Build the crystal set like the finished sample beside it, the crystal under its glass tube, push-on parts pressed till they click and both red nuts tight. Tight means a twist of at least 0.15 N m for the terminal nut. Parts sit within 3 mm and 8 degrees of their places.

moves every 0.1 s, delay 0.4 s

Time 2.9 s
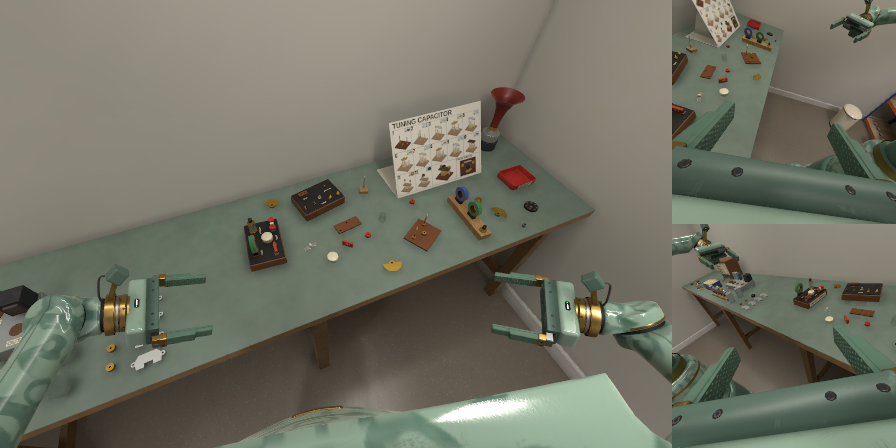C551 R576648317411530534536502593110e611593238 L433644316587539531537492407110e394606229 E491551

hold
R503495507500501499500 L501495494
R507487518500502498500 L502487486
R512479530499504498500 L504479476
R515473538498505497500 L505472469
R517470543498505496500 L506468464e488487462
R517470544499505496500 L506467463
R517470544499506496500 L507468464
R517470544499506496500 L507468464
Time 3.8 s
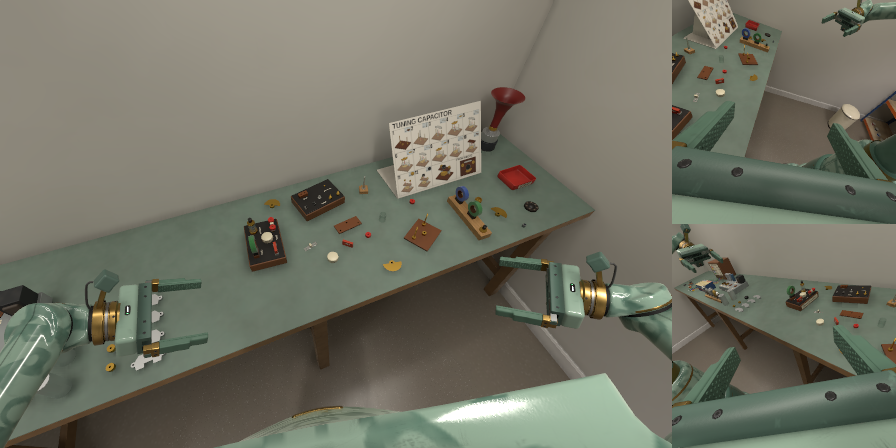C551 R581640328414534538541502591110e614590243 L434636307586539532538492408110e390603218 E491551

R517470544499506496500 L506467463e494479464
R518470544499506496500 L506467463e497479465
R518470544499506496500 L506471468e499480469
R517469545499506496500 L505476474e499483475
R516472541499505496500 L503484483
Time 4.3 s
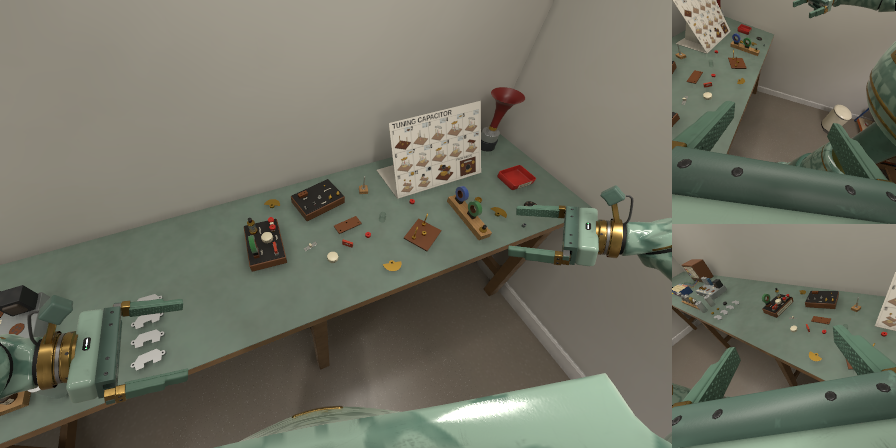C551 R590624352420540545550501587110e617584259 L437619288586540532538493408110e385593198 E491551

R513477534499505497500
R508485522
R503494509
hold
hold
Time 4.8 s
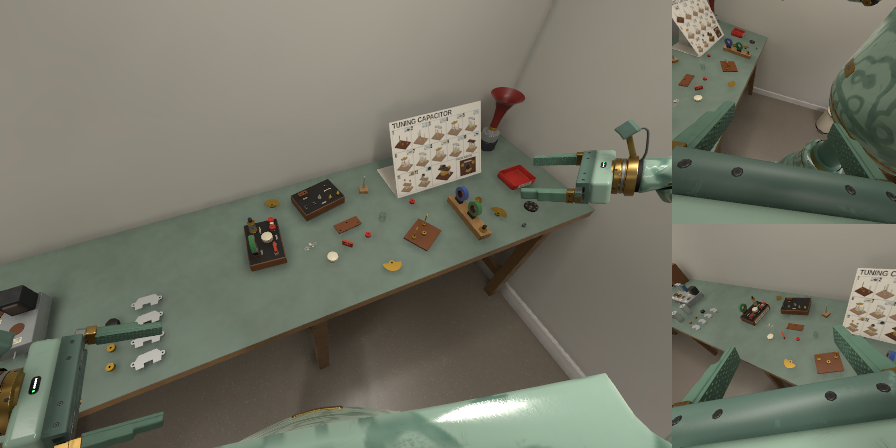C551 R599609373428546551558500582110e616576277 L439608277586539532537492408110e384585187 E491551

hold
hold
B501498500
B504495500
B509489500
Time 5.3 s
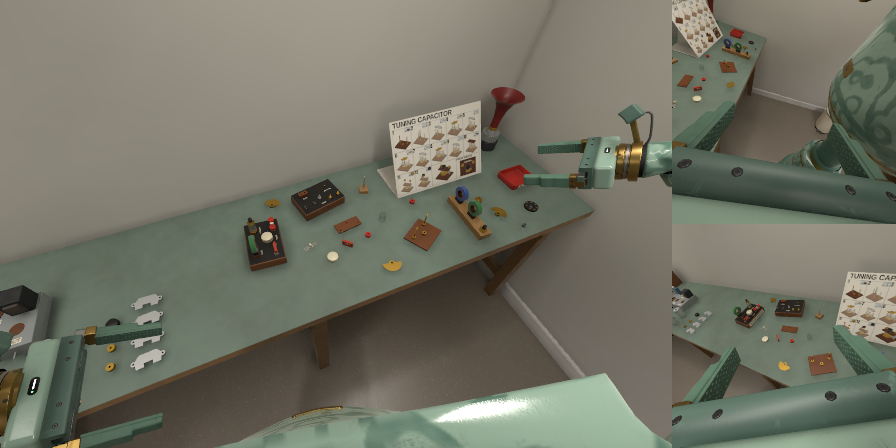C551 R599607375428547552559500581110e615575279 L439609277587539531537492407110e384585187 E491551

B514483500
B518477500
R503502503499500500500 B521473500
B525469500
B528465500
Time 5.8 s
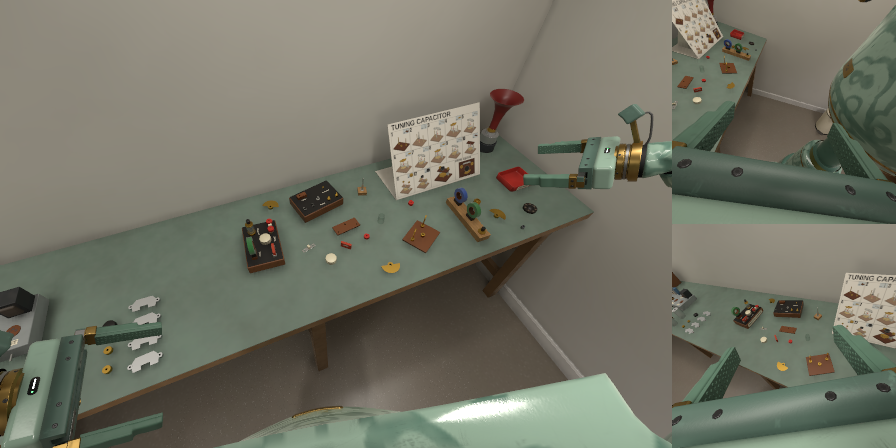C551 R600607376428547552559499581110e615575279 L439609277587539532537493407110e384585188 E491551

B530462500
B532459500
B534457500
R501500501 L501499500 B535456500
B535456500
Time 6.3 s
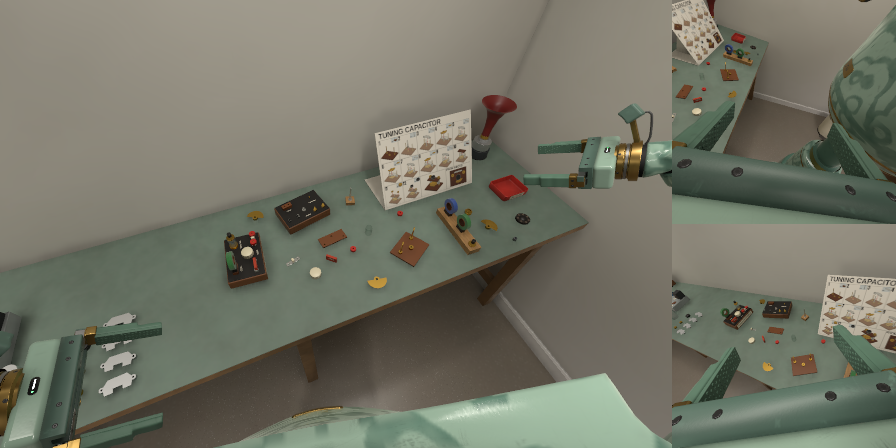C551 R600607376429547552559500581110e615574279 L439609277587539532537492407110e385585188 E491551

B535456500
B533458500
B531461500
B529463500
B527466500
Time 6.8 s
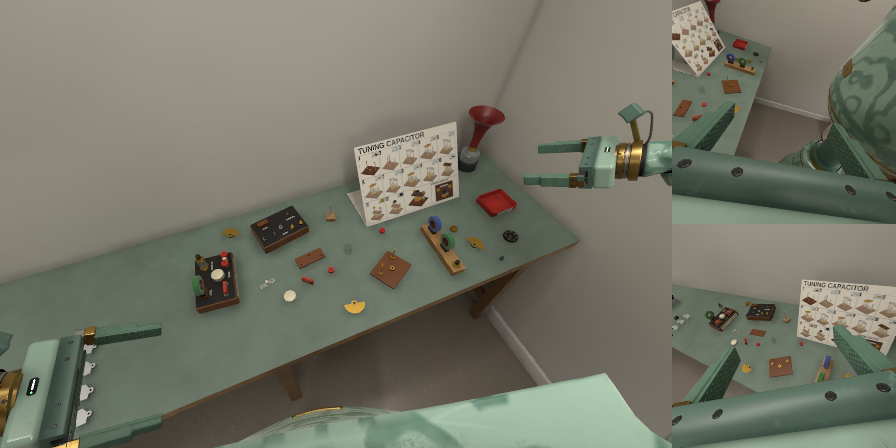C551 R600607375428547552559500581110e615574279 L439608277586539531537492407110e384585187 E491551

B523471500
B519476499
B515481499
B512486500
B507491501
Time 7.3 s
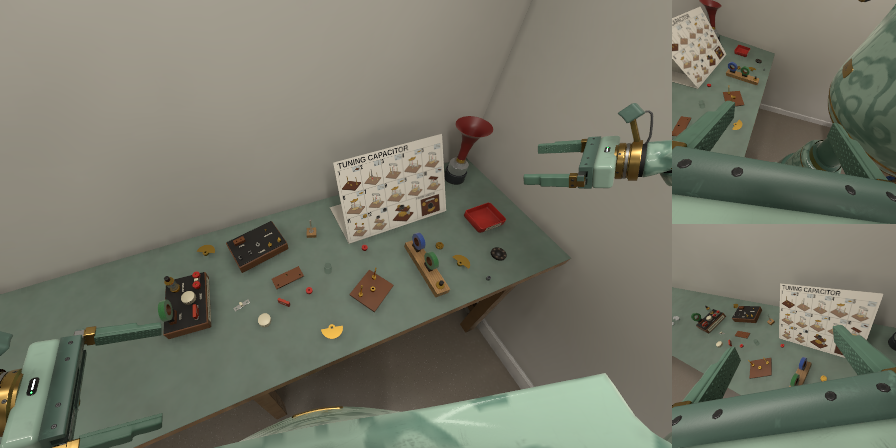C551 R599608375428547552559500581110e614574278 L439608277586539531537492407110e383585187 E491551

hold
hold
hold
hold
hold
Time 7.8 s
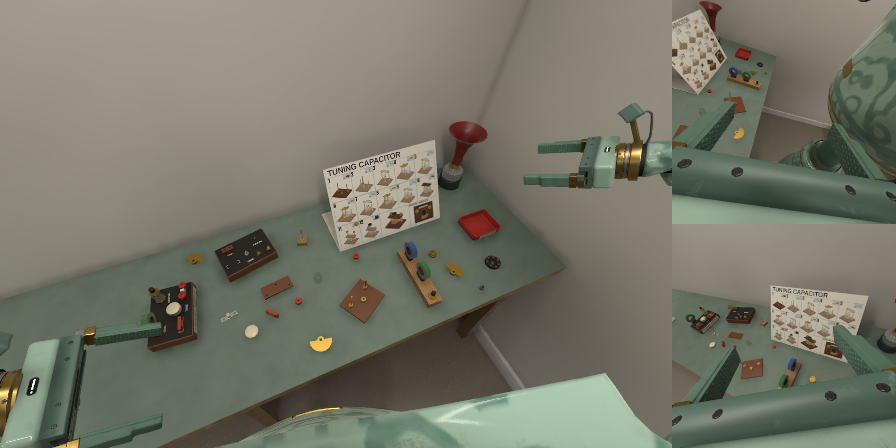C551 R599608375428547552559500581110e614574278 L439608277586539531537492407110e384585187 E491551

hold
hold
R500502499 L500502499e496498501
R499504499e501503500 L499505499e491496501
R499508499e502506500 L499509499e488497502
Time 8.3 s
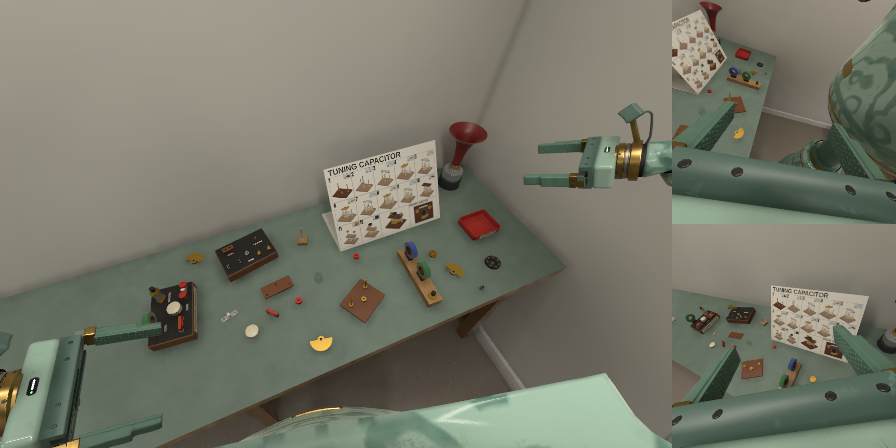C551 R600607376428547552559500581110e615574279 L439608277587539531537492407110e384585187 E491551

R500512500e502509500 L500512500e488500502
R500516500e502514500 L501515500e490505503
R501518500e502516500 L500517500e491509503
R500521500e501519500 L500521500e491511503
R500523500e500521501 L500524499e492513503
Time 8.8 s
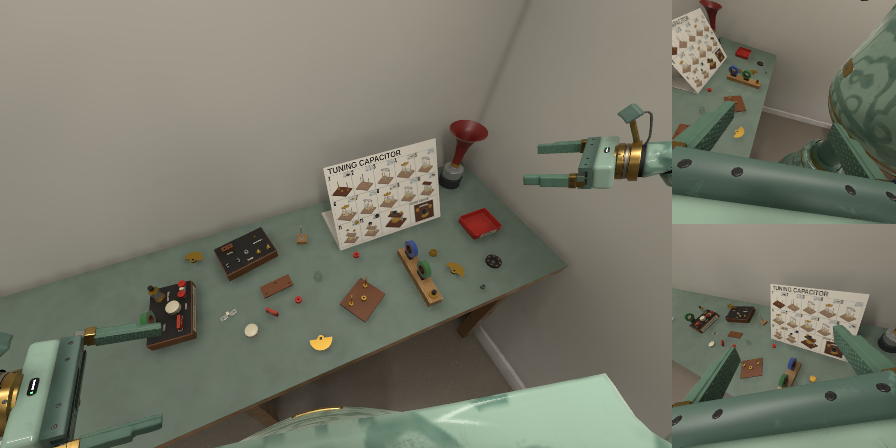C551 R599608375428547552559500581110e616574279 L439609277586539531537492407110e380581188 E491551

R500526500e500522501 L500527499e494515503
R500526500e500522500 L499526500e495516503
R500523500e500521500 L500523500e496516502
R500521499e501520500 L500520500e496516502
R500520499e501520500 L500519500e496516502
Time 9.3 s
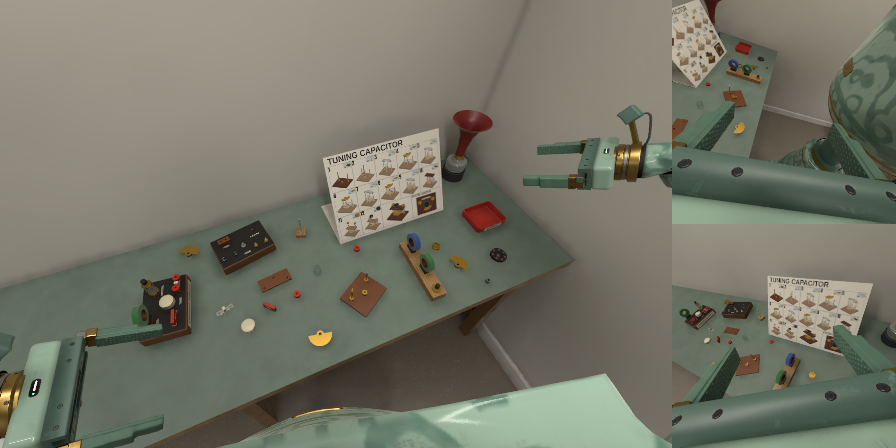C551 R600609375429547552559500581110e616573279 L439610276587539531537492407110e376576189 E491551

R500520500e501520500 L500520500e496516502
R500521500e501520500 L500522499e497517502
R500522500e501521500 L500522500e497518502
R500521500e501521500 L500521500e497518502
R500521500e501521500 L500521500e497518502
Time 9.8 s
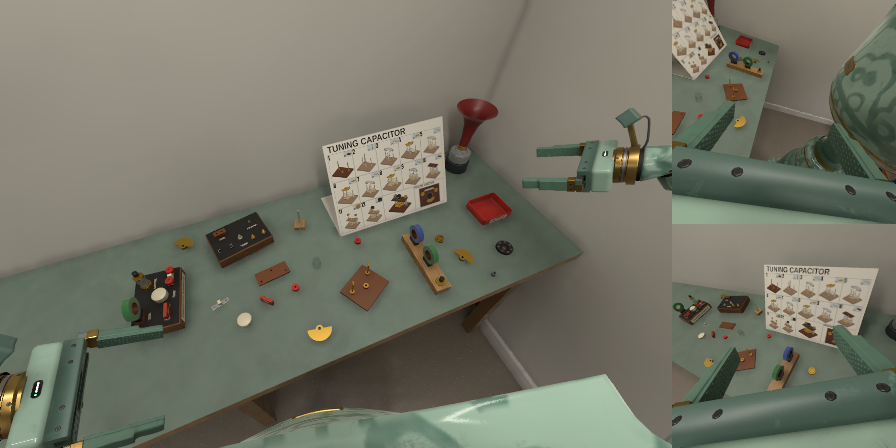C551 R600609375428547552559500581110e616572279 L439610276587539531537492407110e374573190 E491551

R500522500e501521500 L500523500e498518502
R500521499e501521500 L500522500e498518501
R500521499e501520500 L500520500e498517501
R500518500e501519500 L500518499e498516501
R500519500e501519500 L500519499e498516501
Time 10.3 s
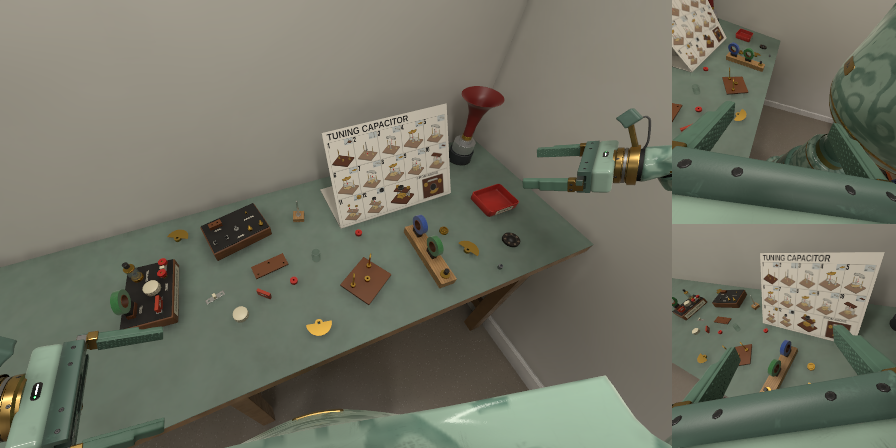C551 R600609375429547552559500581110e617572278 L439610276587539531537492407110e372572191 E491551

R500519500e501519500 L499519500e498517501
R499521500e501520500 L499520500e498518502
R499522500e501521500 L500522500e498518502
R500522499e501521500 L501522500e498519502
R501520499e501520500 L500521500e499518501
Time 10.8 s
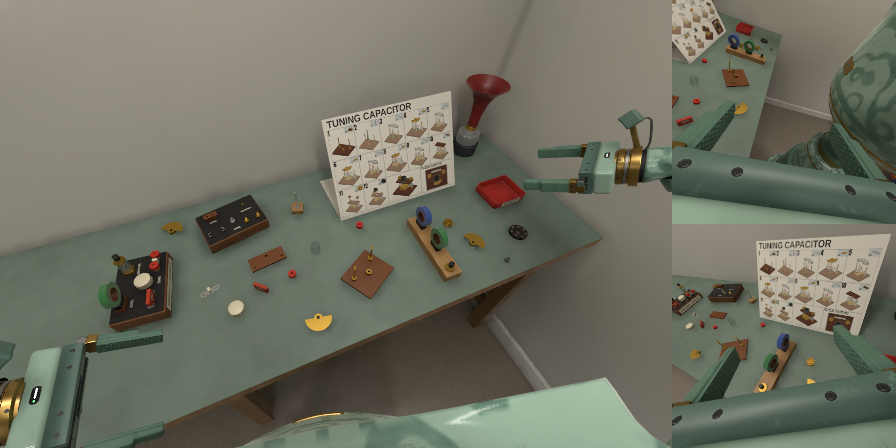C551 R600609374429547552559500581110e617571277 L439610275587539531537492407110e372569190 E491551

R500518500e502518500 L500518499e499516501
R500520500e502519500 L500520499e498517501
R500522500e501521500 L500522500e499519502
R500522500e501521500 L500521501e499519502
R500519500e502519500 L500519500e499517501
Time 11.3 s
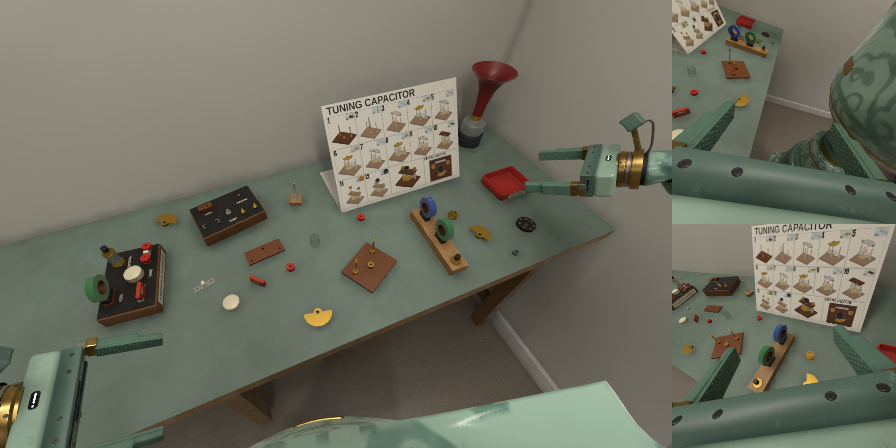C551 R600609372428547552559500581110e618571276 L439610274587539531537493407110e371568190 E491551

R500520499e502520500 L500520499e499518501
R500521499e502520500 L500521499e499518501
R500520500e502519500 L500520500e499518501
R500519500e502519500 L500519500e499518501
R500521500e502520500 L500521500e499518501
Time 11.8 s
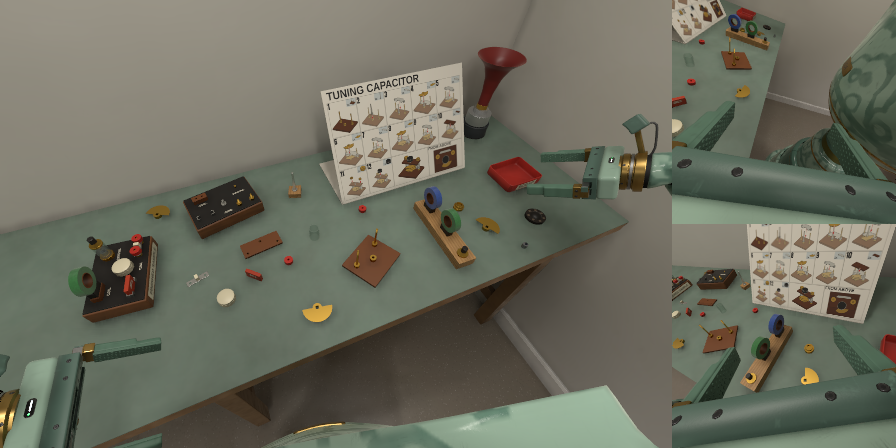C551 R600609370428547552559500581110e619571274 L440610272587539531537492407110e371567189 E491551

R500522500e502520500 L500522500e500519501
R500521500e502520500 L500521500e500519501
R500521500e502520500 L500521500e500518501
R500520499499500500500e502519500 L500520500e500517502
R500519499e502518500 L500519500e500517501
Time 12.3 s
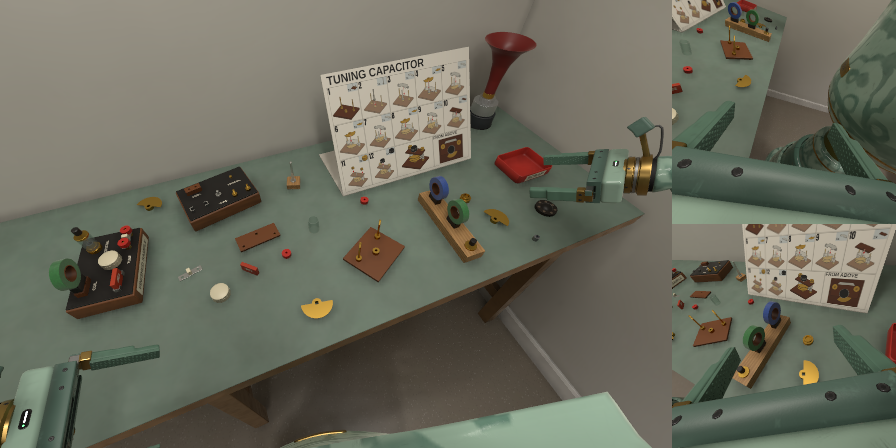C551 R601609368429547552559500581110e621570271 L440610269587539531537492407110e371565187 E491551

R500518500500500500500e503517500 L500518500e500516501
R499518500e503517499 L500518499e500516501
R499516500e504516499 L500516499e500515500
R500512500e504513499 L500513500e500513500
R500509499e503509499 L500510500e500509501
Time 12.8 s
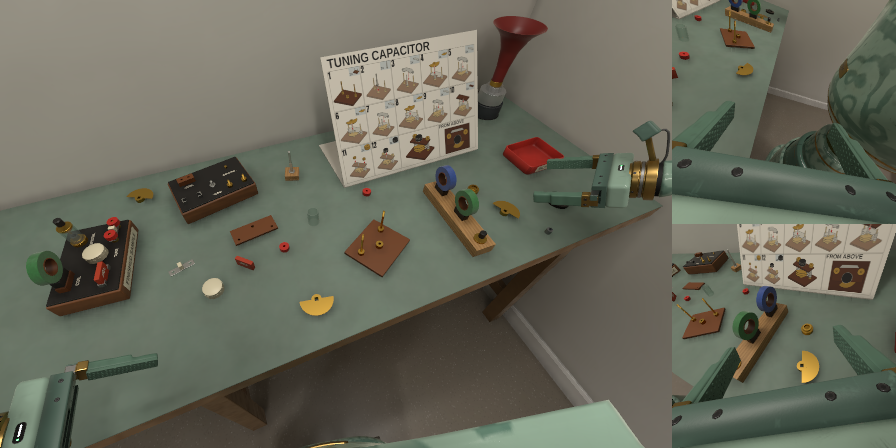C551 R601609365429548551559501581110e622568268 L441610266587539531537492407110e371563184 E491551

R500505499e501505500 L500507499e500505501
Re500502500
hold
hold
R495506508499503499489
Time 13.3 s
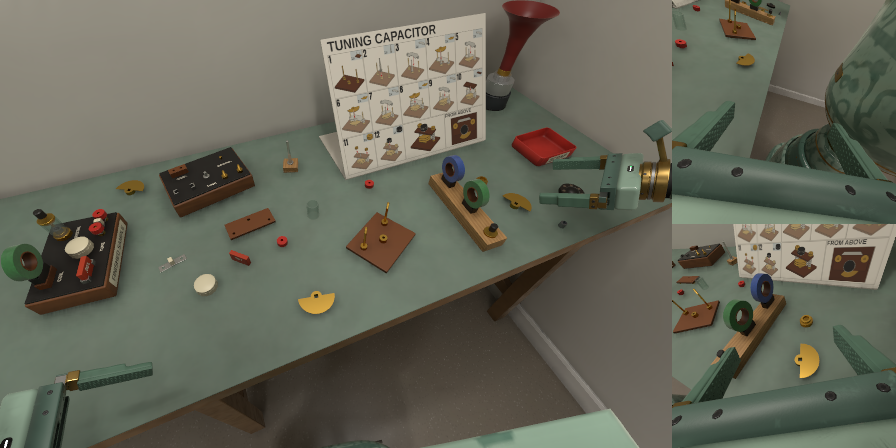C551 R602607362429547552559500581110e625566264 L441608263587539531537492407110e372561181 E491551

R490511516498506497470 L500500500
R484515525496508496500
R481518531495510495481
R480519534495511494500
R480519533496512494489
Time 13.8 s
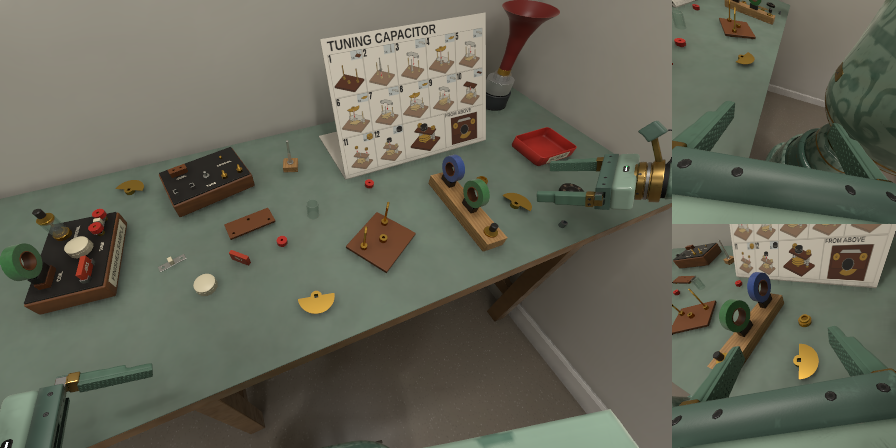C551 R600609365432549554562500579080e623568266 L441608263587539531537492407110e372561182 E491551

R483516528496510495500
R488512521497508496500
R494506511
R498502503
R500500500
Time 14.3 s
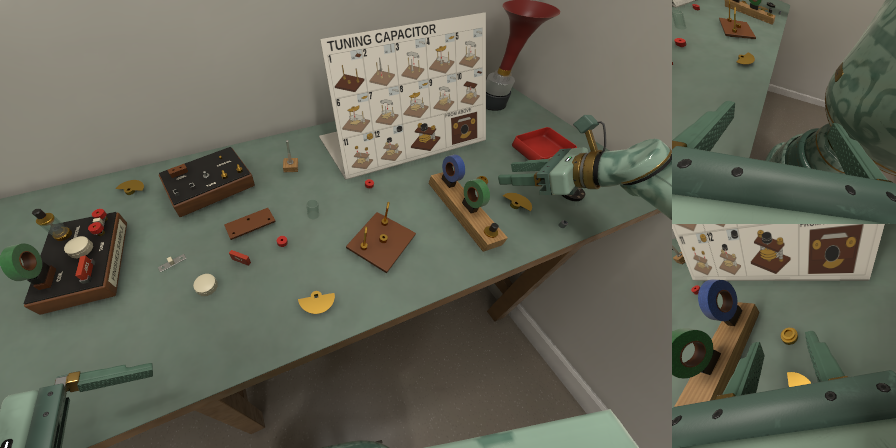C551 R591618380445559560574500567050e617573275 L441608263587539531537492407110e372561182 E491551

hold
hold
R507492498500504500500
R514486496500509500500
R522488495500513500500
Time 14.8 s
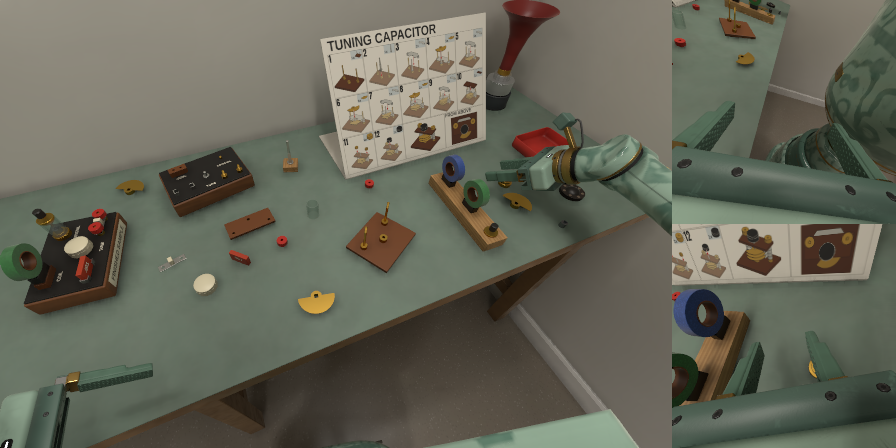C551 R588620385450561561578500563050e614574279 L441608263587539531537492407110e372561182 E491551

R525497494500514500500
R523507495500513500500
R518514496500510500500
R510511498500506500500
hold
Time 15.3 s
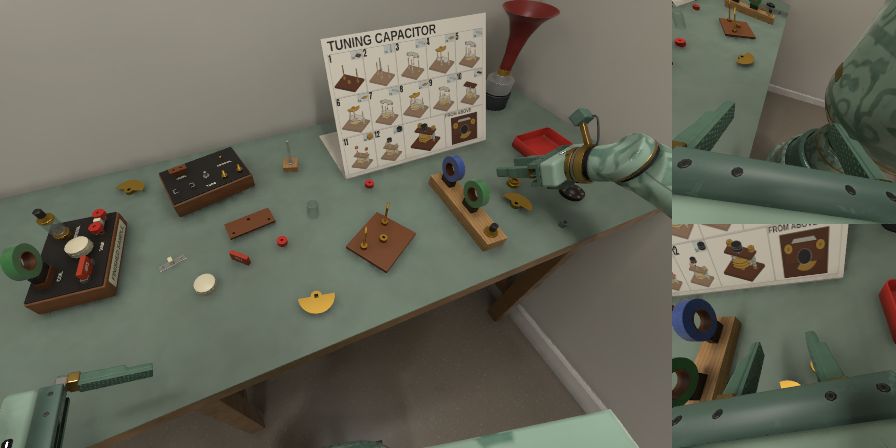C551 R596616383461561569587500550050e619570274 L441608263587539531537492407110e372561182 E491551

hold
hold
R504508505
R508516510
R507520511
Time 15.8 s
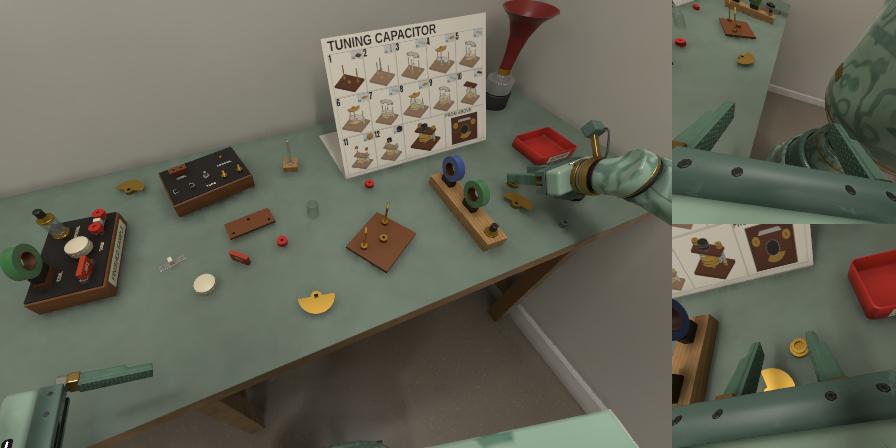C551 R601620382468561572591500541050e620570271 L441608263587539531537492407110e372561182 E491551

R504519510
R501513506499501500500
R500506502
hold
hold
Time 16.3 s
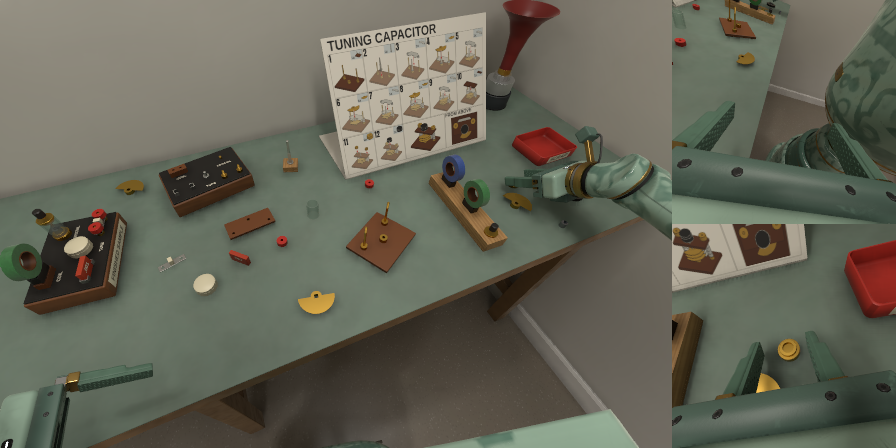C551 R604628386468561572591500541050e614576276 L441608263587539531537492407110e372561181 E491551

R500500500500500500460
R500500500500500500460
R500500500500500500460
R500499500501500500490
R500499500501500500490
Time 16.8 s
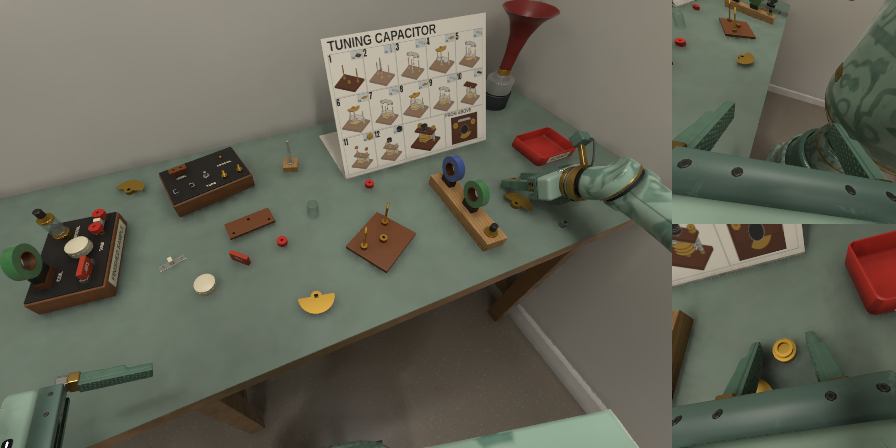C551 R604629386468562572592500540045e613577277 L441608263587539531537492407110e372561182 E491551

R500500500500500500490
R500500499
hold
hold
hold
hold
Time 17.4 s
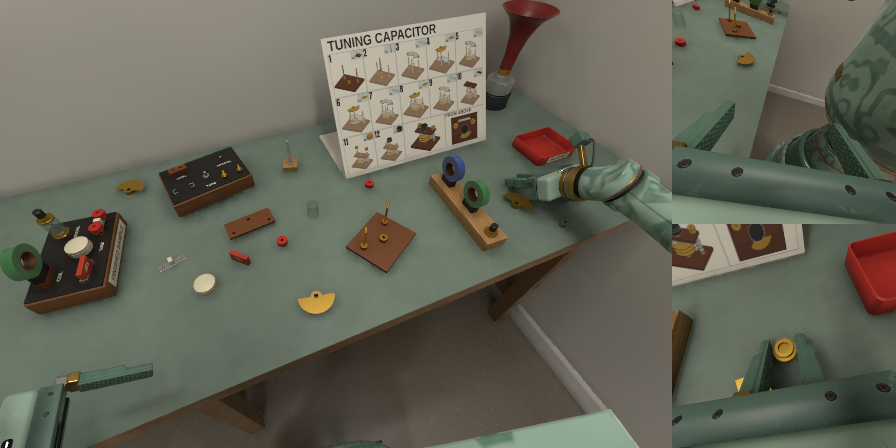C551 R604629387468562572592500540027e613577277 L441608263587539531537492407110e372561182 E491551

R499489500
R496478499
R483470498500498500500
R470468497500497500500
R461469497500497500500
R459469497500497500500
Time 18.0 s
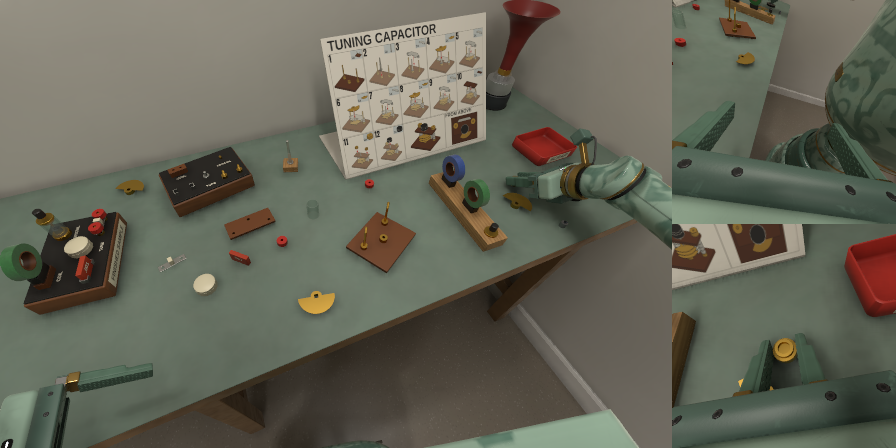C551 R603627386468562572592500540027e614576277 L441608263587539531537492407110e372561181 E491551

R458469497500496501500
R459469496500496501500
R459470496500496500500
R460470497500497500500
R465474498500497501500
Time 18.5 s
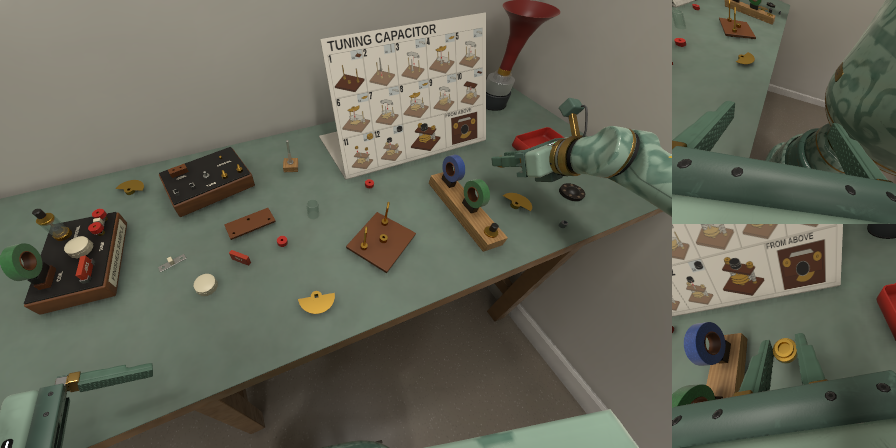C551 R584609385465562570589500545027e619567276 L441608263587539531537492407110e372561182 E491551

R473480498
R486489498500499500500
R495496499
hold
hold
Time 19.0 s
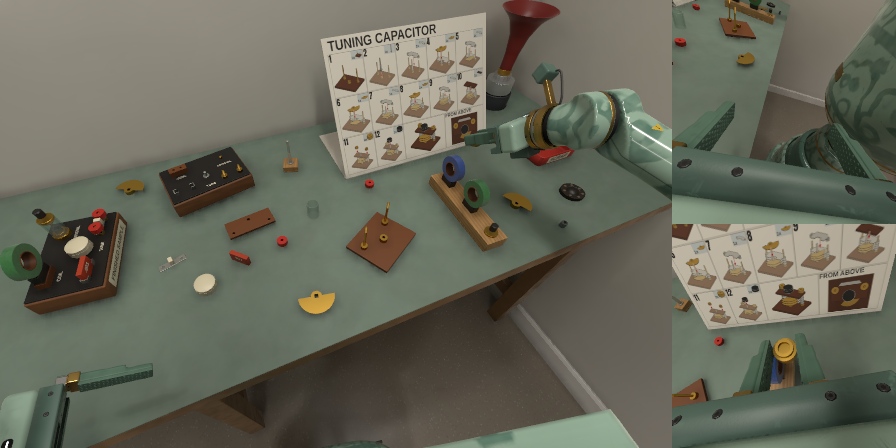C551 R565595384461562568587500549027e617565281 L441608263587539531537492407110e372561182 E491551

B500503503
B499511512
B498522525
B498533537
B497542547
B496547553
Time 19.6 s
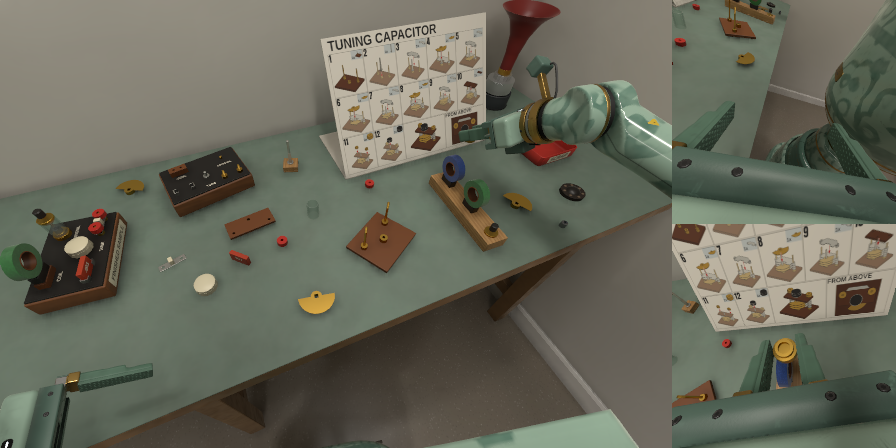C551 R564594384461562568587500550027e616565281 L441608263587539531537492407110e372561181 E491551

B495550555
B496548553
B496544548
B497536541
B498527530
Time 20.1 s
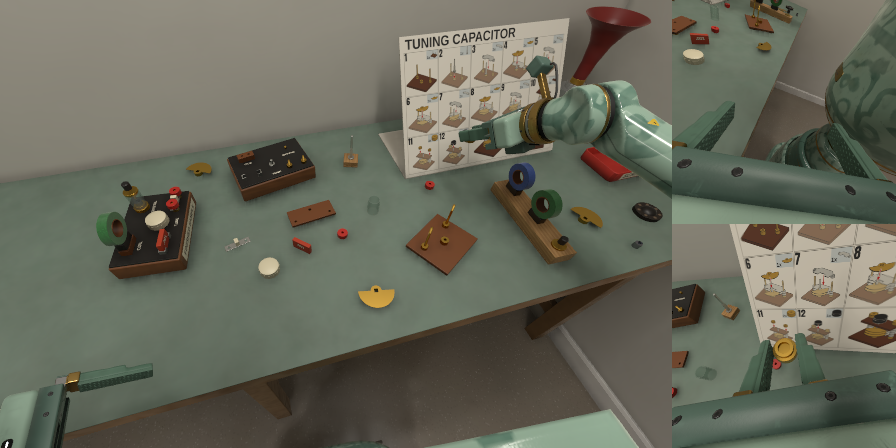C551 R564594384461562568587500550027e613565283 L441608263587539531537492407110e370561178 E491551

B499514517
R502500500
hold
hold
hold
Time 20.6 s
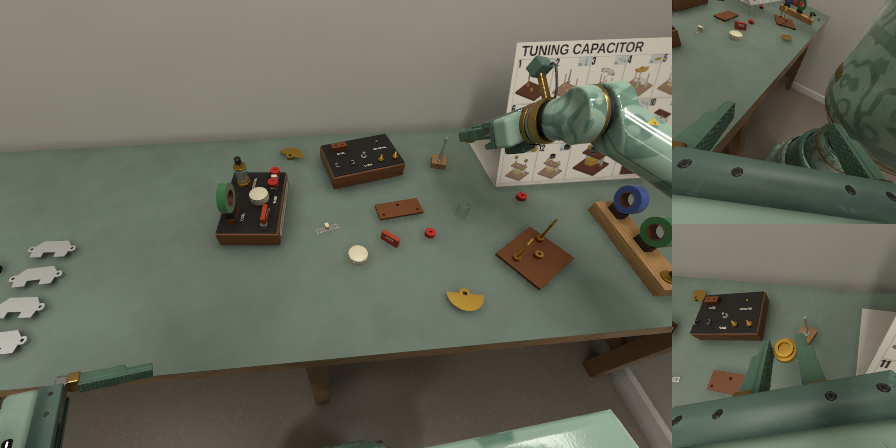C551 R564594384461562568587500550027e617565282 L441608263587539531537492407110e373561181 E491551

hold
hold
hold
hold
hold
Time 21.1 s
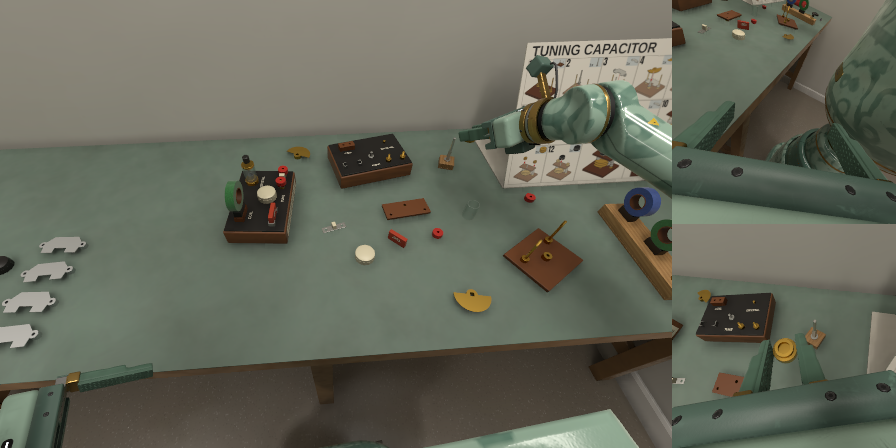C551 R564594384461562568587500550027e617565281 L441608263587539531537492407110e372561182 E491551

R489504508500499500500
R478510517500498500500
R467516525500498500500
R462518528500497500500
R459519530501497500500
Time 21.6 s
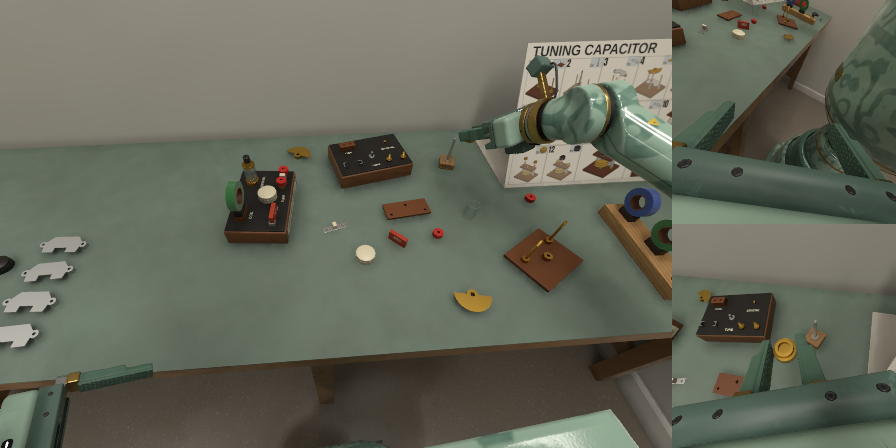C551 R564594384461562568587500550027e615566283 L441608263587539531537492407110e372561182 E491551

R459519531501497500500
R459520531501497500500
R460519530501497499500
R465516526501497499500
R472512521
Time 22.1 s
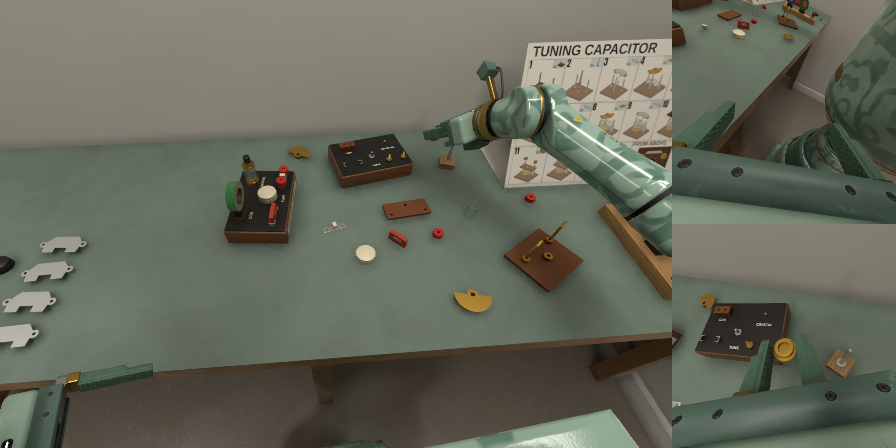C551 R545604398457562566584501555027e596574298 L441608263587539531537492407110e372561182 E491551

R485507512500499500500
R495502504
hold
hold
hold
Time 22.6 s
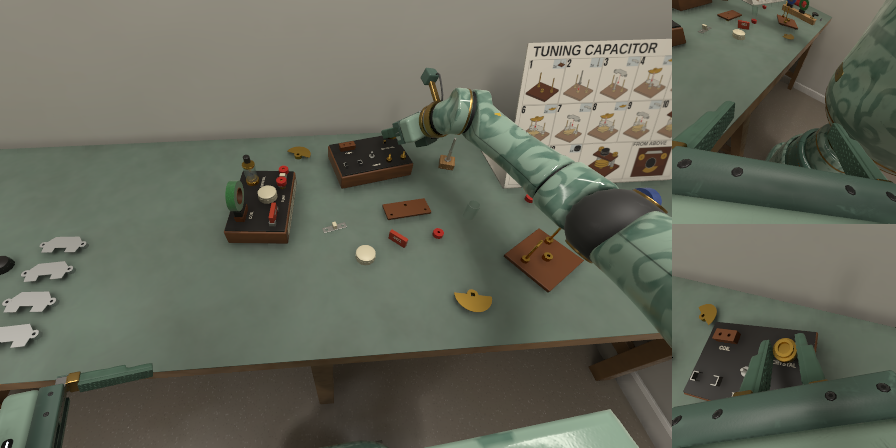C551 R527612412454562564581500559027e575573308 L441608263587539531537492407110e372561181 E491551

hold
R501503501
R501506502
R501508502
R500508501
R500506500
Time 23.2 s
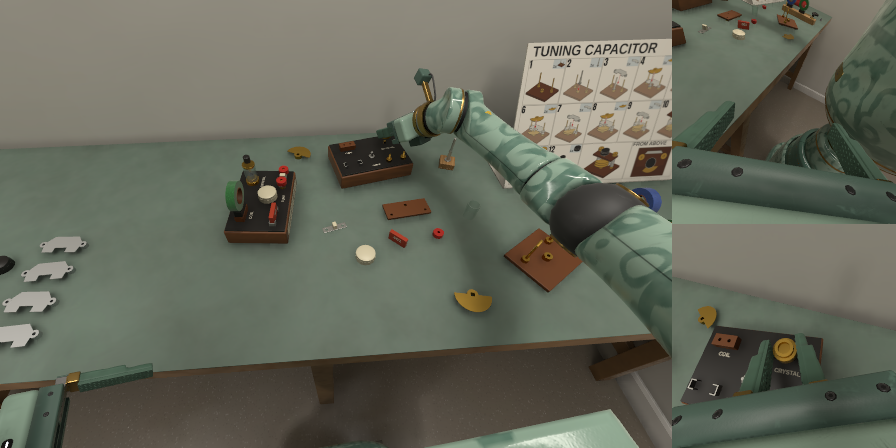C551 R527613412454562563581500559027e574573309 L441608263587539531537492407110e372561182 E491551

R500503500
R500501500
R499502500
R500504500
R500506500
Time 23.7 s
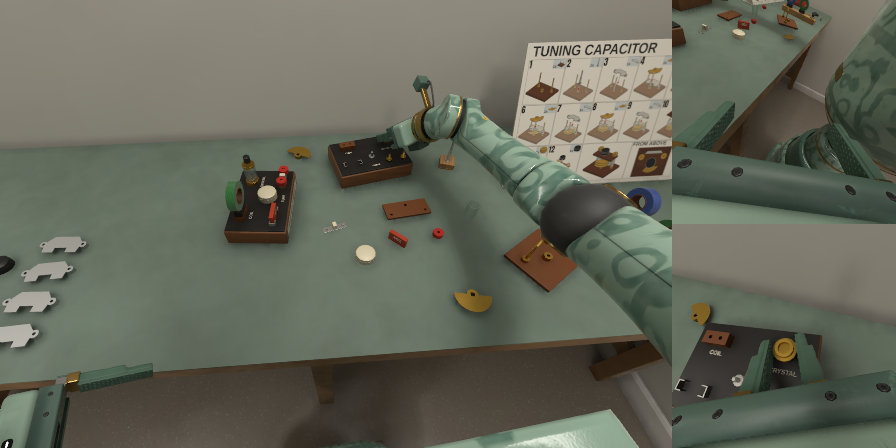C551 R527617413454562563581500559027e571574309 L441608263587539531537492407110e372561182 E491551

hold
hold
hold
R500501500500500500510
hold
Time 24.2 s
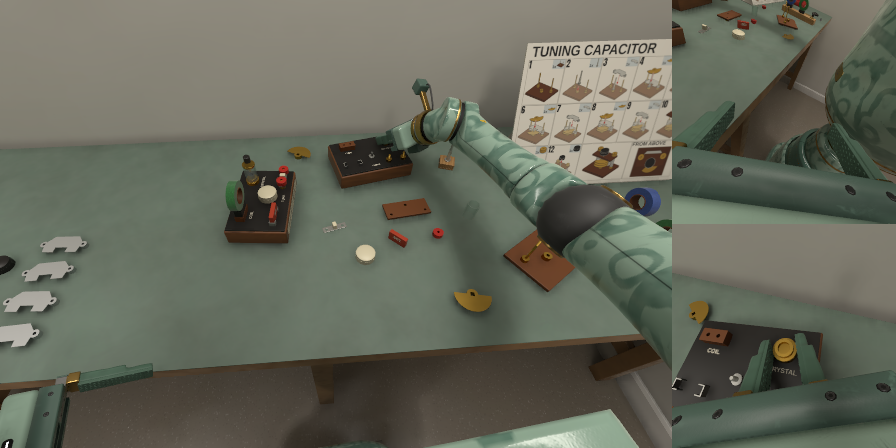C551 R527618413453562564581500559027e571574309 L441608263587539531537492407110e372561182 E491551

hold
R500500500
R500498499
R500490499
R501482499
R501485500
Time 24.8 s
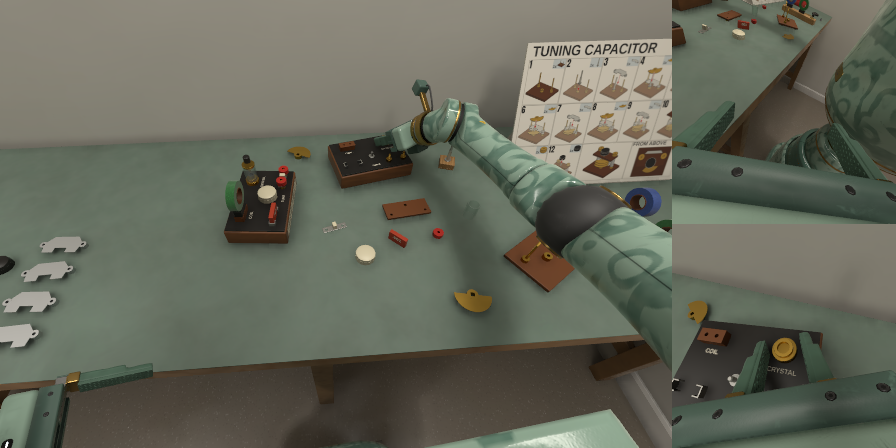C551 R527619413453562564581500559037e570574309 L441608263587539531537492407110e372561182 E491551

hold
R499499500
hold
R500499499500500500463
hold
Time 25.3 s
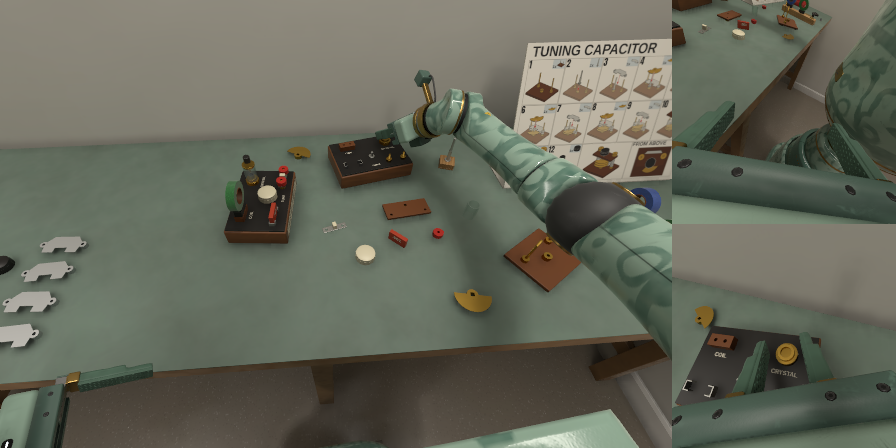C551 R527614413454562564581500559037e573573309 L441608263587539531537492407110e372561182 E491551

hold
hold
R500502500
R500505500
R500506500
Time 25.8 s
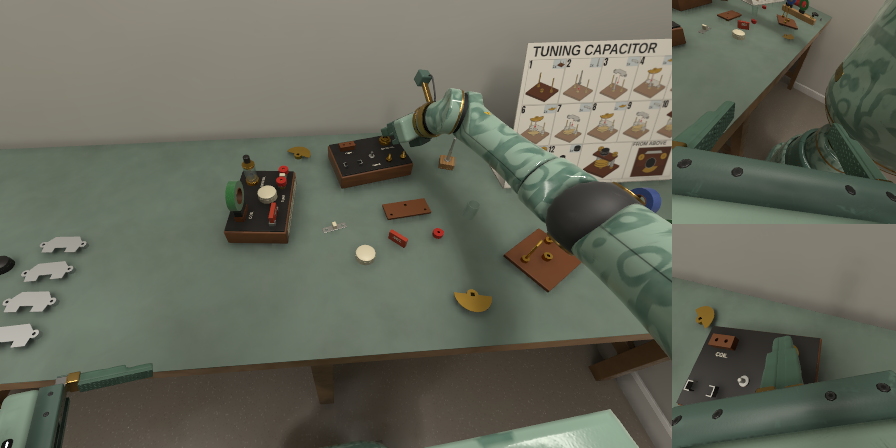C551 R527614413454562563581500559000e573573309 L441608263587539531537492407110e372561182 E491551

hold
hold
hold
R501506499
R501511499
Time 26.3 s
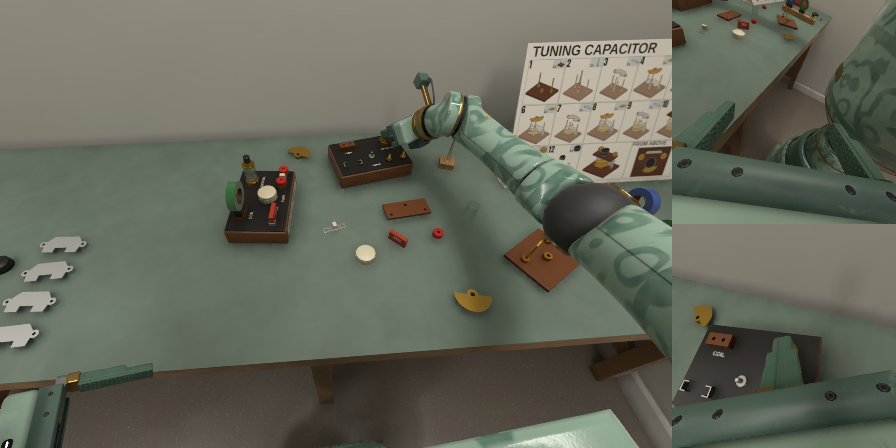C551 R527615413453562564581500559000e572573309 L441608263587539531537492407110e372561182 E491551

R501515499
R501519499
R501519499
R501519499
hold
hold
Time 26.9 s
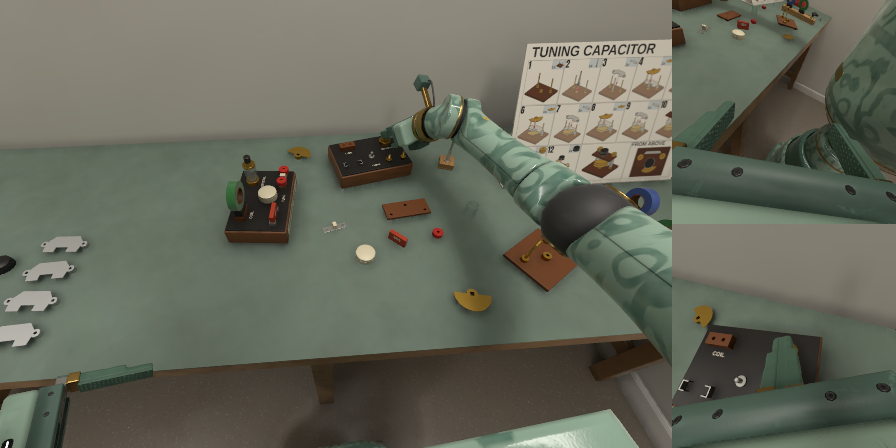C551 R527616414453560565581500559000e572574309 L441608263587539532537493407110e372561183 E491551

R501514499
R501510500
R500506500
R500502500
R500501500
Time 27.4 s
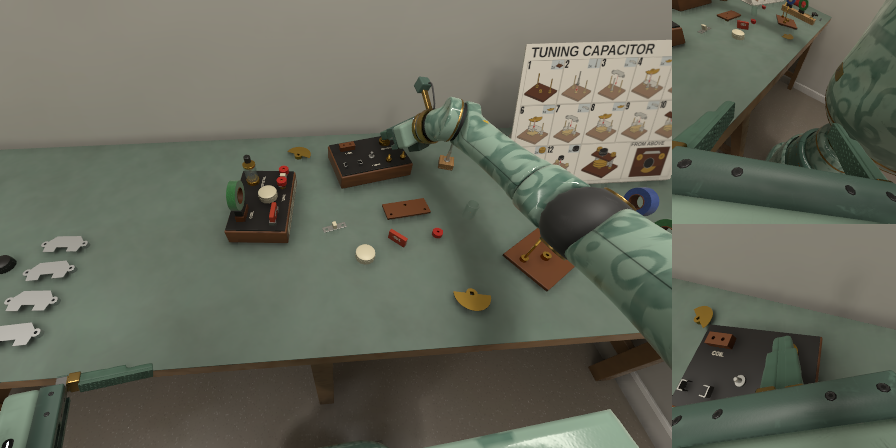C551 R527616414452559565581499559000e572575309 L441608263587539532537493407110e372561183 E491551

hold
hold
E498500
E481500
E452500
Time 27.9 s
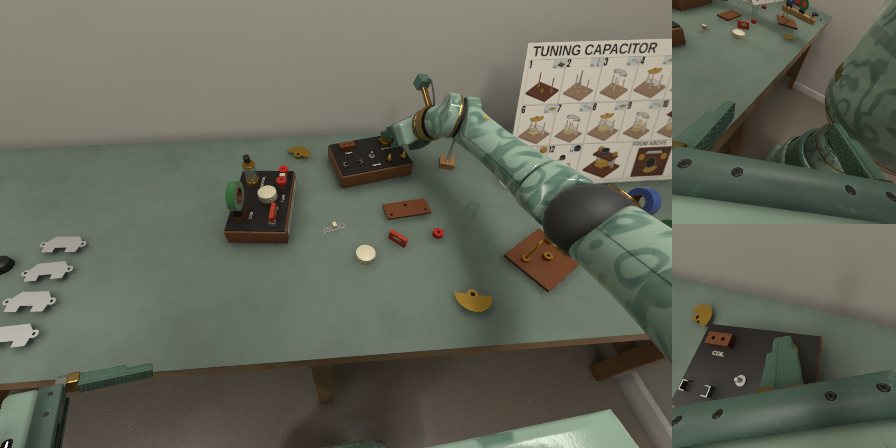C551 R527615413453561564581500559000e572574309 L441608263587539531537492407110e372561182 E491551

E420500
E397500
E393500
E409500
E441500
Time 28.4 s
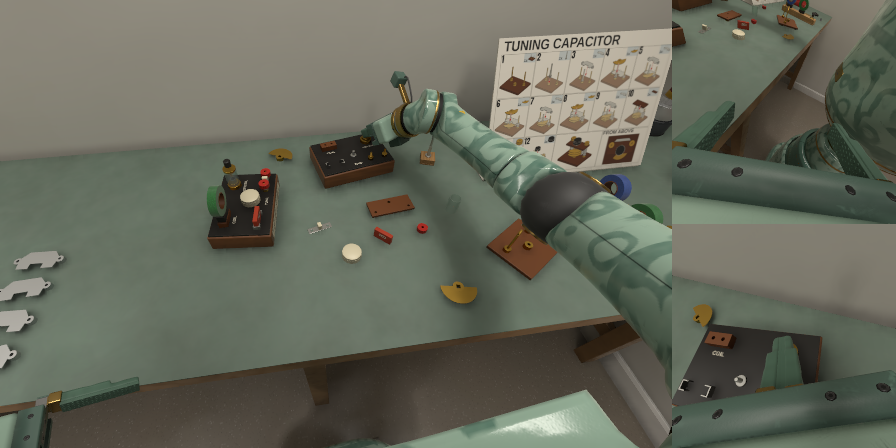C551 R499615416444561556571500571000e559573320 L437608254581539544551492414110e381561163 E482551

hold
hold
hold
hold
hold
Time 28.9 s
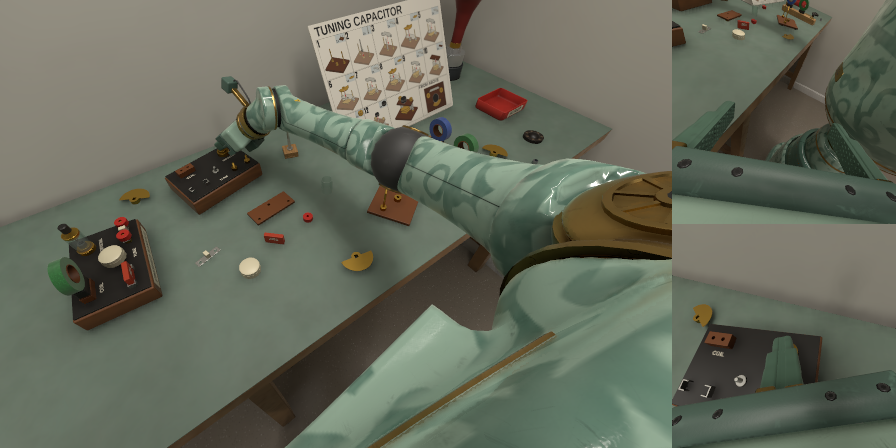C551 R422615401426561528535500594000e517573338 L433608228555539574582493443110e419561122 E457551

hold
R509493501500501500500
R519486502500502500500
R536485504500503499500
R549490505499504499535
R556494506499504499500
R557494507499504499500
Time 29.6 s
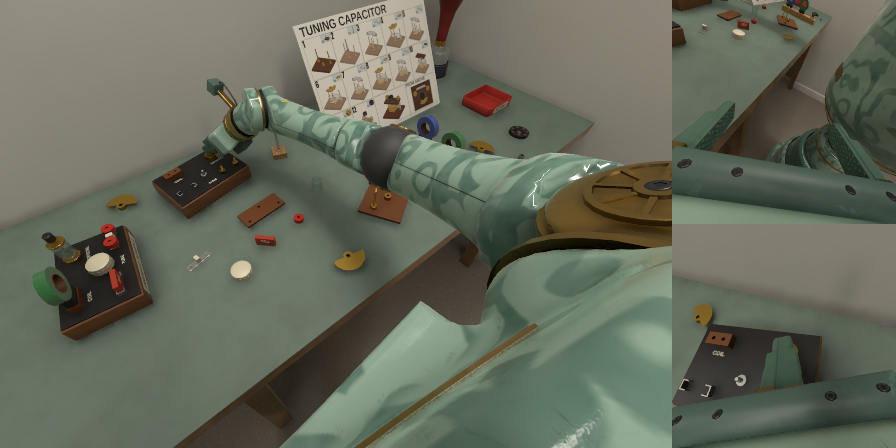C551 R423614400426561528535500594000e522574340 L433608227554539574582492444110e421561121 E457551

R557494507499504499500
R557494506499504499500
R557494507499504499500
R557494507499505499500
R557494507499505499500
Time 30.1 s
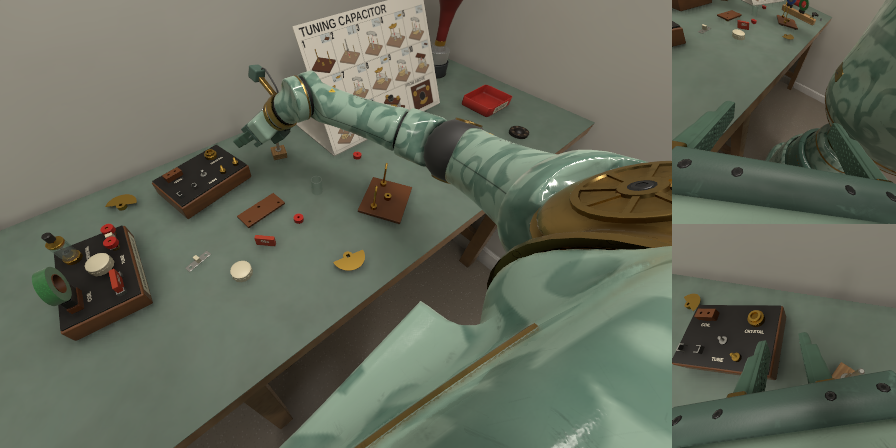C551 R449609403429563533542500591035e549573343 L433608227554539574582492444110e421561121 E457551

R557494507500504499500
R556494507500504499500
R556495506499504499500
R556494506499504499500
R556494507499504499500
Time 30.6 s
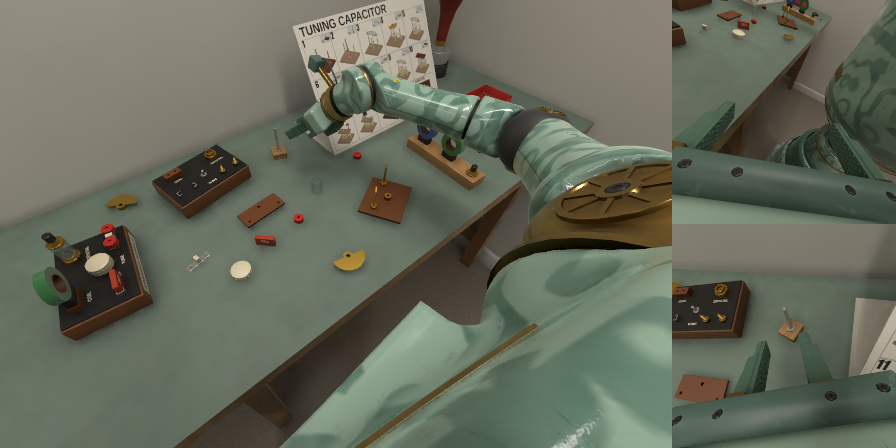C551 R479606406434565538549500587035e573565339 L433608227554539574582492444110e421561121 E457551

R557495507499505499500
R557495506499505499500
R556494506499504499500
R555494507499504499500
R556494508500505499500
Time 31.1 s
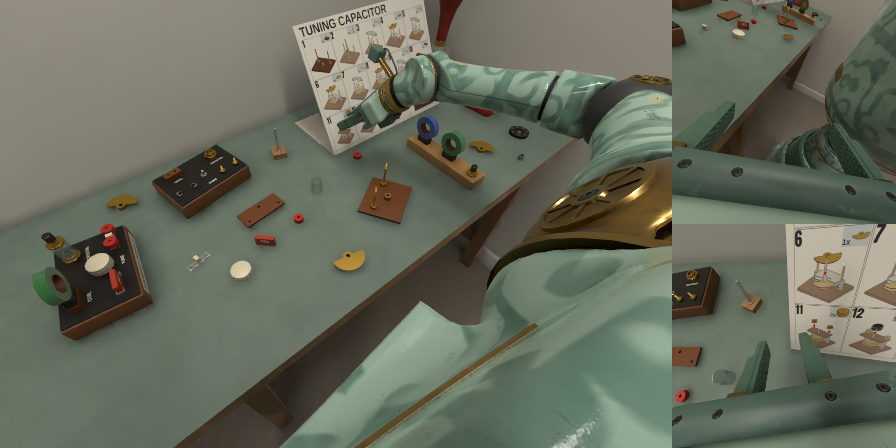C551 R505603409437566542555500583035e587553333 L433608227554539574582492444110e421561121 E457551

R557493507500505499500
R556494506499505500500
R556495506500505500500
R556497505501507500500
R557500503502510501500
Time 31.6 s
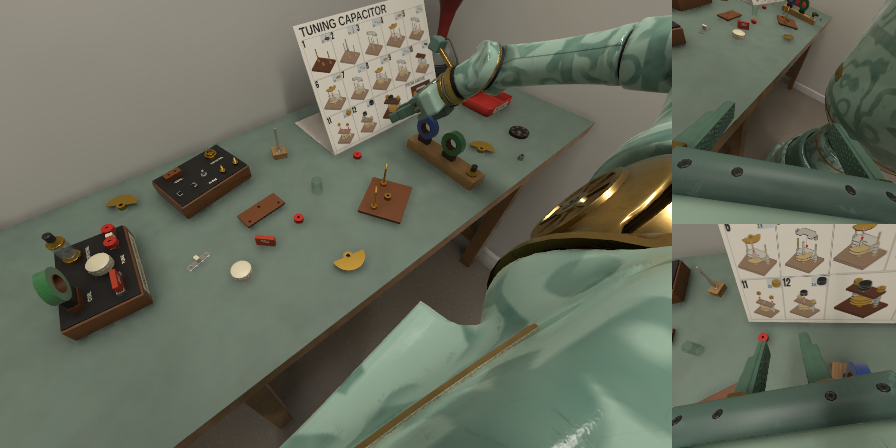C551 R535600413442567546562499579035e595533328 L433608227554539574582492444110e421561121 E457551

R557505500502514503500
R556509498503517503500
R554516496503518502500
R554522495502517501500
R552527493501517501500
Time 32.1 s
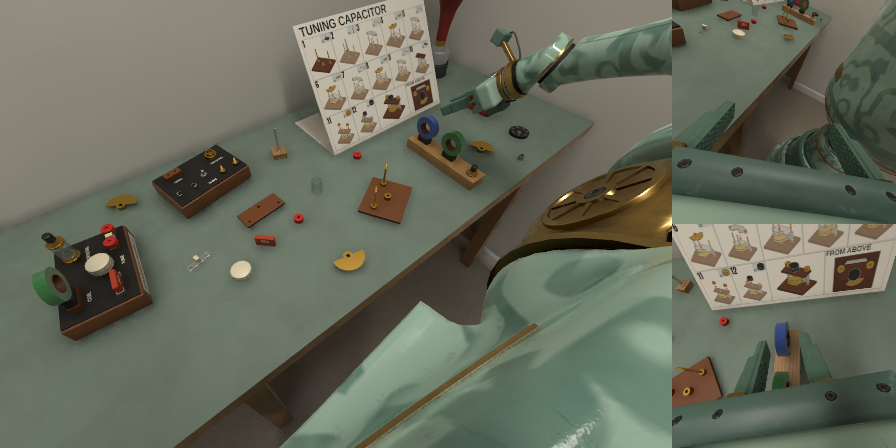C551 R568598415449566555573499569035e601528320 L433608227554539574582492444110e421561121 E457551

R550529492500518500500
R550530491500518500500
R549528492500517500500
R544525493500515500500
R535520494500512500500
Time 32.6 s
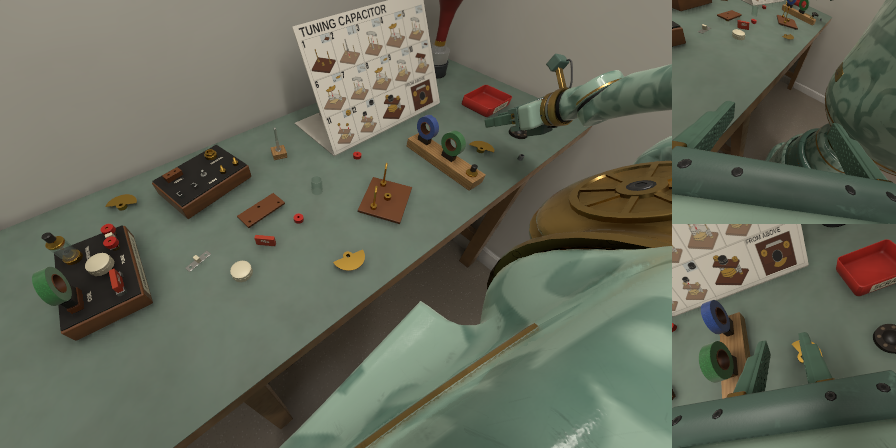C551 R596609412466562571590500543035e606533315 L433608227554539574582492444110e421561121 E457551

R520512496
R507504498499502499500
R500500499499501499500
hold
hold
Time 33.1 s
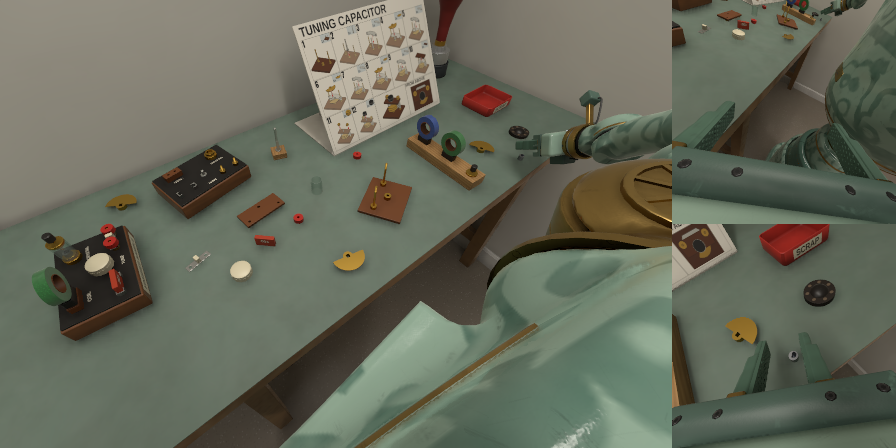C551 R618621409485561578598500518035e606542314 L433608227554539574582492444110e421561121 E457551

R498505501
R496511502
R495514504
R497513504
R499509503e492504511
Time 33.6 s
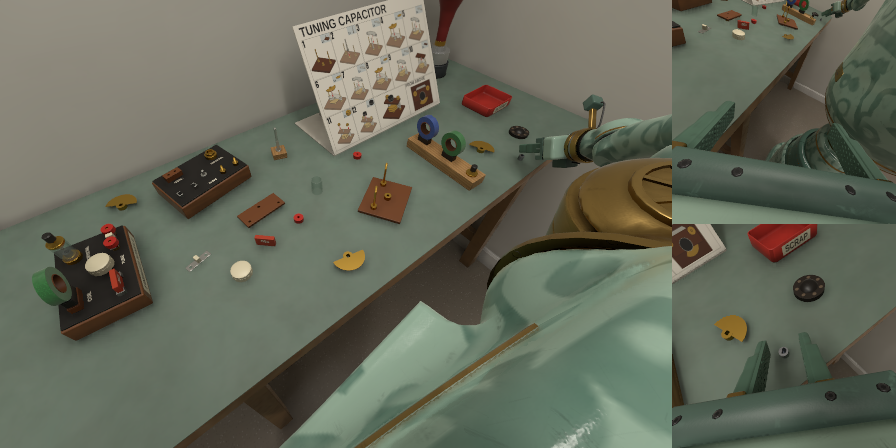C551 R619622408487562578599500517035e606542314 L433608227554539574582492444110e421561121 E457551

R500505501e493500510
R501502500500501500500e496498505
R500500500e498498503
Re499499502
R500500500500500500465
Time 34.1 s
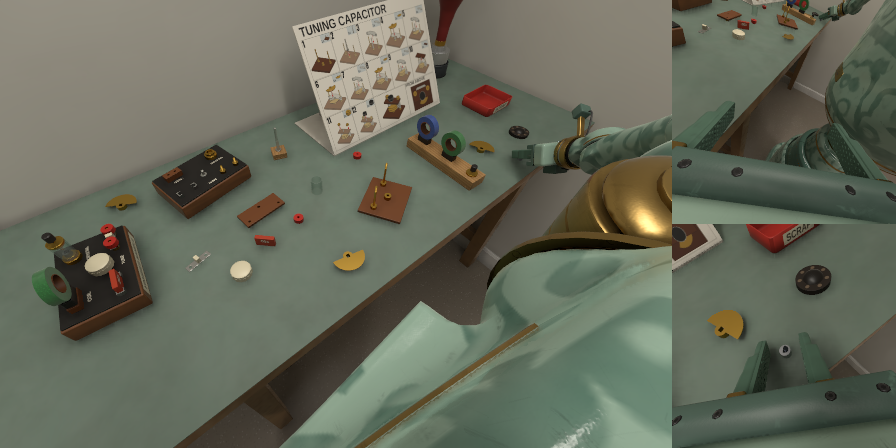C551 R617628410486562578598500517035e603545319 L433608227554539574582492444110e421561121 E457551

R500500500
hold
hold
hold
hold
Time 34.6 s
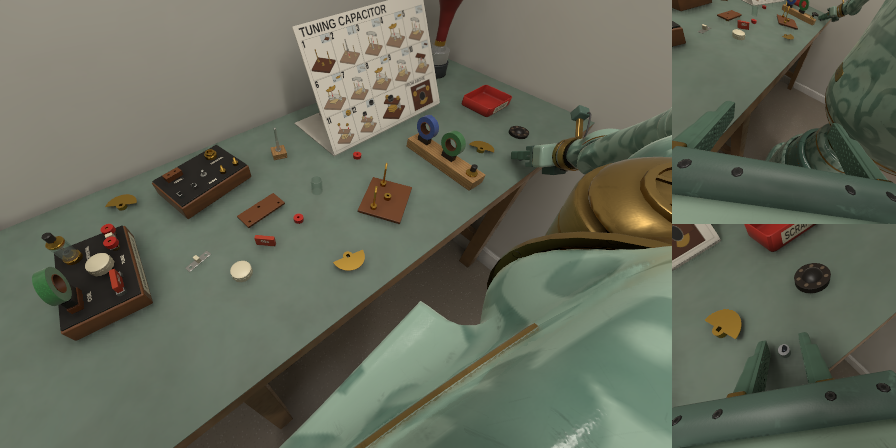C551 R617628410487562578599500517023e602545320 L433608227554539574582492444110e421561121 E457551

R500494499
R500488499
R500485500
R499486500
R500491501500499500500
R500496500
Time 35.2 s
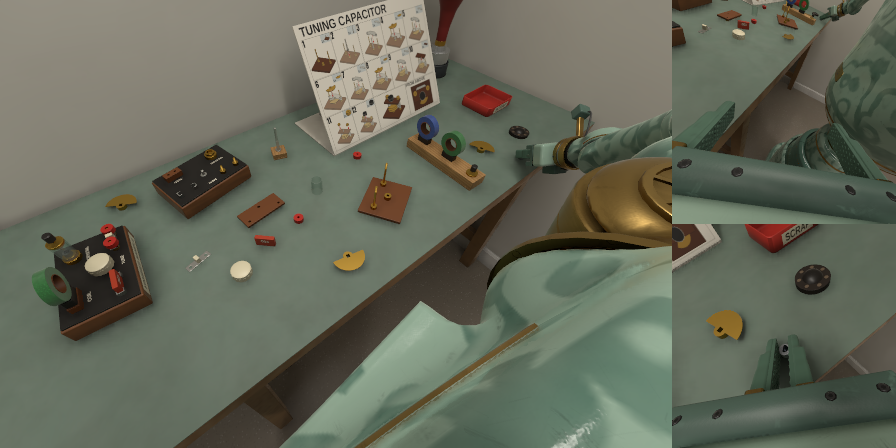C551 R617626410487562578599500516011e604543318 L433608227554539574582492444110e421561121 E457551

hold
hold
hold
Re503504496
Re505508491 Le501501500
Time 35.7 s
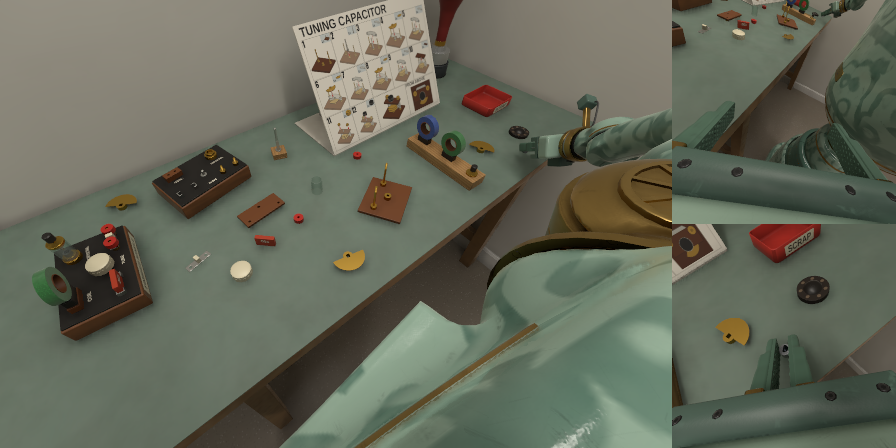C551 R617622410487562577599500517011e605541316 L433608227554539574582492444110e421561121 E457551

R500499500e507509489
Re505510490 Le501500499
R500500500e504510491
Re504510492 Le501501500
Re503510492
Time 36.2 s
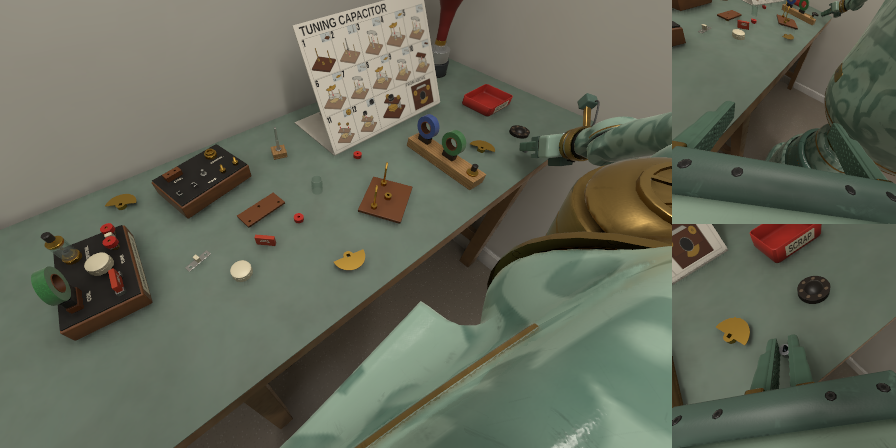C551 R617622410487562578599500517011e607543313 L433608227554539574582493444110e421561121 E457551

Re503510492
hold
Re502510493
R499499500e503514492
R500499500e502514491 Le498498500
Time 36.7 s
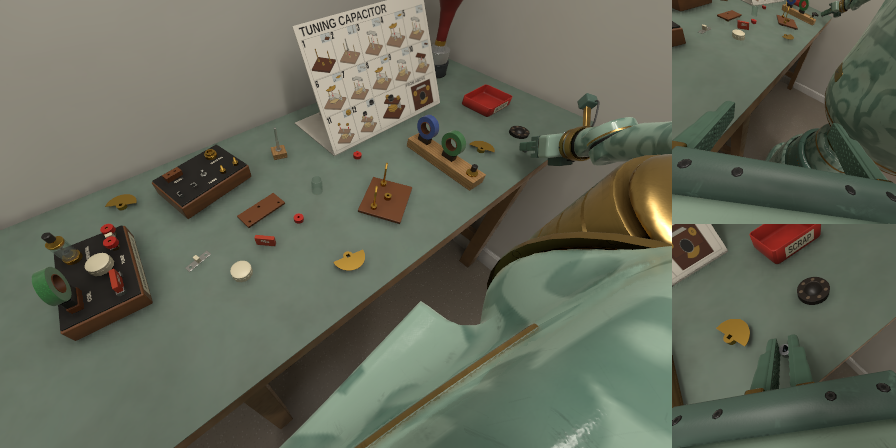C551 R617622410487562578599500517011e609549309 L433608227554539574582493444110e421561121 E457551

Re501514494
Re500513493
Re500515493
R500499500501499500500e499517493
Re497520491
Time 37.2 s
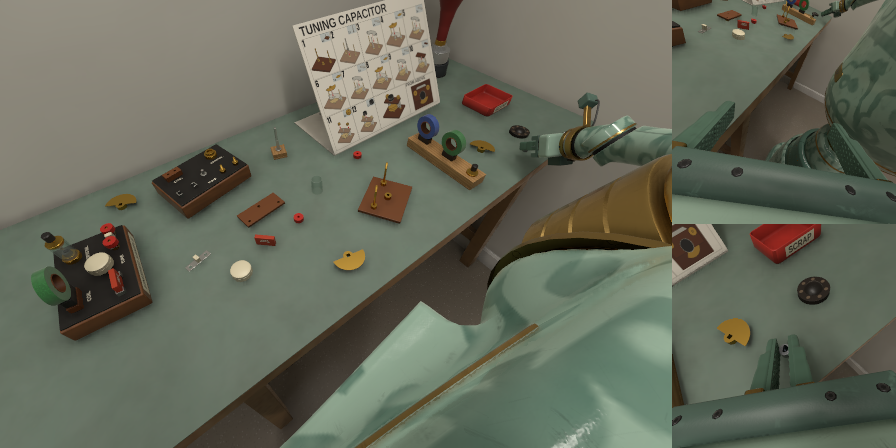C551 R617622410487562578599500517011e610555305 L433608227554539574582492444110e421561121 E457551

Re496521493
Re494524493
R500499500e493523494
Re496513497
hold
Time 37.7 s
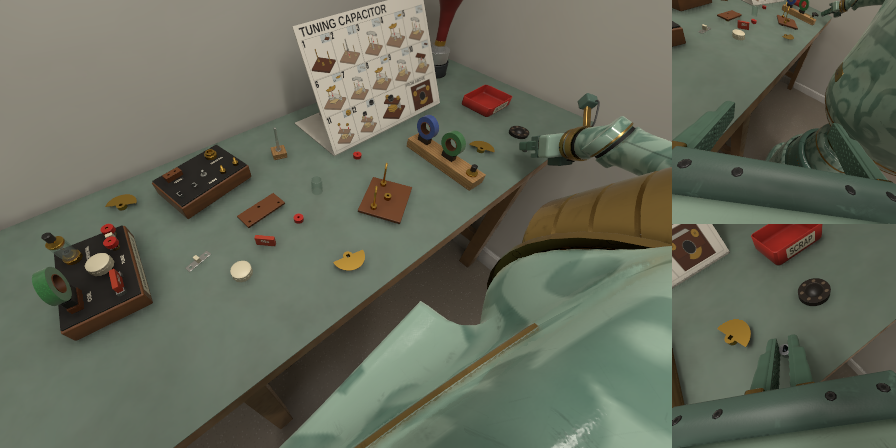C551 R617622410486561578598500517011e609562302 L433608227554539574582492444110e421561121 E457551

hold
hold
R487492499499498499500
R474484498499495499500
R462477497499492500500e508485494
R455473496499490500500e507485496
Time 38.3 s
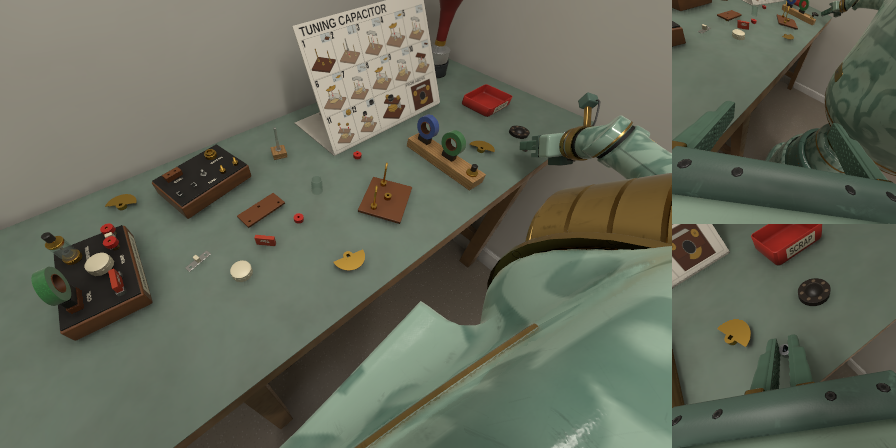C551 R617622410486561578598500517011e607570300 L433608227554539574582492444110e421561121 E457551

R452472496498489500500e506483499
R451472496498489500500e505482501
R450472496498489500500e503484505
R449473496498490500500e501487506
R449477497499490500500e499489509
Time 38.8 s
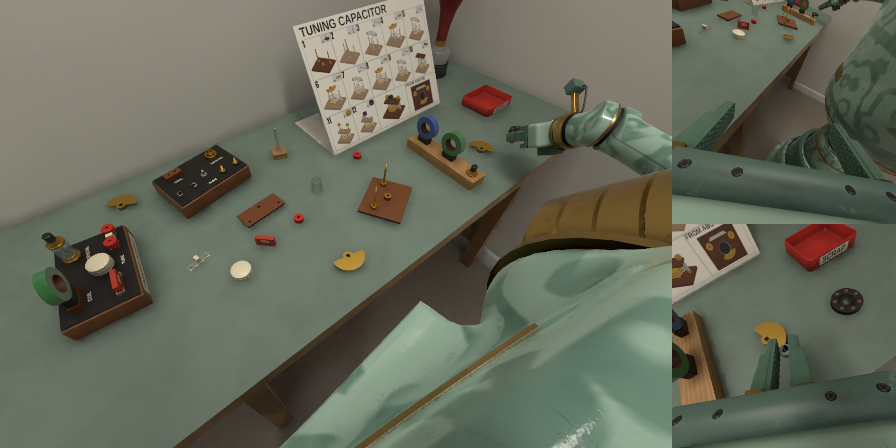C551 R603613410479562575596499527011e610564297 L433608228554539574582492444110e421561121 E457551

R447482497499490500500e497490513
R445488498499491500500e494492518
R444493498500492500500e493493518
R444497498500492501500e490494522
R445500498500492501500
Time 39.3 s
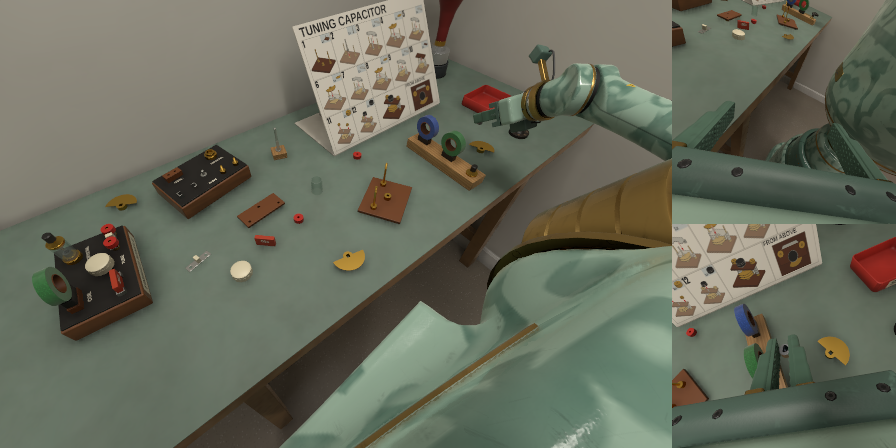C551 R574599408465565568589500546011e611555302 L433608227554539574582492444110e421561121 E457551

R444502499500492501500
R445502499500493500500
R445501499501493500500
R445501498501493501500
R445502498500493501500
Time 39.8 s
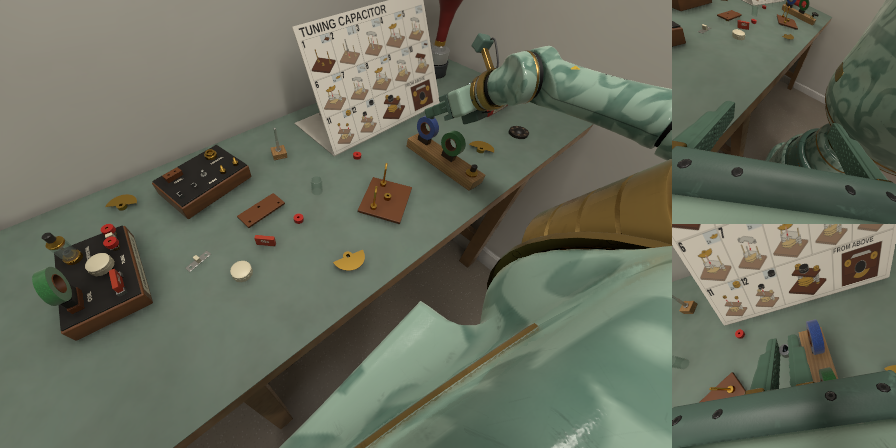C551 R544596407455565561581501558011e605550314 L433608227554539574582492444110e421561121 E457551

R445502498500493501500
R444502499500493500500e466486530
R444501498500493500500e464492528 Le502502500
R445501498500493500500
R445502498500493501500
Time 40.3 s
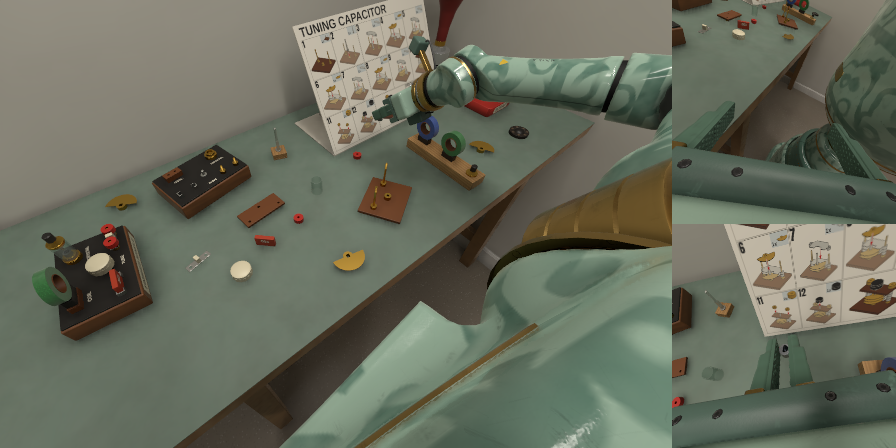C551 R515598407447564555573501568011e592542330 L433608227554539574582492444110e421561121 E457551

R445502499501493501500
R445502498501493501500
R446504496501492501500
R446505495501492501500e454499513
R447508495501492500500
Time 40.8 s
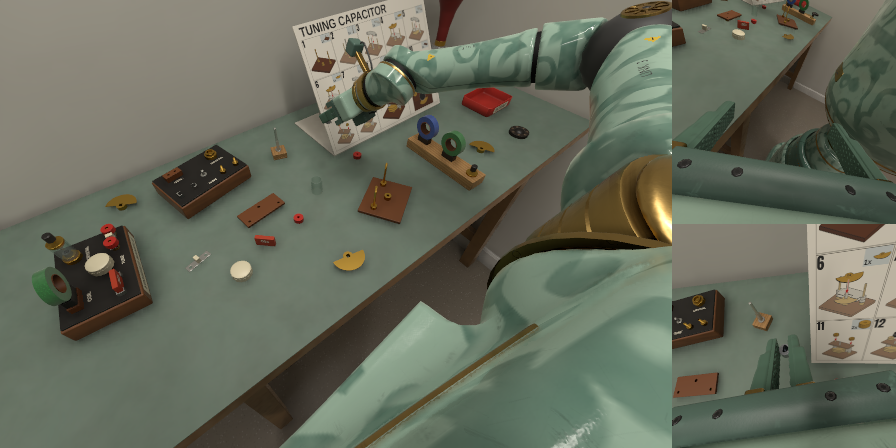C551 R485599407440564548563501577011e572538344 L433608227554539574582493444110e421561121 E457551

R447509494501492500500
R447511493501492500500
R447510493501492501500
R447510493501492501500
R449510493501492501500
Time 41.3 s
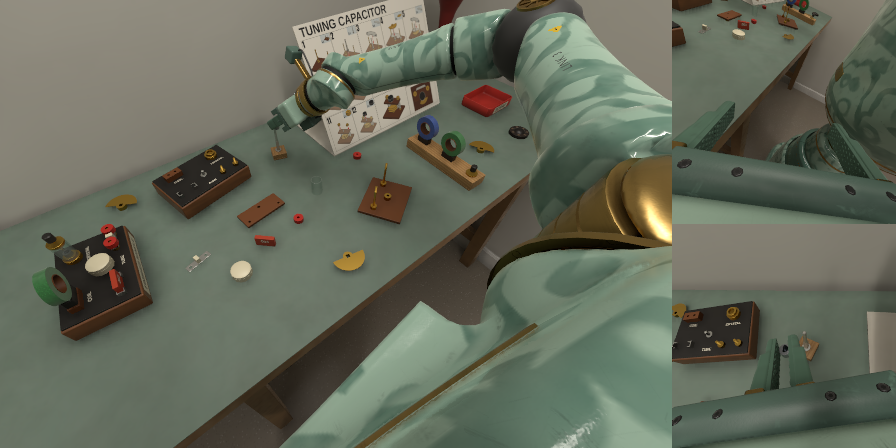C551 R456602405433563540551501586011e548539350 L433608228554539574582492444110e421561121 E457551

R455509494501493500500
R465507495501494500500
R481504498
R495501500
hold
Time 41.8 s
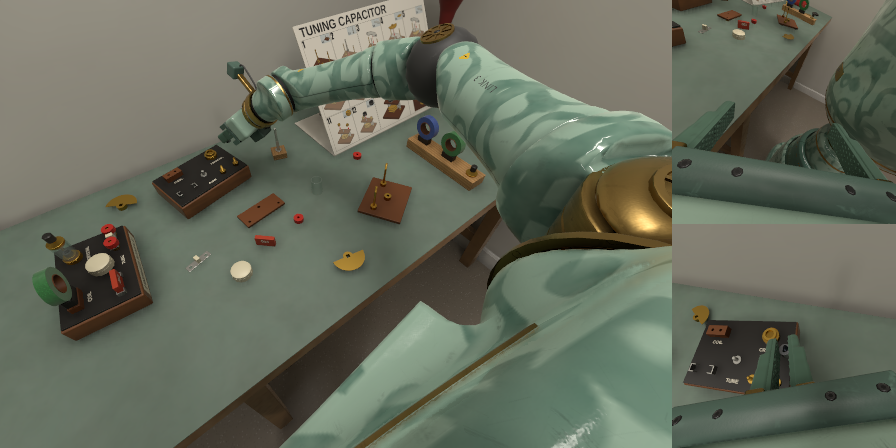C551 R428608401428562530538500592011e523551348 L433608227554539574582492444110e421561121 E457551

hold
hold
hold
hold
R501498500
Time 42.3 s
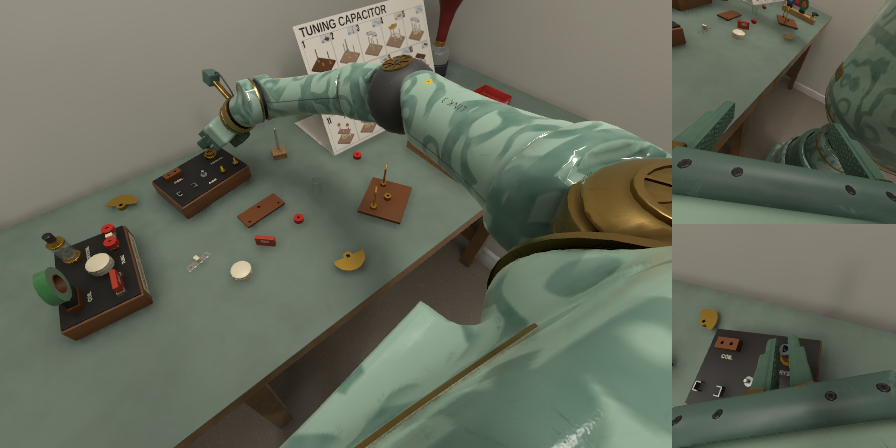C551 R420610400426562527535500594011e518554346 L433608227554539574582492444110e421561121 E457551

hold
hold
hold
R500503500
R500507501
R500508501
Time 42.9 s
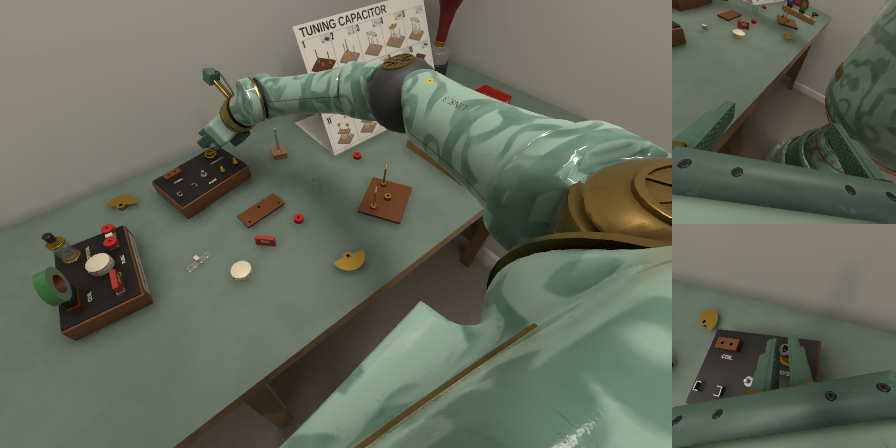C551 R421610400426562527535500594011e518554346 L433608227554539574582492444110e421561121 E457551

R500507500
R499505499
R499502500
R499501500
R500502500
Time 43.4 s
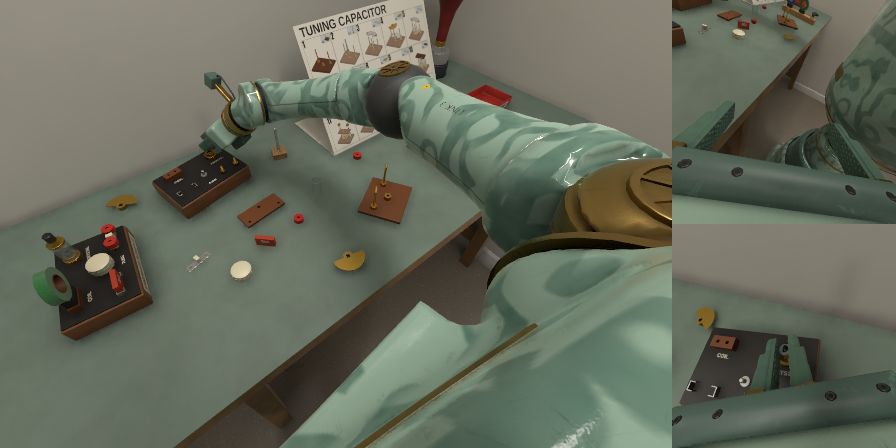C551 R421612400426562527535500594011e517555345 L433608227554539574582492444110e421561121 E457551

R500503500
R501504500
hold
hold
R501501500500500500510
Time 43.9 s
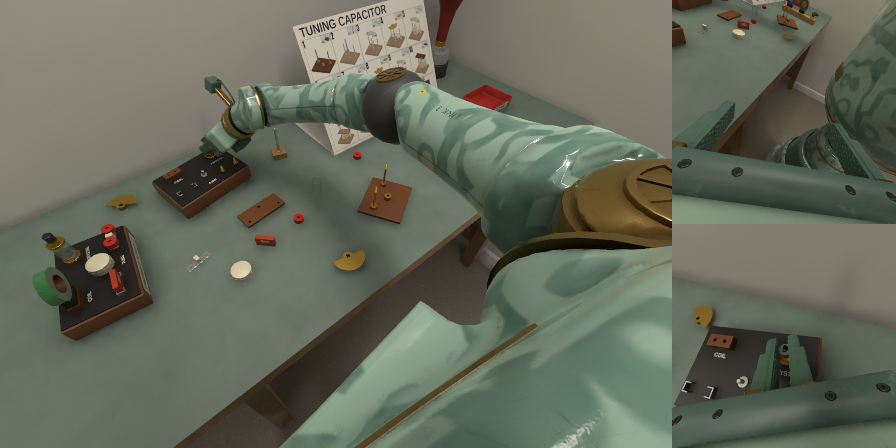C551 R420614400426562527535500594011e516557345 L433608227554539574582492444110e421561121 E457551

hold
hold
hold
R500497500
R501487499
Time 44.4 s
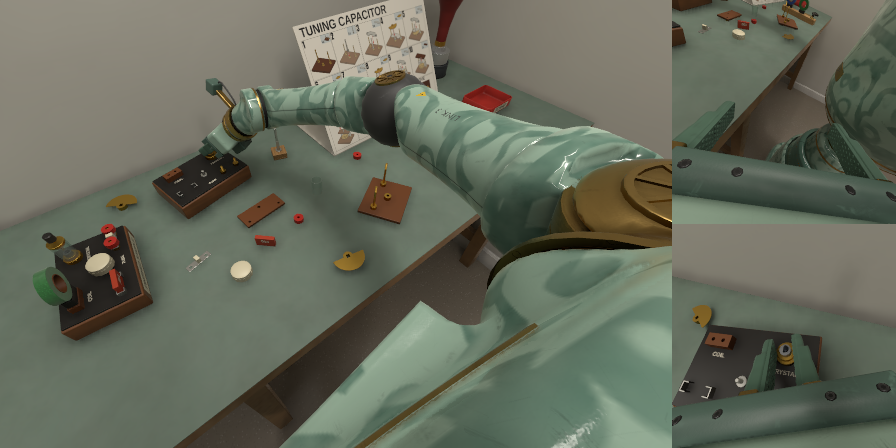C551 R420615400426562527535500594021e516558345 L433608228554539574582492444110e421561121 E457551

R503477495500499500500
R514476482500498499500
R525482468500496498500
R533491460499495497500
R534498457498495497509e536469506
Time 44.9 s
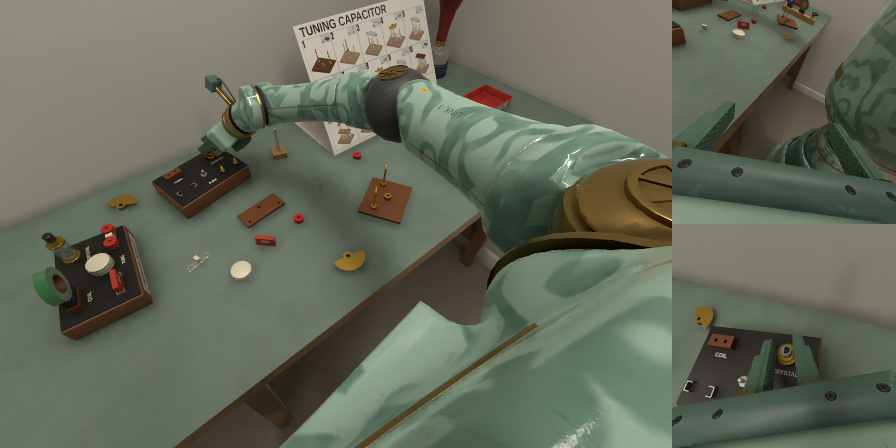C551 R421612400426562527535500594021e517557345 L433608227554539574582492444110e421561121 E457551

R533505456498494497500
R532511456499494497500
R533514456499494497500
R533515457499495498500
R532515457499495498500
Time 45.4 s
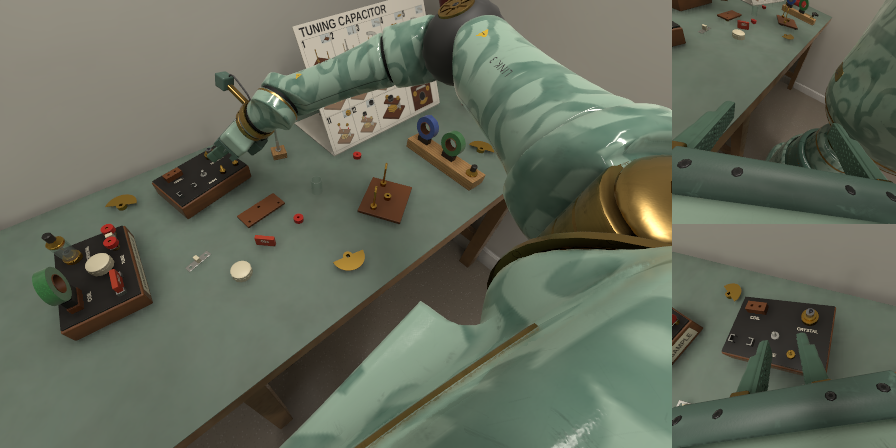C551 R434606383427564522528499596030e534539350 L433608227554539574582492444110e421561121 E457551

R531515458499494497500e528508495
R531515458499494497500e527507494
R531515460499495498500e525508493
R527513465499495498500e522508493
R521509473e516506494
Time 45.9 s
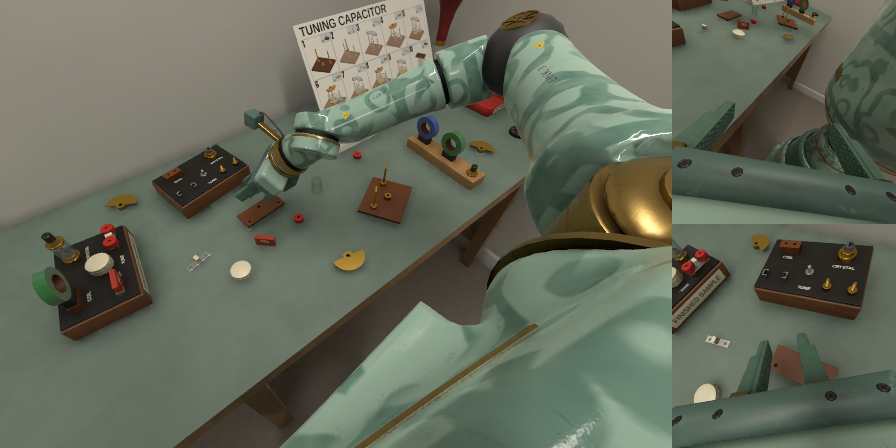C551 R451613361428568514519499598030e553543349 L433608227554539574582492444110e421561121 E457551

R511506484500498499500e509503497
R504503494e503501499
hold
hold
R492506500
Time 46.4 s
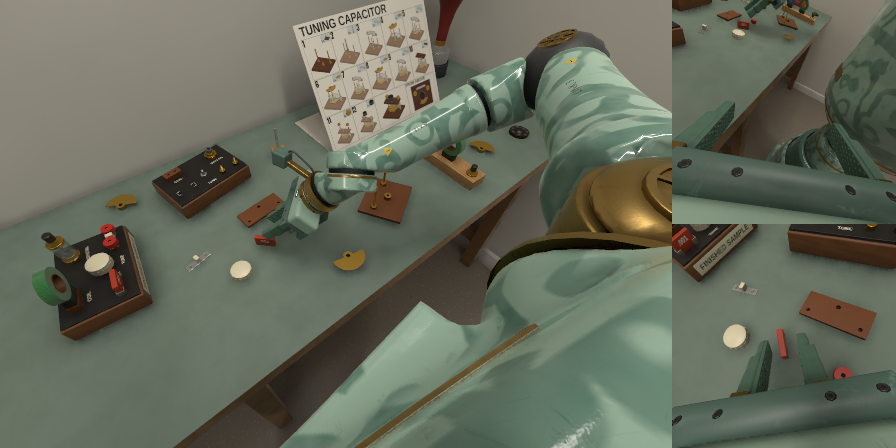C551 R464619343429570508511500599030e566547346 L433608227554539574582492444110e421561121 E457551

R485513501499500500500
R486519501
R491518501
R496513500
R498506500e499510498
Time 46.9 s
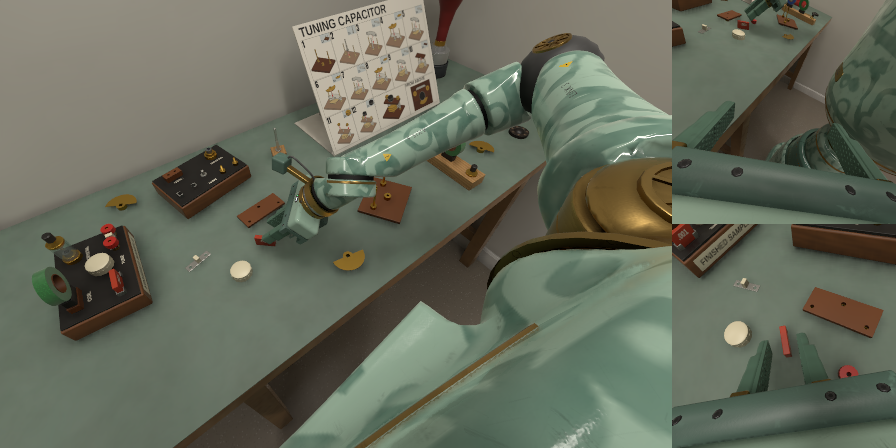C551 R462621343430571508511499599030e565548346 L433608227554539574582493444110e421561121 E457551

hold
hold
hold
R501500500500501500469
hold
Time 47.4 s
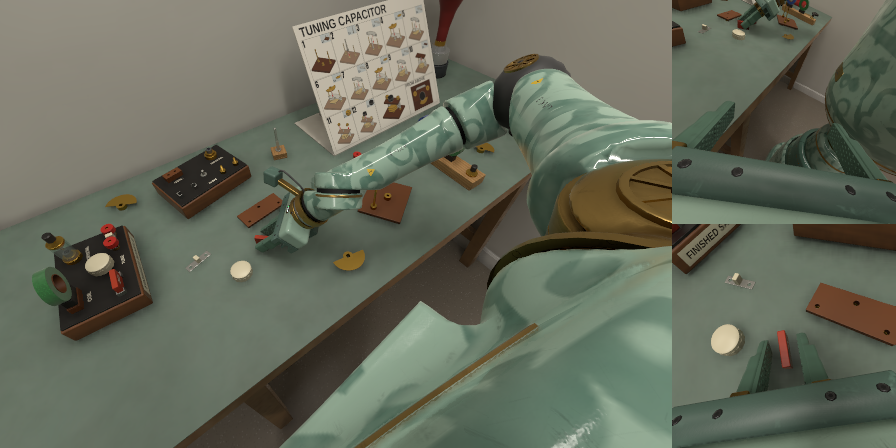C551 R458628343430571507511500599030e560554347 L433608227554539574582492444110e421561121 E457551

hold
hold
hold
hold
R499488500500499500500
R495476500500498500500
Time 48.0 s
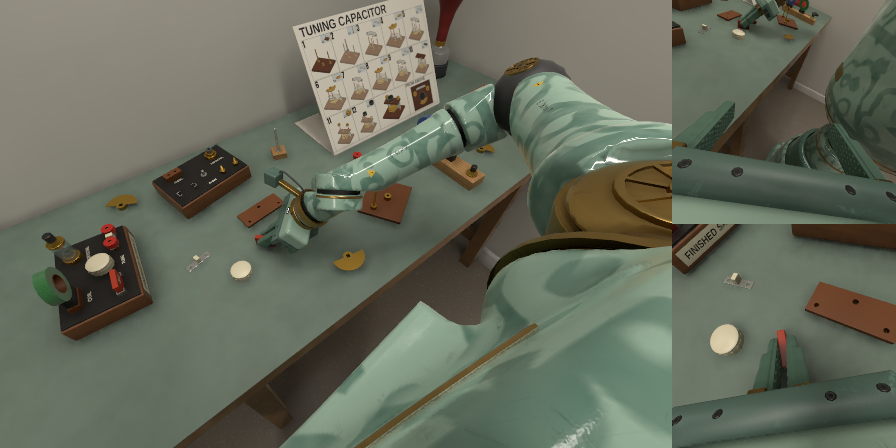C551 R459629343430571508512500599008e560555346 L433608227554539574582492444110e421561121 E457551

R485467501500494500500
R474464502500489500500
R471467502500488500500e471465508
R476474502500491500500e473469505
R487485501500495500500
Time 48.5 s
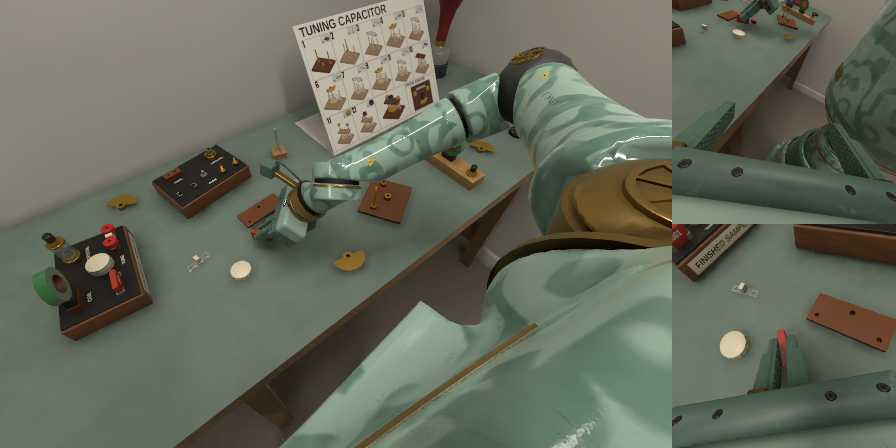C551 R456620343429571505508500600008e559549348 L433608227554539574582492444110e421561121 E457551

hold
hold
R501500500
hold
B500495503
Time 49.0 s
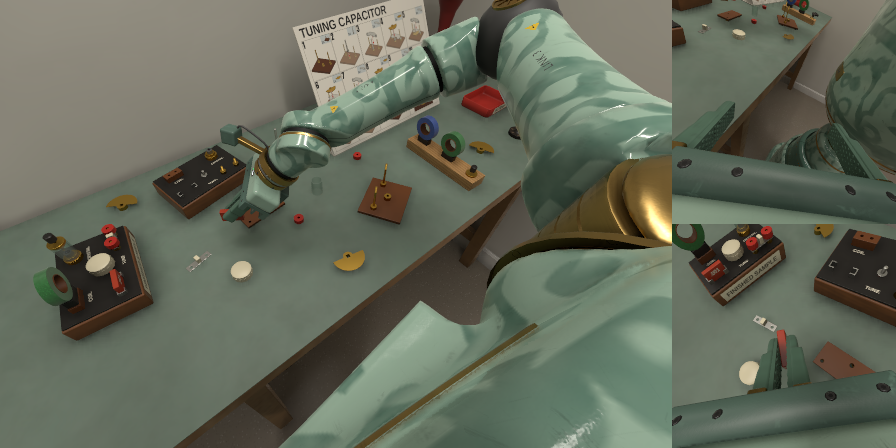C551 R446610344429571496494500600008e549538350 L433609228554539574582492444110e421561121 E457551

B501485509
B502474516
B503464522
B504457527
B505450531
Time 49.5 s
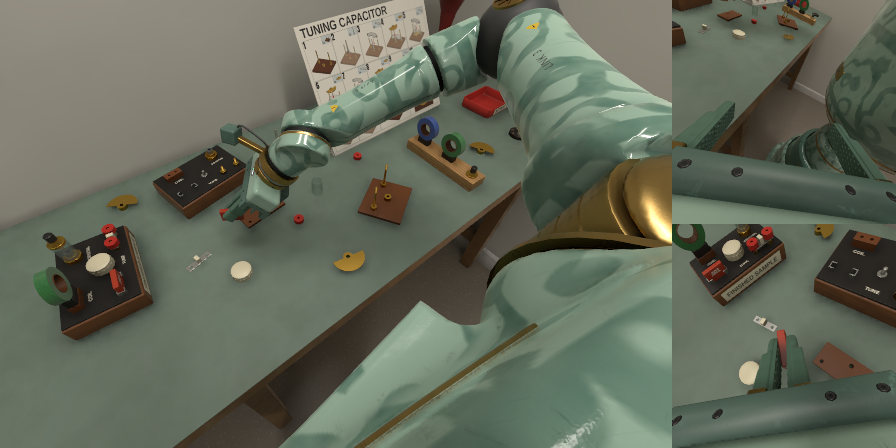C551 R446610345430571496494500600008e550538351 L433609228554539574582492444110e422561122 E457551

B506445534
B506442535
B506441536
B505443535
B505447533
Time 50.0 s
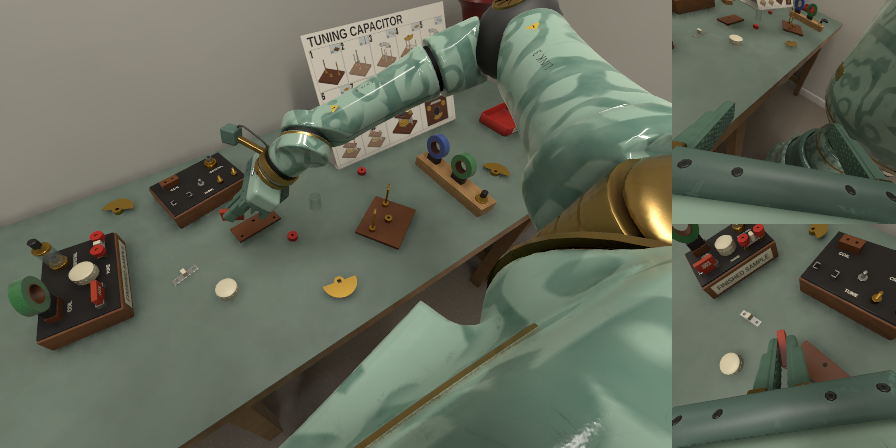C551 R446610344429571496494500600008e549538350 L433609228554539574582492444110e421561122 E457551

B504452529
B504460524
B503469519
B502479513
B500489507
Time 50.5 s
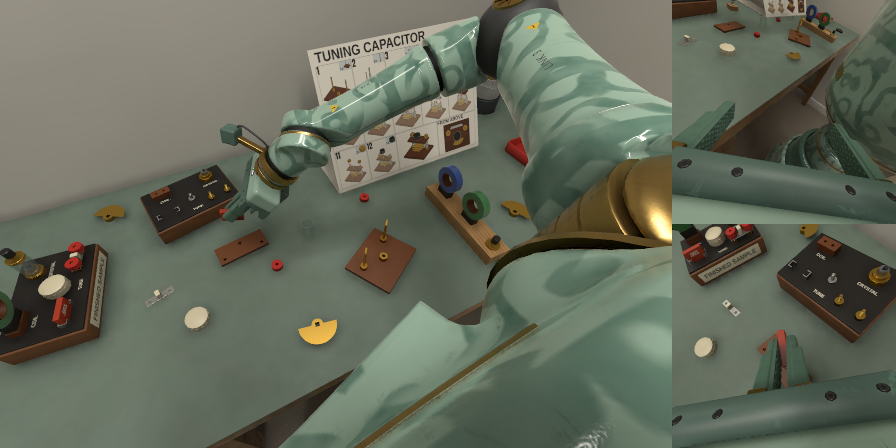C551 R446610344429571496494500600008e549538350 L433608227554539574582493444110e421561121 E457551

hold
hold
hold
hold
hold
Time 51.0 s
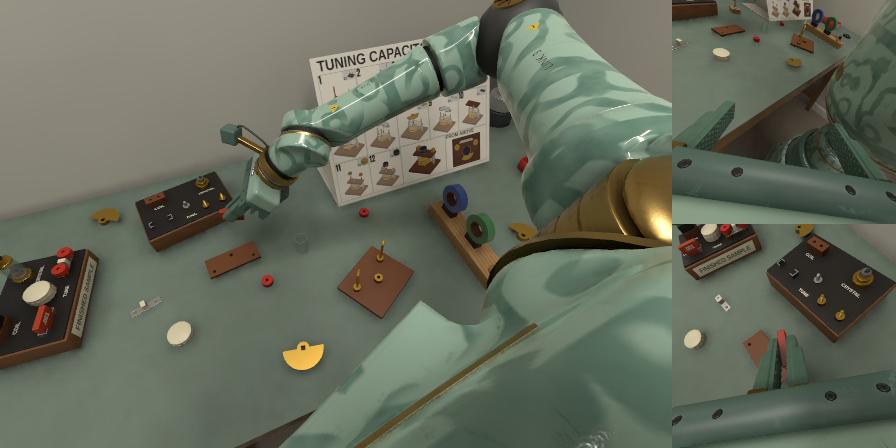C551 R446610344429571496494500600008e549538350 L433609227554539574582492444110e421561121 E457551

hold
hold
R490496504500498500500
R478493509500496500500
R466489514500494500500
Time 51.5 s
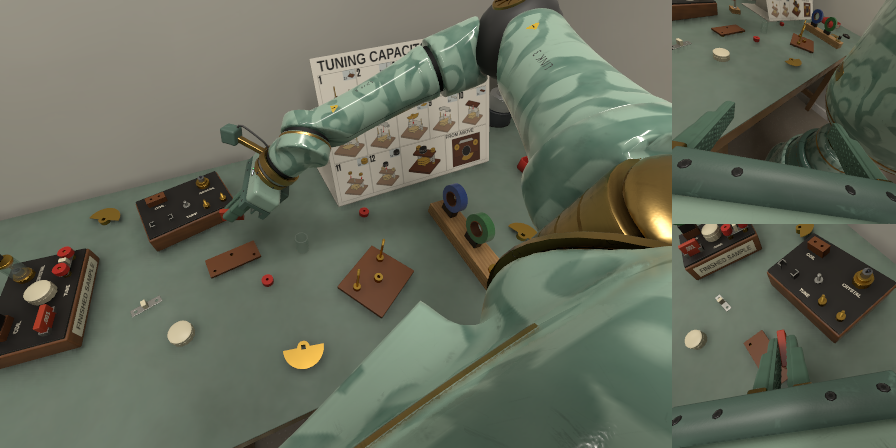C551 R446610344429571496494500600008e549538350 L433609228554539574582492444110e421561121 E457551

R460488517501493500500
R457490514501490500500
R458495508500486500500
R463502500500484501500
R470508495500483501500
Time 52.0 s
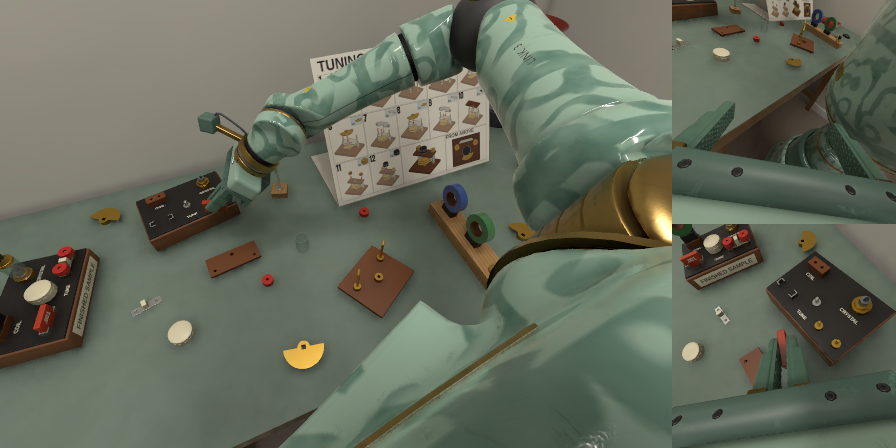C551 R436606349430571491488500599008e541535351 L433609228554539574582492444110e421561121 E457551

R475511492500483501500
R478511491500483501500
R481510492501486501500
R485508494501489501500
R492505497501494500500
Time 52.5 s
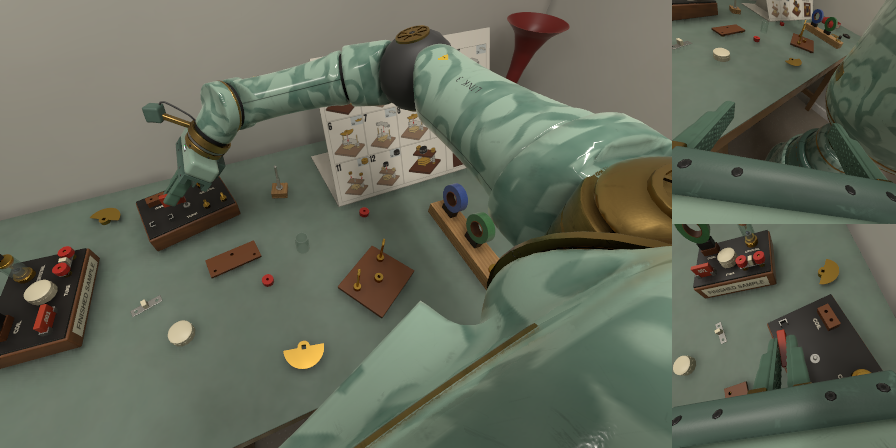C551 R415608350436571471459501591008e517549347 L433609228554539574582492444110e421561121 E457551

R498501499500498500500
hold
hold
R500503500
R499507501
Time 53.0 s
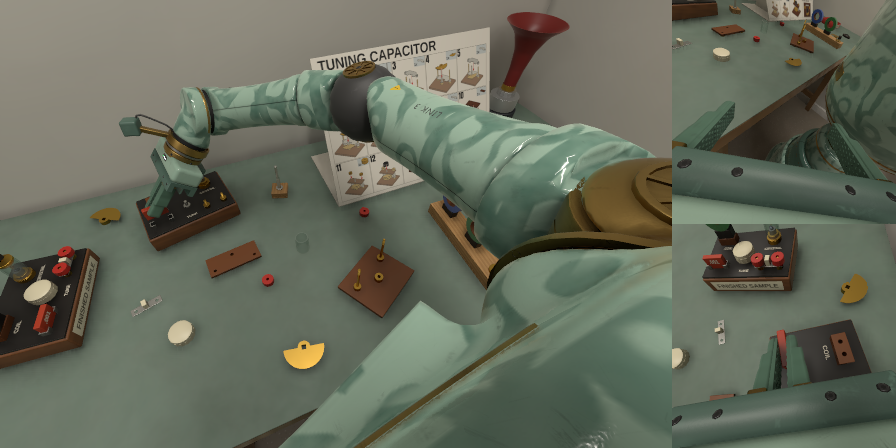C551 R409611347441571461445500583008e506554341 L433609228554539574582492444110e421561121 E457551

R499509501
R500510501
R500511500
R500511500
R501507500
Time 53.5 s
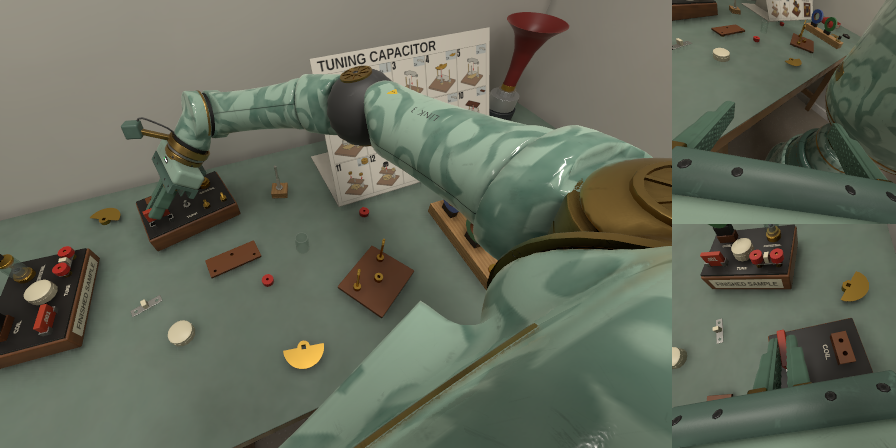C551 R409613348441571461445500583008e505555341 L433609228554539574582492444110e421561121 E457551

hold
hold
R501508500
R501512500
R501515500
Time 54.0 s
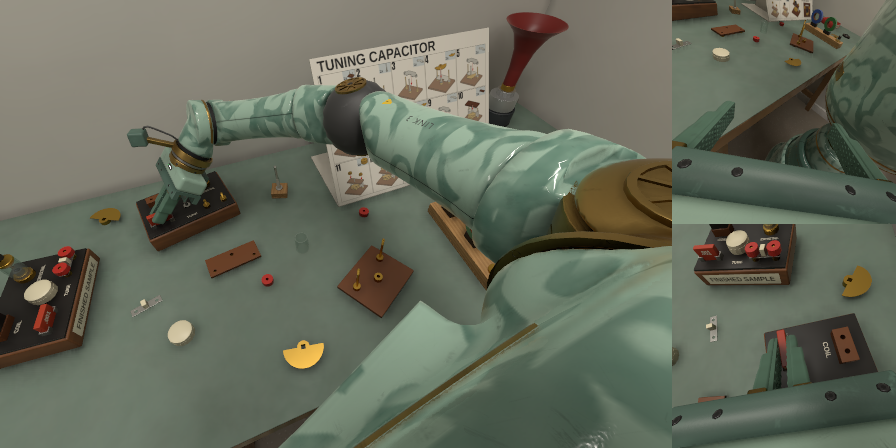C551 R408617348441570461445500583008e503558339 L433609228554539574582493444110e421561122 E457551

R502515501
R502516501
hold
hold
R501517501
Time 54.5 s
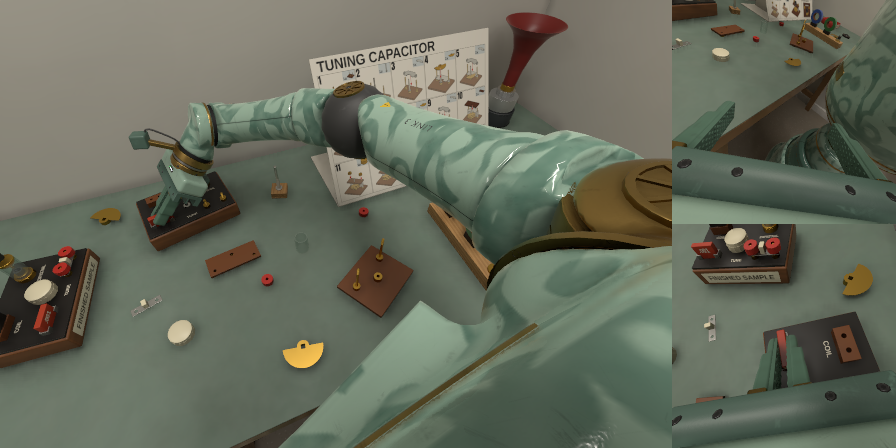C551 R408618348440570461445499583008e502559339 L433609228554539574582493444110e420561122 E457551

R501519501
hold
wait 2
R501511501
R501504500
R501503500
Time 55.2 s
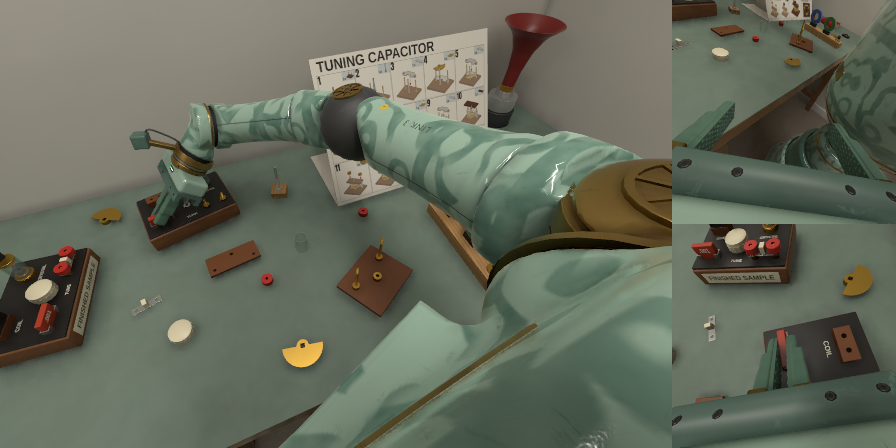C551 R408618349440570461445500583008e502559339 L432609228554539574582493444110e420562122 E457551

R501502500
hold
hold
E502500
E517500
E541500
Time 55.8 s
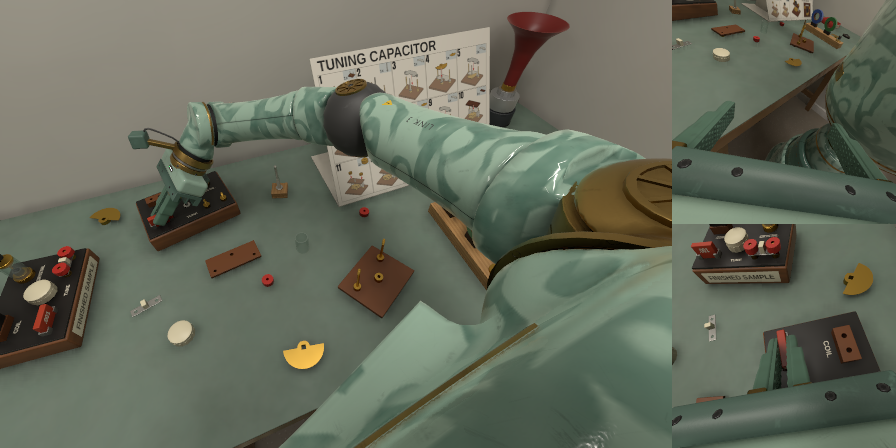C551 R409618348441570461445500583008e503558339 L433608228554539574582493444110e421561121 E457551

E559500
E558500
hold
hold
hold
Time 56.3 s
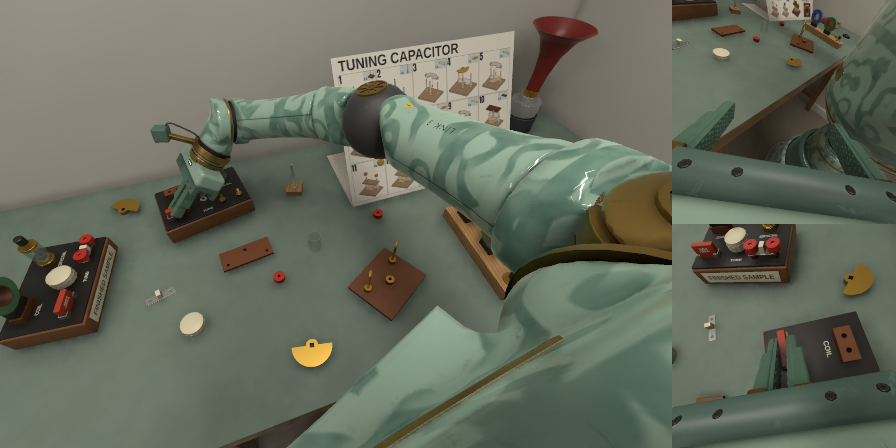C551 R419618355437570466452500588008e513558338 L433608233561539569577492437110e411561129 E462551

hold
hold
hold
hold
R501502500500500499510
hold
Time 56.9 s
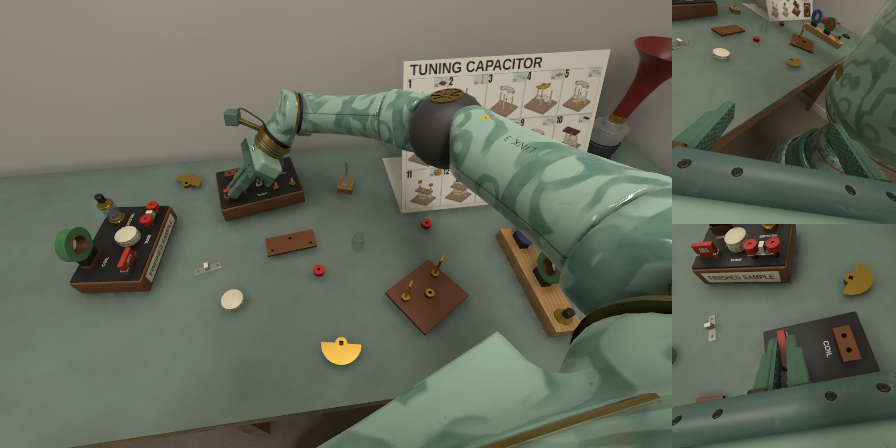C551 R441618366433570477468500595008e531558333 L434609244572539558565492425110e395561144 E472551

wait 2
R500495500
R500483500
R500473493
R498472477501499498500
R496483461501497496500
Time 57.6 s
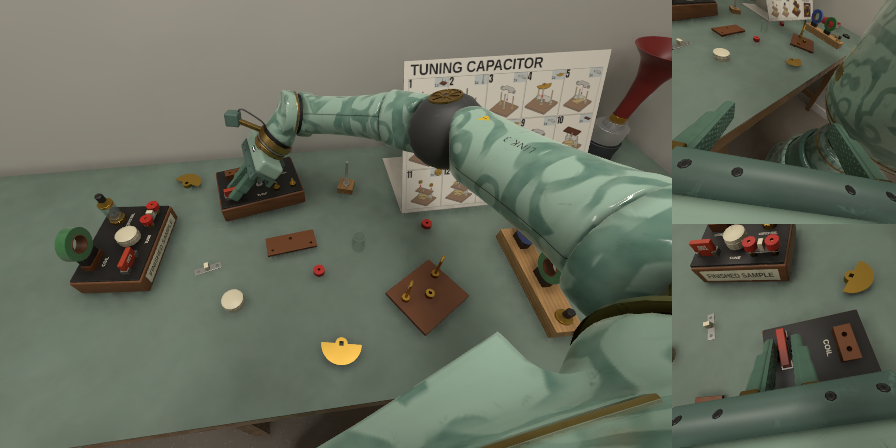C551 R442618366433571477468500595018e531558333 L434609244572539558565492425110e395561144 E472551

R494502452502497496500
R494519450502498496518e502494501
R495528450501498495500
R495527453501497496500
R496525460501498496500
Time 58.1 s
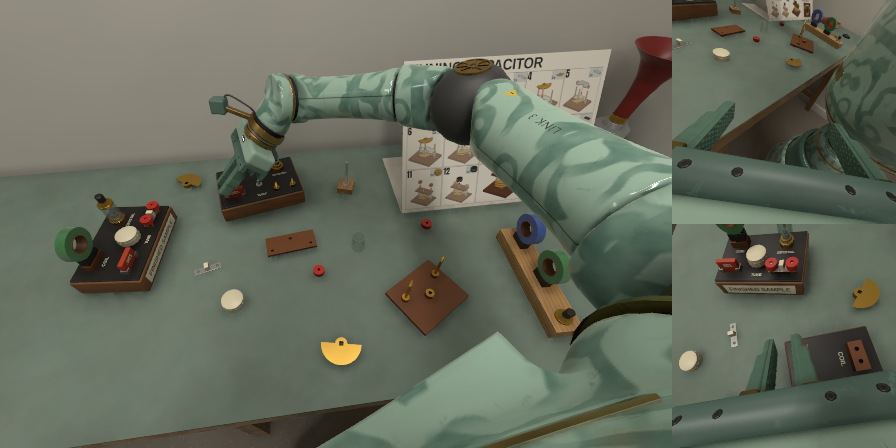C551 R440608355436573477466500594018e538549336 L434609244572539558565492424110e395561144 E472551

R497518470501498497500
R499509485
hold
hold
hold
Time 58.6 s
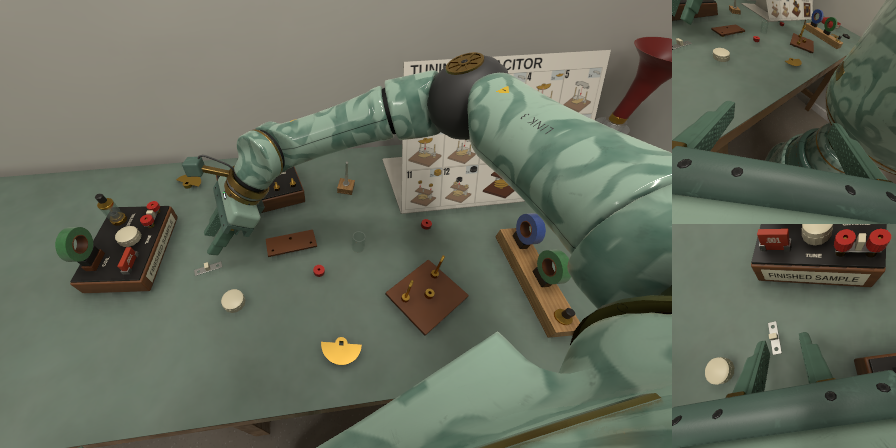C551 R437622332443578477463500593036e533549336 L434609244572539558565492425110e395561144 E472551

R494505499500501500500
R490510497
R489513496499501500500
R491513497
R495510498
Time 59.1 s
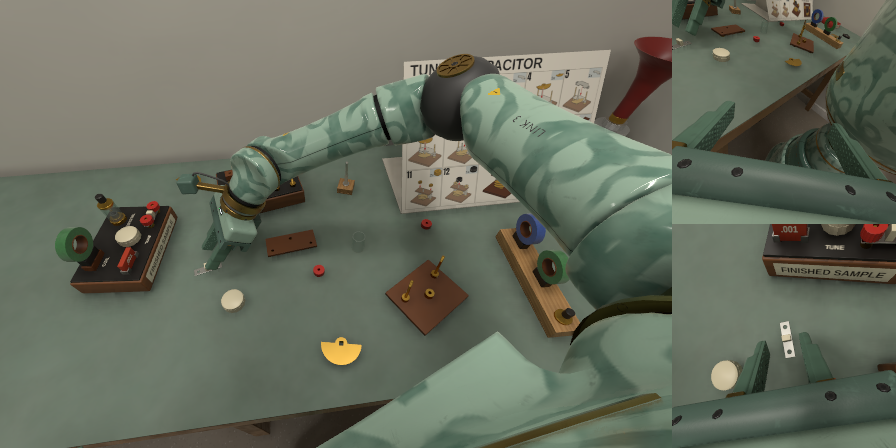C551 R436623330443579477462500592036e533549335 L434609244572539558565492425110e395561144 E472551

R498506499
hold
hold
R500499499501500500464
hold
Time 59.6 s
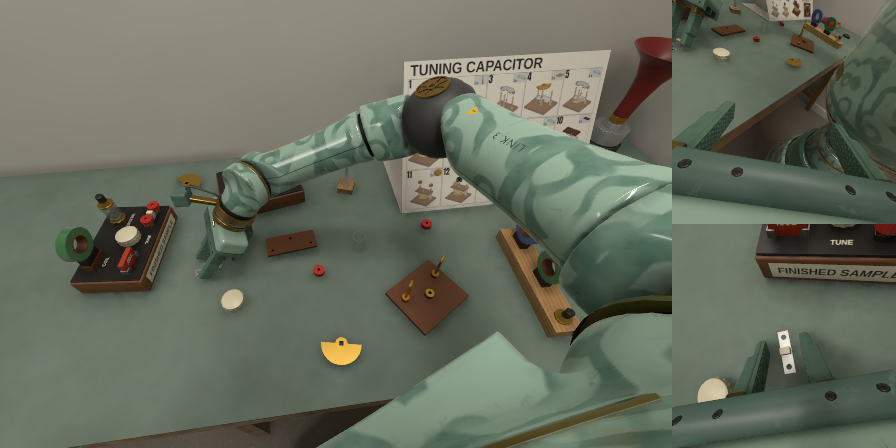C551 R432629328443579476463501593036e528554333 L434609244572539558565492425110e395561144 E472551

R501500500500500500500
R501500500
hold
hold
hold
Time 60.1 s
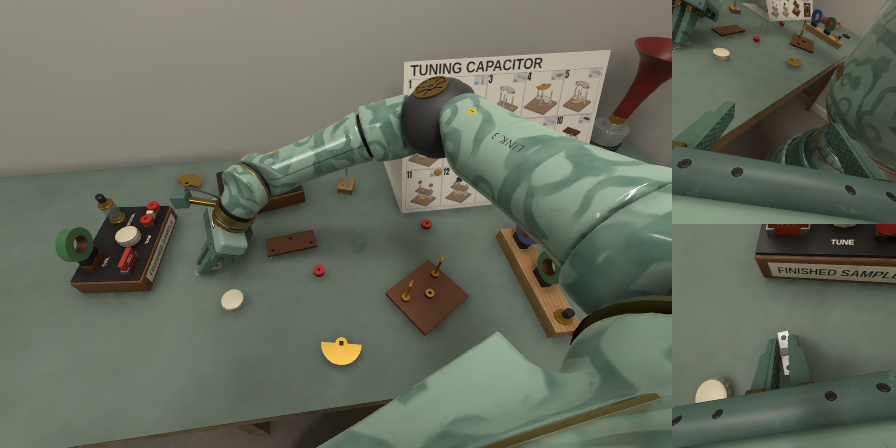C551 R432630328443579477463500593011e528554333 L434609244572539558565492425110e395561144 E472551

R501489501
R504479504
R512474516500501500500
R521476528
R527478535
R528479537500501500500
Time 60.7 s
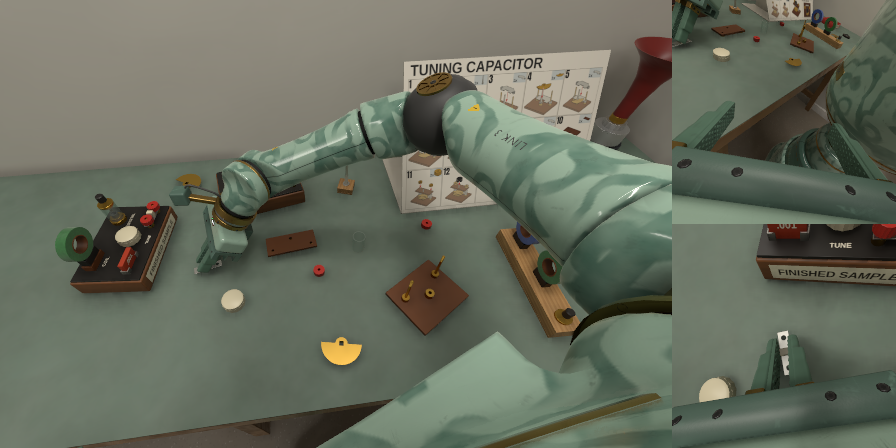C551 R432626329443579477463500593011e529551334 L434609244572539558565492425110e395561144 E472551

R528480537
R528480537500501500500
R528481537500501500500
R528482537500501500500
R529490539500501500500
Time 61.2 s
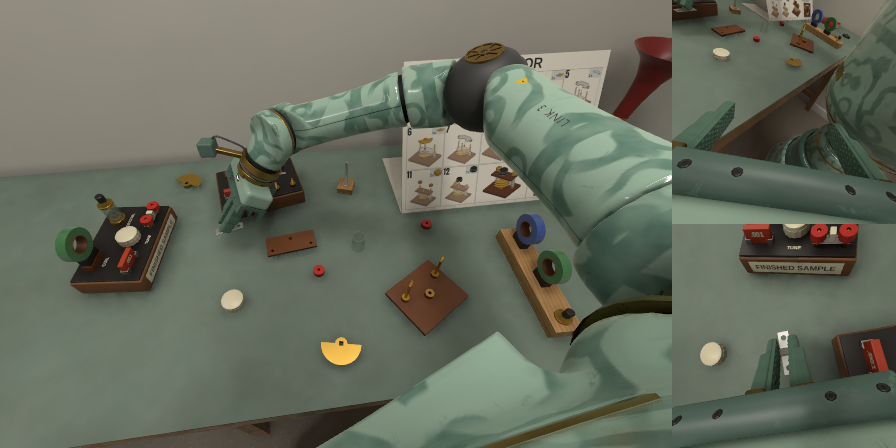C551 R446614346442579478465500594011e542546337 L434609244572539558565492425110e395561144 E472551

R529498539500501500500
R525505533500501500500
R520507525
R510505514
hold
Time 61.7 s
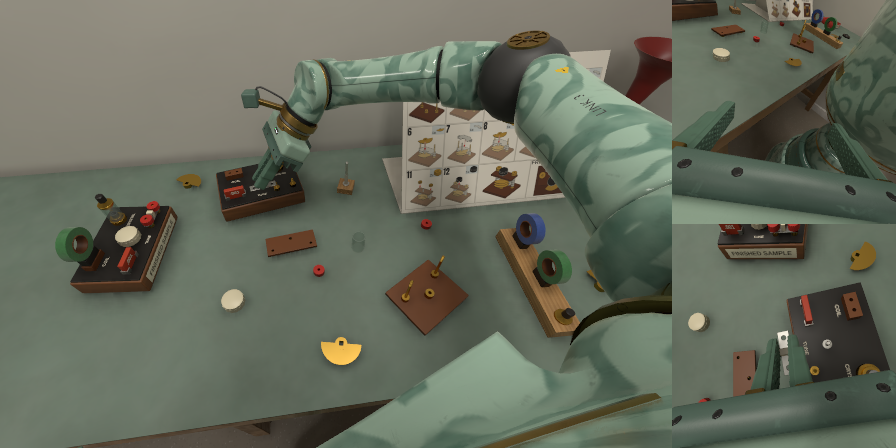C551 R459607364442579479466500594011e549544338 L434609244572539558565492425110e395561144 E472551

R500500500
hold
hold
R501505500500501500500
R501510500
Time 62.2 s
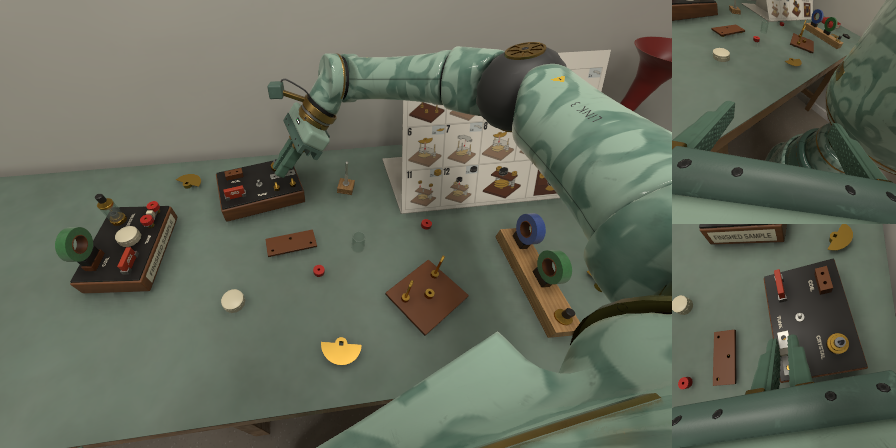C551 R466610373442579480467500594011e550547337 L434609244572539558565492425110e395561144 E472551

R501512500
R500511500
R500512500
R500512500
R500507500
hold
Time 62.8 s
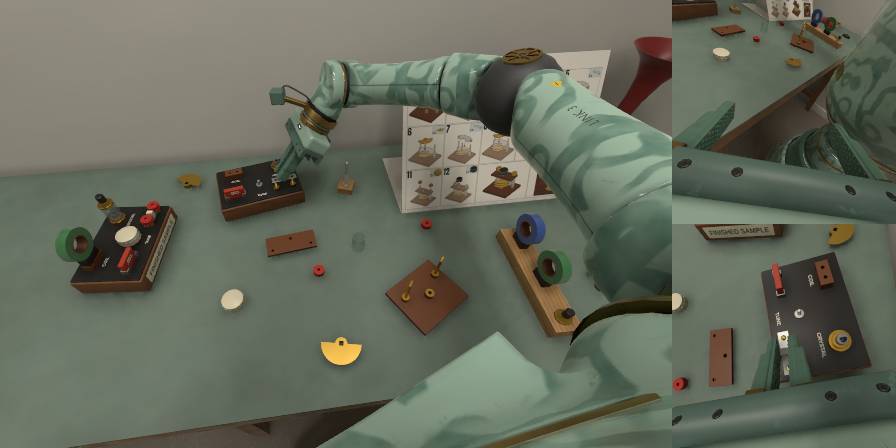C551 R467613373442579480468500595011e549550337 L434609244572539558565492425110e395561144 E472551

hold
R501501500500500500510
hold
hold
hold
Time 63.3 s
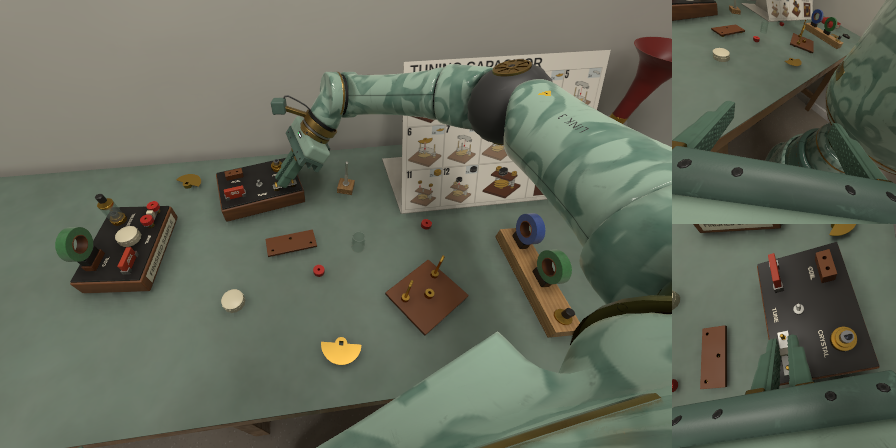C551 R466617373442579480468500595011e549552337 L434609244572539558565492425110e395561144 E472551

R500492498
R501480497e508484502
R507474486500502500500
R515479468500506500500
R522487453500507500500
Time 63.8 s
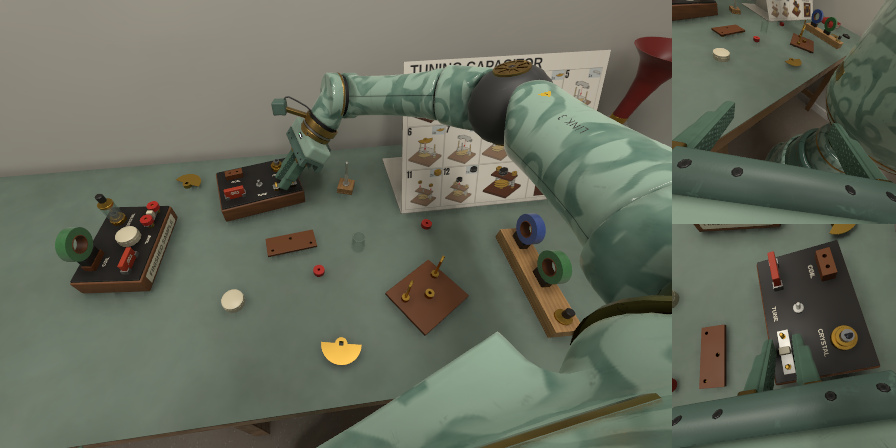C551 R467617373442579480468500595021e549551337 L434609244572539558565492425110e395561144 E472551

R525494448500507500500
R525503449499506500523
R525514452499505500500
R526523454499503499500e527499490
R526528457499502500500e522502491
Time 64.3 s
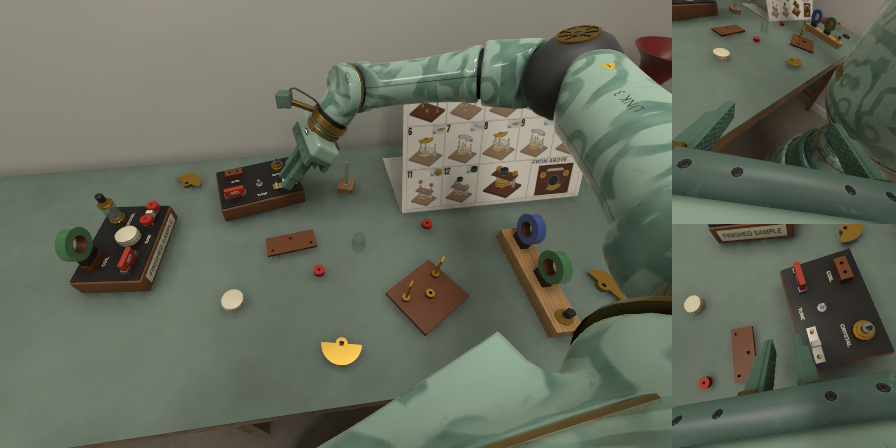C551 R472608362440579485474499597021e564542336 L434608244572539558565492424110e395561144 E472551

R524527461500502500500e517505492
R520524467e516510492
R514516477499501500500e513511493
hold
hold
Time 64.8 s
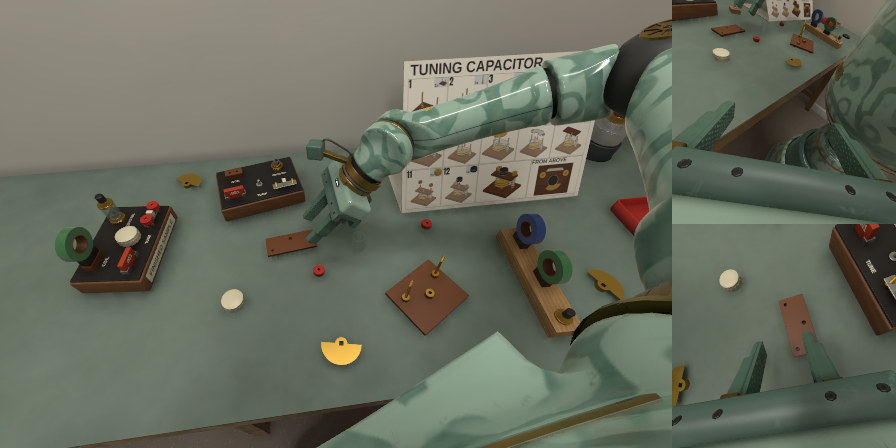C551 R486617335439579490483500599044e583540330 L434609244572539558565492425110e395561144 E472551

hold
R500500500
hold
R500501500
R500501500
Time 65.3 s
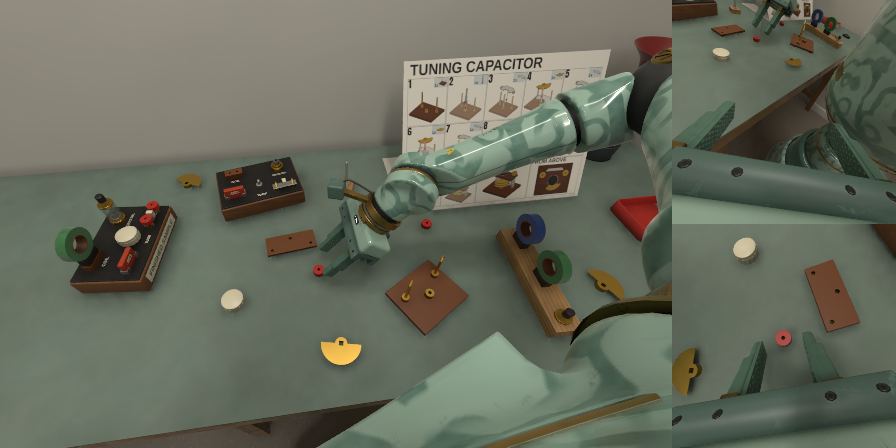C551 R491623327439579490484500599044e587543328 L434609244572539558565492425110e395561144 E472551

hold
hold
R495504498
R490509496
R489513496501500499500
R491513497
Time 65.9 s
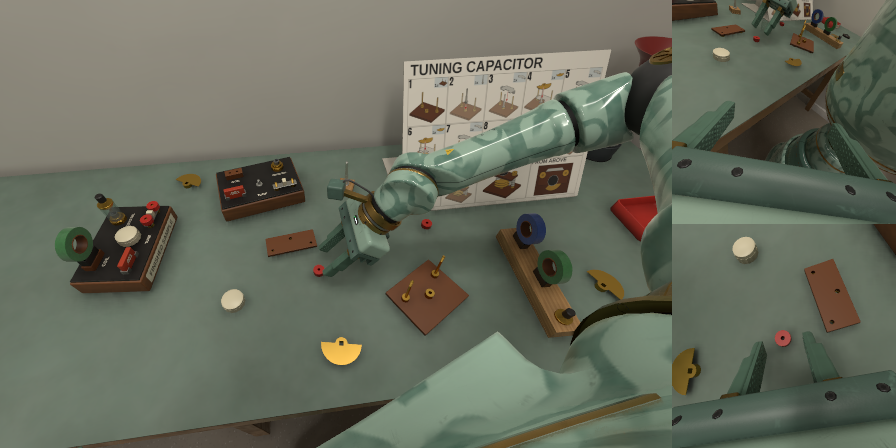C551 R491624327439579490484500599044e587544328 L434609244572539558565492425110e395561144 E472551

R495509498
R498505499
hold
hold
hold
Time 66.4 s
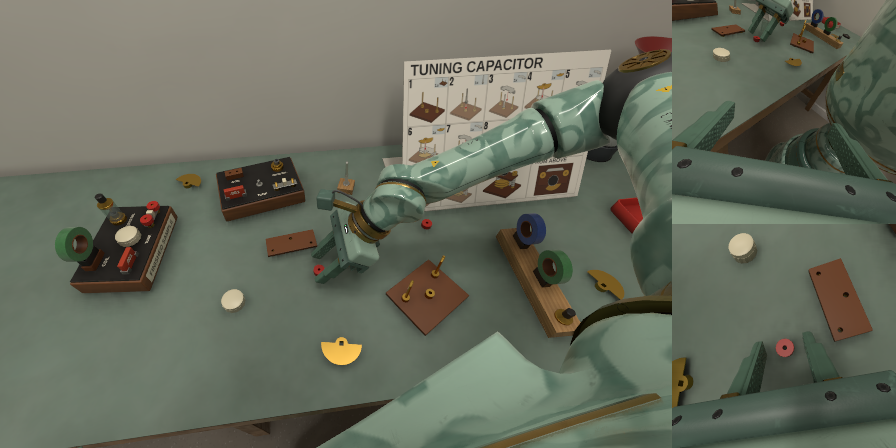C551 R487628326440579490484500599044e581547330 L434609244572539558565492425110e395561144 E472551

R500499500500500500460
R500499500500500500460
R500500500500500500474
hold
hold
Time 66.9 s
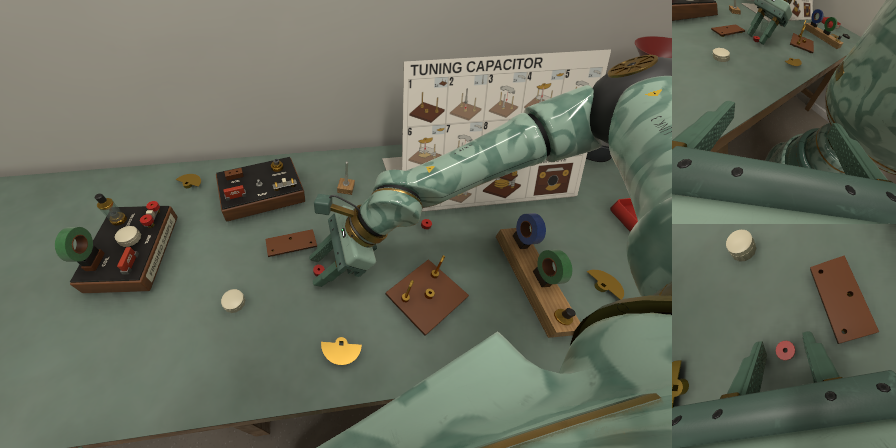C551 R486630326440579491484500599041e581548331 L434609244572539558565492425110e395561144 E472551

hold
R499488502
R496477506
R488475520
R479478534
R473480543
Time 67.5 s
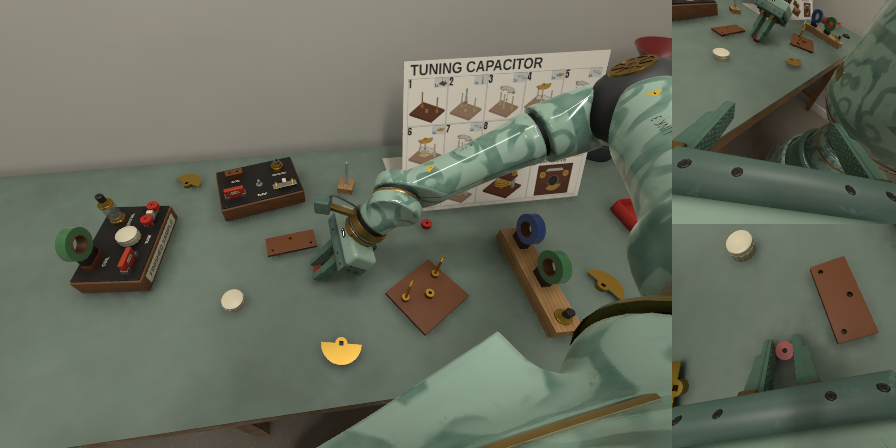C551 R486628326440579491484500599020e581547331 L434609244572539558565492425110e395561144 E472551

R473481545
R473482544
R474482544
R475484546
R477488547500500501500e467503505
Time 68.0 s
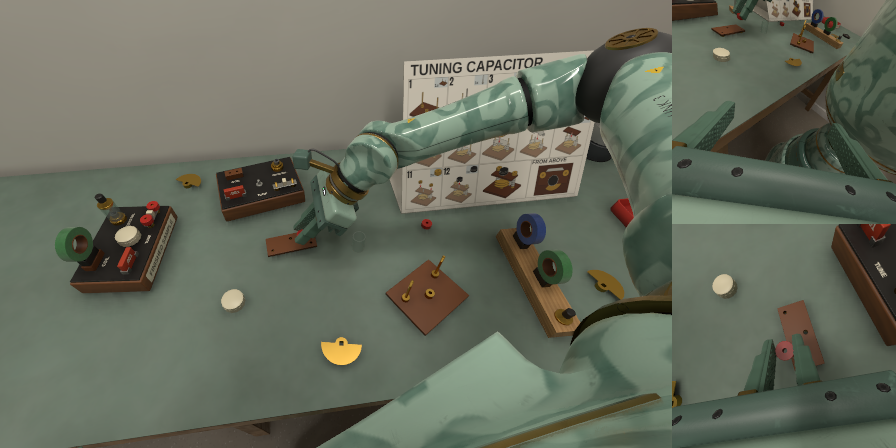C551 R477617341440579490484500599020e575542333 L434609244572539558565492425110e395561144 E472551

R483494543
R490498535
R496501520
R499501507
hold
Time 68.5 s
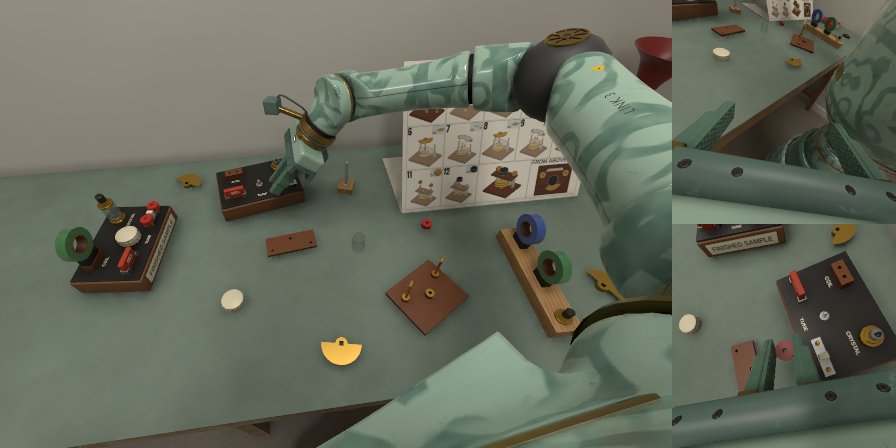C551 R464609367439579489483501599020e556544337 L434609244572539558565492425110e395561144 E472551

hold
R501504500
R501509501
R500511500
R500510500
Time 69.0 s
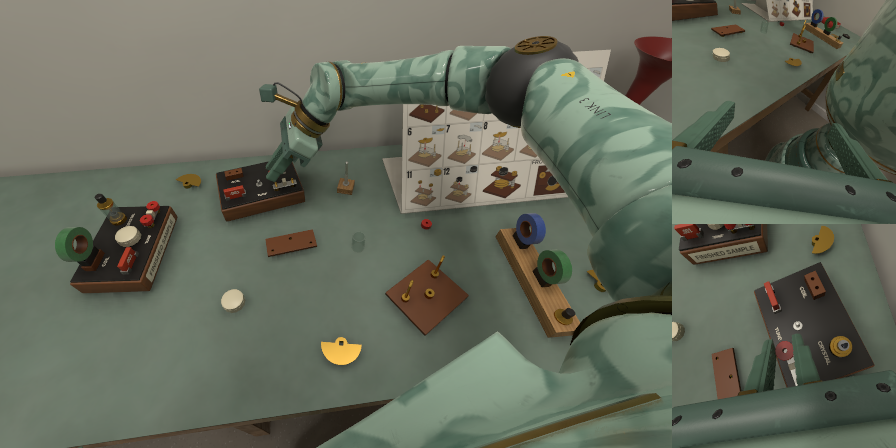C551 R462610372439579490484500599020e552546337 L434609244572539558565492425110e395561144 E472551

R500509500
R501508500
R501505500
R500502500
hold
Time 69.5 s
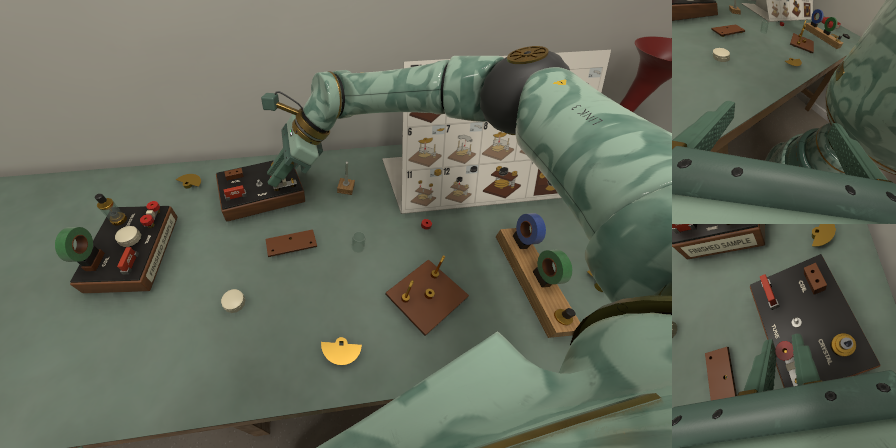C551 R462615372439579490484500599020e551549337 L434609244572539558565492425110e395561144 E472551

hold
R500502500501500500510
hold
R500501500
hold
R502492499
R504481498500501500500
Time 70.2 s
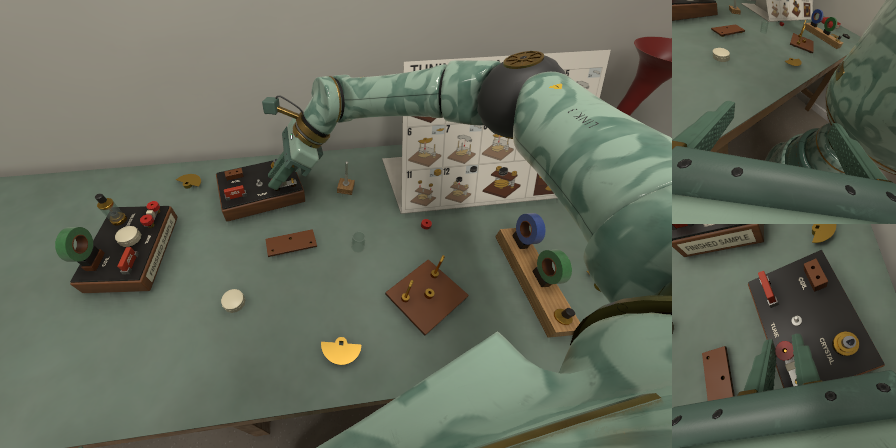C551 R462616372439579490484500599030e551550337 L434609244572539558565492425110e395561144 E472551

R515476494500504500500
R532480487500509500500
R545485481500512500500
R549487478499514500500
R549488478499514500514
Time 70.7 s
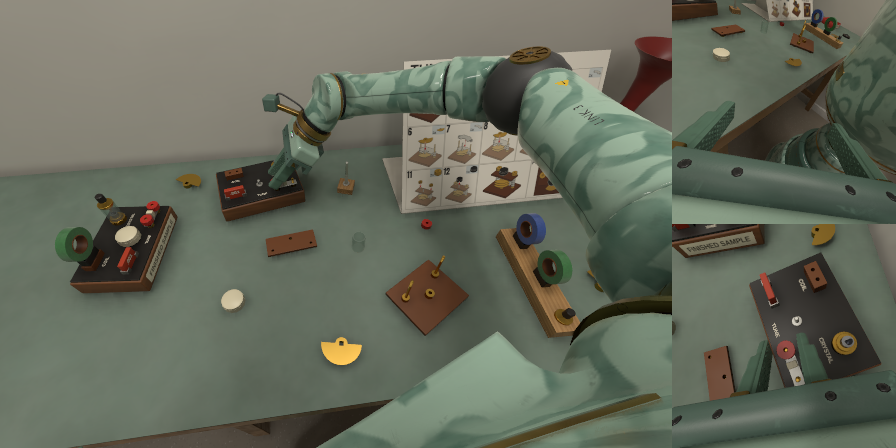C551 R463613372439579491485500599030e553547337 L434609244572539558565492424110e395561144 E472551

R549488478499513500500
R549488478499513500500
R549488478500513499500
R550489479500514499500
R550491480499514500500
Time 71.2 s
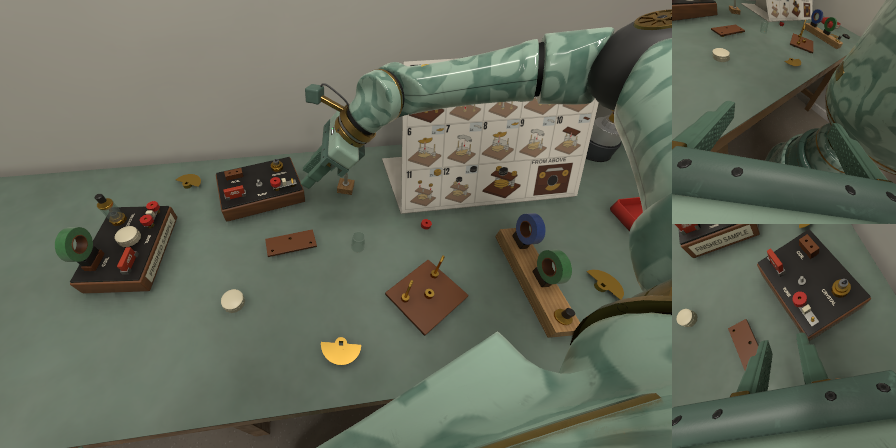C551 R487604362438579505508500600044e586536329 L434609244572539558565492424110e395561144 E472551

R551499483499514500500
R552508489500513499500
R550519495500512499500
R546529502499511499500
R541537507499510499500
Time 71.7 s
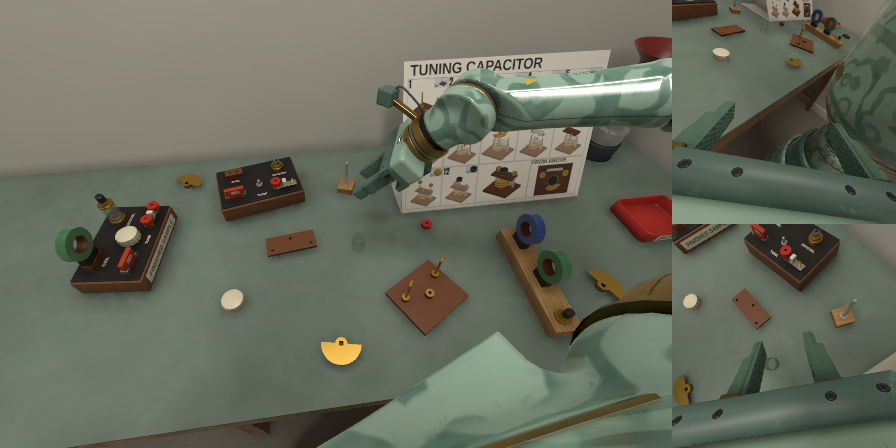C551 R510598352441578519530500595044e607538313 L434609244572539558565492424110e395561144 E472551

R538540510500509499500
R534537510500508500500
R529532508500507500500
R520522505500505500500
R509510502
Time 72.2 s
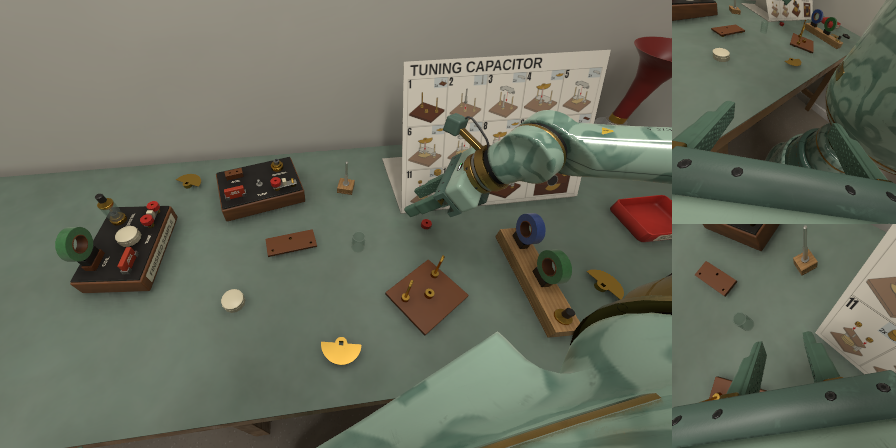C551 R535610350446579531550500587044e620544293 L434609244572539558565492424110e395561144 E472551

hold
hold
R500499500
hold
R498502501
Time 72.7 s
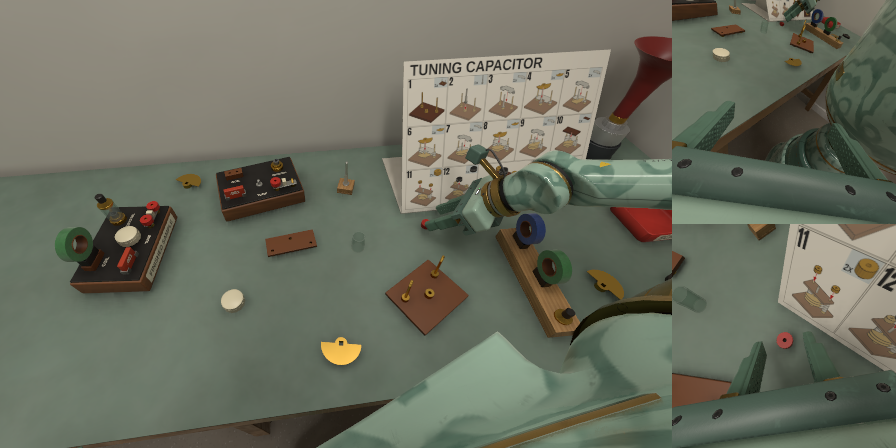C551 R547624353449578536558500581044e621544290 L434609244572539558565492425110e395561144 E472551

R495507503500500499500
R492511505
R492513505
R494511503
R498506501
R500502500
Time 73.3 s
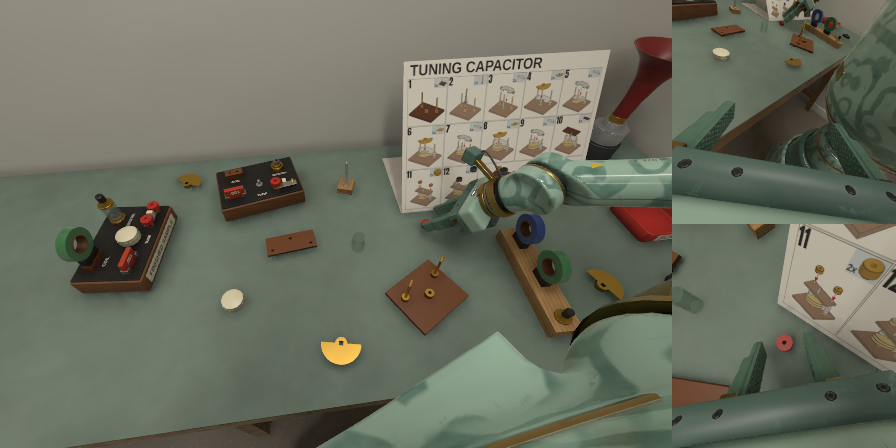C551 R545626354450579536558500581044e619544294 L434609244572539558565492425110e395561144 E472551

R500501500
hold
hold
R500499500500500500460
R500499500500500500460
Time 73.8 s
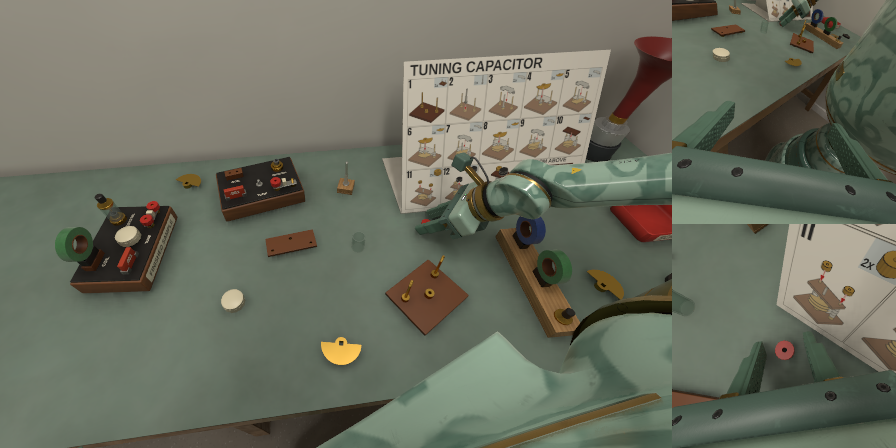C551 R544630355450579536558500581044e617544298 L434609244572539558565492425110e395561144 E472551

R500500500500500500461
hold
hold
hold
R500489499
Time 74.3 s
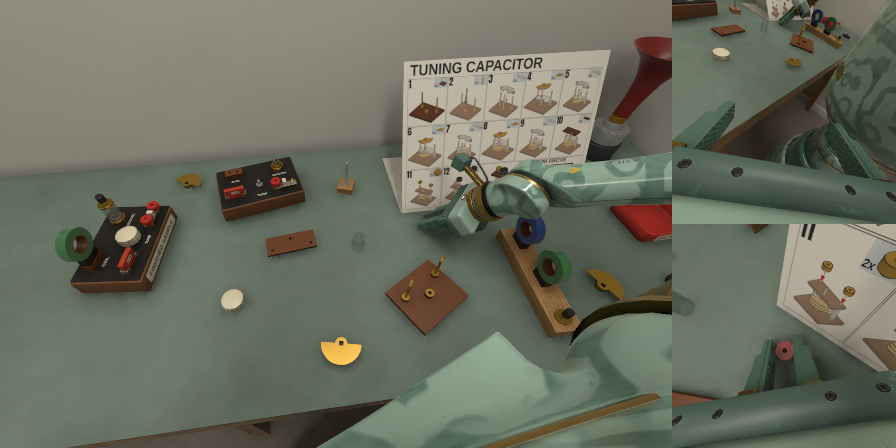C551 R544630355450579536558500581020e617544299 L434609244572539558565492425110e395561144 E472551

R497476498500499500500
R486465494500497500500
R476462490500494500500
R466463492500491500500
R460468496500490500500
R455479505500490500500
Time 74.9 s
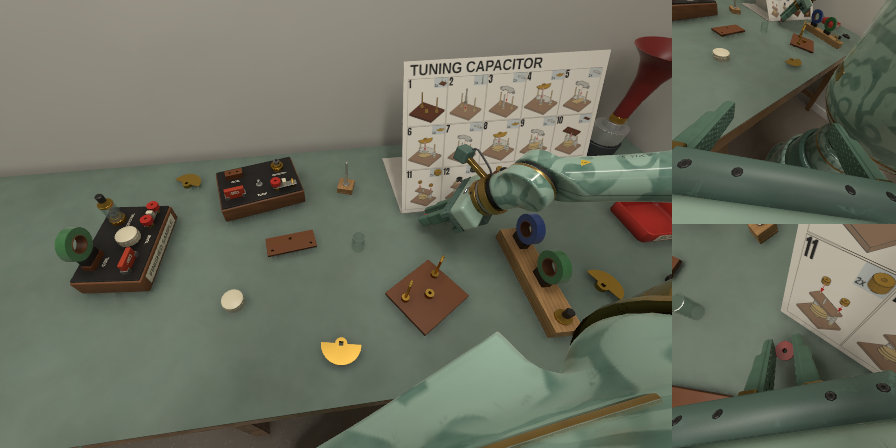C551 R541621354450579535557500582020e619544295 L434609244572539558565492424110e395561144 E472551

R452490512500490501500
R451498518500490501500
R452501520500491500500
R452502520500491500500
R452502520501491501500
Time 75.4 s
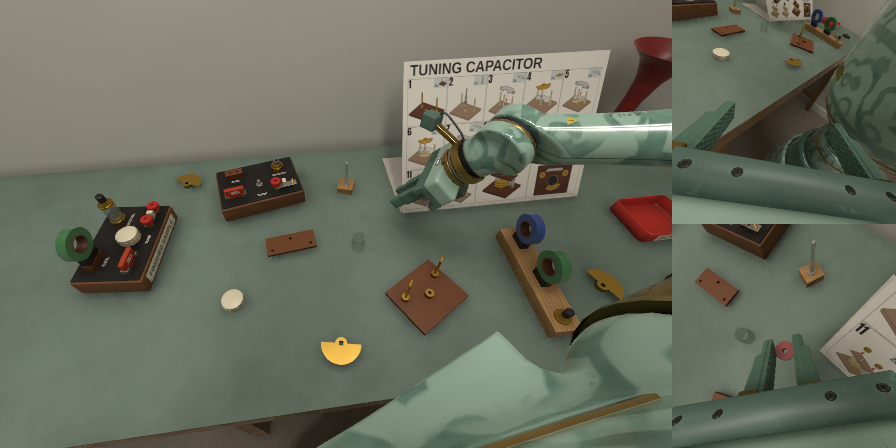C551 R520608355445579526542500591020e611541308 L434609244572539558565493425110e395561144 E472551

R452502521501491501500
R452501521501491500500
R452501521500491500500
R454502520500491501500
R460502518501492501500
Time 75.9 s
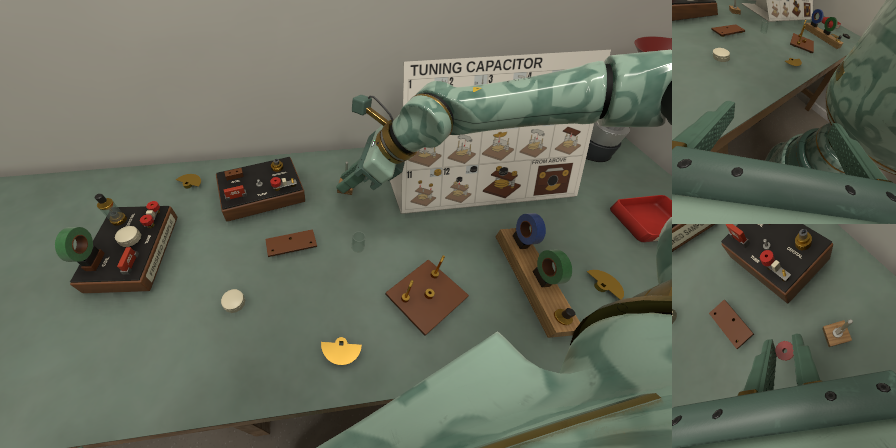C551 R497608364441579517528500596020e593540324 L434609244572539558565492425110e395561144 E472551

R469501515501494501500
R483500509501497500500
R495500503
hold
hold
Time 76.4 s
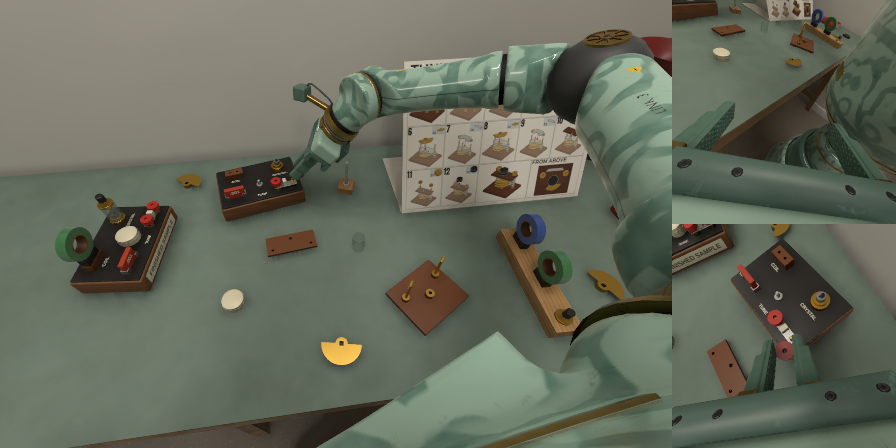C551 R472609375439579506511501599020e565544336 L434609244572539558565492425110e395561144 E472551

hold
hold
R501505501
R501509501
R500511501
R500509501
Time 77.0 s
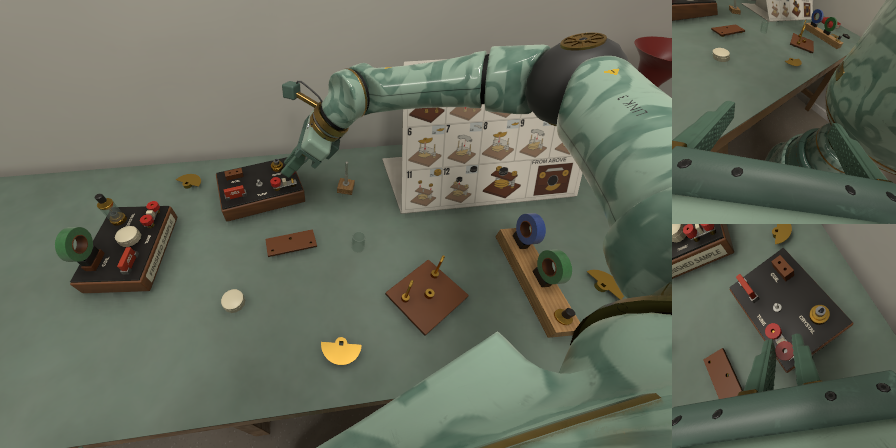C551 R471609375439579506510500599020e564544336 L434609244572539558565492425110e395561144 E472551

R500510499
R500509499
R501510499
hold
hold
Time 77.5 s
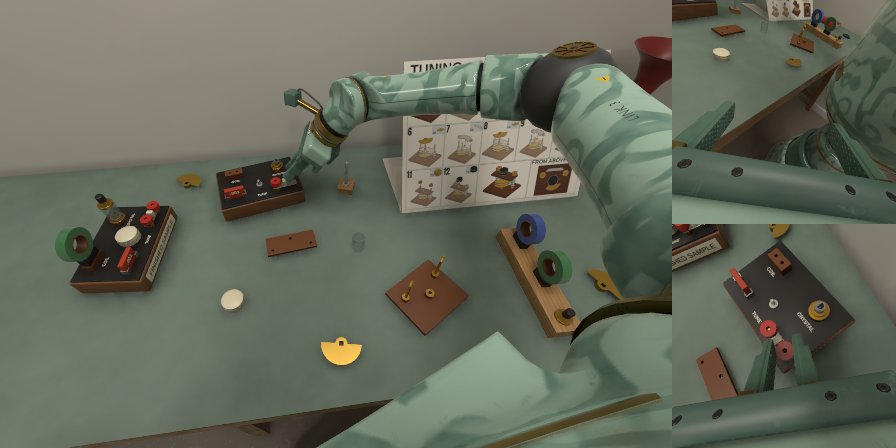C551 R471613376439579506510500599020e563547336 L434609244572539558565492425110e395561144 E472551

hold
R501506499
R500503499
R500502499
hold
hold
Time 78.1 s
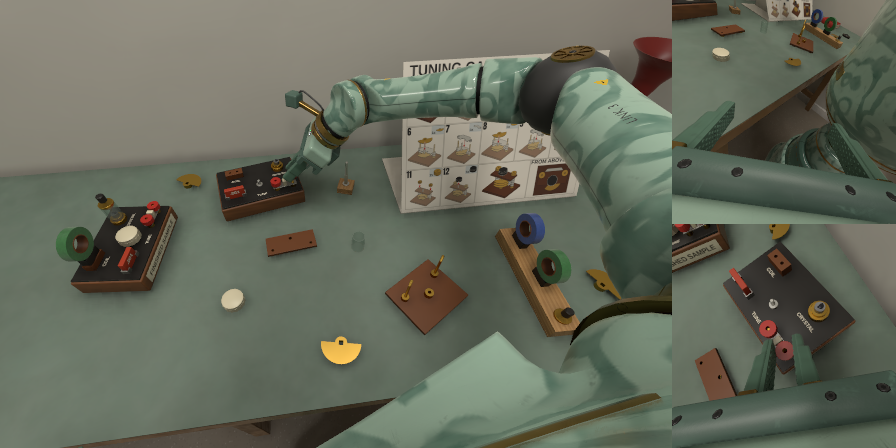C551 R471614377438578507510499599020e563548337 L434609244572539558565493425110e395561145 E472551

hold
hold
R500502499
hold
R500502498
hold
R501502498
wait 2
R501499500
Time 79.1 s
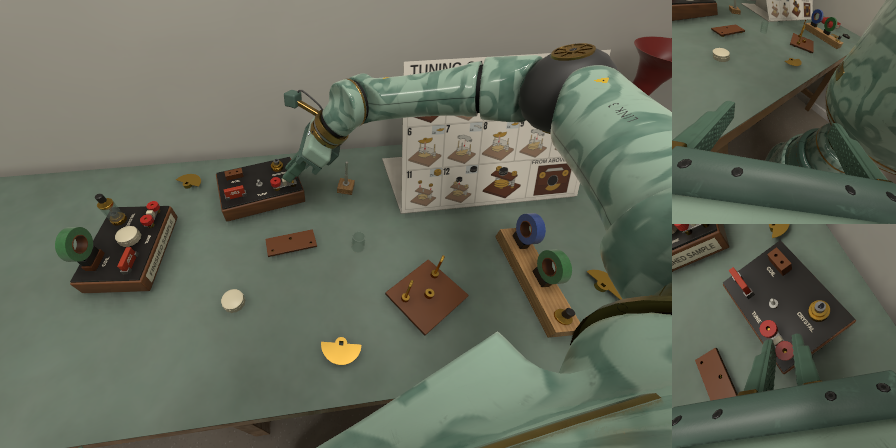C551 R471614376439579507510500599020e563547336 L434609244572539558565492425110e395561144 E472551

R501500501
R500500501
R500500500
R500503500
R500507499
R500506499
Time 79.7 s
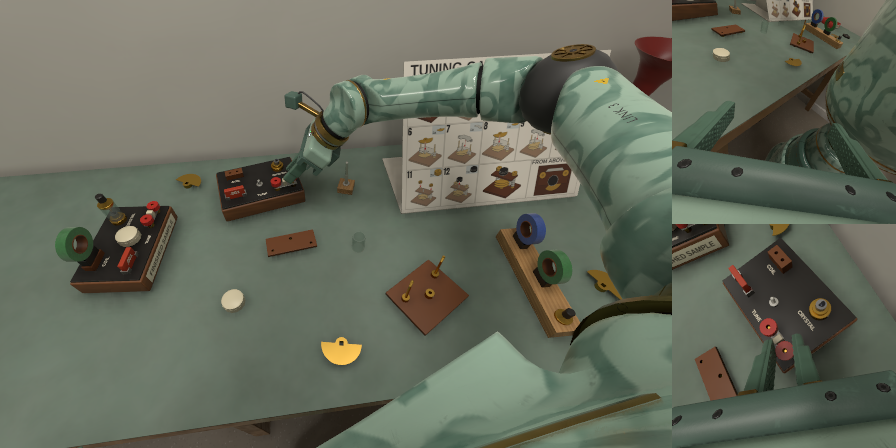C551 R471614376439579506510500599020e563547336 L434609244572539558565492425110e395561144 E472551

hold
hold
R500502500500500500510
hold
R500502500
hold
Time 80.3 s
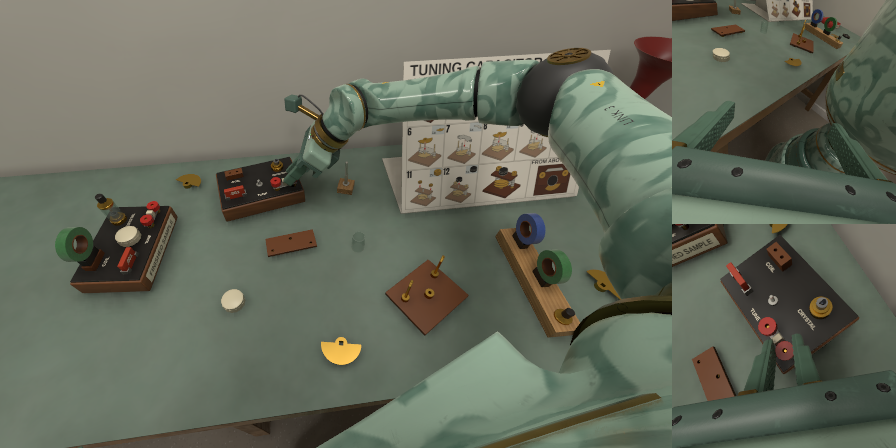C551 R471616376439579507510500599020e562548336 L434609244572539558565492425110e395561144 E472551

R501494500
R501484500500500498500e500486501
R501483499499499494500e493480503
R500490498499498488500e482480504
R501498499499497483500
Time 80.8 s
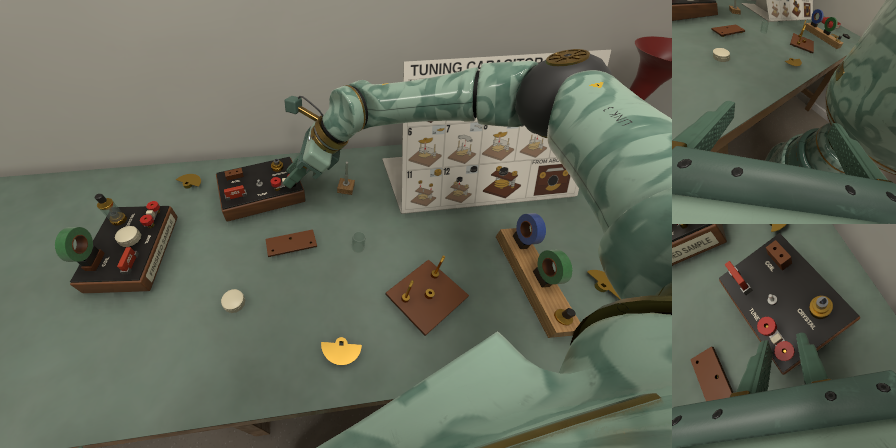C551 R471616376439579507510500599030e562548336 L434609244572539558565492425110e395561144 E472551

R501500500499497481500
R502502500499498480470
R503502500500498480500
R503502500500497481500
R503502500499497481500
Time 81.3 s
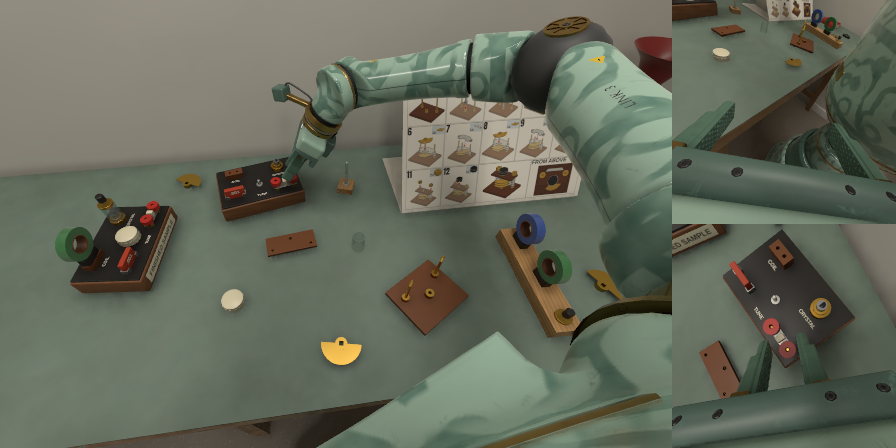C551 R471611376454589504507500600030e553539338 L434609244572539558565492425110e395561144 E472551

R502502499499498482500
R501501499499499485500
R501500500500499490500
R501500500500499495500
hold
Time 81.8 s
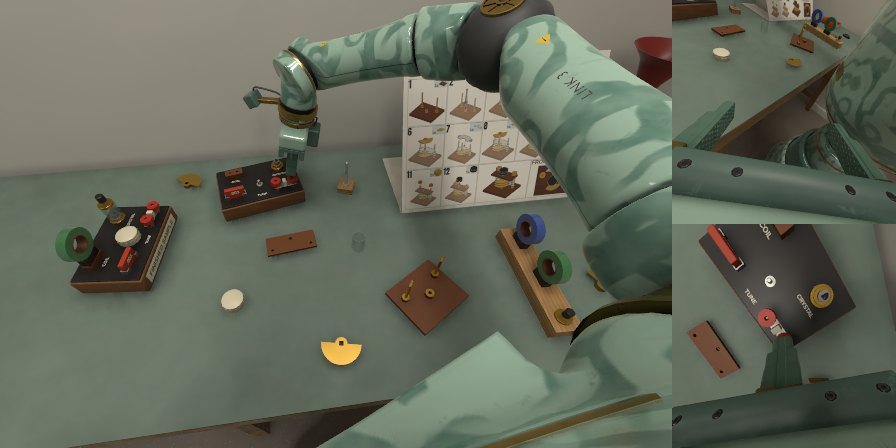C551 R473612376488599500503500600000e534534336 L434609244572539558565492425110e395561144 E472551

hold
hold
R500501500
R500503500
R500507499
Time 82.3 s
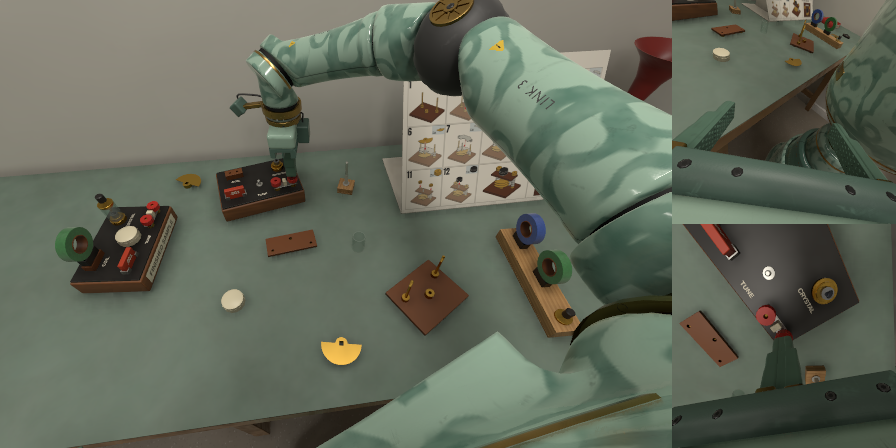C551 R473613375500600500501500600000e528534335 L434609244572539558565492425110e395561144 E472551

R500509499500504500500
R500507499500521500500
R500505500500541499500
R500505500500551499500
R500505500500554500500
R500505500500554500500
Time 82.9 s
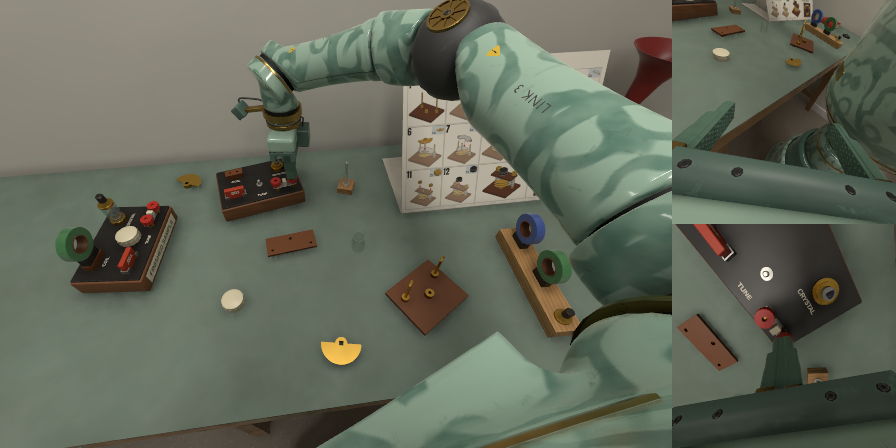C551 R473615376500600500507500600000e527536335 L434609244572539558565493425110e395561145 E472551

R500505500499554500500
R500505500499554499500
R500505500500554499500
R500505500500553500500
R500505500500553500500
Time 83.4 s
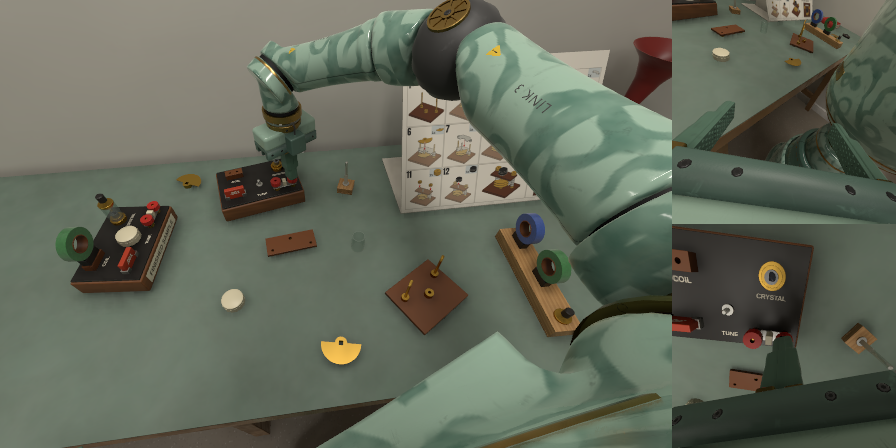C551 R472615376500600501583500556000e527536335 L434609244572539558565493425110e395561145 E472551

R501505500499554500500
R501505500499554499500
R500505500499554499500e497500498
R500505500500554499500
R500505500500554500500
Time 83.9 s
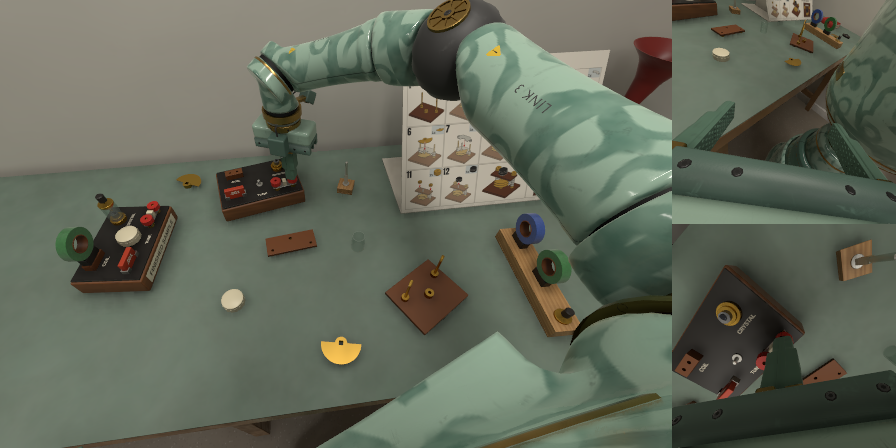C551 R472615376500600501593500463000e527536335 L434609244572539558565493424110e395561145 E472551

R501505500500554500500
R501505500499553499500
R501505500499554499500
R501505500500554500500
R501505500500550500500
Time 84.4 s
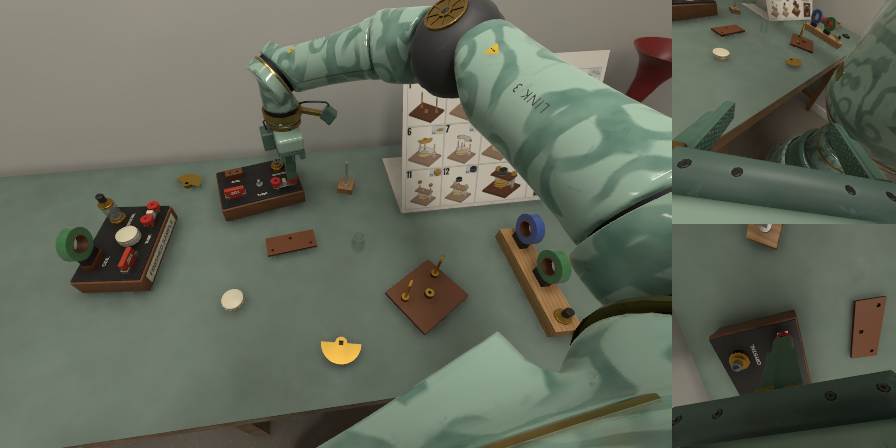C551 R472615376500600501513501401000e527535335 L434609244572539558565493424110e395561145 E472551

R501505500499532499500
R501505500499513499500
hold
hold
R500500500
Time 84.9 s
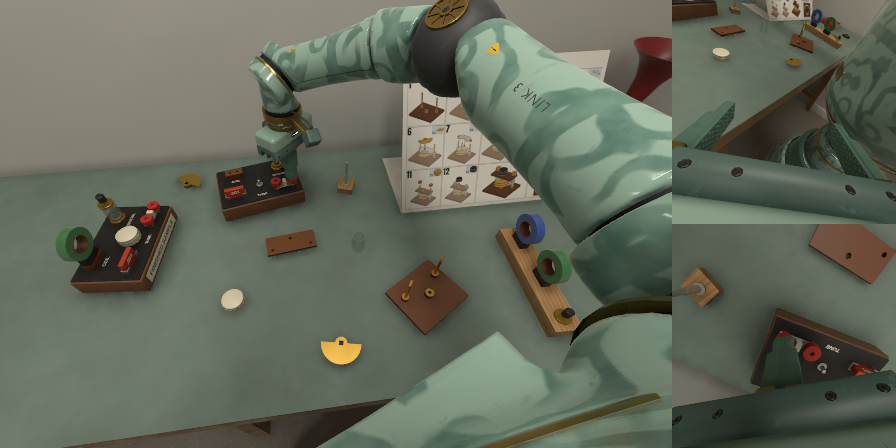C551 R473615376500600500435500424000e527535335 L434609244572539558565493425110e395561145 E472551

R500496500500497500500
R500495500500478501500
R501497500500458501500
R501499500500449500500
R500500500500447500500
R499499499500446500500
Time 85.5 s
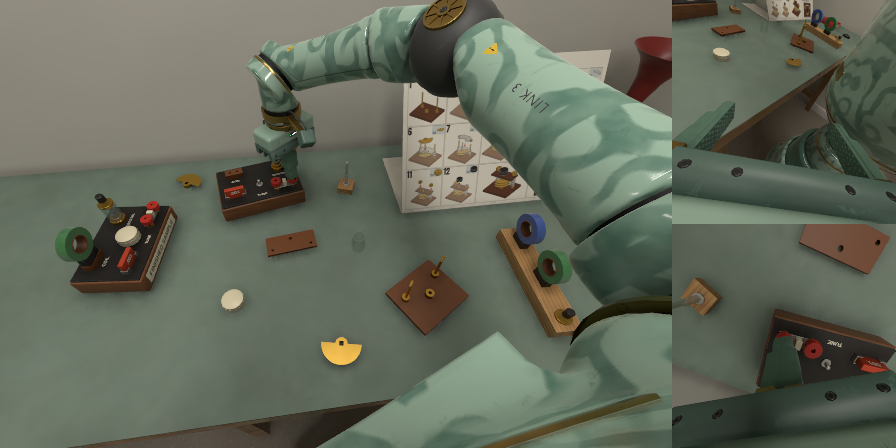C551 R473614375500600500437500423000e527534334 L434609244572539558565492425110e395561144 E472551

R500499499500446501500
R500499500500447501500
R501500500500446500500
R500500500500446500500
R500500500500446500500
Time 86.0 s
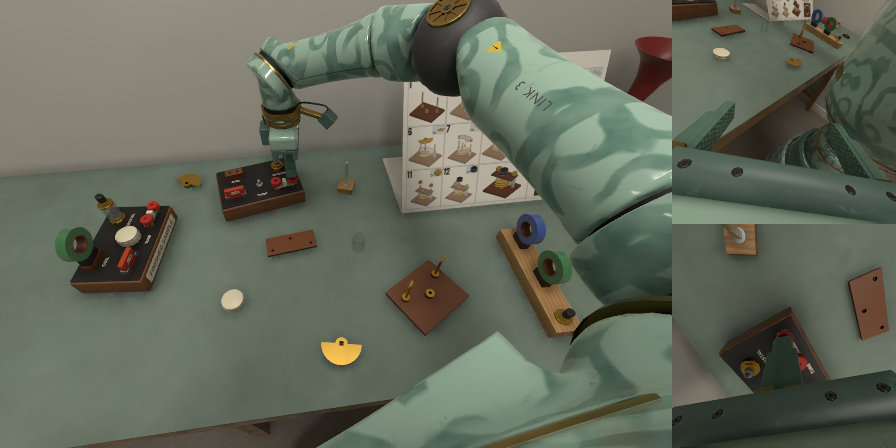C551 R473613376500600500515500401000e527534334 L434609244572539558565492425110e395561144 E472551

R500500500500447501500
R500500499500446501500
R501500499500447500500
R501500500500446500500
R500500500500446501500
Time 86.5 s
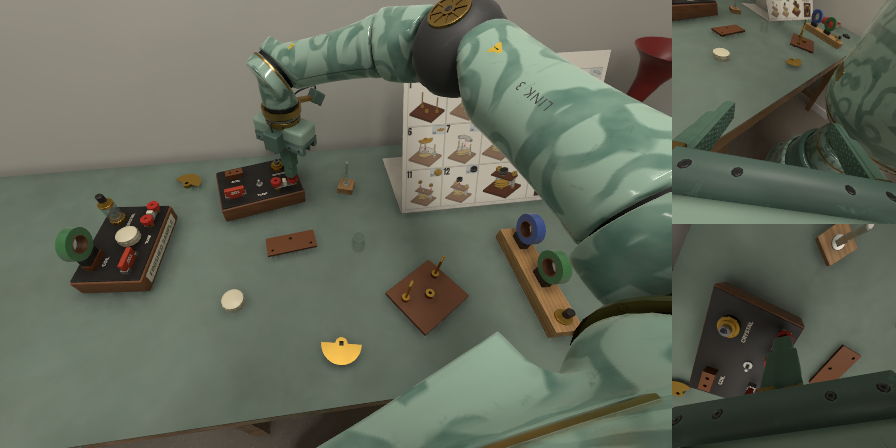C551 R473613376500600500594500466000e528535335 L434609244572539558565492425110e395561144 E472551

R500500500500447501500
R500499500500447500500
R500499500500446500500
R500500500500446501500
R501500500500447501500
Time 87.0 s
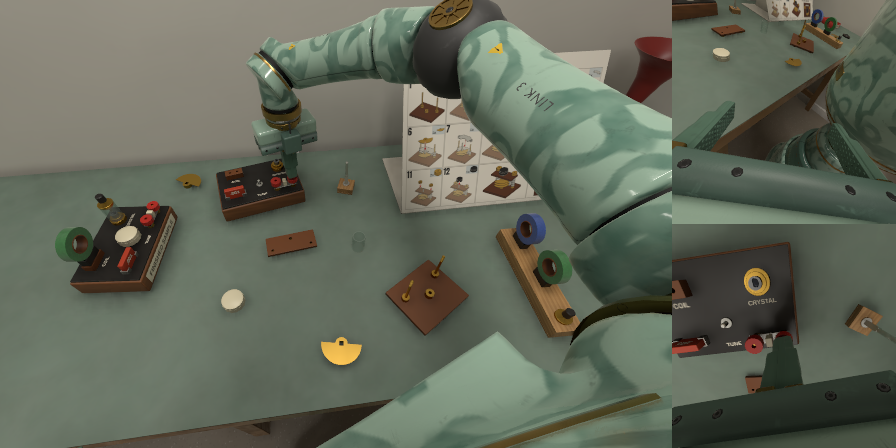C551 R473613375500600500581500559000e528535335 L434609244572539558565492425110e395561144 E472551

R501500500500447500500
R500499500500446500500
R500500499499446500500
R500500499499446501500
R500500499500447501500
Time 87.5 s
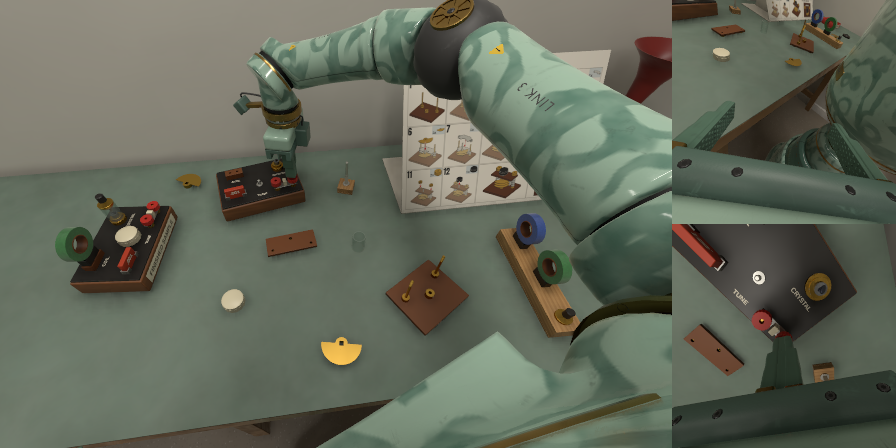C551 R473613376500600500506500600000e528536335 L434609244572539558565492425110e395561144 E472551

R500499500500447501500
R500499500500446500500e498498499
R500499500500446500500
R500499500500446500500
R501501500500450501500
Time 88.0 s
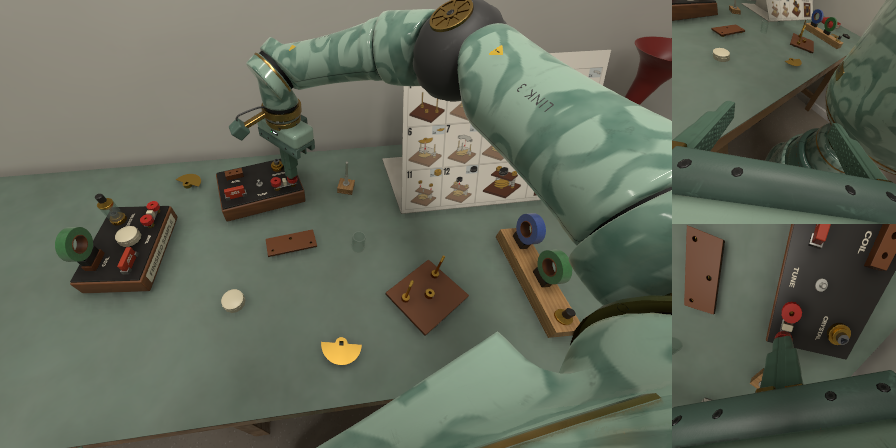C551 R473614375500600500415500553000e528536335 L434609244572539558565492425110e395561144 E472551

R501505499500468501500
R501508499500491500500
R500506500500520499500
R500505500500542499500
R500505500500553500500
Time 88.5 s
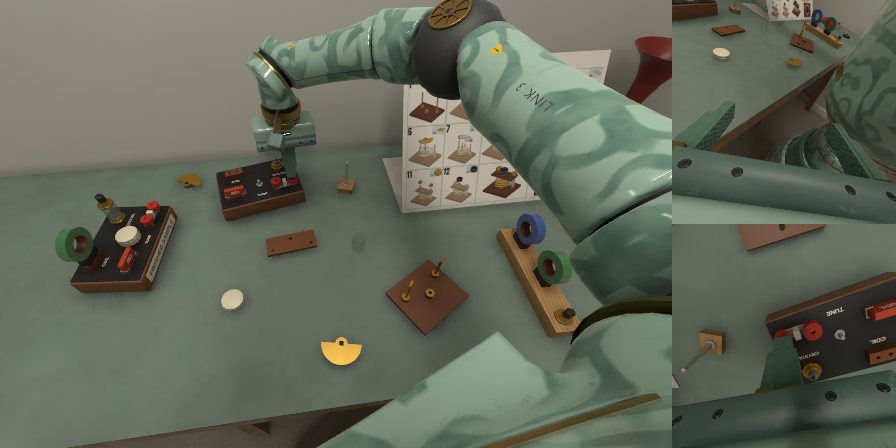C551 R473614376500600500407500464000e528536335 L434609244572539558565492424110e395561144 E472551

R500505500500555500500
R500505500499555500500
R500505500499555500500
R500505500499554500500e498499499
R500505500500555499500e497500499
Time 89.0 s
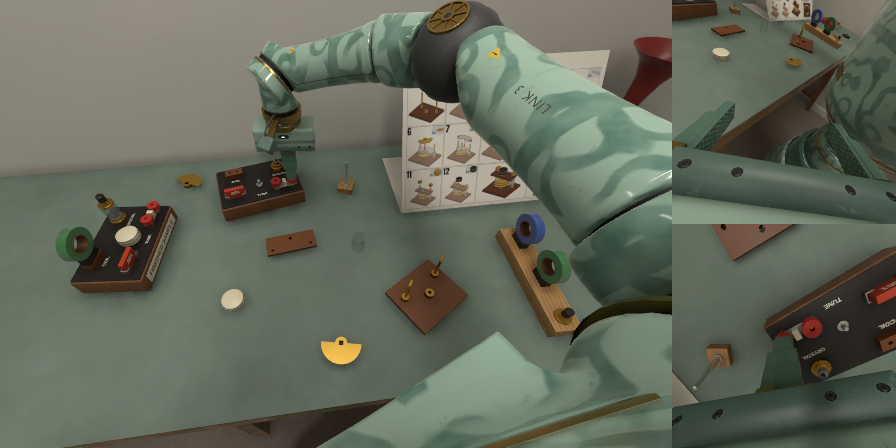C551 R472615376500600501401500517000e528536335 L434609244572539558565493425110e395561145 E472551

R500505500500555499500e497502500
R500505500500555500500
R500505500500555500500
R500505500499555499500
R500505500499555499500
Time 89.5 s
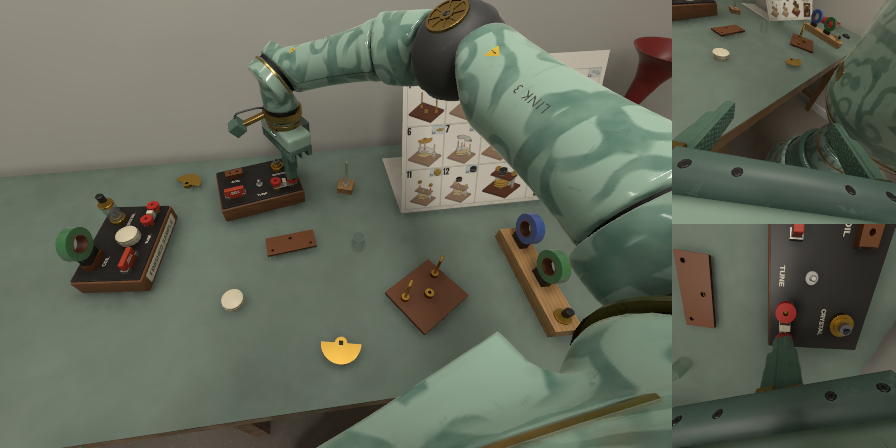C551 R472615376500600500450500587000e527536335 L434609244572539558565493425110e395561145 E472551

R500505500500555500500
R500505500500555500500
R500505500500555499500
R500505500500555499500
R500505500500555500500
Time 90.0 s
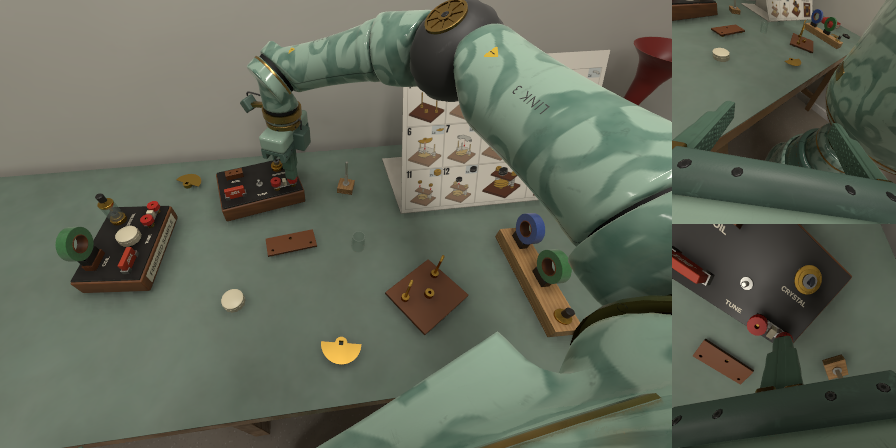C551 R473615376500600500544500590000e527536335 L434609244572539558565493425110e395561145 E472551

R500505500499555500500
R500505500499555499500
R500505500500555499500
R500505500500555499500
R500505500500555500500
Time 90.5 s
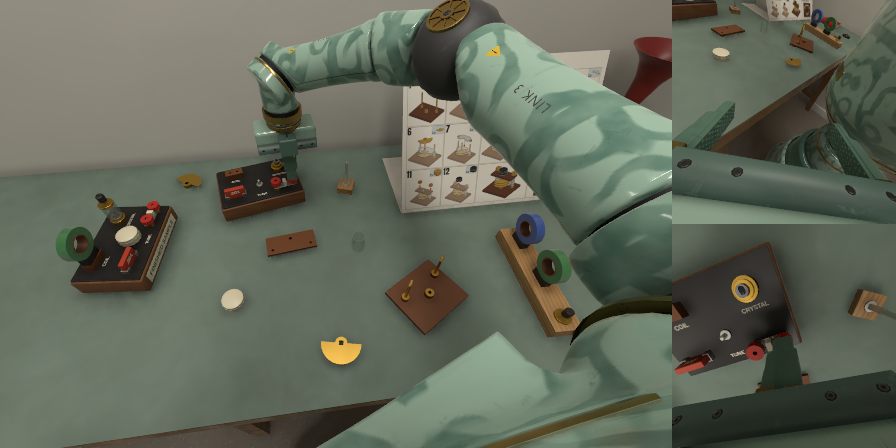C551 R473615376500600501599500514000e528536335 L434609244572539558565493424110e395561145 E472551

R500505500500555500500
R500505500499554500500e496501500
R500505500499555499500
R500505500500555499500
R500505500500555500500
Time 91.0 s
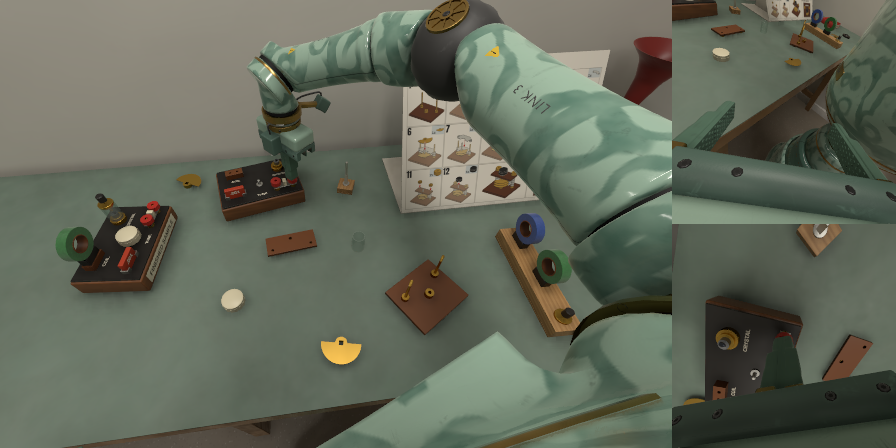C551 R473615376500600501559501419000e528536335 L434609244572539558565493424110e395561145 E472551

R500505500500555500500
R500505500499552499500
R500505500499533499500
R500505500500513500500
hold
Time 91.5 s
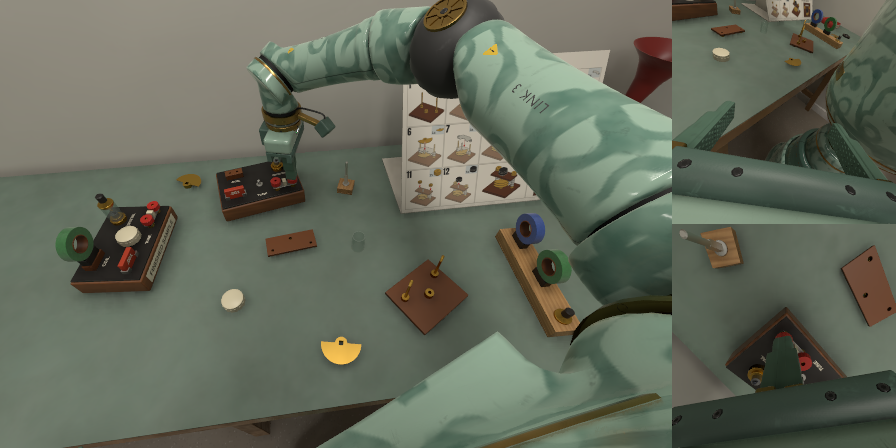C551 R472615376500600501476501403000e527535335 L434609244572539558565493425110e395561145 E472551

hold
R500500500
R500496500499497500500
R500495500499479500500
R501496500500459501500
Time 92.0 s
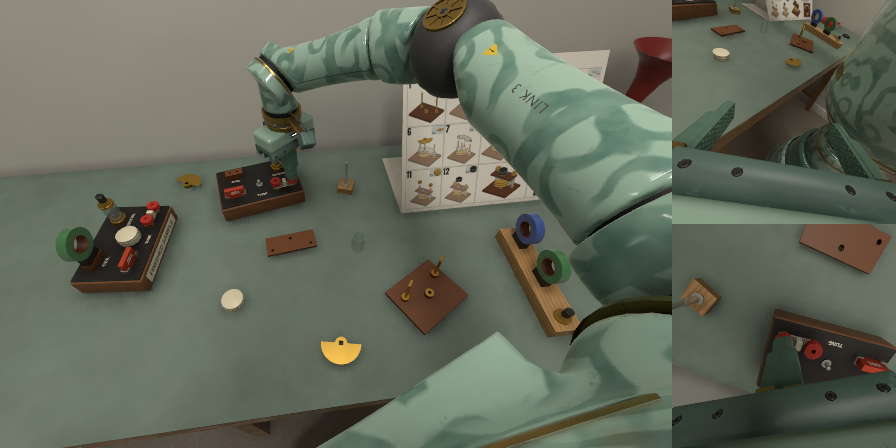C551 R472615376500600501433501426000e527535335 L434609244572539558565493424110e395561145 E472551

R500499500500449501500
R500500500500447500500
R500500500500447500500
R500500499500446501500
R500500499500446501500
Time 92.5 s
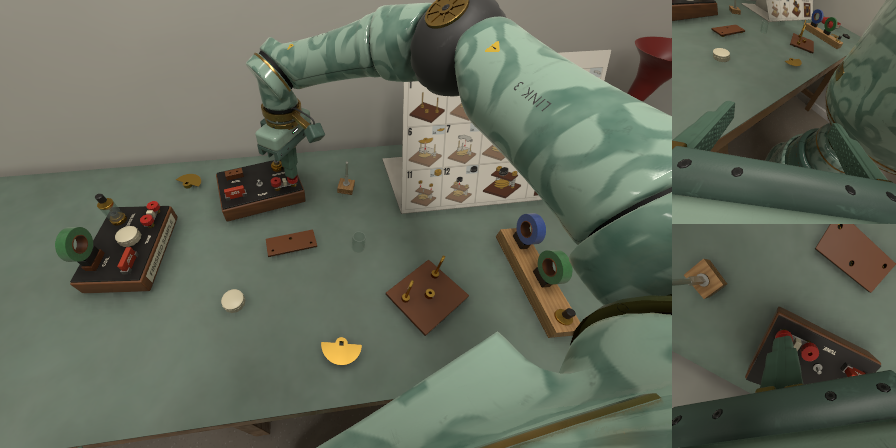C551 R473614376500600500458500409000e527534335 L434609244572539558565492424110e395561144 E472551

R501500500500446500500
R501500500500446500500
R500500500500447501500
R500500500500446501500
R500499500500446501500
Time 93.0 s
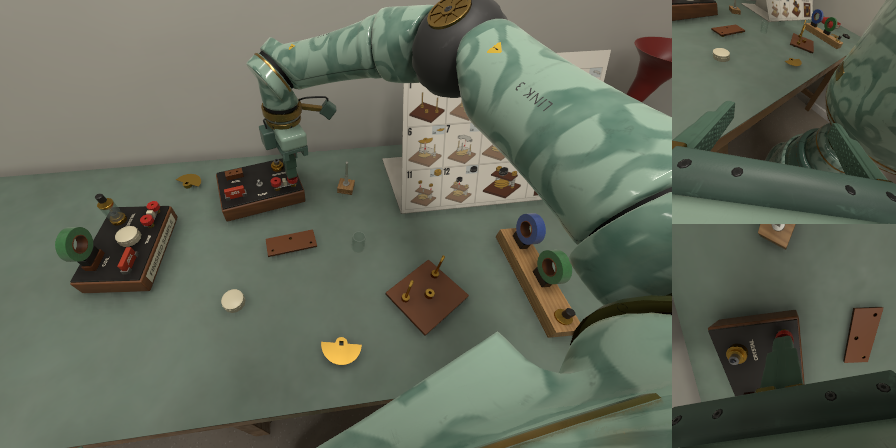C551 R472614376500600500559500419000e527535335 L434609244572539558565492425110e395561144 E472551

R500499499500446500500
R500500499500446500500
R500500500500446501500
R500500500500447501500
R501500500500447501500
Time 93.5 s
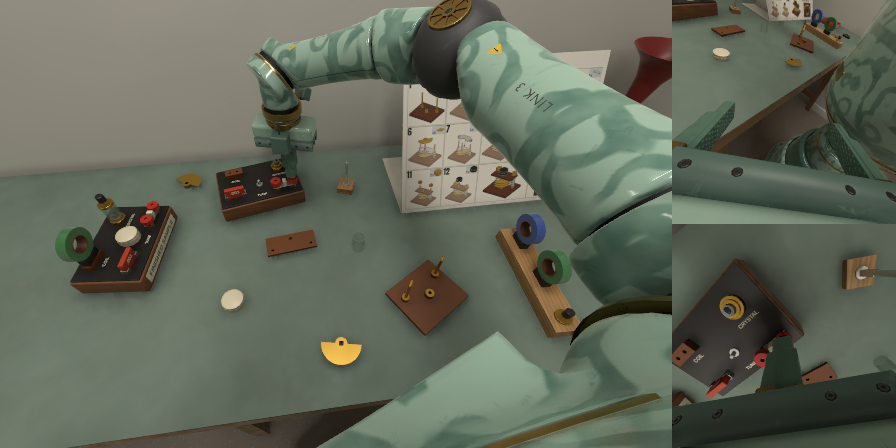C551 R473614376500600500600500504000e528535335 L434609244572539558565492425110e395561144 E472551

R501500500500446501500
R500499500500446500500
R500499500500446500500
R500499500500447501500
R501500500500447501500
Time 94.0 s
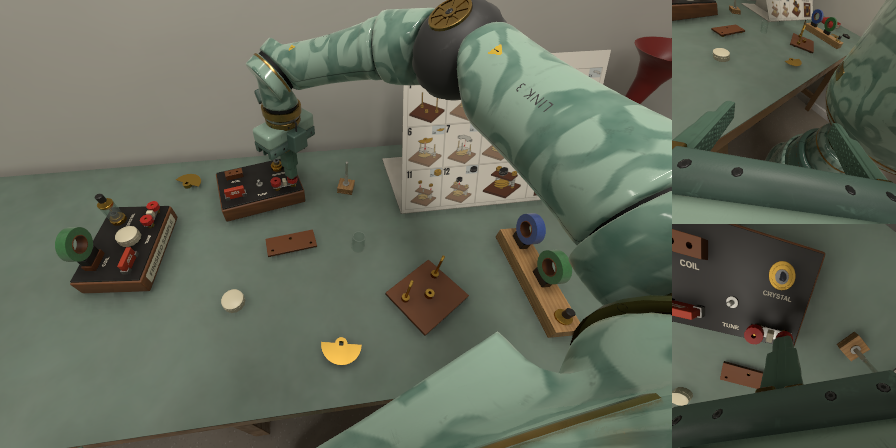C551 R473614376500600500553500585000e528536335 L434609244572539558565492425110e395561144 E472551

R501500499500446500500
R500500499500446500500
R499499500500447501500
R500499500500447501500
R501499500500446500500
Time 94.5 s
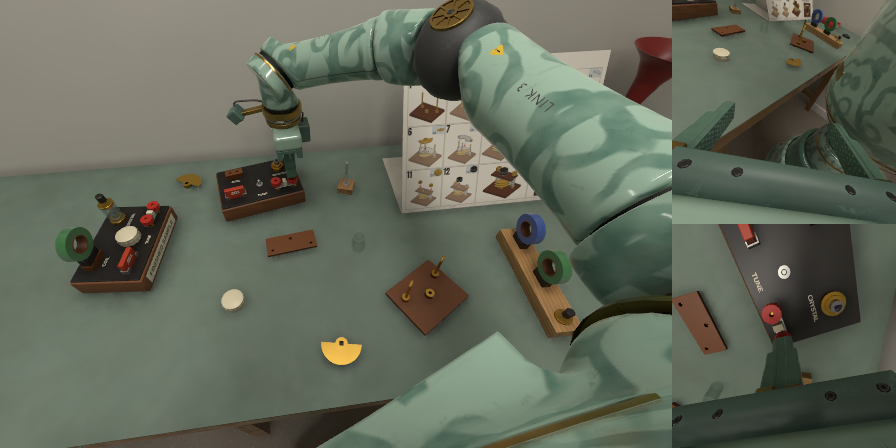C551 R473614376500600500468500595000e528536335 L434609244572539558565492425110e395561144 E472551

R500500500500446500500
R500500500500446500500
R500501499499450500500
R501504500500468500500
R500508500500492500500
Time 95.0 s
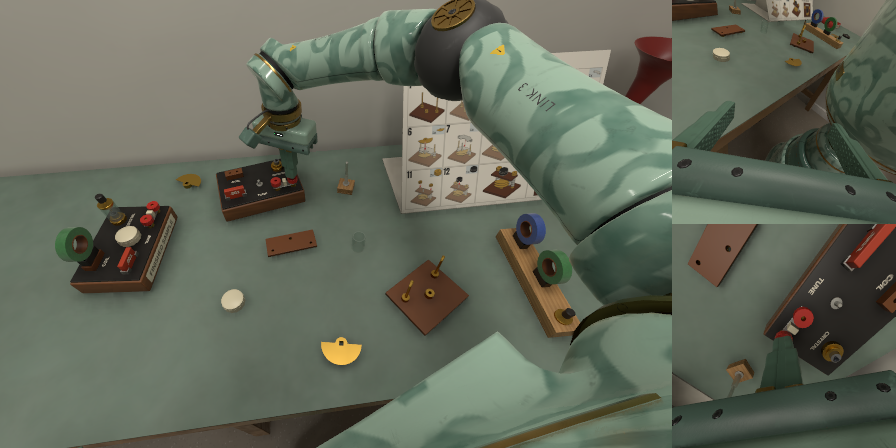C551 R473614376500600500401500517000e528536335 L434609244572539558565492425110e395561144 E472551

R500507500500520500500e497501499
R500505500500541500500
R500505500500552499500
R500505499499555499500
R500505499499555500500
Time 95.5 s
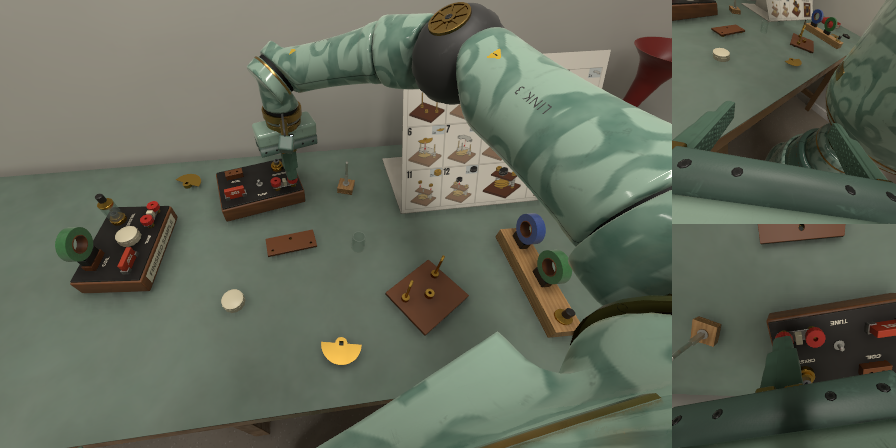C551 R473615376500600500408500462000e528537335 L434609244572539558565493425110e395561144 E472551

R500505500500555500500
R500505500500554500500
R499505500500554500500
R499505500499555500500
R500505500499555499500
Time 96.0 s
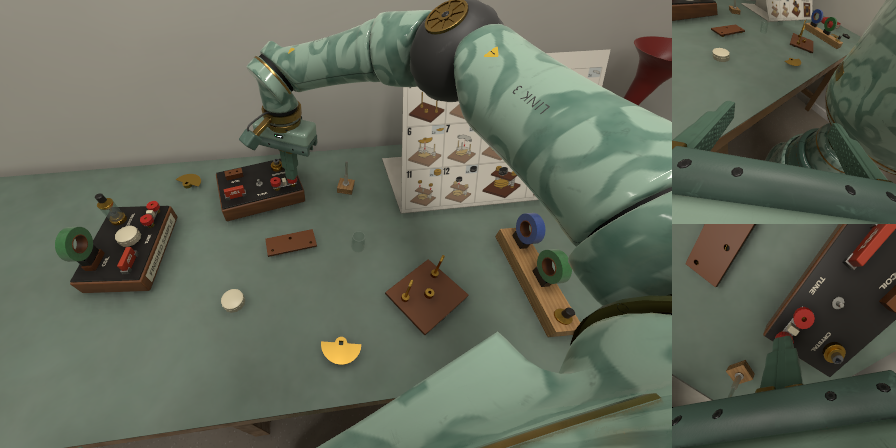C551 R473615376500600500416500554000e527536335 L434609244572539558565493424110e395561145 E472551

R500505500500555499500
R500505500500555500500
R500505500500555500500
R499505500500555500500
R499505500500555499500
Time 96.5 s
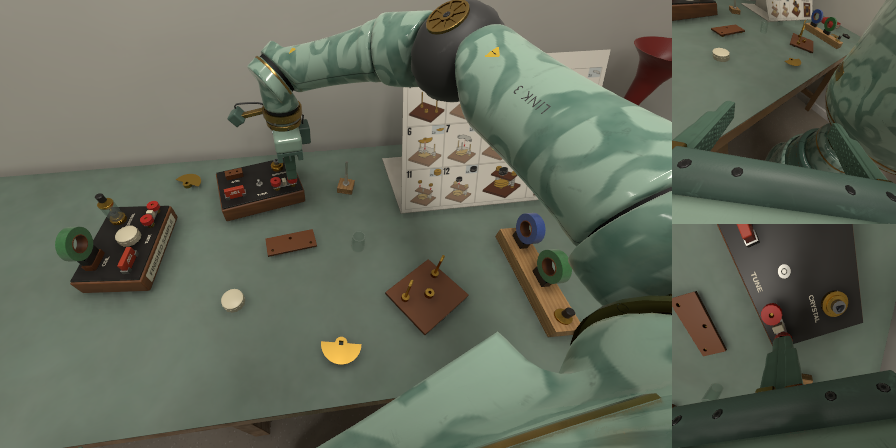C551 R473615376500600500497500600000e527536335 L434609244572539558565493425110e395561145 E472551

R499505500499555500500
R500505500499555500500
R500505500500555499500
R500505500500555499500
R500505500500555500500e497500500
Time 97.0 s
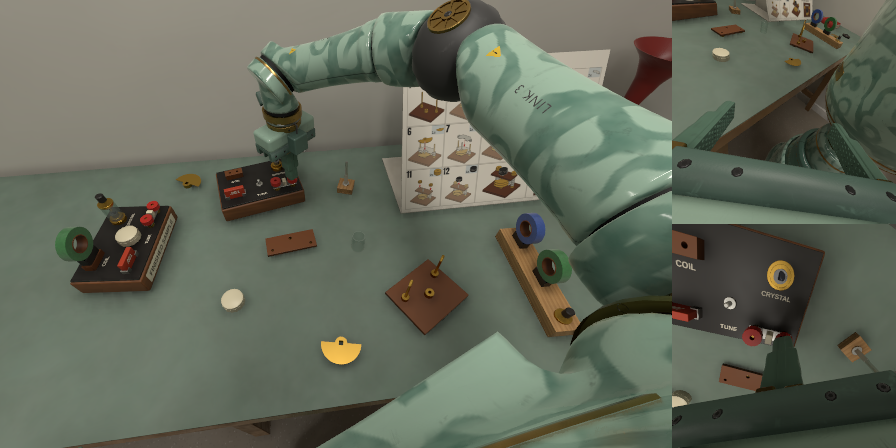C551 R472615376500600500582500558000e527536335 L434609244572539558565493425110e395561145 E472551

R500505500500555500500
R500505500499555499500
R500505500499554499500
R500505500500555500500
R500505500500555500500
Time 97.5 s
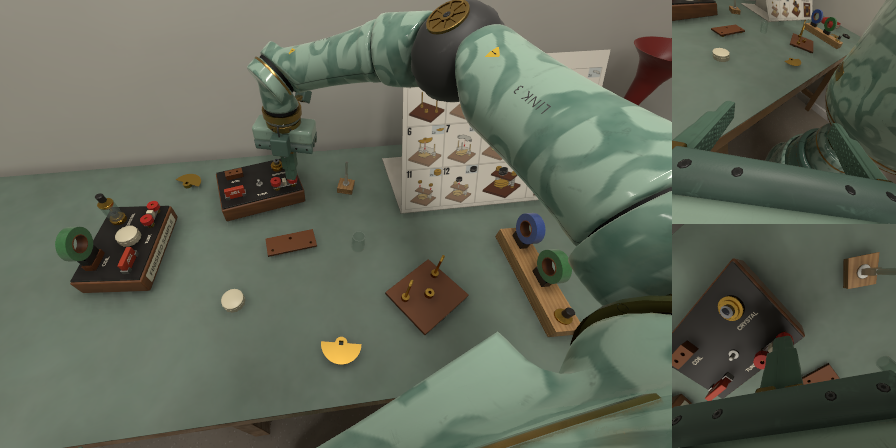C551 R472615376500600501594501465000e527536335 L434609244572539558565493425110e395561145 E472551

R500505500500555500500
R500505500499555499500
R500505500499555499500
R500505500500555500500
R500505500500551500500
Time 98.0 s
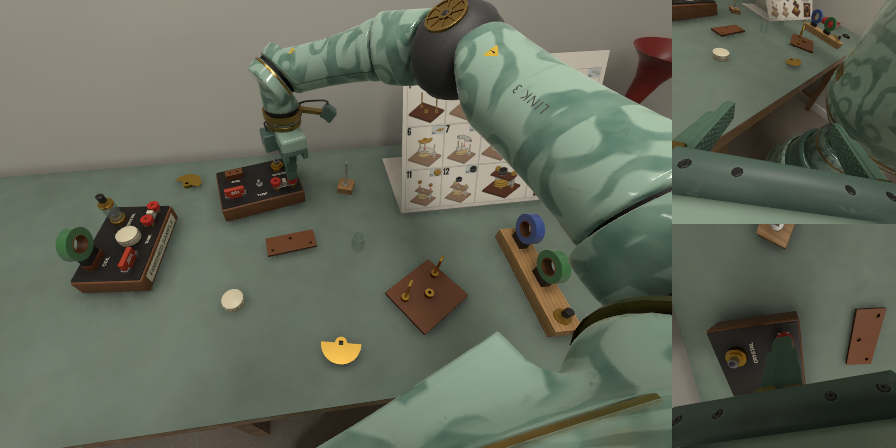C551 R473615376500600501533501405000e527536335 L434609244572539558565493425110e395561145 E472551

R500505500500533500500
hold
hold
R500505500499501500500
hold
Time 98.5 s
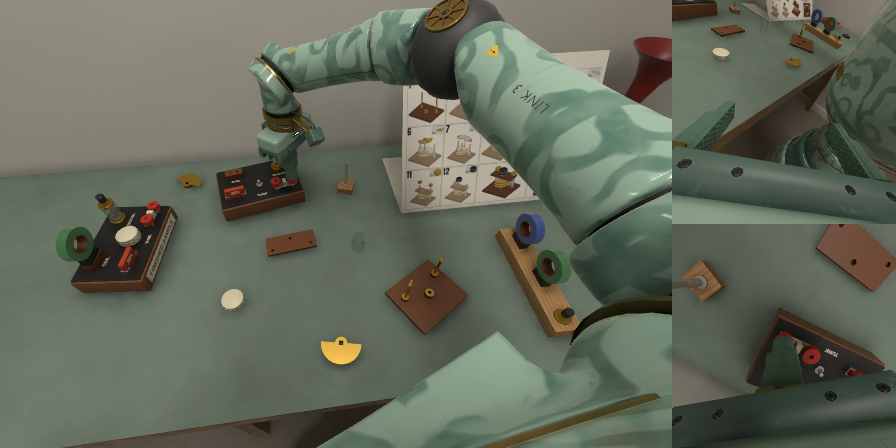C551 R473615376500600500441500419000e527535335 L434609244572539558565493424110e395561145 E472551

hold
R499500500
R499496500500497500500
R499495500500479500500
R500497500500459500500
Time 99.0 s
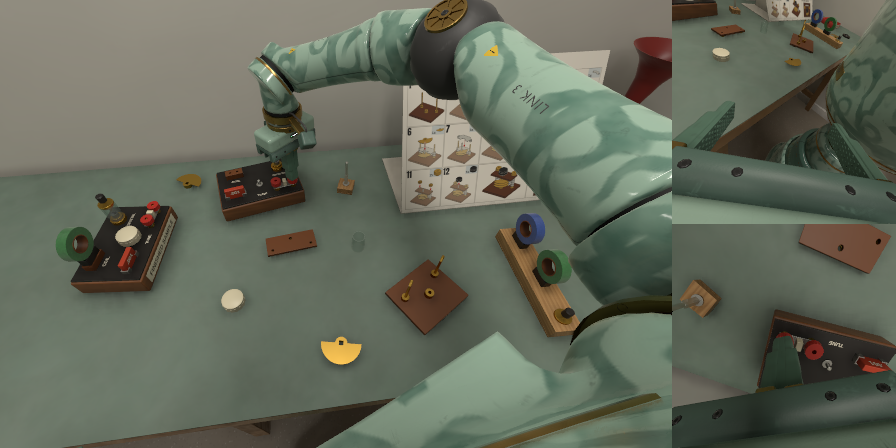C551 R473615376500600500432500426000e527536335 L434609244572539558565493424110e395561145 E472551

R500499499500448501500
R501500500500446501500
R501500500500446500500
R500500500500446500500
R500500499500447500500
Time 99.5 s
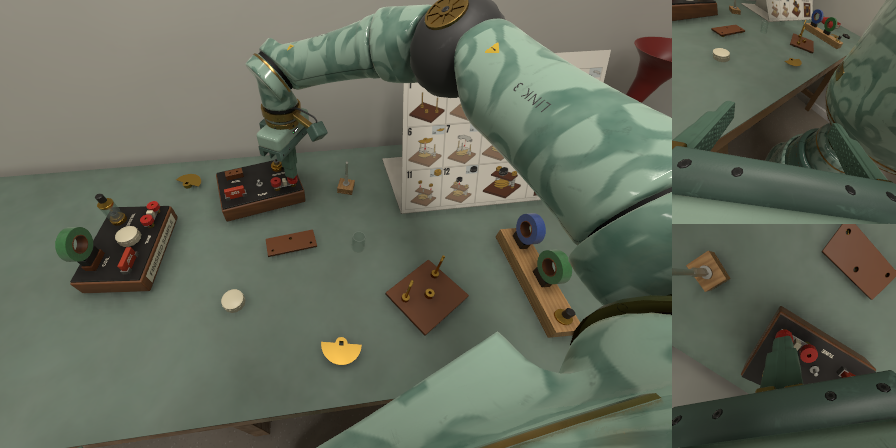C551 R472614376500600500466500406000e527535335 L434609244572539558565493424110e395561144 E472551

R500500500500446501500
R501500500500446501500
R501500500500446500500
R500500499500446500500
R499499499500446501500
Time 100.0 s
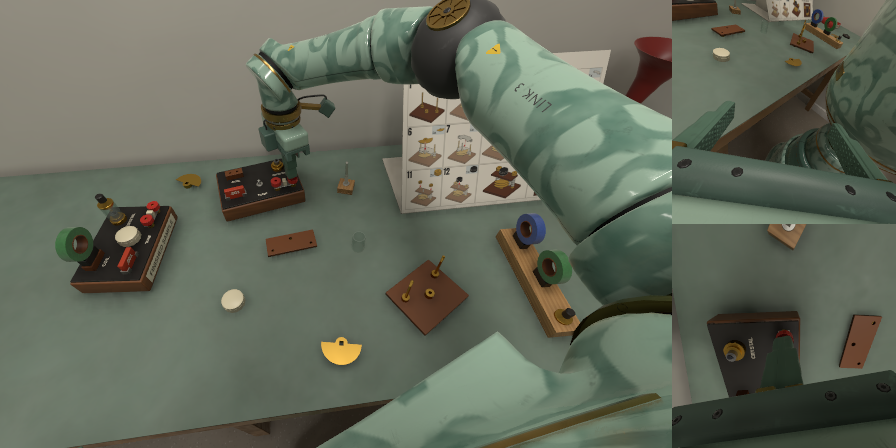C551 R473614376500600500567500425000e527535335 L434609244572539558565492425110e395561144 E472551

R500499500500447501500
R501500501500447501500
R501500500500446500500
R500500500500446500500
R500499500500446501500
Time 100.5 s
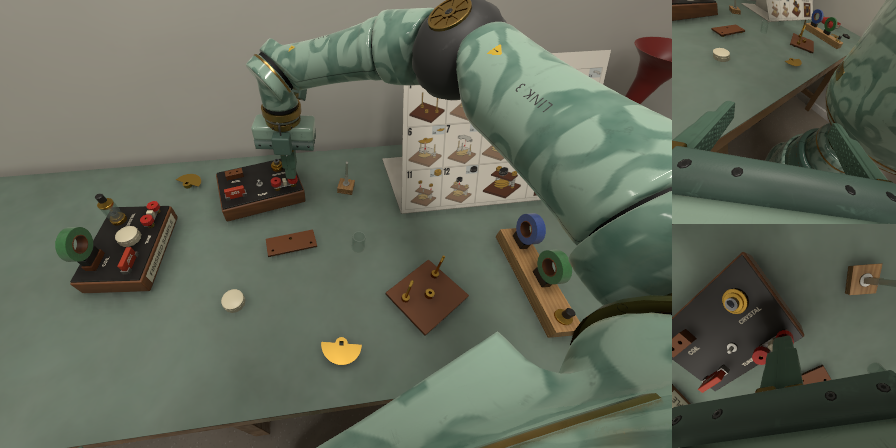C551 R472614375500600500599500513000e528536335 L434609244572539558565492425110e395561144 E472551

R500500500500446501500
R500499500500447501500
R500500499500447500500
R500499499500447500500
R500500499500446501500
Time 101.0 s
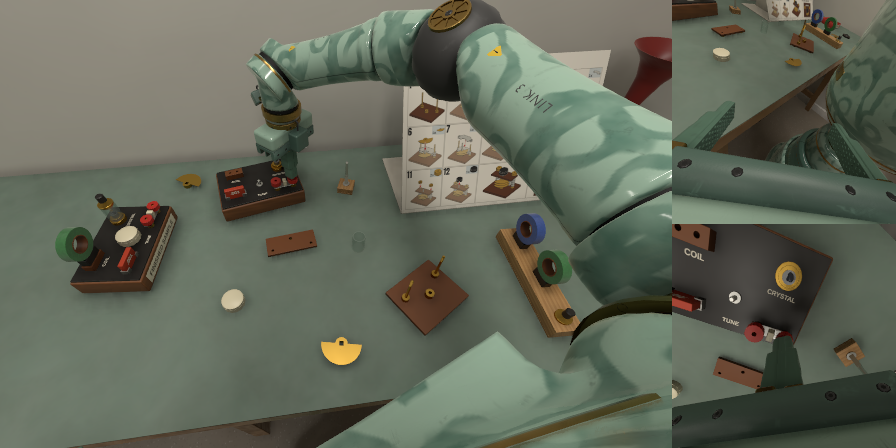C551 R473614376500600500544500590000e528536335 L434609244572539558565492425110e395561144 E472551

R500499500500446501500
R501500500500446500500
R501499500500446500500
R500500500500446500500
R500499500499447501500
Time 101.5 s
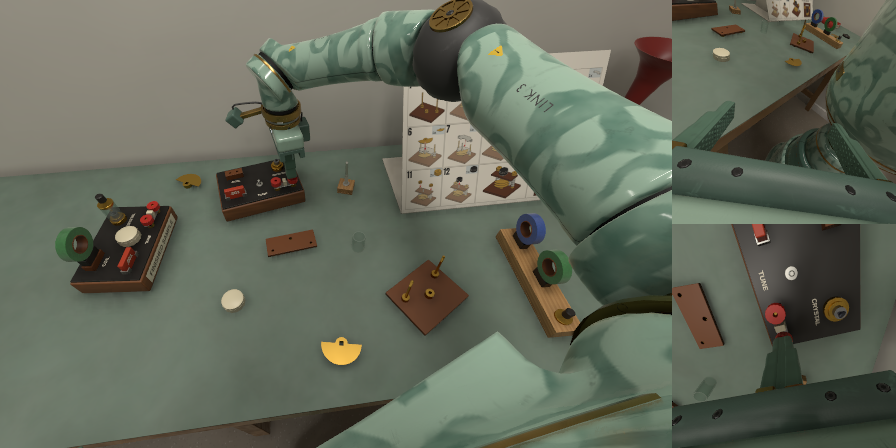C551 R472614375500600500451500587000e528536335 L434609244572539558565492425110e395561144 E472551

R500500500499447501500
R501500500500446500500e498497499
R501501499500449500500
R500504499500468500500
R500508500500491500500
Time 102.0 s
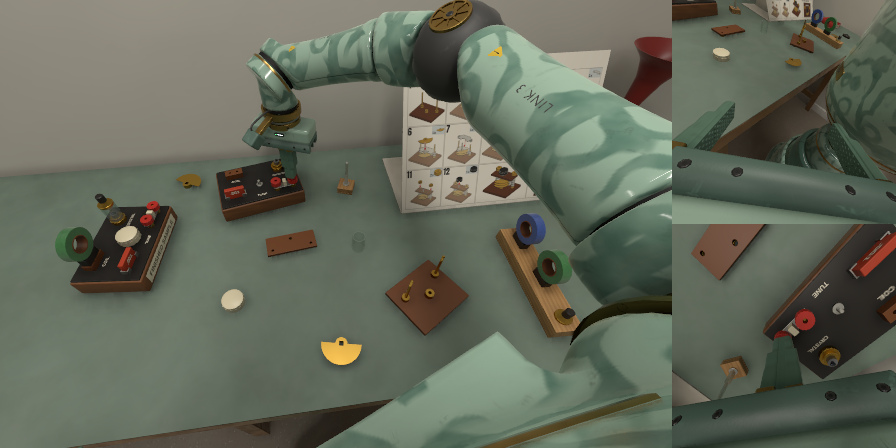C551 R472614376500600500402500517000e528536335 L434609244572539558565492425110e395561144 E472551

R500506500500520500500
R500505500500542500500
R500505500500552500500
R500505500500554499500
R500505500500555499500
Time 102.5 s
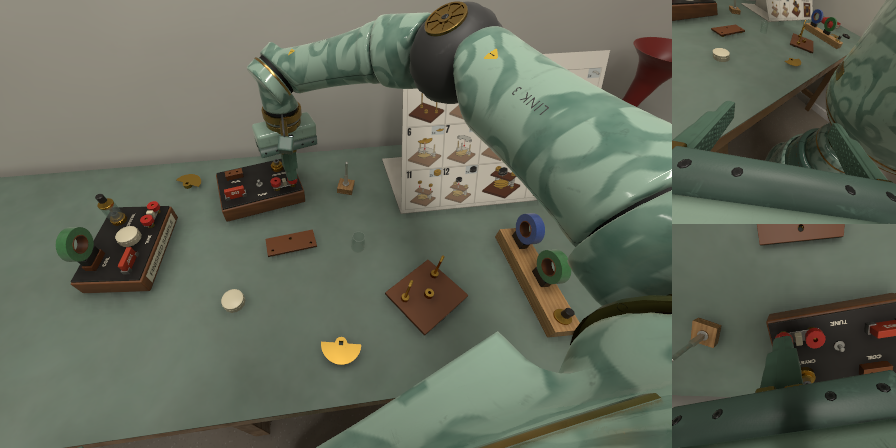C551 R472615376500600500407500465000e527537335 L434609244572539558565493425110e395562145 E472551

R500505500500555500500
R500505500500555500500
R500505500499555500500
R500505500499555500500
R500505500500555500500
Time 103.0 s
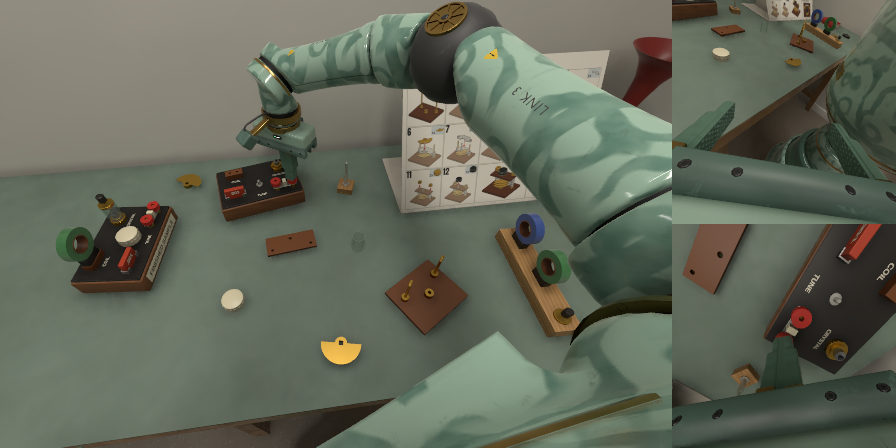C551 R472615376500600501415500553000e527537335 L434609244572539558565493425110e395562145 E472551

R500505500500555499500
R500505500499555499500
R500505500499555500500
R500505500500555500500e498499500
R500505500500555499500e498499499
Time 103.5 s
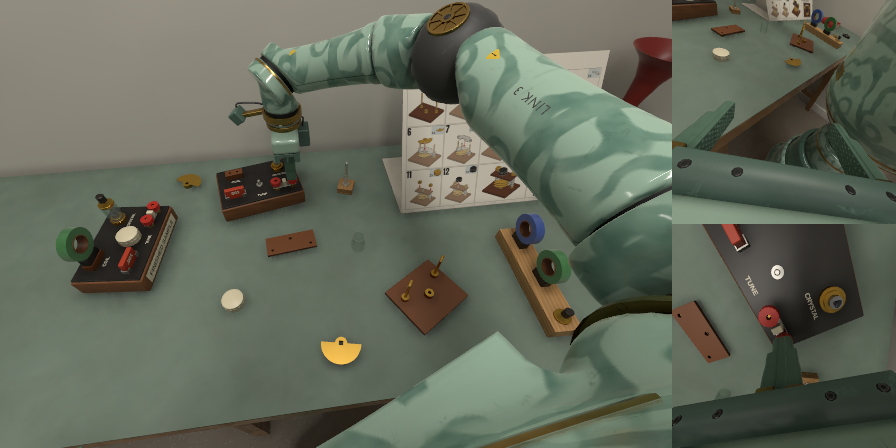C551 R472615376500600501507499600000e527537335 L434609244572539558565493424110e395561145 E472551

R500505500500555499500
R500505500500555499500
R500505500500555500500
R500505500500555500500
R500505500499555500500
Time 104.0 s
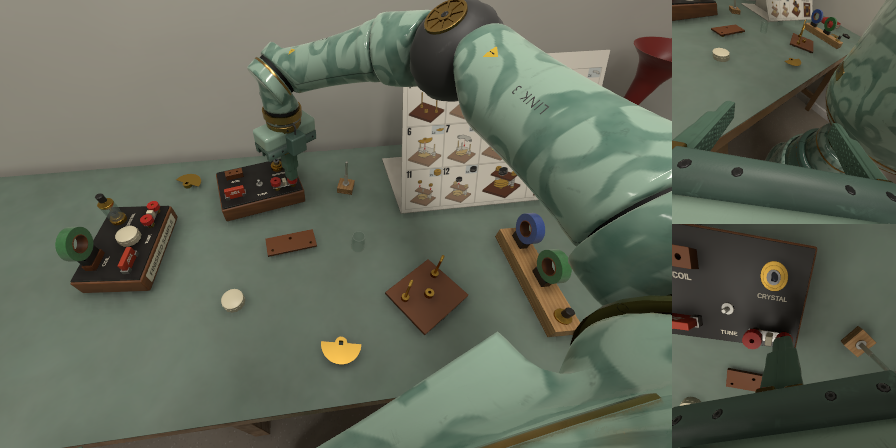C551 R473615376500600500581500558000e527536335 L434609244572539558565493425110e395561145 E472551

R500505500499555499500
R500505500500554499500
R500505500500555499500
R500505500500555500500
R500505500500555500500
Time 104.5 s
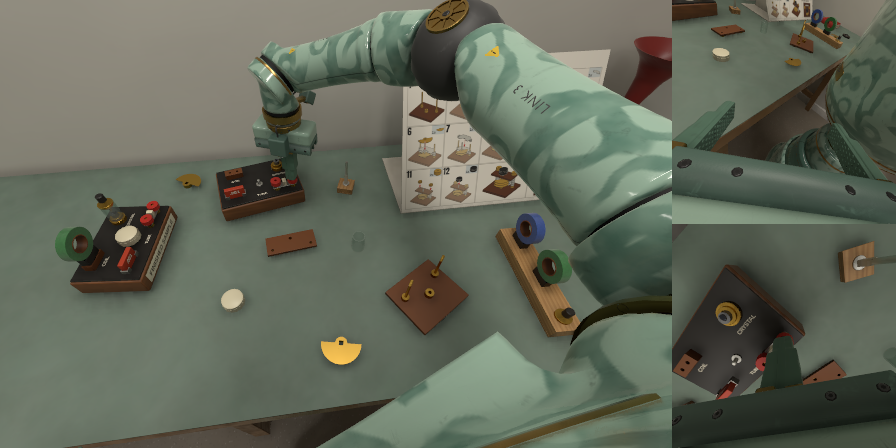C551 R472615376500600500590500456000e527536335 L434609244572539558565493425110e395561145 E472551

R500505500499555500500
R500505500499555500500
R500505500500555499500
R500505500500555499500
R500505500500551500500
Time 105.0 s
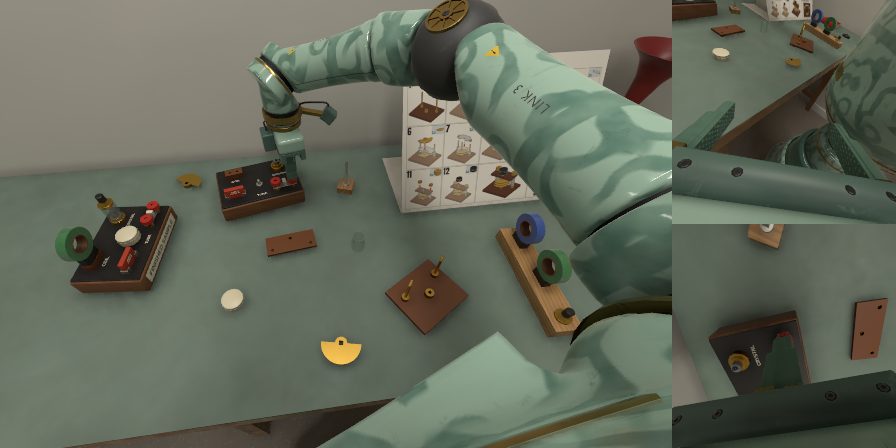C551 R473615376500600500514500401000e527536335 L434609244572539558565493425110e395561145 E472551

R499505500499533500500e497500498
R499505500499513500500
hold
R500505500500501500500
hold
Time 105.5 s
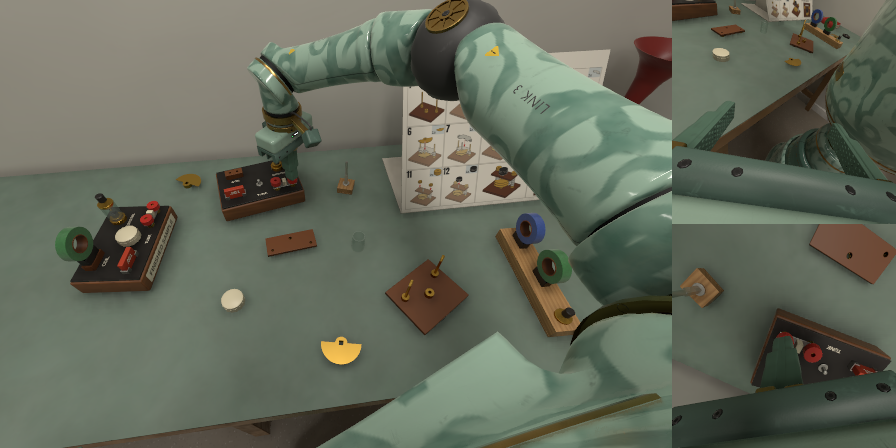C551 R473615376500600501437500423000e527536335 L434609244572539558565493424110e395561145 E472551

hold
R500500500
R500496500499497500500
R500495500500479500500
R500497499500459501500
R500499499500448501500
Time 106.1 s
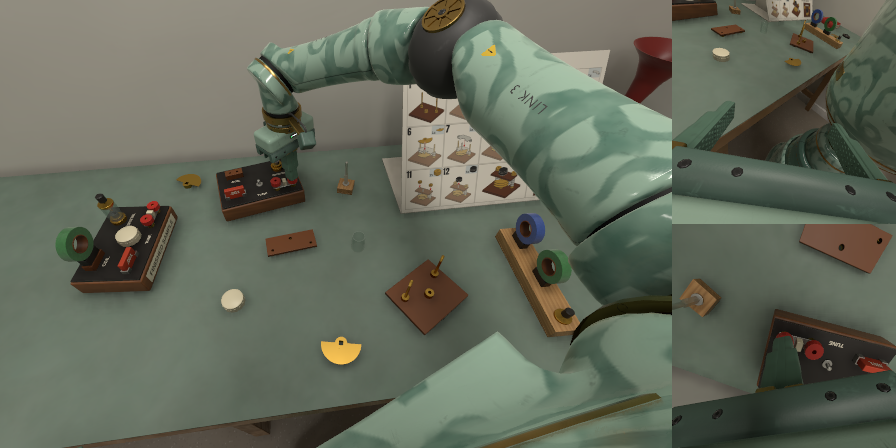C551 R473615376500600501433500426000e526535335 L434609244572539558565493425110e395561145 E472551

R500500500500447500500
R500500500500446500500
R500500500500446501500
R500500500500446501500
R500500500500447500500
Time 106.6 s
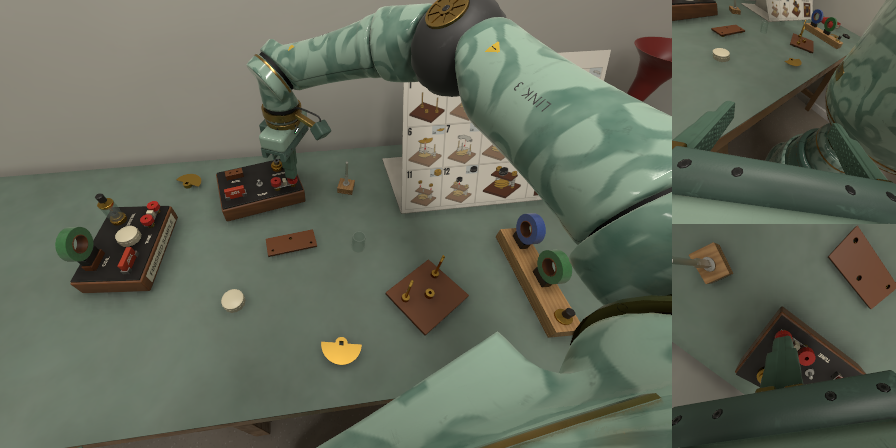C551 R473614376500600500485500401000e527535334 L434609244572539558565492424110e395561144 E472551

R500500499500447500500
R500500499500446500500
R501499500500446501500
R501499500500446501500
R501500500500446501500
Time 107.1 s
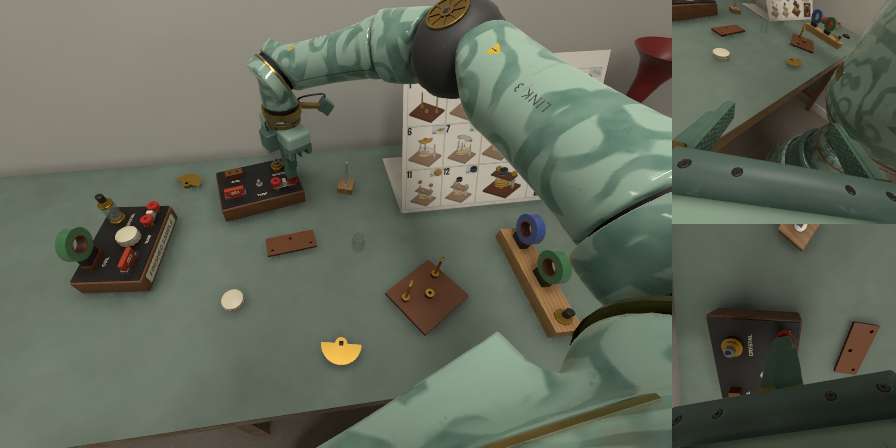C551 R472614376500600500566500425000e527535334 L434609244572539558565492425110e395561144 E472551

R500500500500446500500
R500500500500446500500
R500499499500446501500
R500499500500447501500
R500499500500447501500
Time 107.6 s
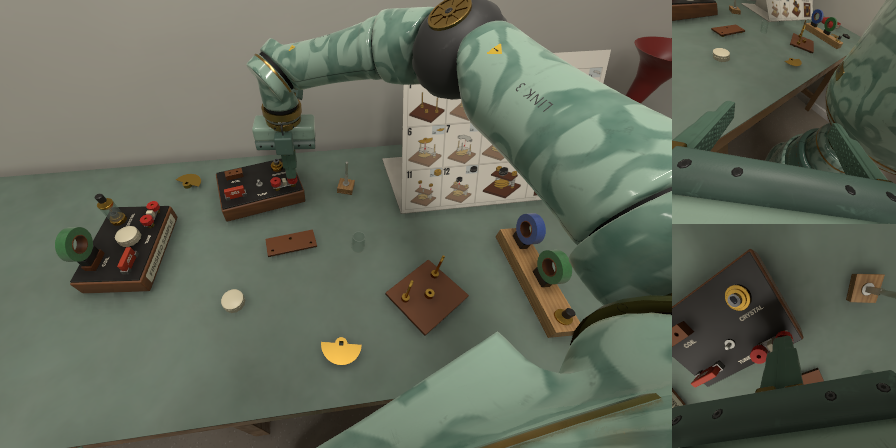C551 R473614376500600500597500523000e528536335 L434609244572539558565492425110e395561144 E472551

R500500500500446500500
R500500500500446500500
R500500500500447501500
R501500500500446501500
R501500500500446500500
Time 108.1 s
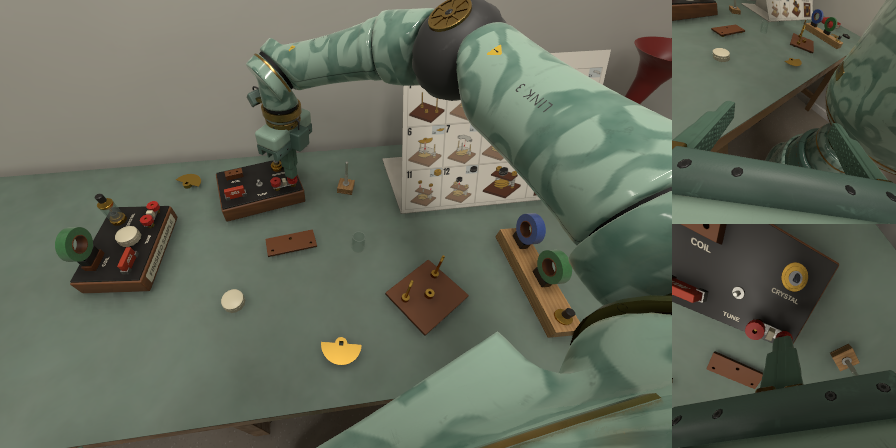C551 R472614376500600500544500590000e528536335 L434609244572539558565492425110e395561144 E472551

R500499499500447500500
R500499499500446501500
R500499500500446501500
R501500500500446500500
R500500500500446500500
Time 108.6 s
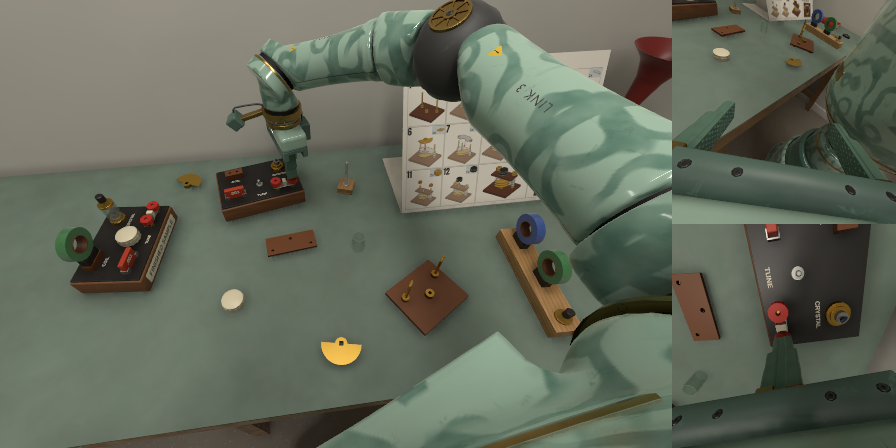C551 R473614376500600500442500582000e528536335 L434609244572539558565492425110e395561144 E472551

R500500500499446500500
R500500500500450500500
R500504499500468500500
R500508499500492500500
R500507500500520500500
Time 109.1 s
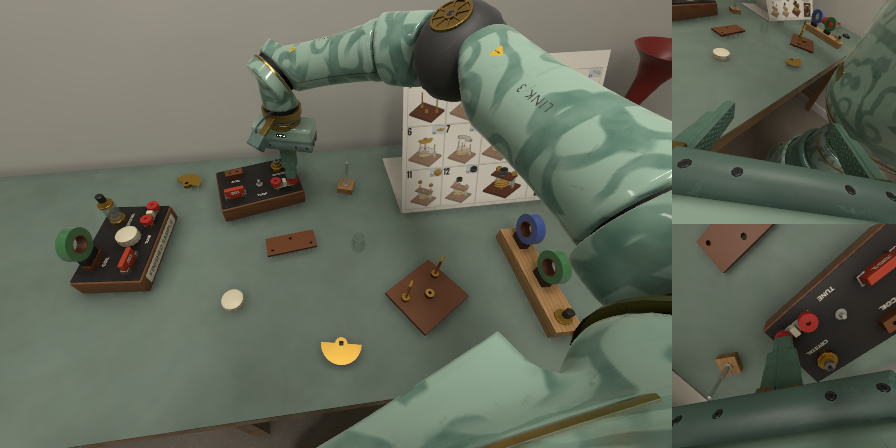C551 R473614376500600500400500497000e528536335 L434609244572539558565492425110e395561144 E472551

R501505500500542500500
R501505500499553500500e498499500
R500505500499557499500e497500498
R500505500500557499500
R500505500500557499500
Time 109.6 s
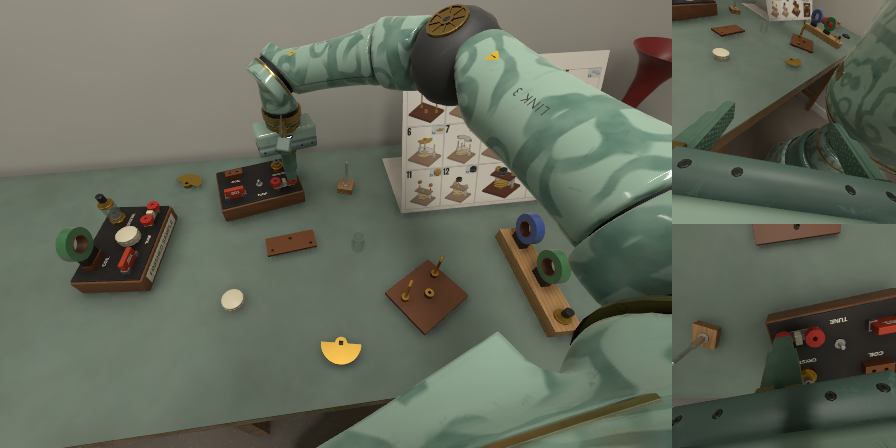C551 R472615376500600501402500479000e528537335 L434609244572539558565493425110e395561145 E472551

R500505500500556500500
R500505500500556500500
R500505500500556500500
R500505500499556500500
R499505500499556500500
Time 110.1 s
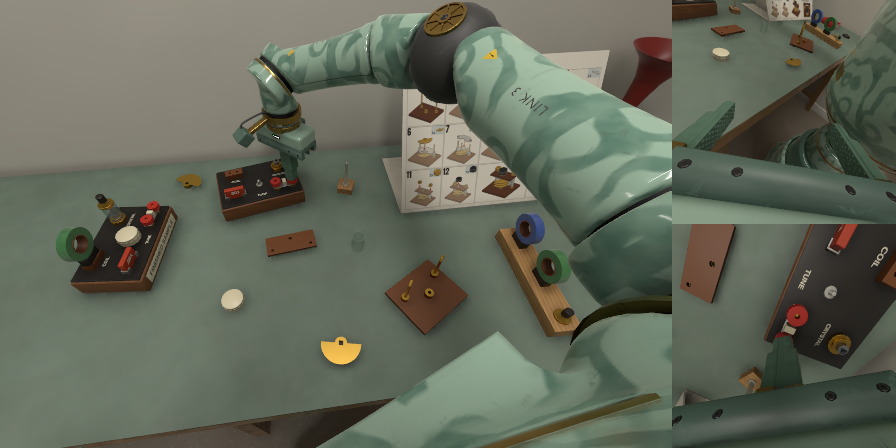C551 R472615376500600500423500564000e527537335 L434609244572539558565493425110e395561145 E472551

R499505500500556499500
R500505500500556499500
R500505499500556500500
R500505499500556500500
R500505499499556499500
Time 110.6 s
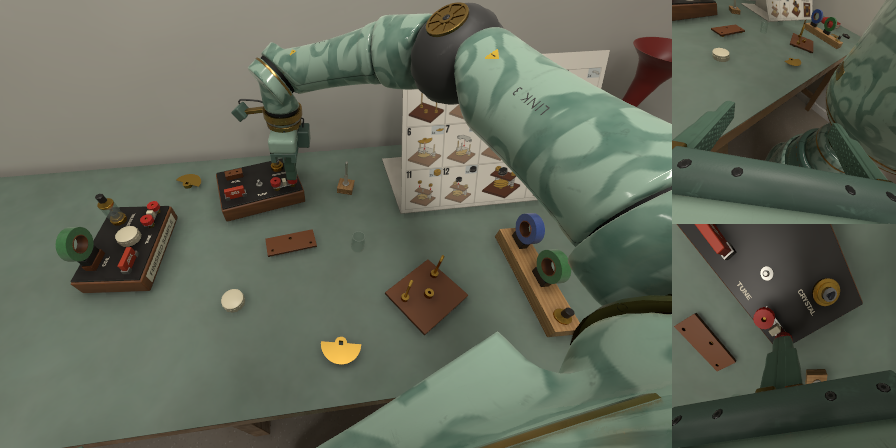C551 R472615376500600500522500598000e527537335 L434609244572539558565493424110e395561145 E472551

R499505500499556499500
R499505500500557500500e497501500
R499505500500556500500e497500500
R500505500500556500500
R500505500500556499500
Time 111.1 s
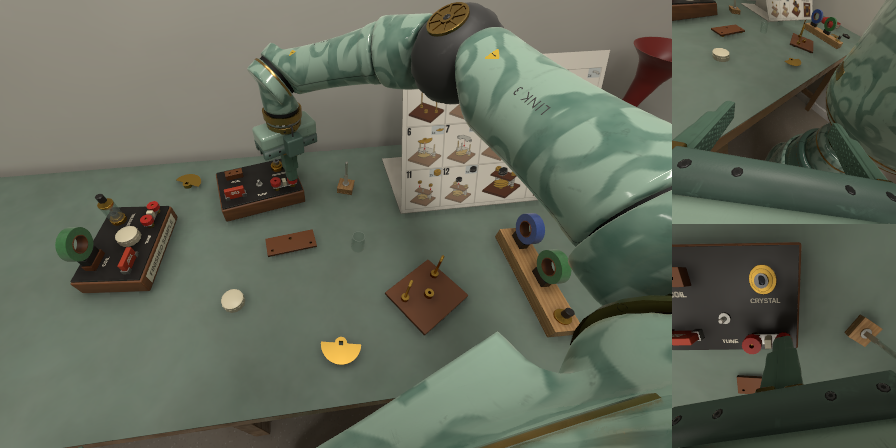C551 R473615376500600500594500534000e527537335 L434609244572539558565493425110e395561145 E472551

R500505500499556499500
R500505499499556500500
R500505500500556500500
R501505500500557499500
R502505499499556499500
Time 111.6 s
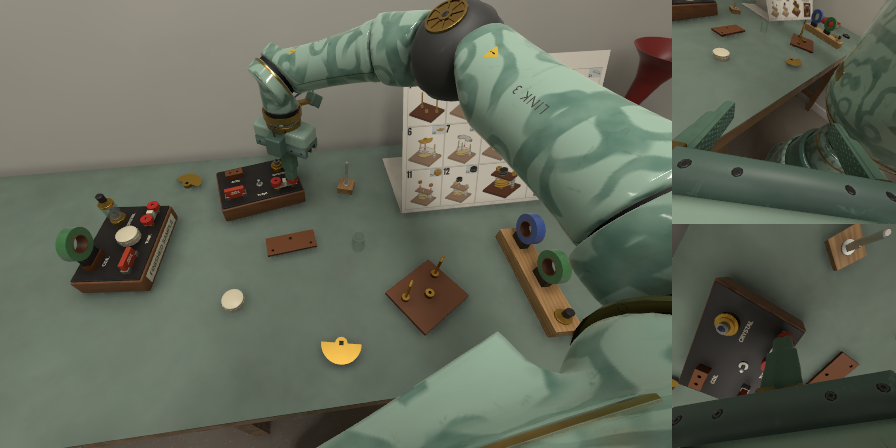C551 R472615376500600501579500439000e527536335 L434609244572539558565493424110e395561145 E472551

R501505498499556500500
R502505499499553499500
R502505499499535499500
hold
hold
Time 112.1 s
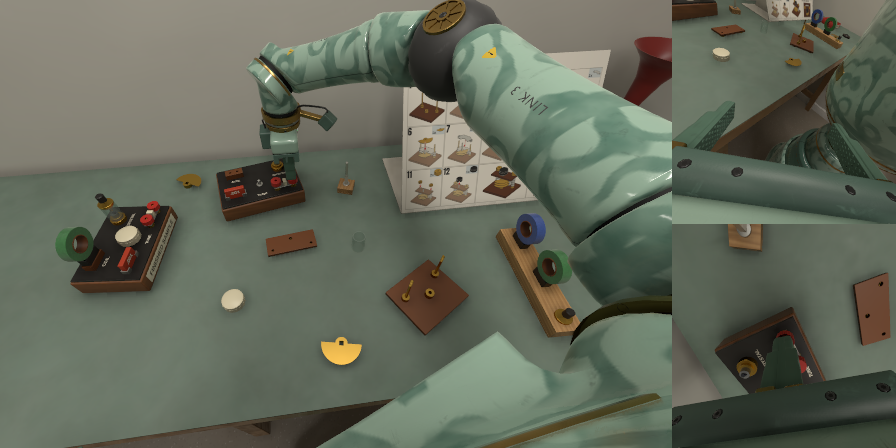C551 R472615376500600501493501400000e527536335 L434609244572539558565492425110e395561144 E472551

hold
R502500499
R502496499499498500500
R502495499500479500500
R501497499500458500500
R500500499500447500500
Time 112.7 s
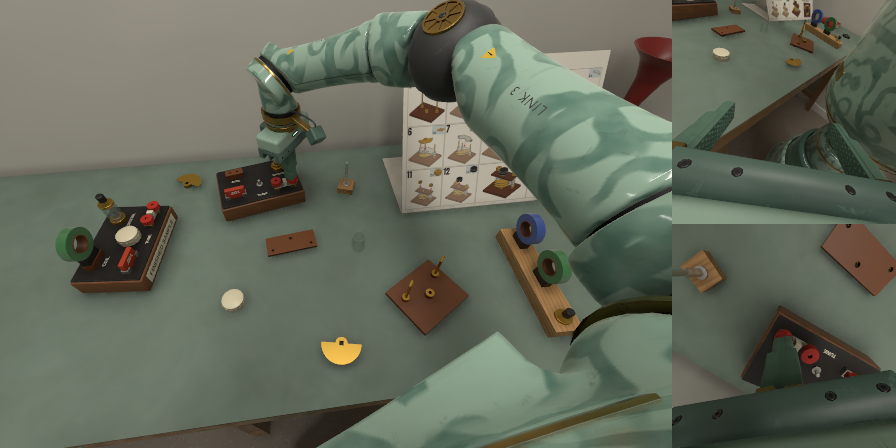C551 R472615376500600501454500411000e527536335 L434609244572539558565492425110e395561144 E472551

R500500500500445500500
R500500500500444500500
R501499499500448501530
R500500499500467501500
R500500500500487500500
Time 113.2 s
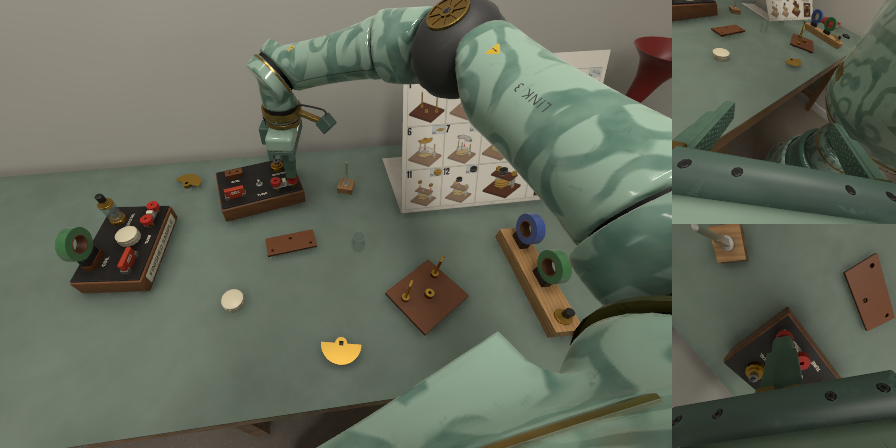C551 R472614376500600500502500400000e527535335 L434609244572539558565492424110e395561144 E472551

R500500500
hold
R500502500
R500505500
R500508499
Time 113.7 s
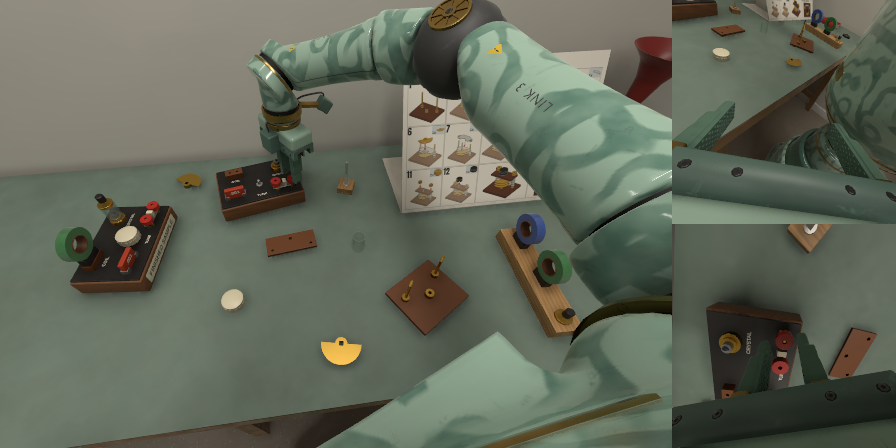C551 R472614376500600500567500426030e527536335 L434609244572539558565492425110e395561144 E472551

R500507500
hold
hold
hold
R501500499500500500470
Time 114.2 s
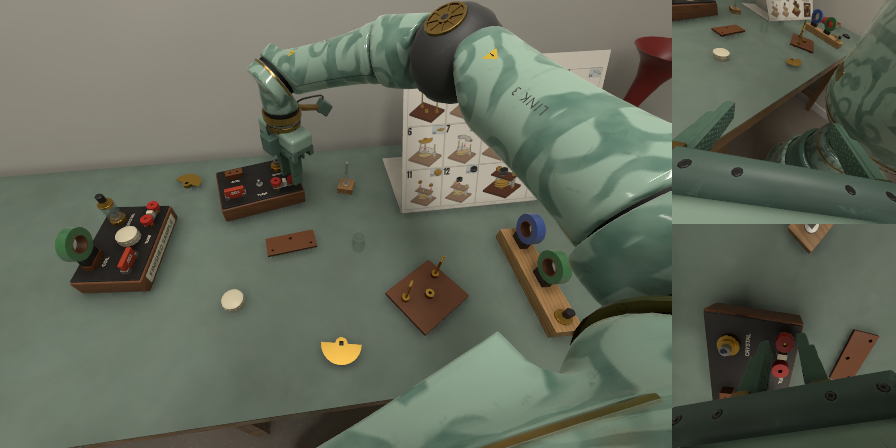C551 R473617375500600500566500425030e527537335 L434609244572539558565492425110e395561144 E472551

hold
R500500500
hold
R500501500
R500504500
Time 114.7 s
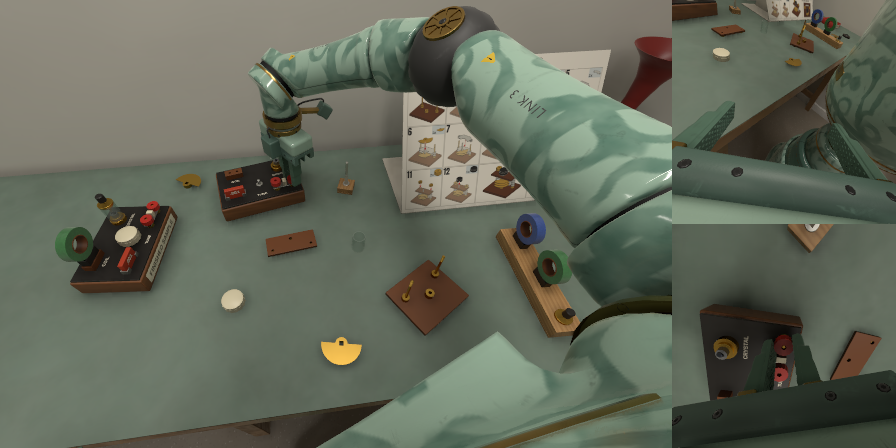C551 R473617376500600500566500425020e527537335 L434609244572539558565492425110e395561144 E472551

R500505500500506500500
R500506500500516500500
R500506500500524500500
R500506500500527500500
R500506500499528500500
R500505500499528500500
R500505500500528499500
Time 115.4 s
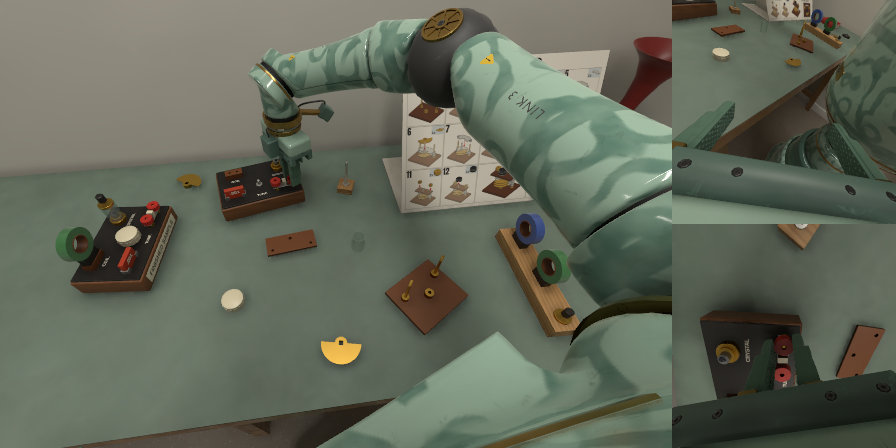C551 R472617376500600501552501414021e527538335 L434609244572539558565493425110e395561145 E472551

R501504500500528499500e497499499
R501504500500522500500
hold
hold
hold
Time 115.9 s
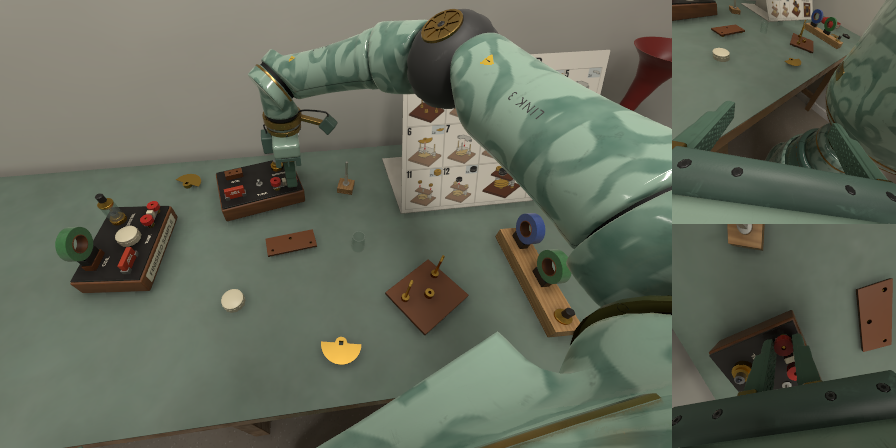C551 R472618376500600500506500400021e526538335 L434609244572539558565492424110e395561145 E472551

R501502500
R501501500499502499510
hold
hold
hold
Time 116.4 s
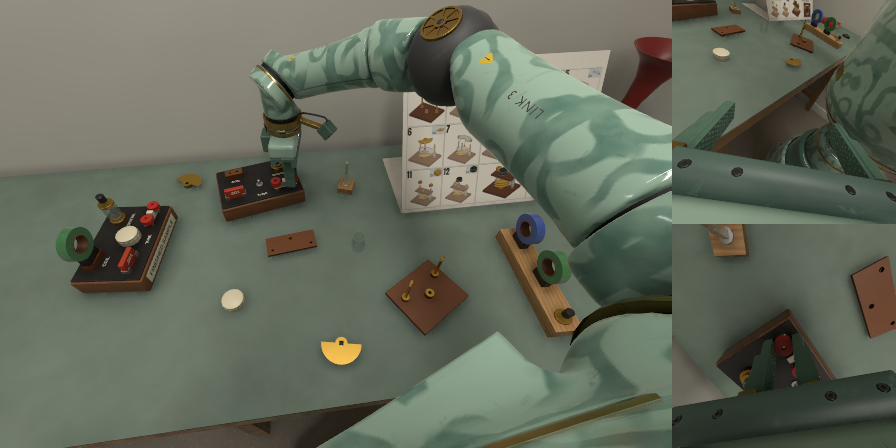C551 R472618376500600501497501400020e527537335 L434609244572539558565492425110e395561145 E472551

R500498499
R500494500
R500489500
R501486500
R499487499
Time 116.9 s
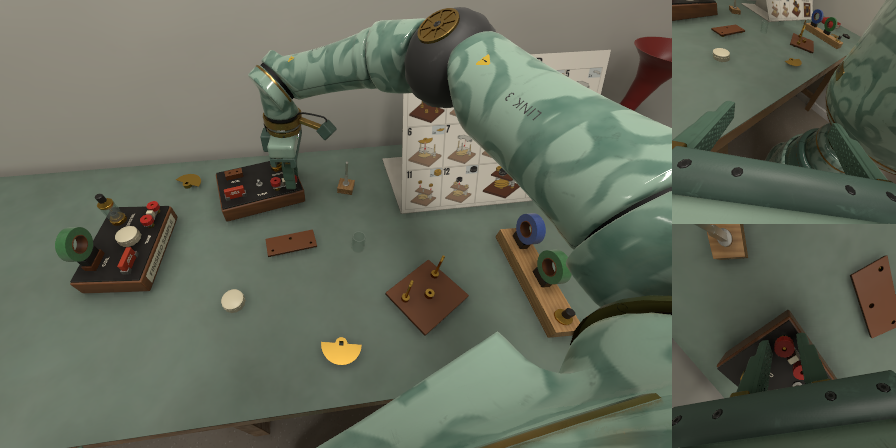C551 R472618376500600500496500400030e526538334 L434609244572539558565492424110e395561144 E472551

R492492497
R484497494
R481499492
R481500492500496500470
R489500496500479501500
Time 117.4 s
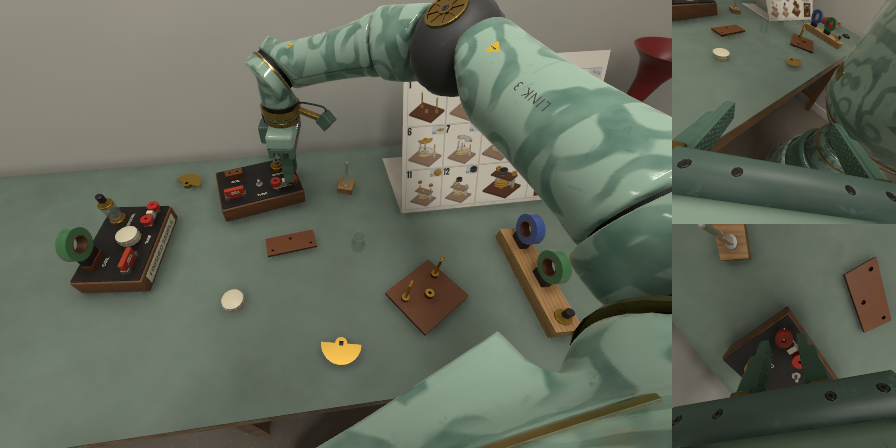C551 R472613375500600500496500400030e527534334 L434609244572539558565492425110e395561144 E472551

R496500499500460501500
R500500500500450501500
R500500499500448501500
R500499499500448501500
R500499500501448500500
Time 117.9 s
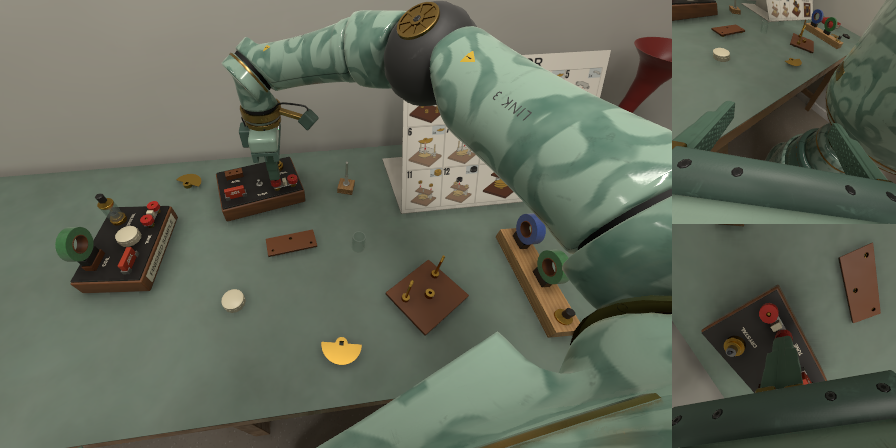C551 R464612373500600500516500401000e520536332 L434609244572539558565492425110e395561144 E472551

R500499500501448500500
R500500500500448501500
R501500500499448501500
R501500500500448500500
R500499500500448500500
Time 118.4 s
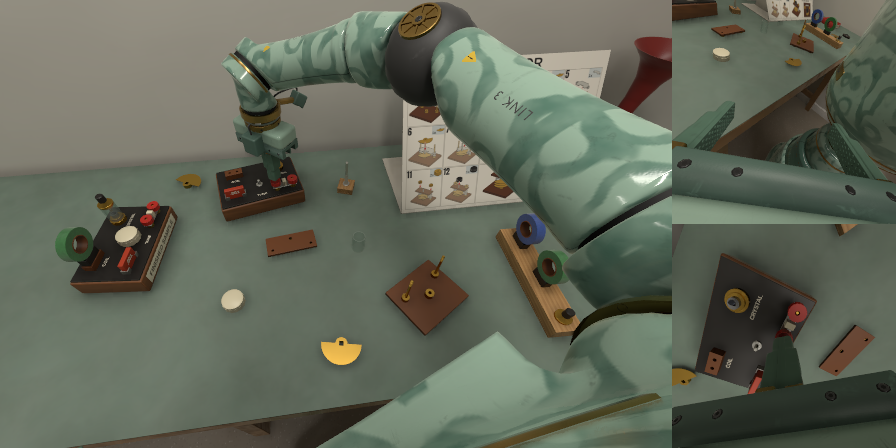C551 R464612372500600500593500464000e520536332 L434609244572539558565492425110e395561144 E472551

R500499500500448501500
R500500500500448501500
R501500500500452501500
R500500499500469500500
R500499499500488500500
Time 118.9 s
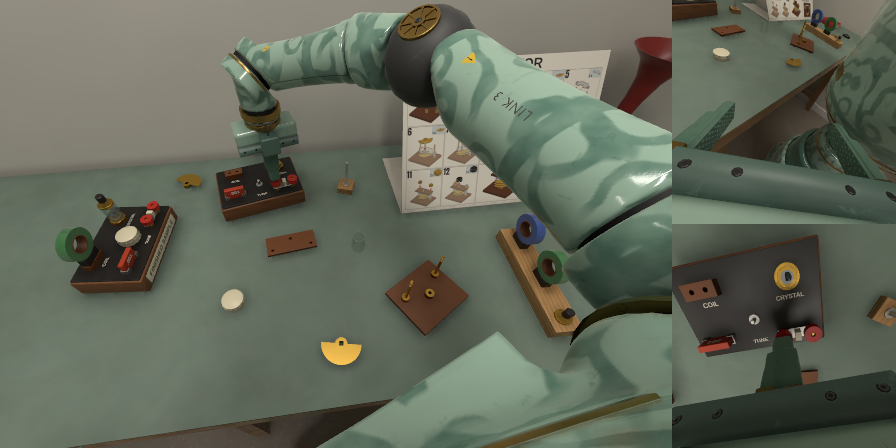C551 R464612373500600500584500554000e520536332 L434609244572539558565492425110e395561144 E472551

hold
hold
hold
R500500500500500500500
R501501500
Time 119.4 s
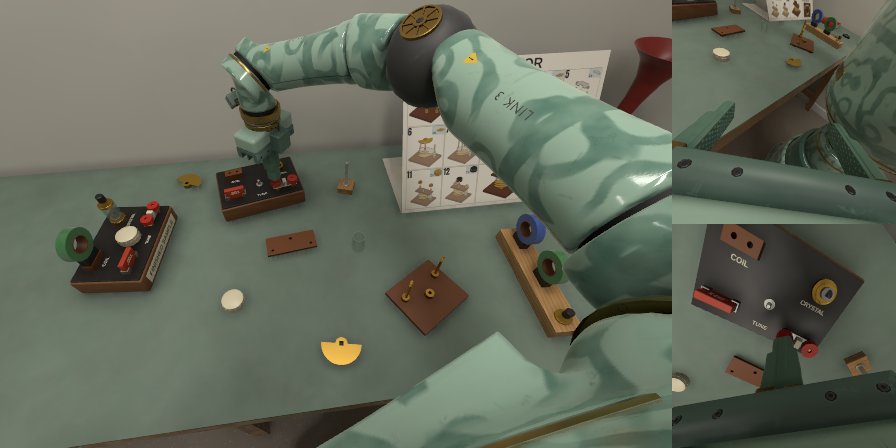C551 R464612372500600500550500586000e521536332 L434609244572539558565492425110e395561144 E472551

R501503500
R501506500
R500509500
R500508500500511500500
R500506500500531500500
R500506500500545500500
R500506500500550499500
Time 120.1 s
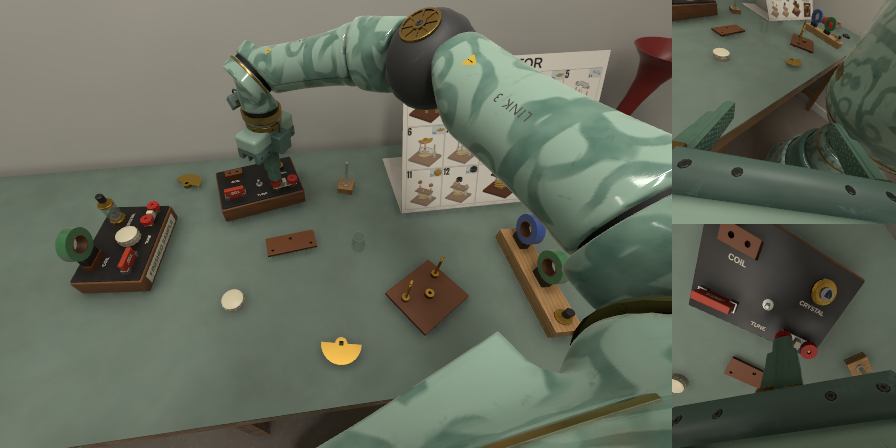C551 R464614373500600500551500586000e520537332 L434609244572539558565492425110e395561144 E472551

R500506500499552499500
R500506500499552500500
R500506500500552500500
R500506501500552499500e498500498
R500506501500552499500
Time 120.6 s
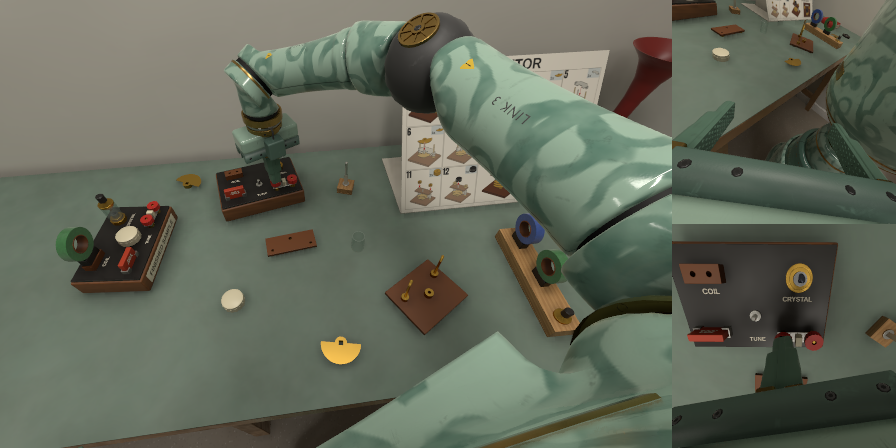C551 R464615373500600500592500538000e520538333 L434609244572539558565493425110e395561145 E472551

R500506501500552499500
R500506501500551500500
R500506501500551500500
R501505501499552500500
R501505501499552499500
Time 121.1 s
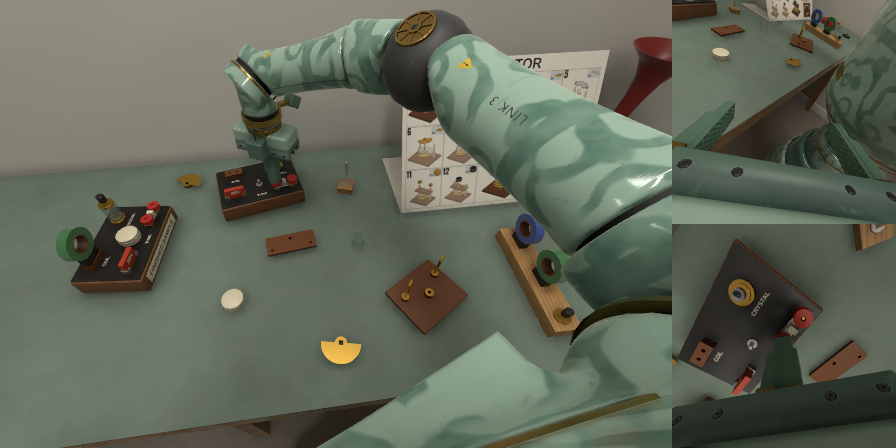C551 R464615373500600501590500456000e519538333 L434609244572539558565493424110e395561145 E472551

R501505501500552499500
R501505501500552499500
R501505501500552500500
R501505501500552500500
R501505501500541499500
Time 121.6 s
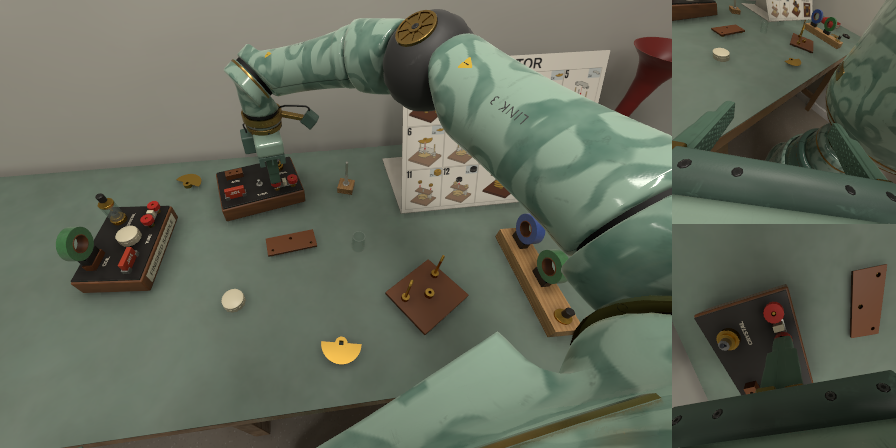C551 R464615373500600500510500401000e519537332 L434609244572539558565493424110e395561145 E472551

R501505501500521499500
hold
hold
R501501501
R501497501499496500500
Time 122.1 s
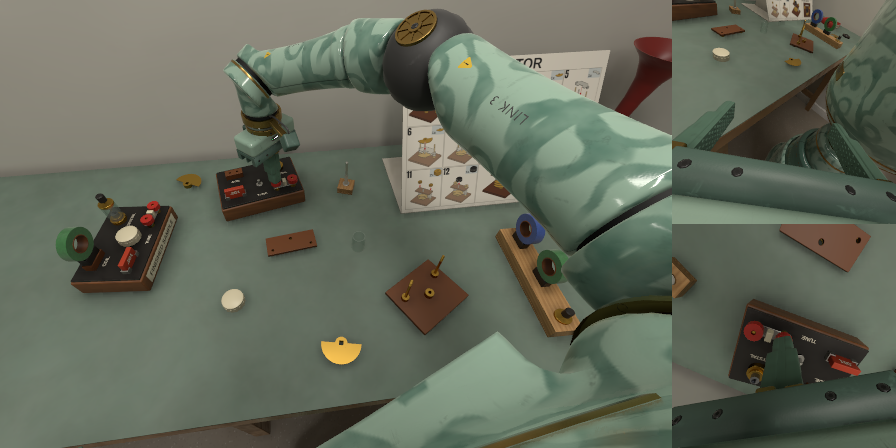C551 R464615373500600500437500423000e519537332 L434609244572539558565493425110e395561145 E472551

R501496501499478500500
R501496500500459501500
R500498499500449501500
R500499500500446500500
R500500500500446500500
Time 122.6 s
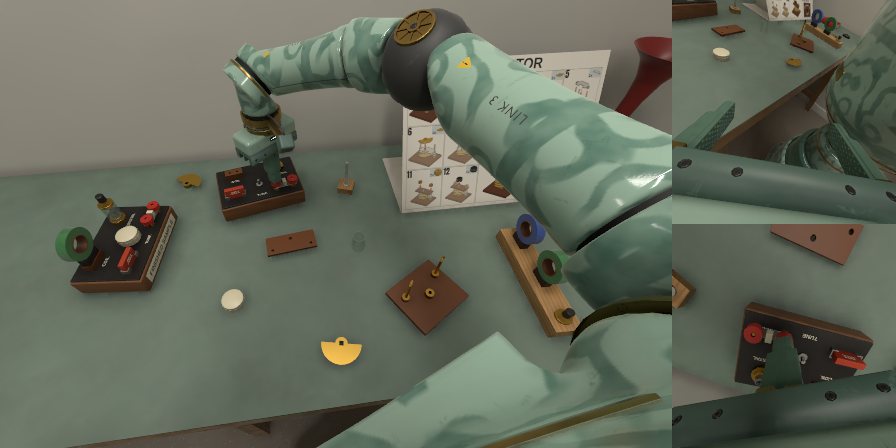C551 R464614373500600500437500422000e520537332 L434609244572539558565492425110e395561144 E472551

R500500500500446501500
R501500500500447501500
R501500500500447501500
R500500500500446500500
R500500499500446500500
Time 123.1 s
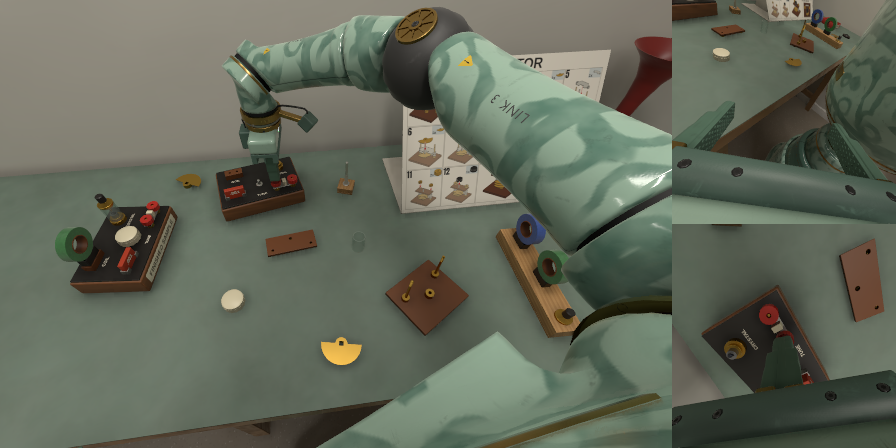C551 R464613373500600500524500403000e520537332 L434609244572539558565492425110e395561144 E472551

R500500499500446501500
R500500500500446501500
R500500500500446501500
R500499500500446501500
R501499500500447501500
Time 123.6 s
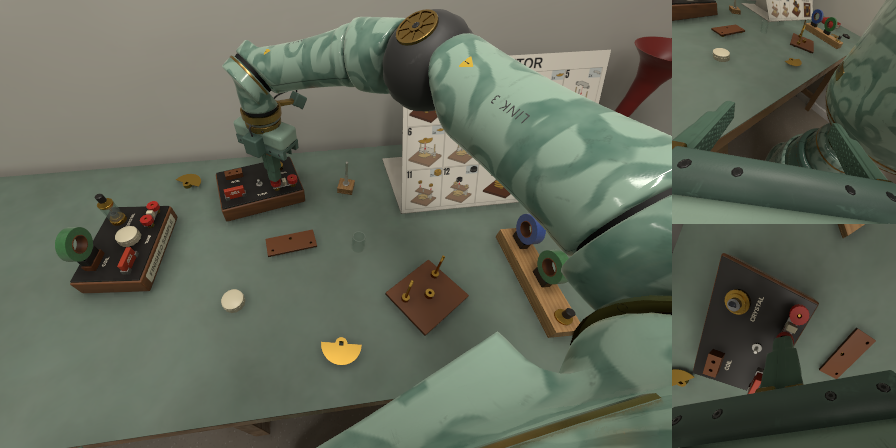C551 R464614373500600500590500457000e520537332 L434609244572539558565492425110e395561144 E472551

R501499500500447500500
R500500500500446500500
R500500499500446501500
R500500499500447501500
R501499500500447501500
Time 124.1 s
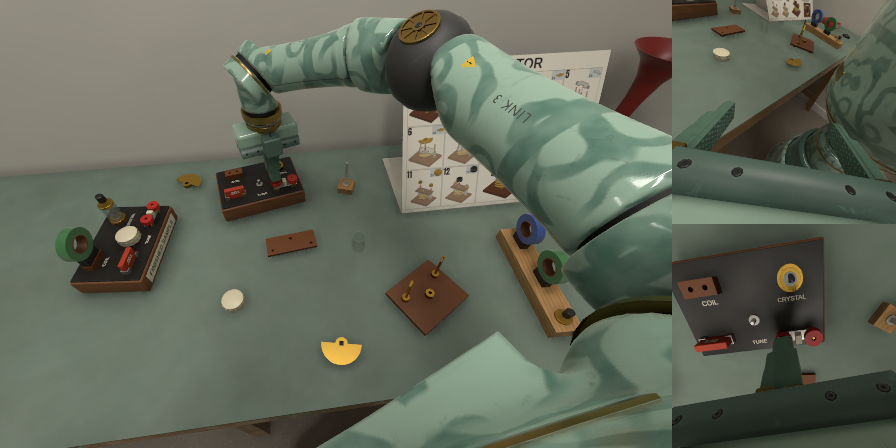C551 R464613373500600500581500559000e520538332 L434609244572539558565492425110e395561144 E472551

R500500500500446500500
R500500500500446500500
R500500499500447501500
R501499500500447501500
R501499500500446500500
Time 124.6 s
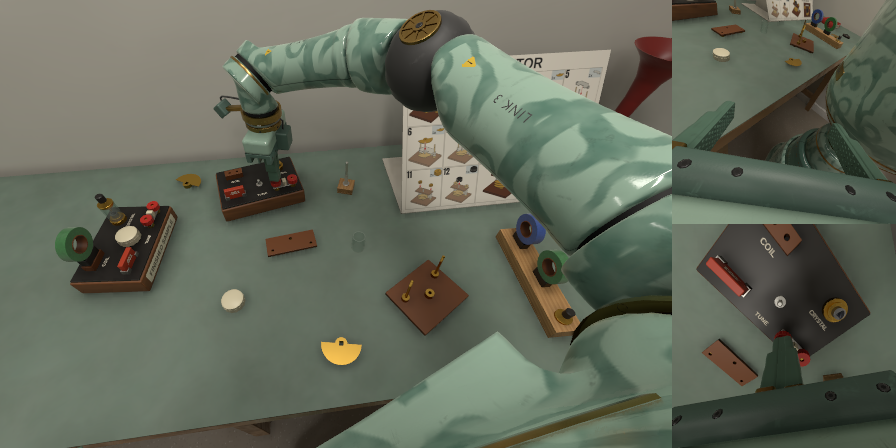C551 R464613373500600500497500600000e520538332 L434609244572539558565492425110e395561144 E472551

R500499500500446500500
R500500499500446500500
R500500500499446501500
R500500500499447501500
R500500500500451500500
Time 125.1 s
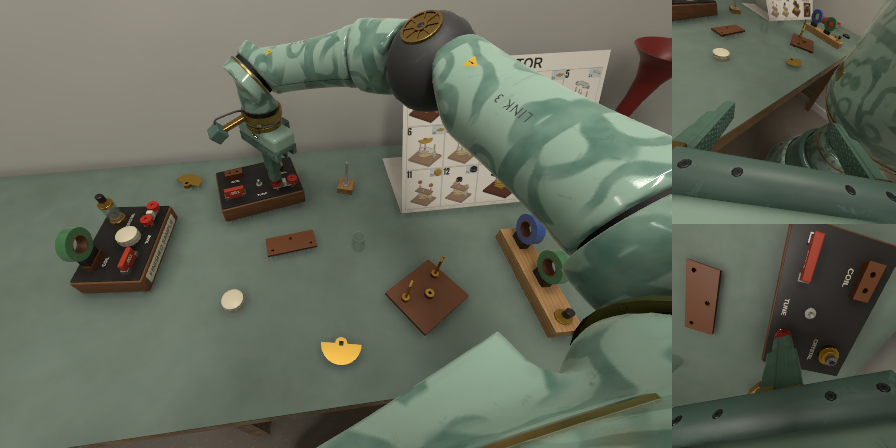C551 R464613373500600500421500561000e521538332 L434609244572539558565492425110e395561144 E472551

R500504500501468500500
R500508499500491500500
R501507499500520500500
R501506500500542500500
R501506500499552499500e497500498
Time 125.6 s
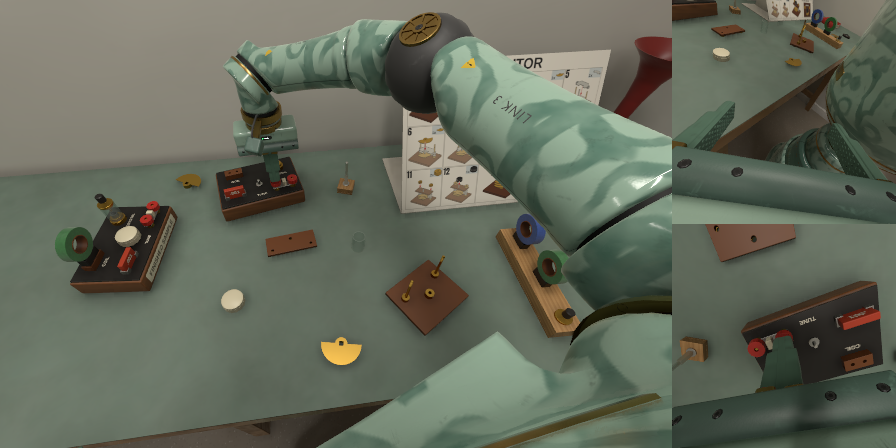C551 R464614373500600500406500465000e520538332 L434609244572539558565492425110e395561144 E472551

R500506500499555499500e497501498
R500506500500555499500e498502499
R500506500500555500500
R500506500500555500500
R500506500499555500500
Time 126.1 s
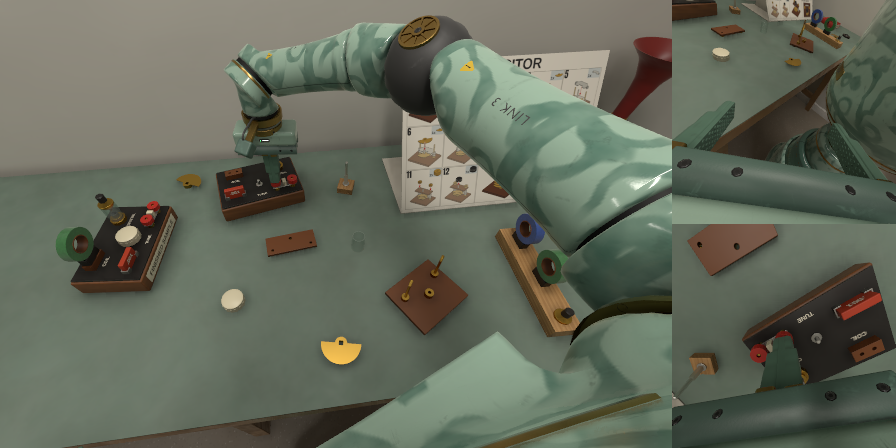C551 R464615373500600500402500517000e519538332 L434609244572539558565493425110e395562145 E472551

R499506500499555500500
R499506501500555499500
R499506501500555499500
R500506501500555500500
R500506501500555500500
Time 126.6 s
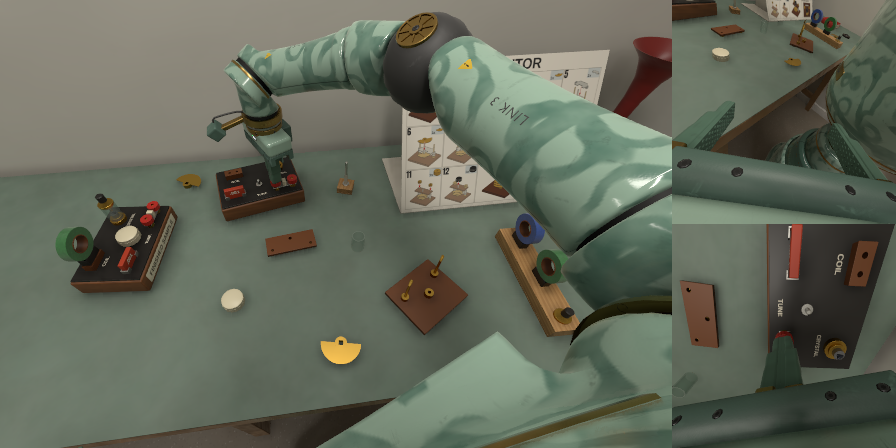C551 R464615373500600500451500587000e520538333 L434609244572539558565493425110e395561145 E472551

R500506501500555500500
R499506501500555499500
R499505501500555499500
R500506501500554500500
R500505501500554500500
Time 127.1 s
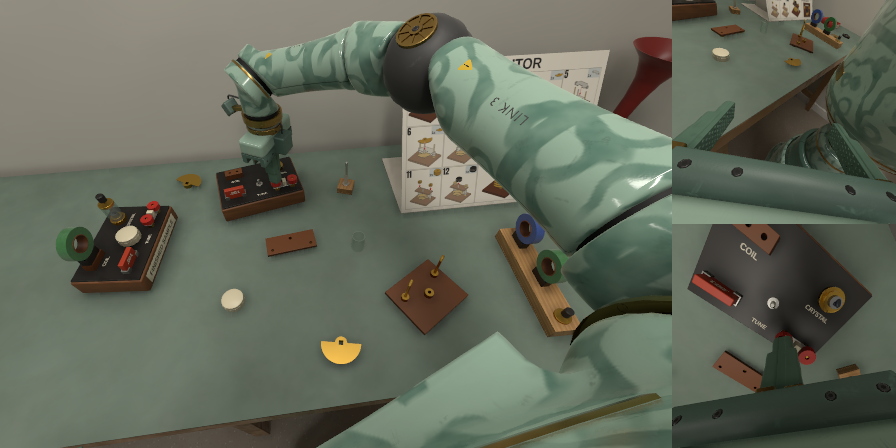C551 R464615373500600500545500589000e520538333 L434609244572539558565493424110e395561145 E472551

R501505502500555499500
R501505501500556499500
R501505501500555499500
R501505501500555500500
R501505501500555500500
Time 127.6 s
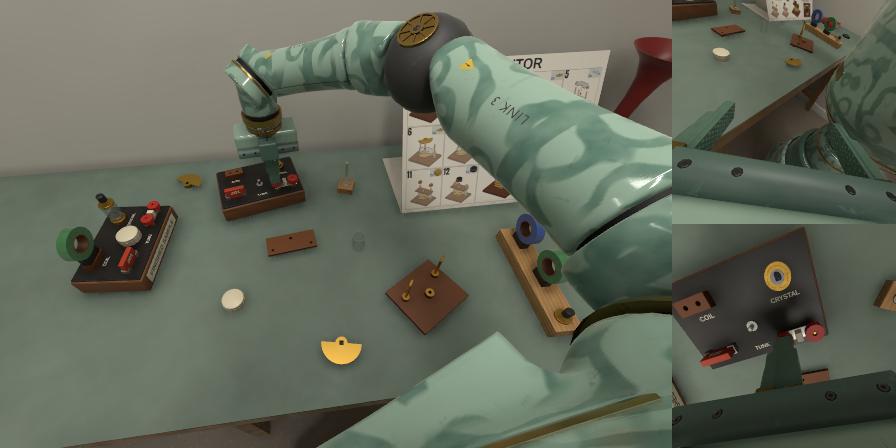C551 R464615373500600500600500504000e520538332 L434609244572539558565493424110e395561145 E472551

R501505501500555499500
R501505500499555499500e497499498
R501505500500555499500
R501505500500555499500
R501505500500555500500
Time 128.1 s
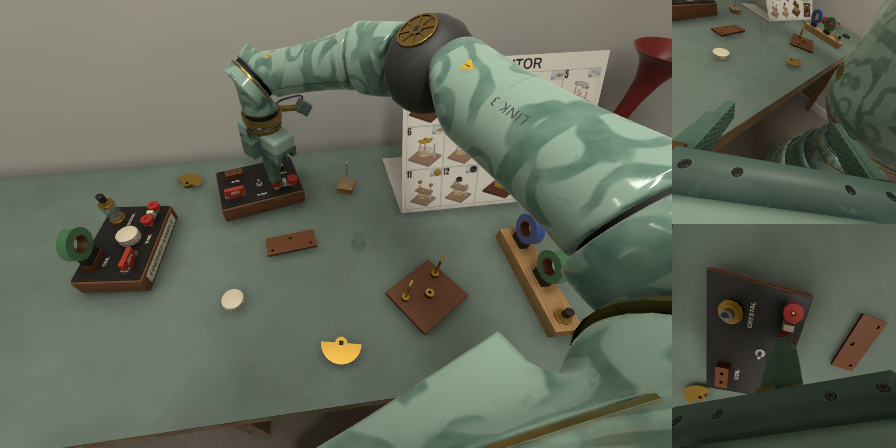C551 R464615373500600501559501419000e520538333 L434609244572539558565493424110e395561145 E472551

R501505500499555500500
R501505500499551499500
R500505500500533499500
R500505500500514500500
hold
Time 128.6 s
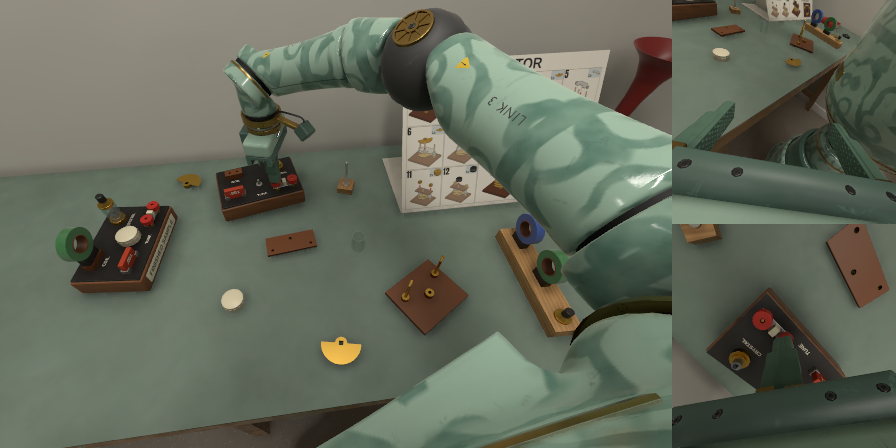C551 R464615373500600501475501403000e519537332 L434609244572539558565493425110e395561145 E472551

hold
R500501500
R500497500500497500500
R500496500500479500500
R500496500500459501500
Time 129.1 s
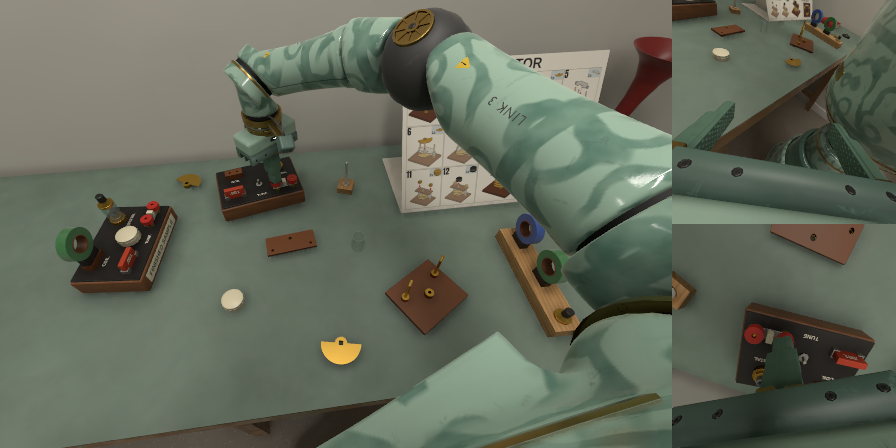C551 R464615373500600500432500426000e519537332 L434609244572539558565493425110e395561145 E472551

R500498499499449501500
R500500500500446500500
R500500500500446500500
R500500499500446500500
R501500499500446501500
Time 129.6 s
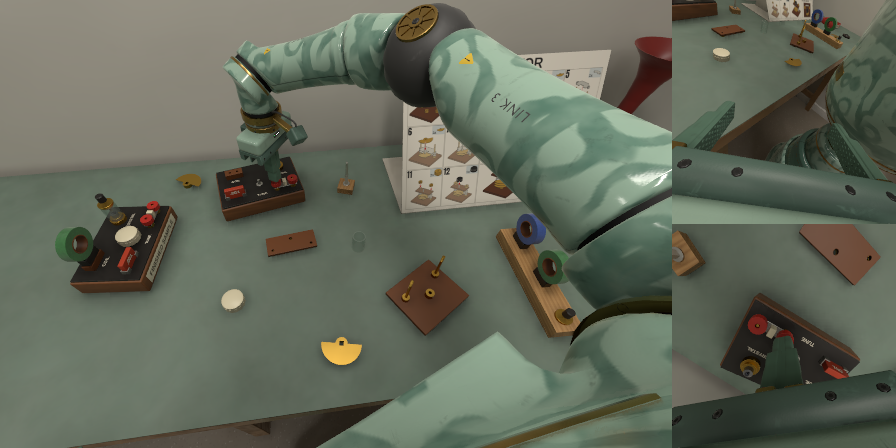C551 R464613373500600500475500403000e520536332 L434609244572539558565492424110e395561144 E472551

R501500500500446501500
R500500500500447500500
R500500500500447500500
R500499500500446501500
R501499500500446501500
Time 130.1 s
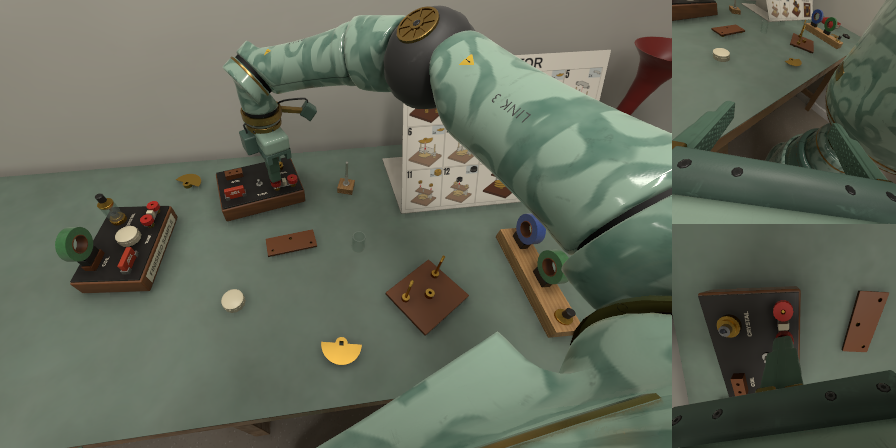C551 R464614373500600500567500425000e520537332 L434609244572539558565492425110e395561144 E472551

R500500500500446500500
R500500500500447500500
R500500499500447501500
R501500500500446501500
R500500500500446501500
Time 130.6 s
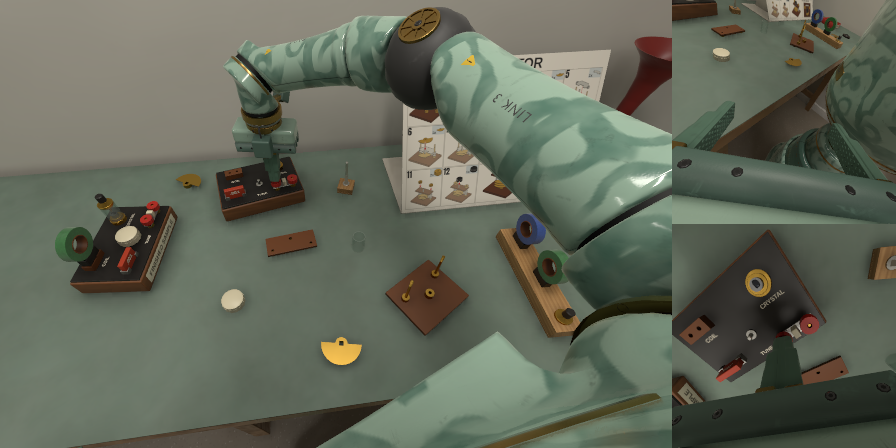C551 R464614373500600500600500504000e520537332 L434609244572539558565492425110e395561144 E472551

R500500499500447500500
R500499499500447500500
R500499500500446501500
R500500500500446501500
R501500500500446500500
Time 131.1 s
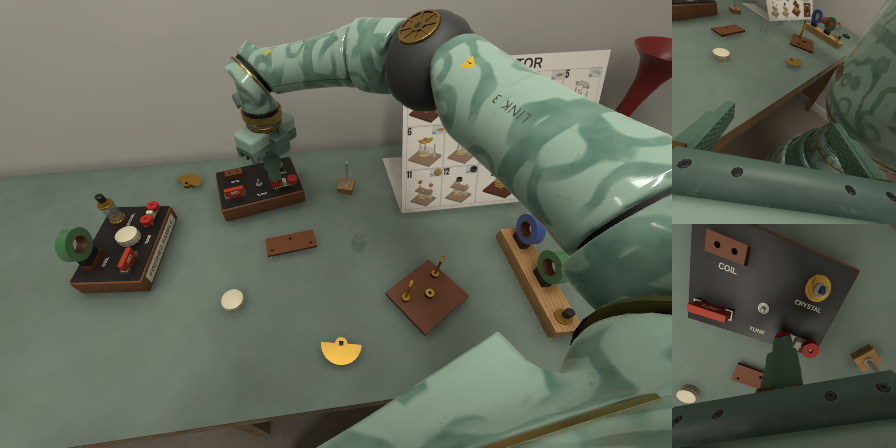C551 R464614373500600500553500585000e520537332 L434609244572539558565492425110e395561144 E472551

R500500500500446500500
R500499500499447501500
R500500499499447501500
R501500500500447500500
R501500500500446500500
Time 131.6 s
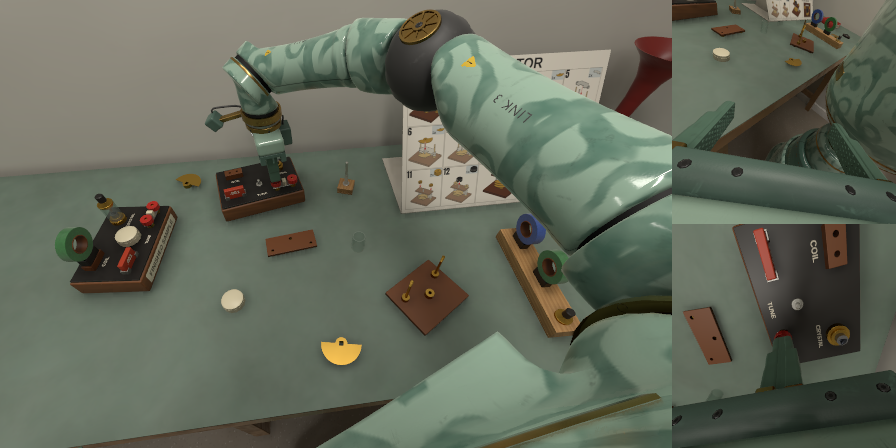C551 R464614373500600500450500587000e520538332 L434609244572539558565492425110e395561144 E472551

R500499500500446500500
R500499499500446501500
R500500500500450501500
R501504500500468500500
R500509499500491500500
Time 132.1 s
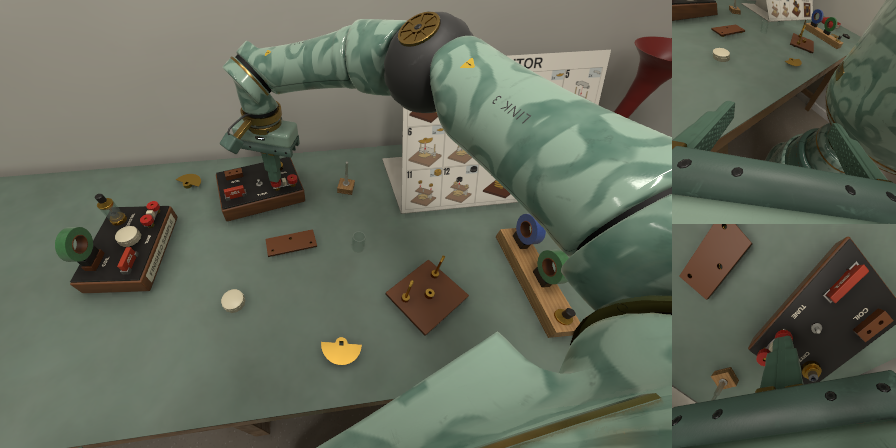C551 R464614373500600500400500508000e520538332 L434609244572539558565492425110e395561144 E472551

R500507500500520500500
R500506500500542500500
R500506500500552499500
R500506500499555499500
R500506500499555500500
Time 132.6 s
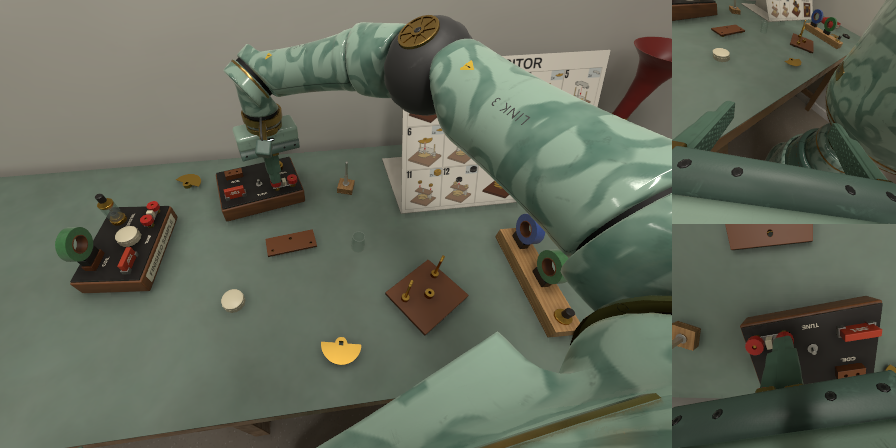C551 R464615373500600500406500465000e520539333 L434609244572539558565493424110e395561145 E472551

R500506500500555500500e498500500
R499506501500555500500
R499506501500555499500
R500506501500555499500
R500506501500555500500
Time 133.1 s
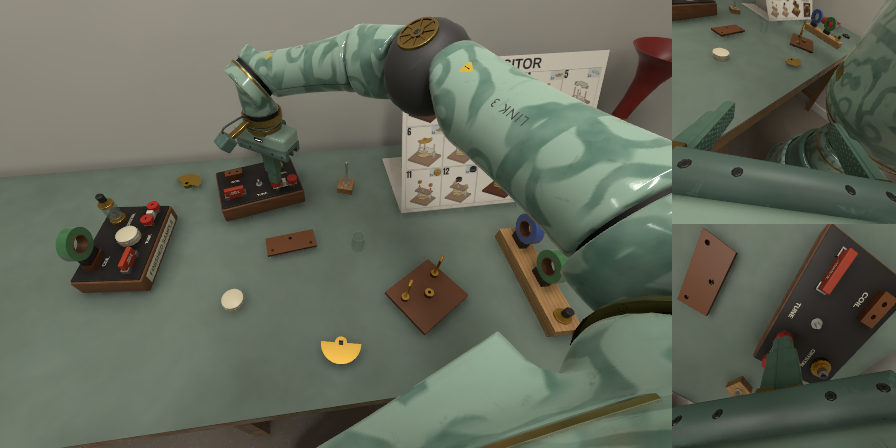C551 R464615373500600500422500562000e520539333 L434609244572539558565493424110e395561145 E472551

R500506501500555500500
R500506501500555500500
R500506501500555499500
R500506501500555499500
R500505501500555500500
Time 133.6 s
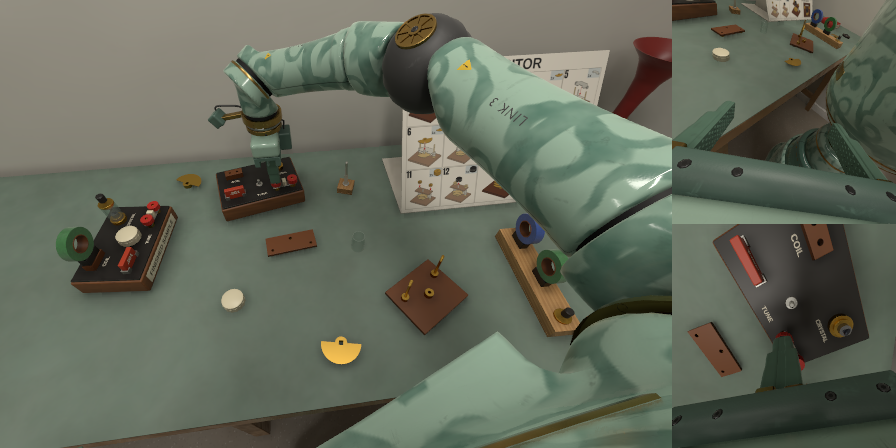C551 R464615373500600500498500600000e520538333 L434609244572539558565493424110e395561145 E472551

R500505501500555500500
R500505501500555500500
R500505501500555499500
R500505501500555499500
R500505501500555500500
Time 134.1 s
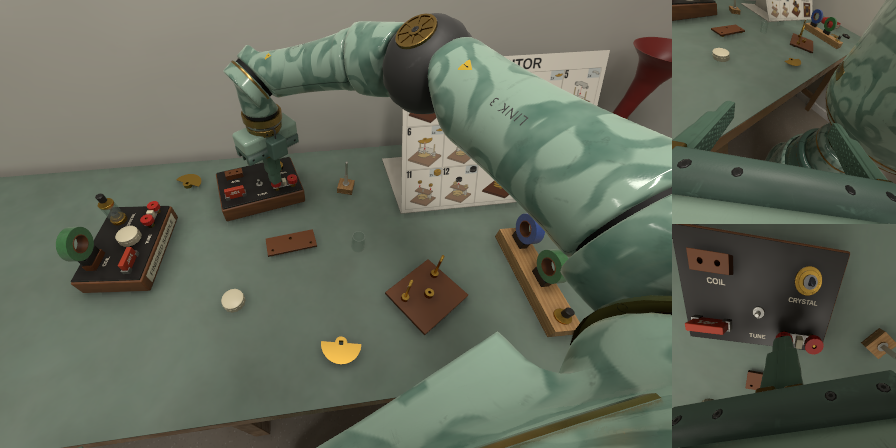C551 R464615373500600500587500549000e520538333 L434609244572539558565493424110e395561145 E472551

R500505501500555500500
R501505501500555499500
R501505501500555499500
R501505501500555500500
R501505501500554500500
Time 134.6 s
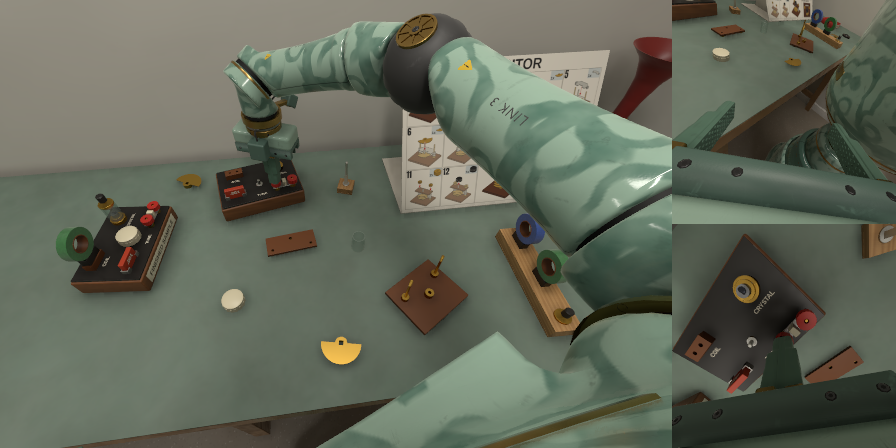C551 R464615373500600500589500455000e520538333 L434609244572539558565493424110e395561145 E472551

R501505501499555499500e495500498
R501505501499555499500e496500498
R500505501500555499500
R501505501500555499500
R501505501500551500500
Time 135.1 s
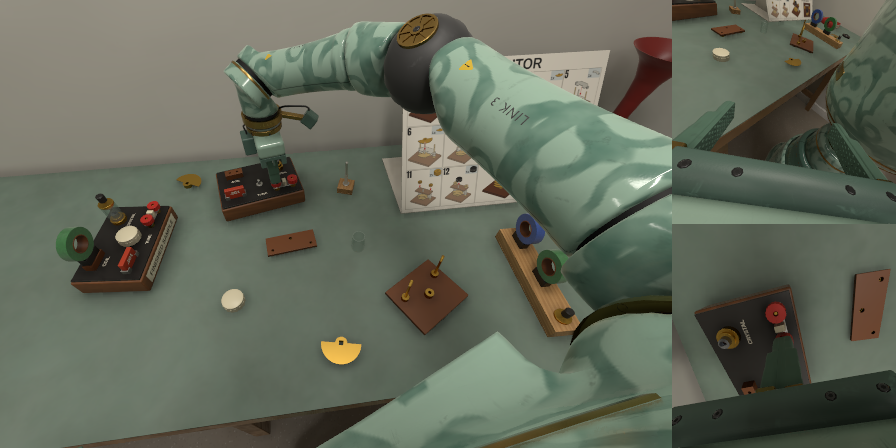C551 R464615373500600500523500403000e520538333 L434609244572539558565493425110e395561145 E472551

R501505501500533500500
R501505501500514500500
hold
hold
R500500501
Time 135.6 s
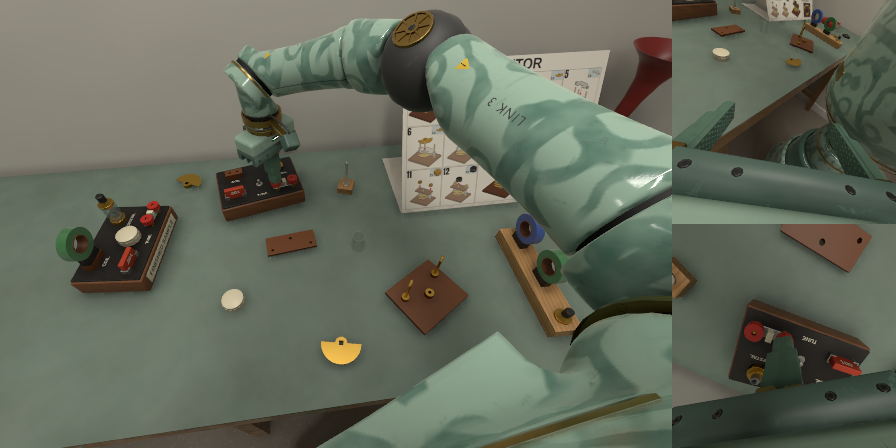C551 R464615373500600500434500425000e519537332 L434609244572539558565493424110e395561145 E472551

R501496501500497500500
R500496500500479500500
R500497499500459500500
R500499499500448500500
R501499500500446500500
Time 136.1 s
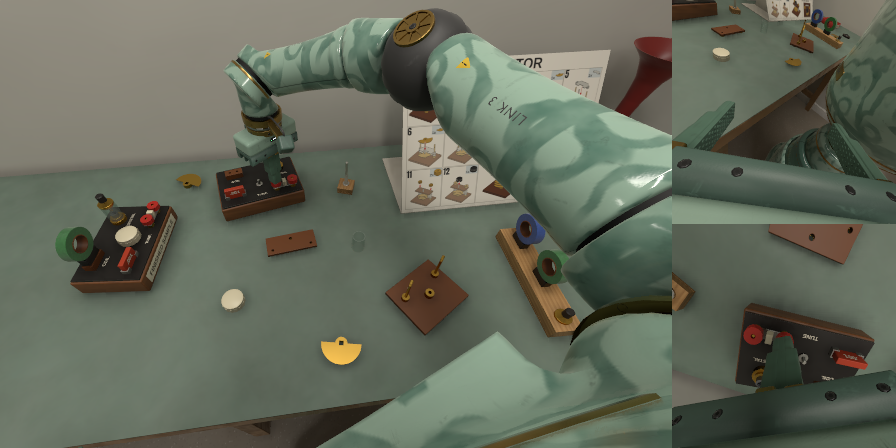C551 R464615373500600500432500427000e519537332 L434609244572539558565492425110e395561144 E472551

R501500500500446501500
R500500500500447501500
R500500500500447500500
R500499500500446500500
R500500499500446500500
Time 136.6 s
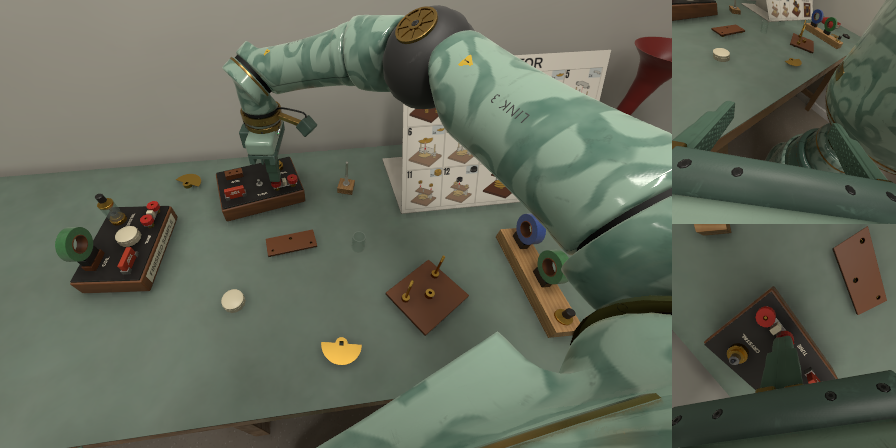C551 R464614373500600500504500400000e520537332 L434609244572539558565492425110e395561144 E472551

R500500499500446501500
R500500500500446501500
R501500500500446500500
R500500500500446500500
R500500500500447500500
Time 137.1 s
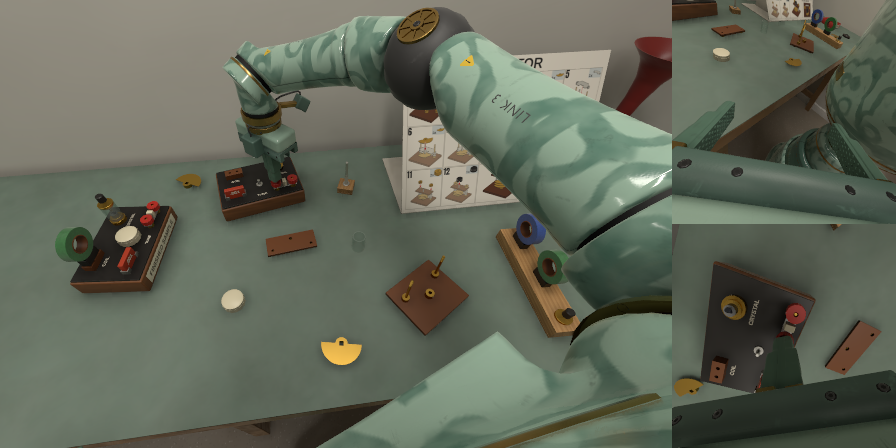C551 R464614373500600500585500447000e520537332 L434609244572539558565492425110e395561144 E472551

R500500500500447501500
R500499499500446501500
R501499500500446501500
R500499500500446500500
R500500500500447500500
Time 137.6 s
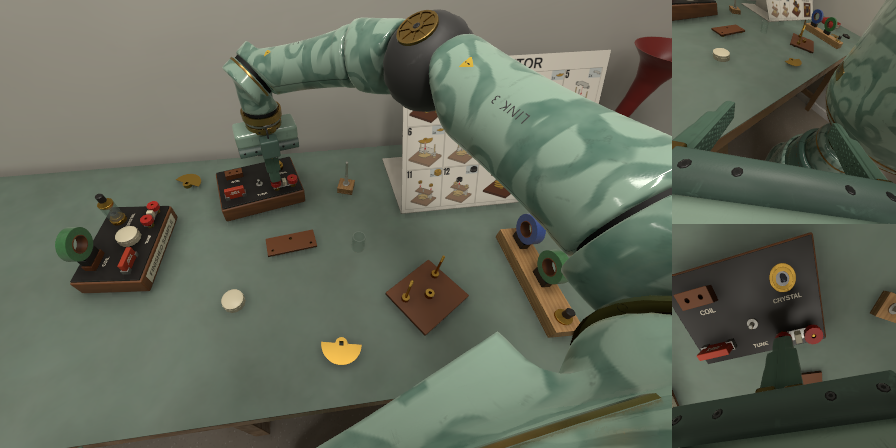C551 R464614373500600500591500541000e520537332 L434609244572539558565492425110e395561144 E472551

R500500500500447500500
R501500500500446501500
R500500499500446501500
R500499500500446500500
R500499500500446500500
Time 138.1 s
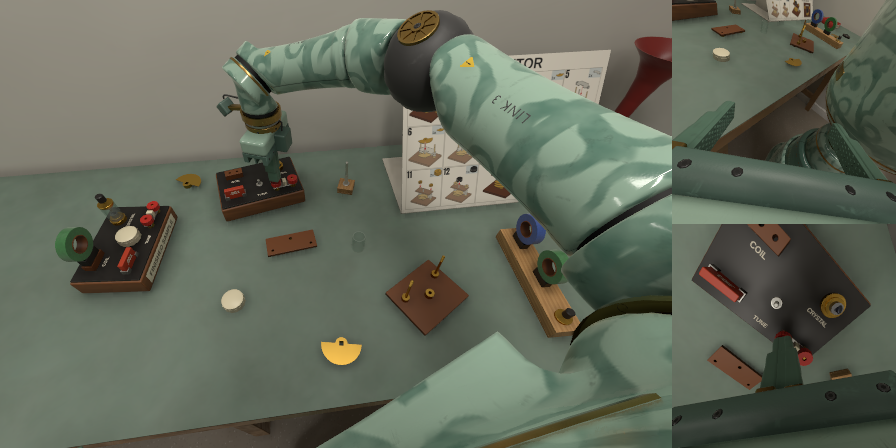C551 R464614373500600500518500598000e520538332 L434609244572539558565492425110e395561144 E472551

R501500500499446500500
R501500499499447500500
R500500499500447501500
R500499500500446501500
R500499500500446500500
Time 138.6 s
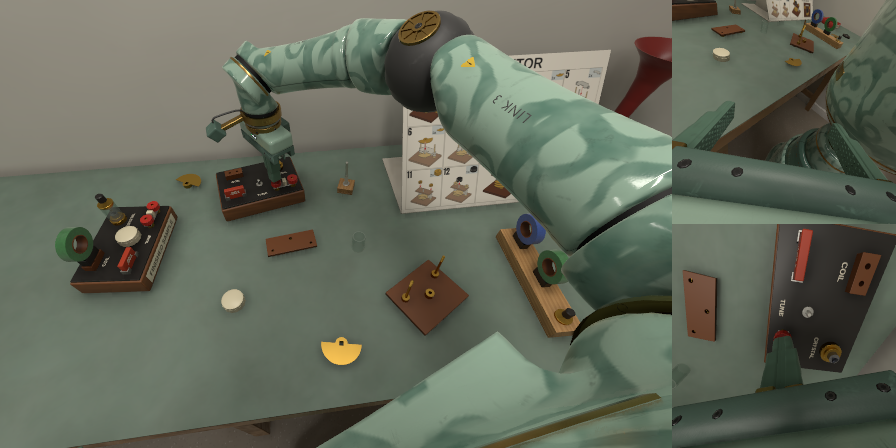C551 R464614373500600500427500569000e520538332 L434609244572539558565492425110e395561144 E472551

R500500500500450500500
R501505500500468500500
R501509500500491500500
R500507500500520500500
R500506500500542500500
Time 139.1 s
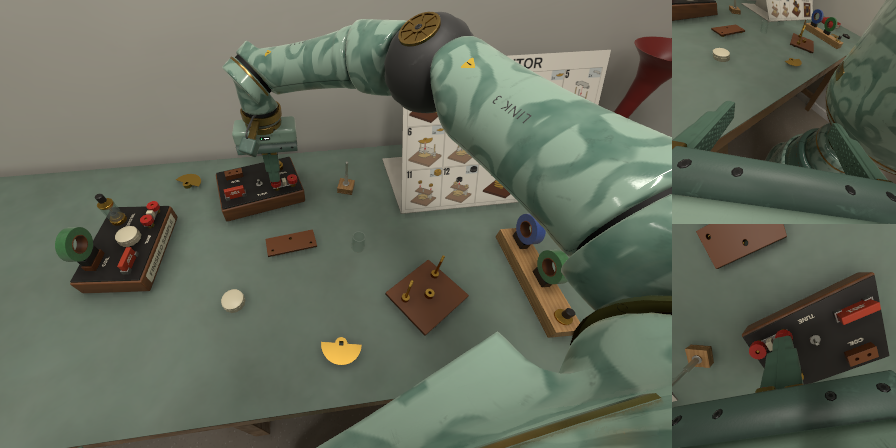C551 R464614373500600500402500479000e520538332 L434609244572539558565492425110e395561144 E472551

R500506500500552500500
R500506500499554499500
R500506500499555499500
R499506500500555500500e498499499
R499506500500555500500e500499499
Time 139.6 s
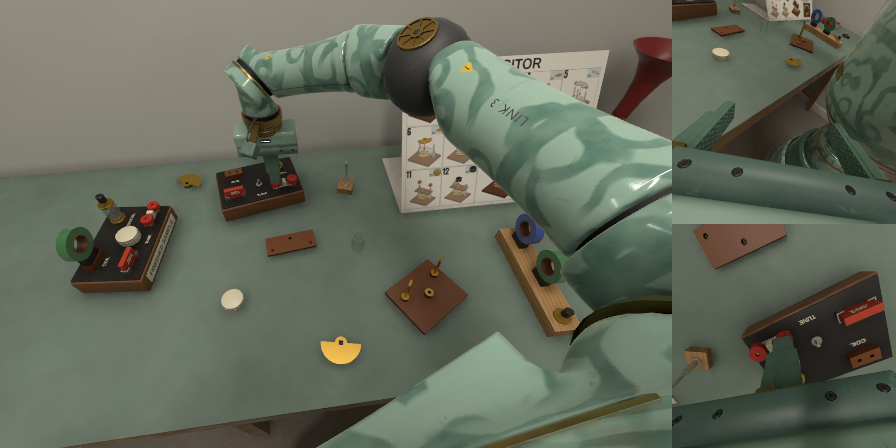C551 R464615373500600501400500499000e520539333 L434609244572539558565493425110e395561145 E472551

R499506501500555500500
R499505501500555500500
R500506501500555499500
R500505501499555500500
R500505501500555500500
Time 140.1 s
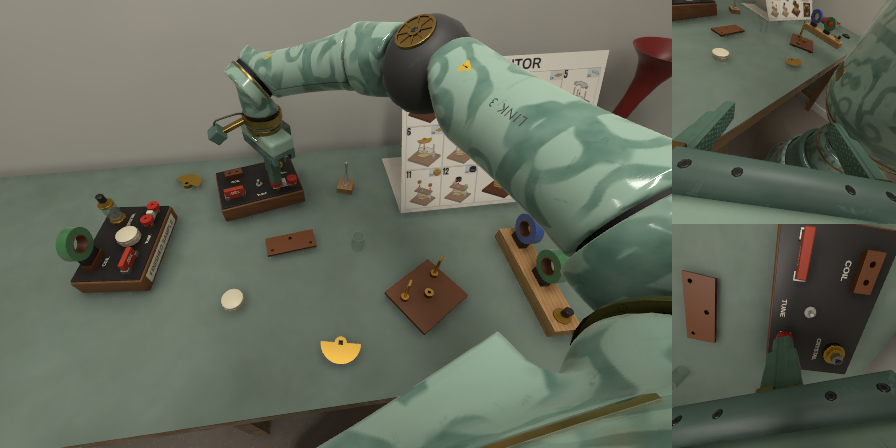C551 R464615373500600500451500587000e519538333 L434609244572539558565493424110e395561145 E472551

R500505501500555500500
R500505501500555499500
R500505501500555499500
R500505501500554499500
R500505501500555500500
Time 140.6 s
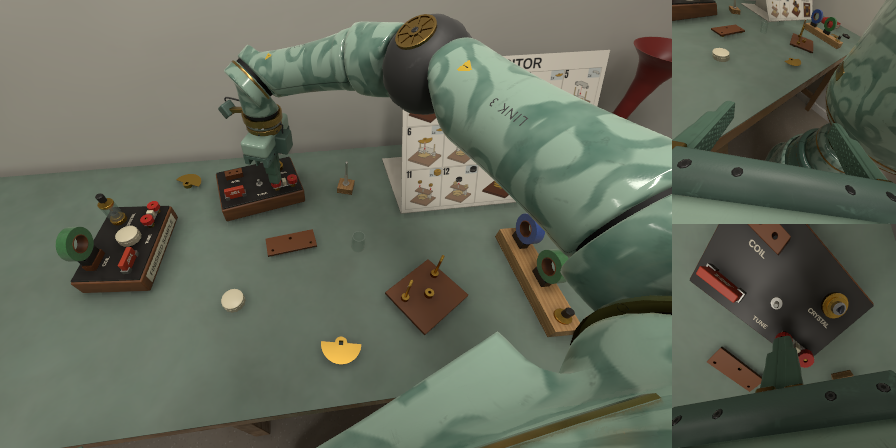C551 R464615373500600500545500589000e520538333 L434609244572539558565493424110e395561145 E472551

R500505501500555500500
R500505501500555500500
R500505501500555499500
R500505501500555499500
R500505501500555499500
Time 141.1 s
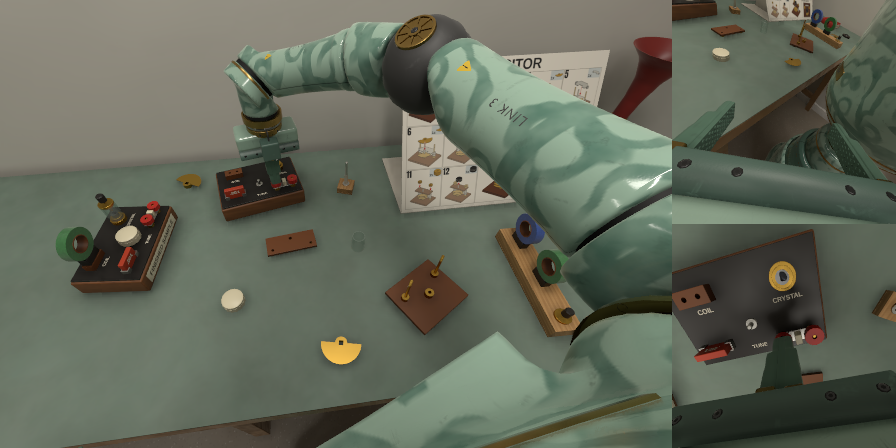C551 R464615373500600500599500513000e520538333 L434609244572539558565493424110e395561145 E472551

R500505501500555500500
R500505501500555500500
R500505501500555500500
R500505501500555499500
R500505501500555499500
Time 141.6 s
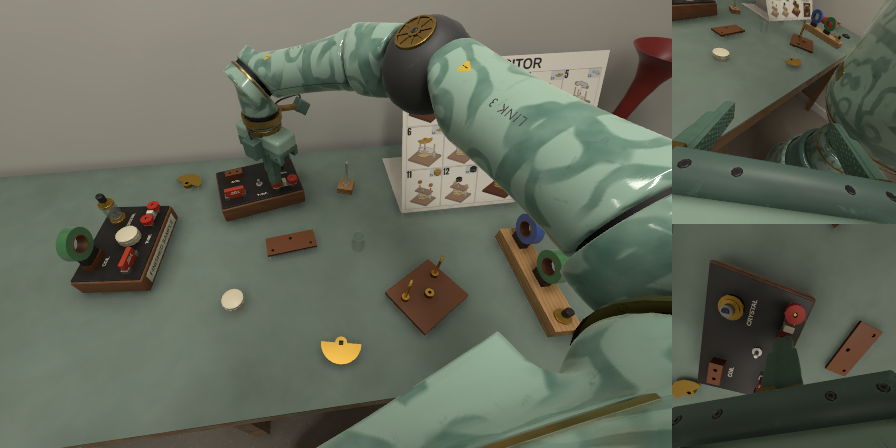C551 R464615373500600500573500432000e520538333 L434609244572539558565493425110e395561145 E472551

R501505501500555500500e497499500
R501505501500555500500e498500500
R501505501500552499500
R501505501500533499500
R501505501500514500500
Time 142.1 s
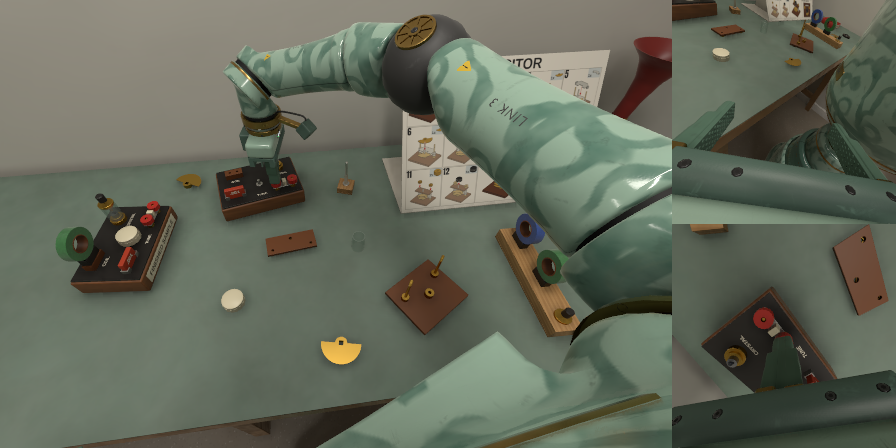C551 R464615373500600500475500403000e520538332 L434609244572539558565493424110e395561145 E472551

hold
hold
R501500501
R501496501499497500500
R500496501499479500500
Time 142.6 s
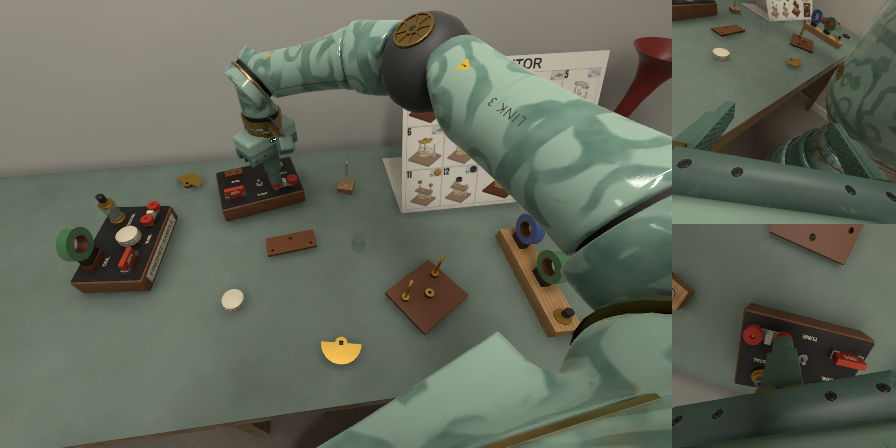C551 R464615373500600501432500427000e519538332 L434609244572539558565493425110e395561145 E472551

R500497499500459500500
R500499499500449501500
R500499500500446501500
R500500500500446500500
R500500499500446500500
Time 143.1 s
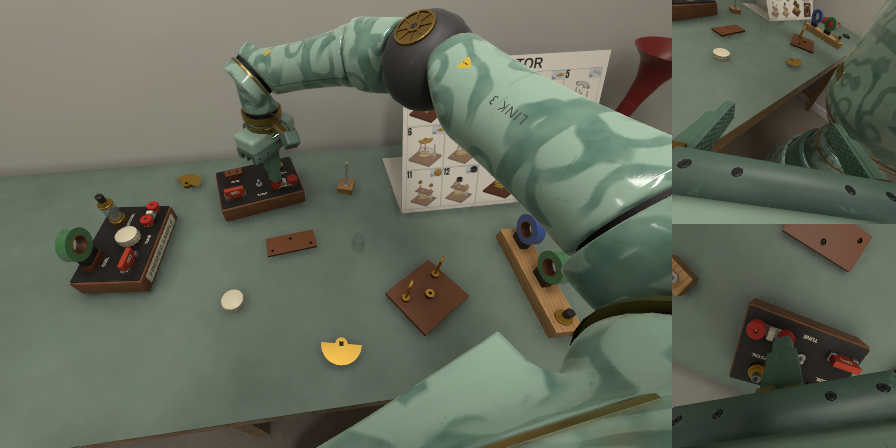C551 R464614373500600500448500415000e519537332 L434609244572539558565492424110e395561144 E472551

R500500499500446501500
R501500500500446501500
R501500501500447501500
R500500500500447500500
R500499500500446500500
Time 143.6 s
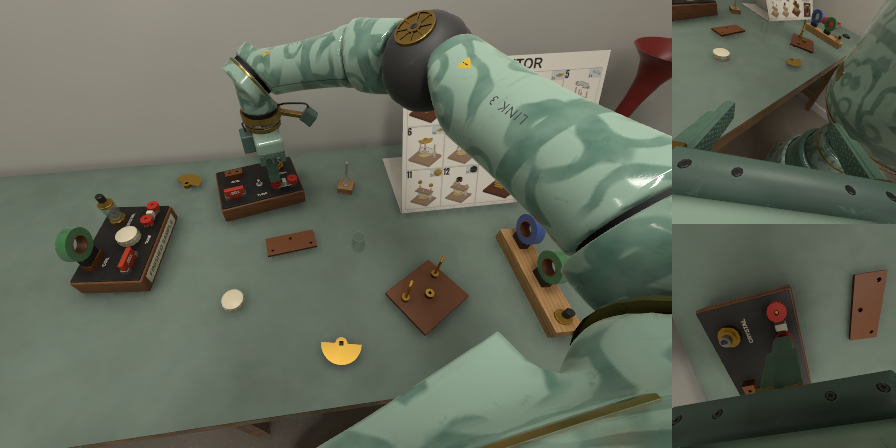C551 R464614373500600500551500414000e520537332 L434609244572539558565492425110e395561144 E472551

R500499499500446501500
R500500500500446501500
R500500500500447501500
R500500500500446501500
R500499500500446501500
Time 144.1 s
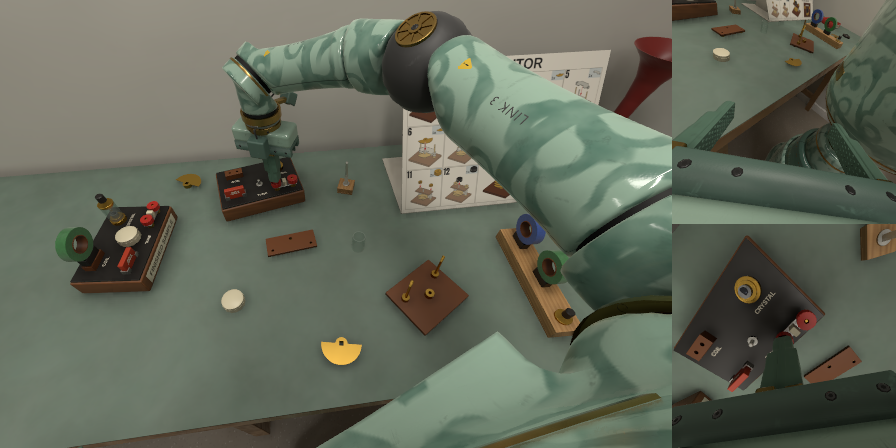C551 R464614373500600500599500484000e520538332 L434609244572539558565492425110e395561144 E472551

R501499500500446500500
R501500500500447500500
R500500499500447501500
R500500499500447501500
R500499500500446501500
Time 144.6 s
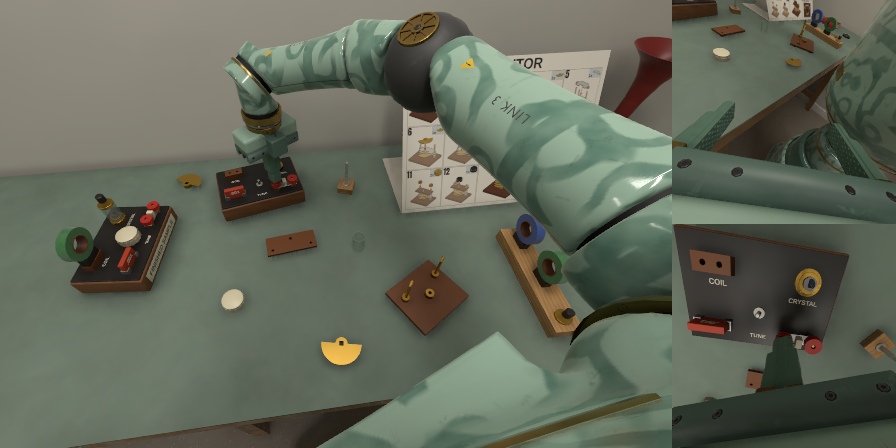C551 R464614373500600500561500579000e520538332 L434609244572539558565492425110e395561144 E472551

R500499500500446500500
R500500500500446500500
R501500500500446501500
R501500499500446501500
R500499500500446500500
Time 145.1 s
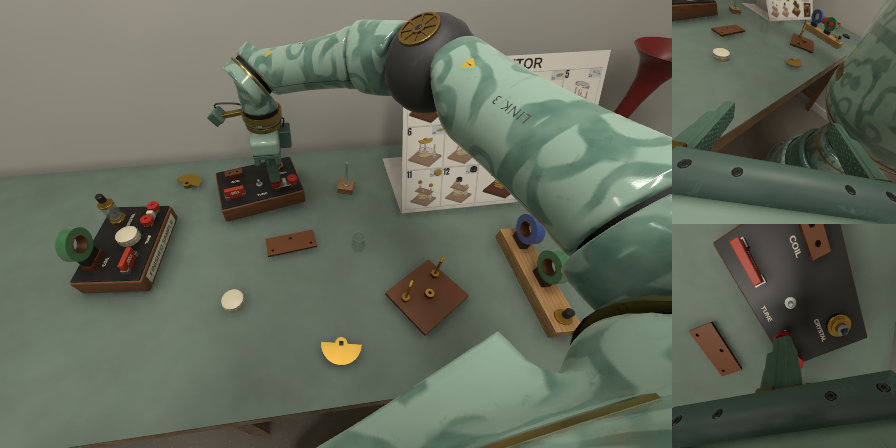C551 R464614373500600500469500595000e520538332 L434609244572539558565492425110e395561144 E472551

R500499500500447500500
R500500499500447500500
R501500500500447500500
R500500500500449500500
R500504500499467500500
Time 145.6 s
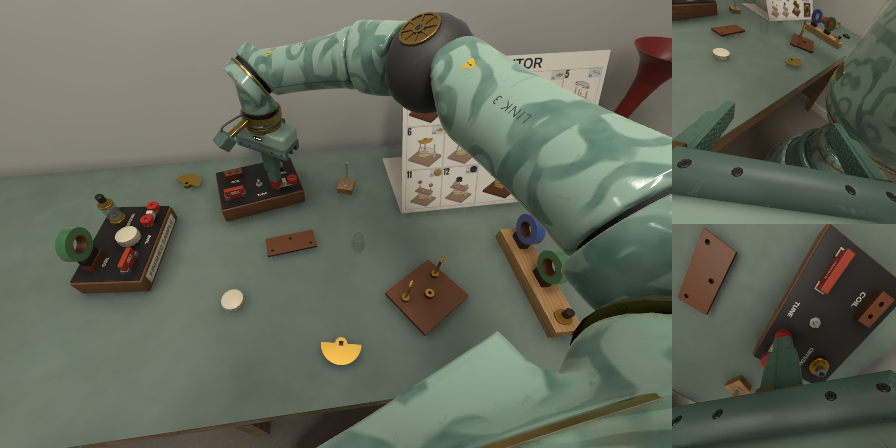C551 R464614373500600500407500536000e520538332 L434609244572539558565492425110e395561144 E472551

R500508499499491500500
R500507499500520500500
R500506499500542500500
R500506499500553500500
R500506499500554499500
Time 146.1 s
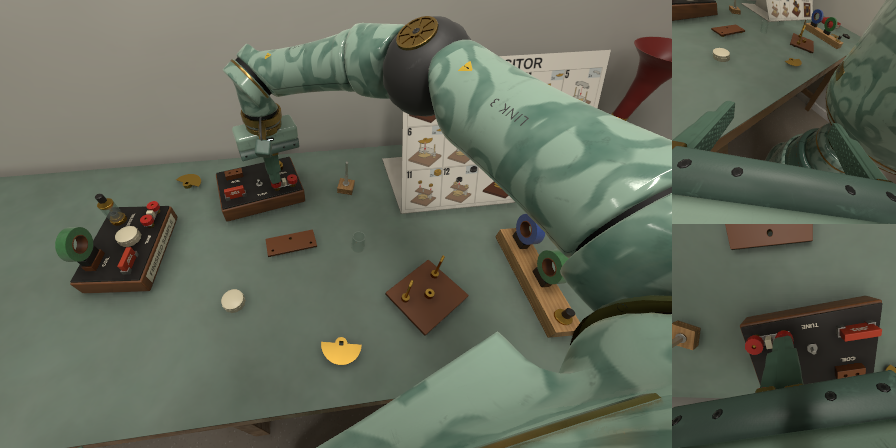C551 R464615373500600500407500462000e520539332 L434609244572539558565492425110e395561144 E472551

R500506499499555499500e497500498
R500505500499555500500
R499506500500555500500
R499506500500555500500
R499505500500555500500
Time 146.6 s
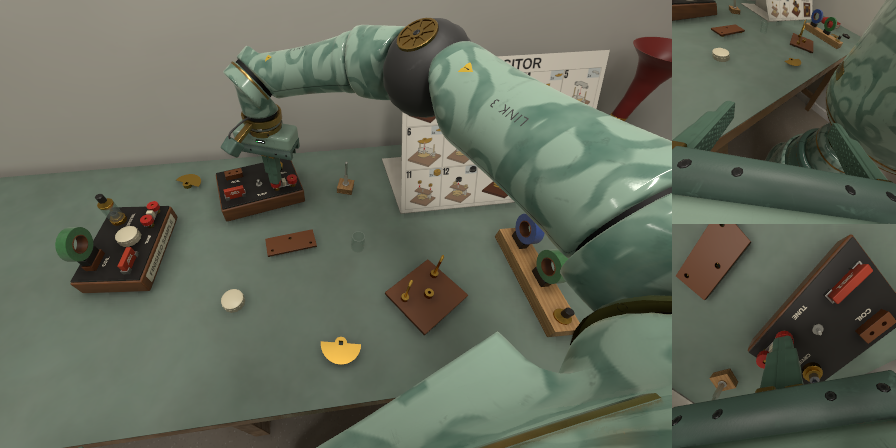C551 R464615373500600501407500536000e520539333 L434609244572539558565493425110e395561145 E472551

R500505500499555500500
R500505500499555500500
R499505500500555499500
R499505501500555499500
R499505501500555500500
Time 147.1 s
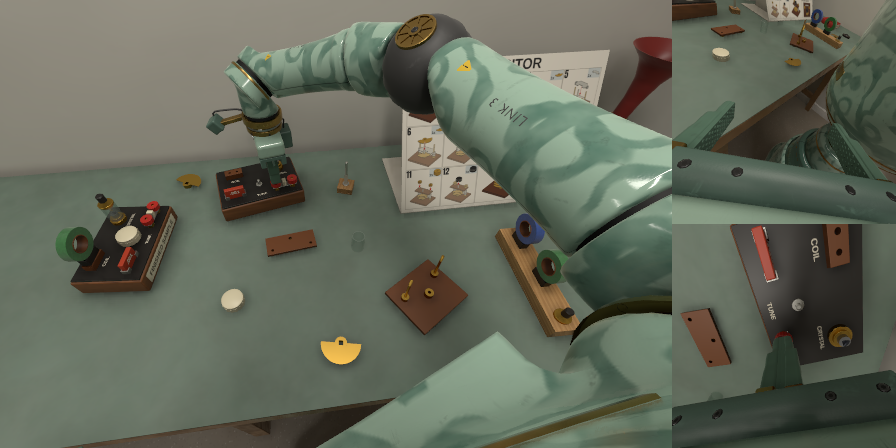C551 R464615373500600500478500598000e520538332 L434609244572539558565493424110e395561145 E472551

R500505501500555500500
R500505501500555500500
R500505501500555499500
R500505501500555499500
R500505501500555500500
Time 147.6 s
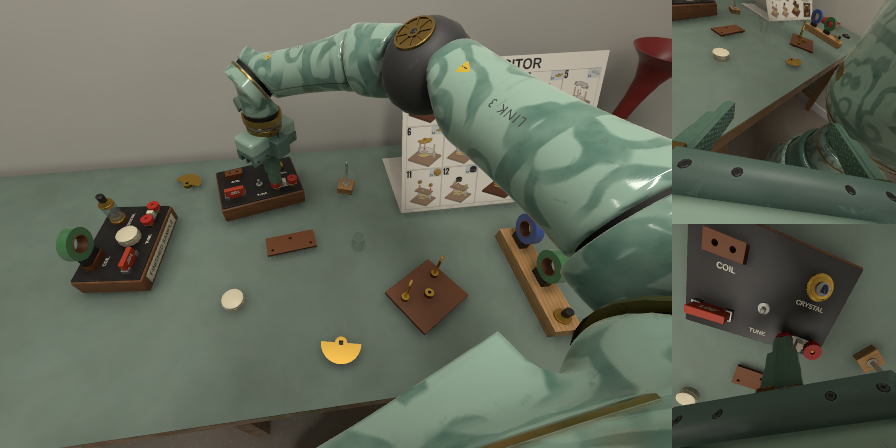C551 R464615373500600500576500565000e520539333 L434609244572539558565493424110e395561145 E472551

R500505501500555500500
R500505501500555499500
R500505501500555499500
R500505501500555500500
R500505501500555500500
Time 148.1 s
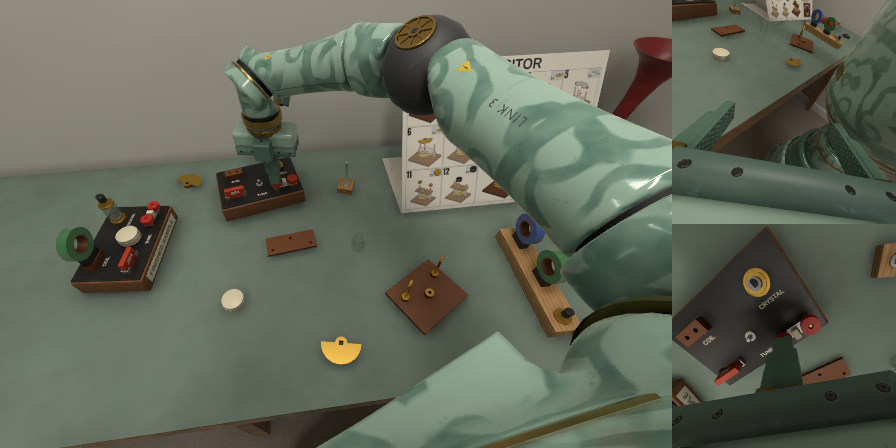C551 R464615373500600500597500474000e520539333 L434609244572539558565493424110e395561145 E472551

R501505501500555499500
R501505501500555499500
R501505500500555500500
R501505501500555500500
R502505501499555499500
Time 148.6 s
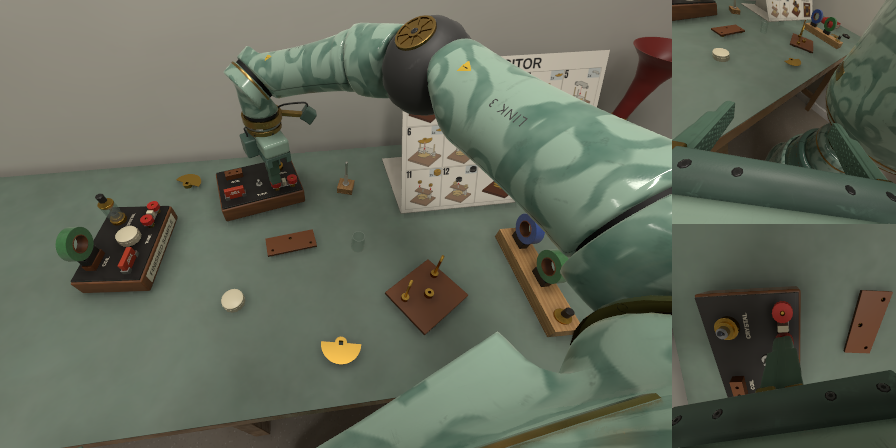C551 R464615373500600500541500409000e520539333 L434609244572539558565493425110e395561145 E472551

R502505499499552499500e497500499
R501505499499534500500
R502505499
hold
R502505499500501499500
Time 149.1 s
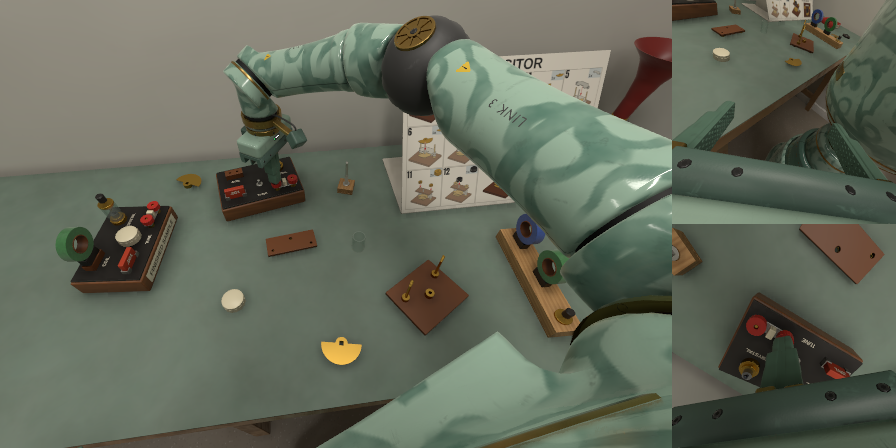C551 R464615373500600501441500419000e519538332 L434609244572539558565493424110e395561145 E472551

hold
hold
R502500499
R503497499499497500500
R502496500499480500500
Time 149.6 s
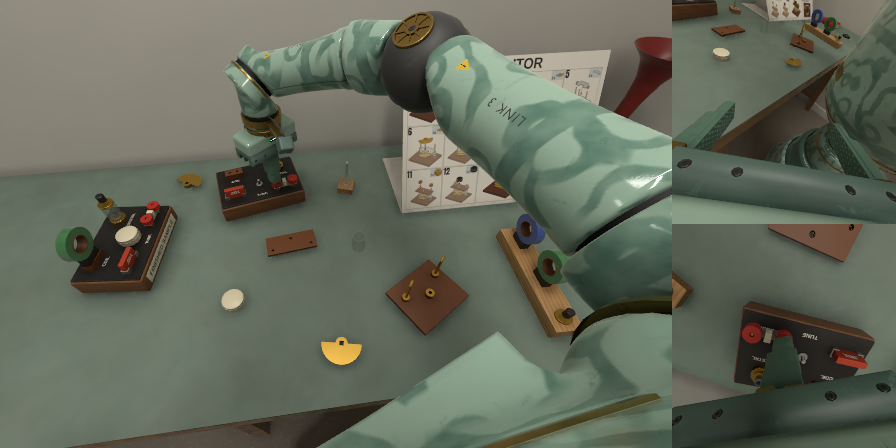C551 R464615373500600501432501426000e519538332 L434609244572539558565492425110e395561144 E472551

R501497500500460500500
R500499499500450500500
R500499499500448501500
R500500500500448501500
R500500500500447500500
R500500499500447500500
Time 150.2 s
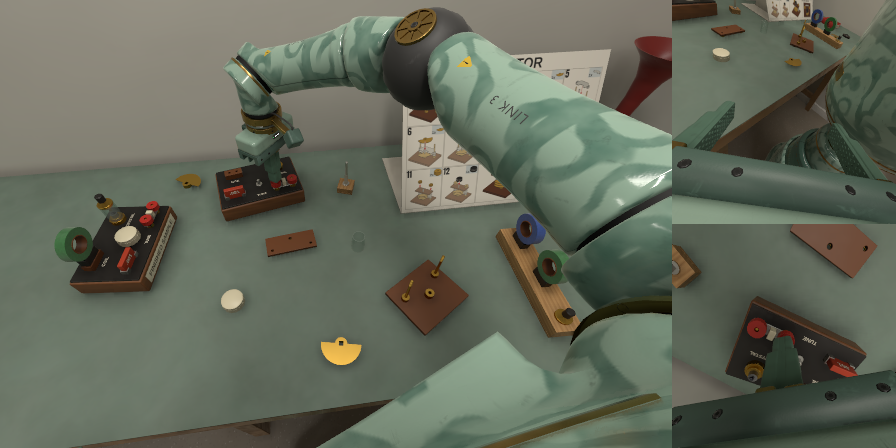C551 R464614373500600500456500410000e520537332 L434609244572539558565492425110e395561144 E472551

R500500499500448500500
R501500500500448501500
R500500500500447501500
R500499500500447500500
R500499500500447500500
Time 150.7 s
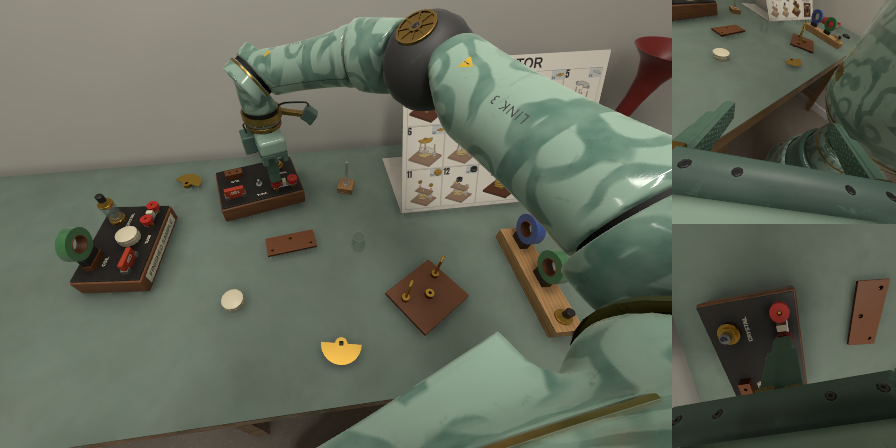C551 R464614373500600500548500412000e520537332 L434609244572539558565492425110e395561144 E472551

R500500500500448501500
R501500500500448501500
R500500500500447501500
R500500500500451500500
R500505499500469500500
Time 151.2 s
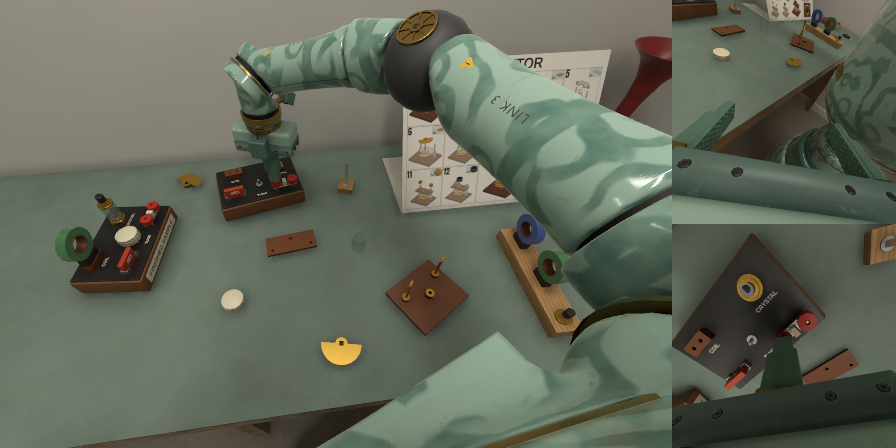C551 R464614373500600500600500498000e520538332 L434609244572539558565492425110e395561144 E472551

R500508500500492500500
R500506500500520500500
R500506500500542500500
R501506500500553499500
R502506500499556499500
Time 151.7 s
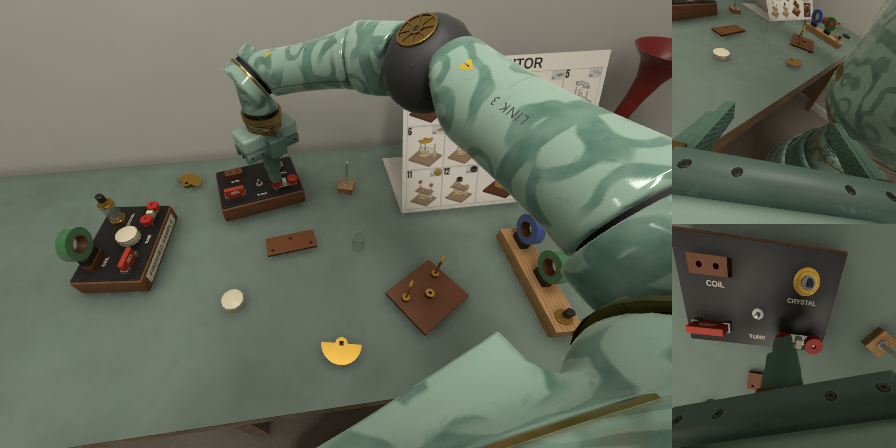C551 R464615373500600500575500566000e520538332 L434609244572539558565492425110e395561144 E472551

R502506499499556499500
R503506499499556499500
R503506499499556499500
R502506498499553499500
R502506498499534499500
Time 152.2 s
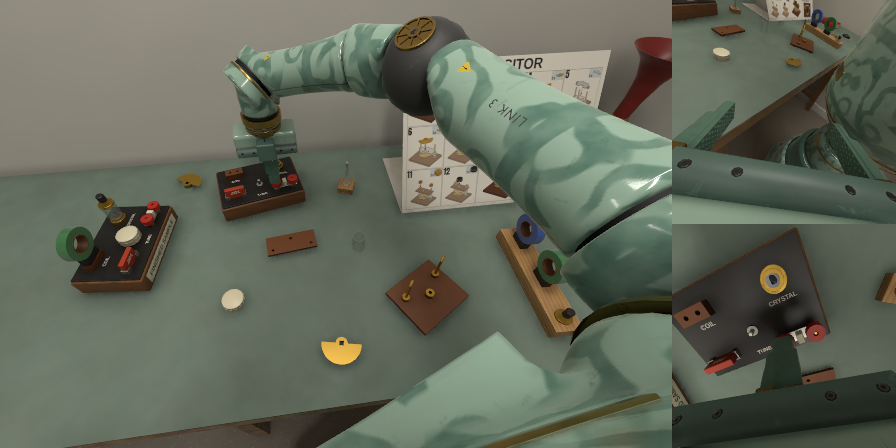C551 R464615373500600500600500495000e520539332 L434609244572539558565492425110e395561145 E472551

R502506498499514500500
hold
hold
R502501497499501499500e499496499
R503496497
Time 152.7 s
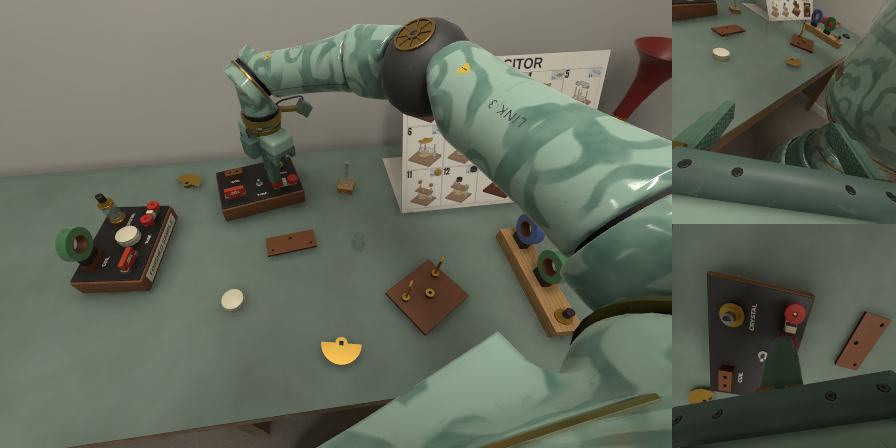C551 R464615374500600501568501426000e520539332 L434609244572539558565492425110e395561144 E472551

R502495497
R501496499500501500530
hold
hold
hold
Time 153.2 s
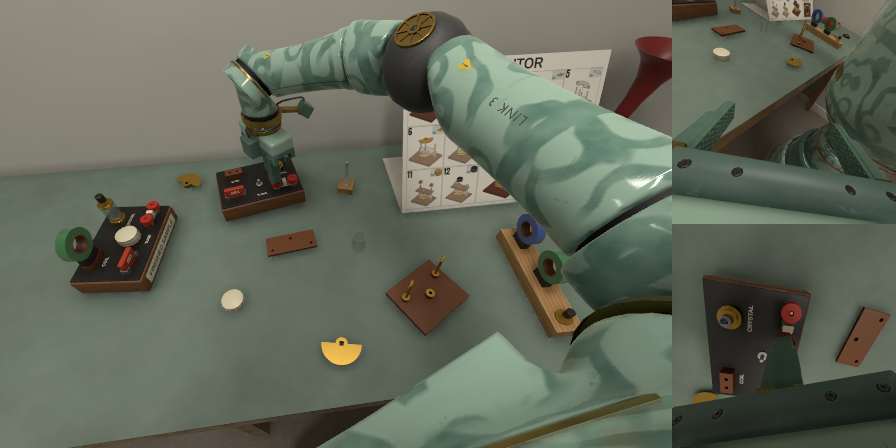C551 R464614373500600500567500425000e520537332 L434609244572539558565492425110e395561144 E472551

R500500500
R500503500
R500506500
R501507500
R501506500
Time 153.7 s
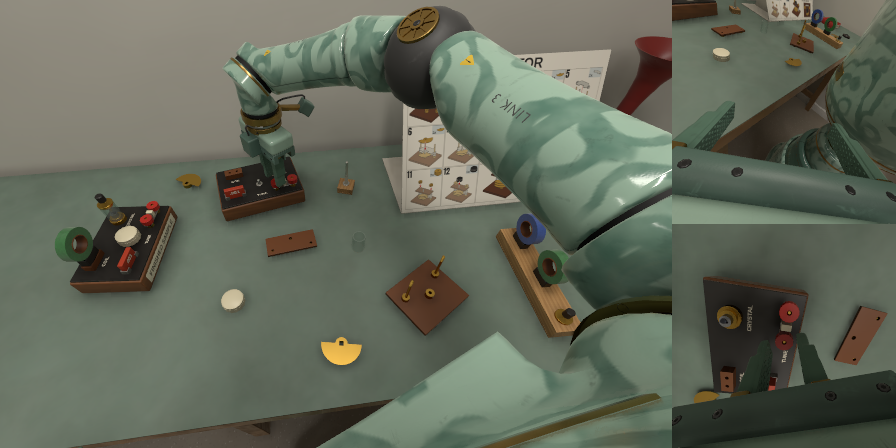C551 R464614373500600500566500425030e520537332 L434609244572539558565492425110e395561144 E472551

R500504500
hold
hold
R501499500500500500470
hold
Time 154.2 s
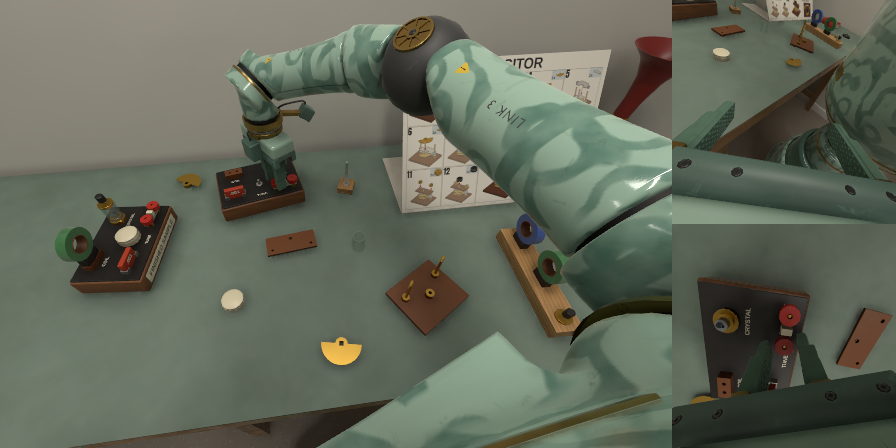C551 R464617373500600500566500425030e520539332 L434609244572539558565492425110e395561144 E472551

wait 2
R500500500
R500502500
R500505500500501500500
R501505500500510500500
R501505500500521500500
R501505500500527500500
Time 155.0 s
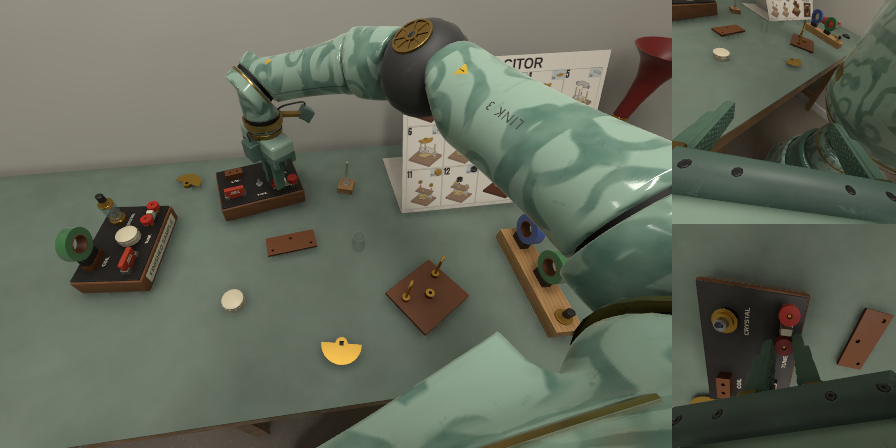C551 R464617373500600500566500425021e519539332 L434609244572539558565492425110e395561144 E472551

R500505500500528500500
R500504500500527499500
R500504500499527499500
R500504500499528500500
R500504500500527500500
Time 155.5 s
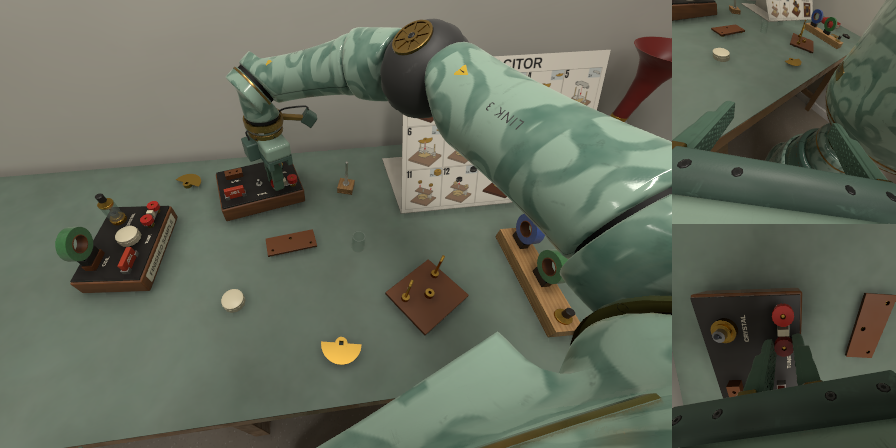C551 R464617373500600500547500412021e519539332 L434609244572539558565492425110e395561144 E472551

R500504500500518500500
hold
hold
hold
R501502500
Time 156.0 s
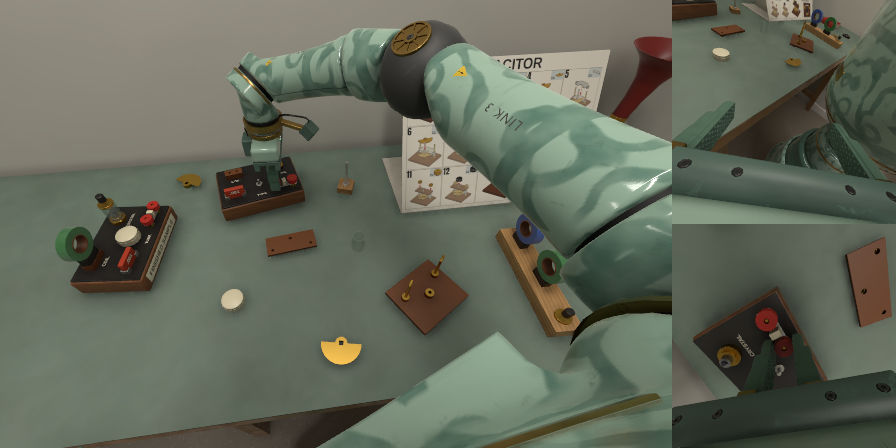C551 R464618373500600500499500400021e519540332 L434609244572539558565493424110e395561145 E472551

R501501500500501500510
R500501500500501500509
hold
hold
R501498499
R501494500
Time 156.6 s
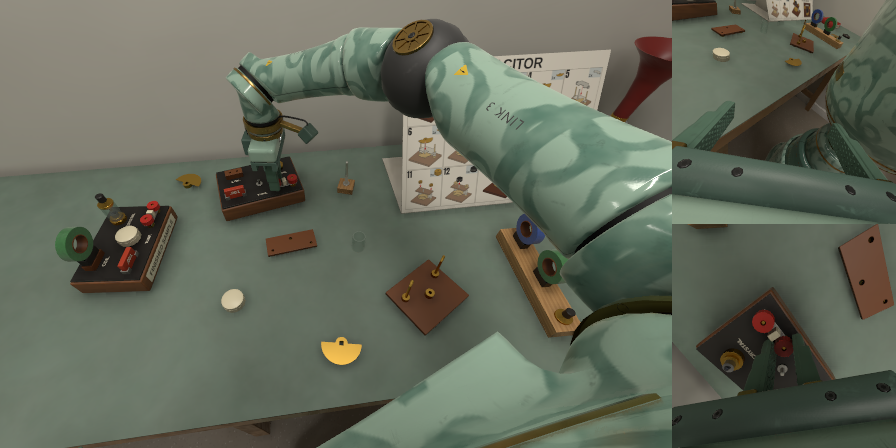C551 R464618373500600500496500400031e520539332 L434609244572539558565492425110e395561144 E472551

R501489500
R500486500
R500487499500496500500
R500492499500479500500
R500497500500460500500
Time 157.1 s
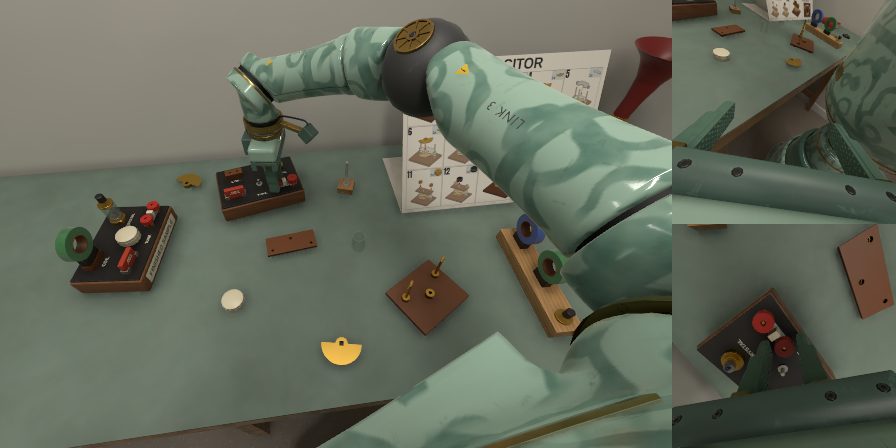C551 R464616373500600500496500400030e520538332 L434609244572539558565492425110e395561144 E472551

R500500500500450500500
R500500500500448500500
R500500500500448500500
R500500500500448501500
R500500500500448501500
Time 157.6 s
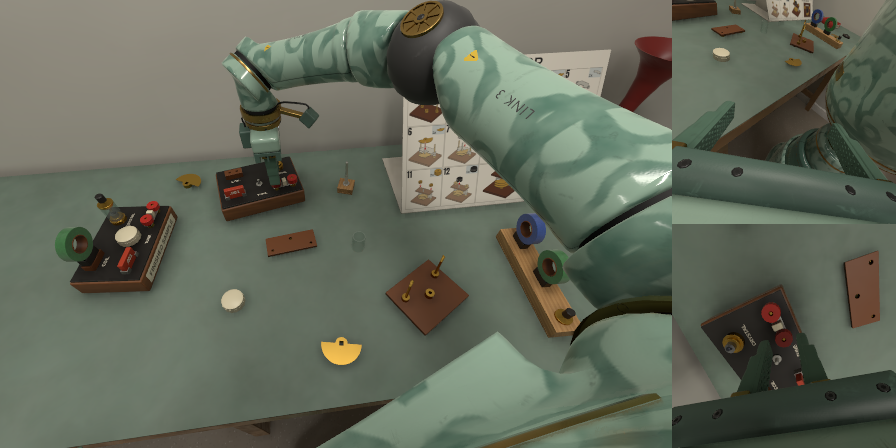C551 R464612373500600500534500406030e520536332 L434609244572539558565492425110e395561144 E472551

R501499500500448500500
R501499499500449500500
R500499499500452500500
R500500500500469501500
R500500500500488500500
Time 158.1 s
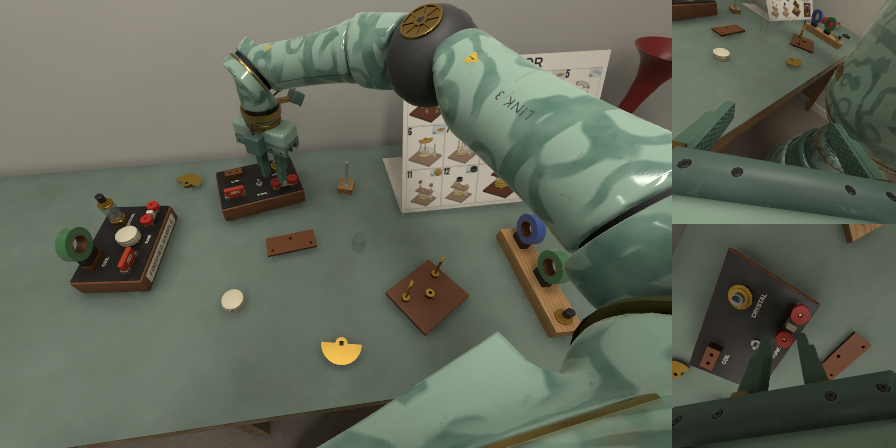C551 R464612373500600500596500472030e521536332 L434609244572539558565492425110e395561144 E472551

R501500500500498500500
hold
R500499499500500501503
R499497494501496502500
R498495487503492504507
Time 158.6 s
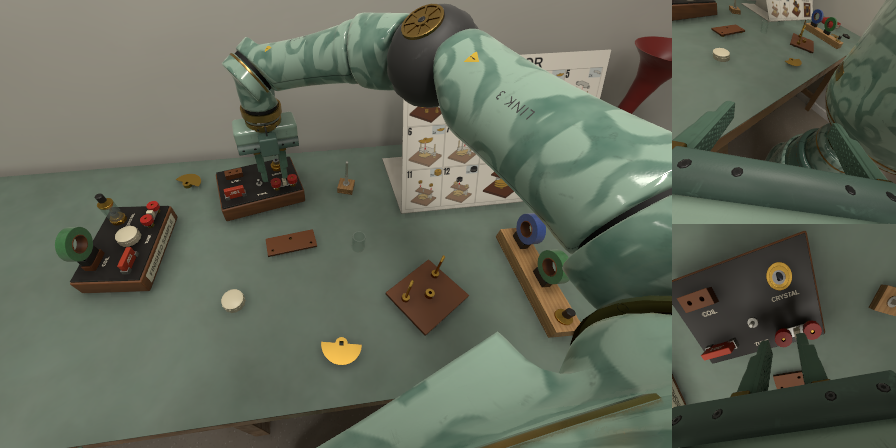C551 R464612373500600500596500528030e521536332 L434609244572539558565492425110e395561144 E472551

R497494480504488507500
R497493476505485509504
R497492475505483509500
R496491474505483509505
R496492474505484509500e520488502
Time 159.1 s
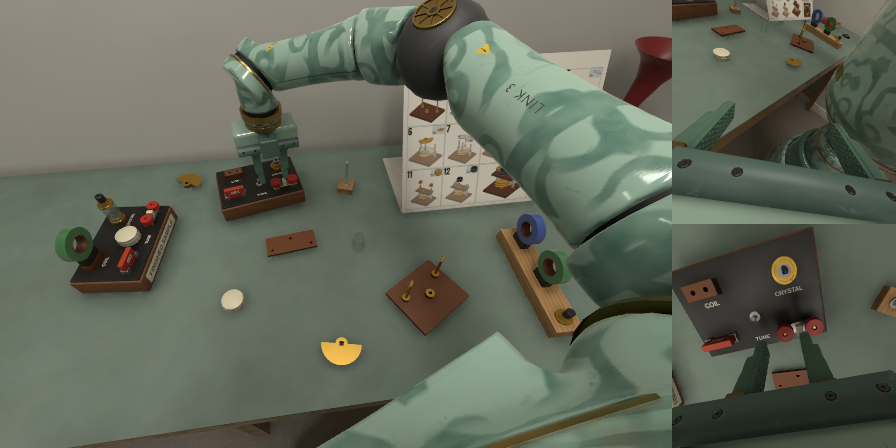C551 R463611369496600503594503535037e527533334 L434609244572539558565492424110e395561144 E472551

R496493474505484509503e520490501
R496495474505483509500
R496496474505483509503
R496498474505484508500
R496500474505484509503
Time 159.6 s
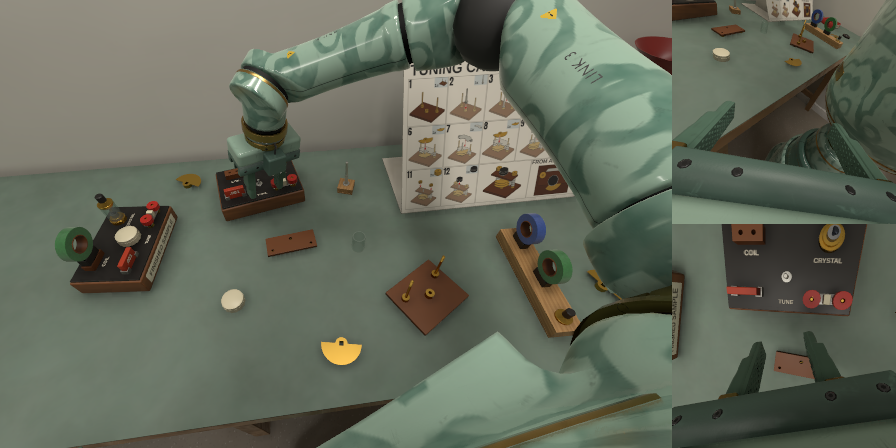C551 R461607356478597509578512562049e540527336 L434609244572539558565492424110e395561144 E472551

R496503474505483509500
R496506474505483509500
R496508473505483509500
R496510473505484509504
R496512473505484509500
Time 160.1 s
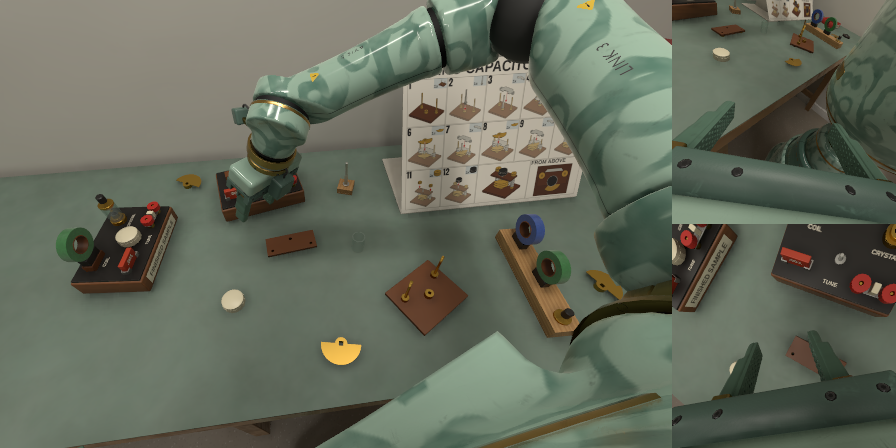C551 R459607344462592510556515582055e546527337 L434609244572539558565492425110e395562145 E472551

R497515473505484509500
R497516473505483509500
R496516473505483509500
R496516472505484509500
R497515472505484509503
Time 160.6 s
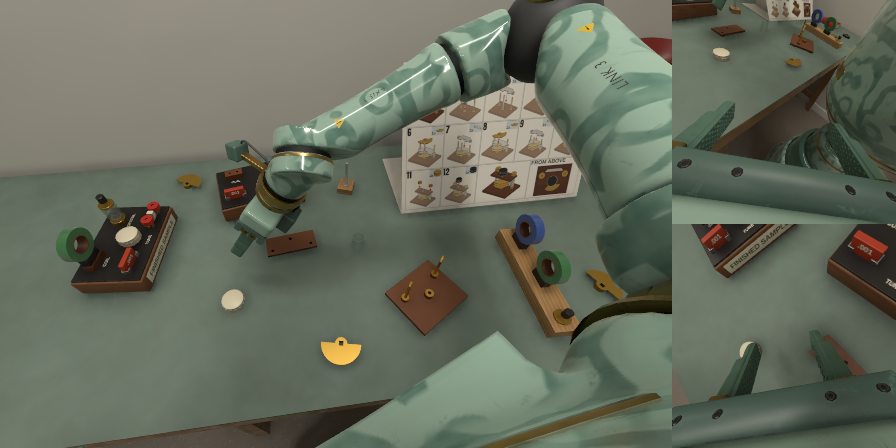C551 R456612329444583503523512597059e551535338 L434609244572539558565492424110e395562145 E472551

R498513476504486508500
R499510482503489506500
R499506490502494503500
hold
hold
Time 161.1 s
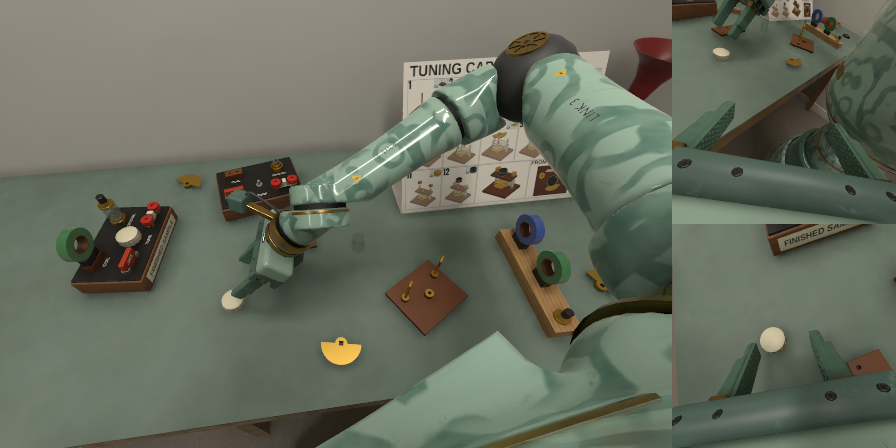C551 R454621314432573492492503600062e553548337 L434609244572539558565492425110e395562145 E472551

R501499500500500500500
hold
R500500500
hold
hold
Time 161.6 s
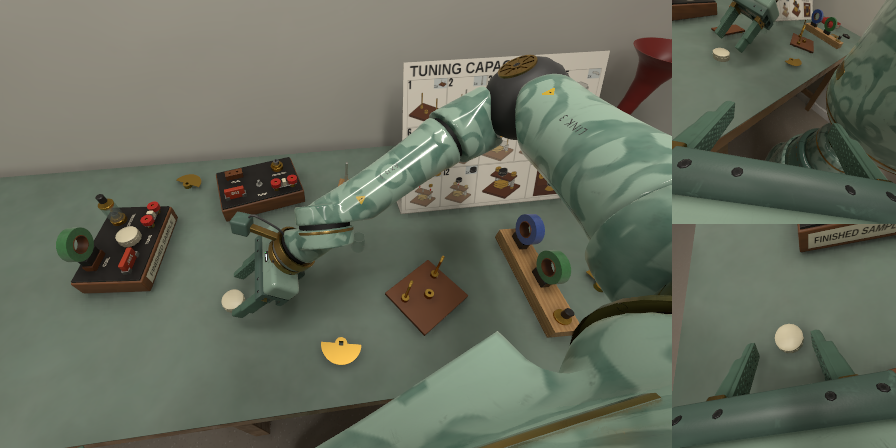C551 R454623311430571489484500599062e553550337 L434609244572539558565492425110e395562145 E472551

hold
R493505500
R487511501
R486515500
R489515500
R494511499
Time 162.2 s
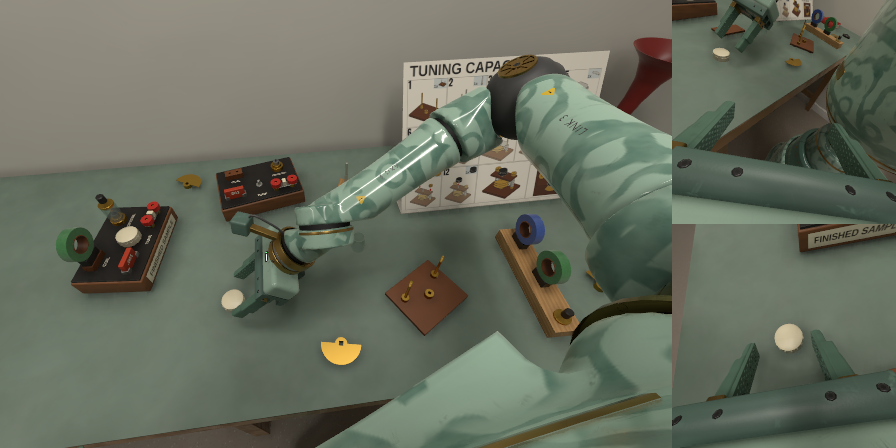C551 R453623311430571489484500599062e553550337 L434609244572539558565492425110e395562145 E472551

R498505500
R500502500
hold
hold
R500499500500500500460
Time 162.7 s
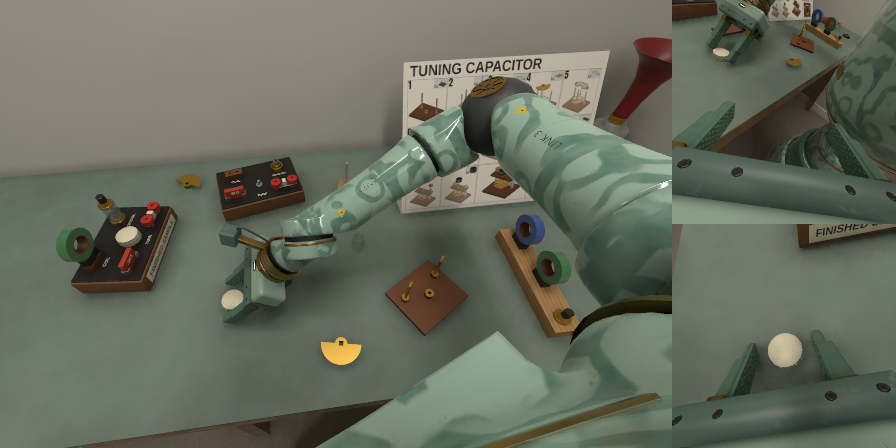C551 R448630311430571489484500599062e546556336 L434609244572539558565492425110e395562145 E472551

R500499500500500500460
R500500500500500500460
R501500500500500500490
R501500500500500500490
R500500500500500500490
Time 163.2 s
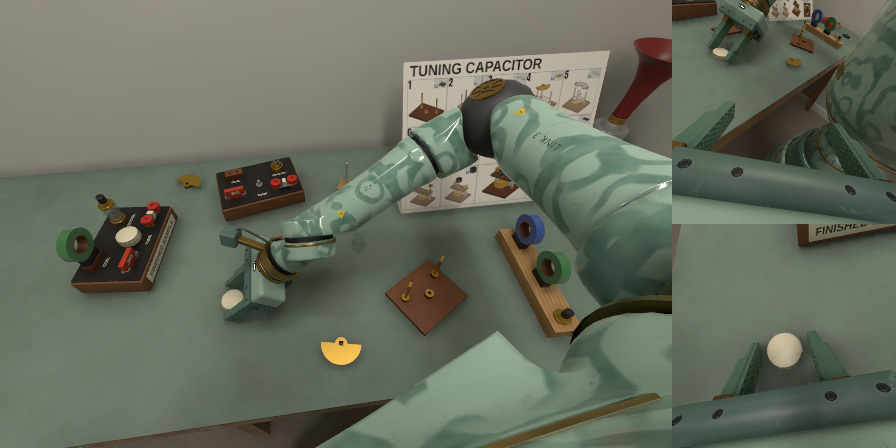C551 R448630311430571489484500599039e546556336 L434609244572539558565492425110e395562145 E472551

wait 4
R501488502
R502477508500501500500
R503474526501504499500e502469505
R505478543502507497500e503461505
R507480554503509496500e500460502
R507481555503509496500
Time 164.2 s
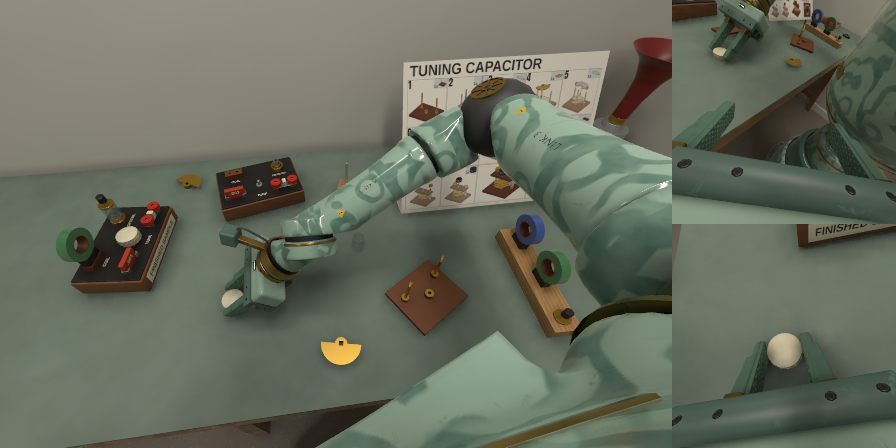C551 R448627312430571489484500599039e548552337 L434609244572539558565492425110e395562144 E472551

R507481555503509496500e502472499
R507481555503509496500e506484499
R507481554503509497500e509497500
R507482554503508498500e508500500
R504490554501506500500e504511501
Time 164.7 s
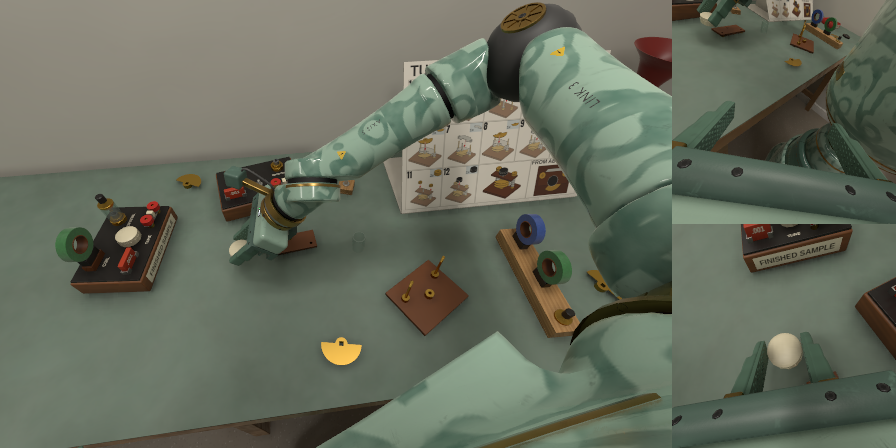C551 R451616336433575501497497600039e548533338 L434609244572539558565492425110e395562144 E472551

R498496553498503504500
R493504545496501507500
R492508534496499509500
R495507518497499506500
R498503506499499503500
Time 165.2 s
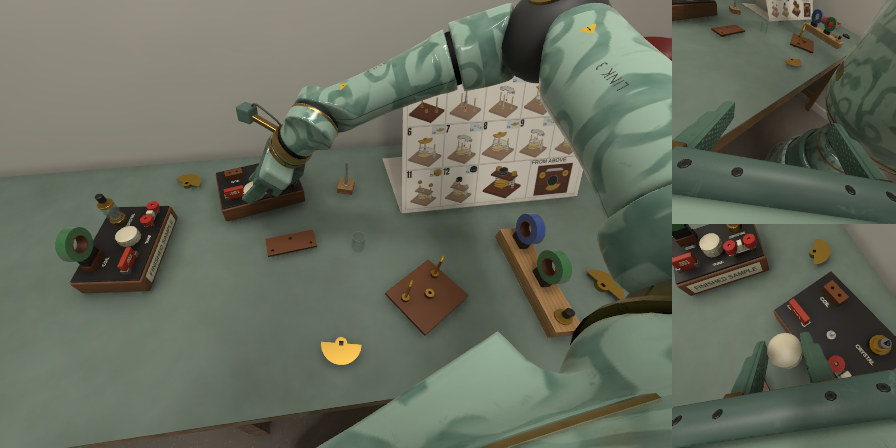C551 R454608361437577512510493599039e551533338 L434609244572539558565493425110e395561144 E472551

hold
hold
R501505499
R501510500
R500512500
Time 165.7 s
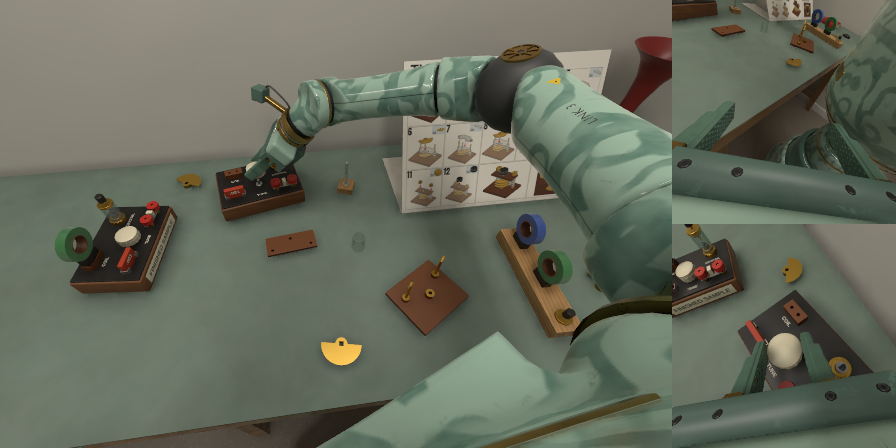C551 R452610376430571507510500599039e550548337 L434609244572539558565492425110e395561144 E472551

R500512500
R500511500
R500510499
R500507500
hold
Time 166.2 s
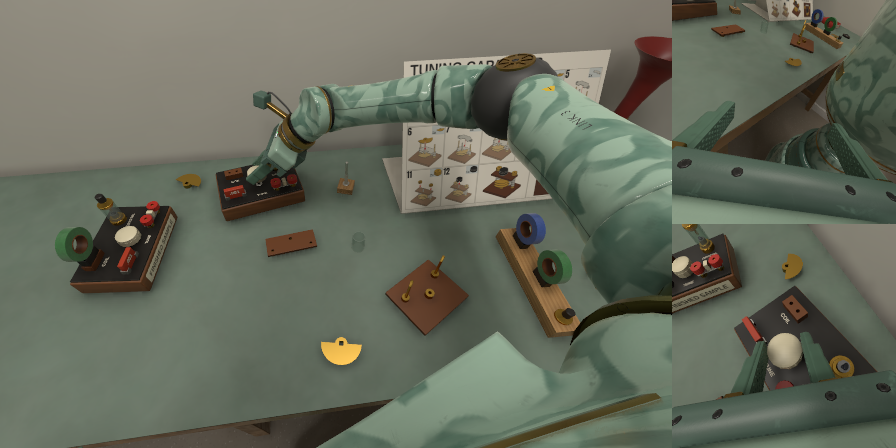C551 R452614376430571507510500600039e549551337 L434609244572539558565492425110e395561144 E472551

hold
R501504500
R501507500
R501511500
R501514500
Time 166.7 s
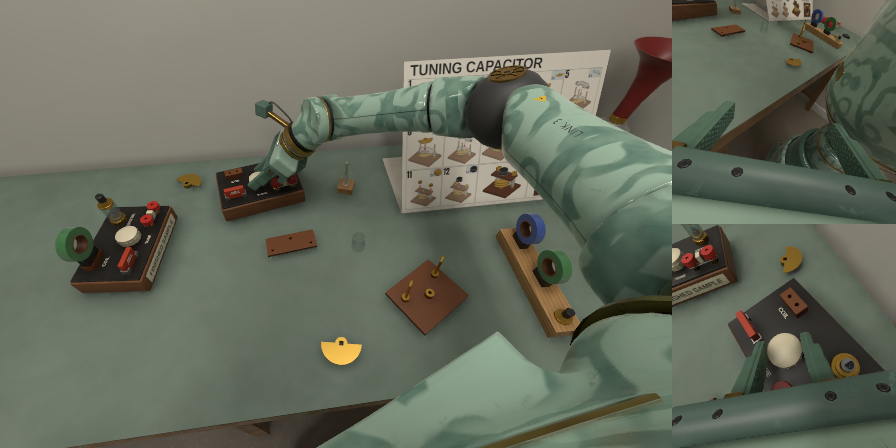C551 R452617376429571507510500600039e548553337 L434609244572539558565492425110e395561144 E472551

R502517500
R502520500
R502519500
hold
hold
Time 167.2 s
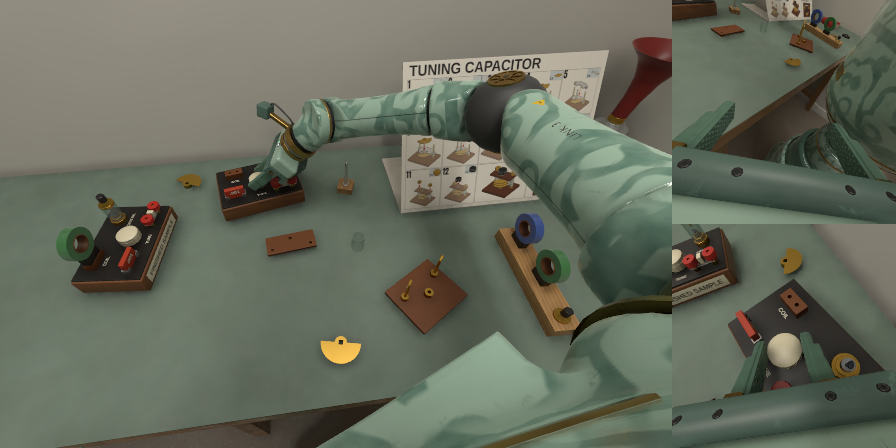C551 R452618377428569508510499600039e548555337 L434609244572539558565493424110e395561145 E472551

hold
R501509500
R501504500
R501503500
hold
hold
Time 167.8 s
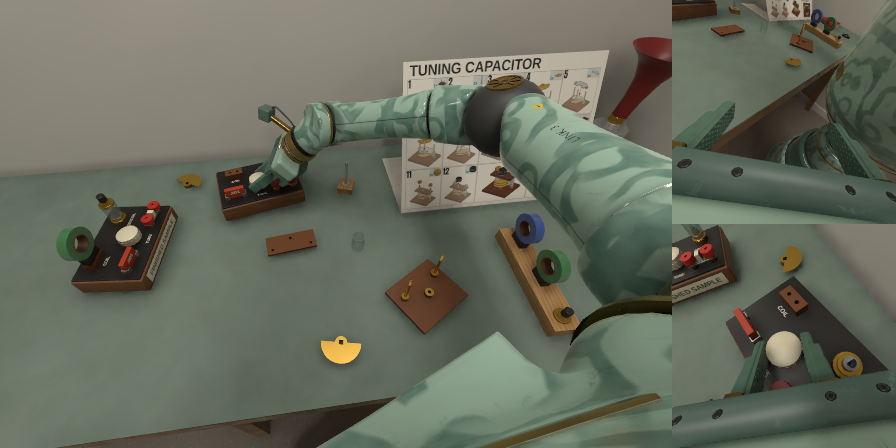C551 R452619377428569507510500600039e548555337 L434609244572539558565493424110e395561145 E472551

R501503500500500499510
R501503500500500499509
hold
R500502500499500499500
R500499499
R500493499
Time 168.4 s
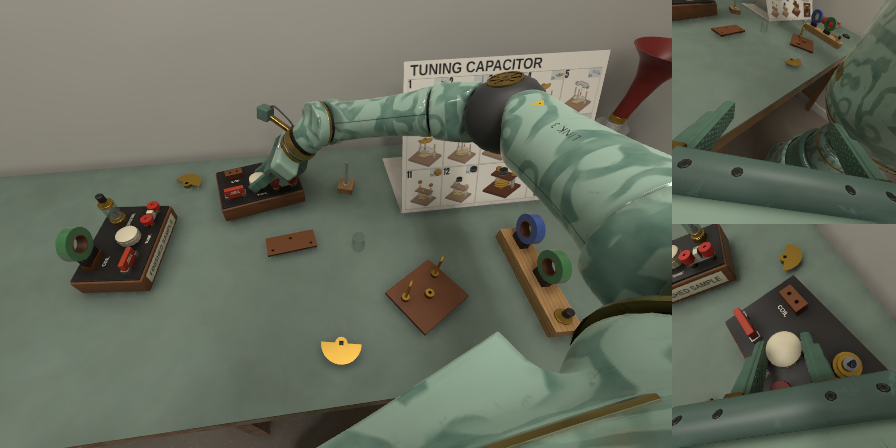C551 R452619376429570508510499600048e548554337 L434609244572539558565493424110e395561145 E472551

R500486499
R500483499
R500487499
hold
hold
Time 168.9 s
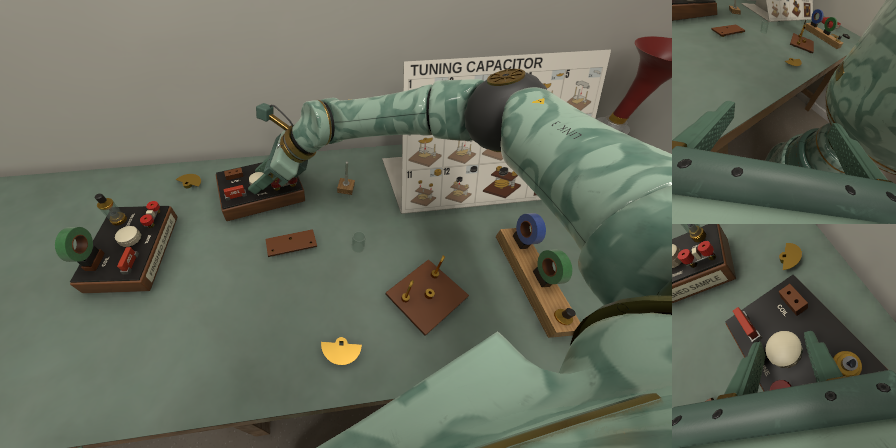C551 R452617376430571507510500600048e549552337 L434609244572539558565492425110e395561144 E472551

R501499500500500500460
R500499500500500500460
R500499500500500500460
R500500500500500500485
hold
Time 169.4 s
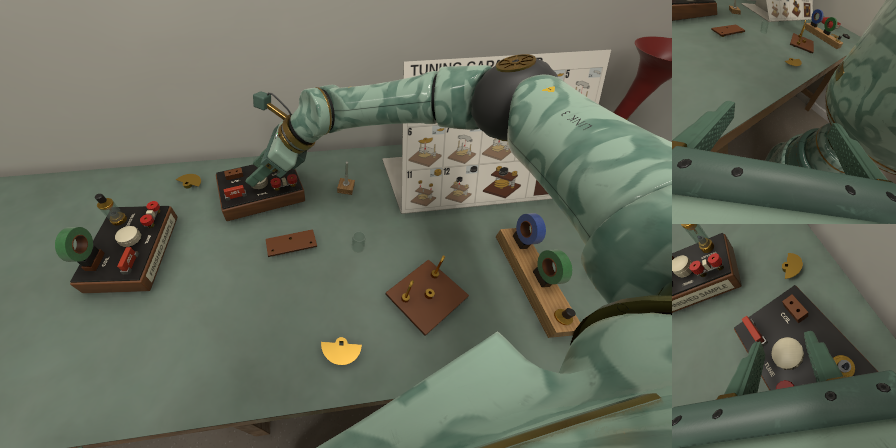C551 R452613376430571507510500600048e549550337 L434609244572539558565492425110e395561144 E472551

R501504500
R500507499
R500506499
hold
hold
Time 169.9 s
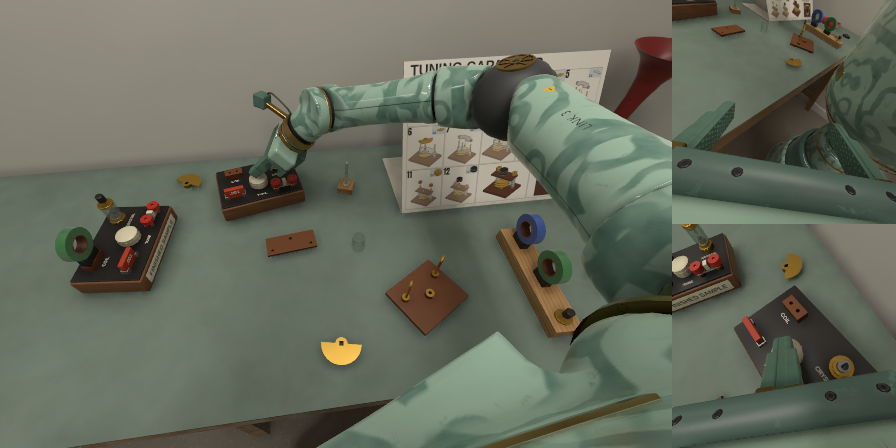C551 R452613376430571507510500600000e549550337 L434609244572539558565492425110e395561144 E472551

R500509499
R500513499
R501517499
R502521499
R503522499
hold
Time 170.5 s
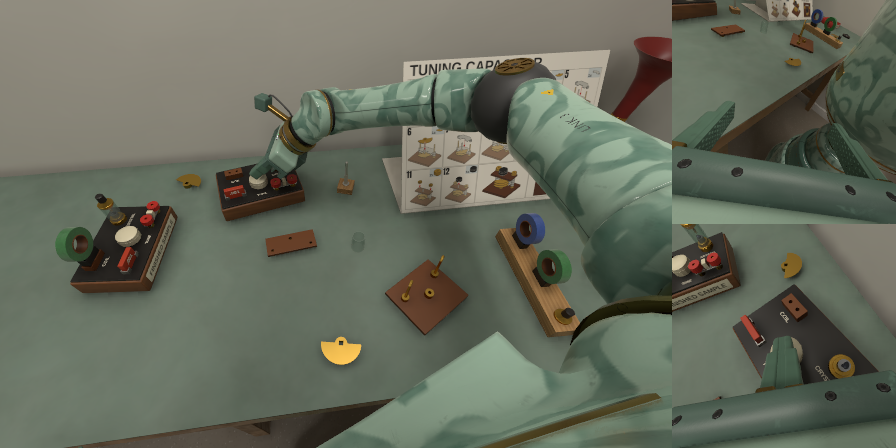C551 R452614377429570508510499599000e549552337 L434609244572539558565493424110e395561145 E472551

hold
hold
R501517498
R501513498
R500508499
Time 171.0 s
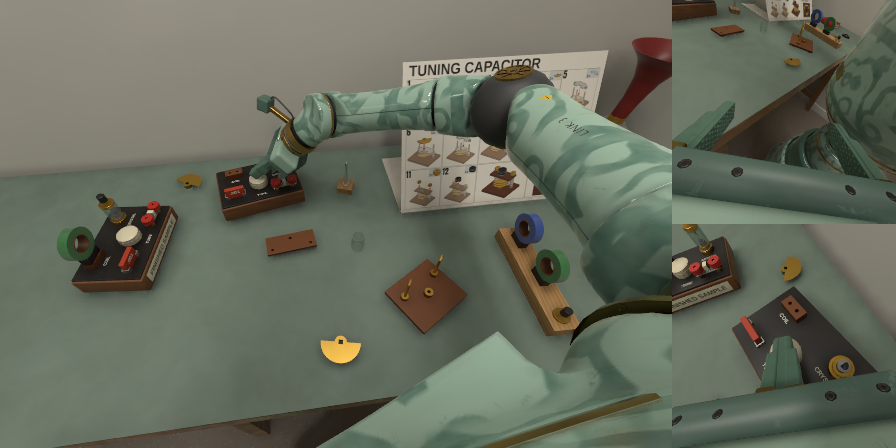C551 R452614378427568508510499599000e550553338 L434609244572539558565493424110e395561145 E472551

R500504499
hold
R501503499
R501503499
hold
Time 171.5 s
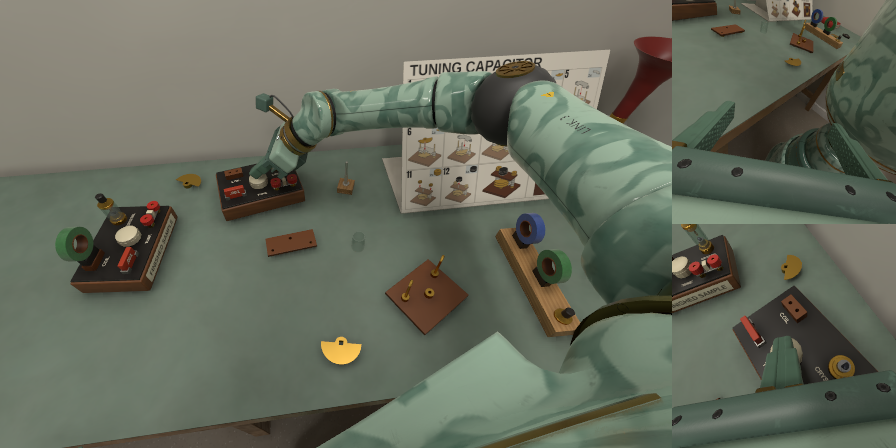C551 R452614377428569508510500599000e550552337 L434609244572539558565493424110e395561145 E472551

R502502498
R508493495
R516483490
R529477483
R541480475500500500540e546473496
R547483472499500500540
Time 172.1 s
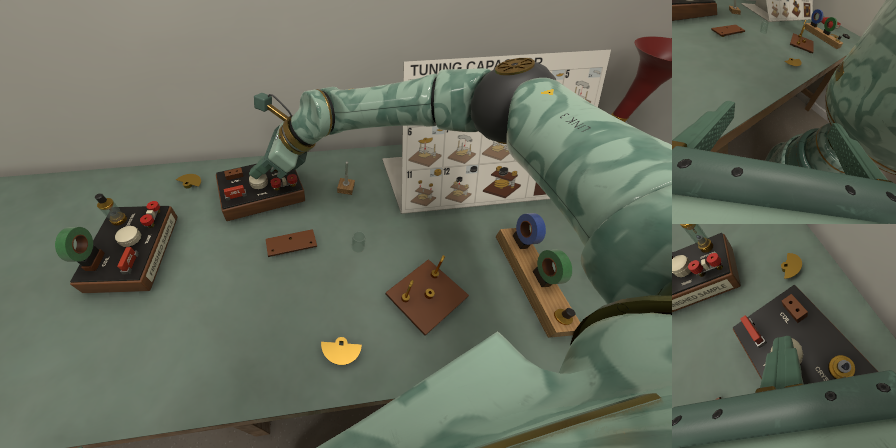C551 R452614376429570507510500599000e550551337 L434609244572539558565492425110e395561144 E472551

R548487470499500500533
R548494470
R549501469
R548511470
R546518472
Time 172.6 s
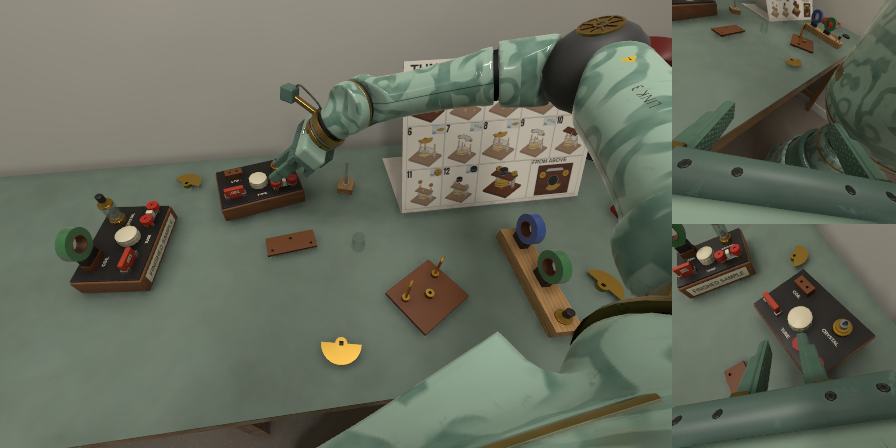C551 R471604365429570508511500599048e574538334 L434608244572539558565492424110e395561144 E472551

R545524472
R543525473
R537524477
R529519482
R517511490
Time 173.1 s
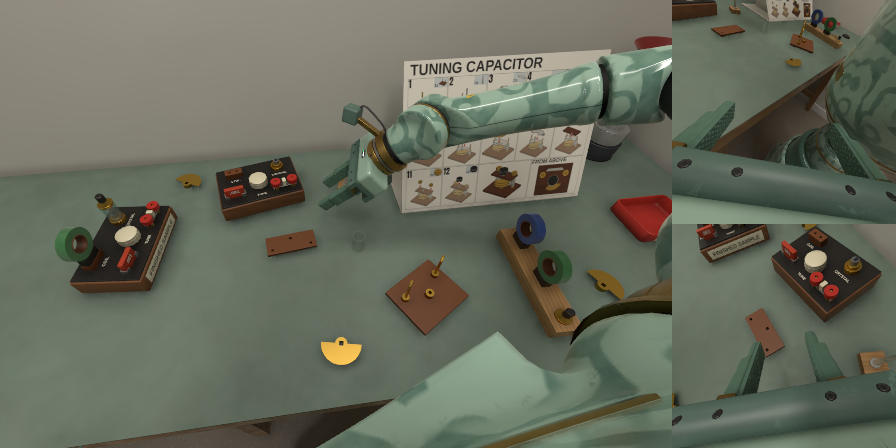C551 R493607352429570508511500599048e594539324 L434609244572539558565492424110e395561144 E472551

hold
hold
hold
hold
R494508499
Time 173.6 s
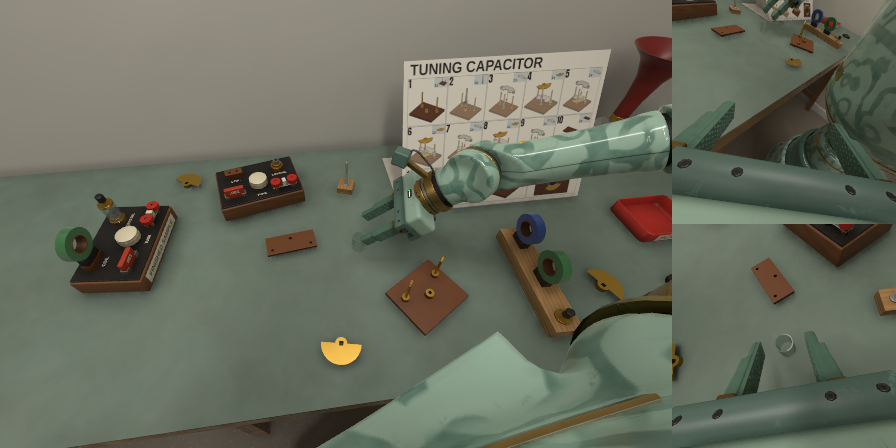C551 R510617341429570507510500599048e607543312 L434609244572539558565493424110e395561144 E472551

R489516498
R489522499
R493521500
R497515500e493509505
R500507500e499507500
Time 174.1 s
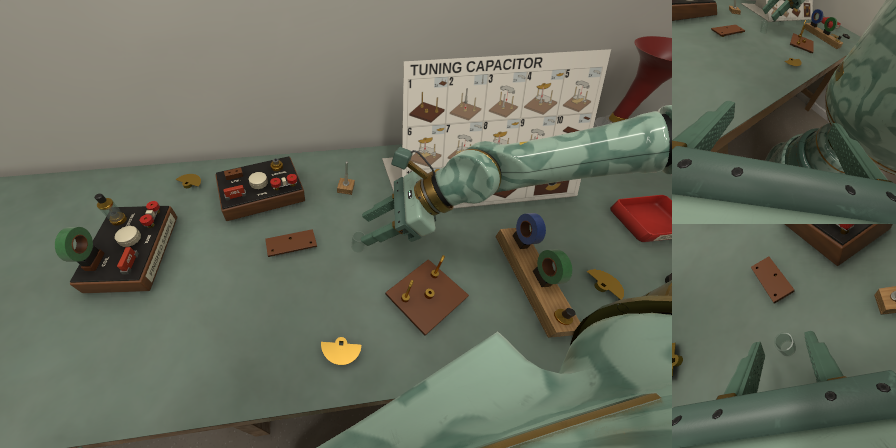C551 R509619341430571507510500599048e604544315 L434609244572539558565493425110e395561144 E472551

R500502500e500505499
Re500501500
hold
R500500500500500500496
hold
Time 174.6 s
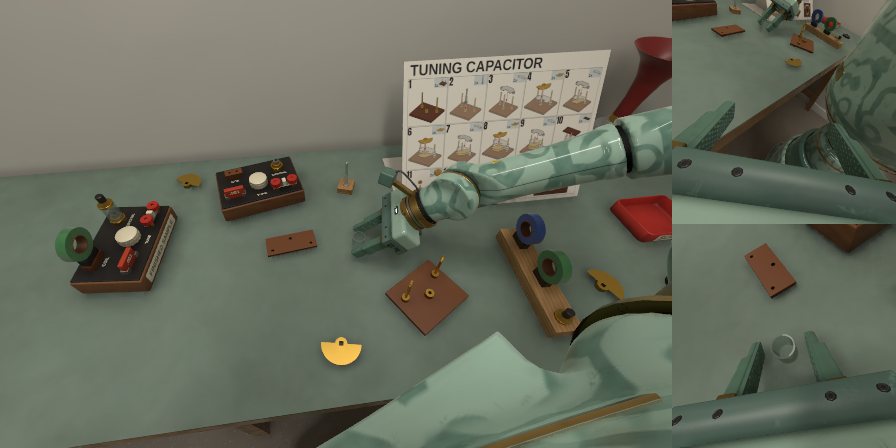C551 R506627341430571507510500599048e601547318 L434609244572539558565492425110e395561144 E472551

R500500500500500500496
hold
R501499500500500500496
hold
R500500500500500500496
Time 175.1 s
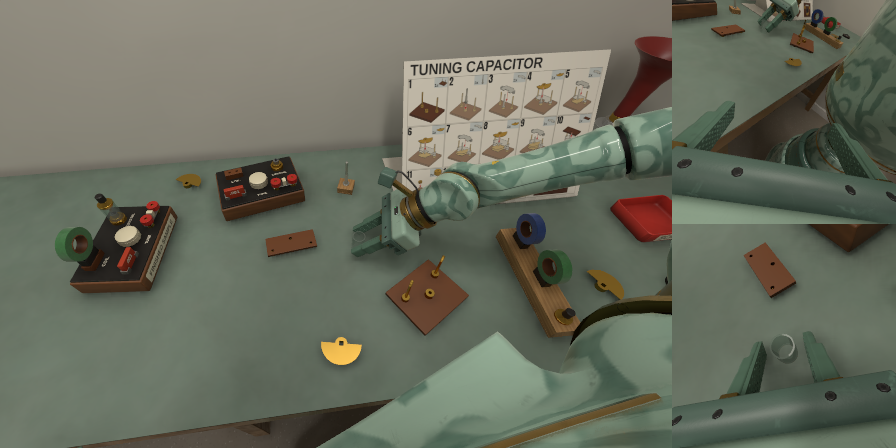C551 R506627341430571507510500599044e601547318 L434609244572539558565492425110e395561144 E472551

hold
R500500499500500500496
hold
R500499500500500500496
hold
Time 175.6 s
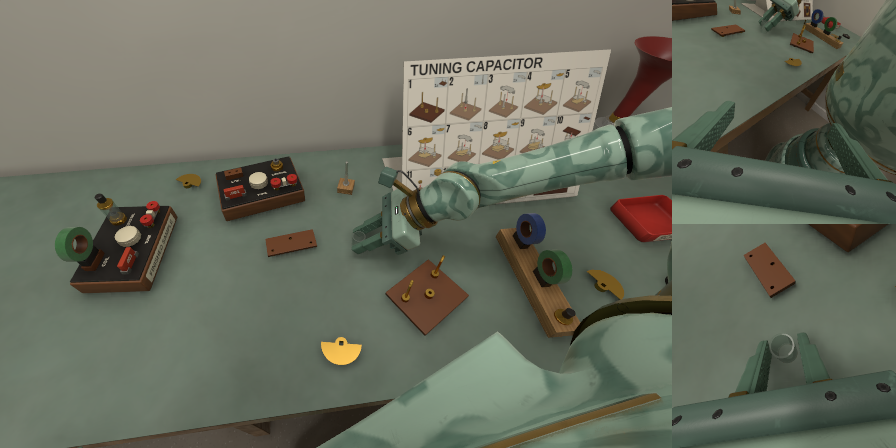C551 R506627341430571507510500599032e601547318 L434609244572539558565492425110e395561144 E472551

R500500500500500500496
hold
hold
hold
R498487502
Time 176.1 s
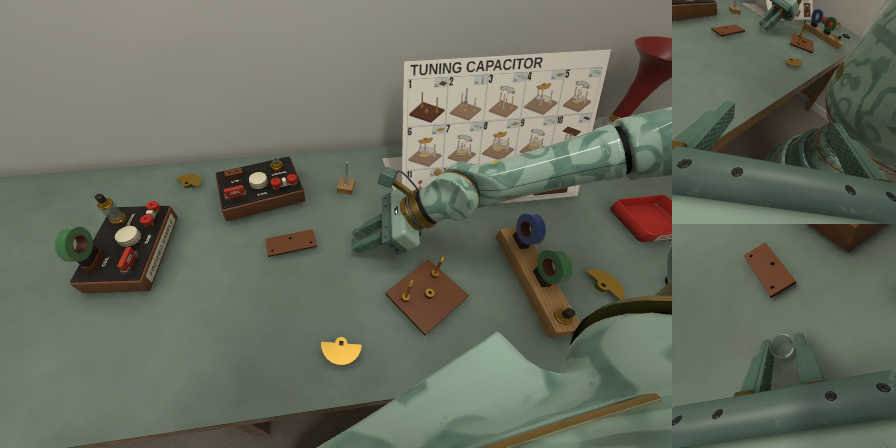C551 R506627341430571507510500599026e601547318 L434609244572539558565492425110e395561144 E472551

R494475507
R482472519500503500500
R470477531500505500500
R464479539500506500500
R463479541501506500500
R464479540501506500500e464492522
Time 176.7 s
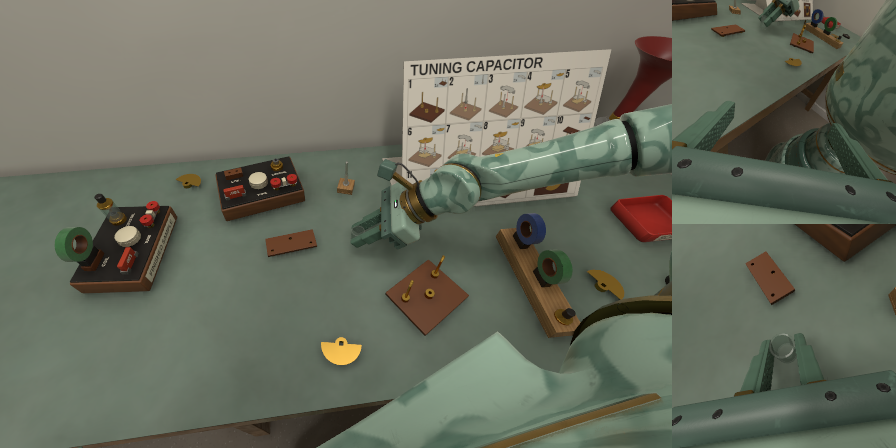C551 R505622342430571507510500599025e602546317 L434609244572539558565492425110e395561144 E472551

R464479540501507500500
R463480541501507500500
R463482541500507500500
R463489542500507500500
R463497542501507500500
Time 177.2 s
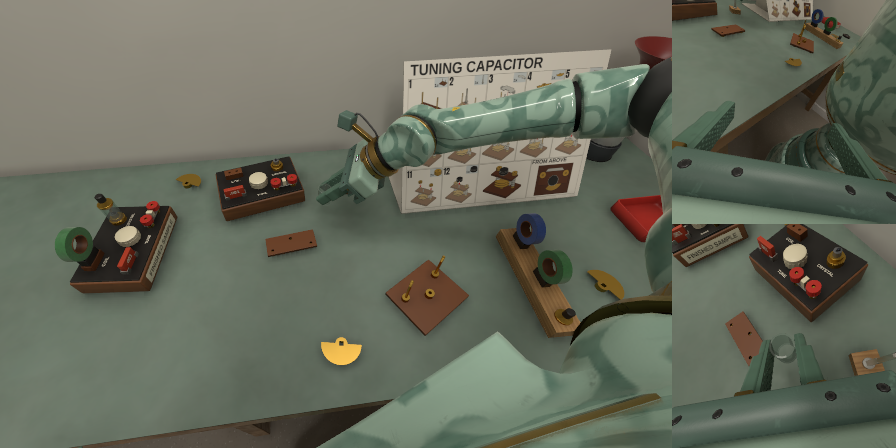C551 R487611361431571514520500598025e587543328 L434609244572539558565492425110e395561144 E472551

R467503537501506500500
R474506529501505500500
R486505517
R496502506
R501500501
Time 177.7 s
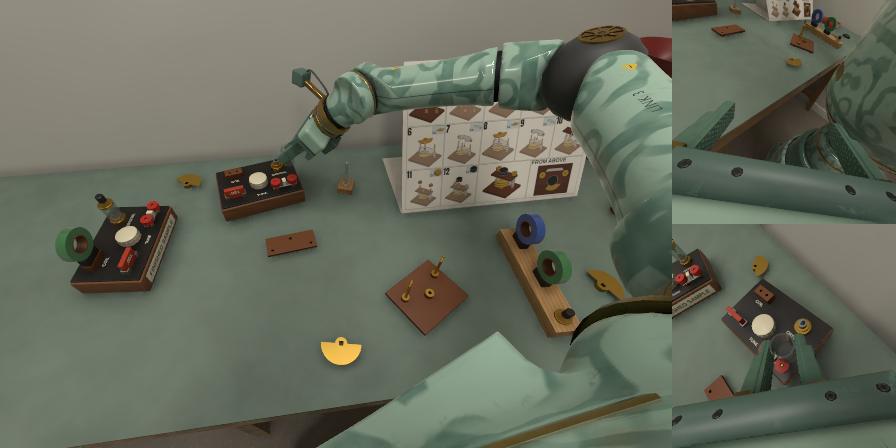C551 R468604383433571522531501595025e564543336 L434609244572539558565492425110e395561144 E472551

hold
R501502500
R501506500
R501511500
R500514500
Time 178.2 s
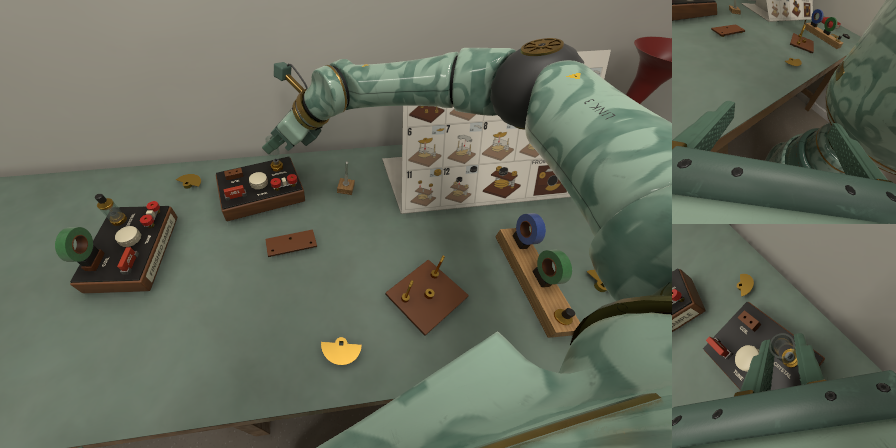C551 R461605391434571525536500593025e554546337 L434609244572539558565492425110e395561144 E472551

R500513500
R500513500
R500512500
R501508500
hold
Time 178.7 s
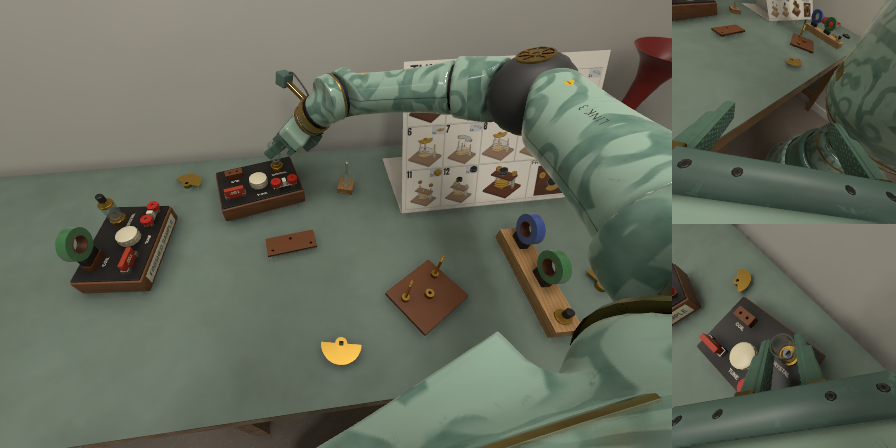C551 R461610391434571525536500593025e553550337 L434609244572539558565492425110e395561144 E472551

hold
hold
R501504499
R501502499
hold
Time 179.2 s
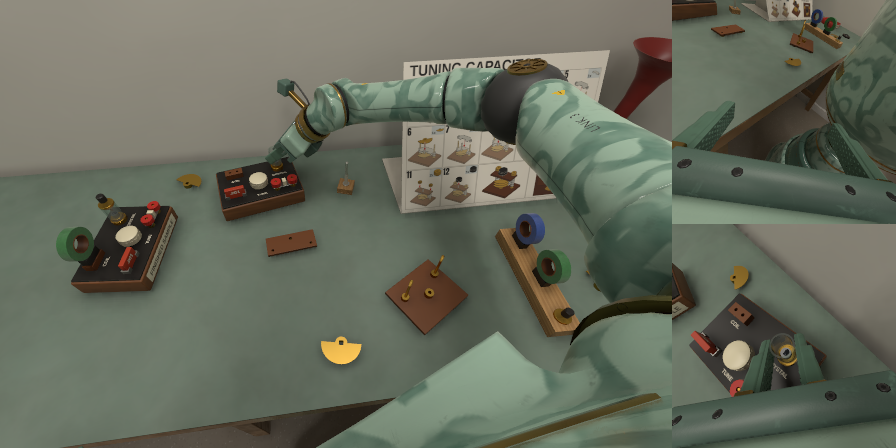C551 R461613391433570526536499593025e553551337 L434609244572539558565493425110e395561145 E472551

hold
hold
R501502500
hold
hold
R500502499
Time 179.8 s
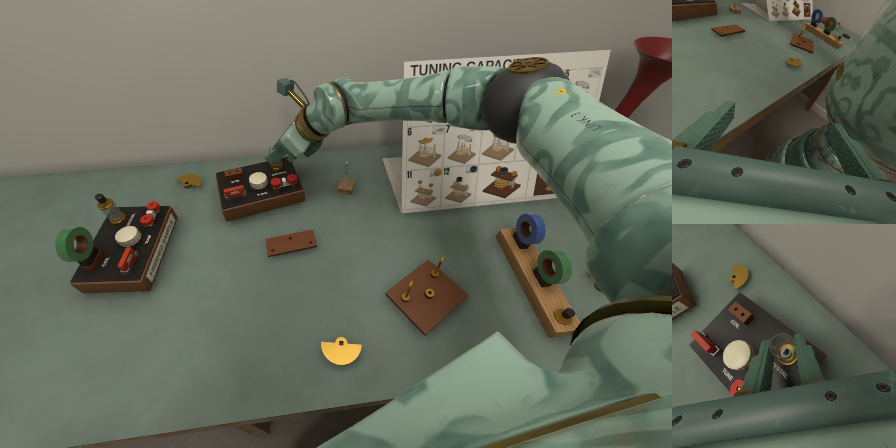C551 R461613391434570525536500593025e553551337 L434609244572539558565492424110e395561144 E472551

hold
R501502499
R501500499
R502499499
hold
R501499500
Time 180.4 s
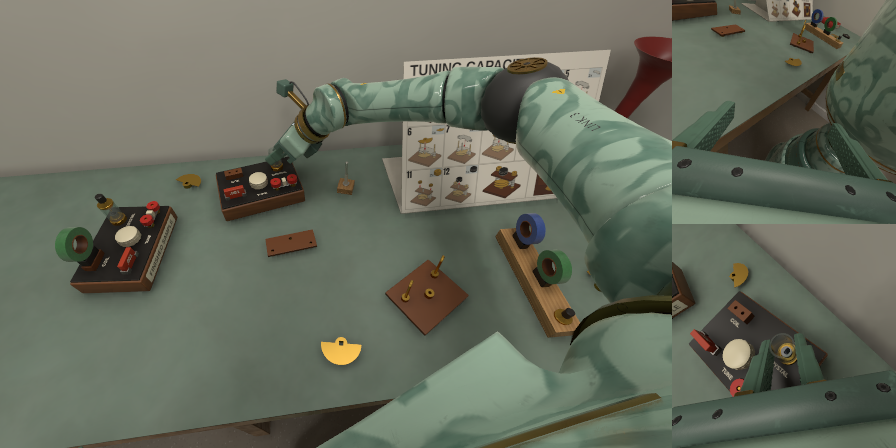C551 R461613391434571525535500593025e553551337 L434609244572539558565492425110e395561144 E472551

hold
hold
R501500500
R500502500
R500504500
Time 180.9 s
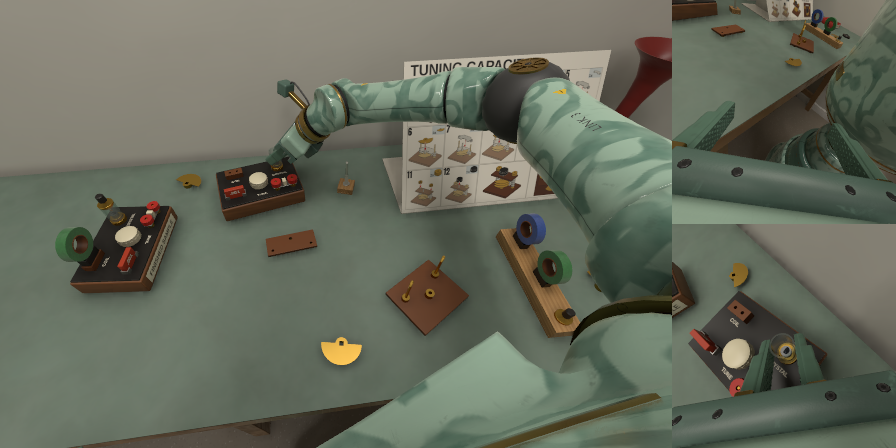C551 R461613391434571525535500593025e553551337 L434609244572539558565492425110e395561144 E472551

R501503500
R501503500
hold
hold
R501503500499500499510
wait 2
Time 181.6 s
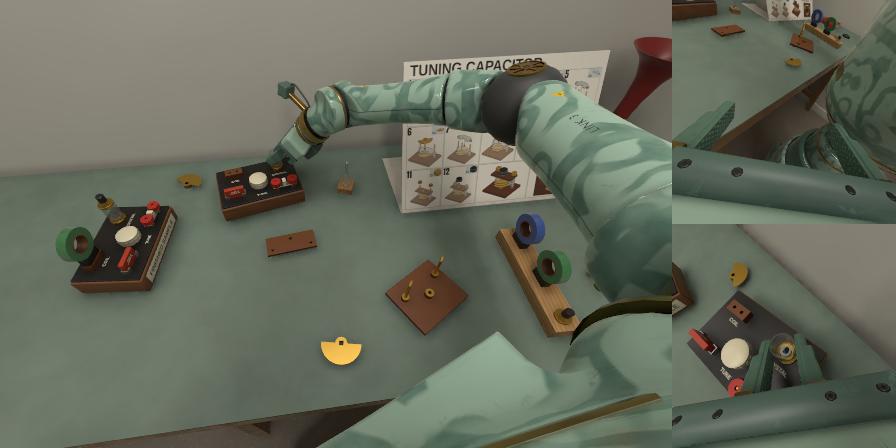C551 R461614391434570526535500593025e553552337 L434609244572539558565492425110e395561145 E472551

hold
R500493499
R500485499
R500478500
R500476500e503483502
R500481500
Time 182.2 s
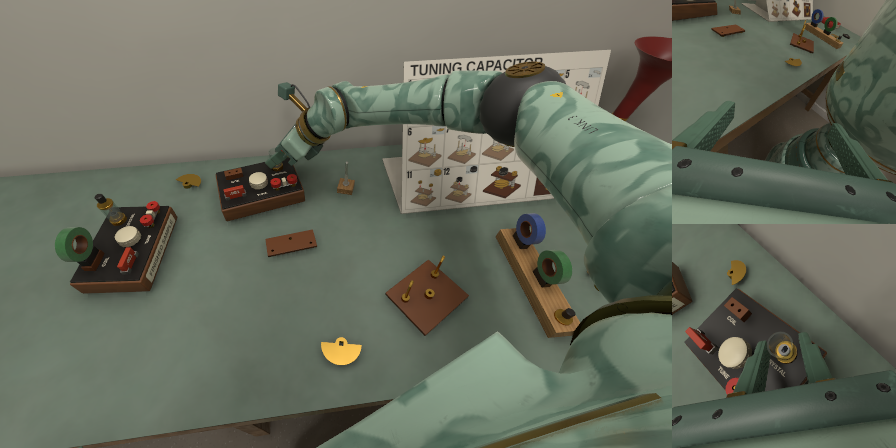C551 R461615391434571525535500593035e553552337 L434609244572539558565492425110e395561144 E472551

R500490500
hold
hold
hold
Re502505499
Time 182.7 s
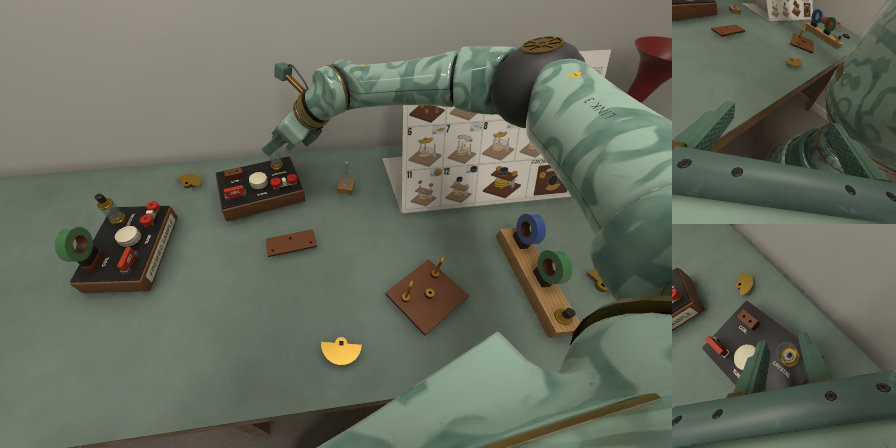C551 R461605391434571525536500593035e554545337 L434609244572539558565492424110e395561144 E472551

Re504514498
Re505521497
R500499500e504524496
Re503525495
R500499499501500501500e501526495
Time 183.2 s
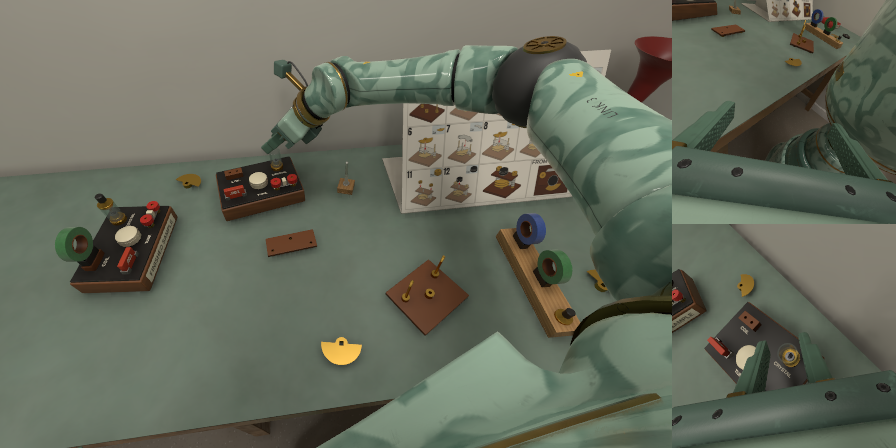C551 R461605391434571525535500594035e555548337 L434609244572539558565492425110e395561144 E472551

Re499525494
R500499500e497524493
Re494524493
Re493524492
Re491524491
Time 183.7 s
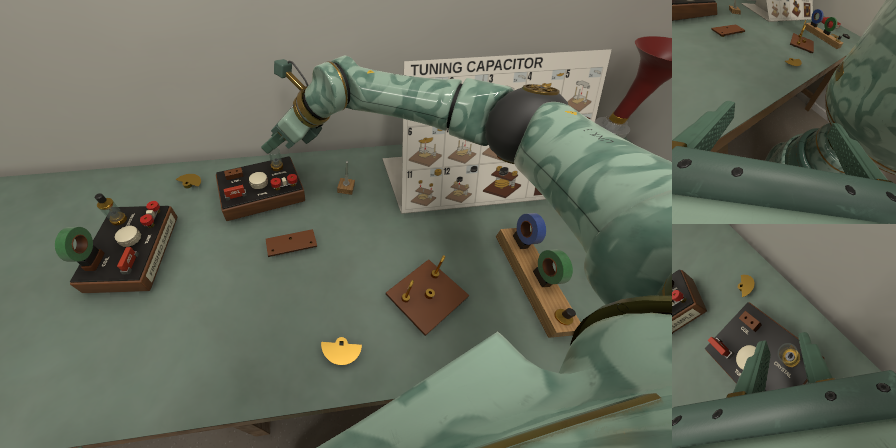C551 R461604391434571525536500593035e556558335 L434609244572539558565492425110e395561144 E472551

R500499501e489524491
Re487523490
Re487519490
hold
hold
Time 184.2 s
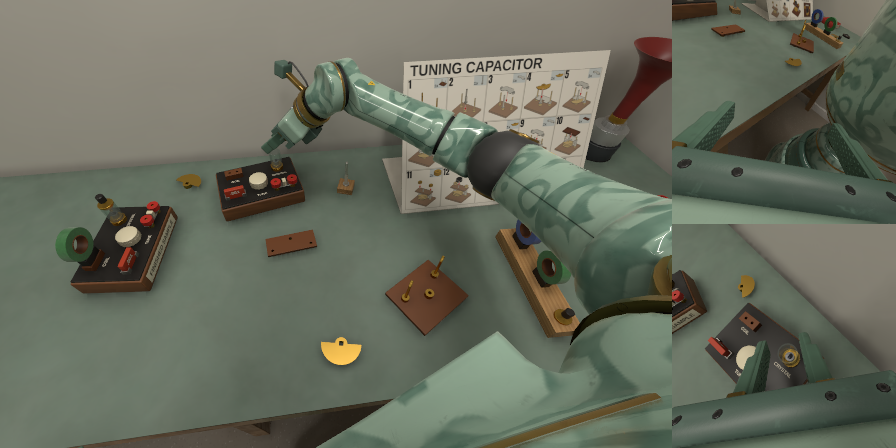C551 R461605391434571525536500593035e553571331 L434609244572539558565492425110e395561144 E472551

hold
R508497487
R516494475
R521494469e532511491
R519494471
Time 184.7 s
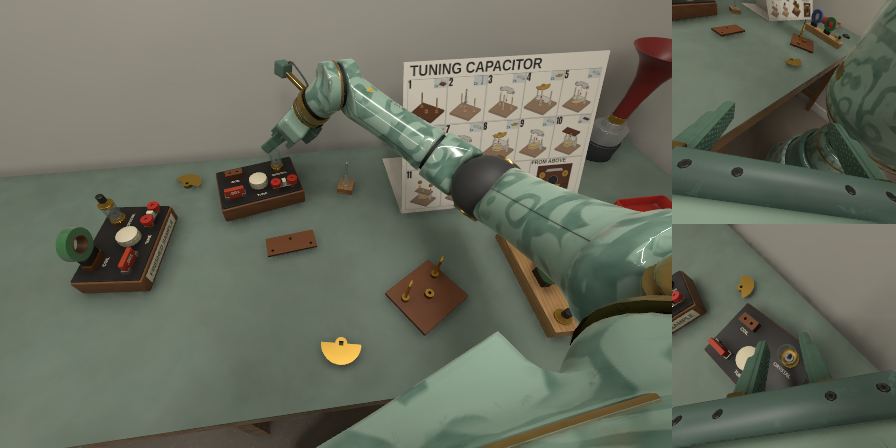C551 R461605391434571525536500593035e549578328 L434609244572539558565492425110e395561144 E472551

R511497481
hold
hold
hold
hold
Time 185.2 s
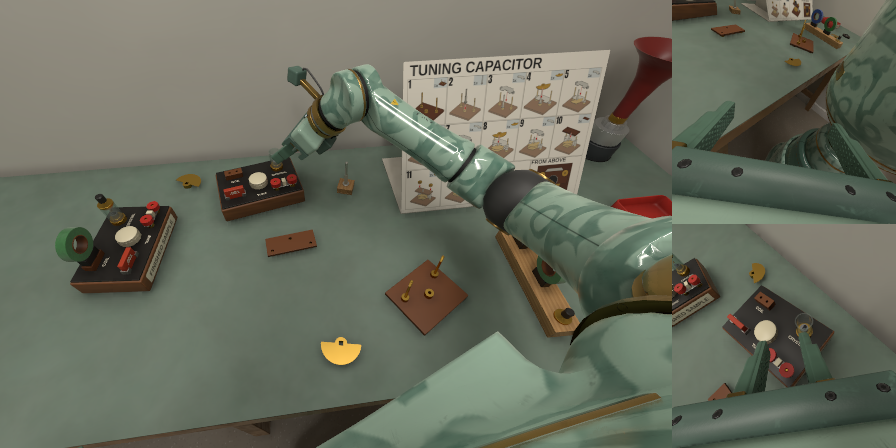C551 R469602379434570526536500593035e561582324 L434609244572539558565492424110e395561144 E472551

hold
hold
R500498500
hold
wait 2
B500502497
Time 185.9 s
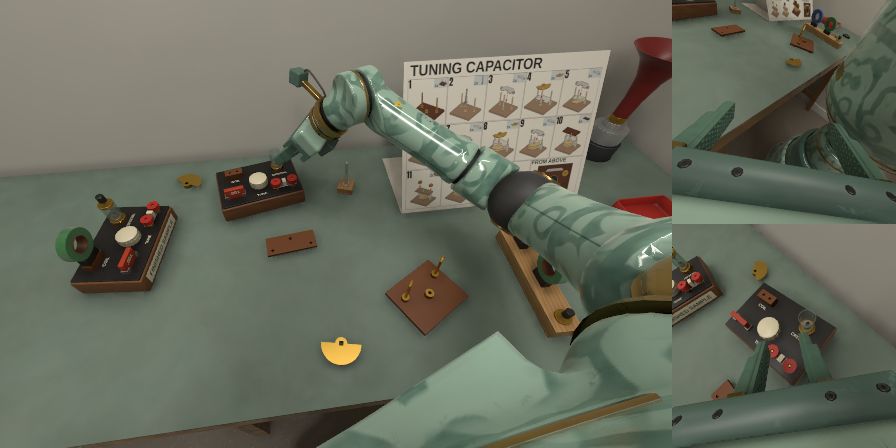C551 R469602378434571525536500593035e563582324 L434609244572539558565492425110e395561144 E472551

B499508489
R500500499 B497518478
B495527467
B494535457
B494541449
B494545443
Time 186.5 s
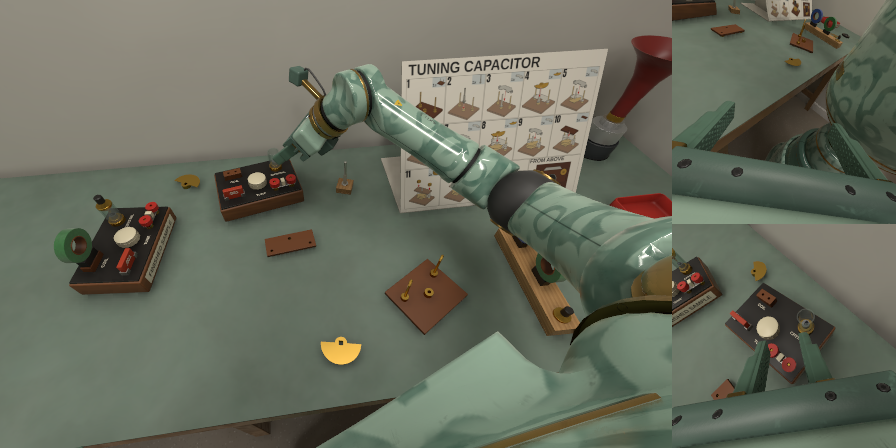C551 R469602378434571525536500593035e562582324 L434609244572539558565492425110e394561144 E472551

B494548440
B494548439
B494547441
B494543446
R501500501 B494538453
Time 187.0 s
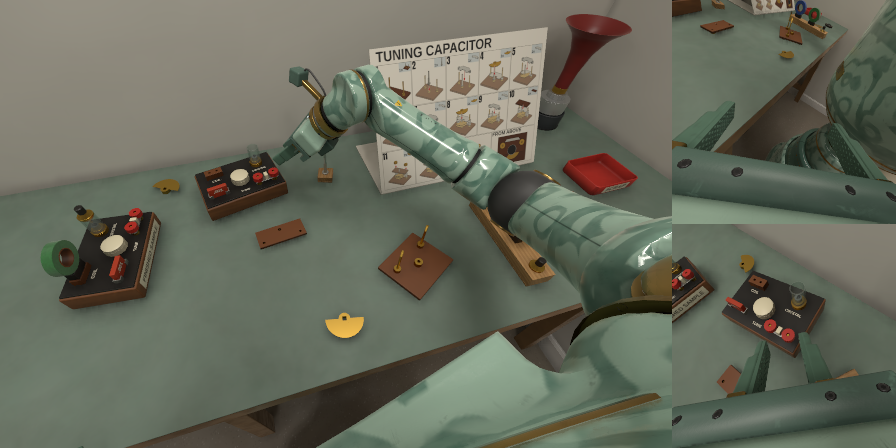C551 R469602378434571525536500593035e562582324 L434609244572539558565492425110e395561144 E472551

B495530461
B496522472
B498513483
hold
hold
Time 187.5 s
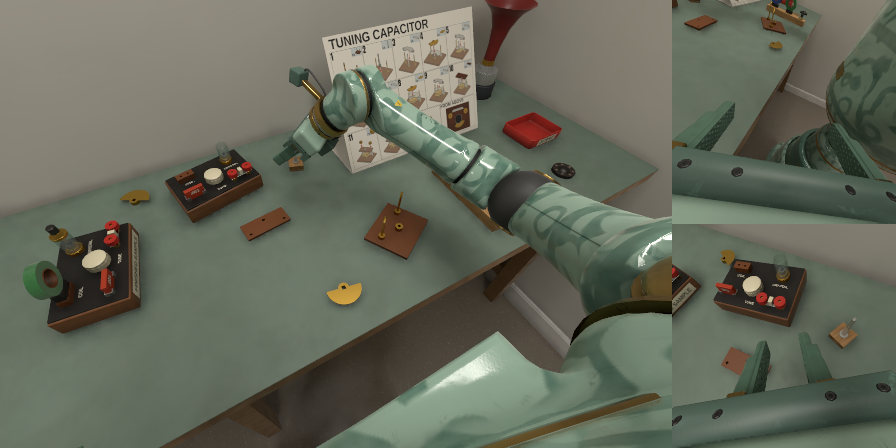C551 R469602378434571525536500593035e563582322 L434609244572539558565492424110e393561145 E472551

hold
hold
hold
R513499498500503500500
R529498497501506501500
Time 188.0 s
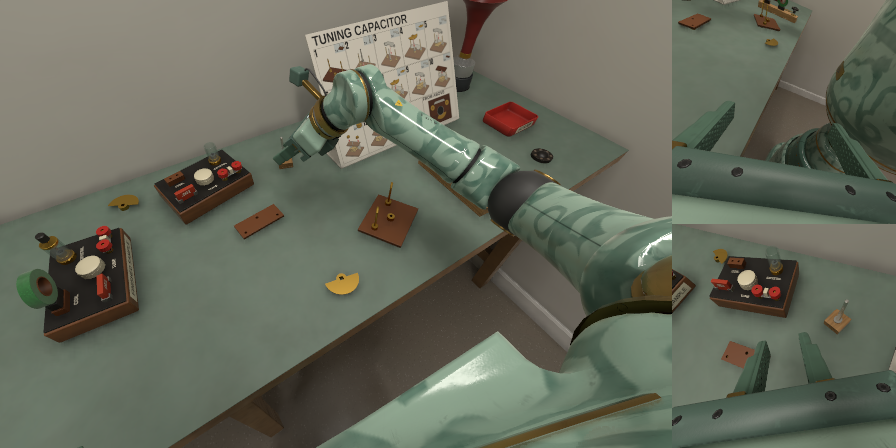C551 R469602378434571525536500593035e563582324 L434609244572539558565492424110e395561144 E472551

R543497496501509501500
R549496495501511501500
R552496495501512501500
R554496494501512501500
R554496495501512501500
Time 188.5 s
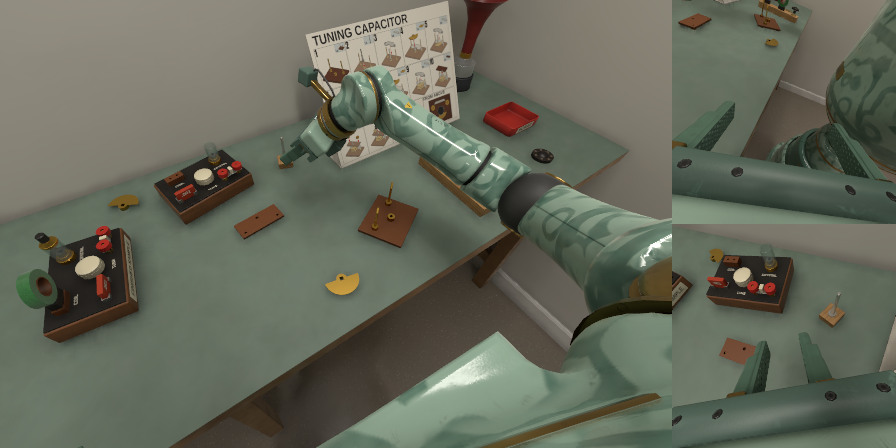C551 R477602377435570530541500591035e573582320 L434609244572539558565492425110e395561144 E472551

R554497495501512501500e543488472
R554497495501512501500e542485470
R554497494501512501500e540480469
R554496494501512501500e537479468
R554496495501512501500e531485464
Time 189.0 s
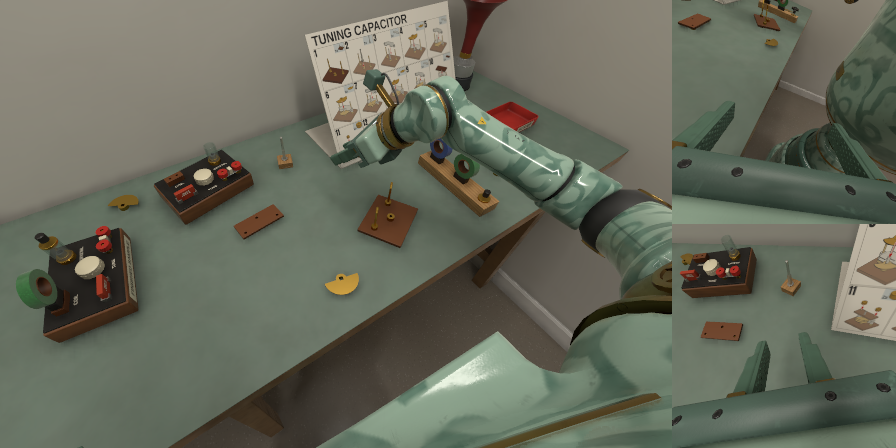C551 R504599375442568545560499580035e597578308 L434609244572539558565492424110e395561144 E472551

R554498495501512501500e522498460
R554499495501513501500
R555504495501513501500
R556509495501513501500
R554515495501512500500
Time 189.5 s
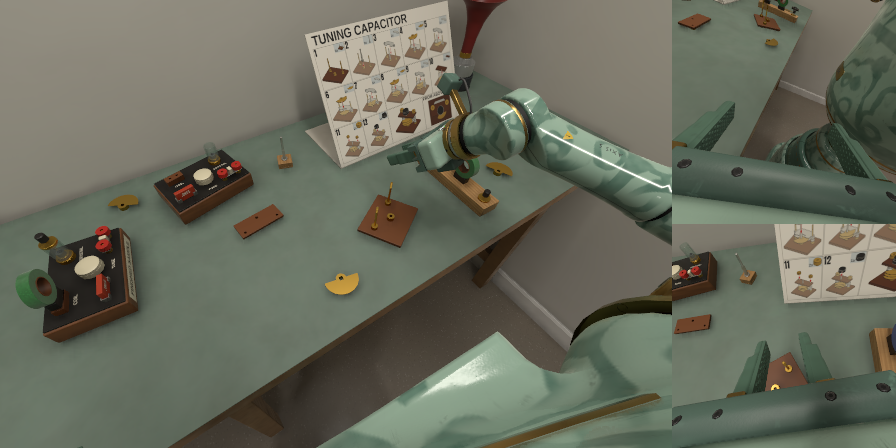C551 R532597371451565558575499566035e614571289 L434609244572539558565492424110e395561144 E472551

R552521495501512500500
R550526495501512501500
R547528495501511501500
R540525496501509500500
R531519497501507500500
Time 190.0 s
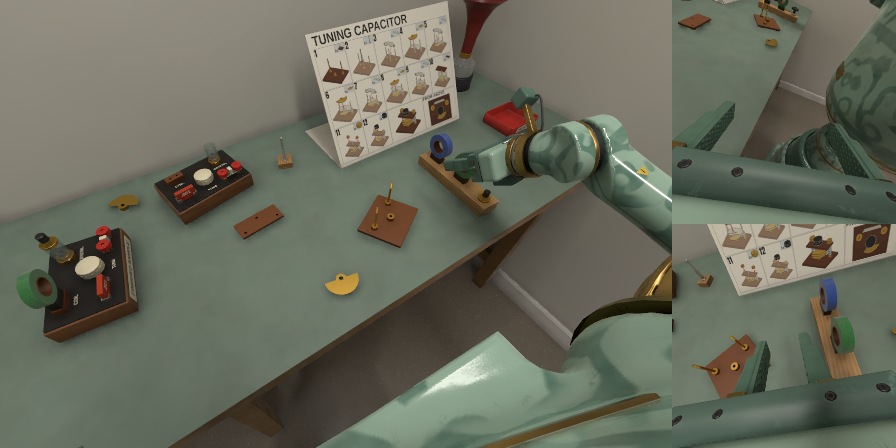C551 R557600368462563567587499550035e616577271 L434609244572539558565492424110e395561144 E472551

R517511498
R506504499500502500500
hold
hold
R497506505
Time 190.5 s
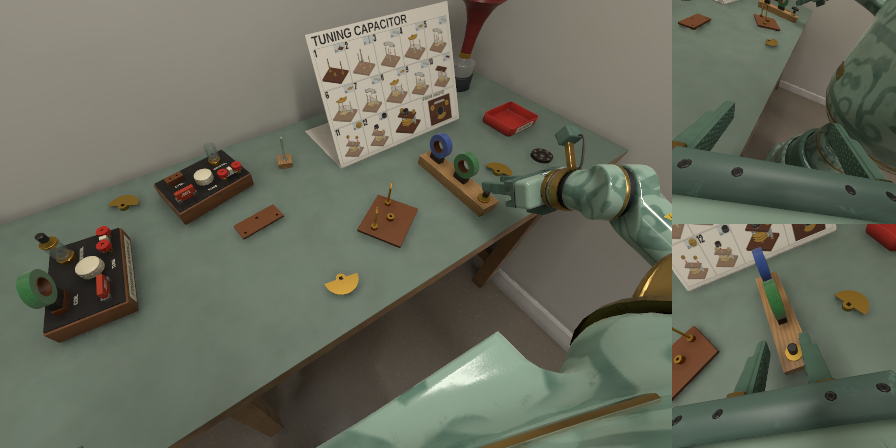C551 R579613366473562574594500535035e613584255 L434609244572539558565492425110e395561144 E472551

R494513509
R494517510
R496516507
R498511503
R499506501
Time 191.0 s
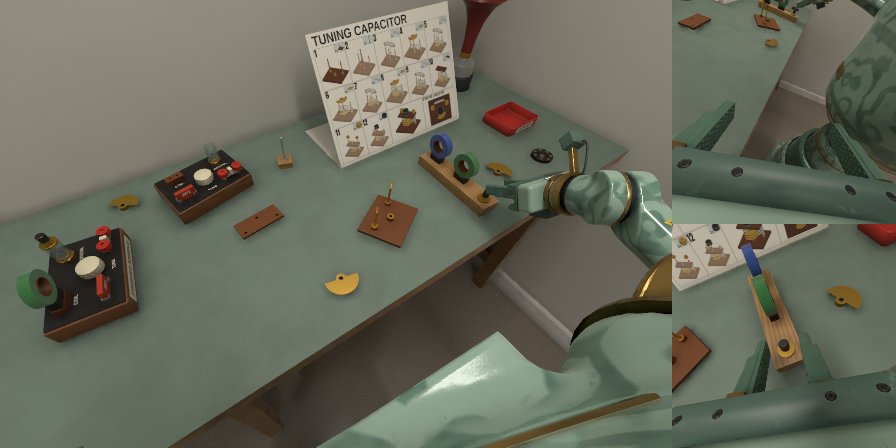C551 R580616367474562574594500533035e612586257 L434609244572539558565492425110e395561145 E472551

hold
hold
R500500500500500500465
hold
hold
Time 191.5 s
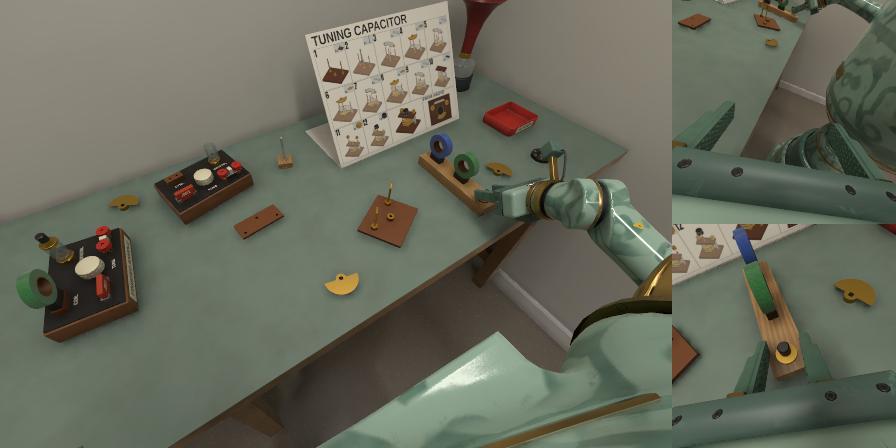C551 R579622370474562574594500533035e610588258 L434609244572539558565492425110e395561144 E472551

hold
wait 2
R500489499
R499478499
R491472497500498500500
R480474493499496500500
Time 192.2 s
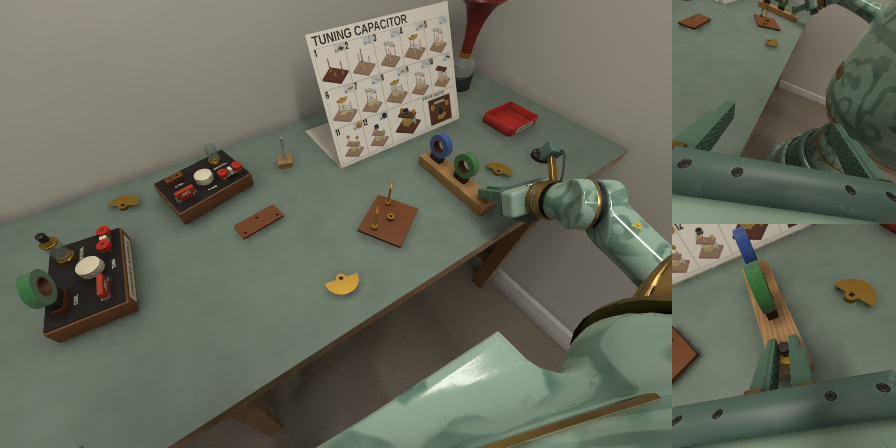C551 R579622370474562574594500533012e610588258 L434609244572539558565492425110e395561144 E472551

R465480488498493500500
R453486484497491500500
R448490482497490500500
R447490482497490500500e502494520
R446490485497490500500e501494527
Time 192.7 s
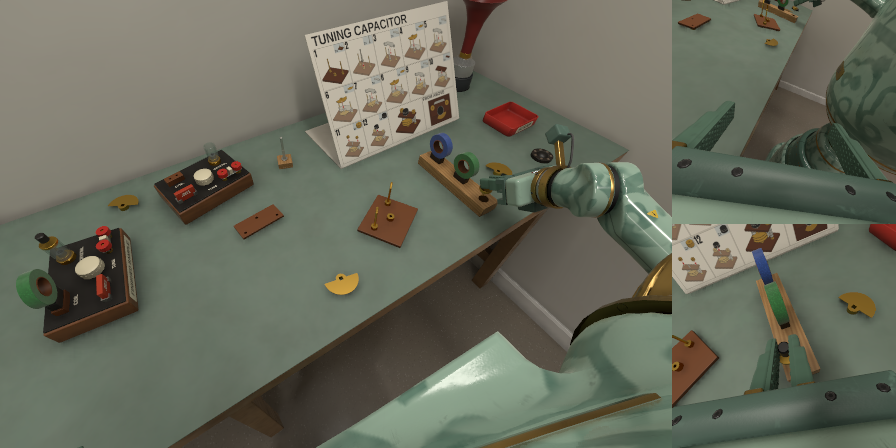C551 R573611368472562573593500536012e613584260 L434609244572539558565492425110e395561144 E472551

R445490488497490500500e499494535
R444490494498490500500
R445491501498490500500
R447491508499490499500
R448491513499491499500
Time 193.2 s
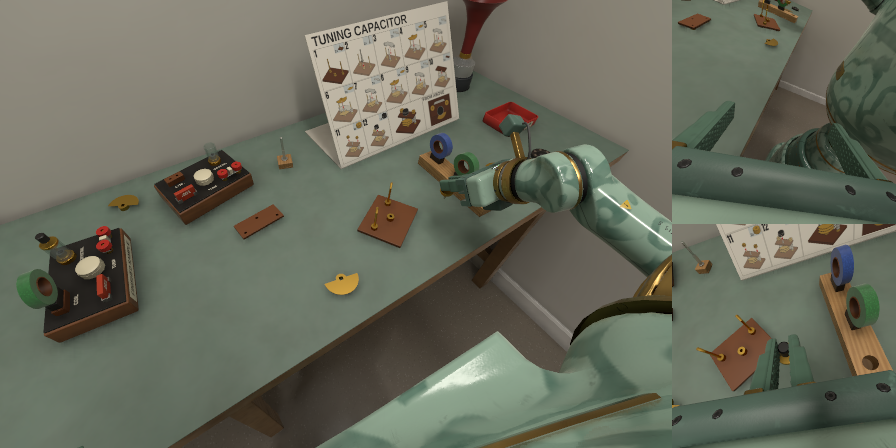C551 R545606360460566564586502552012e614582273 L434609244572539558565492425110e395561145 E472551

R448491517500492499500
R448491519500492499500
R448491519501493500500
R447491519501495500500
R447491519501496501500
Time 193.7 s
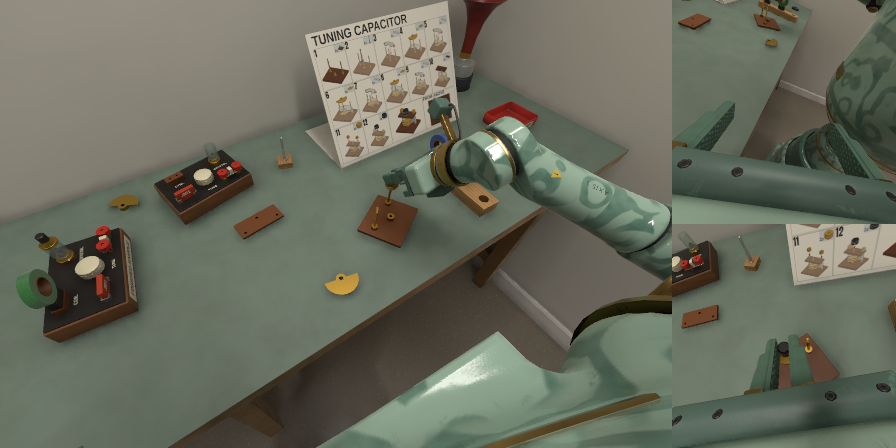C551 R520602362453568555577502564012e607579295 L434609244572539558565493425110e395561144 E472551

R447491519502497501500
R447492519502498501500e453497525
R447492519502498502500e456489524
R447491520502498502500e455488521
R448492520502498502500e452490516
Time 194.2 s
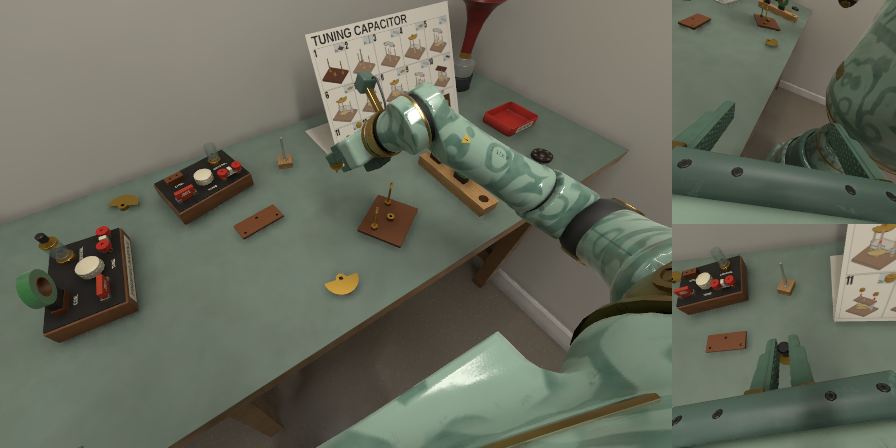C551 R490597373447568550570501572012e577585316 L434609244572539558565492425110e395561144 E472551

R447493519501498502500e453486514
R446495518501498502500e455479514
R446498517502498502500e455475513
R447501516e454474509
R447504515502499502500e451474504
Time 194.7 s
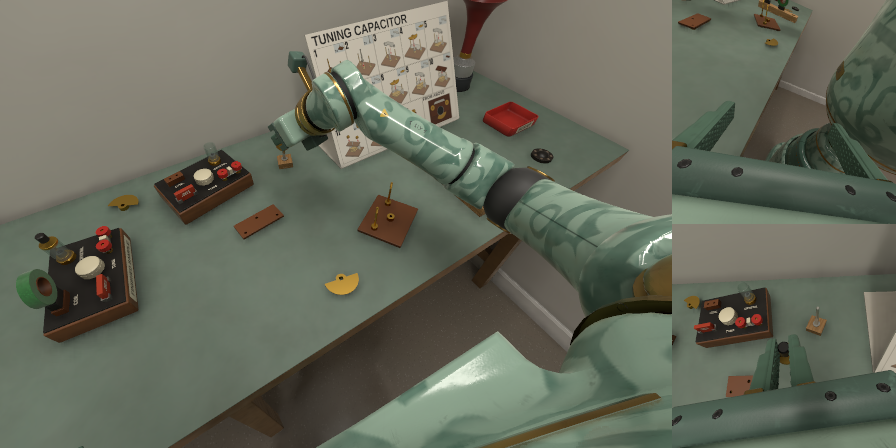C551 R463594383444566550567500574012e553579327 L434609244572539558565492425110e395561144 E472551

R448505515e446477496
R454505513502500502500e447484489
R464504510502500502500
R479502505
hold
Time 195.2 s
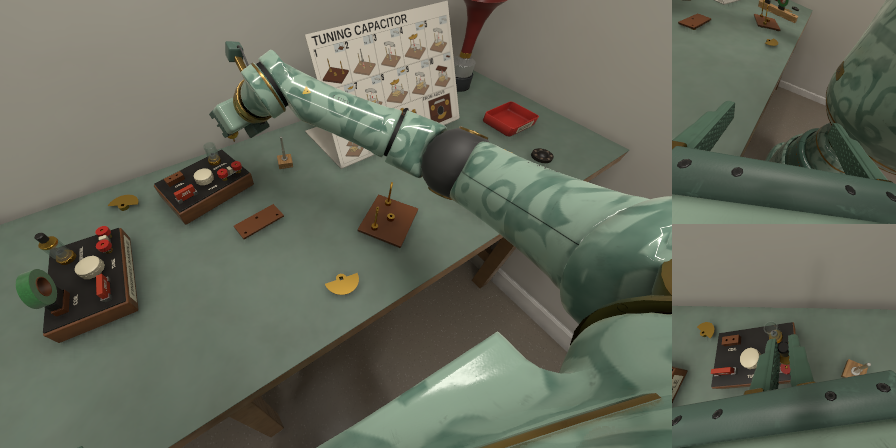C551 R438594391442564550565500576012e534568331 L434609244572539558565492425110e395561144 E472551

hold
hold
R501504501
R502507502
R502509502
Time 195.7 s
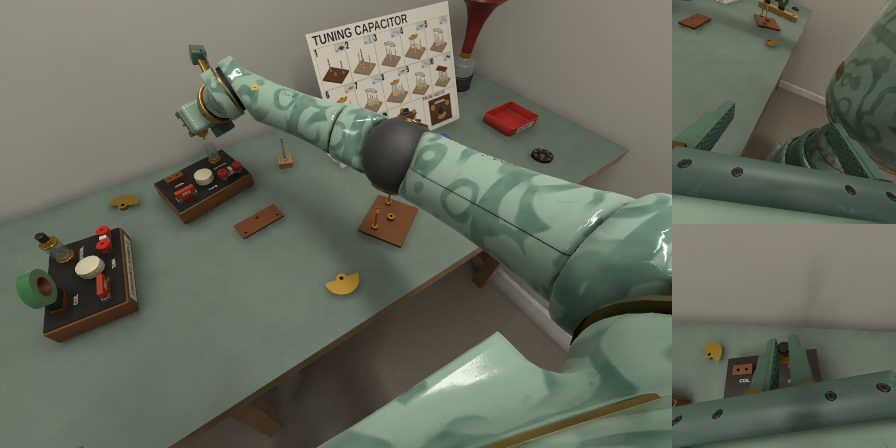C551 R423596396440562551565500576012e516563326 L434609244572539558565492425110e395561144 E472551

R501510501
R501512500
R501512499
R500512499
R500511500
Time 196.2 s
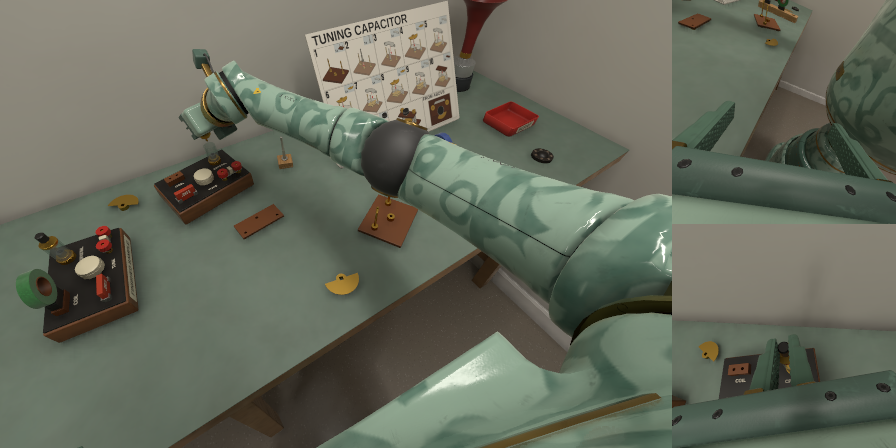C551 R424599397440562551565500576012e515564326 L434609244572539558565492425110e395561144 E472551

R500507500
hold
hold
R501501500500500500510
hold
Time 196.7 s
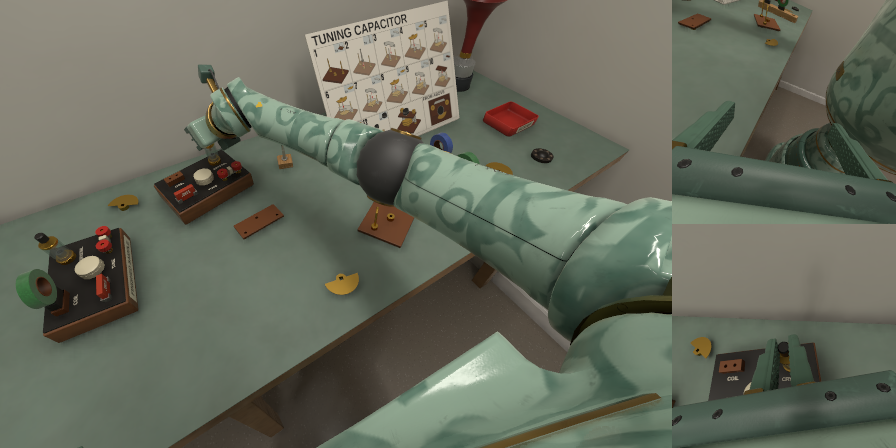C551 R424606397440562551565500576012e514566324 L434609244572539558565492425110e395561144 E472551

hold
hold
R500497499
R500486499
R504476500
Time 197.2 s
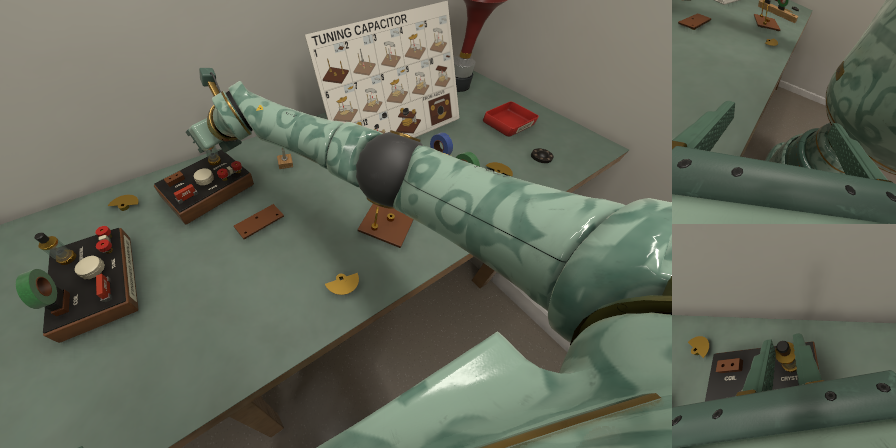C551 R424606397440561552565500576022e514566324 L434609244572539558565492425110e395561144 E472551

R522476498499501499500
R541483496498503499500
R554491495498503498500
R557494494497503498518
R558495494497503498500
R557494494497503498500
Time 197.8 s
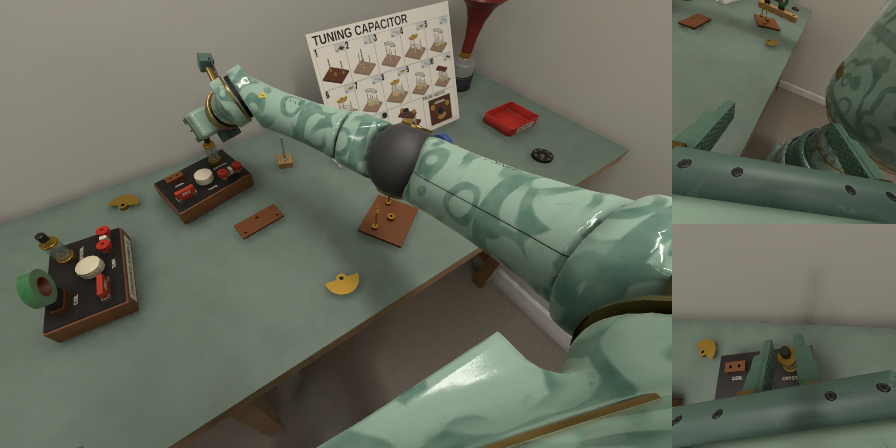C551 R427598396441562552566500575022e520565328 L434609244572539558565492425110e395561144 E472551

R558495494498503498500
R558494495498504498500
R558495495497504498500
R558494494497503498500
R558495494497503498500
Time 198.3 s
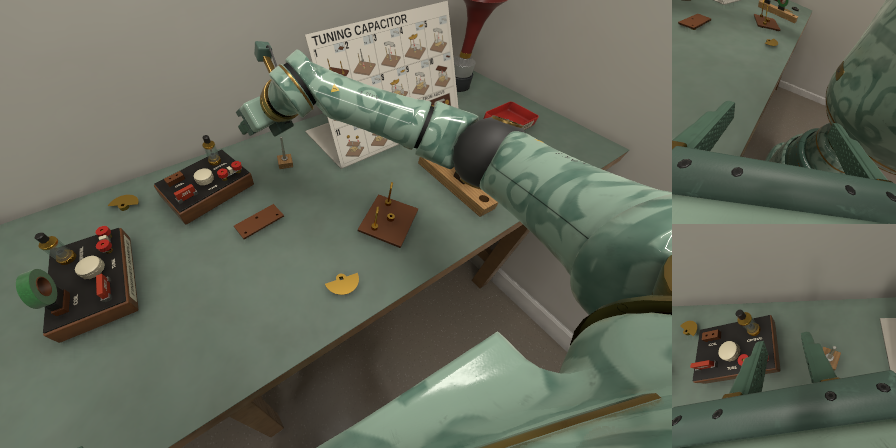C551 R459594393447566553571500571040e556566333 L434609244572539558565492424110e395561144 E472551

R558495495497503498500
R558495495498504498500
R557494495498504498500
R558494494497503498500
R558495494497503498500
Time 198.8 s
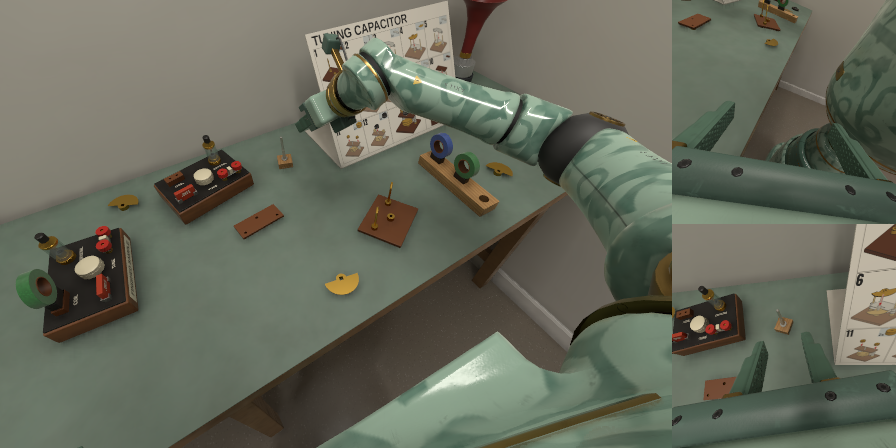C551 R489591390452570554575501566040e582562327 L434609244572539558565492424110e395561144 E472551

R558496495498504498500
R557499495498504498500
R557504494497503498500
R557509495497503498500
R555514495498504498500
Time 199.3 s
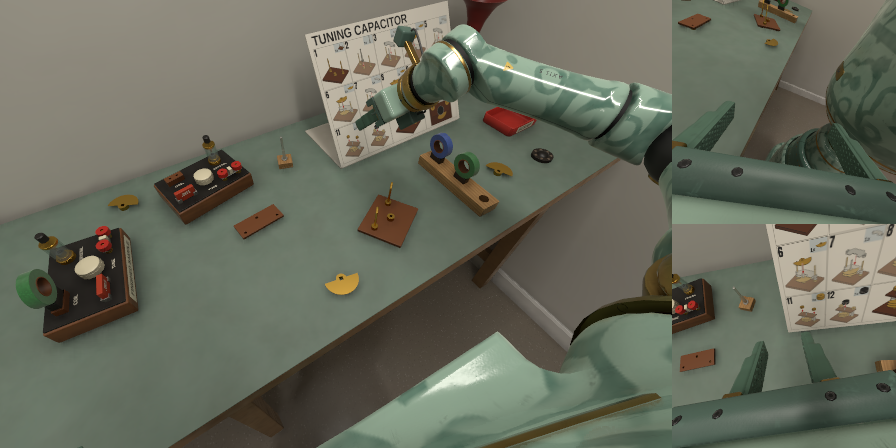C551 R519588387458573554579501561040e603552314 L434609244572539558565492424110e395561144 E472551

R554518495498504498500
R553521495498503499500
R552521495498503499500
R545519495498503498500
R536515496
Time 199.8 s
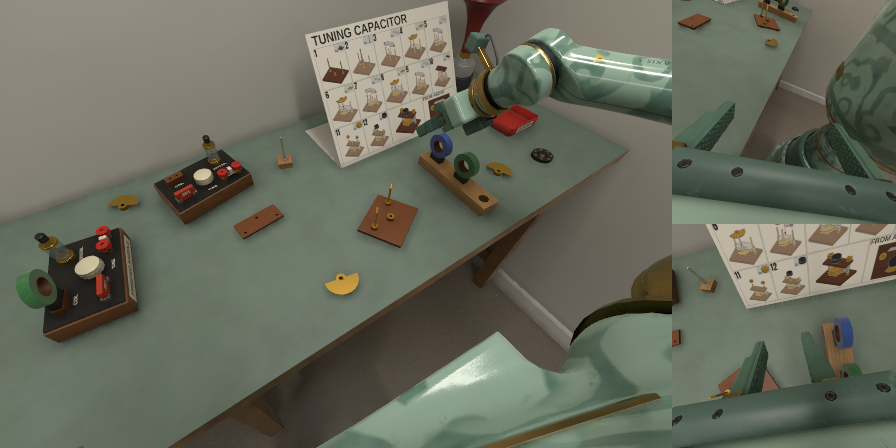C551 R546592384463576554583500556040e615540302 L434609244572539558565492424110e395561144 E472551

R521509498499501499500
hold
hold
hold
hold
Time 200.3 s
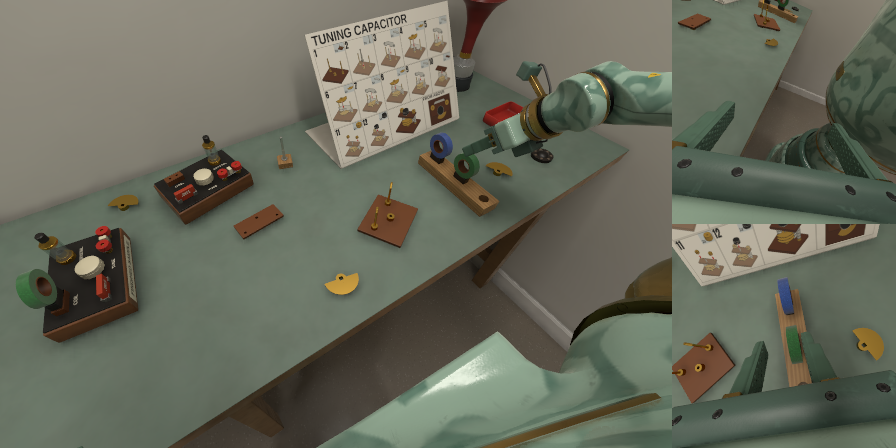C551 R570602381468578553585500552040e619530293 L434609244572539558565492425110e395561144 E472551

R496505505500501500500
R492511510500502500500
R492516510500502500500
R496519506
R498520502
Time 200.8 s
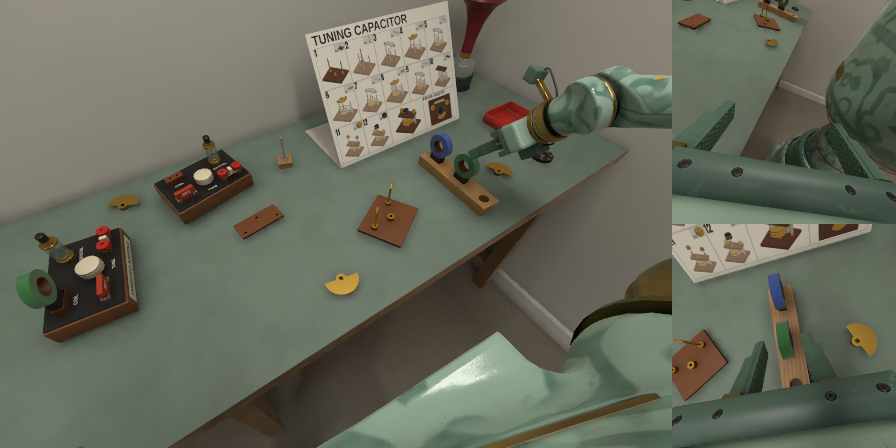C551 R572603381468579553586500552040e619530293 L434609244572539558565492425110e395561144 E472551

R499521501
R499520502
R500519502
R500512501
R500506500
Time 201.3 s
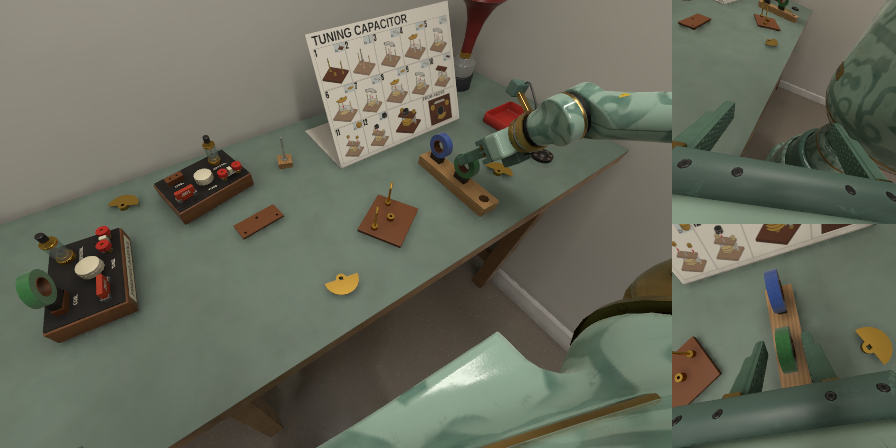C551 R569611385469579553587500550040e617536298 L434609244572539558565492425110e395561144 E472551

hold
hold
hold
R500500500500500500460
hold
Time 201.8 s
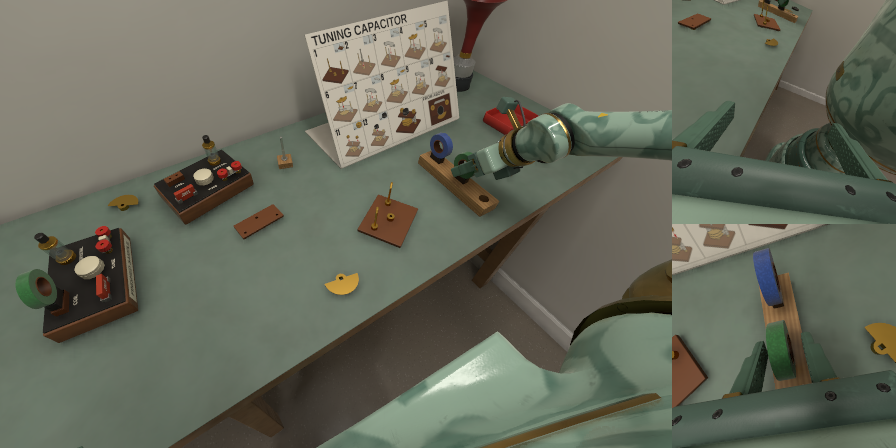C551 R569619386469579553587500550040e616541300 L434609244572539558565492425110e395561144 E472551

hold
hold
hold
hold
R500488499
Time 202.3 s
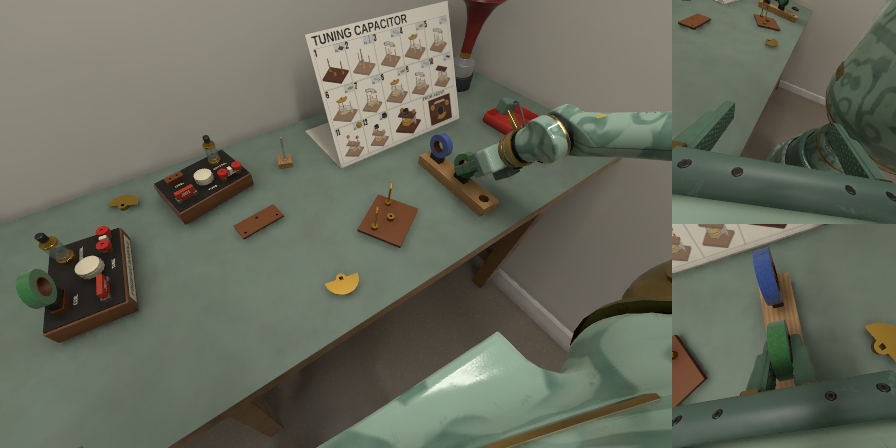C551 R569619386469579553587500550018e616541300 L434609244572539558565492425110e395561144 E472551

R497477498
R486471492500496500500
R472472484500490500500
R461476477500486500500
R454479473500484501500
R452481472500483501500
R451481472500482500500
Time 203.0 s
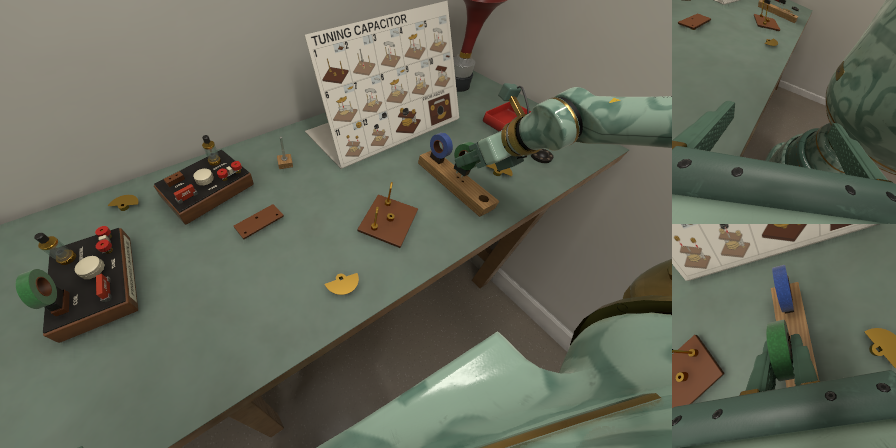C551 R563609383466579551583500555018e617536298 L434609244572539558565492425110e395561144 E472551

R449483475500482500500
R447485480500481501500
R445489487500481501500
R444491493500481500500e474531531
R443495499500482500500
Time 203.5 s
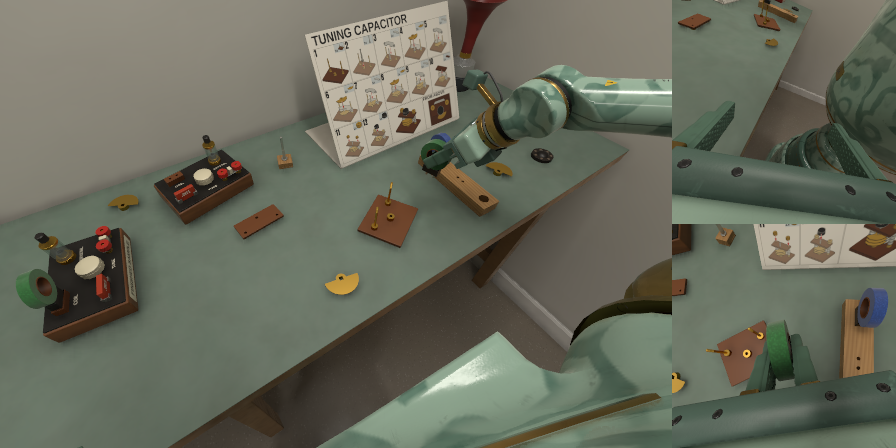C551 R538599369453579539563499578018e616538300 L434609244572539558565492424110e395561144 E472551

R443496504500482501500
R444499506500482501500
R446499508500483500500
R452499506501485500500
R463499505501488500500
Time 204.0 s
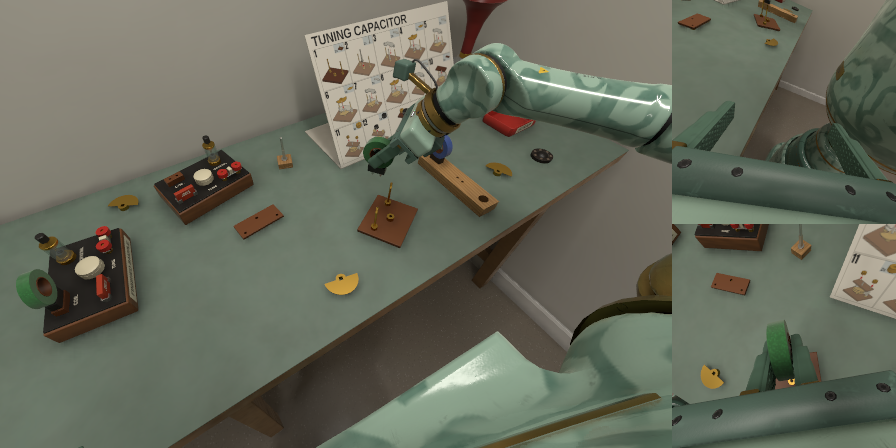C551 R511596366443579522537500593018e606550312 L434609244572539558565492425110e395561145 E472551

R480499503
R494499501500498501500
R500499500
hold
hold
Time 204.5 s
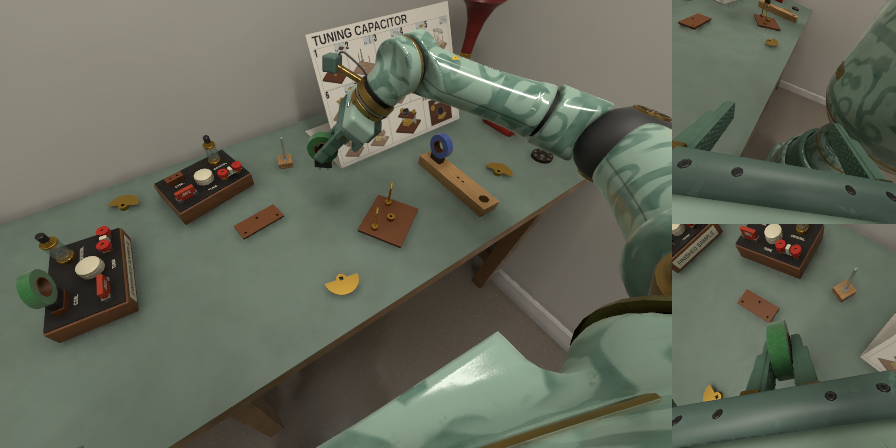C551 R487595369439579506510500600018e582560328 L434609244572539558565492425110e395561144 E472551

B501495507
B503486519
B505476533
B507467545
B509459556
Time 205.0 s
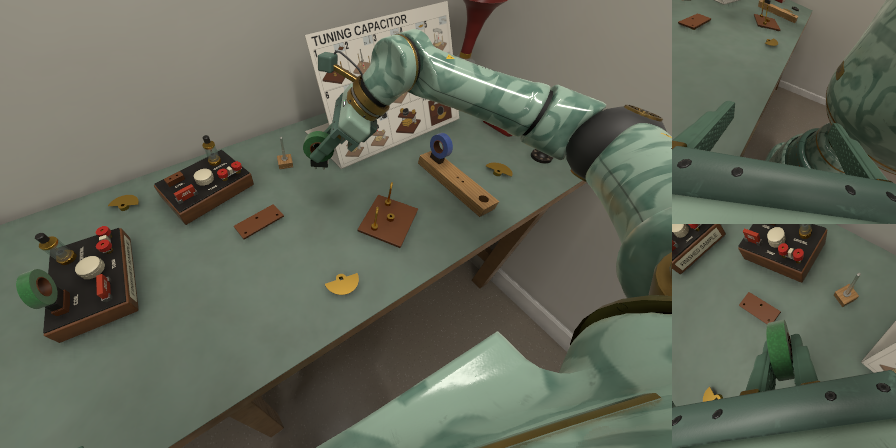C551 R487595370438579506510500600018e581560328 L434609244572539558565492425110e395561145 E472551

B512452565
B513447572
B514444577
B515443578
B515444577
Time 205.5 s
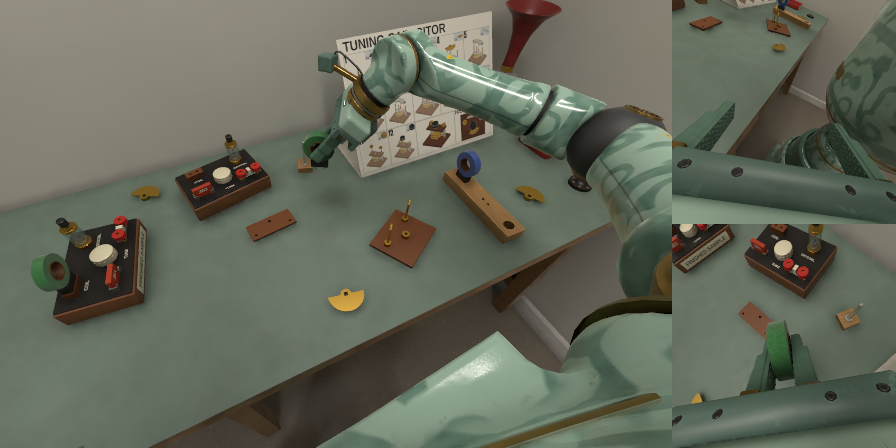C551 R487595370438579506510500600018e582560328 L434609244572539558565493425110e395561145 E472551

B513447573
B512452568
B510457559
R499499499 B508464549
B506473537
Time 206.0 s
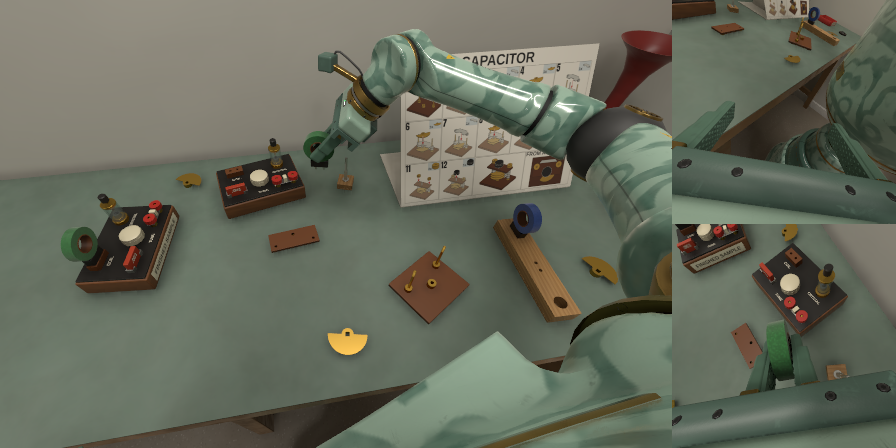C551 R487595369438579506510500600018e581560327 L434609244572539558565492425110e395561144 E472551

B504483523
B501493510
hold
hold
hold
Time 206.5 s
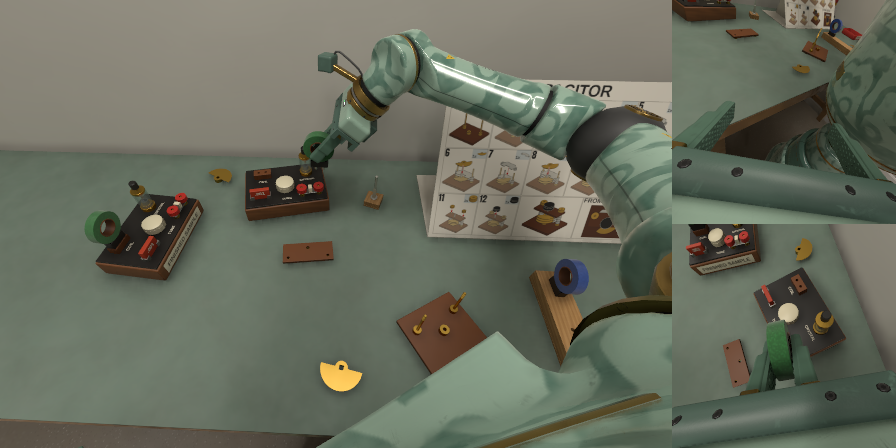C551 R486595369438579506510500600018e581560327 L434609244571539558565492425110e394561144 E472551

hold
R488497505500497500500
R474495510500494500500
R461497515500492500500
R455503519500491500500
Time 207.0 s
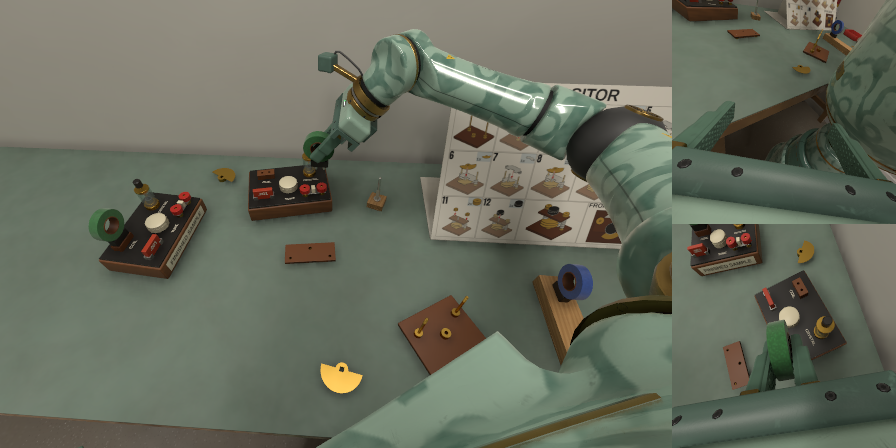C551 R487595369438579506510500600018e581560328 L434609244572539558565492425110e395561144 E472551

R455512519501490500500
R458521517501491500500
R465524514501493500500
R473521511501494500500
R485512507
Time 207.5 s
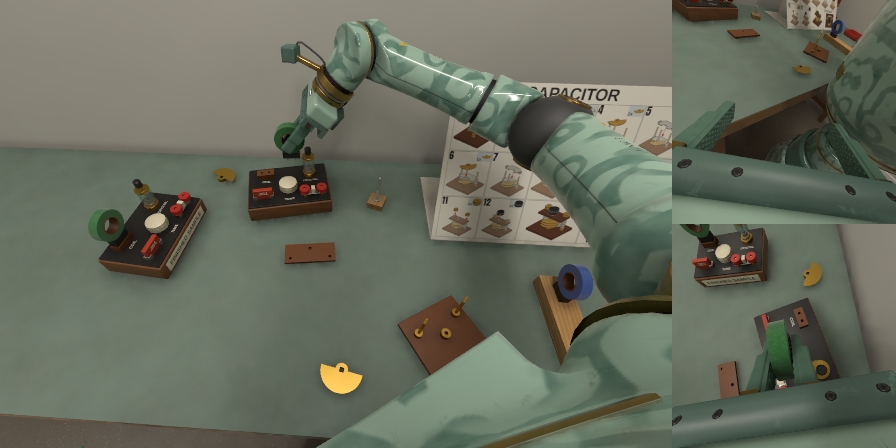C551 R468597377439579496495501600018e558560334 L434609244572539558565492425110e395561144 E472551

hold
hold
hold
R499503500
R497507500
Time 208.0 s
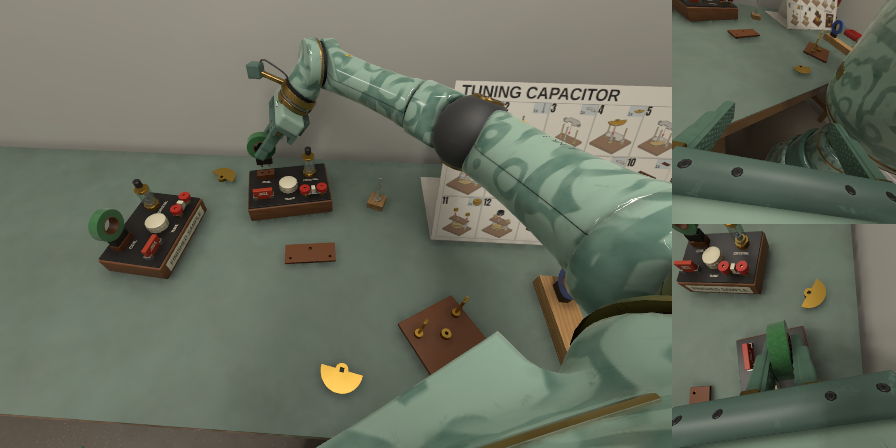C551 R456605382439579491486500599018e539560334 L434609244572539558565492425110e395561144 E472551

R498510499
R499512499
R500512500
R500511500
R500507500
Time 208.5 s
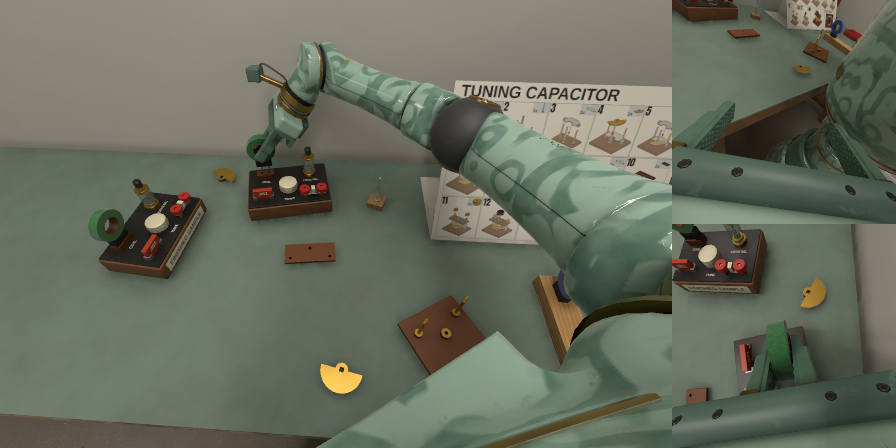C551 R455608382439579491486500599018e538561334 L434609244572539558565492425110e395561144 E472551

hold
hold
hold
R501507500
R501511500
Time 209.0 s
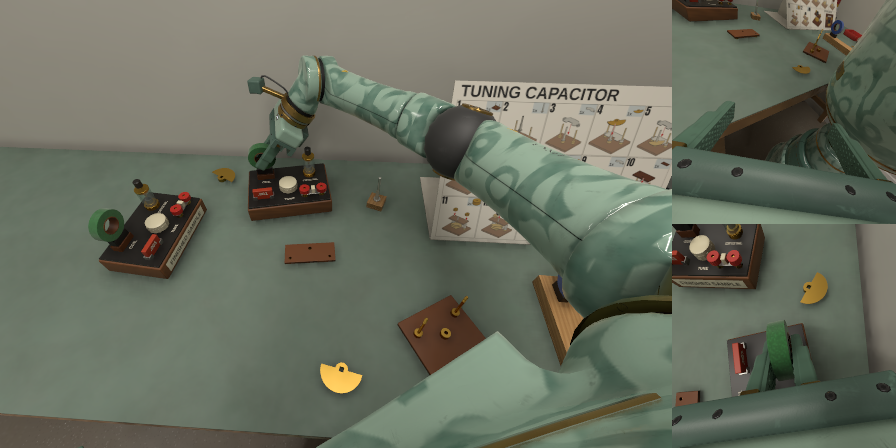C551 R455612382439579491486500599018e537563333 L434609244572539558565493425110e395561145 E472551

R502515500
R502519501
R502519501
R502519501
hold
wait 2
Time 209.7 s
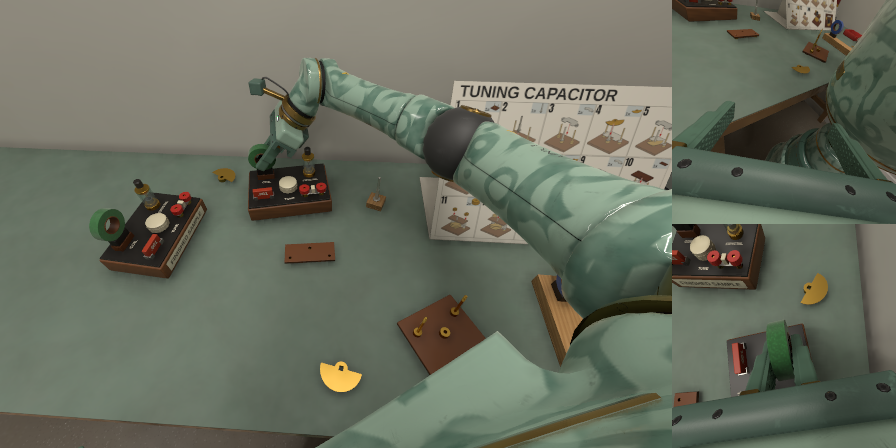C551 R455612383438578492486499599018e536563334 L434609244572539558565493424110e395561146 E472551

R502515501
R502511501
R501506501
R501503501
R501502501
hold
R501502500500500499500
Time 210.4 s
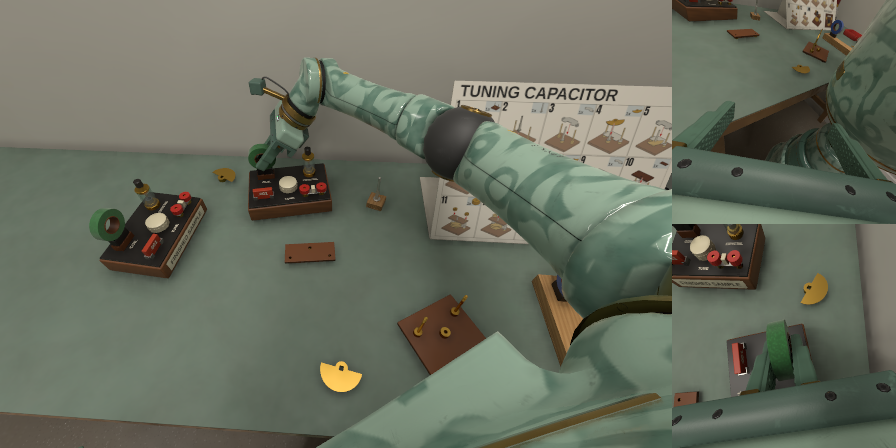C551 R455612383438578492486499599018e537563334 L434609244572539558565493424110e395561145 E472551

hold
hold
R501502501499500499510
hold
R500498500
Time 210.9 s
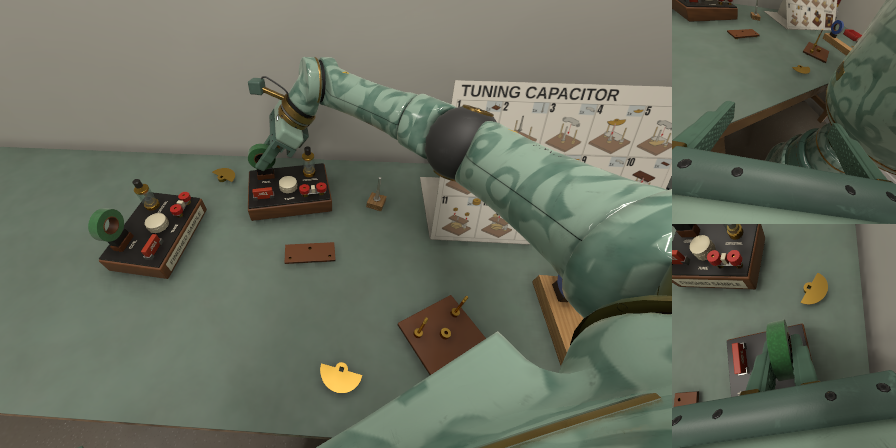C551 R455612382439578492486499599018e537563333 L434609244572539558565493424110e395561145 E472551

R501487499
R501475499
R501467500
R502465498
R511464492
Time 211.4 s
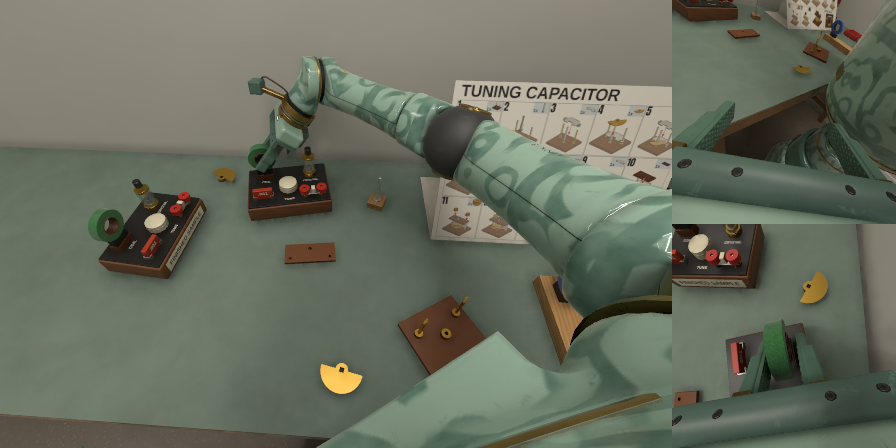C551 R455612382439579491486501599028e536563333 L434609244572539558565492425110e395561144 E472551

R521466485
R531467479
R536469476500499500527
R534474477
R527479481
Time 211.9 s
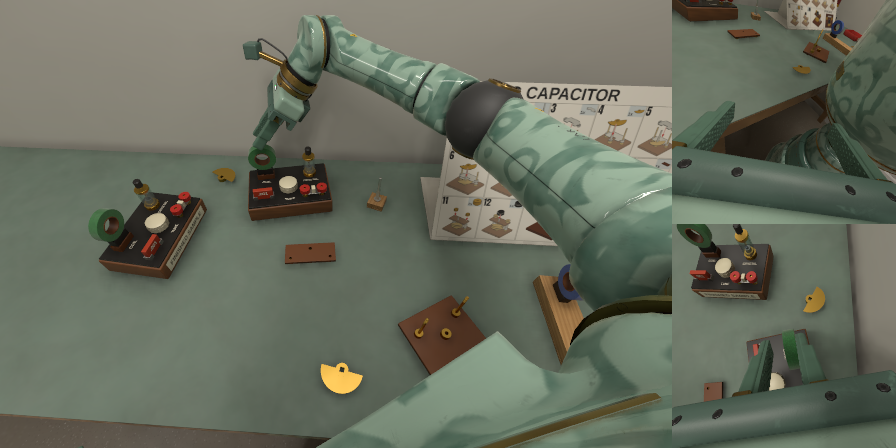C551 R460593379439579491486500599028e547555336 L434609244572539558565492424110e395561144 E472551

R515489489
R505496496
hold
hold
hold
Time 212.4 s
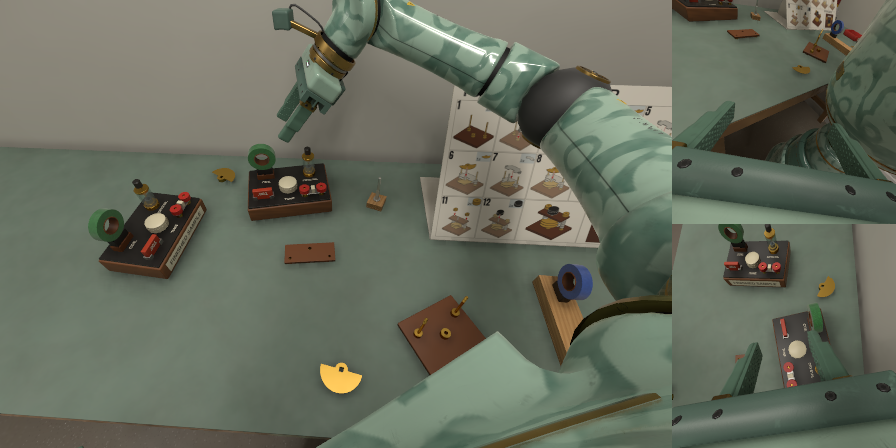C551 R473581370439579492486499599055e565552335 L434609244572539558565492424110e395561145 E472551

hold
hold
hold
hold
hold
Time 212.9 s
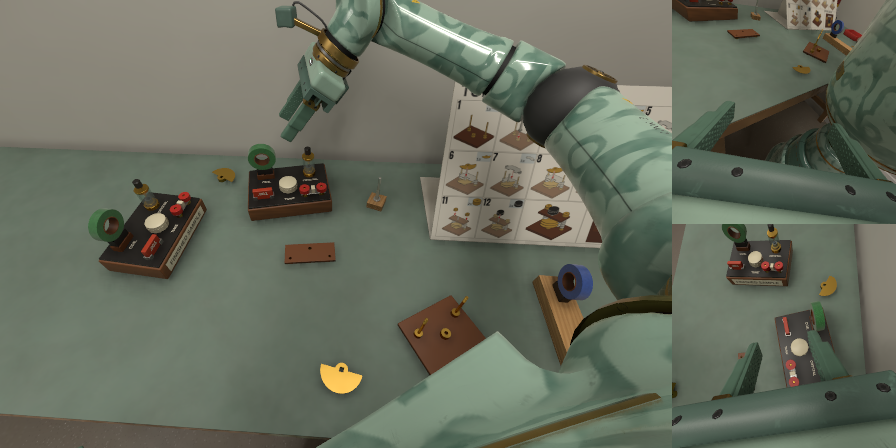C551 R474581370439579491485500599055e566552335 L434609244572539558565492425110e395561145 E472551

hold
hold
hold
hold
hold
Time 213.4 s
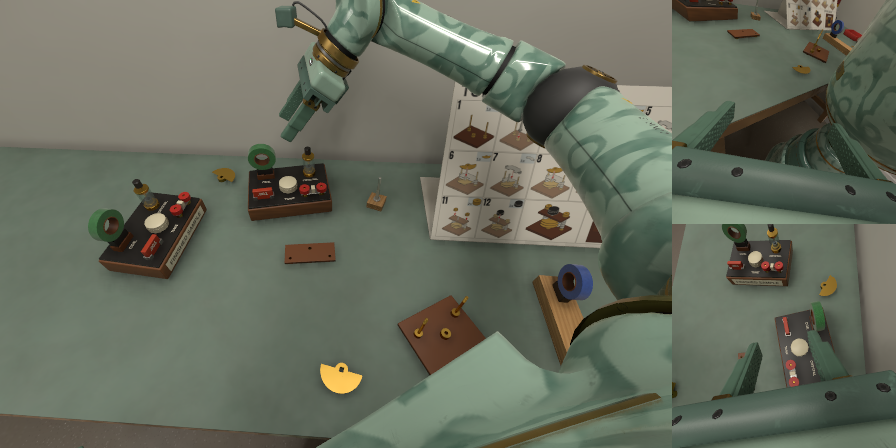C551 R474581370439579491485500599055e566552335 L434609244572539558565492425110e395561144 E472551

done
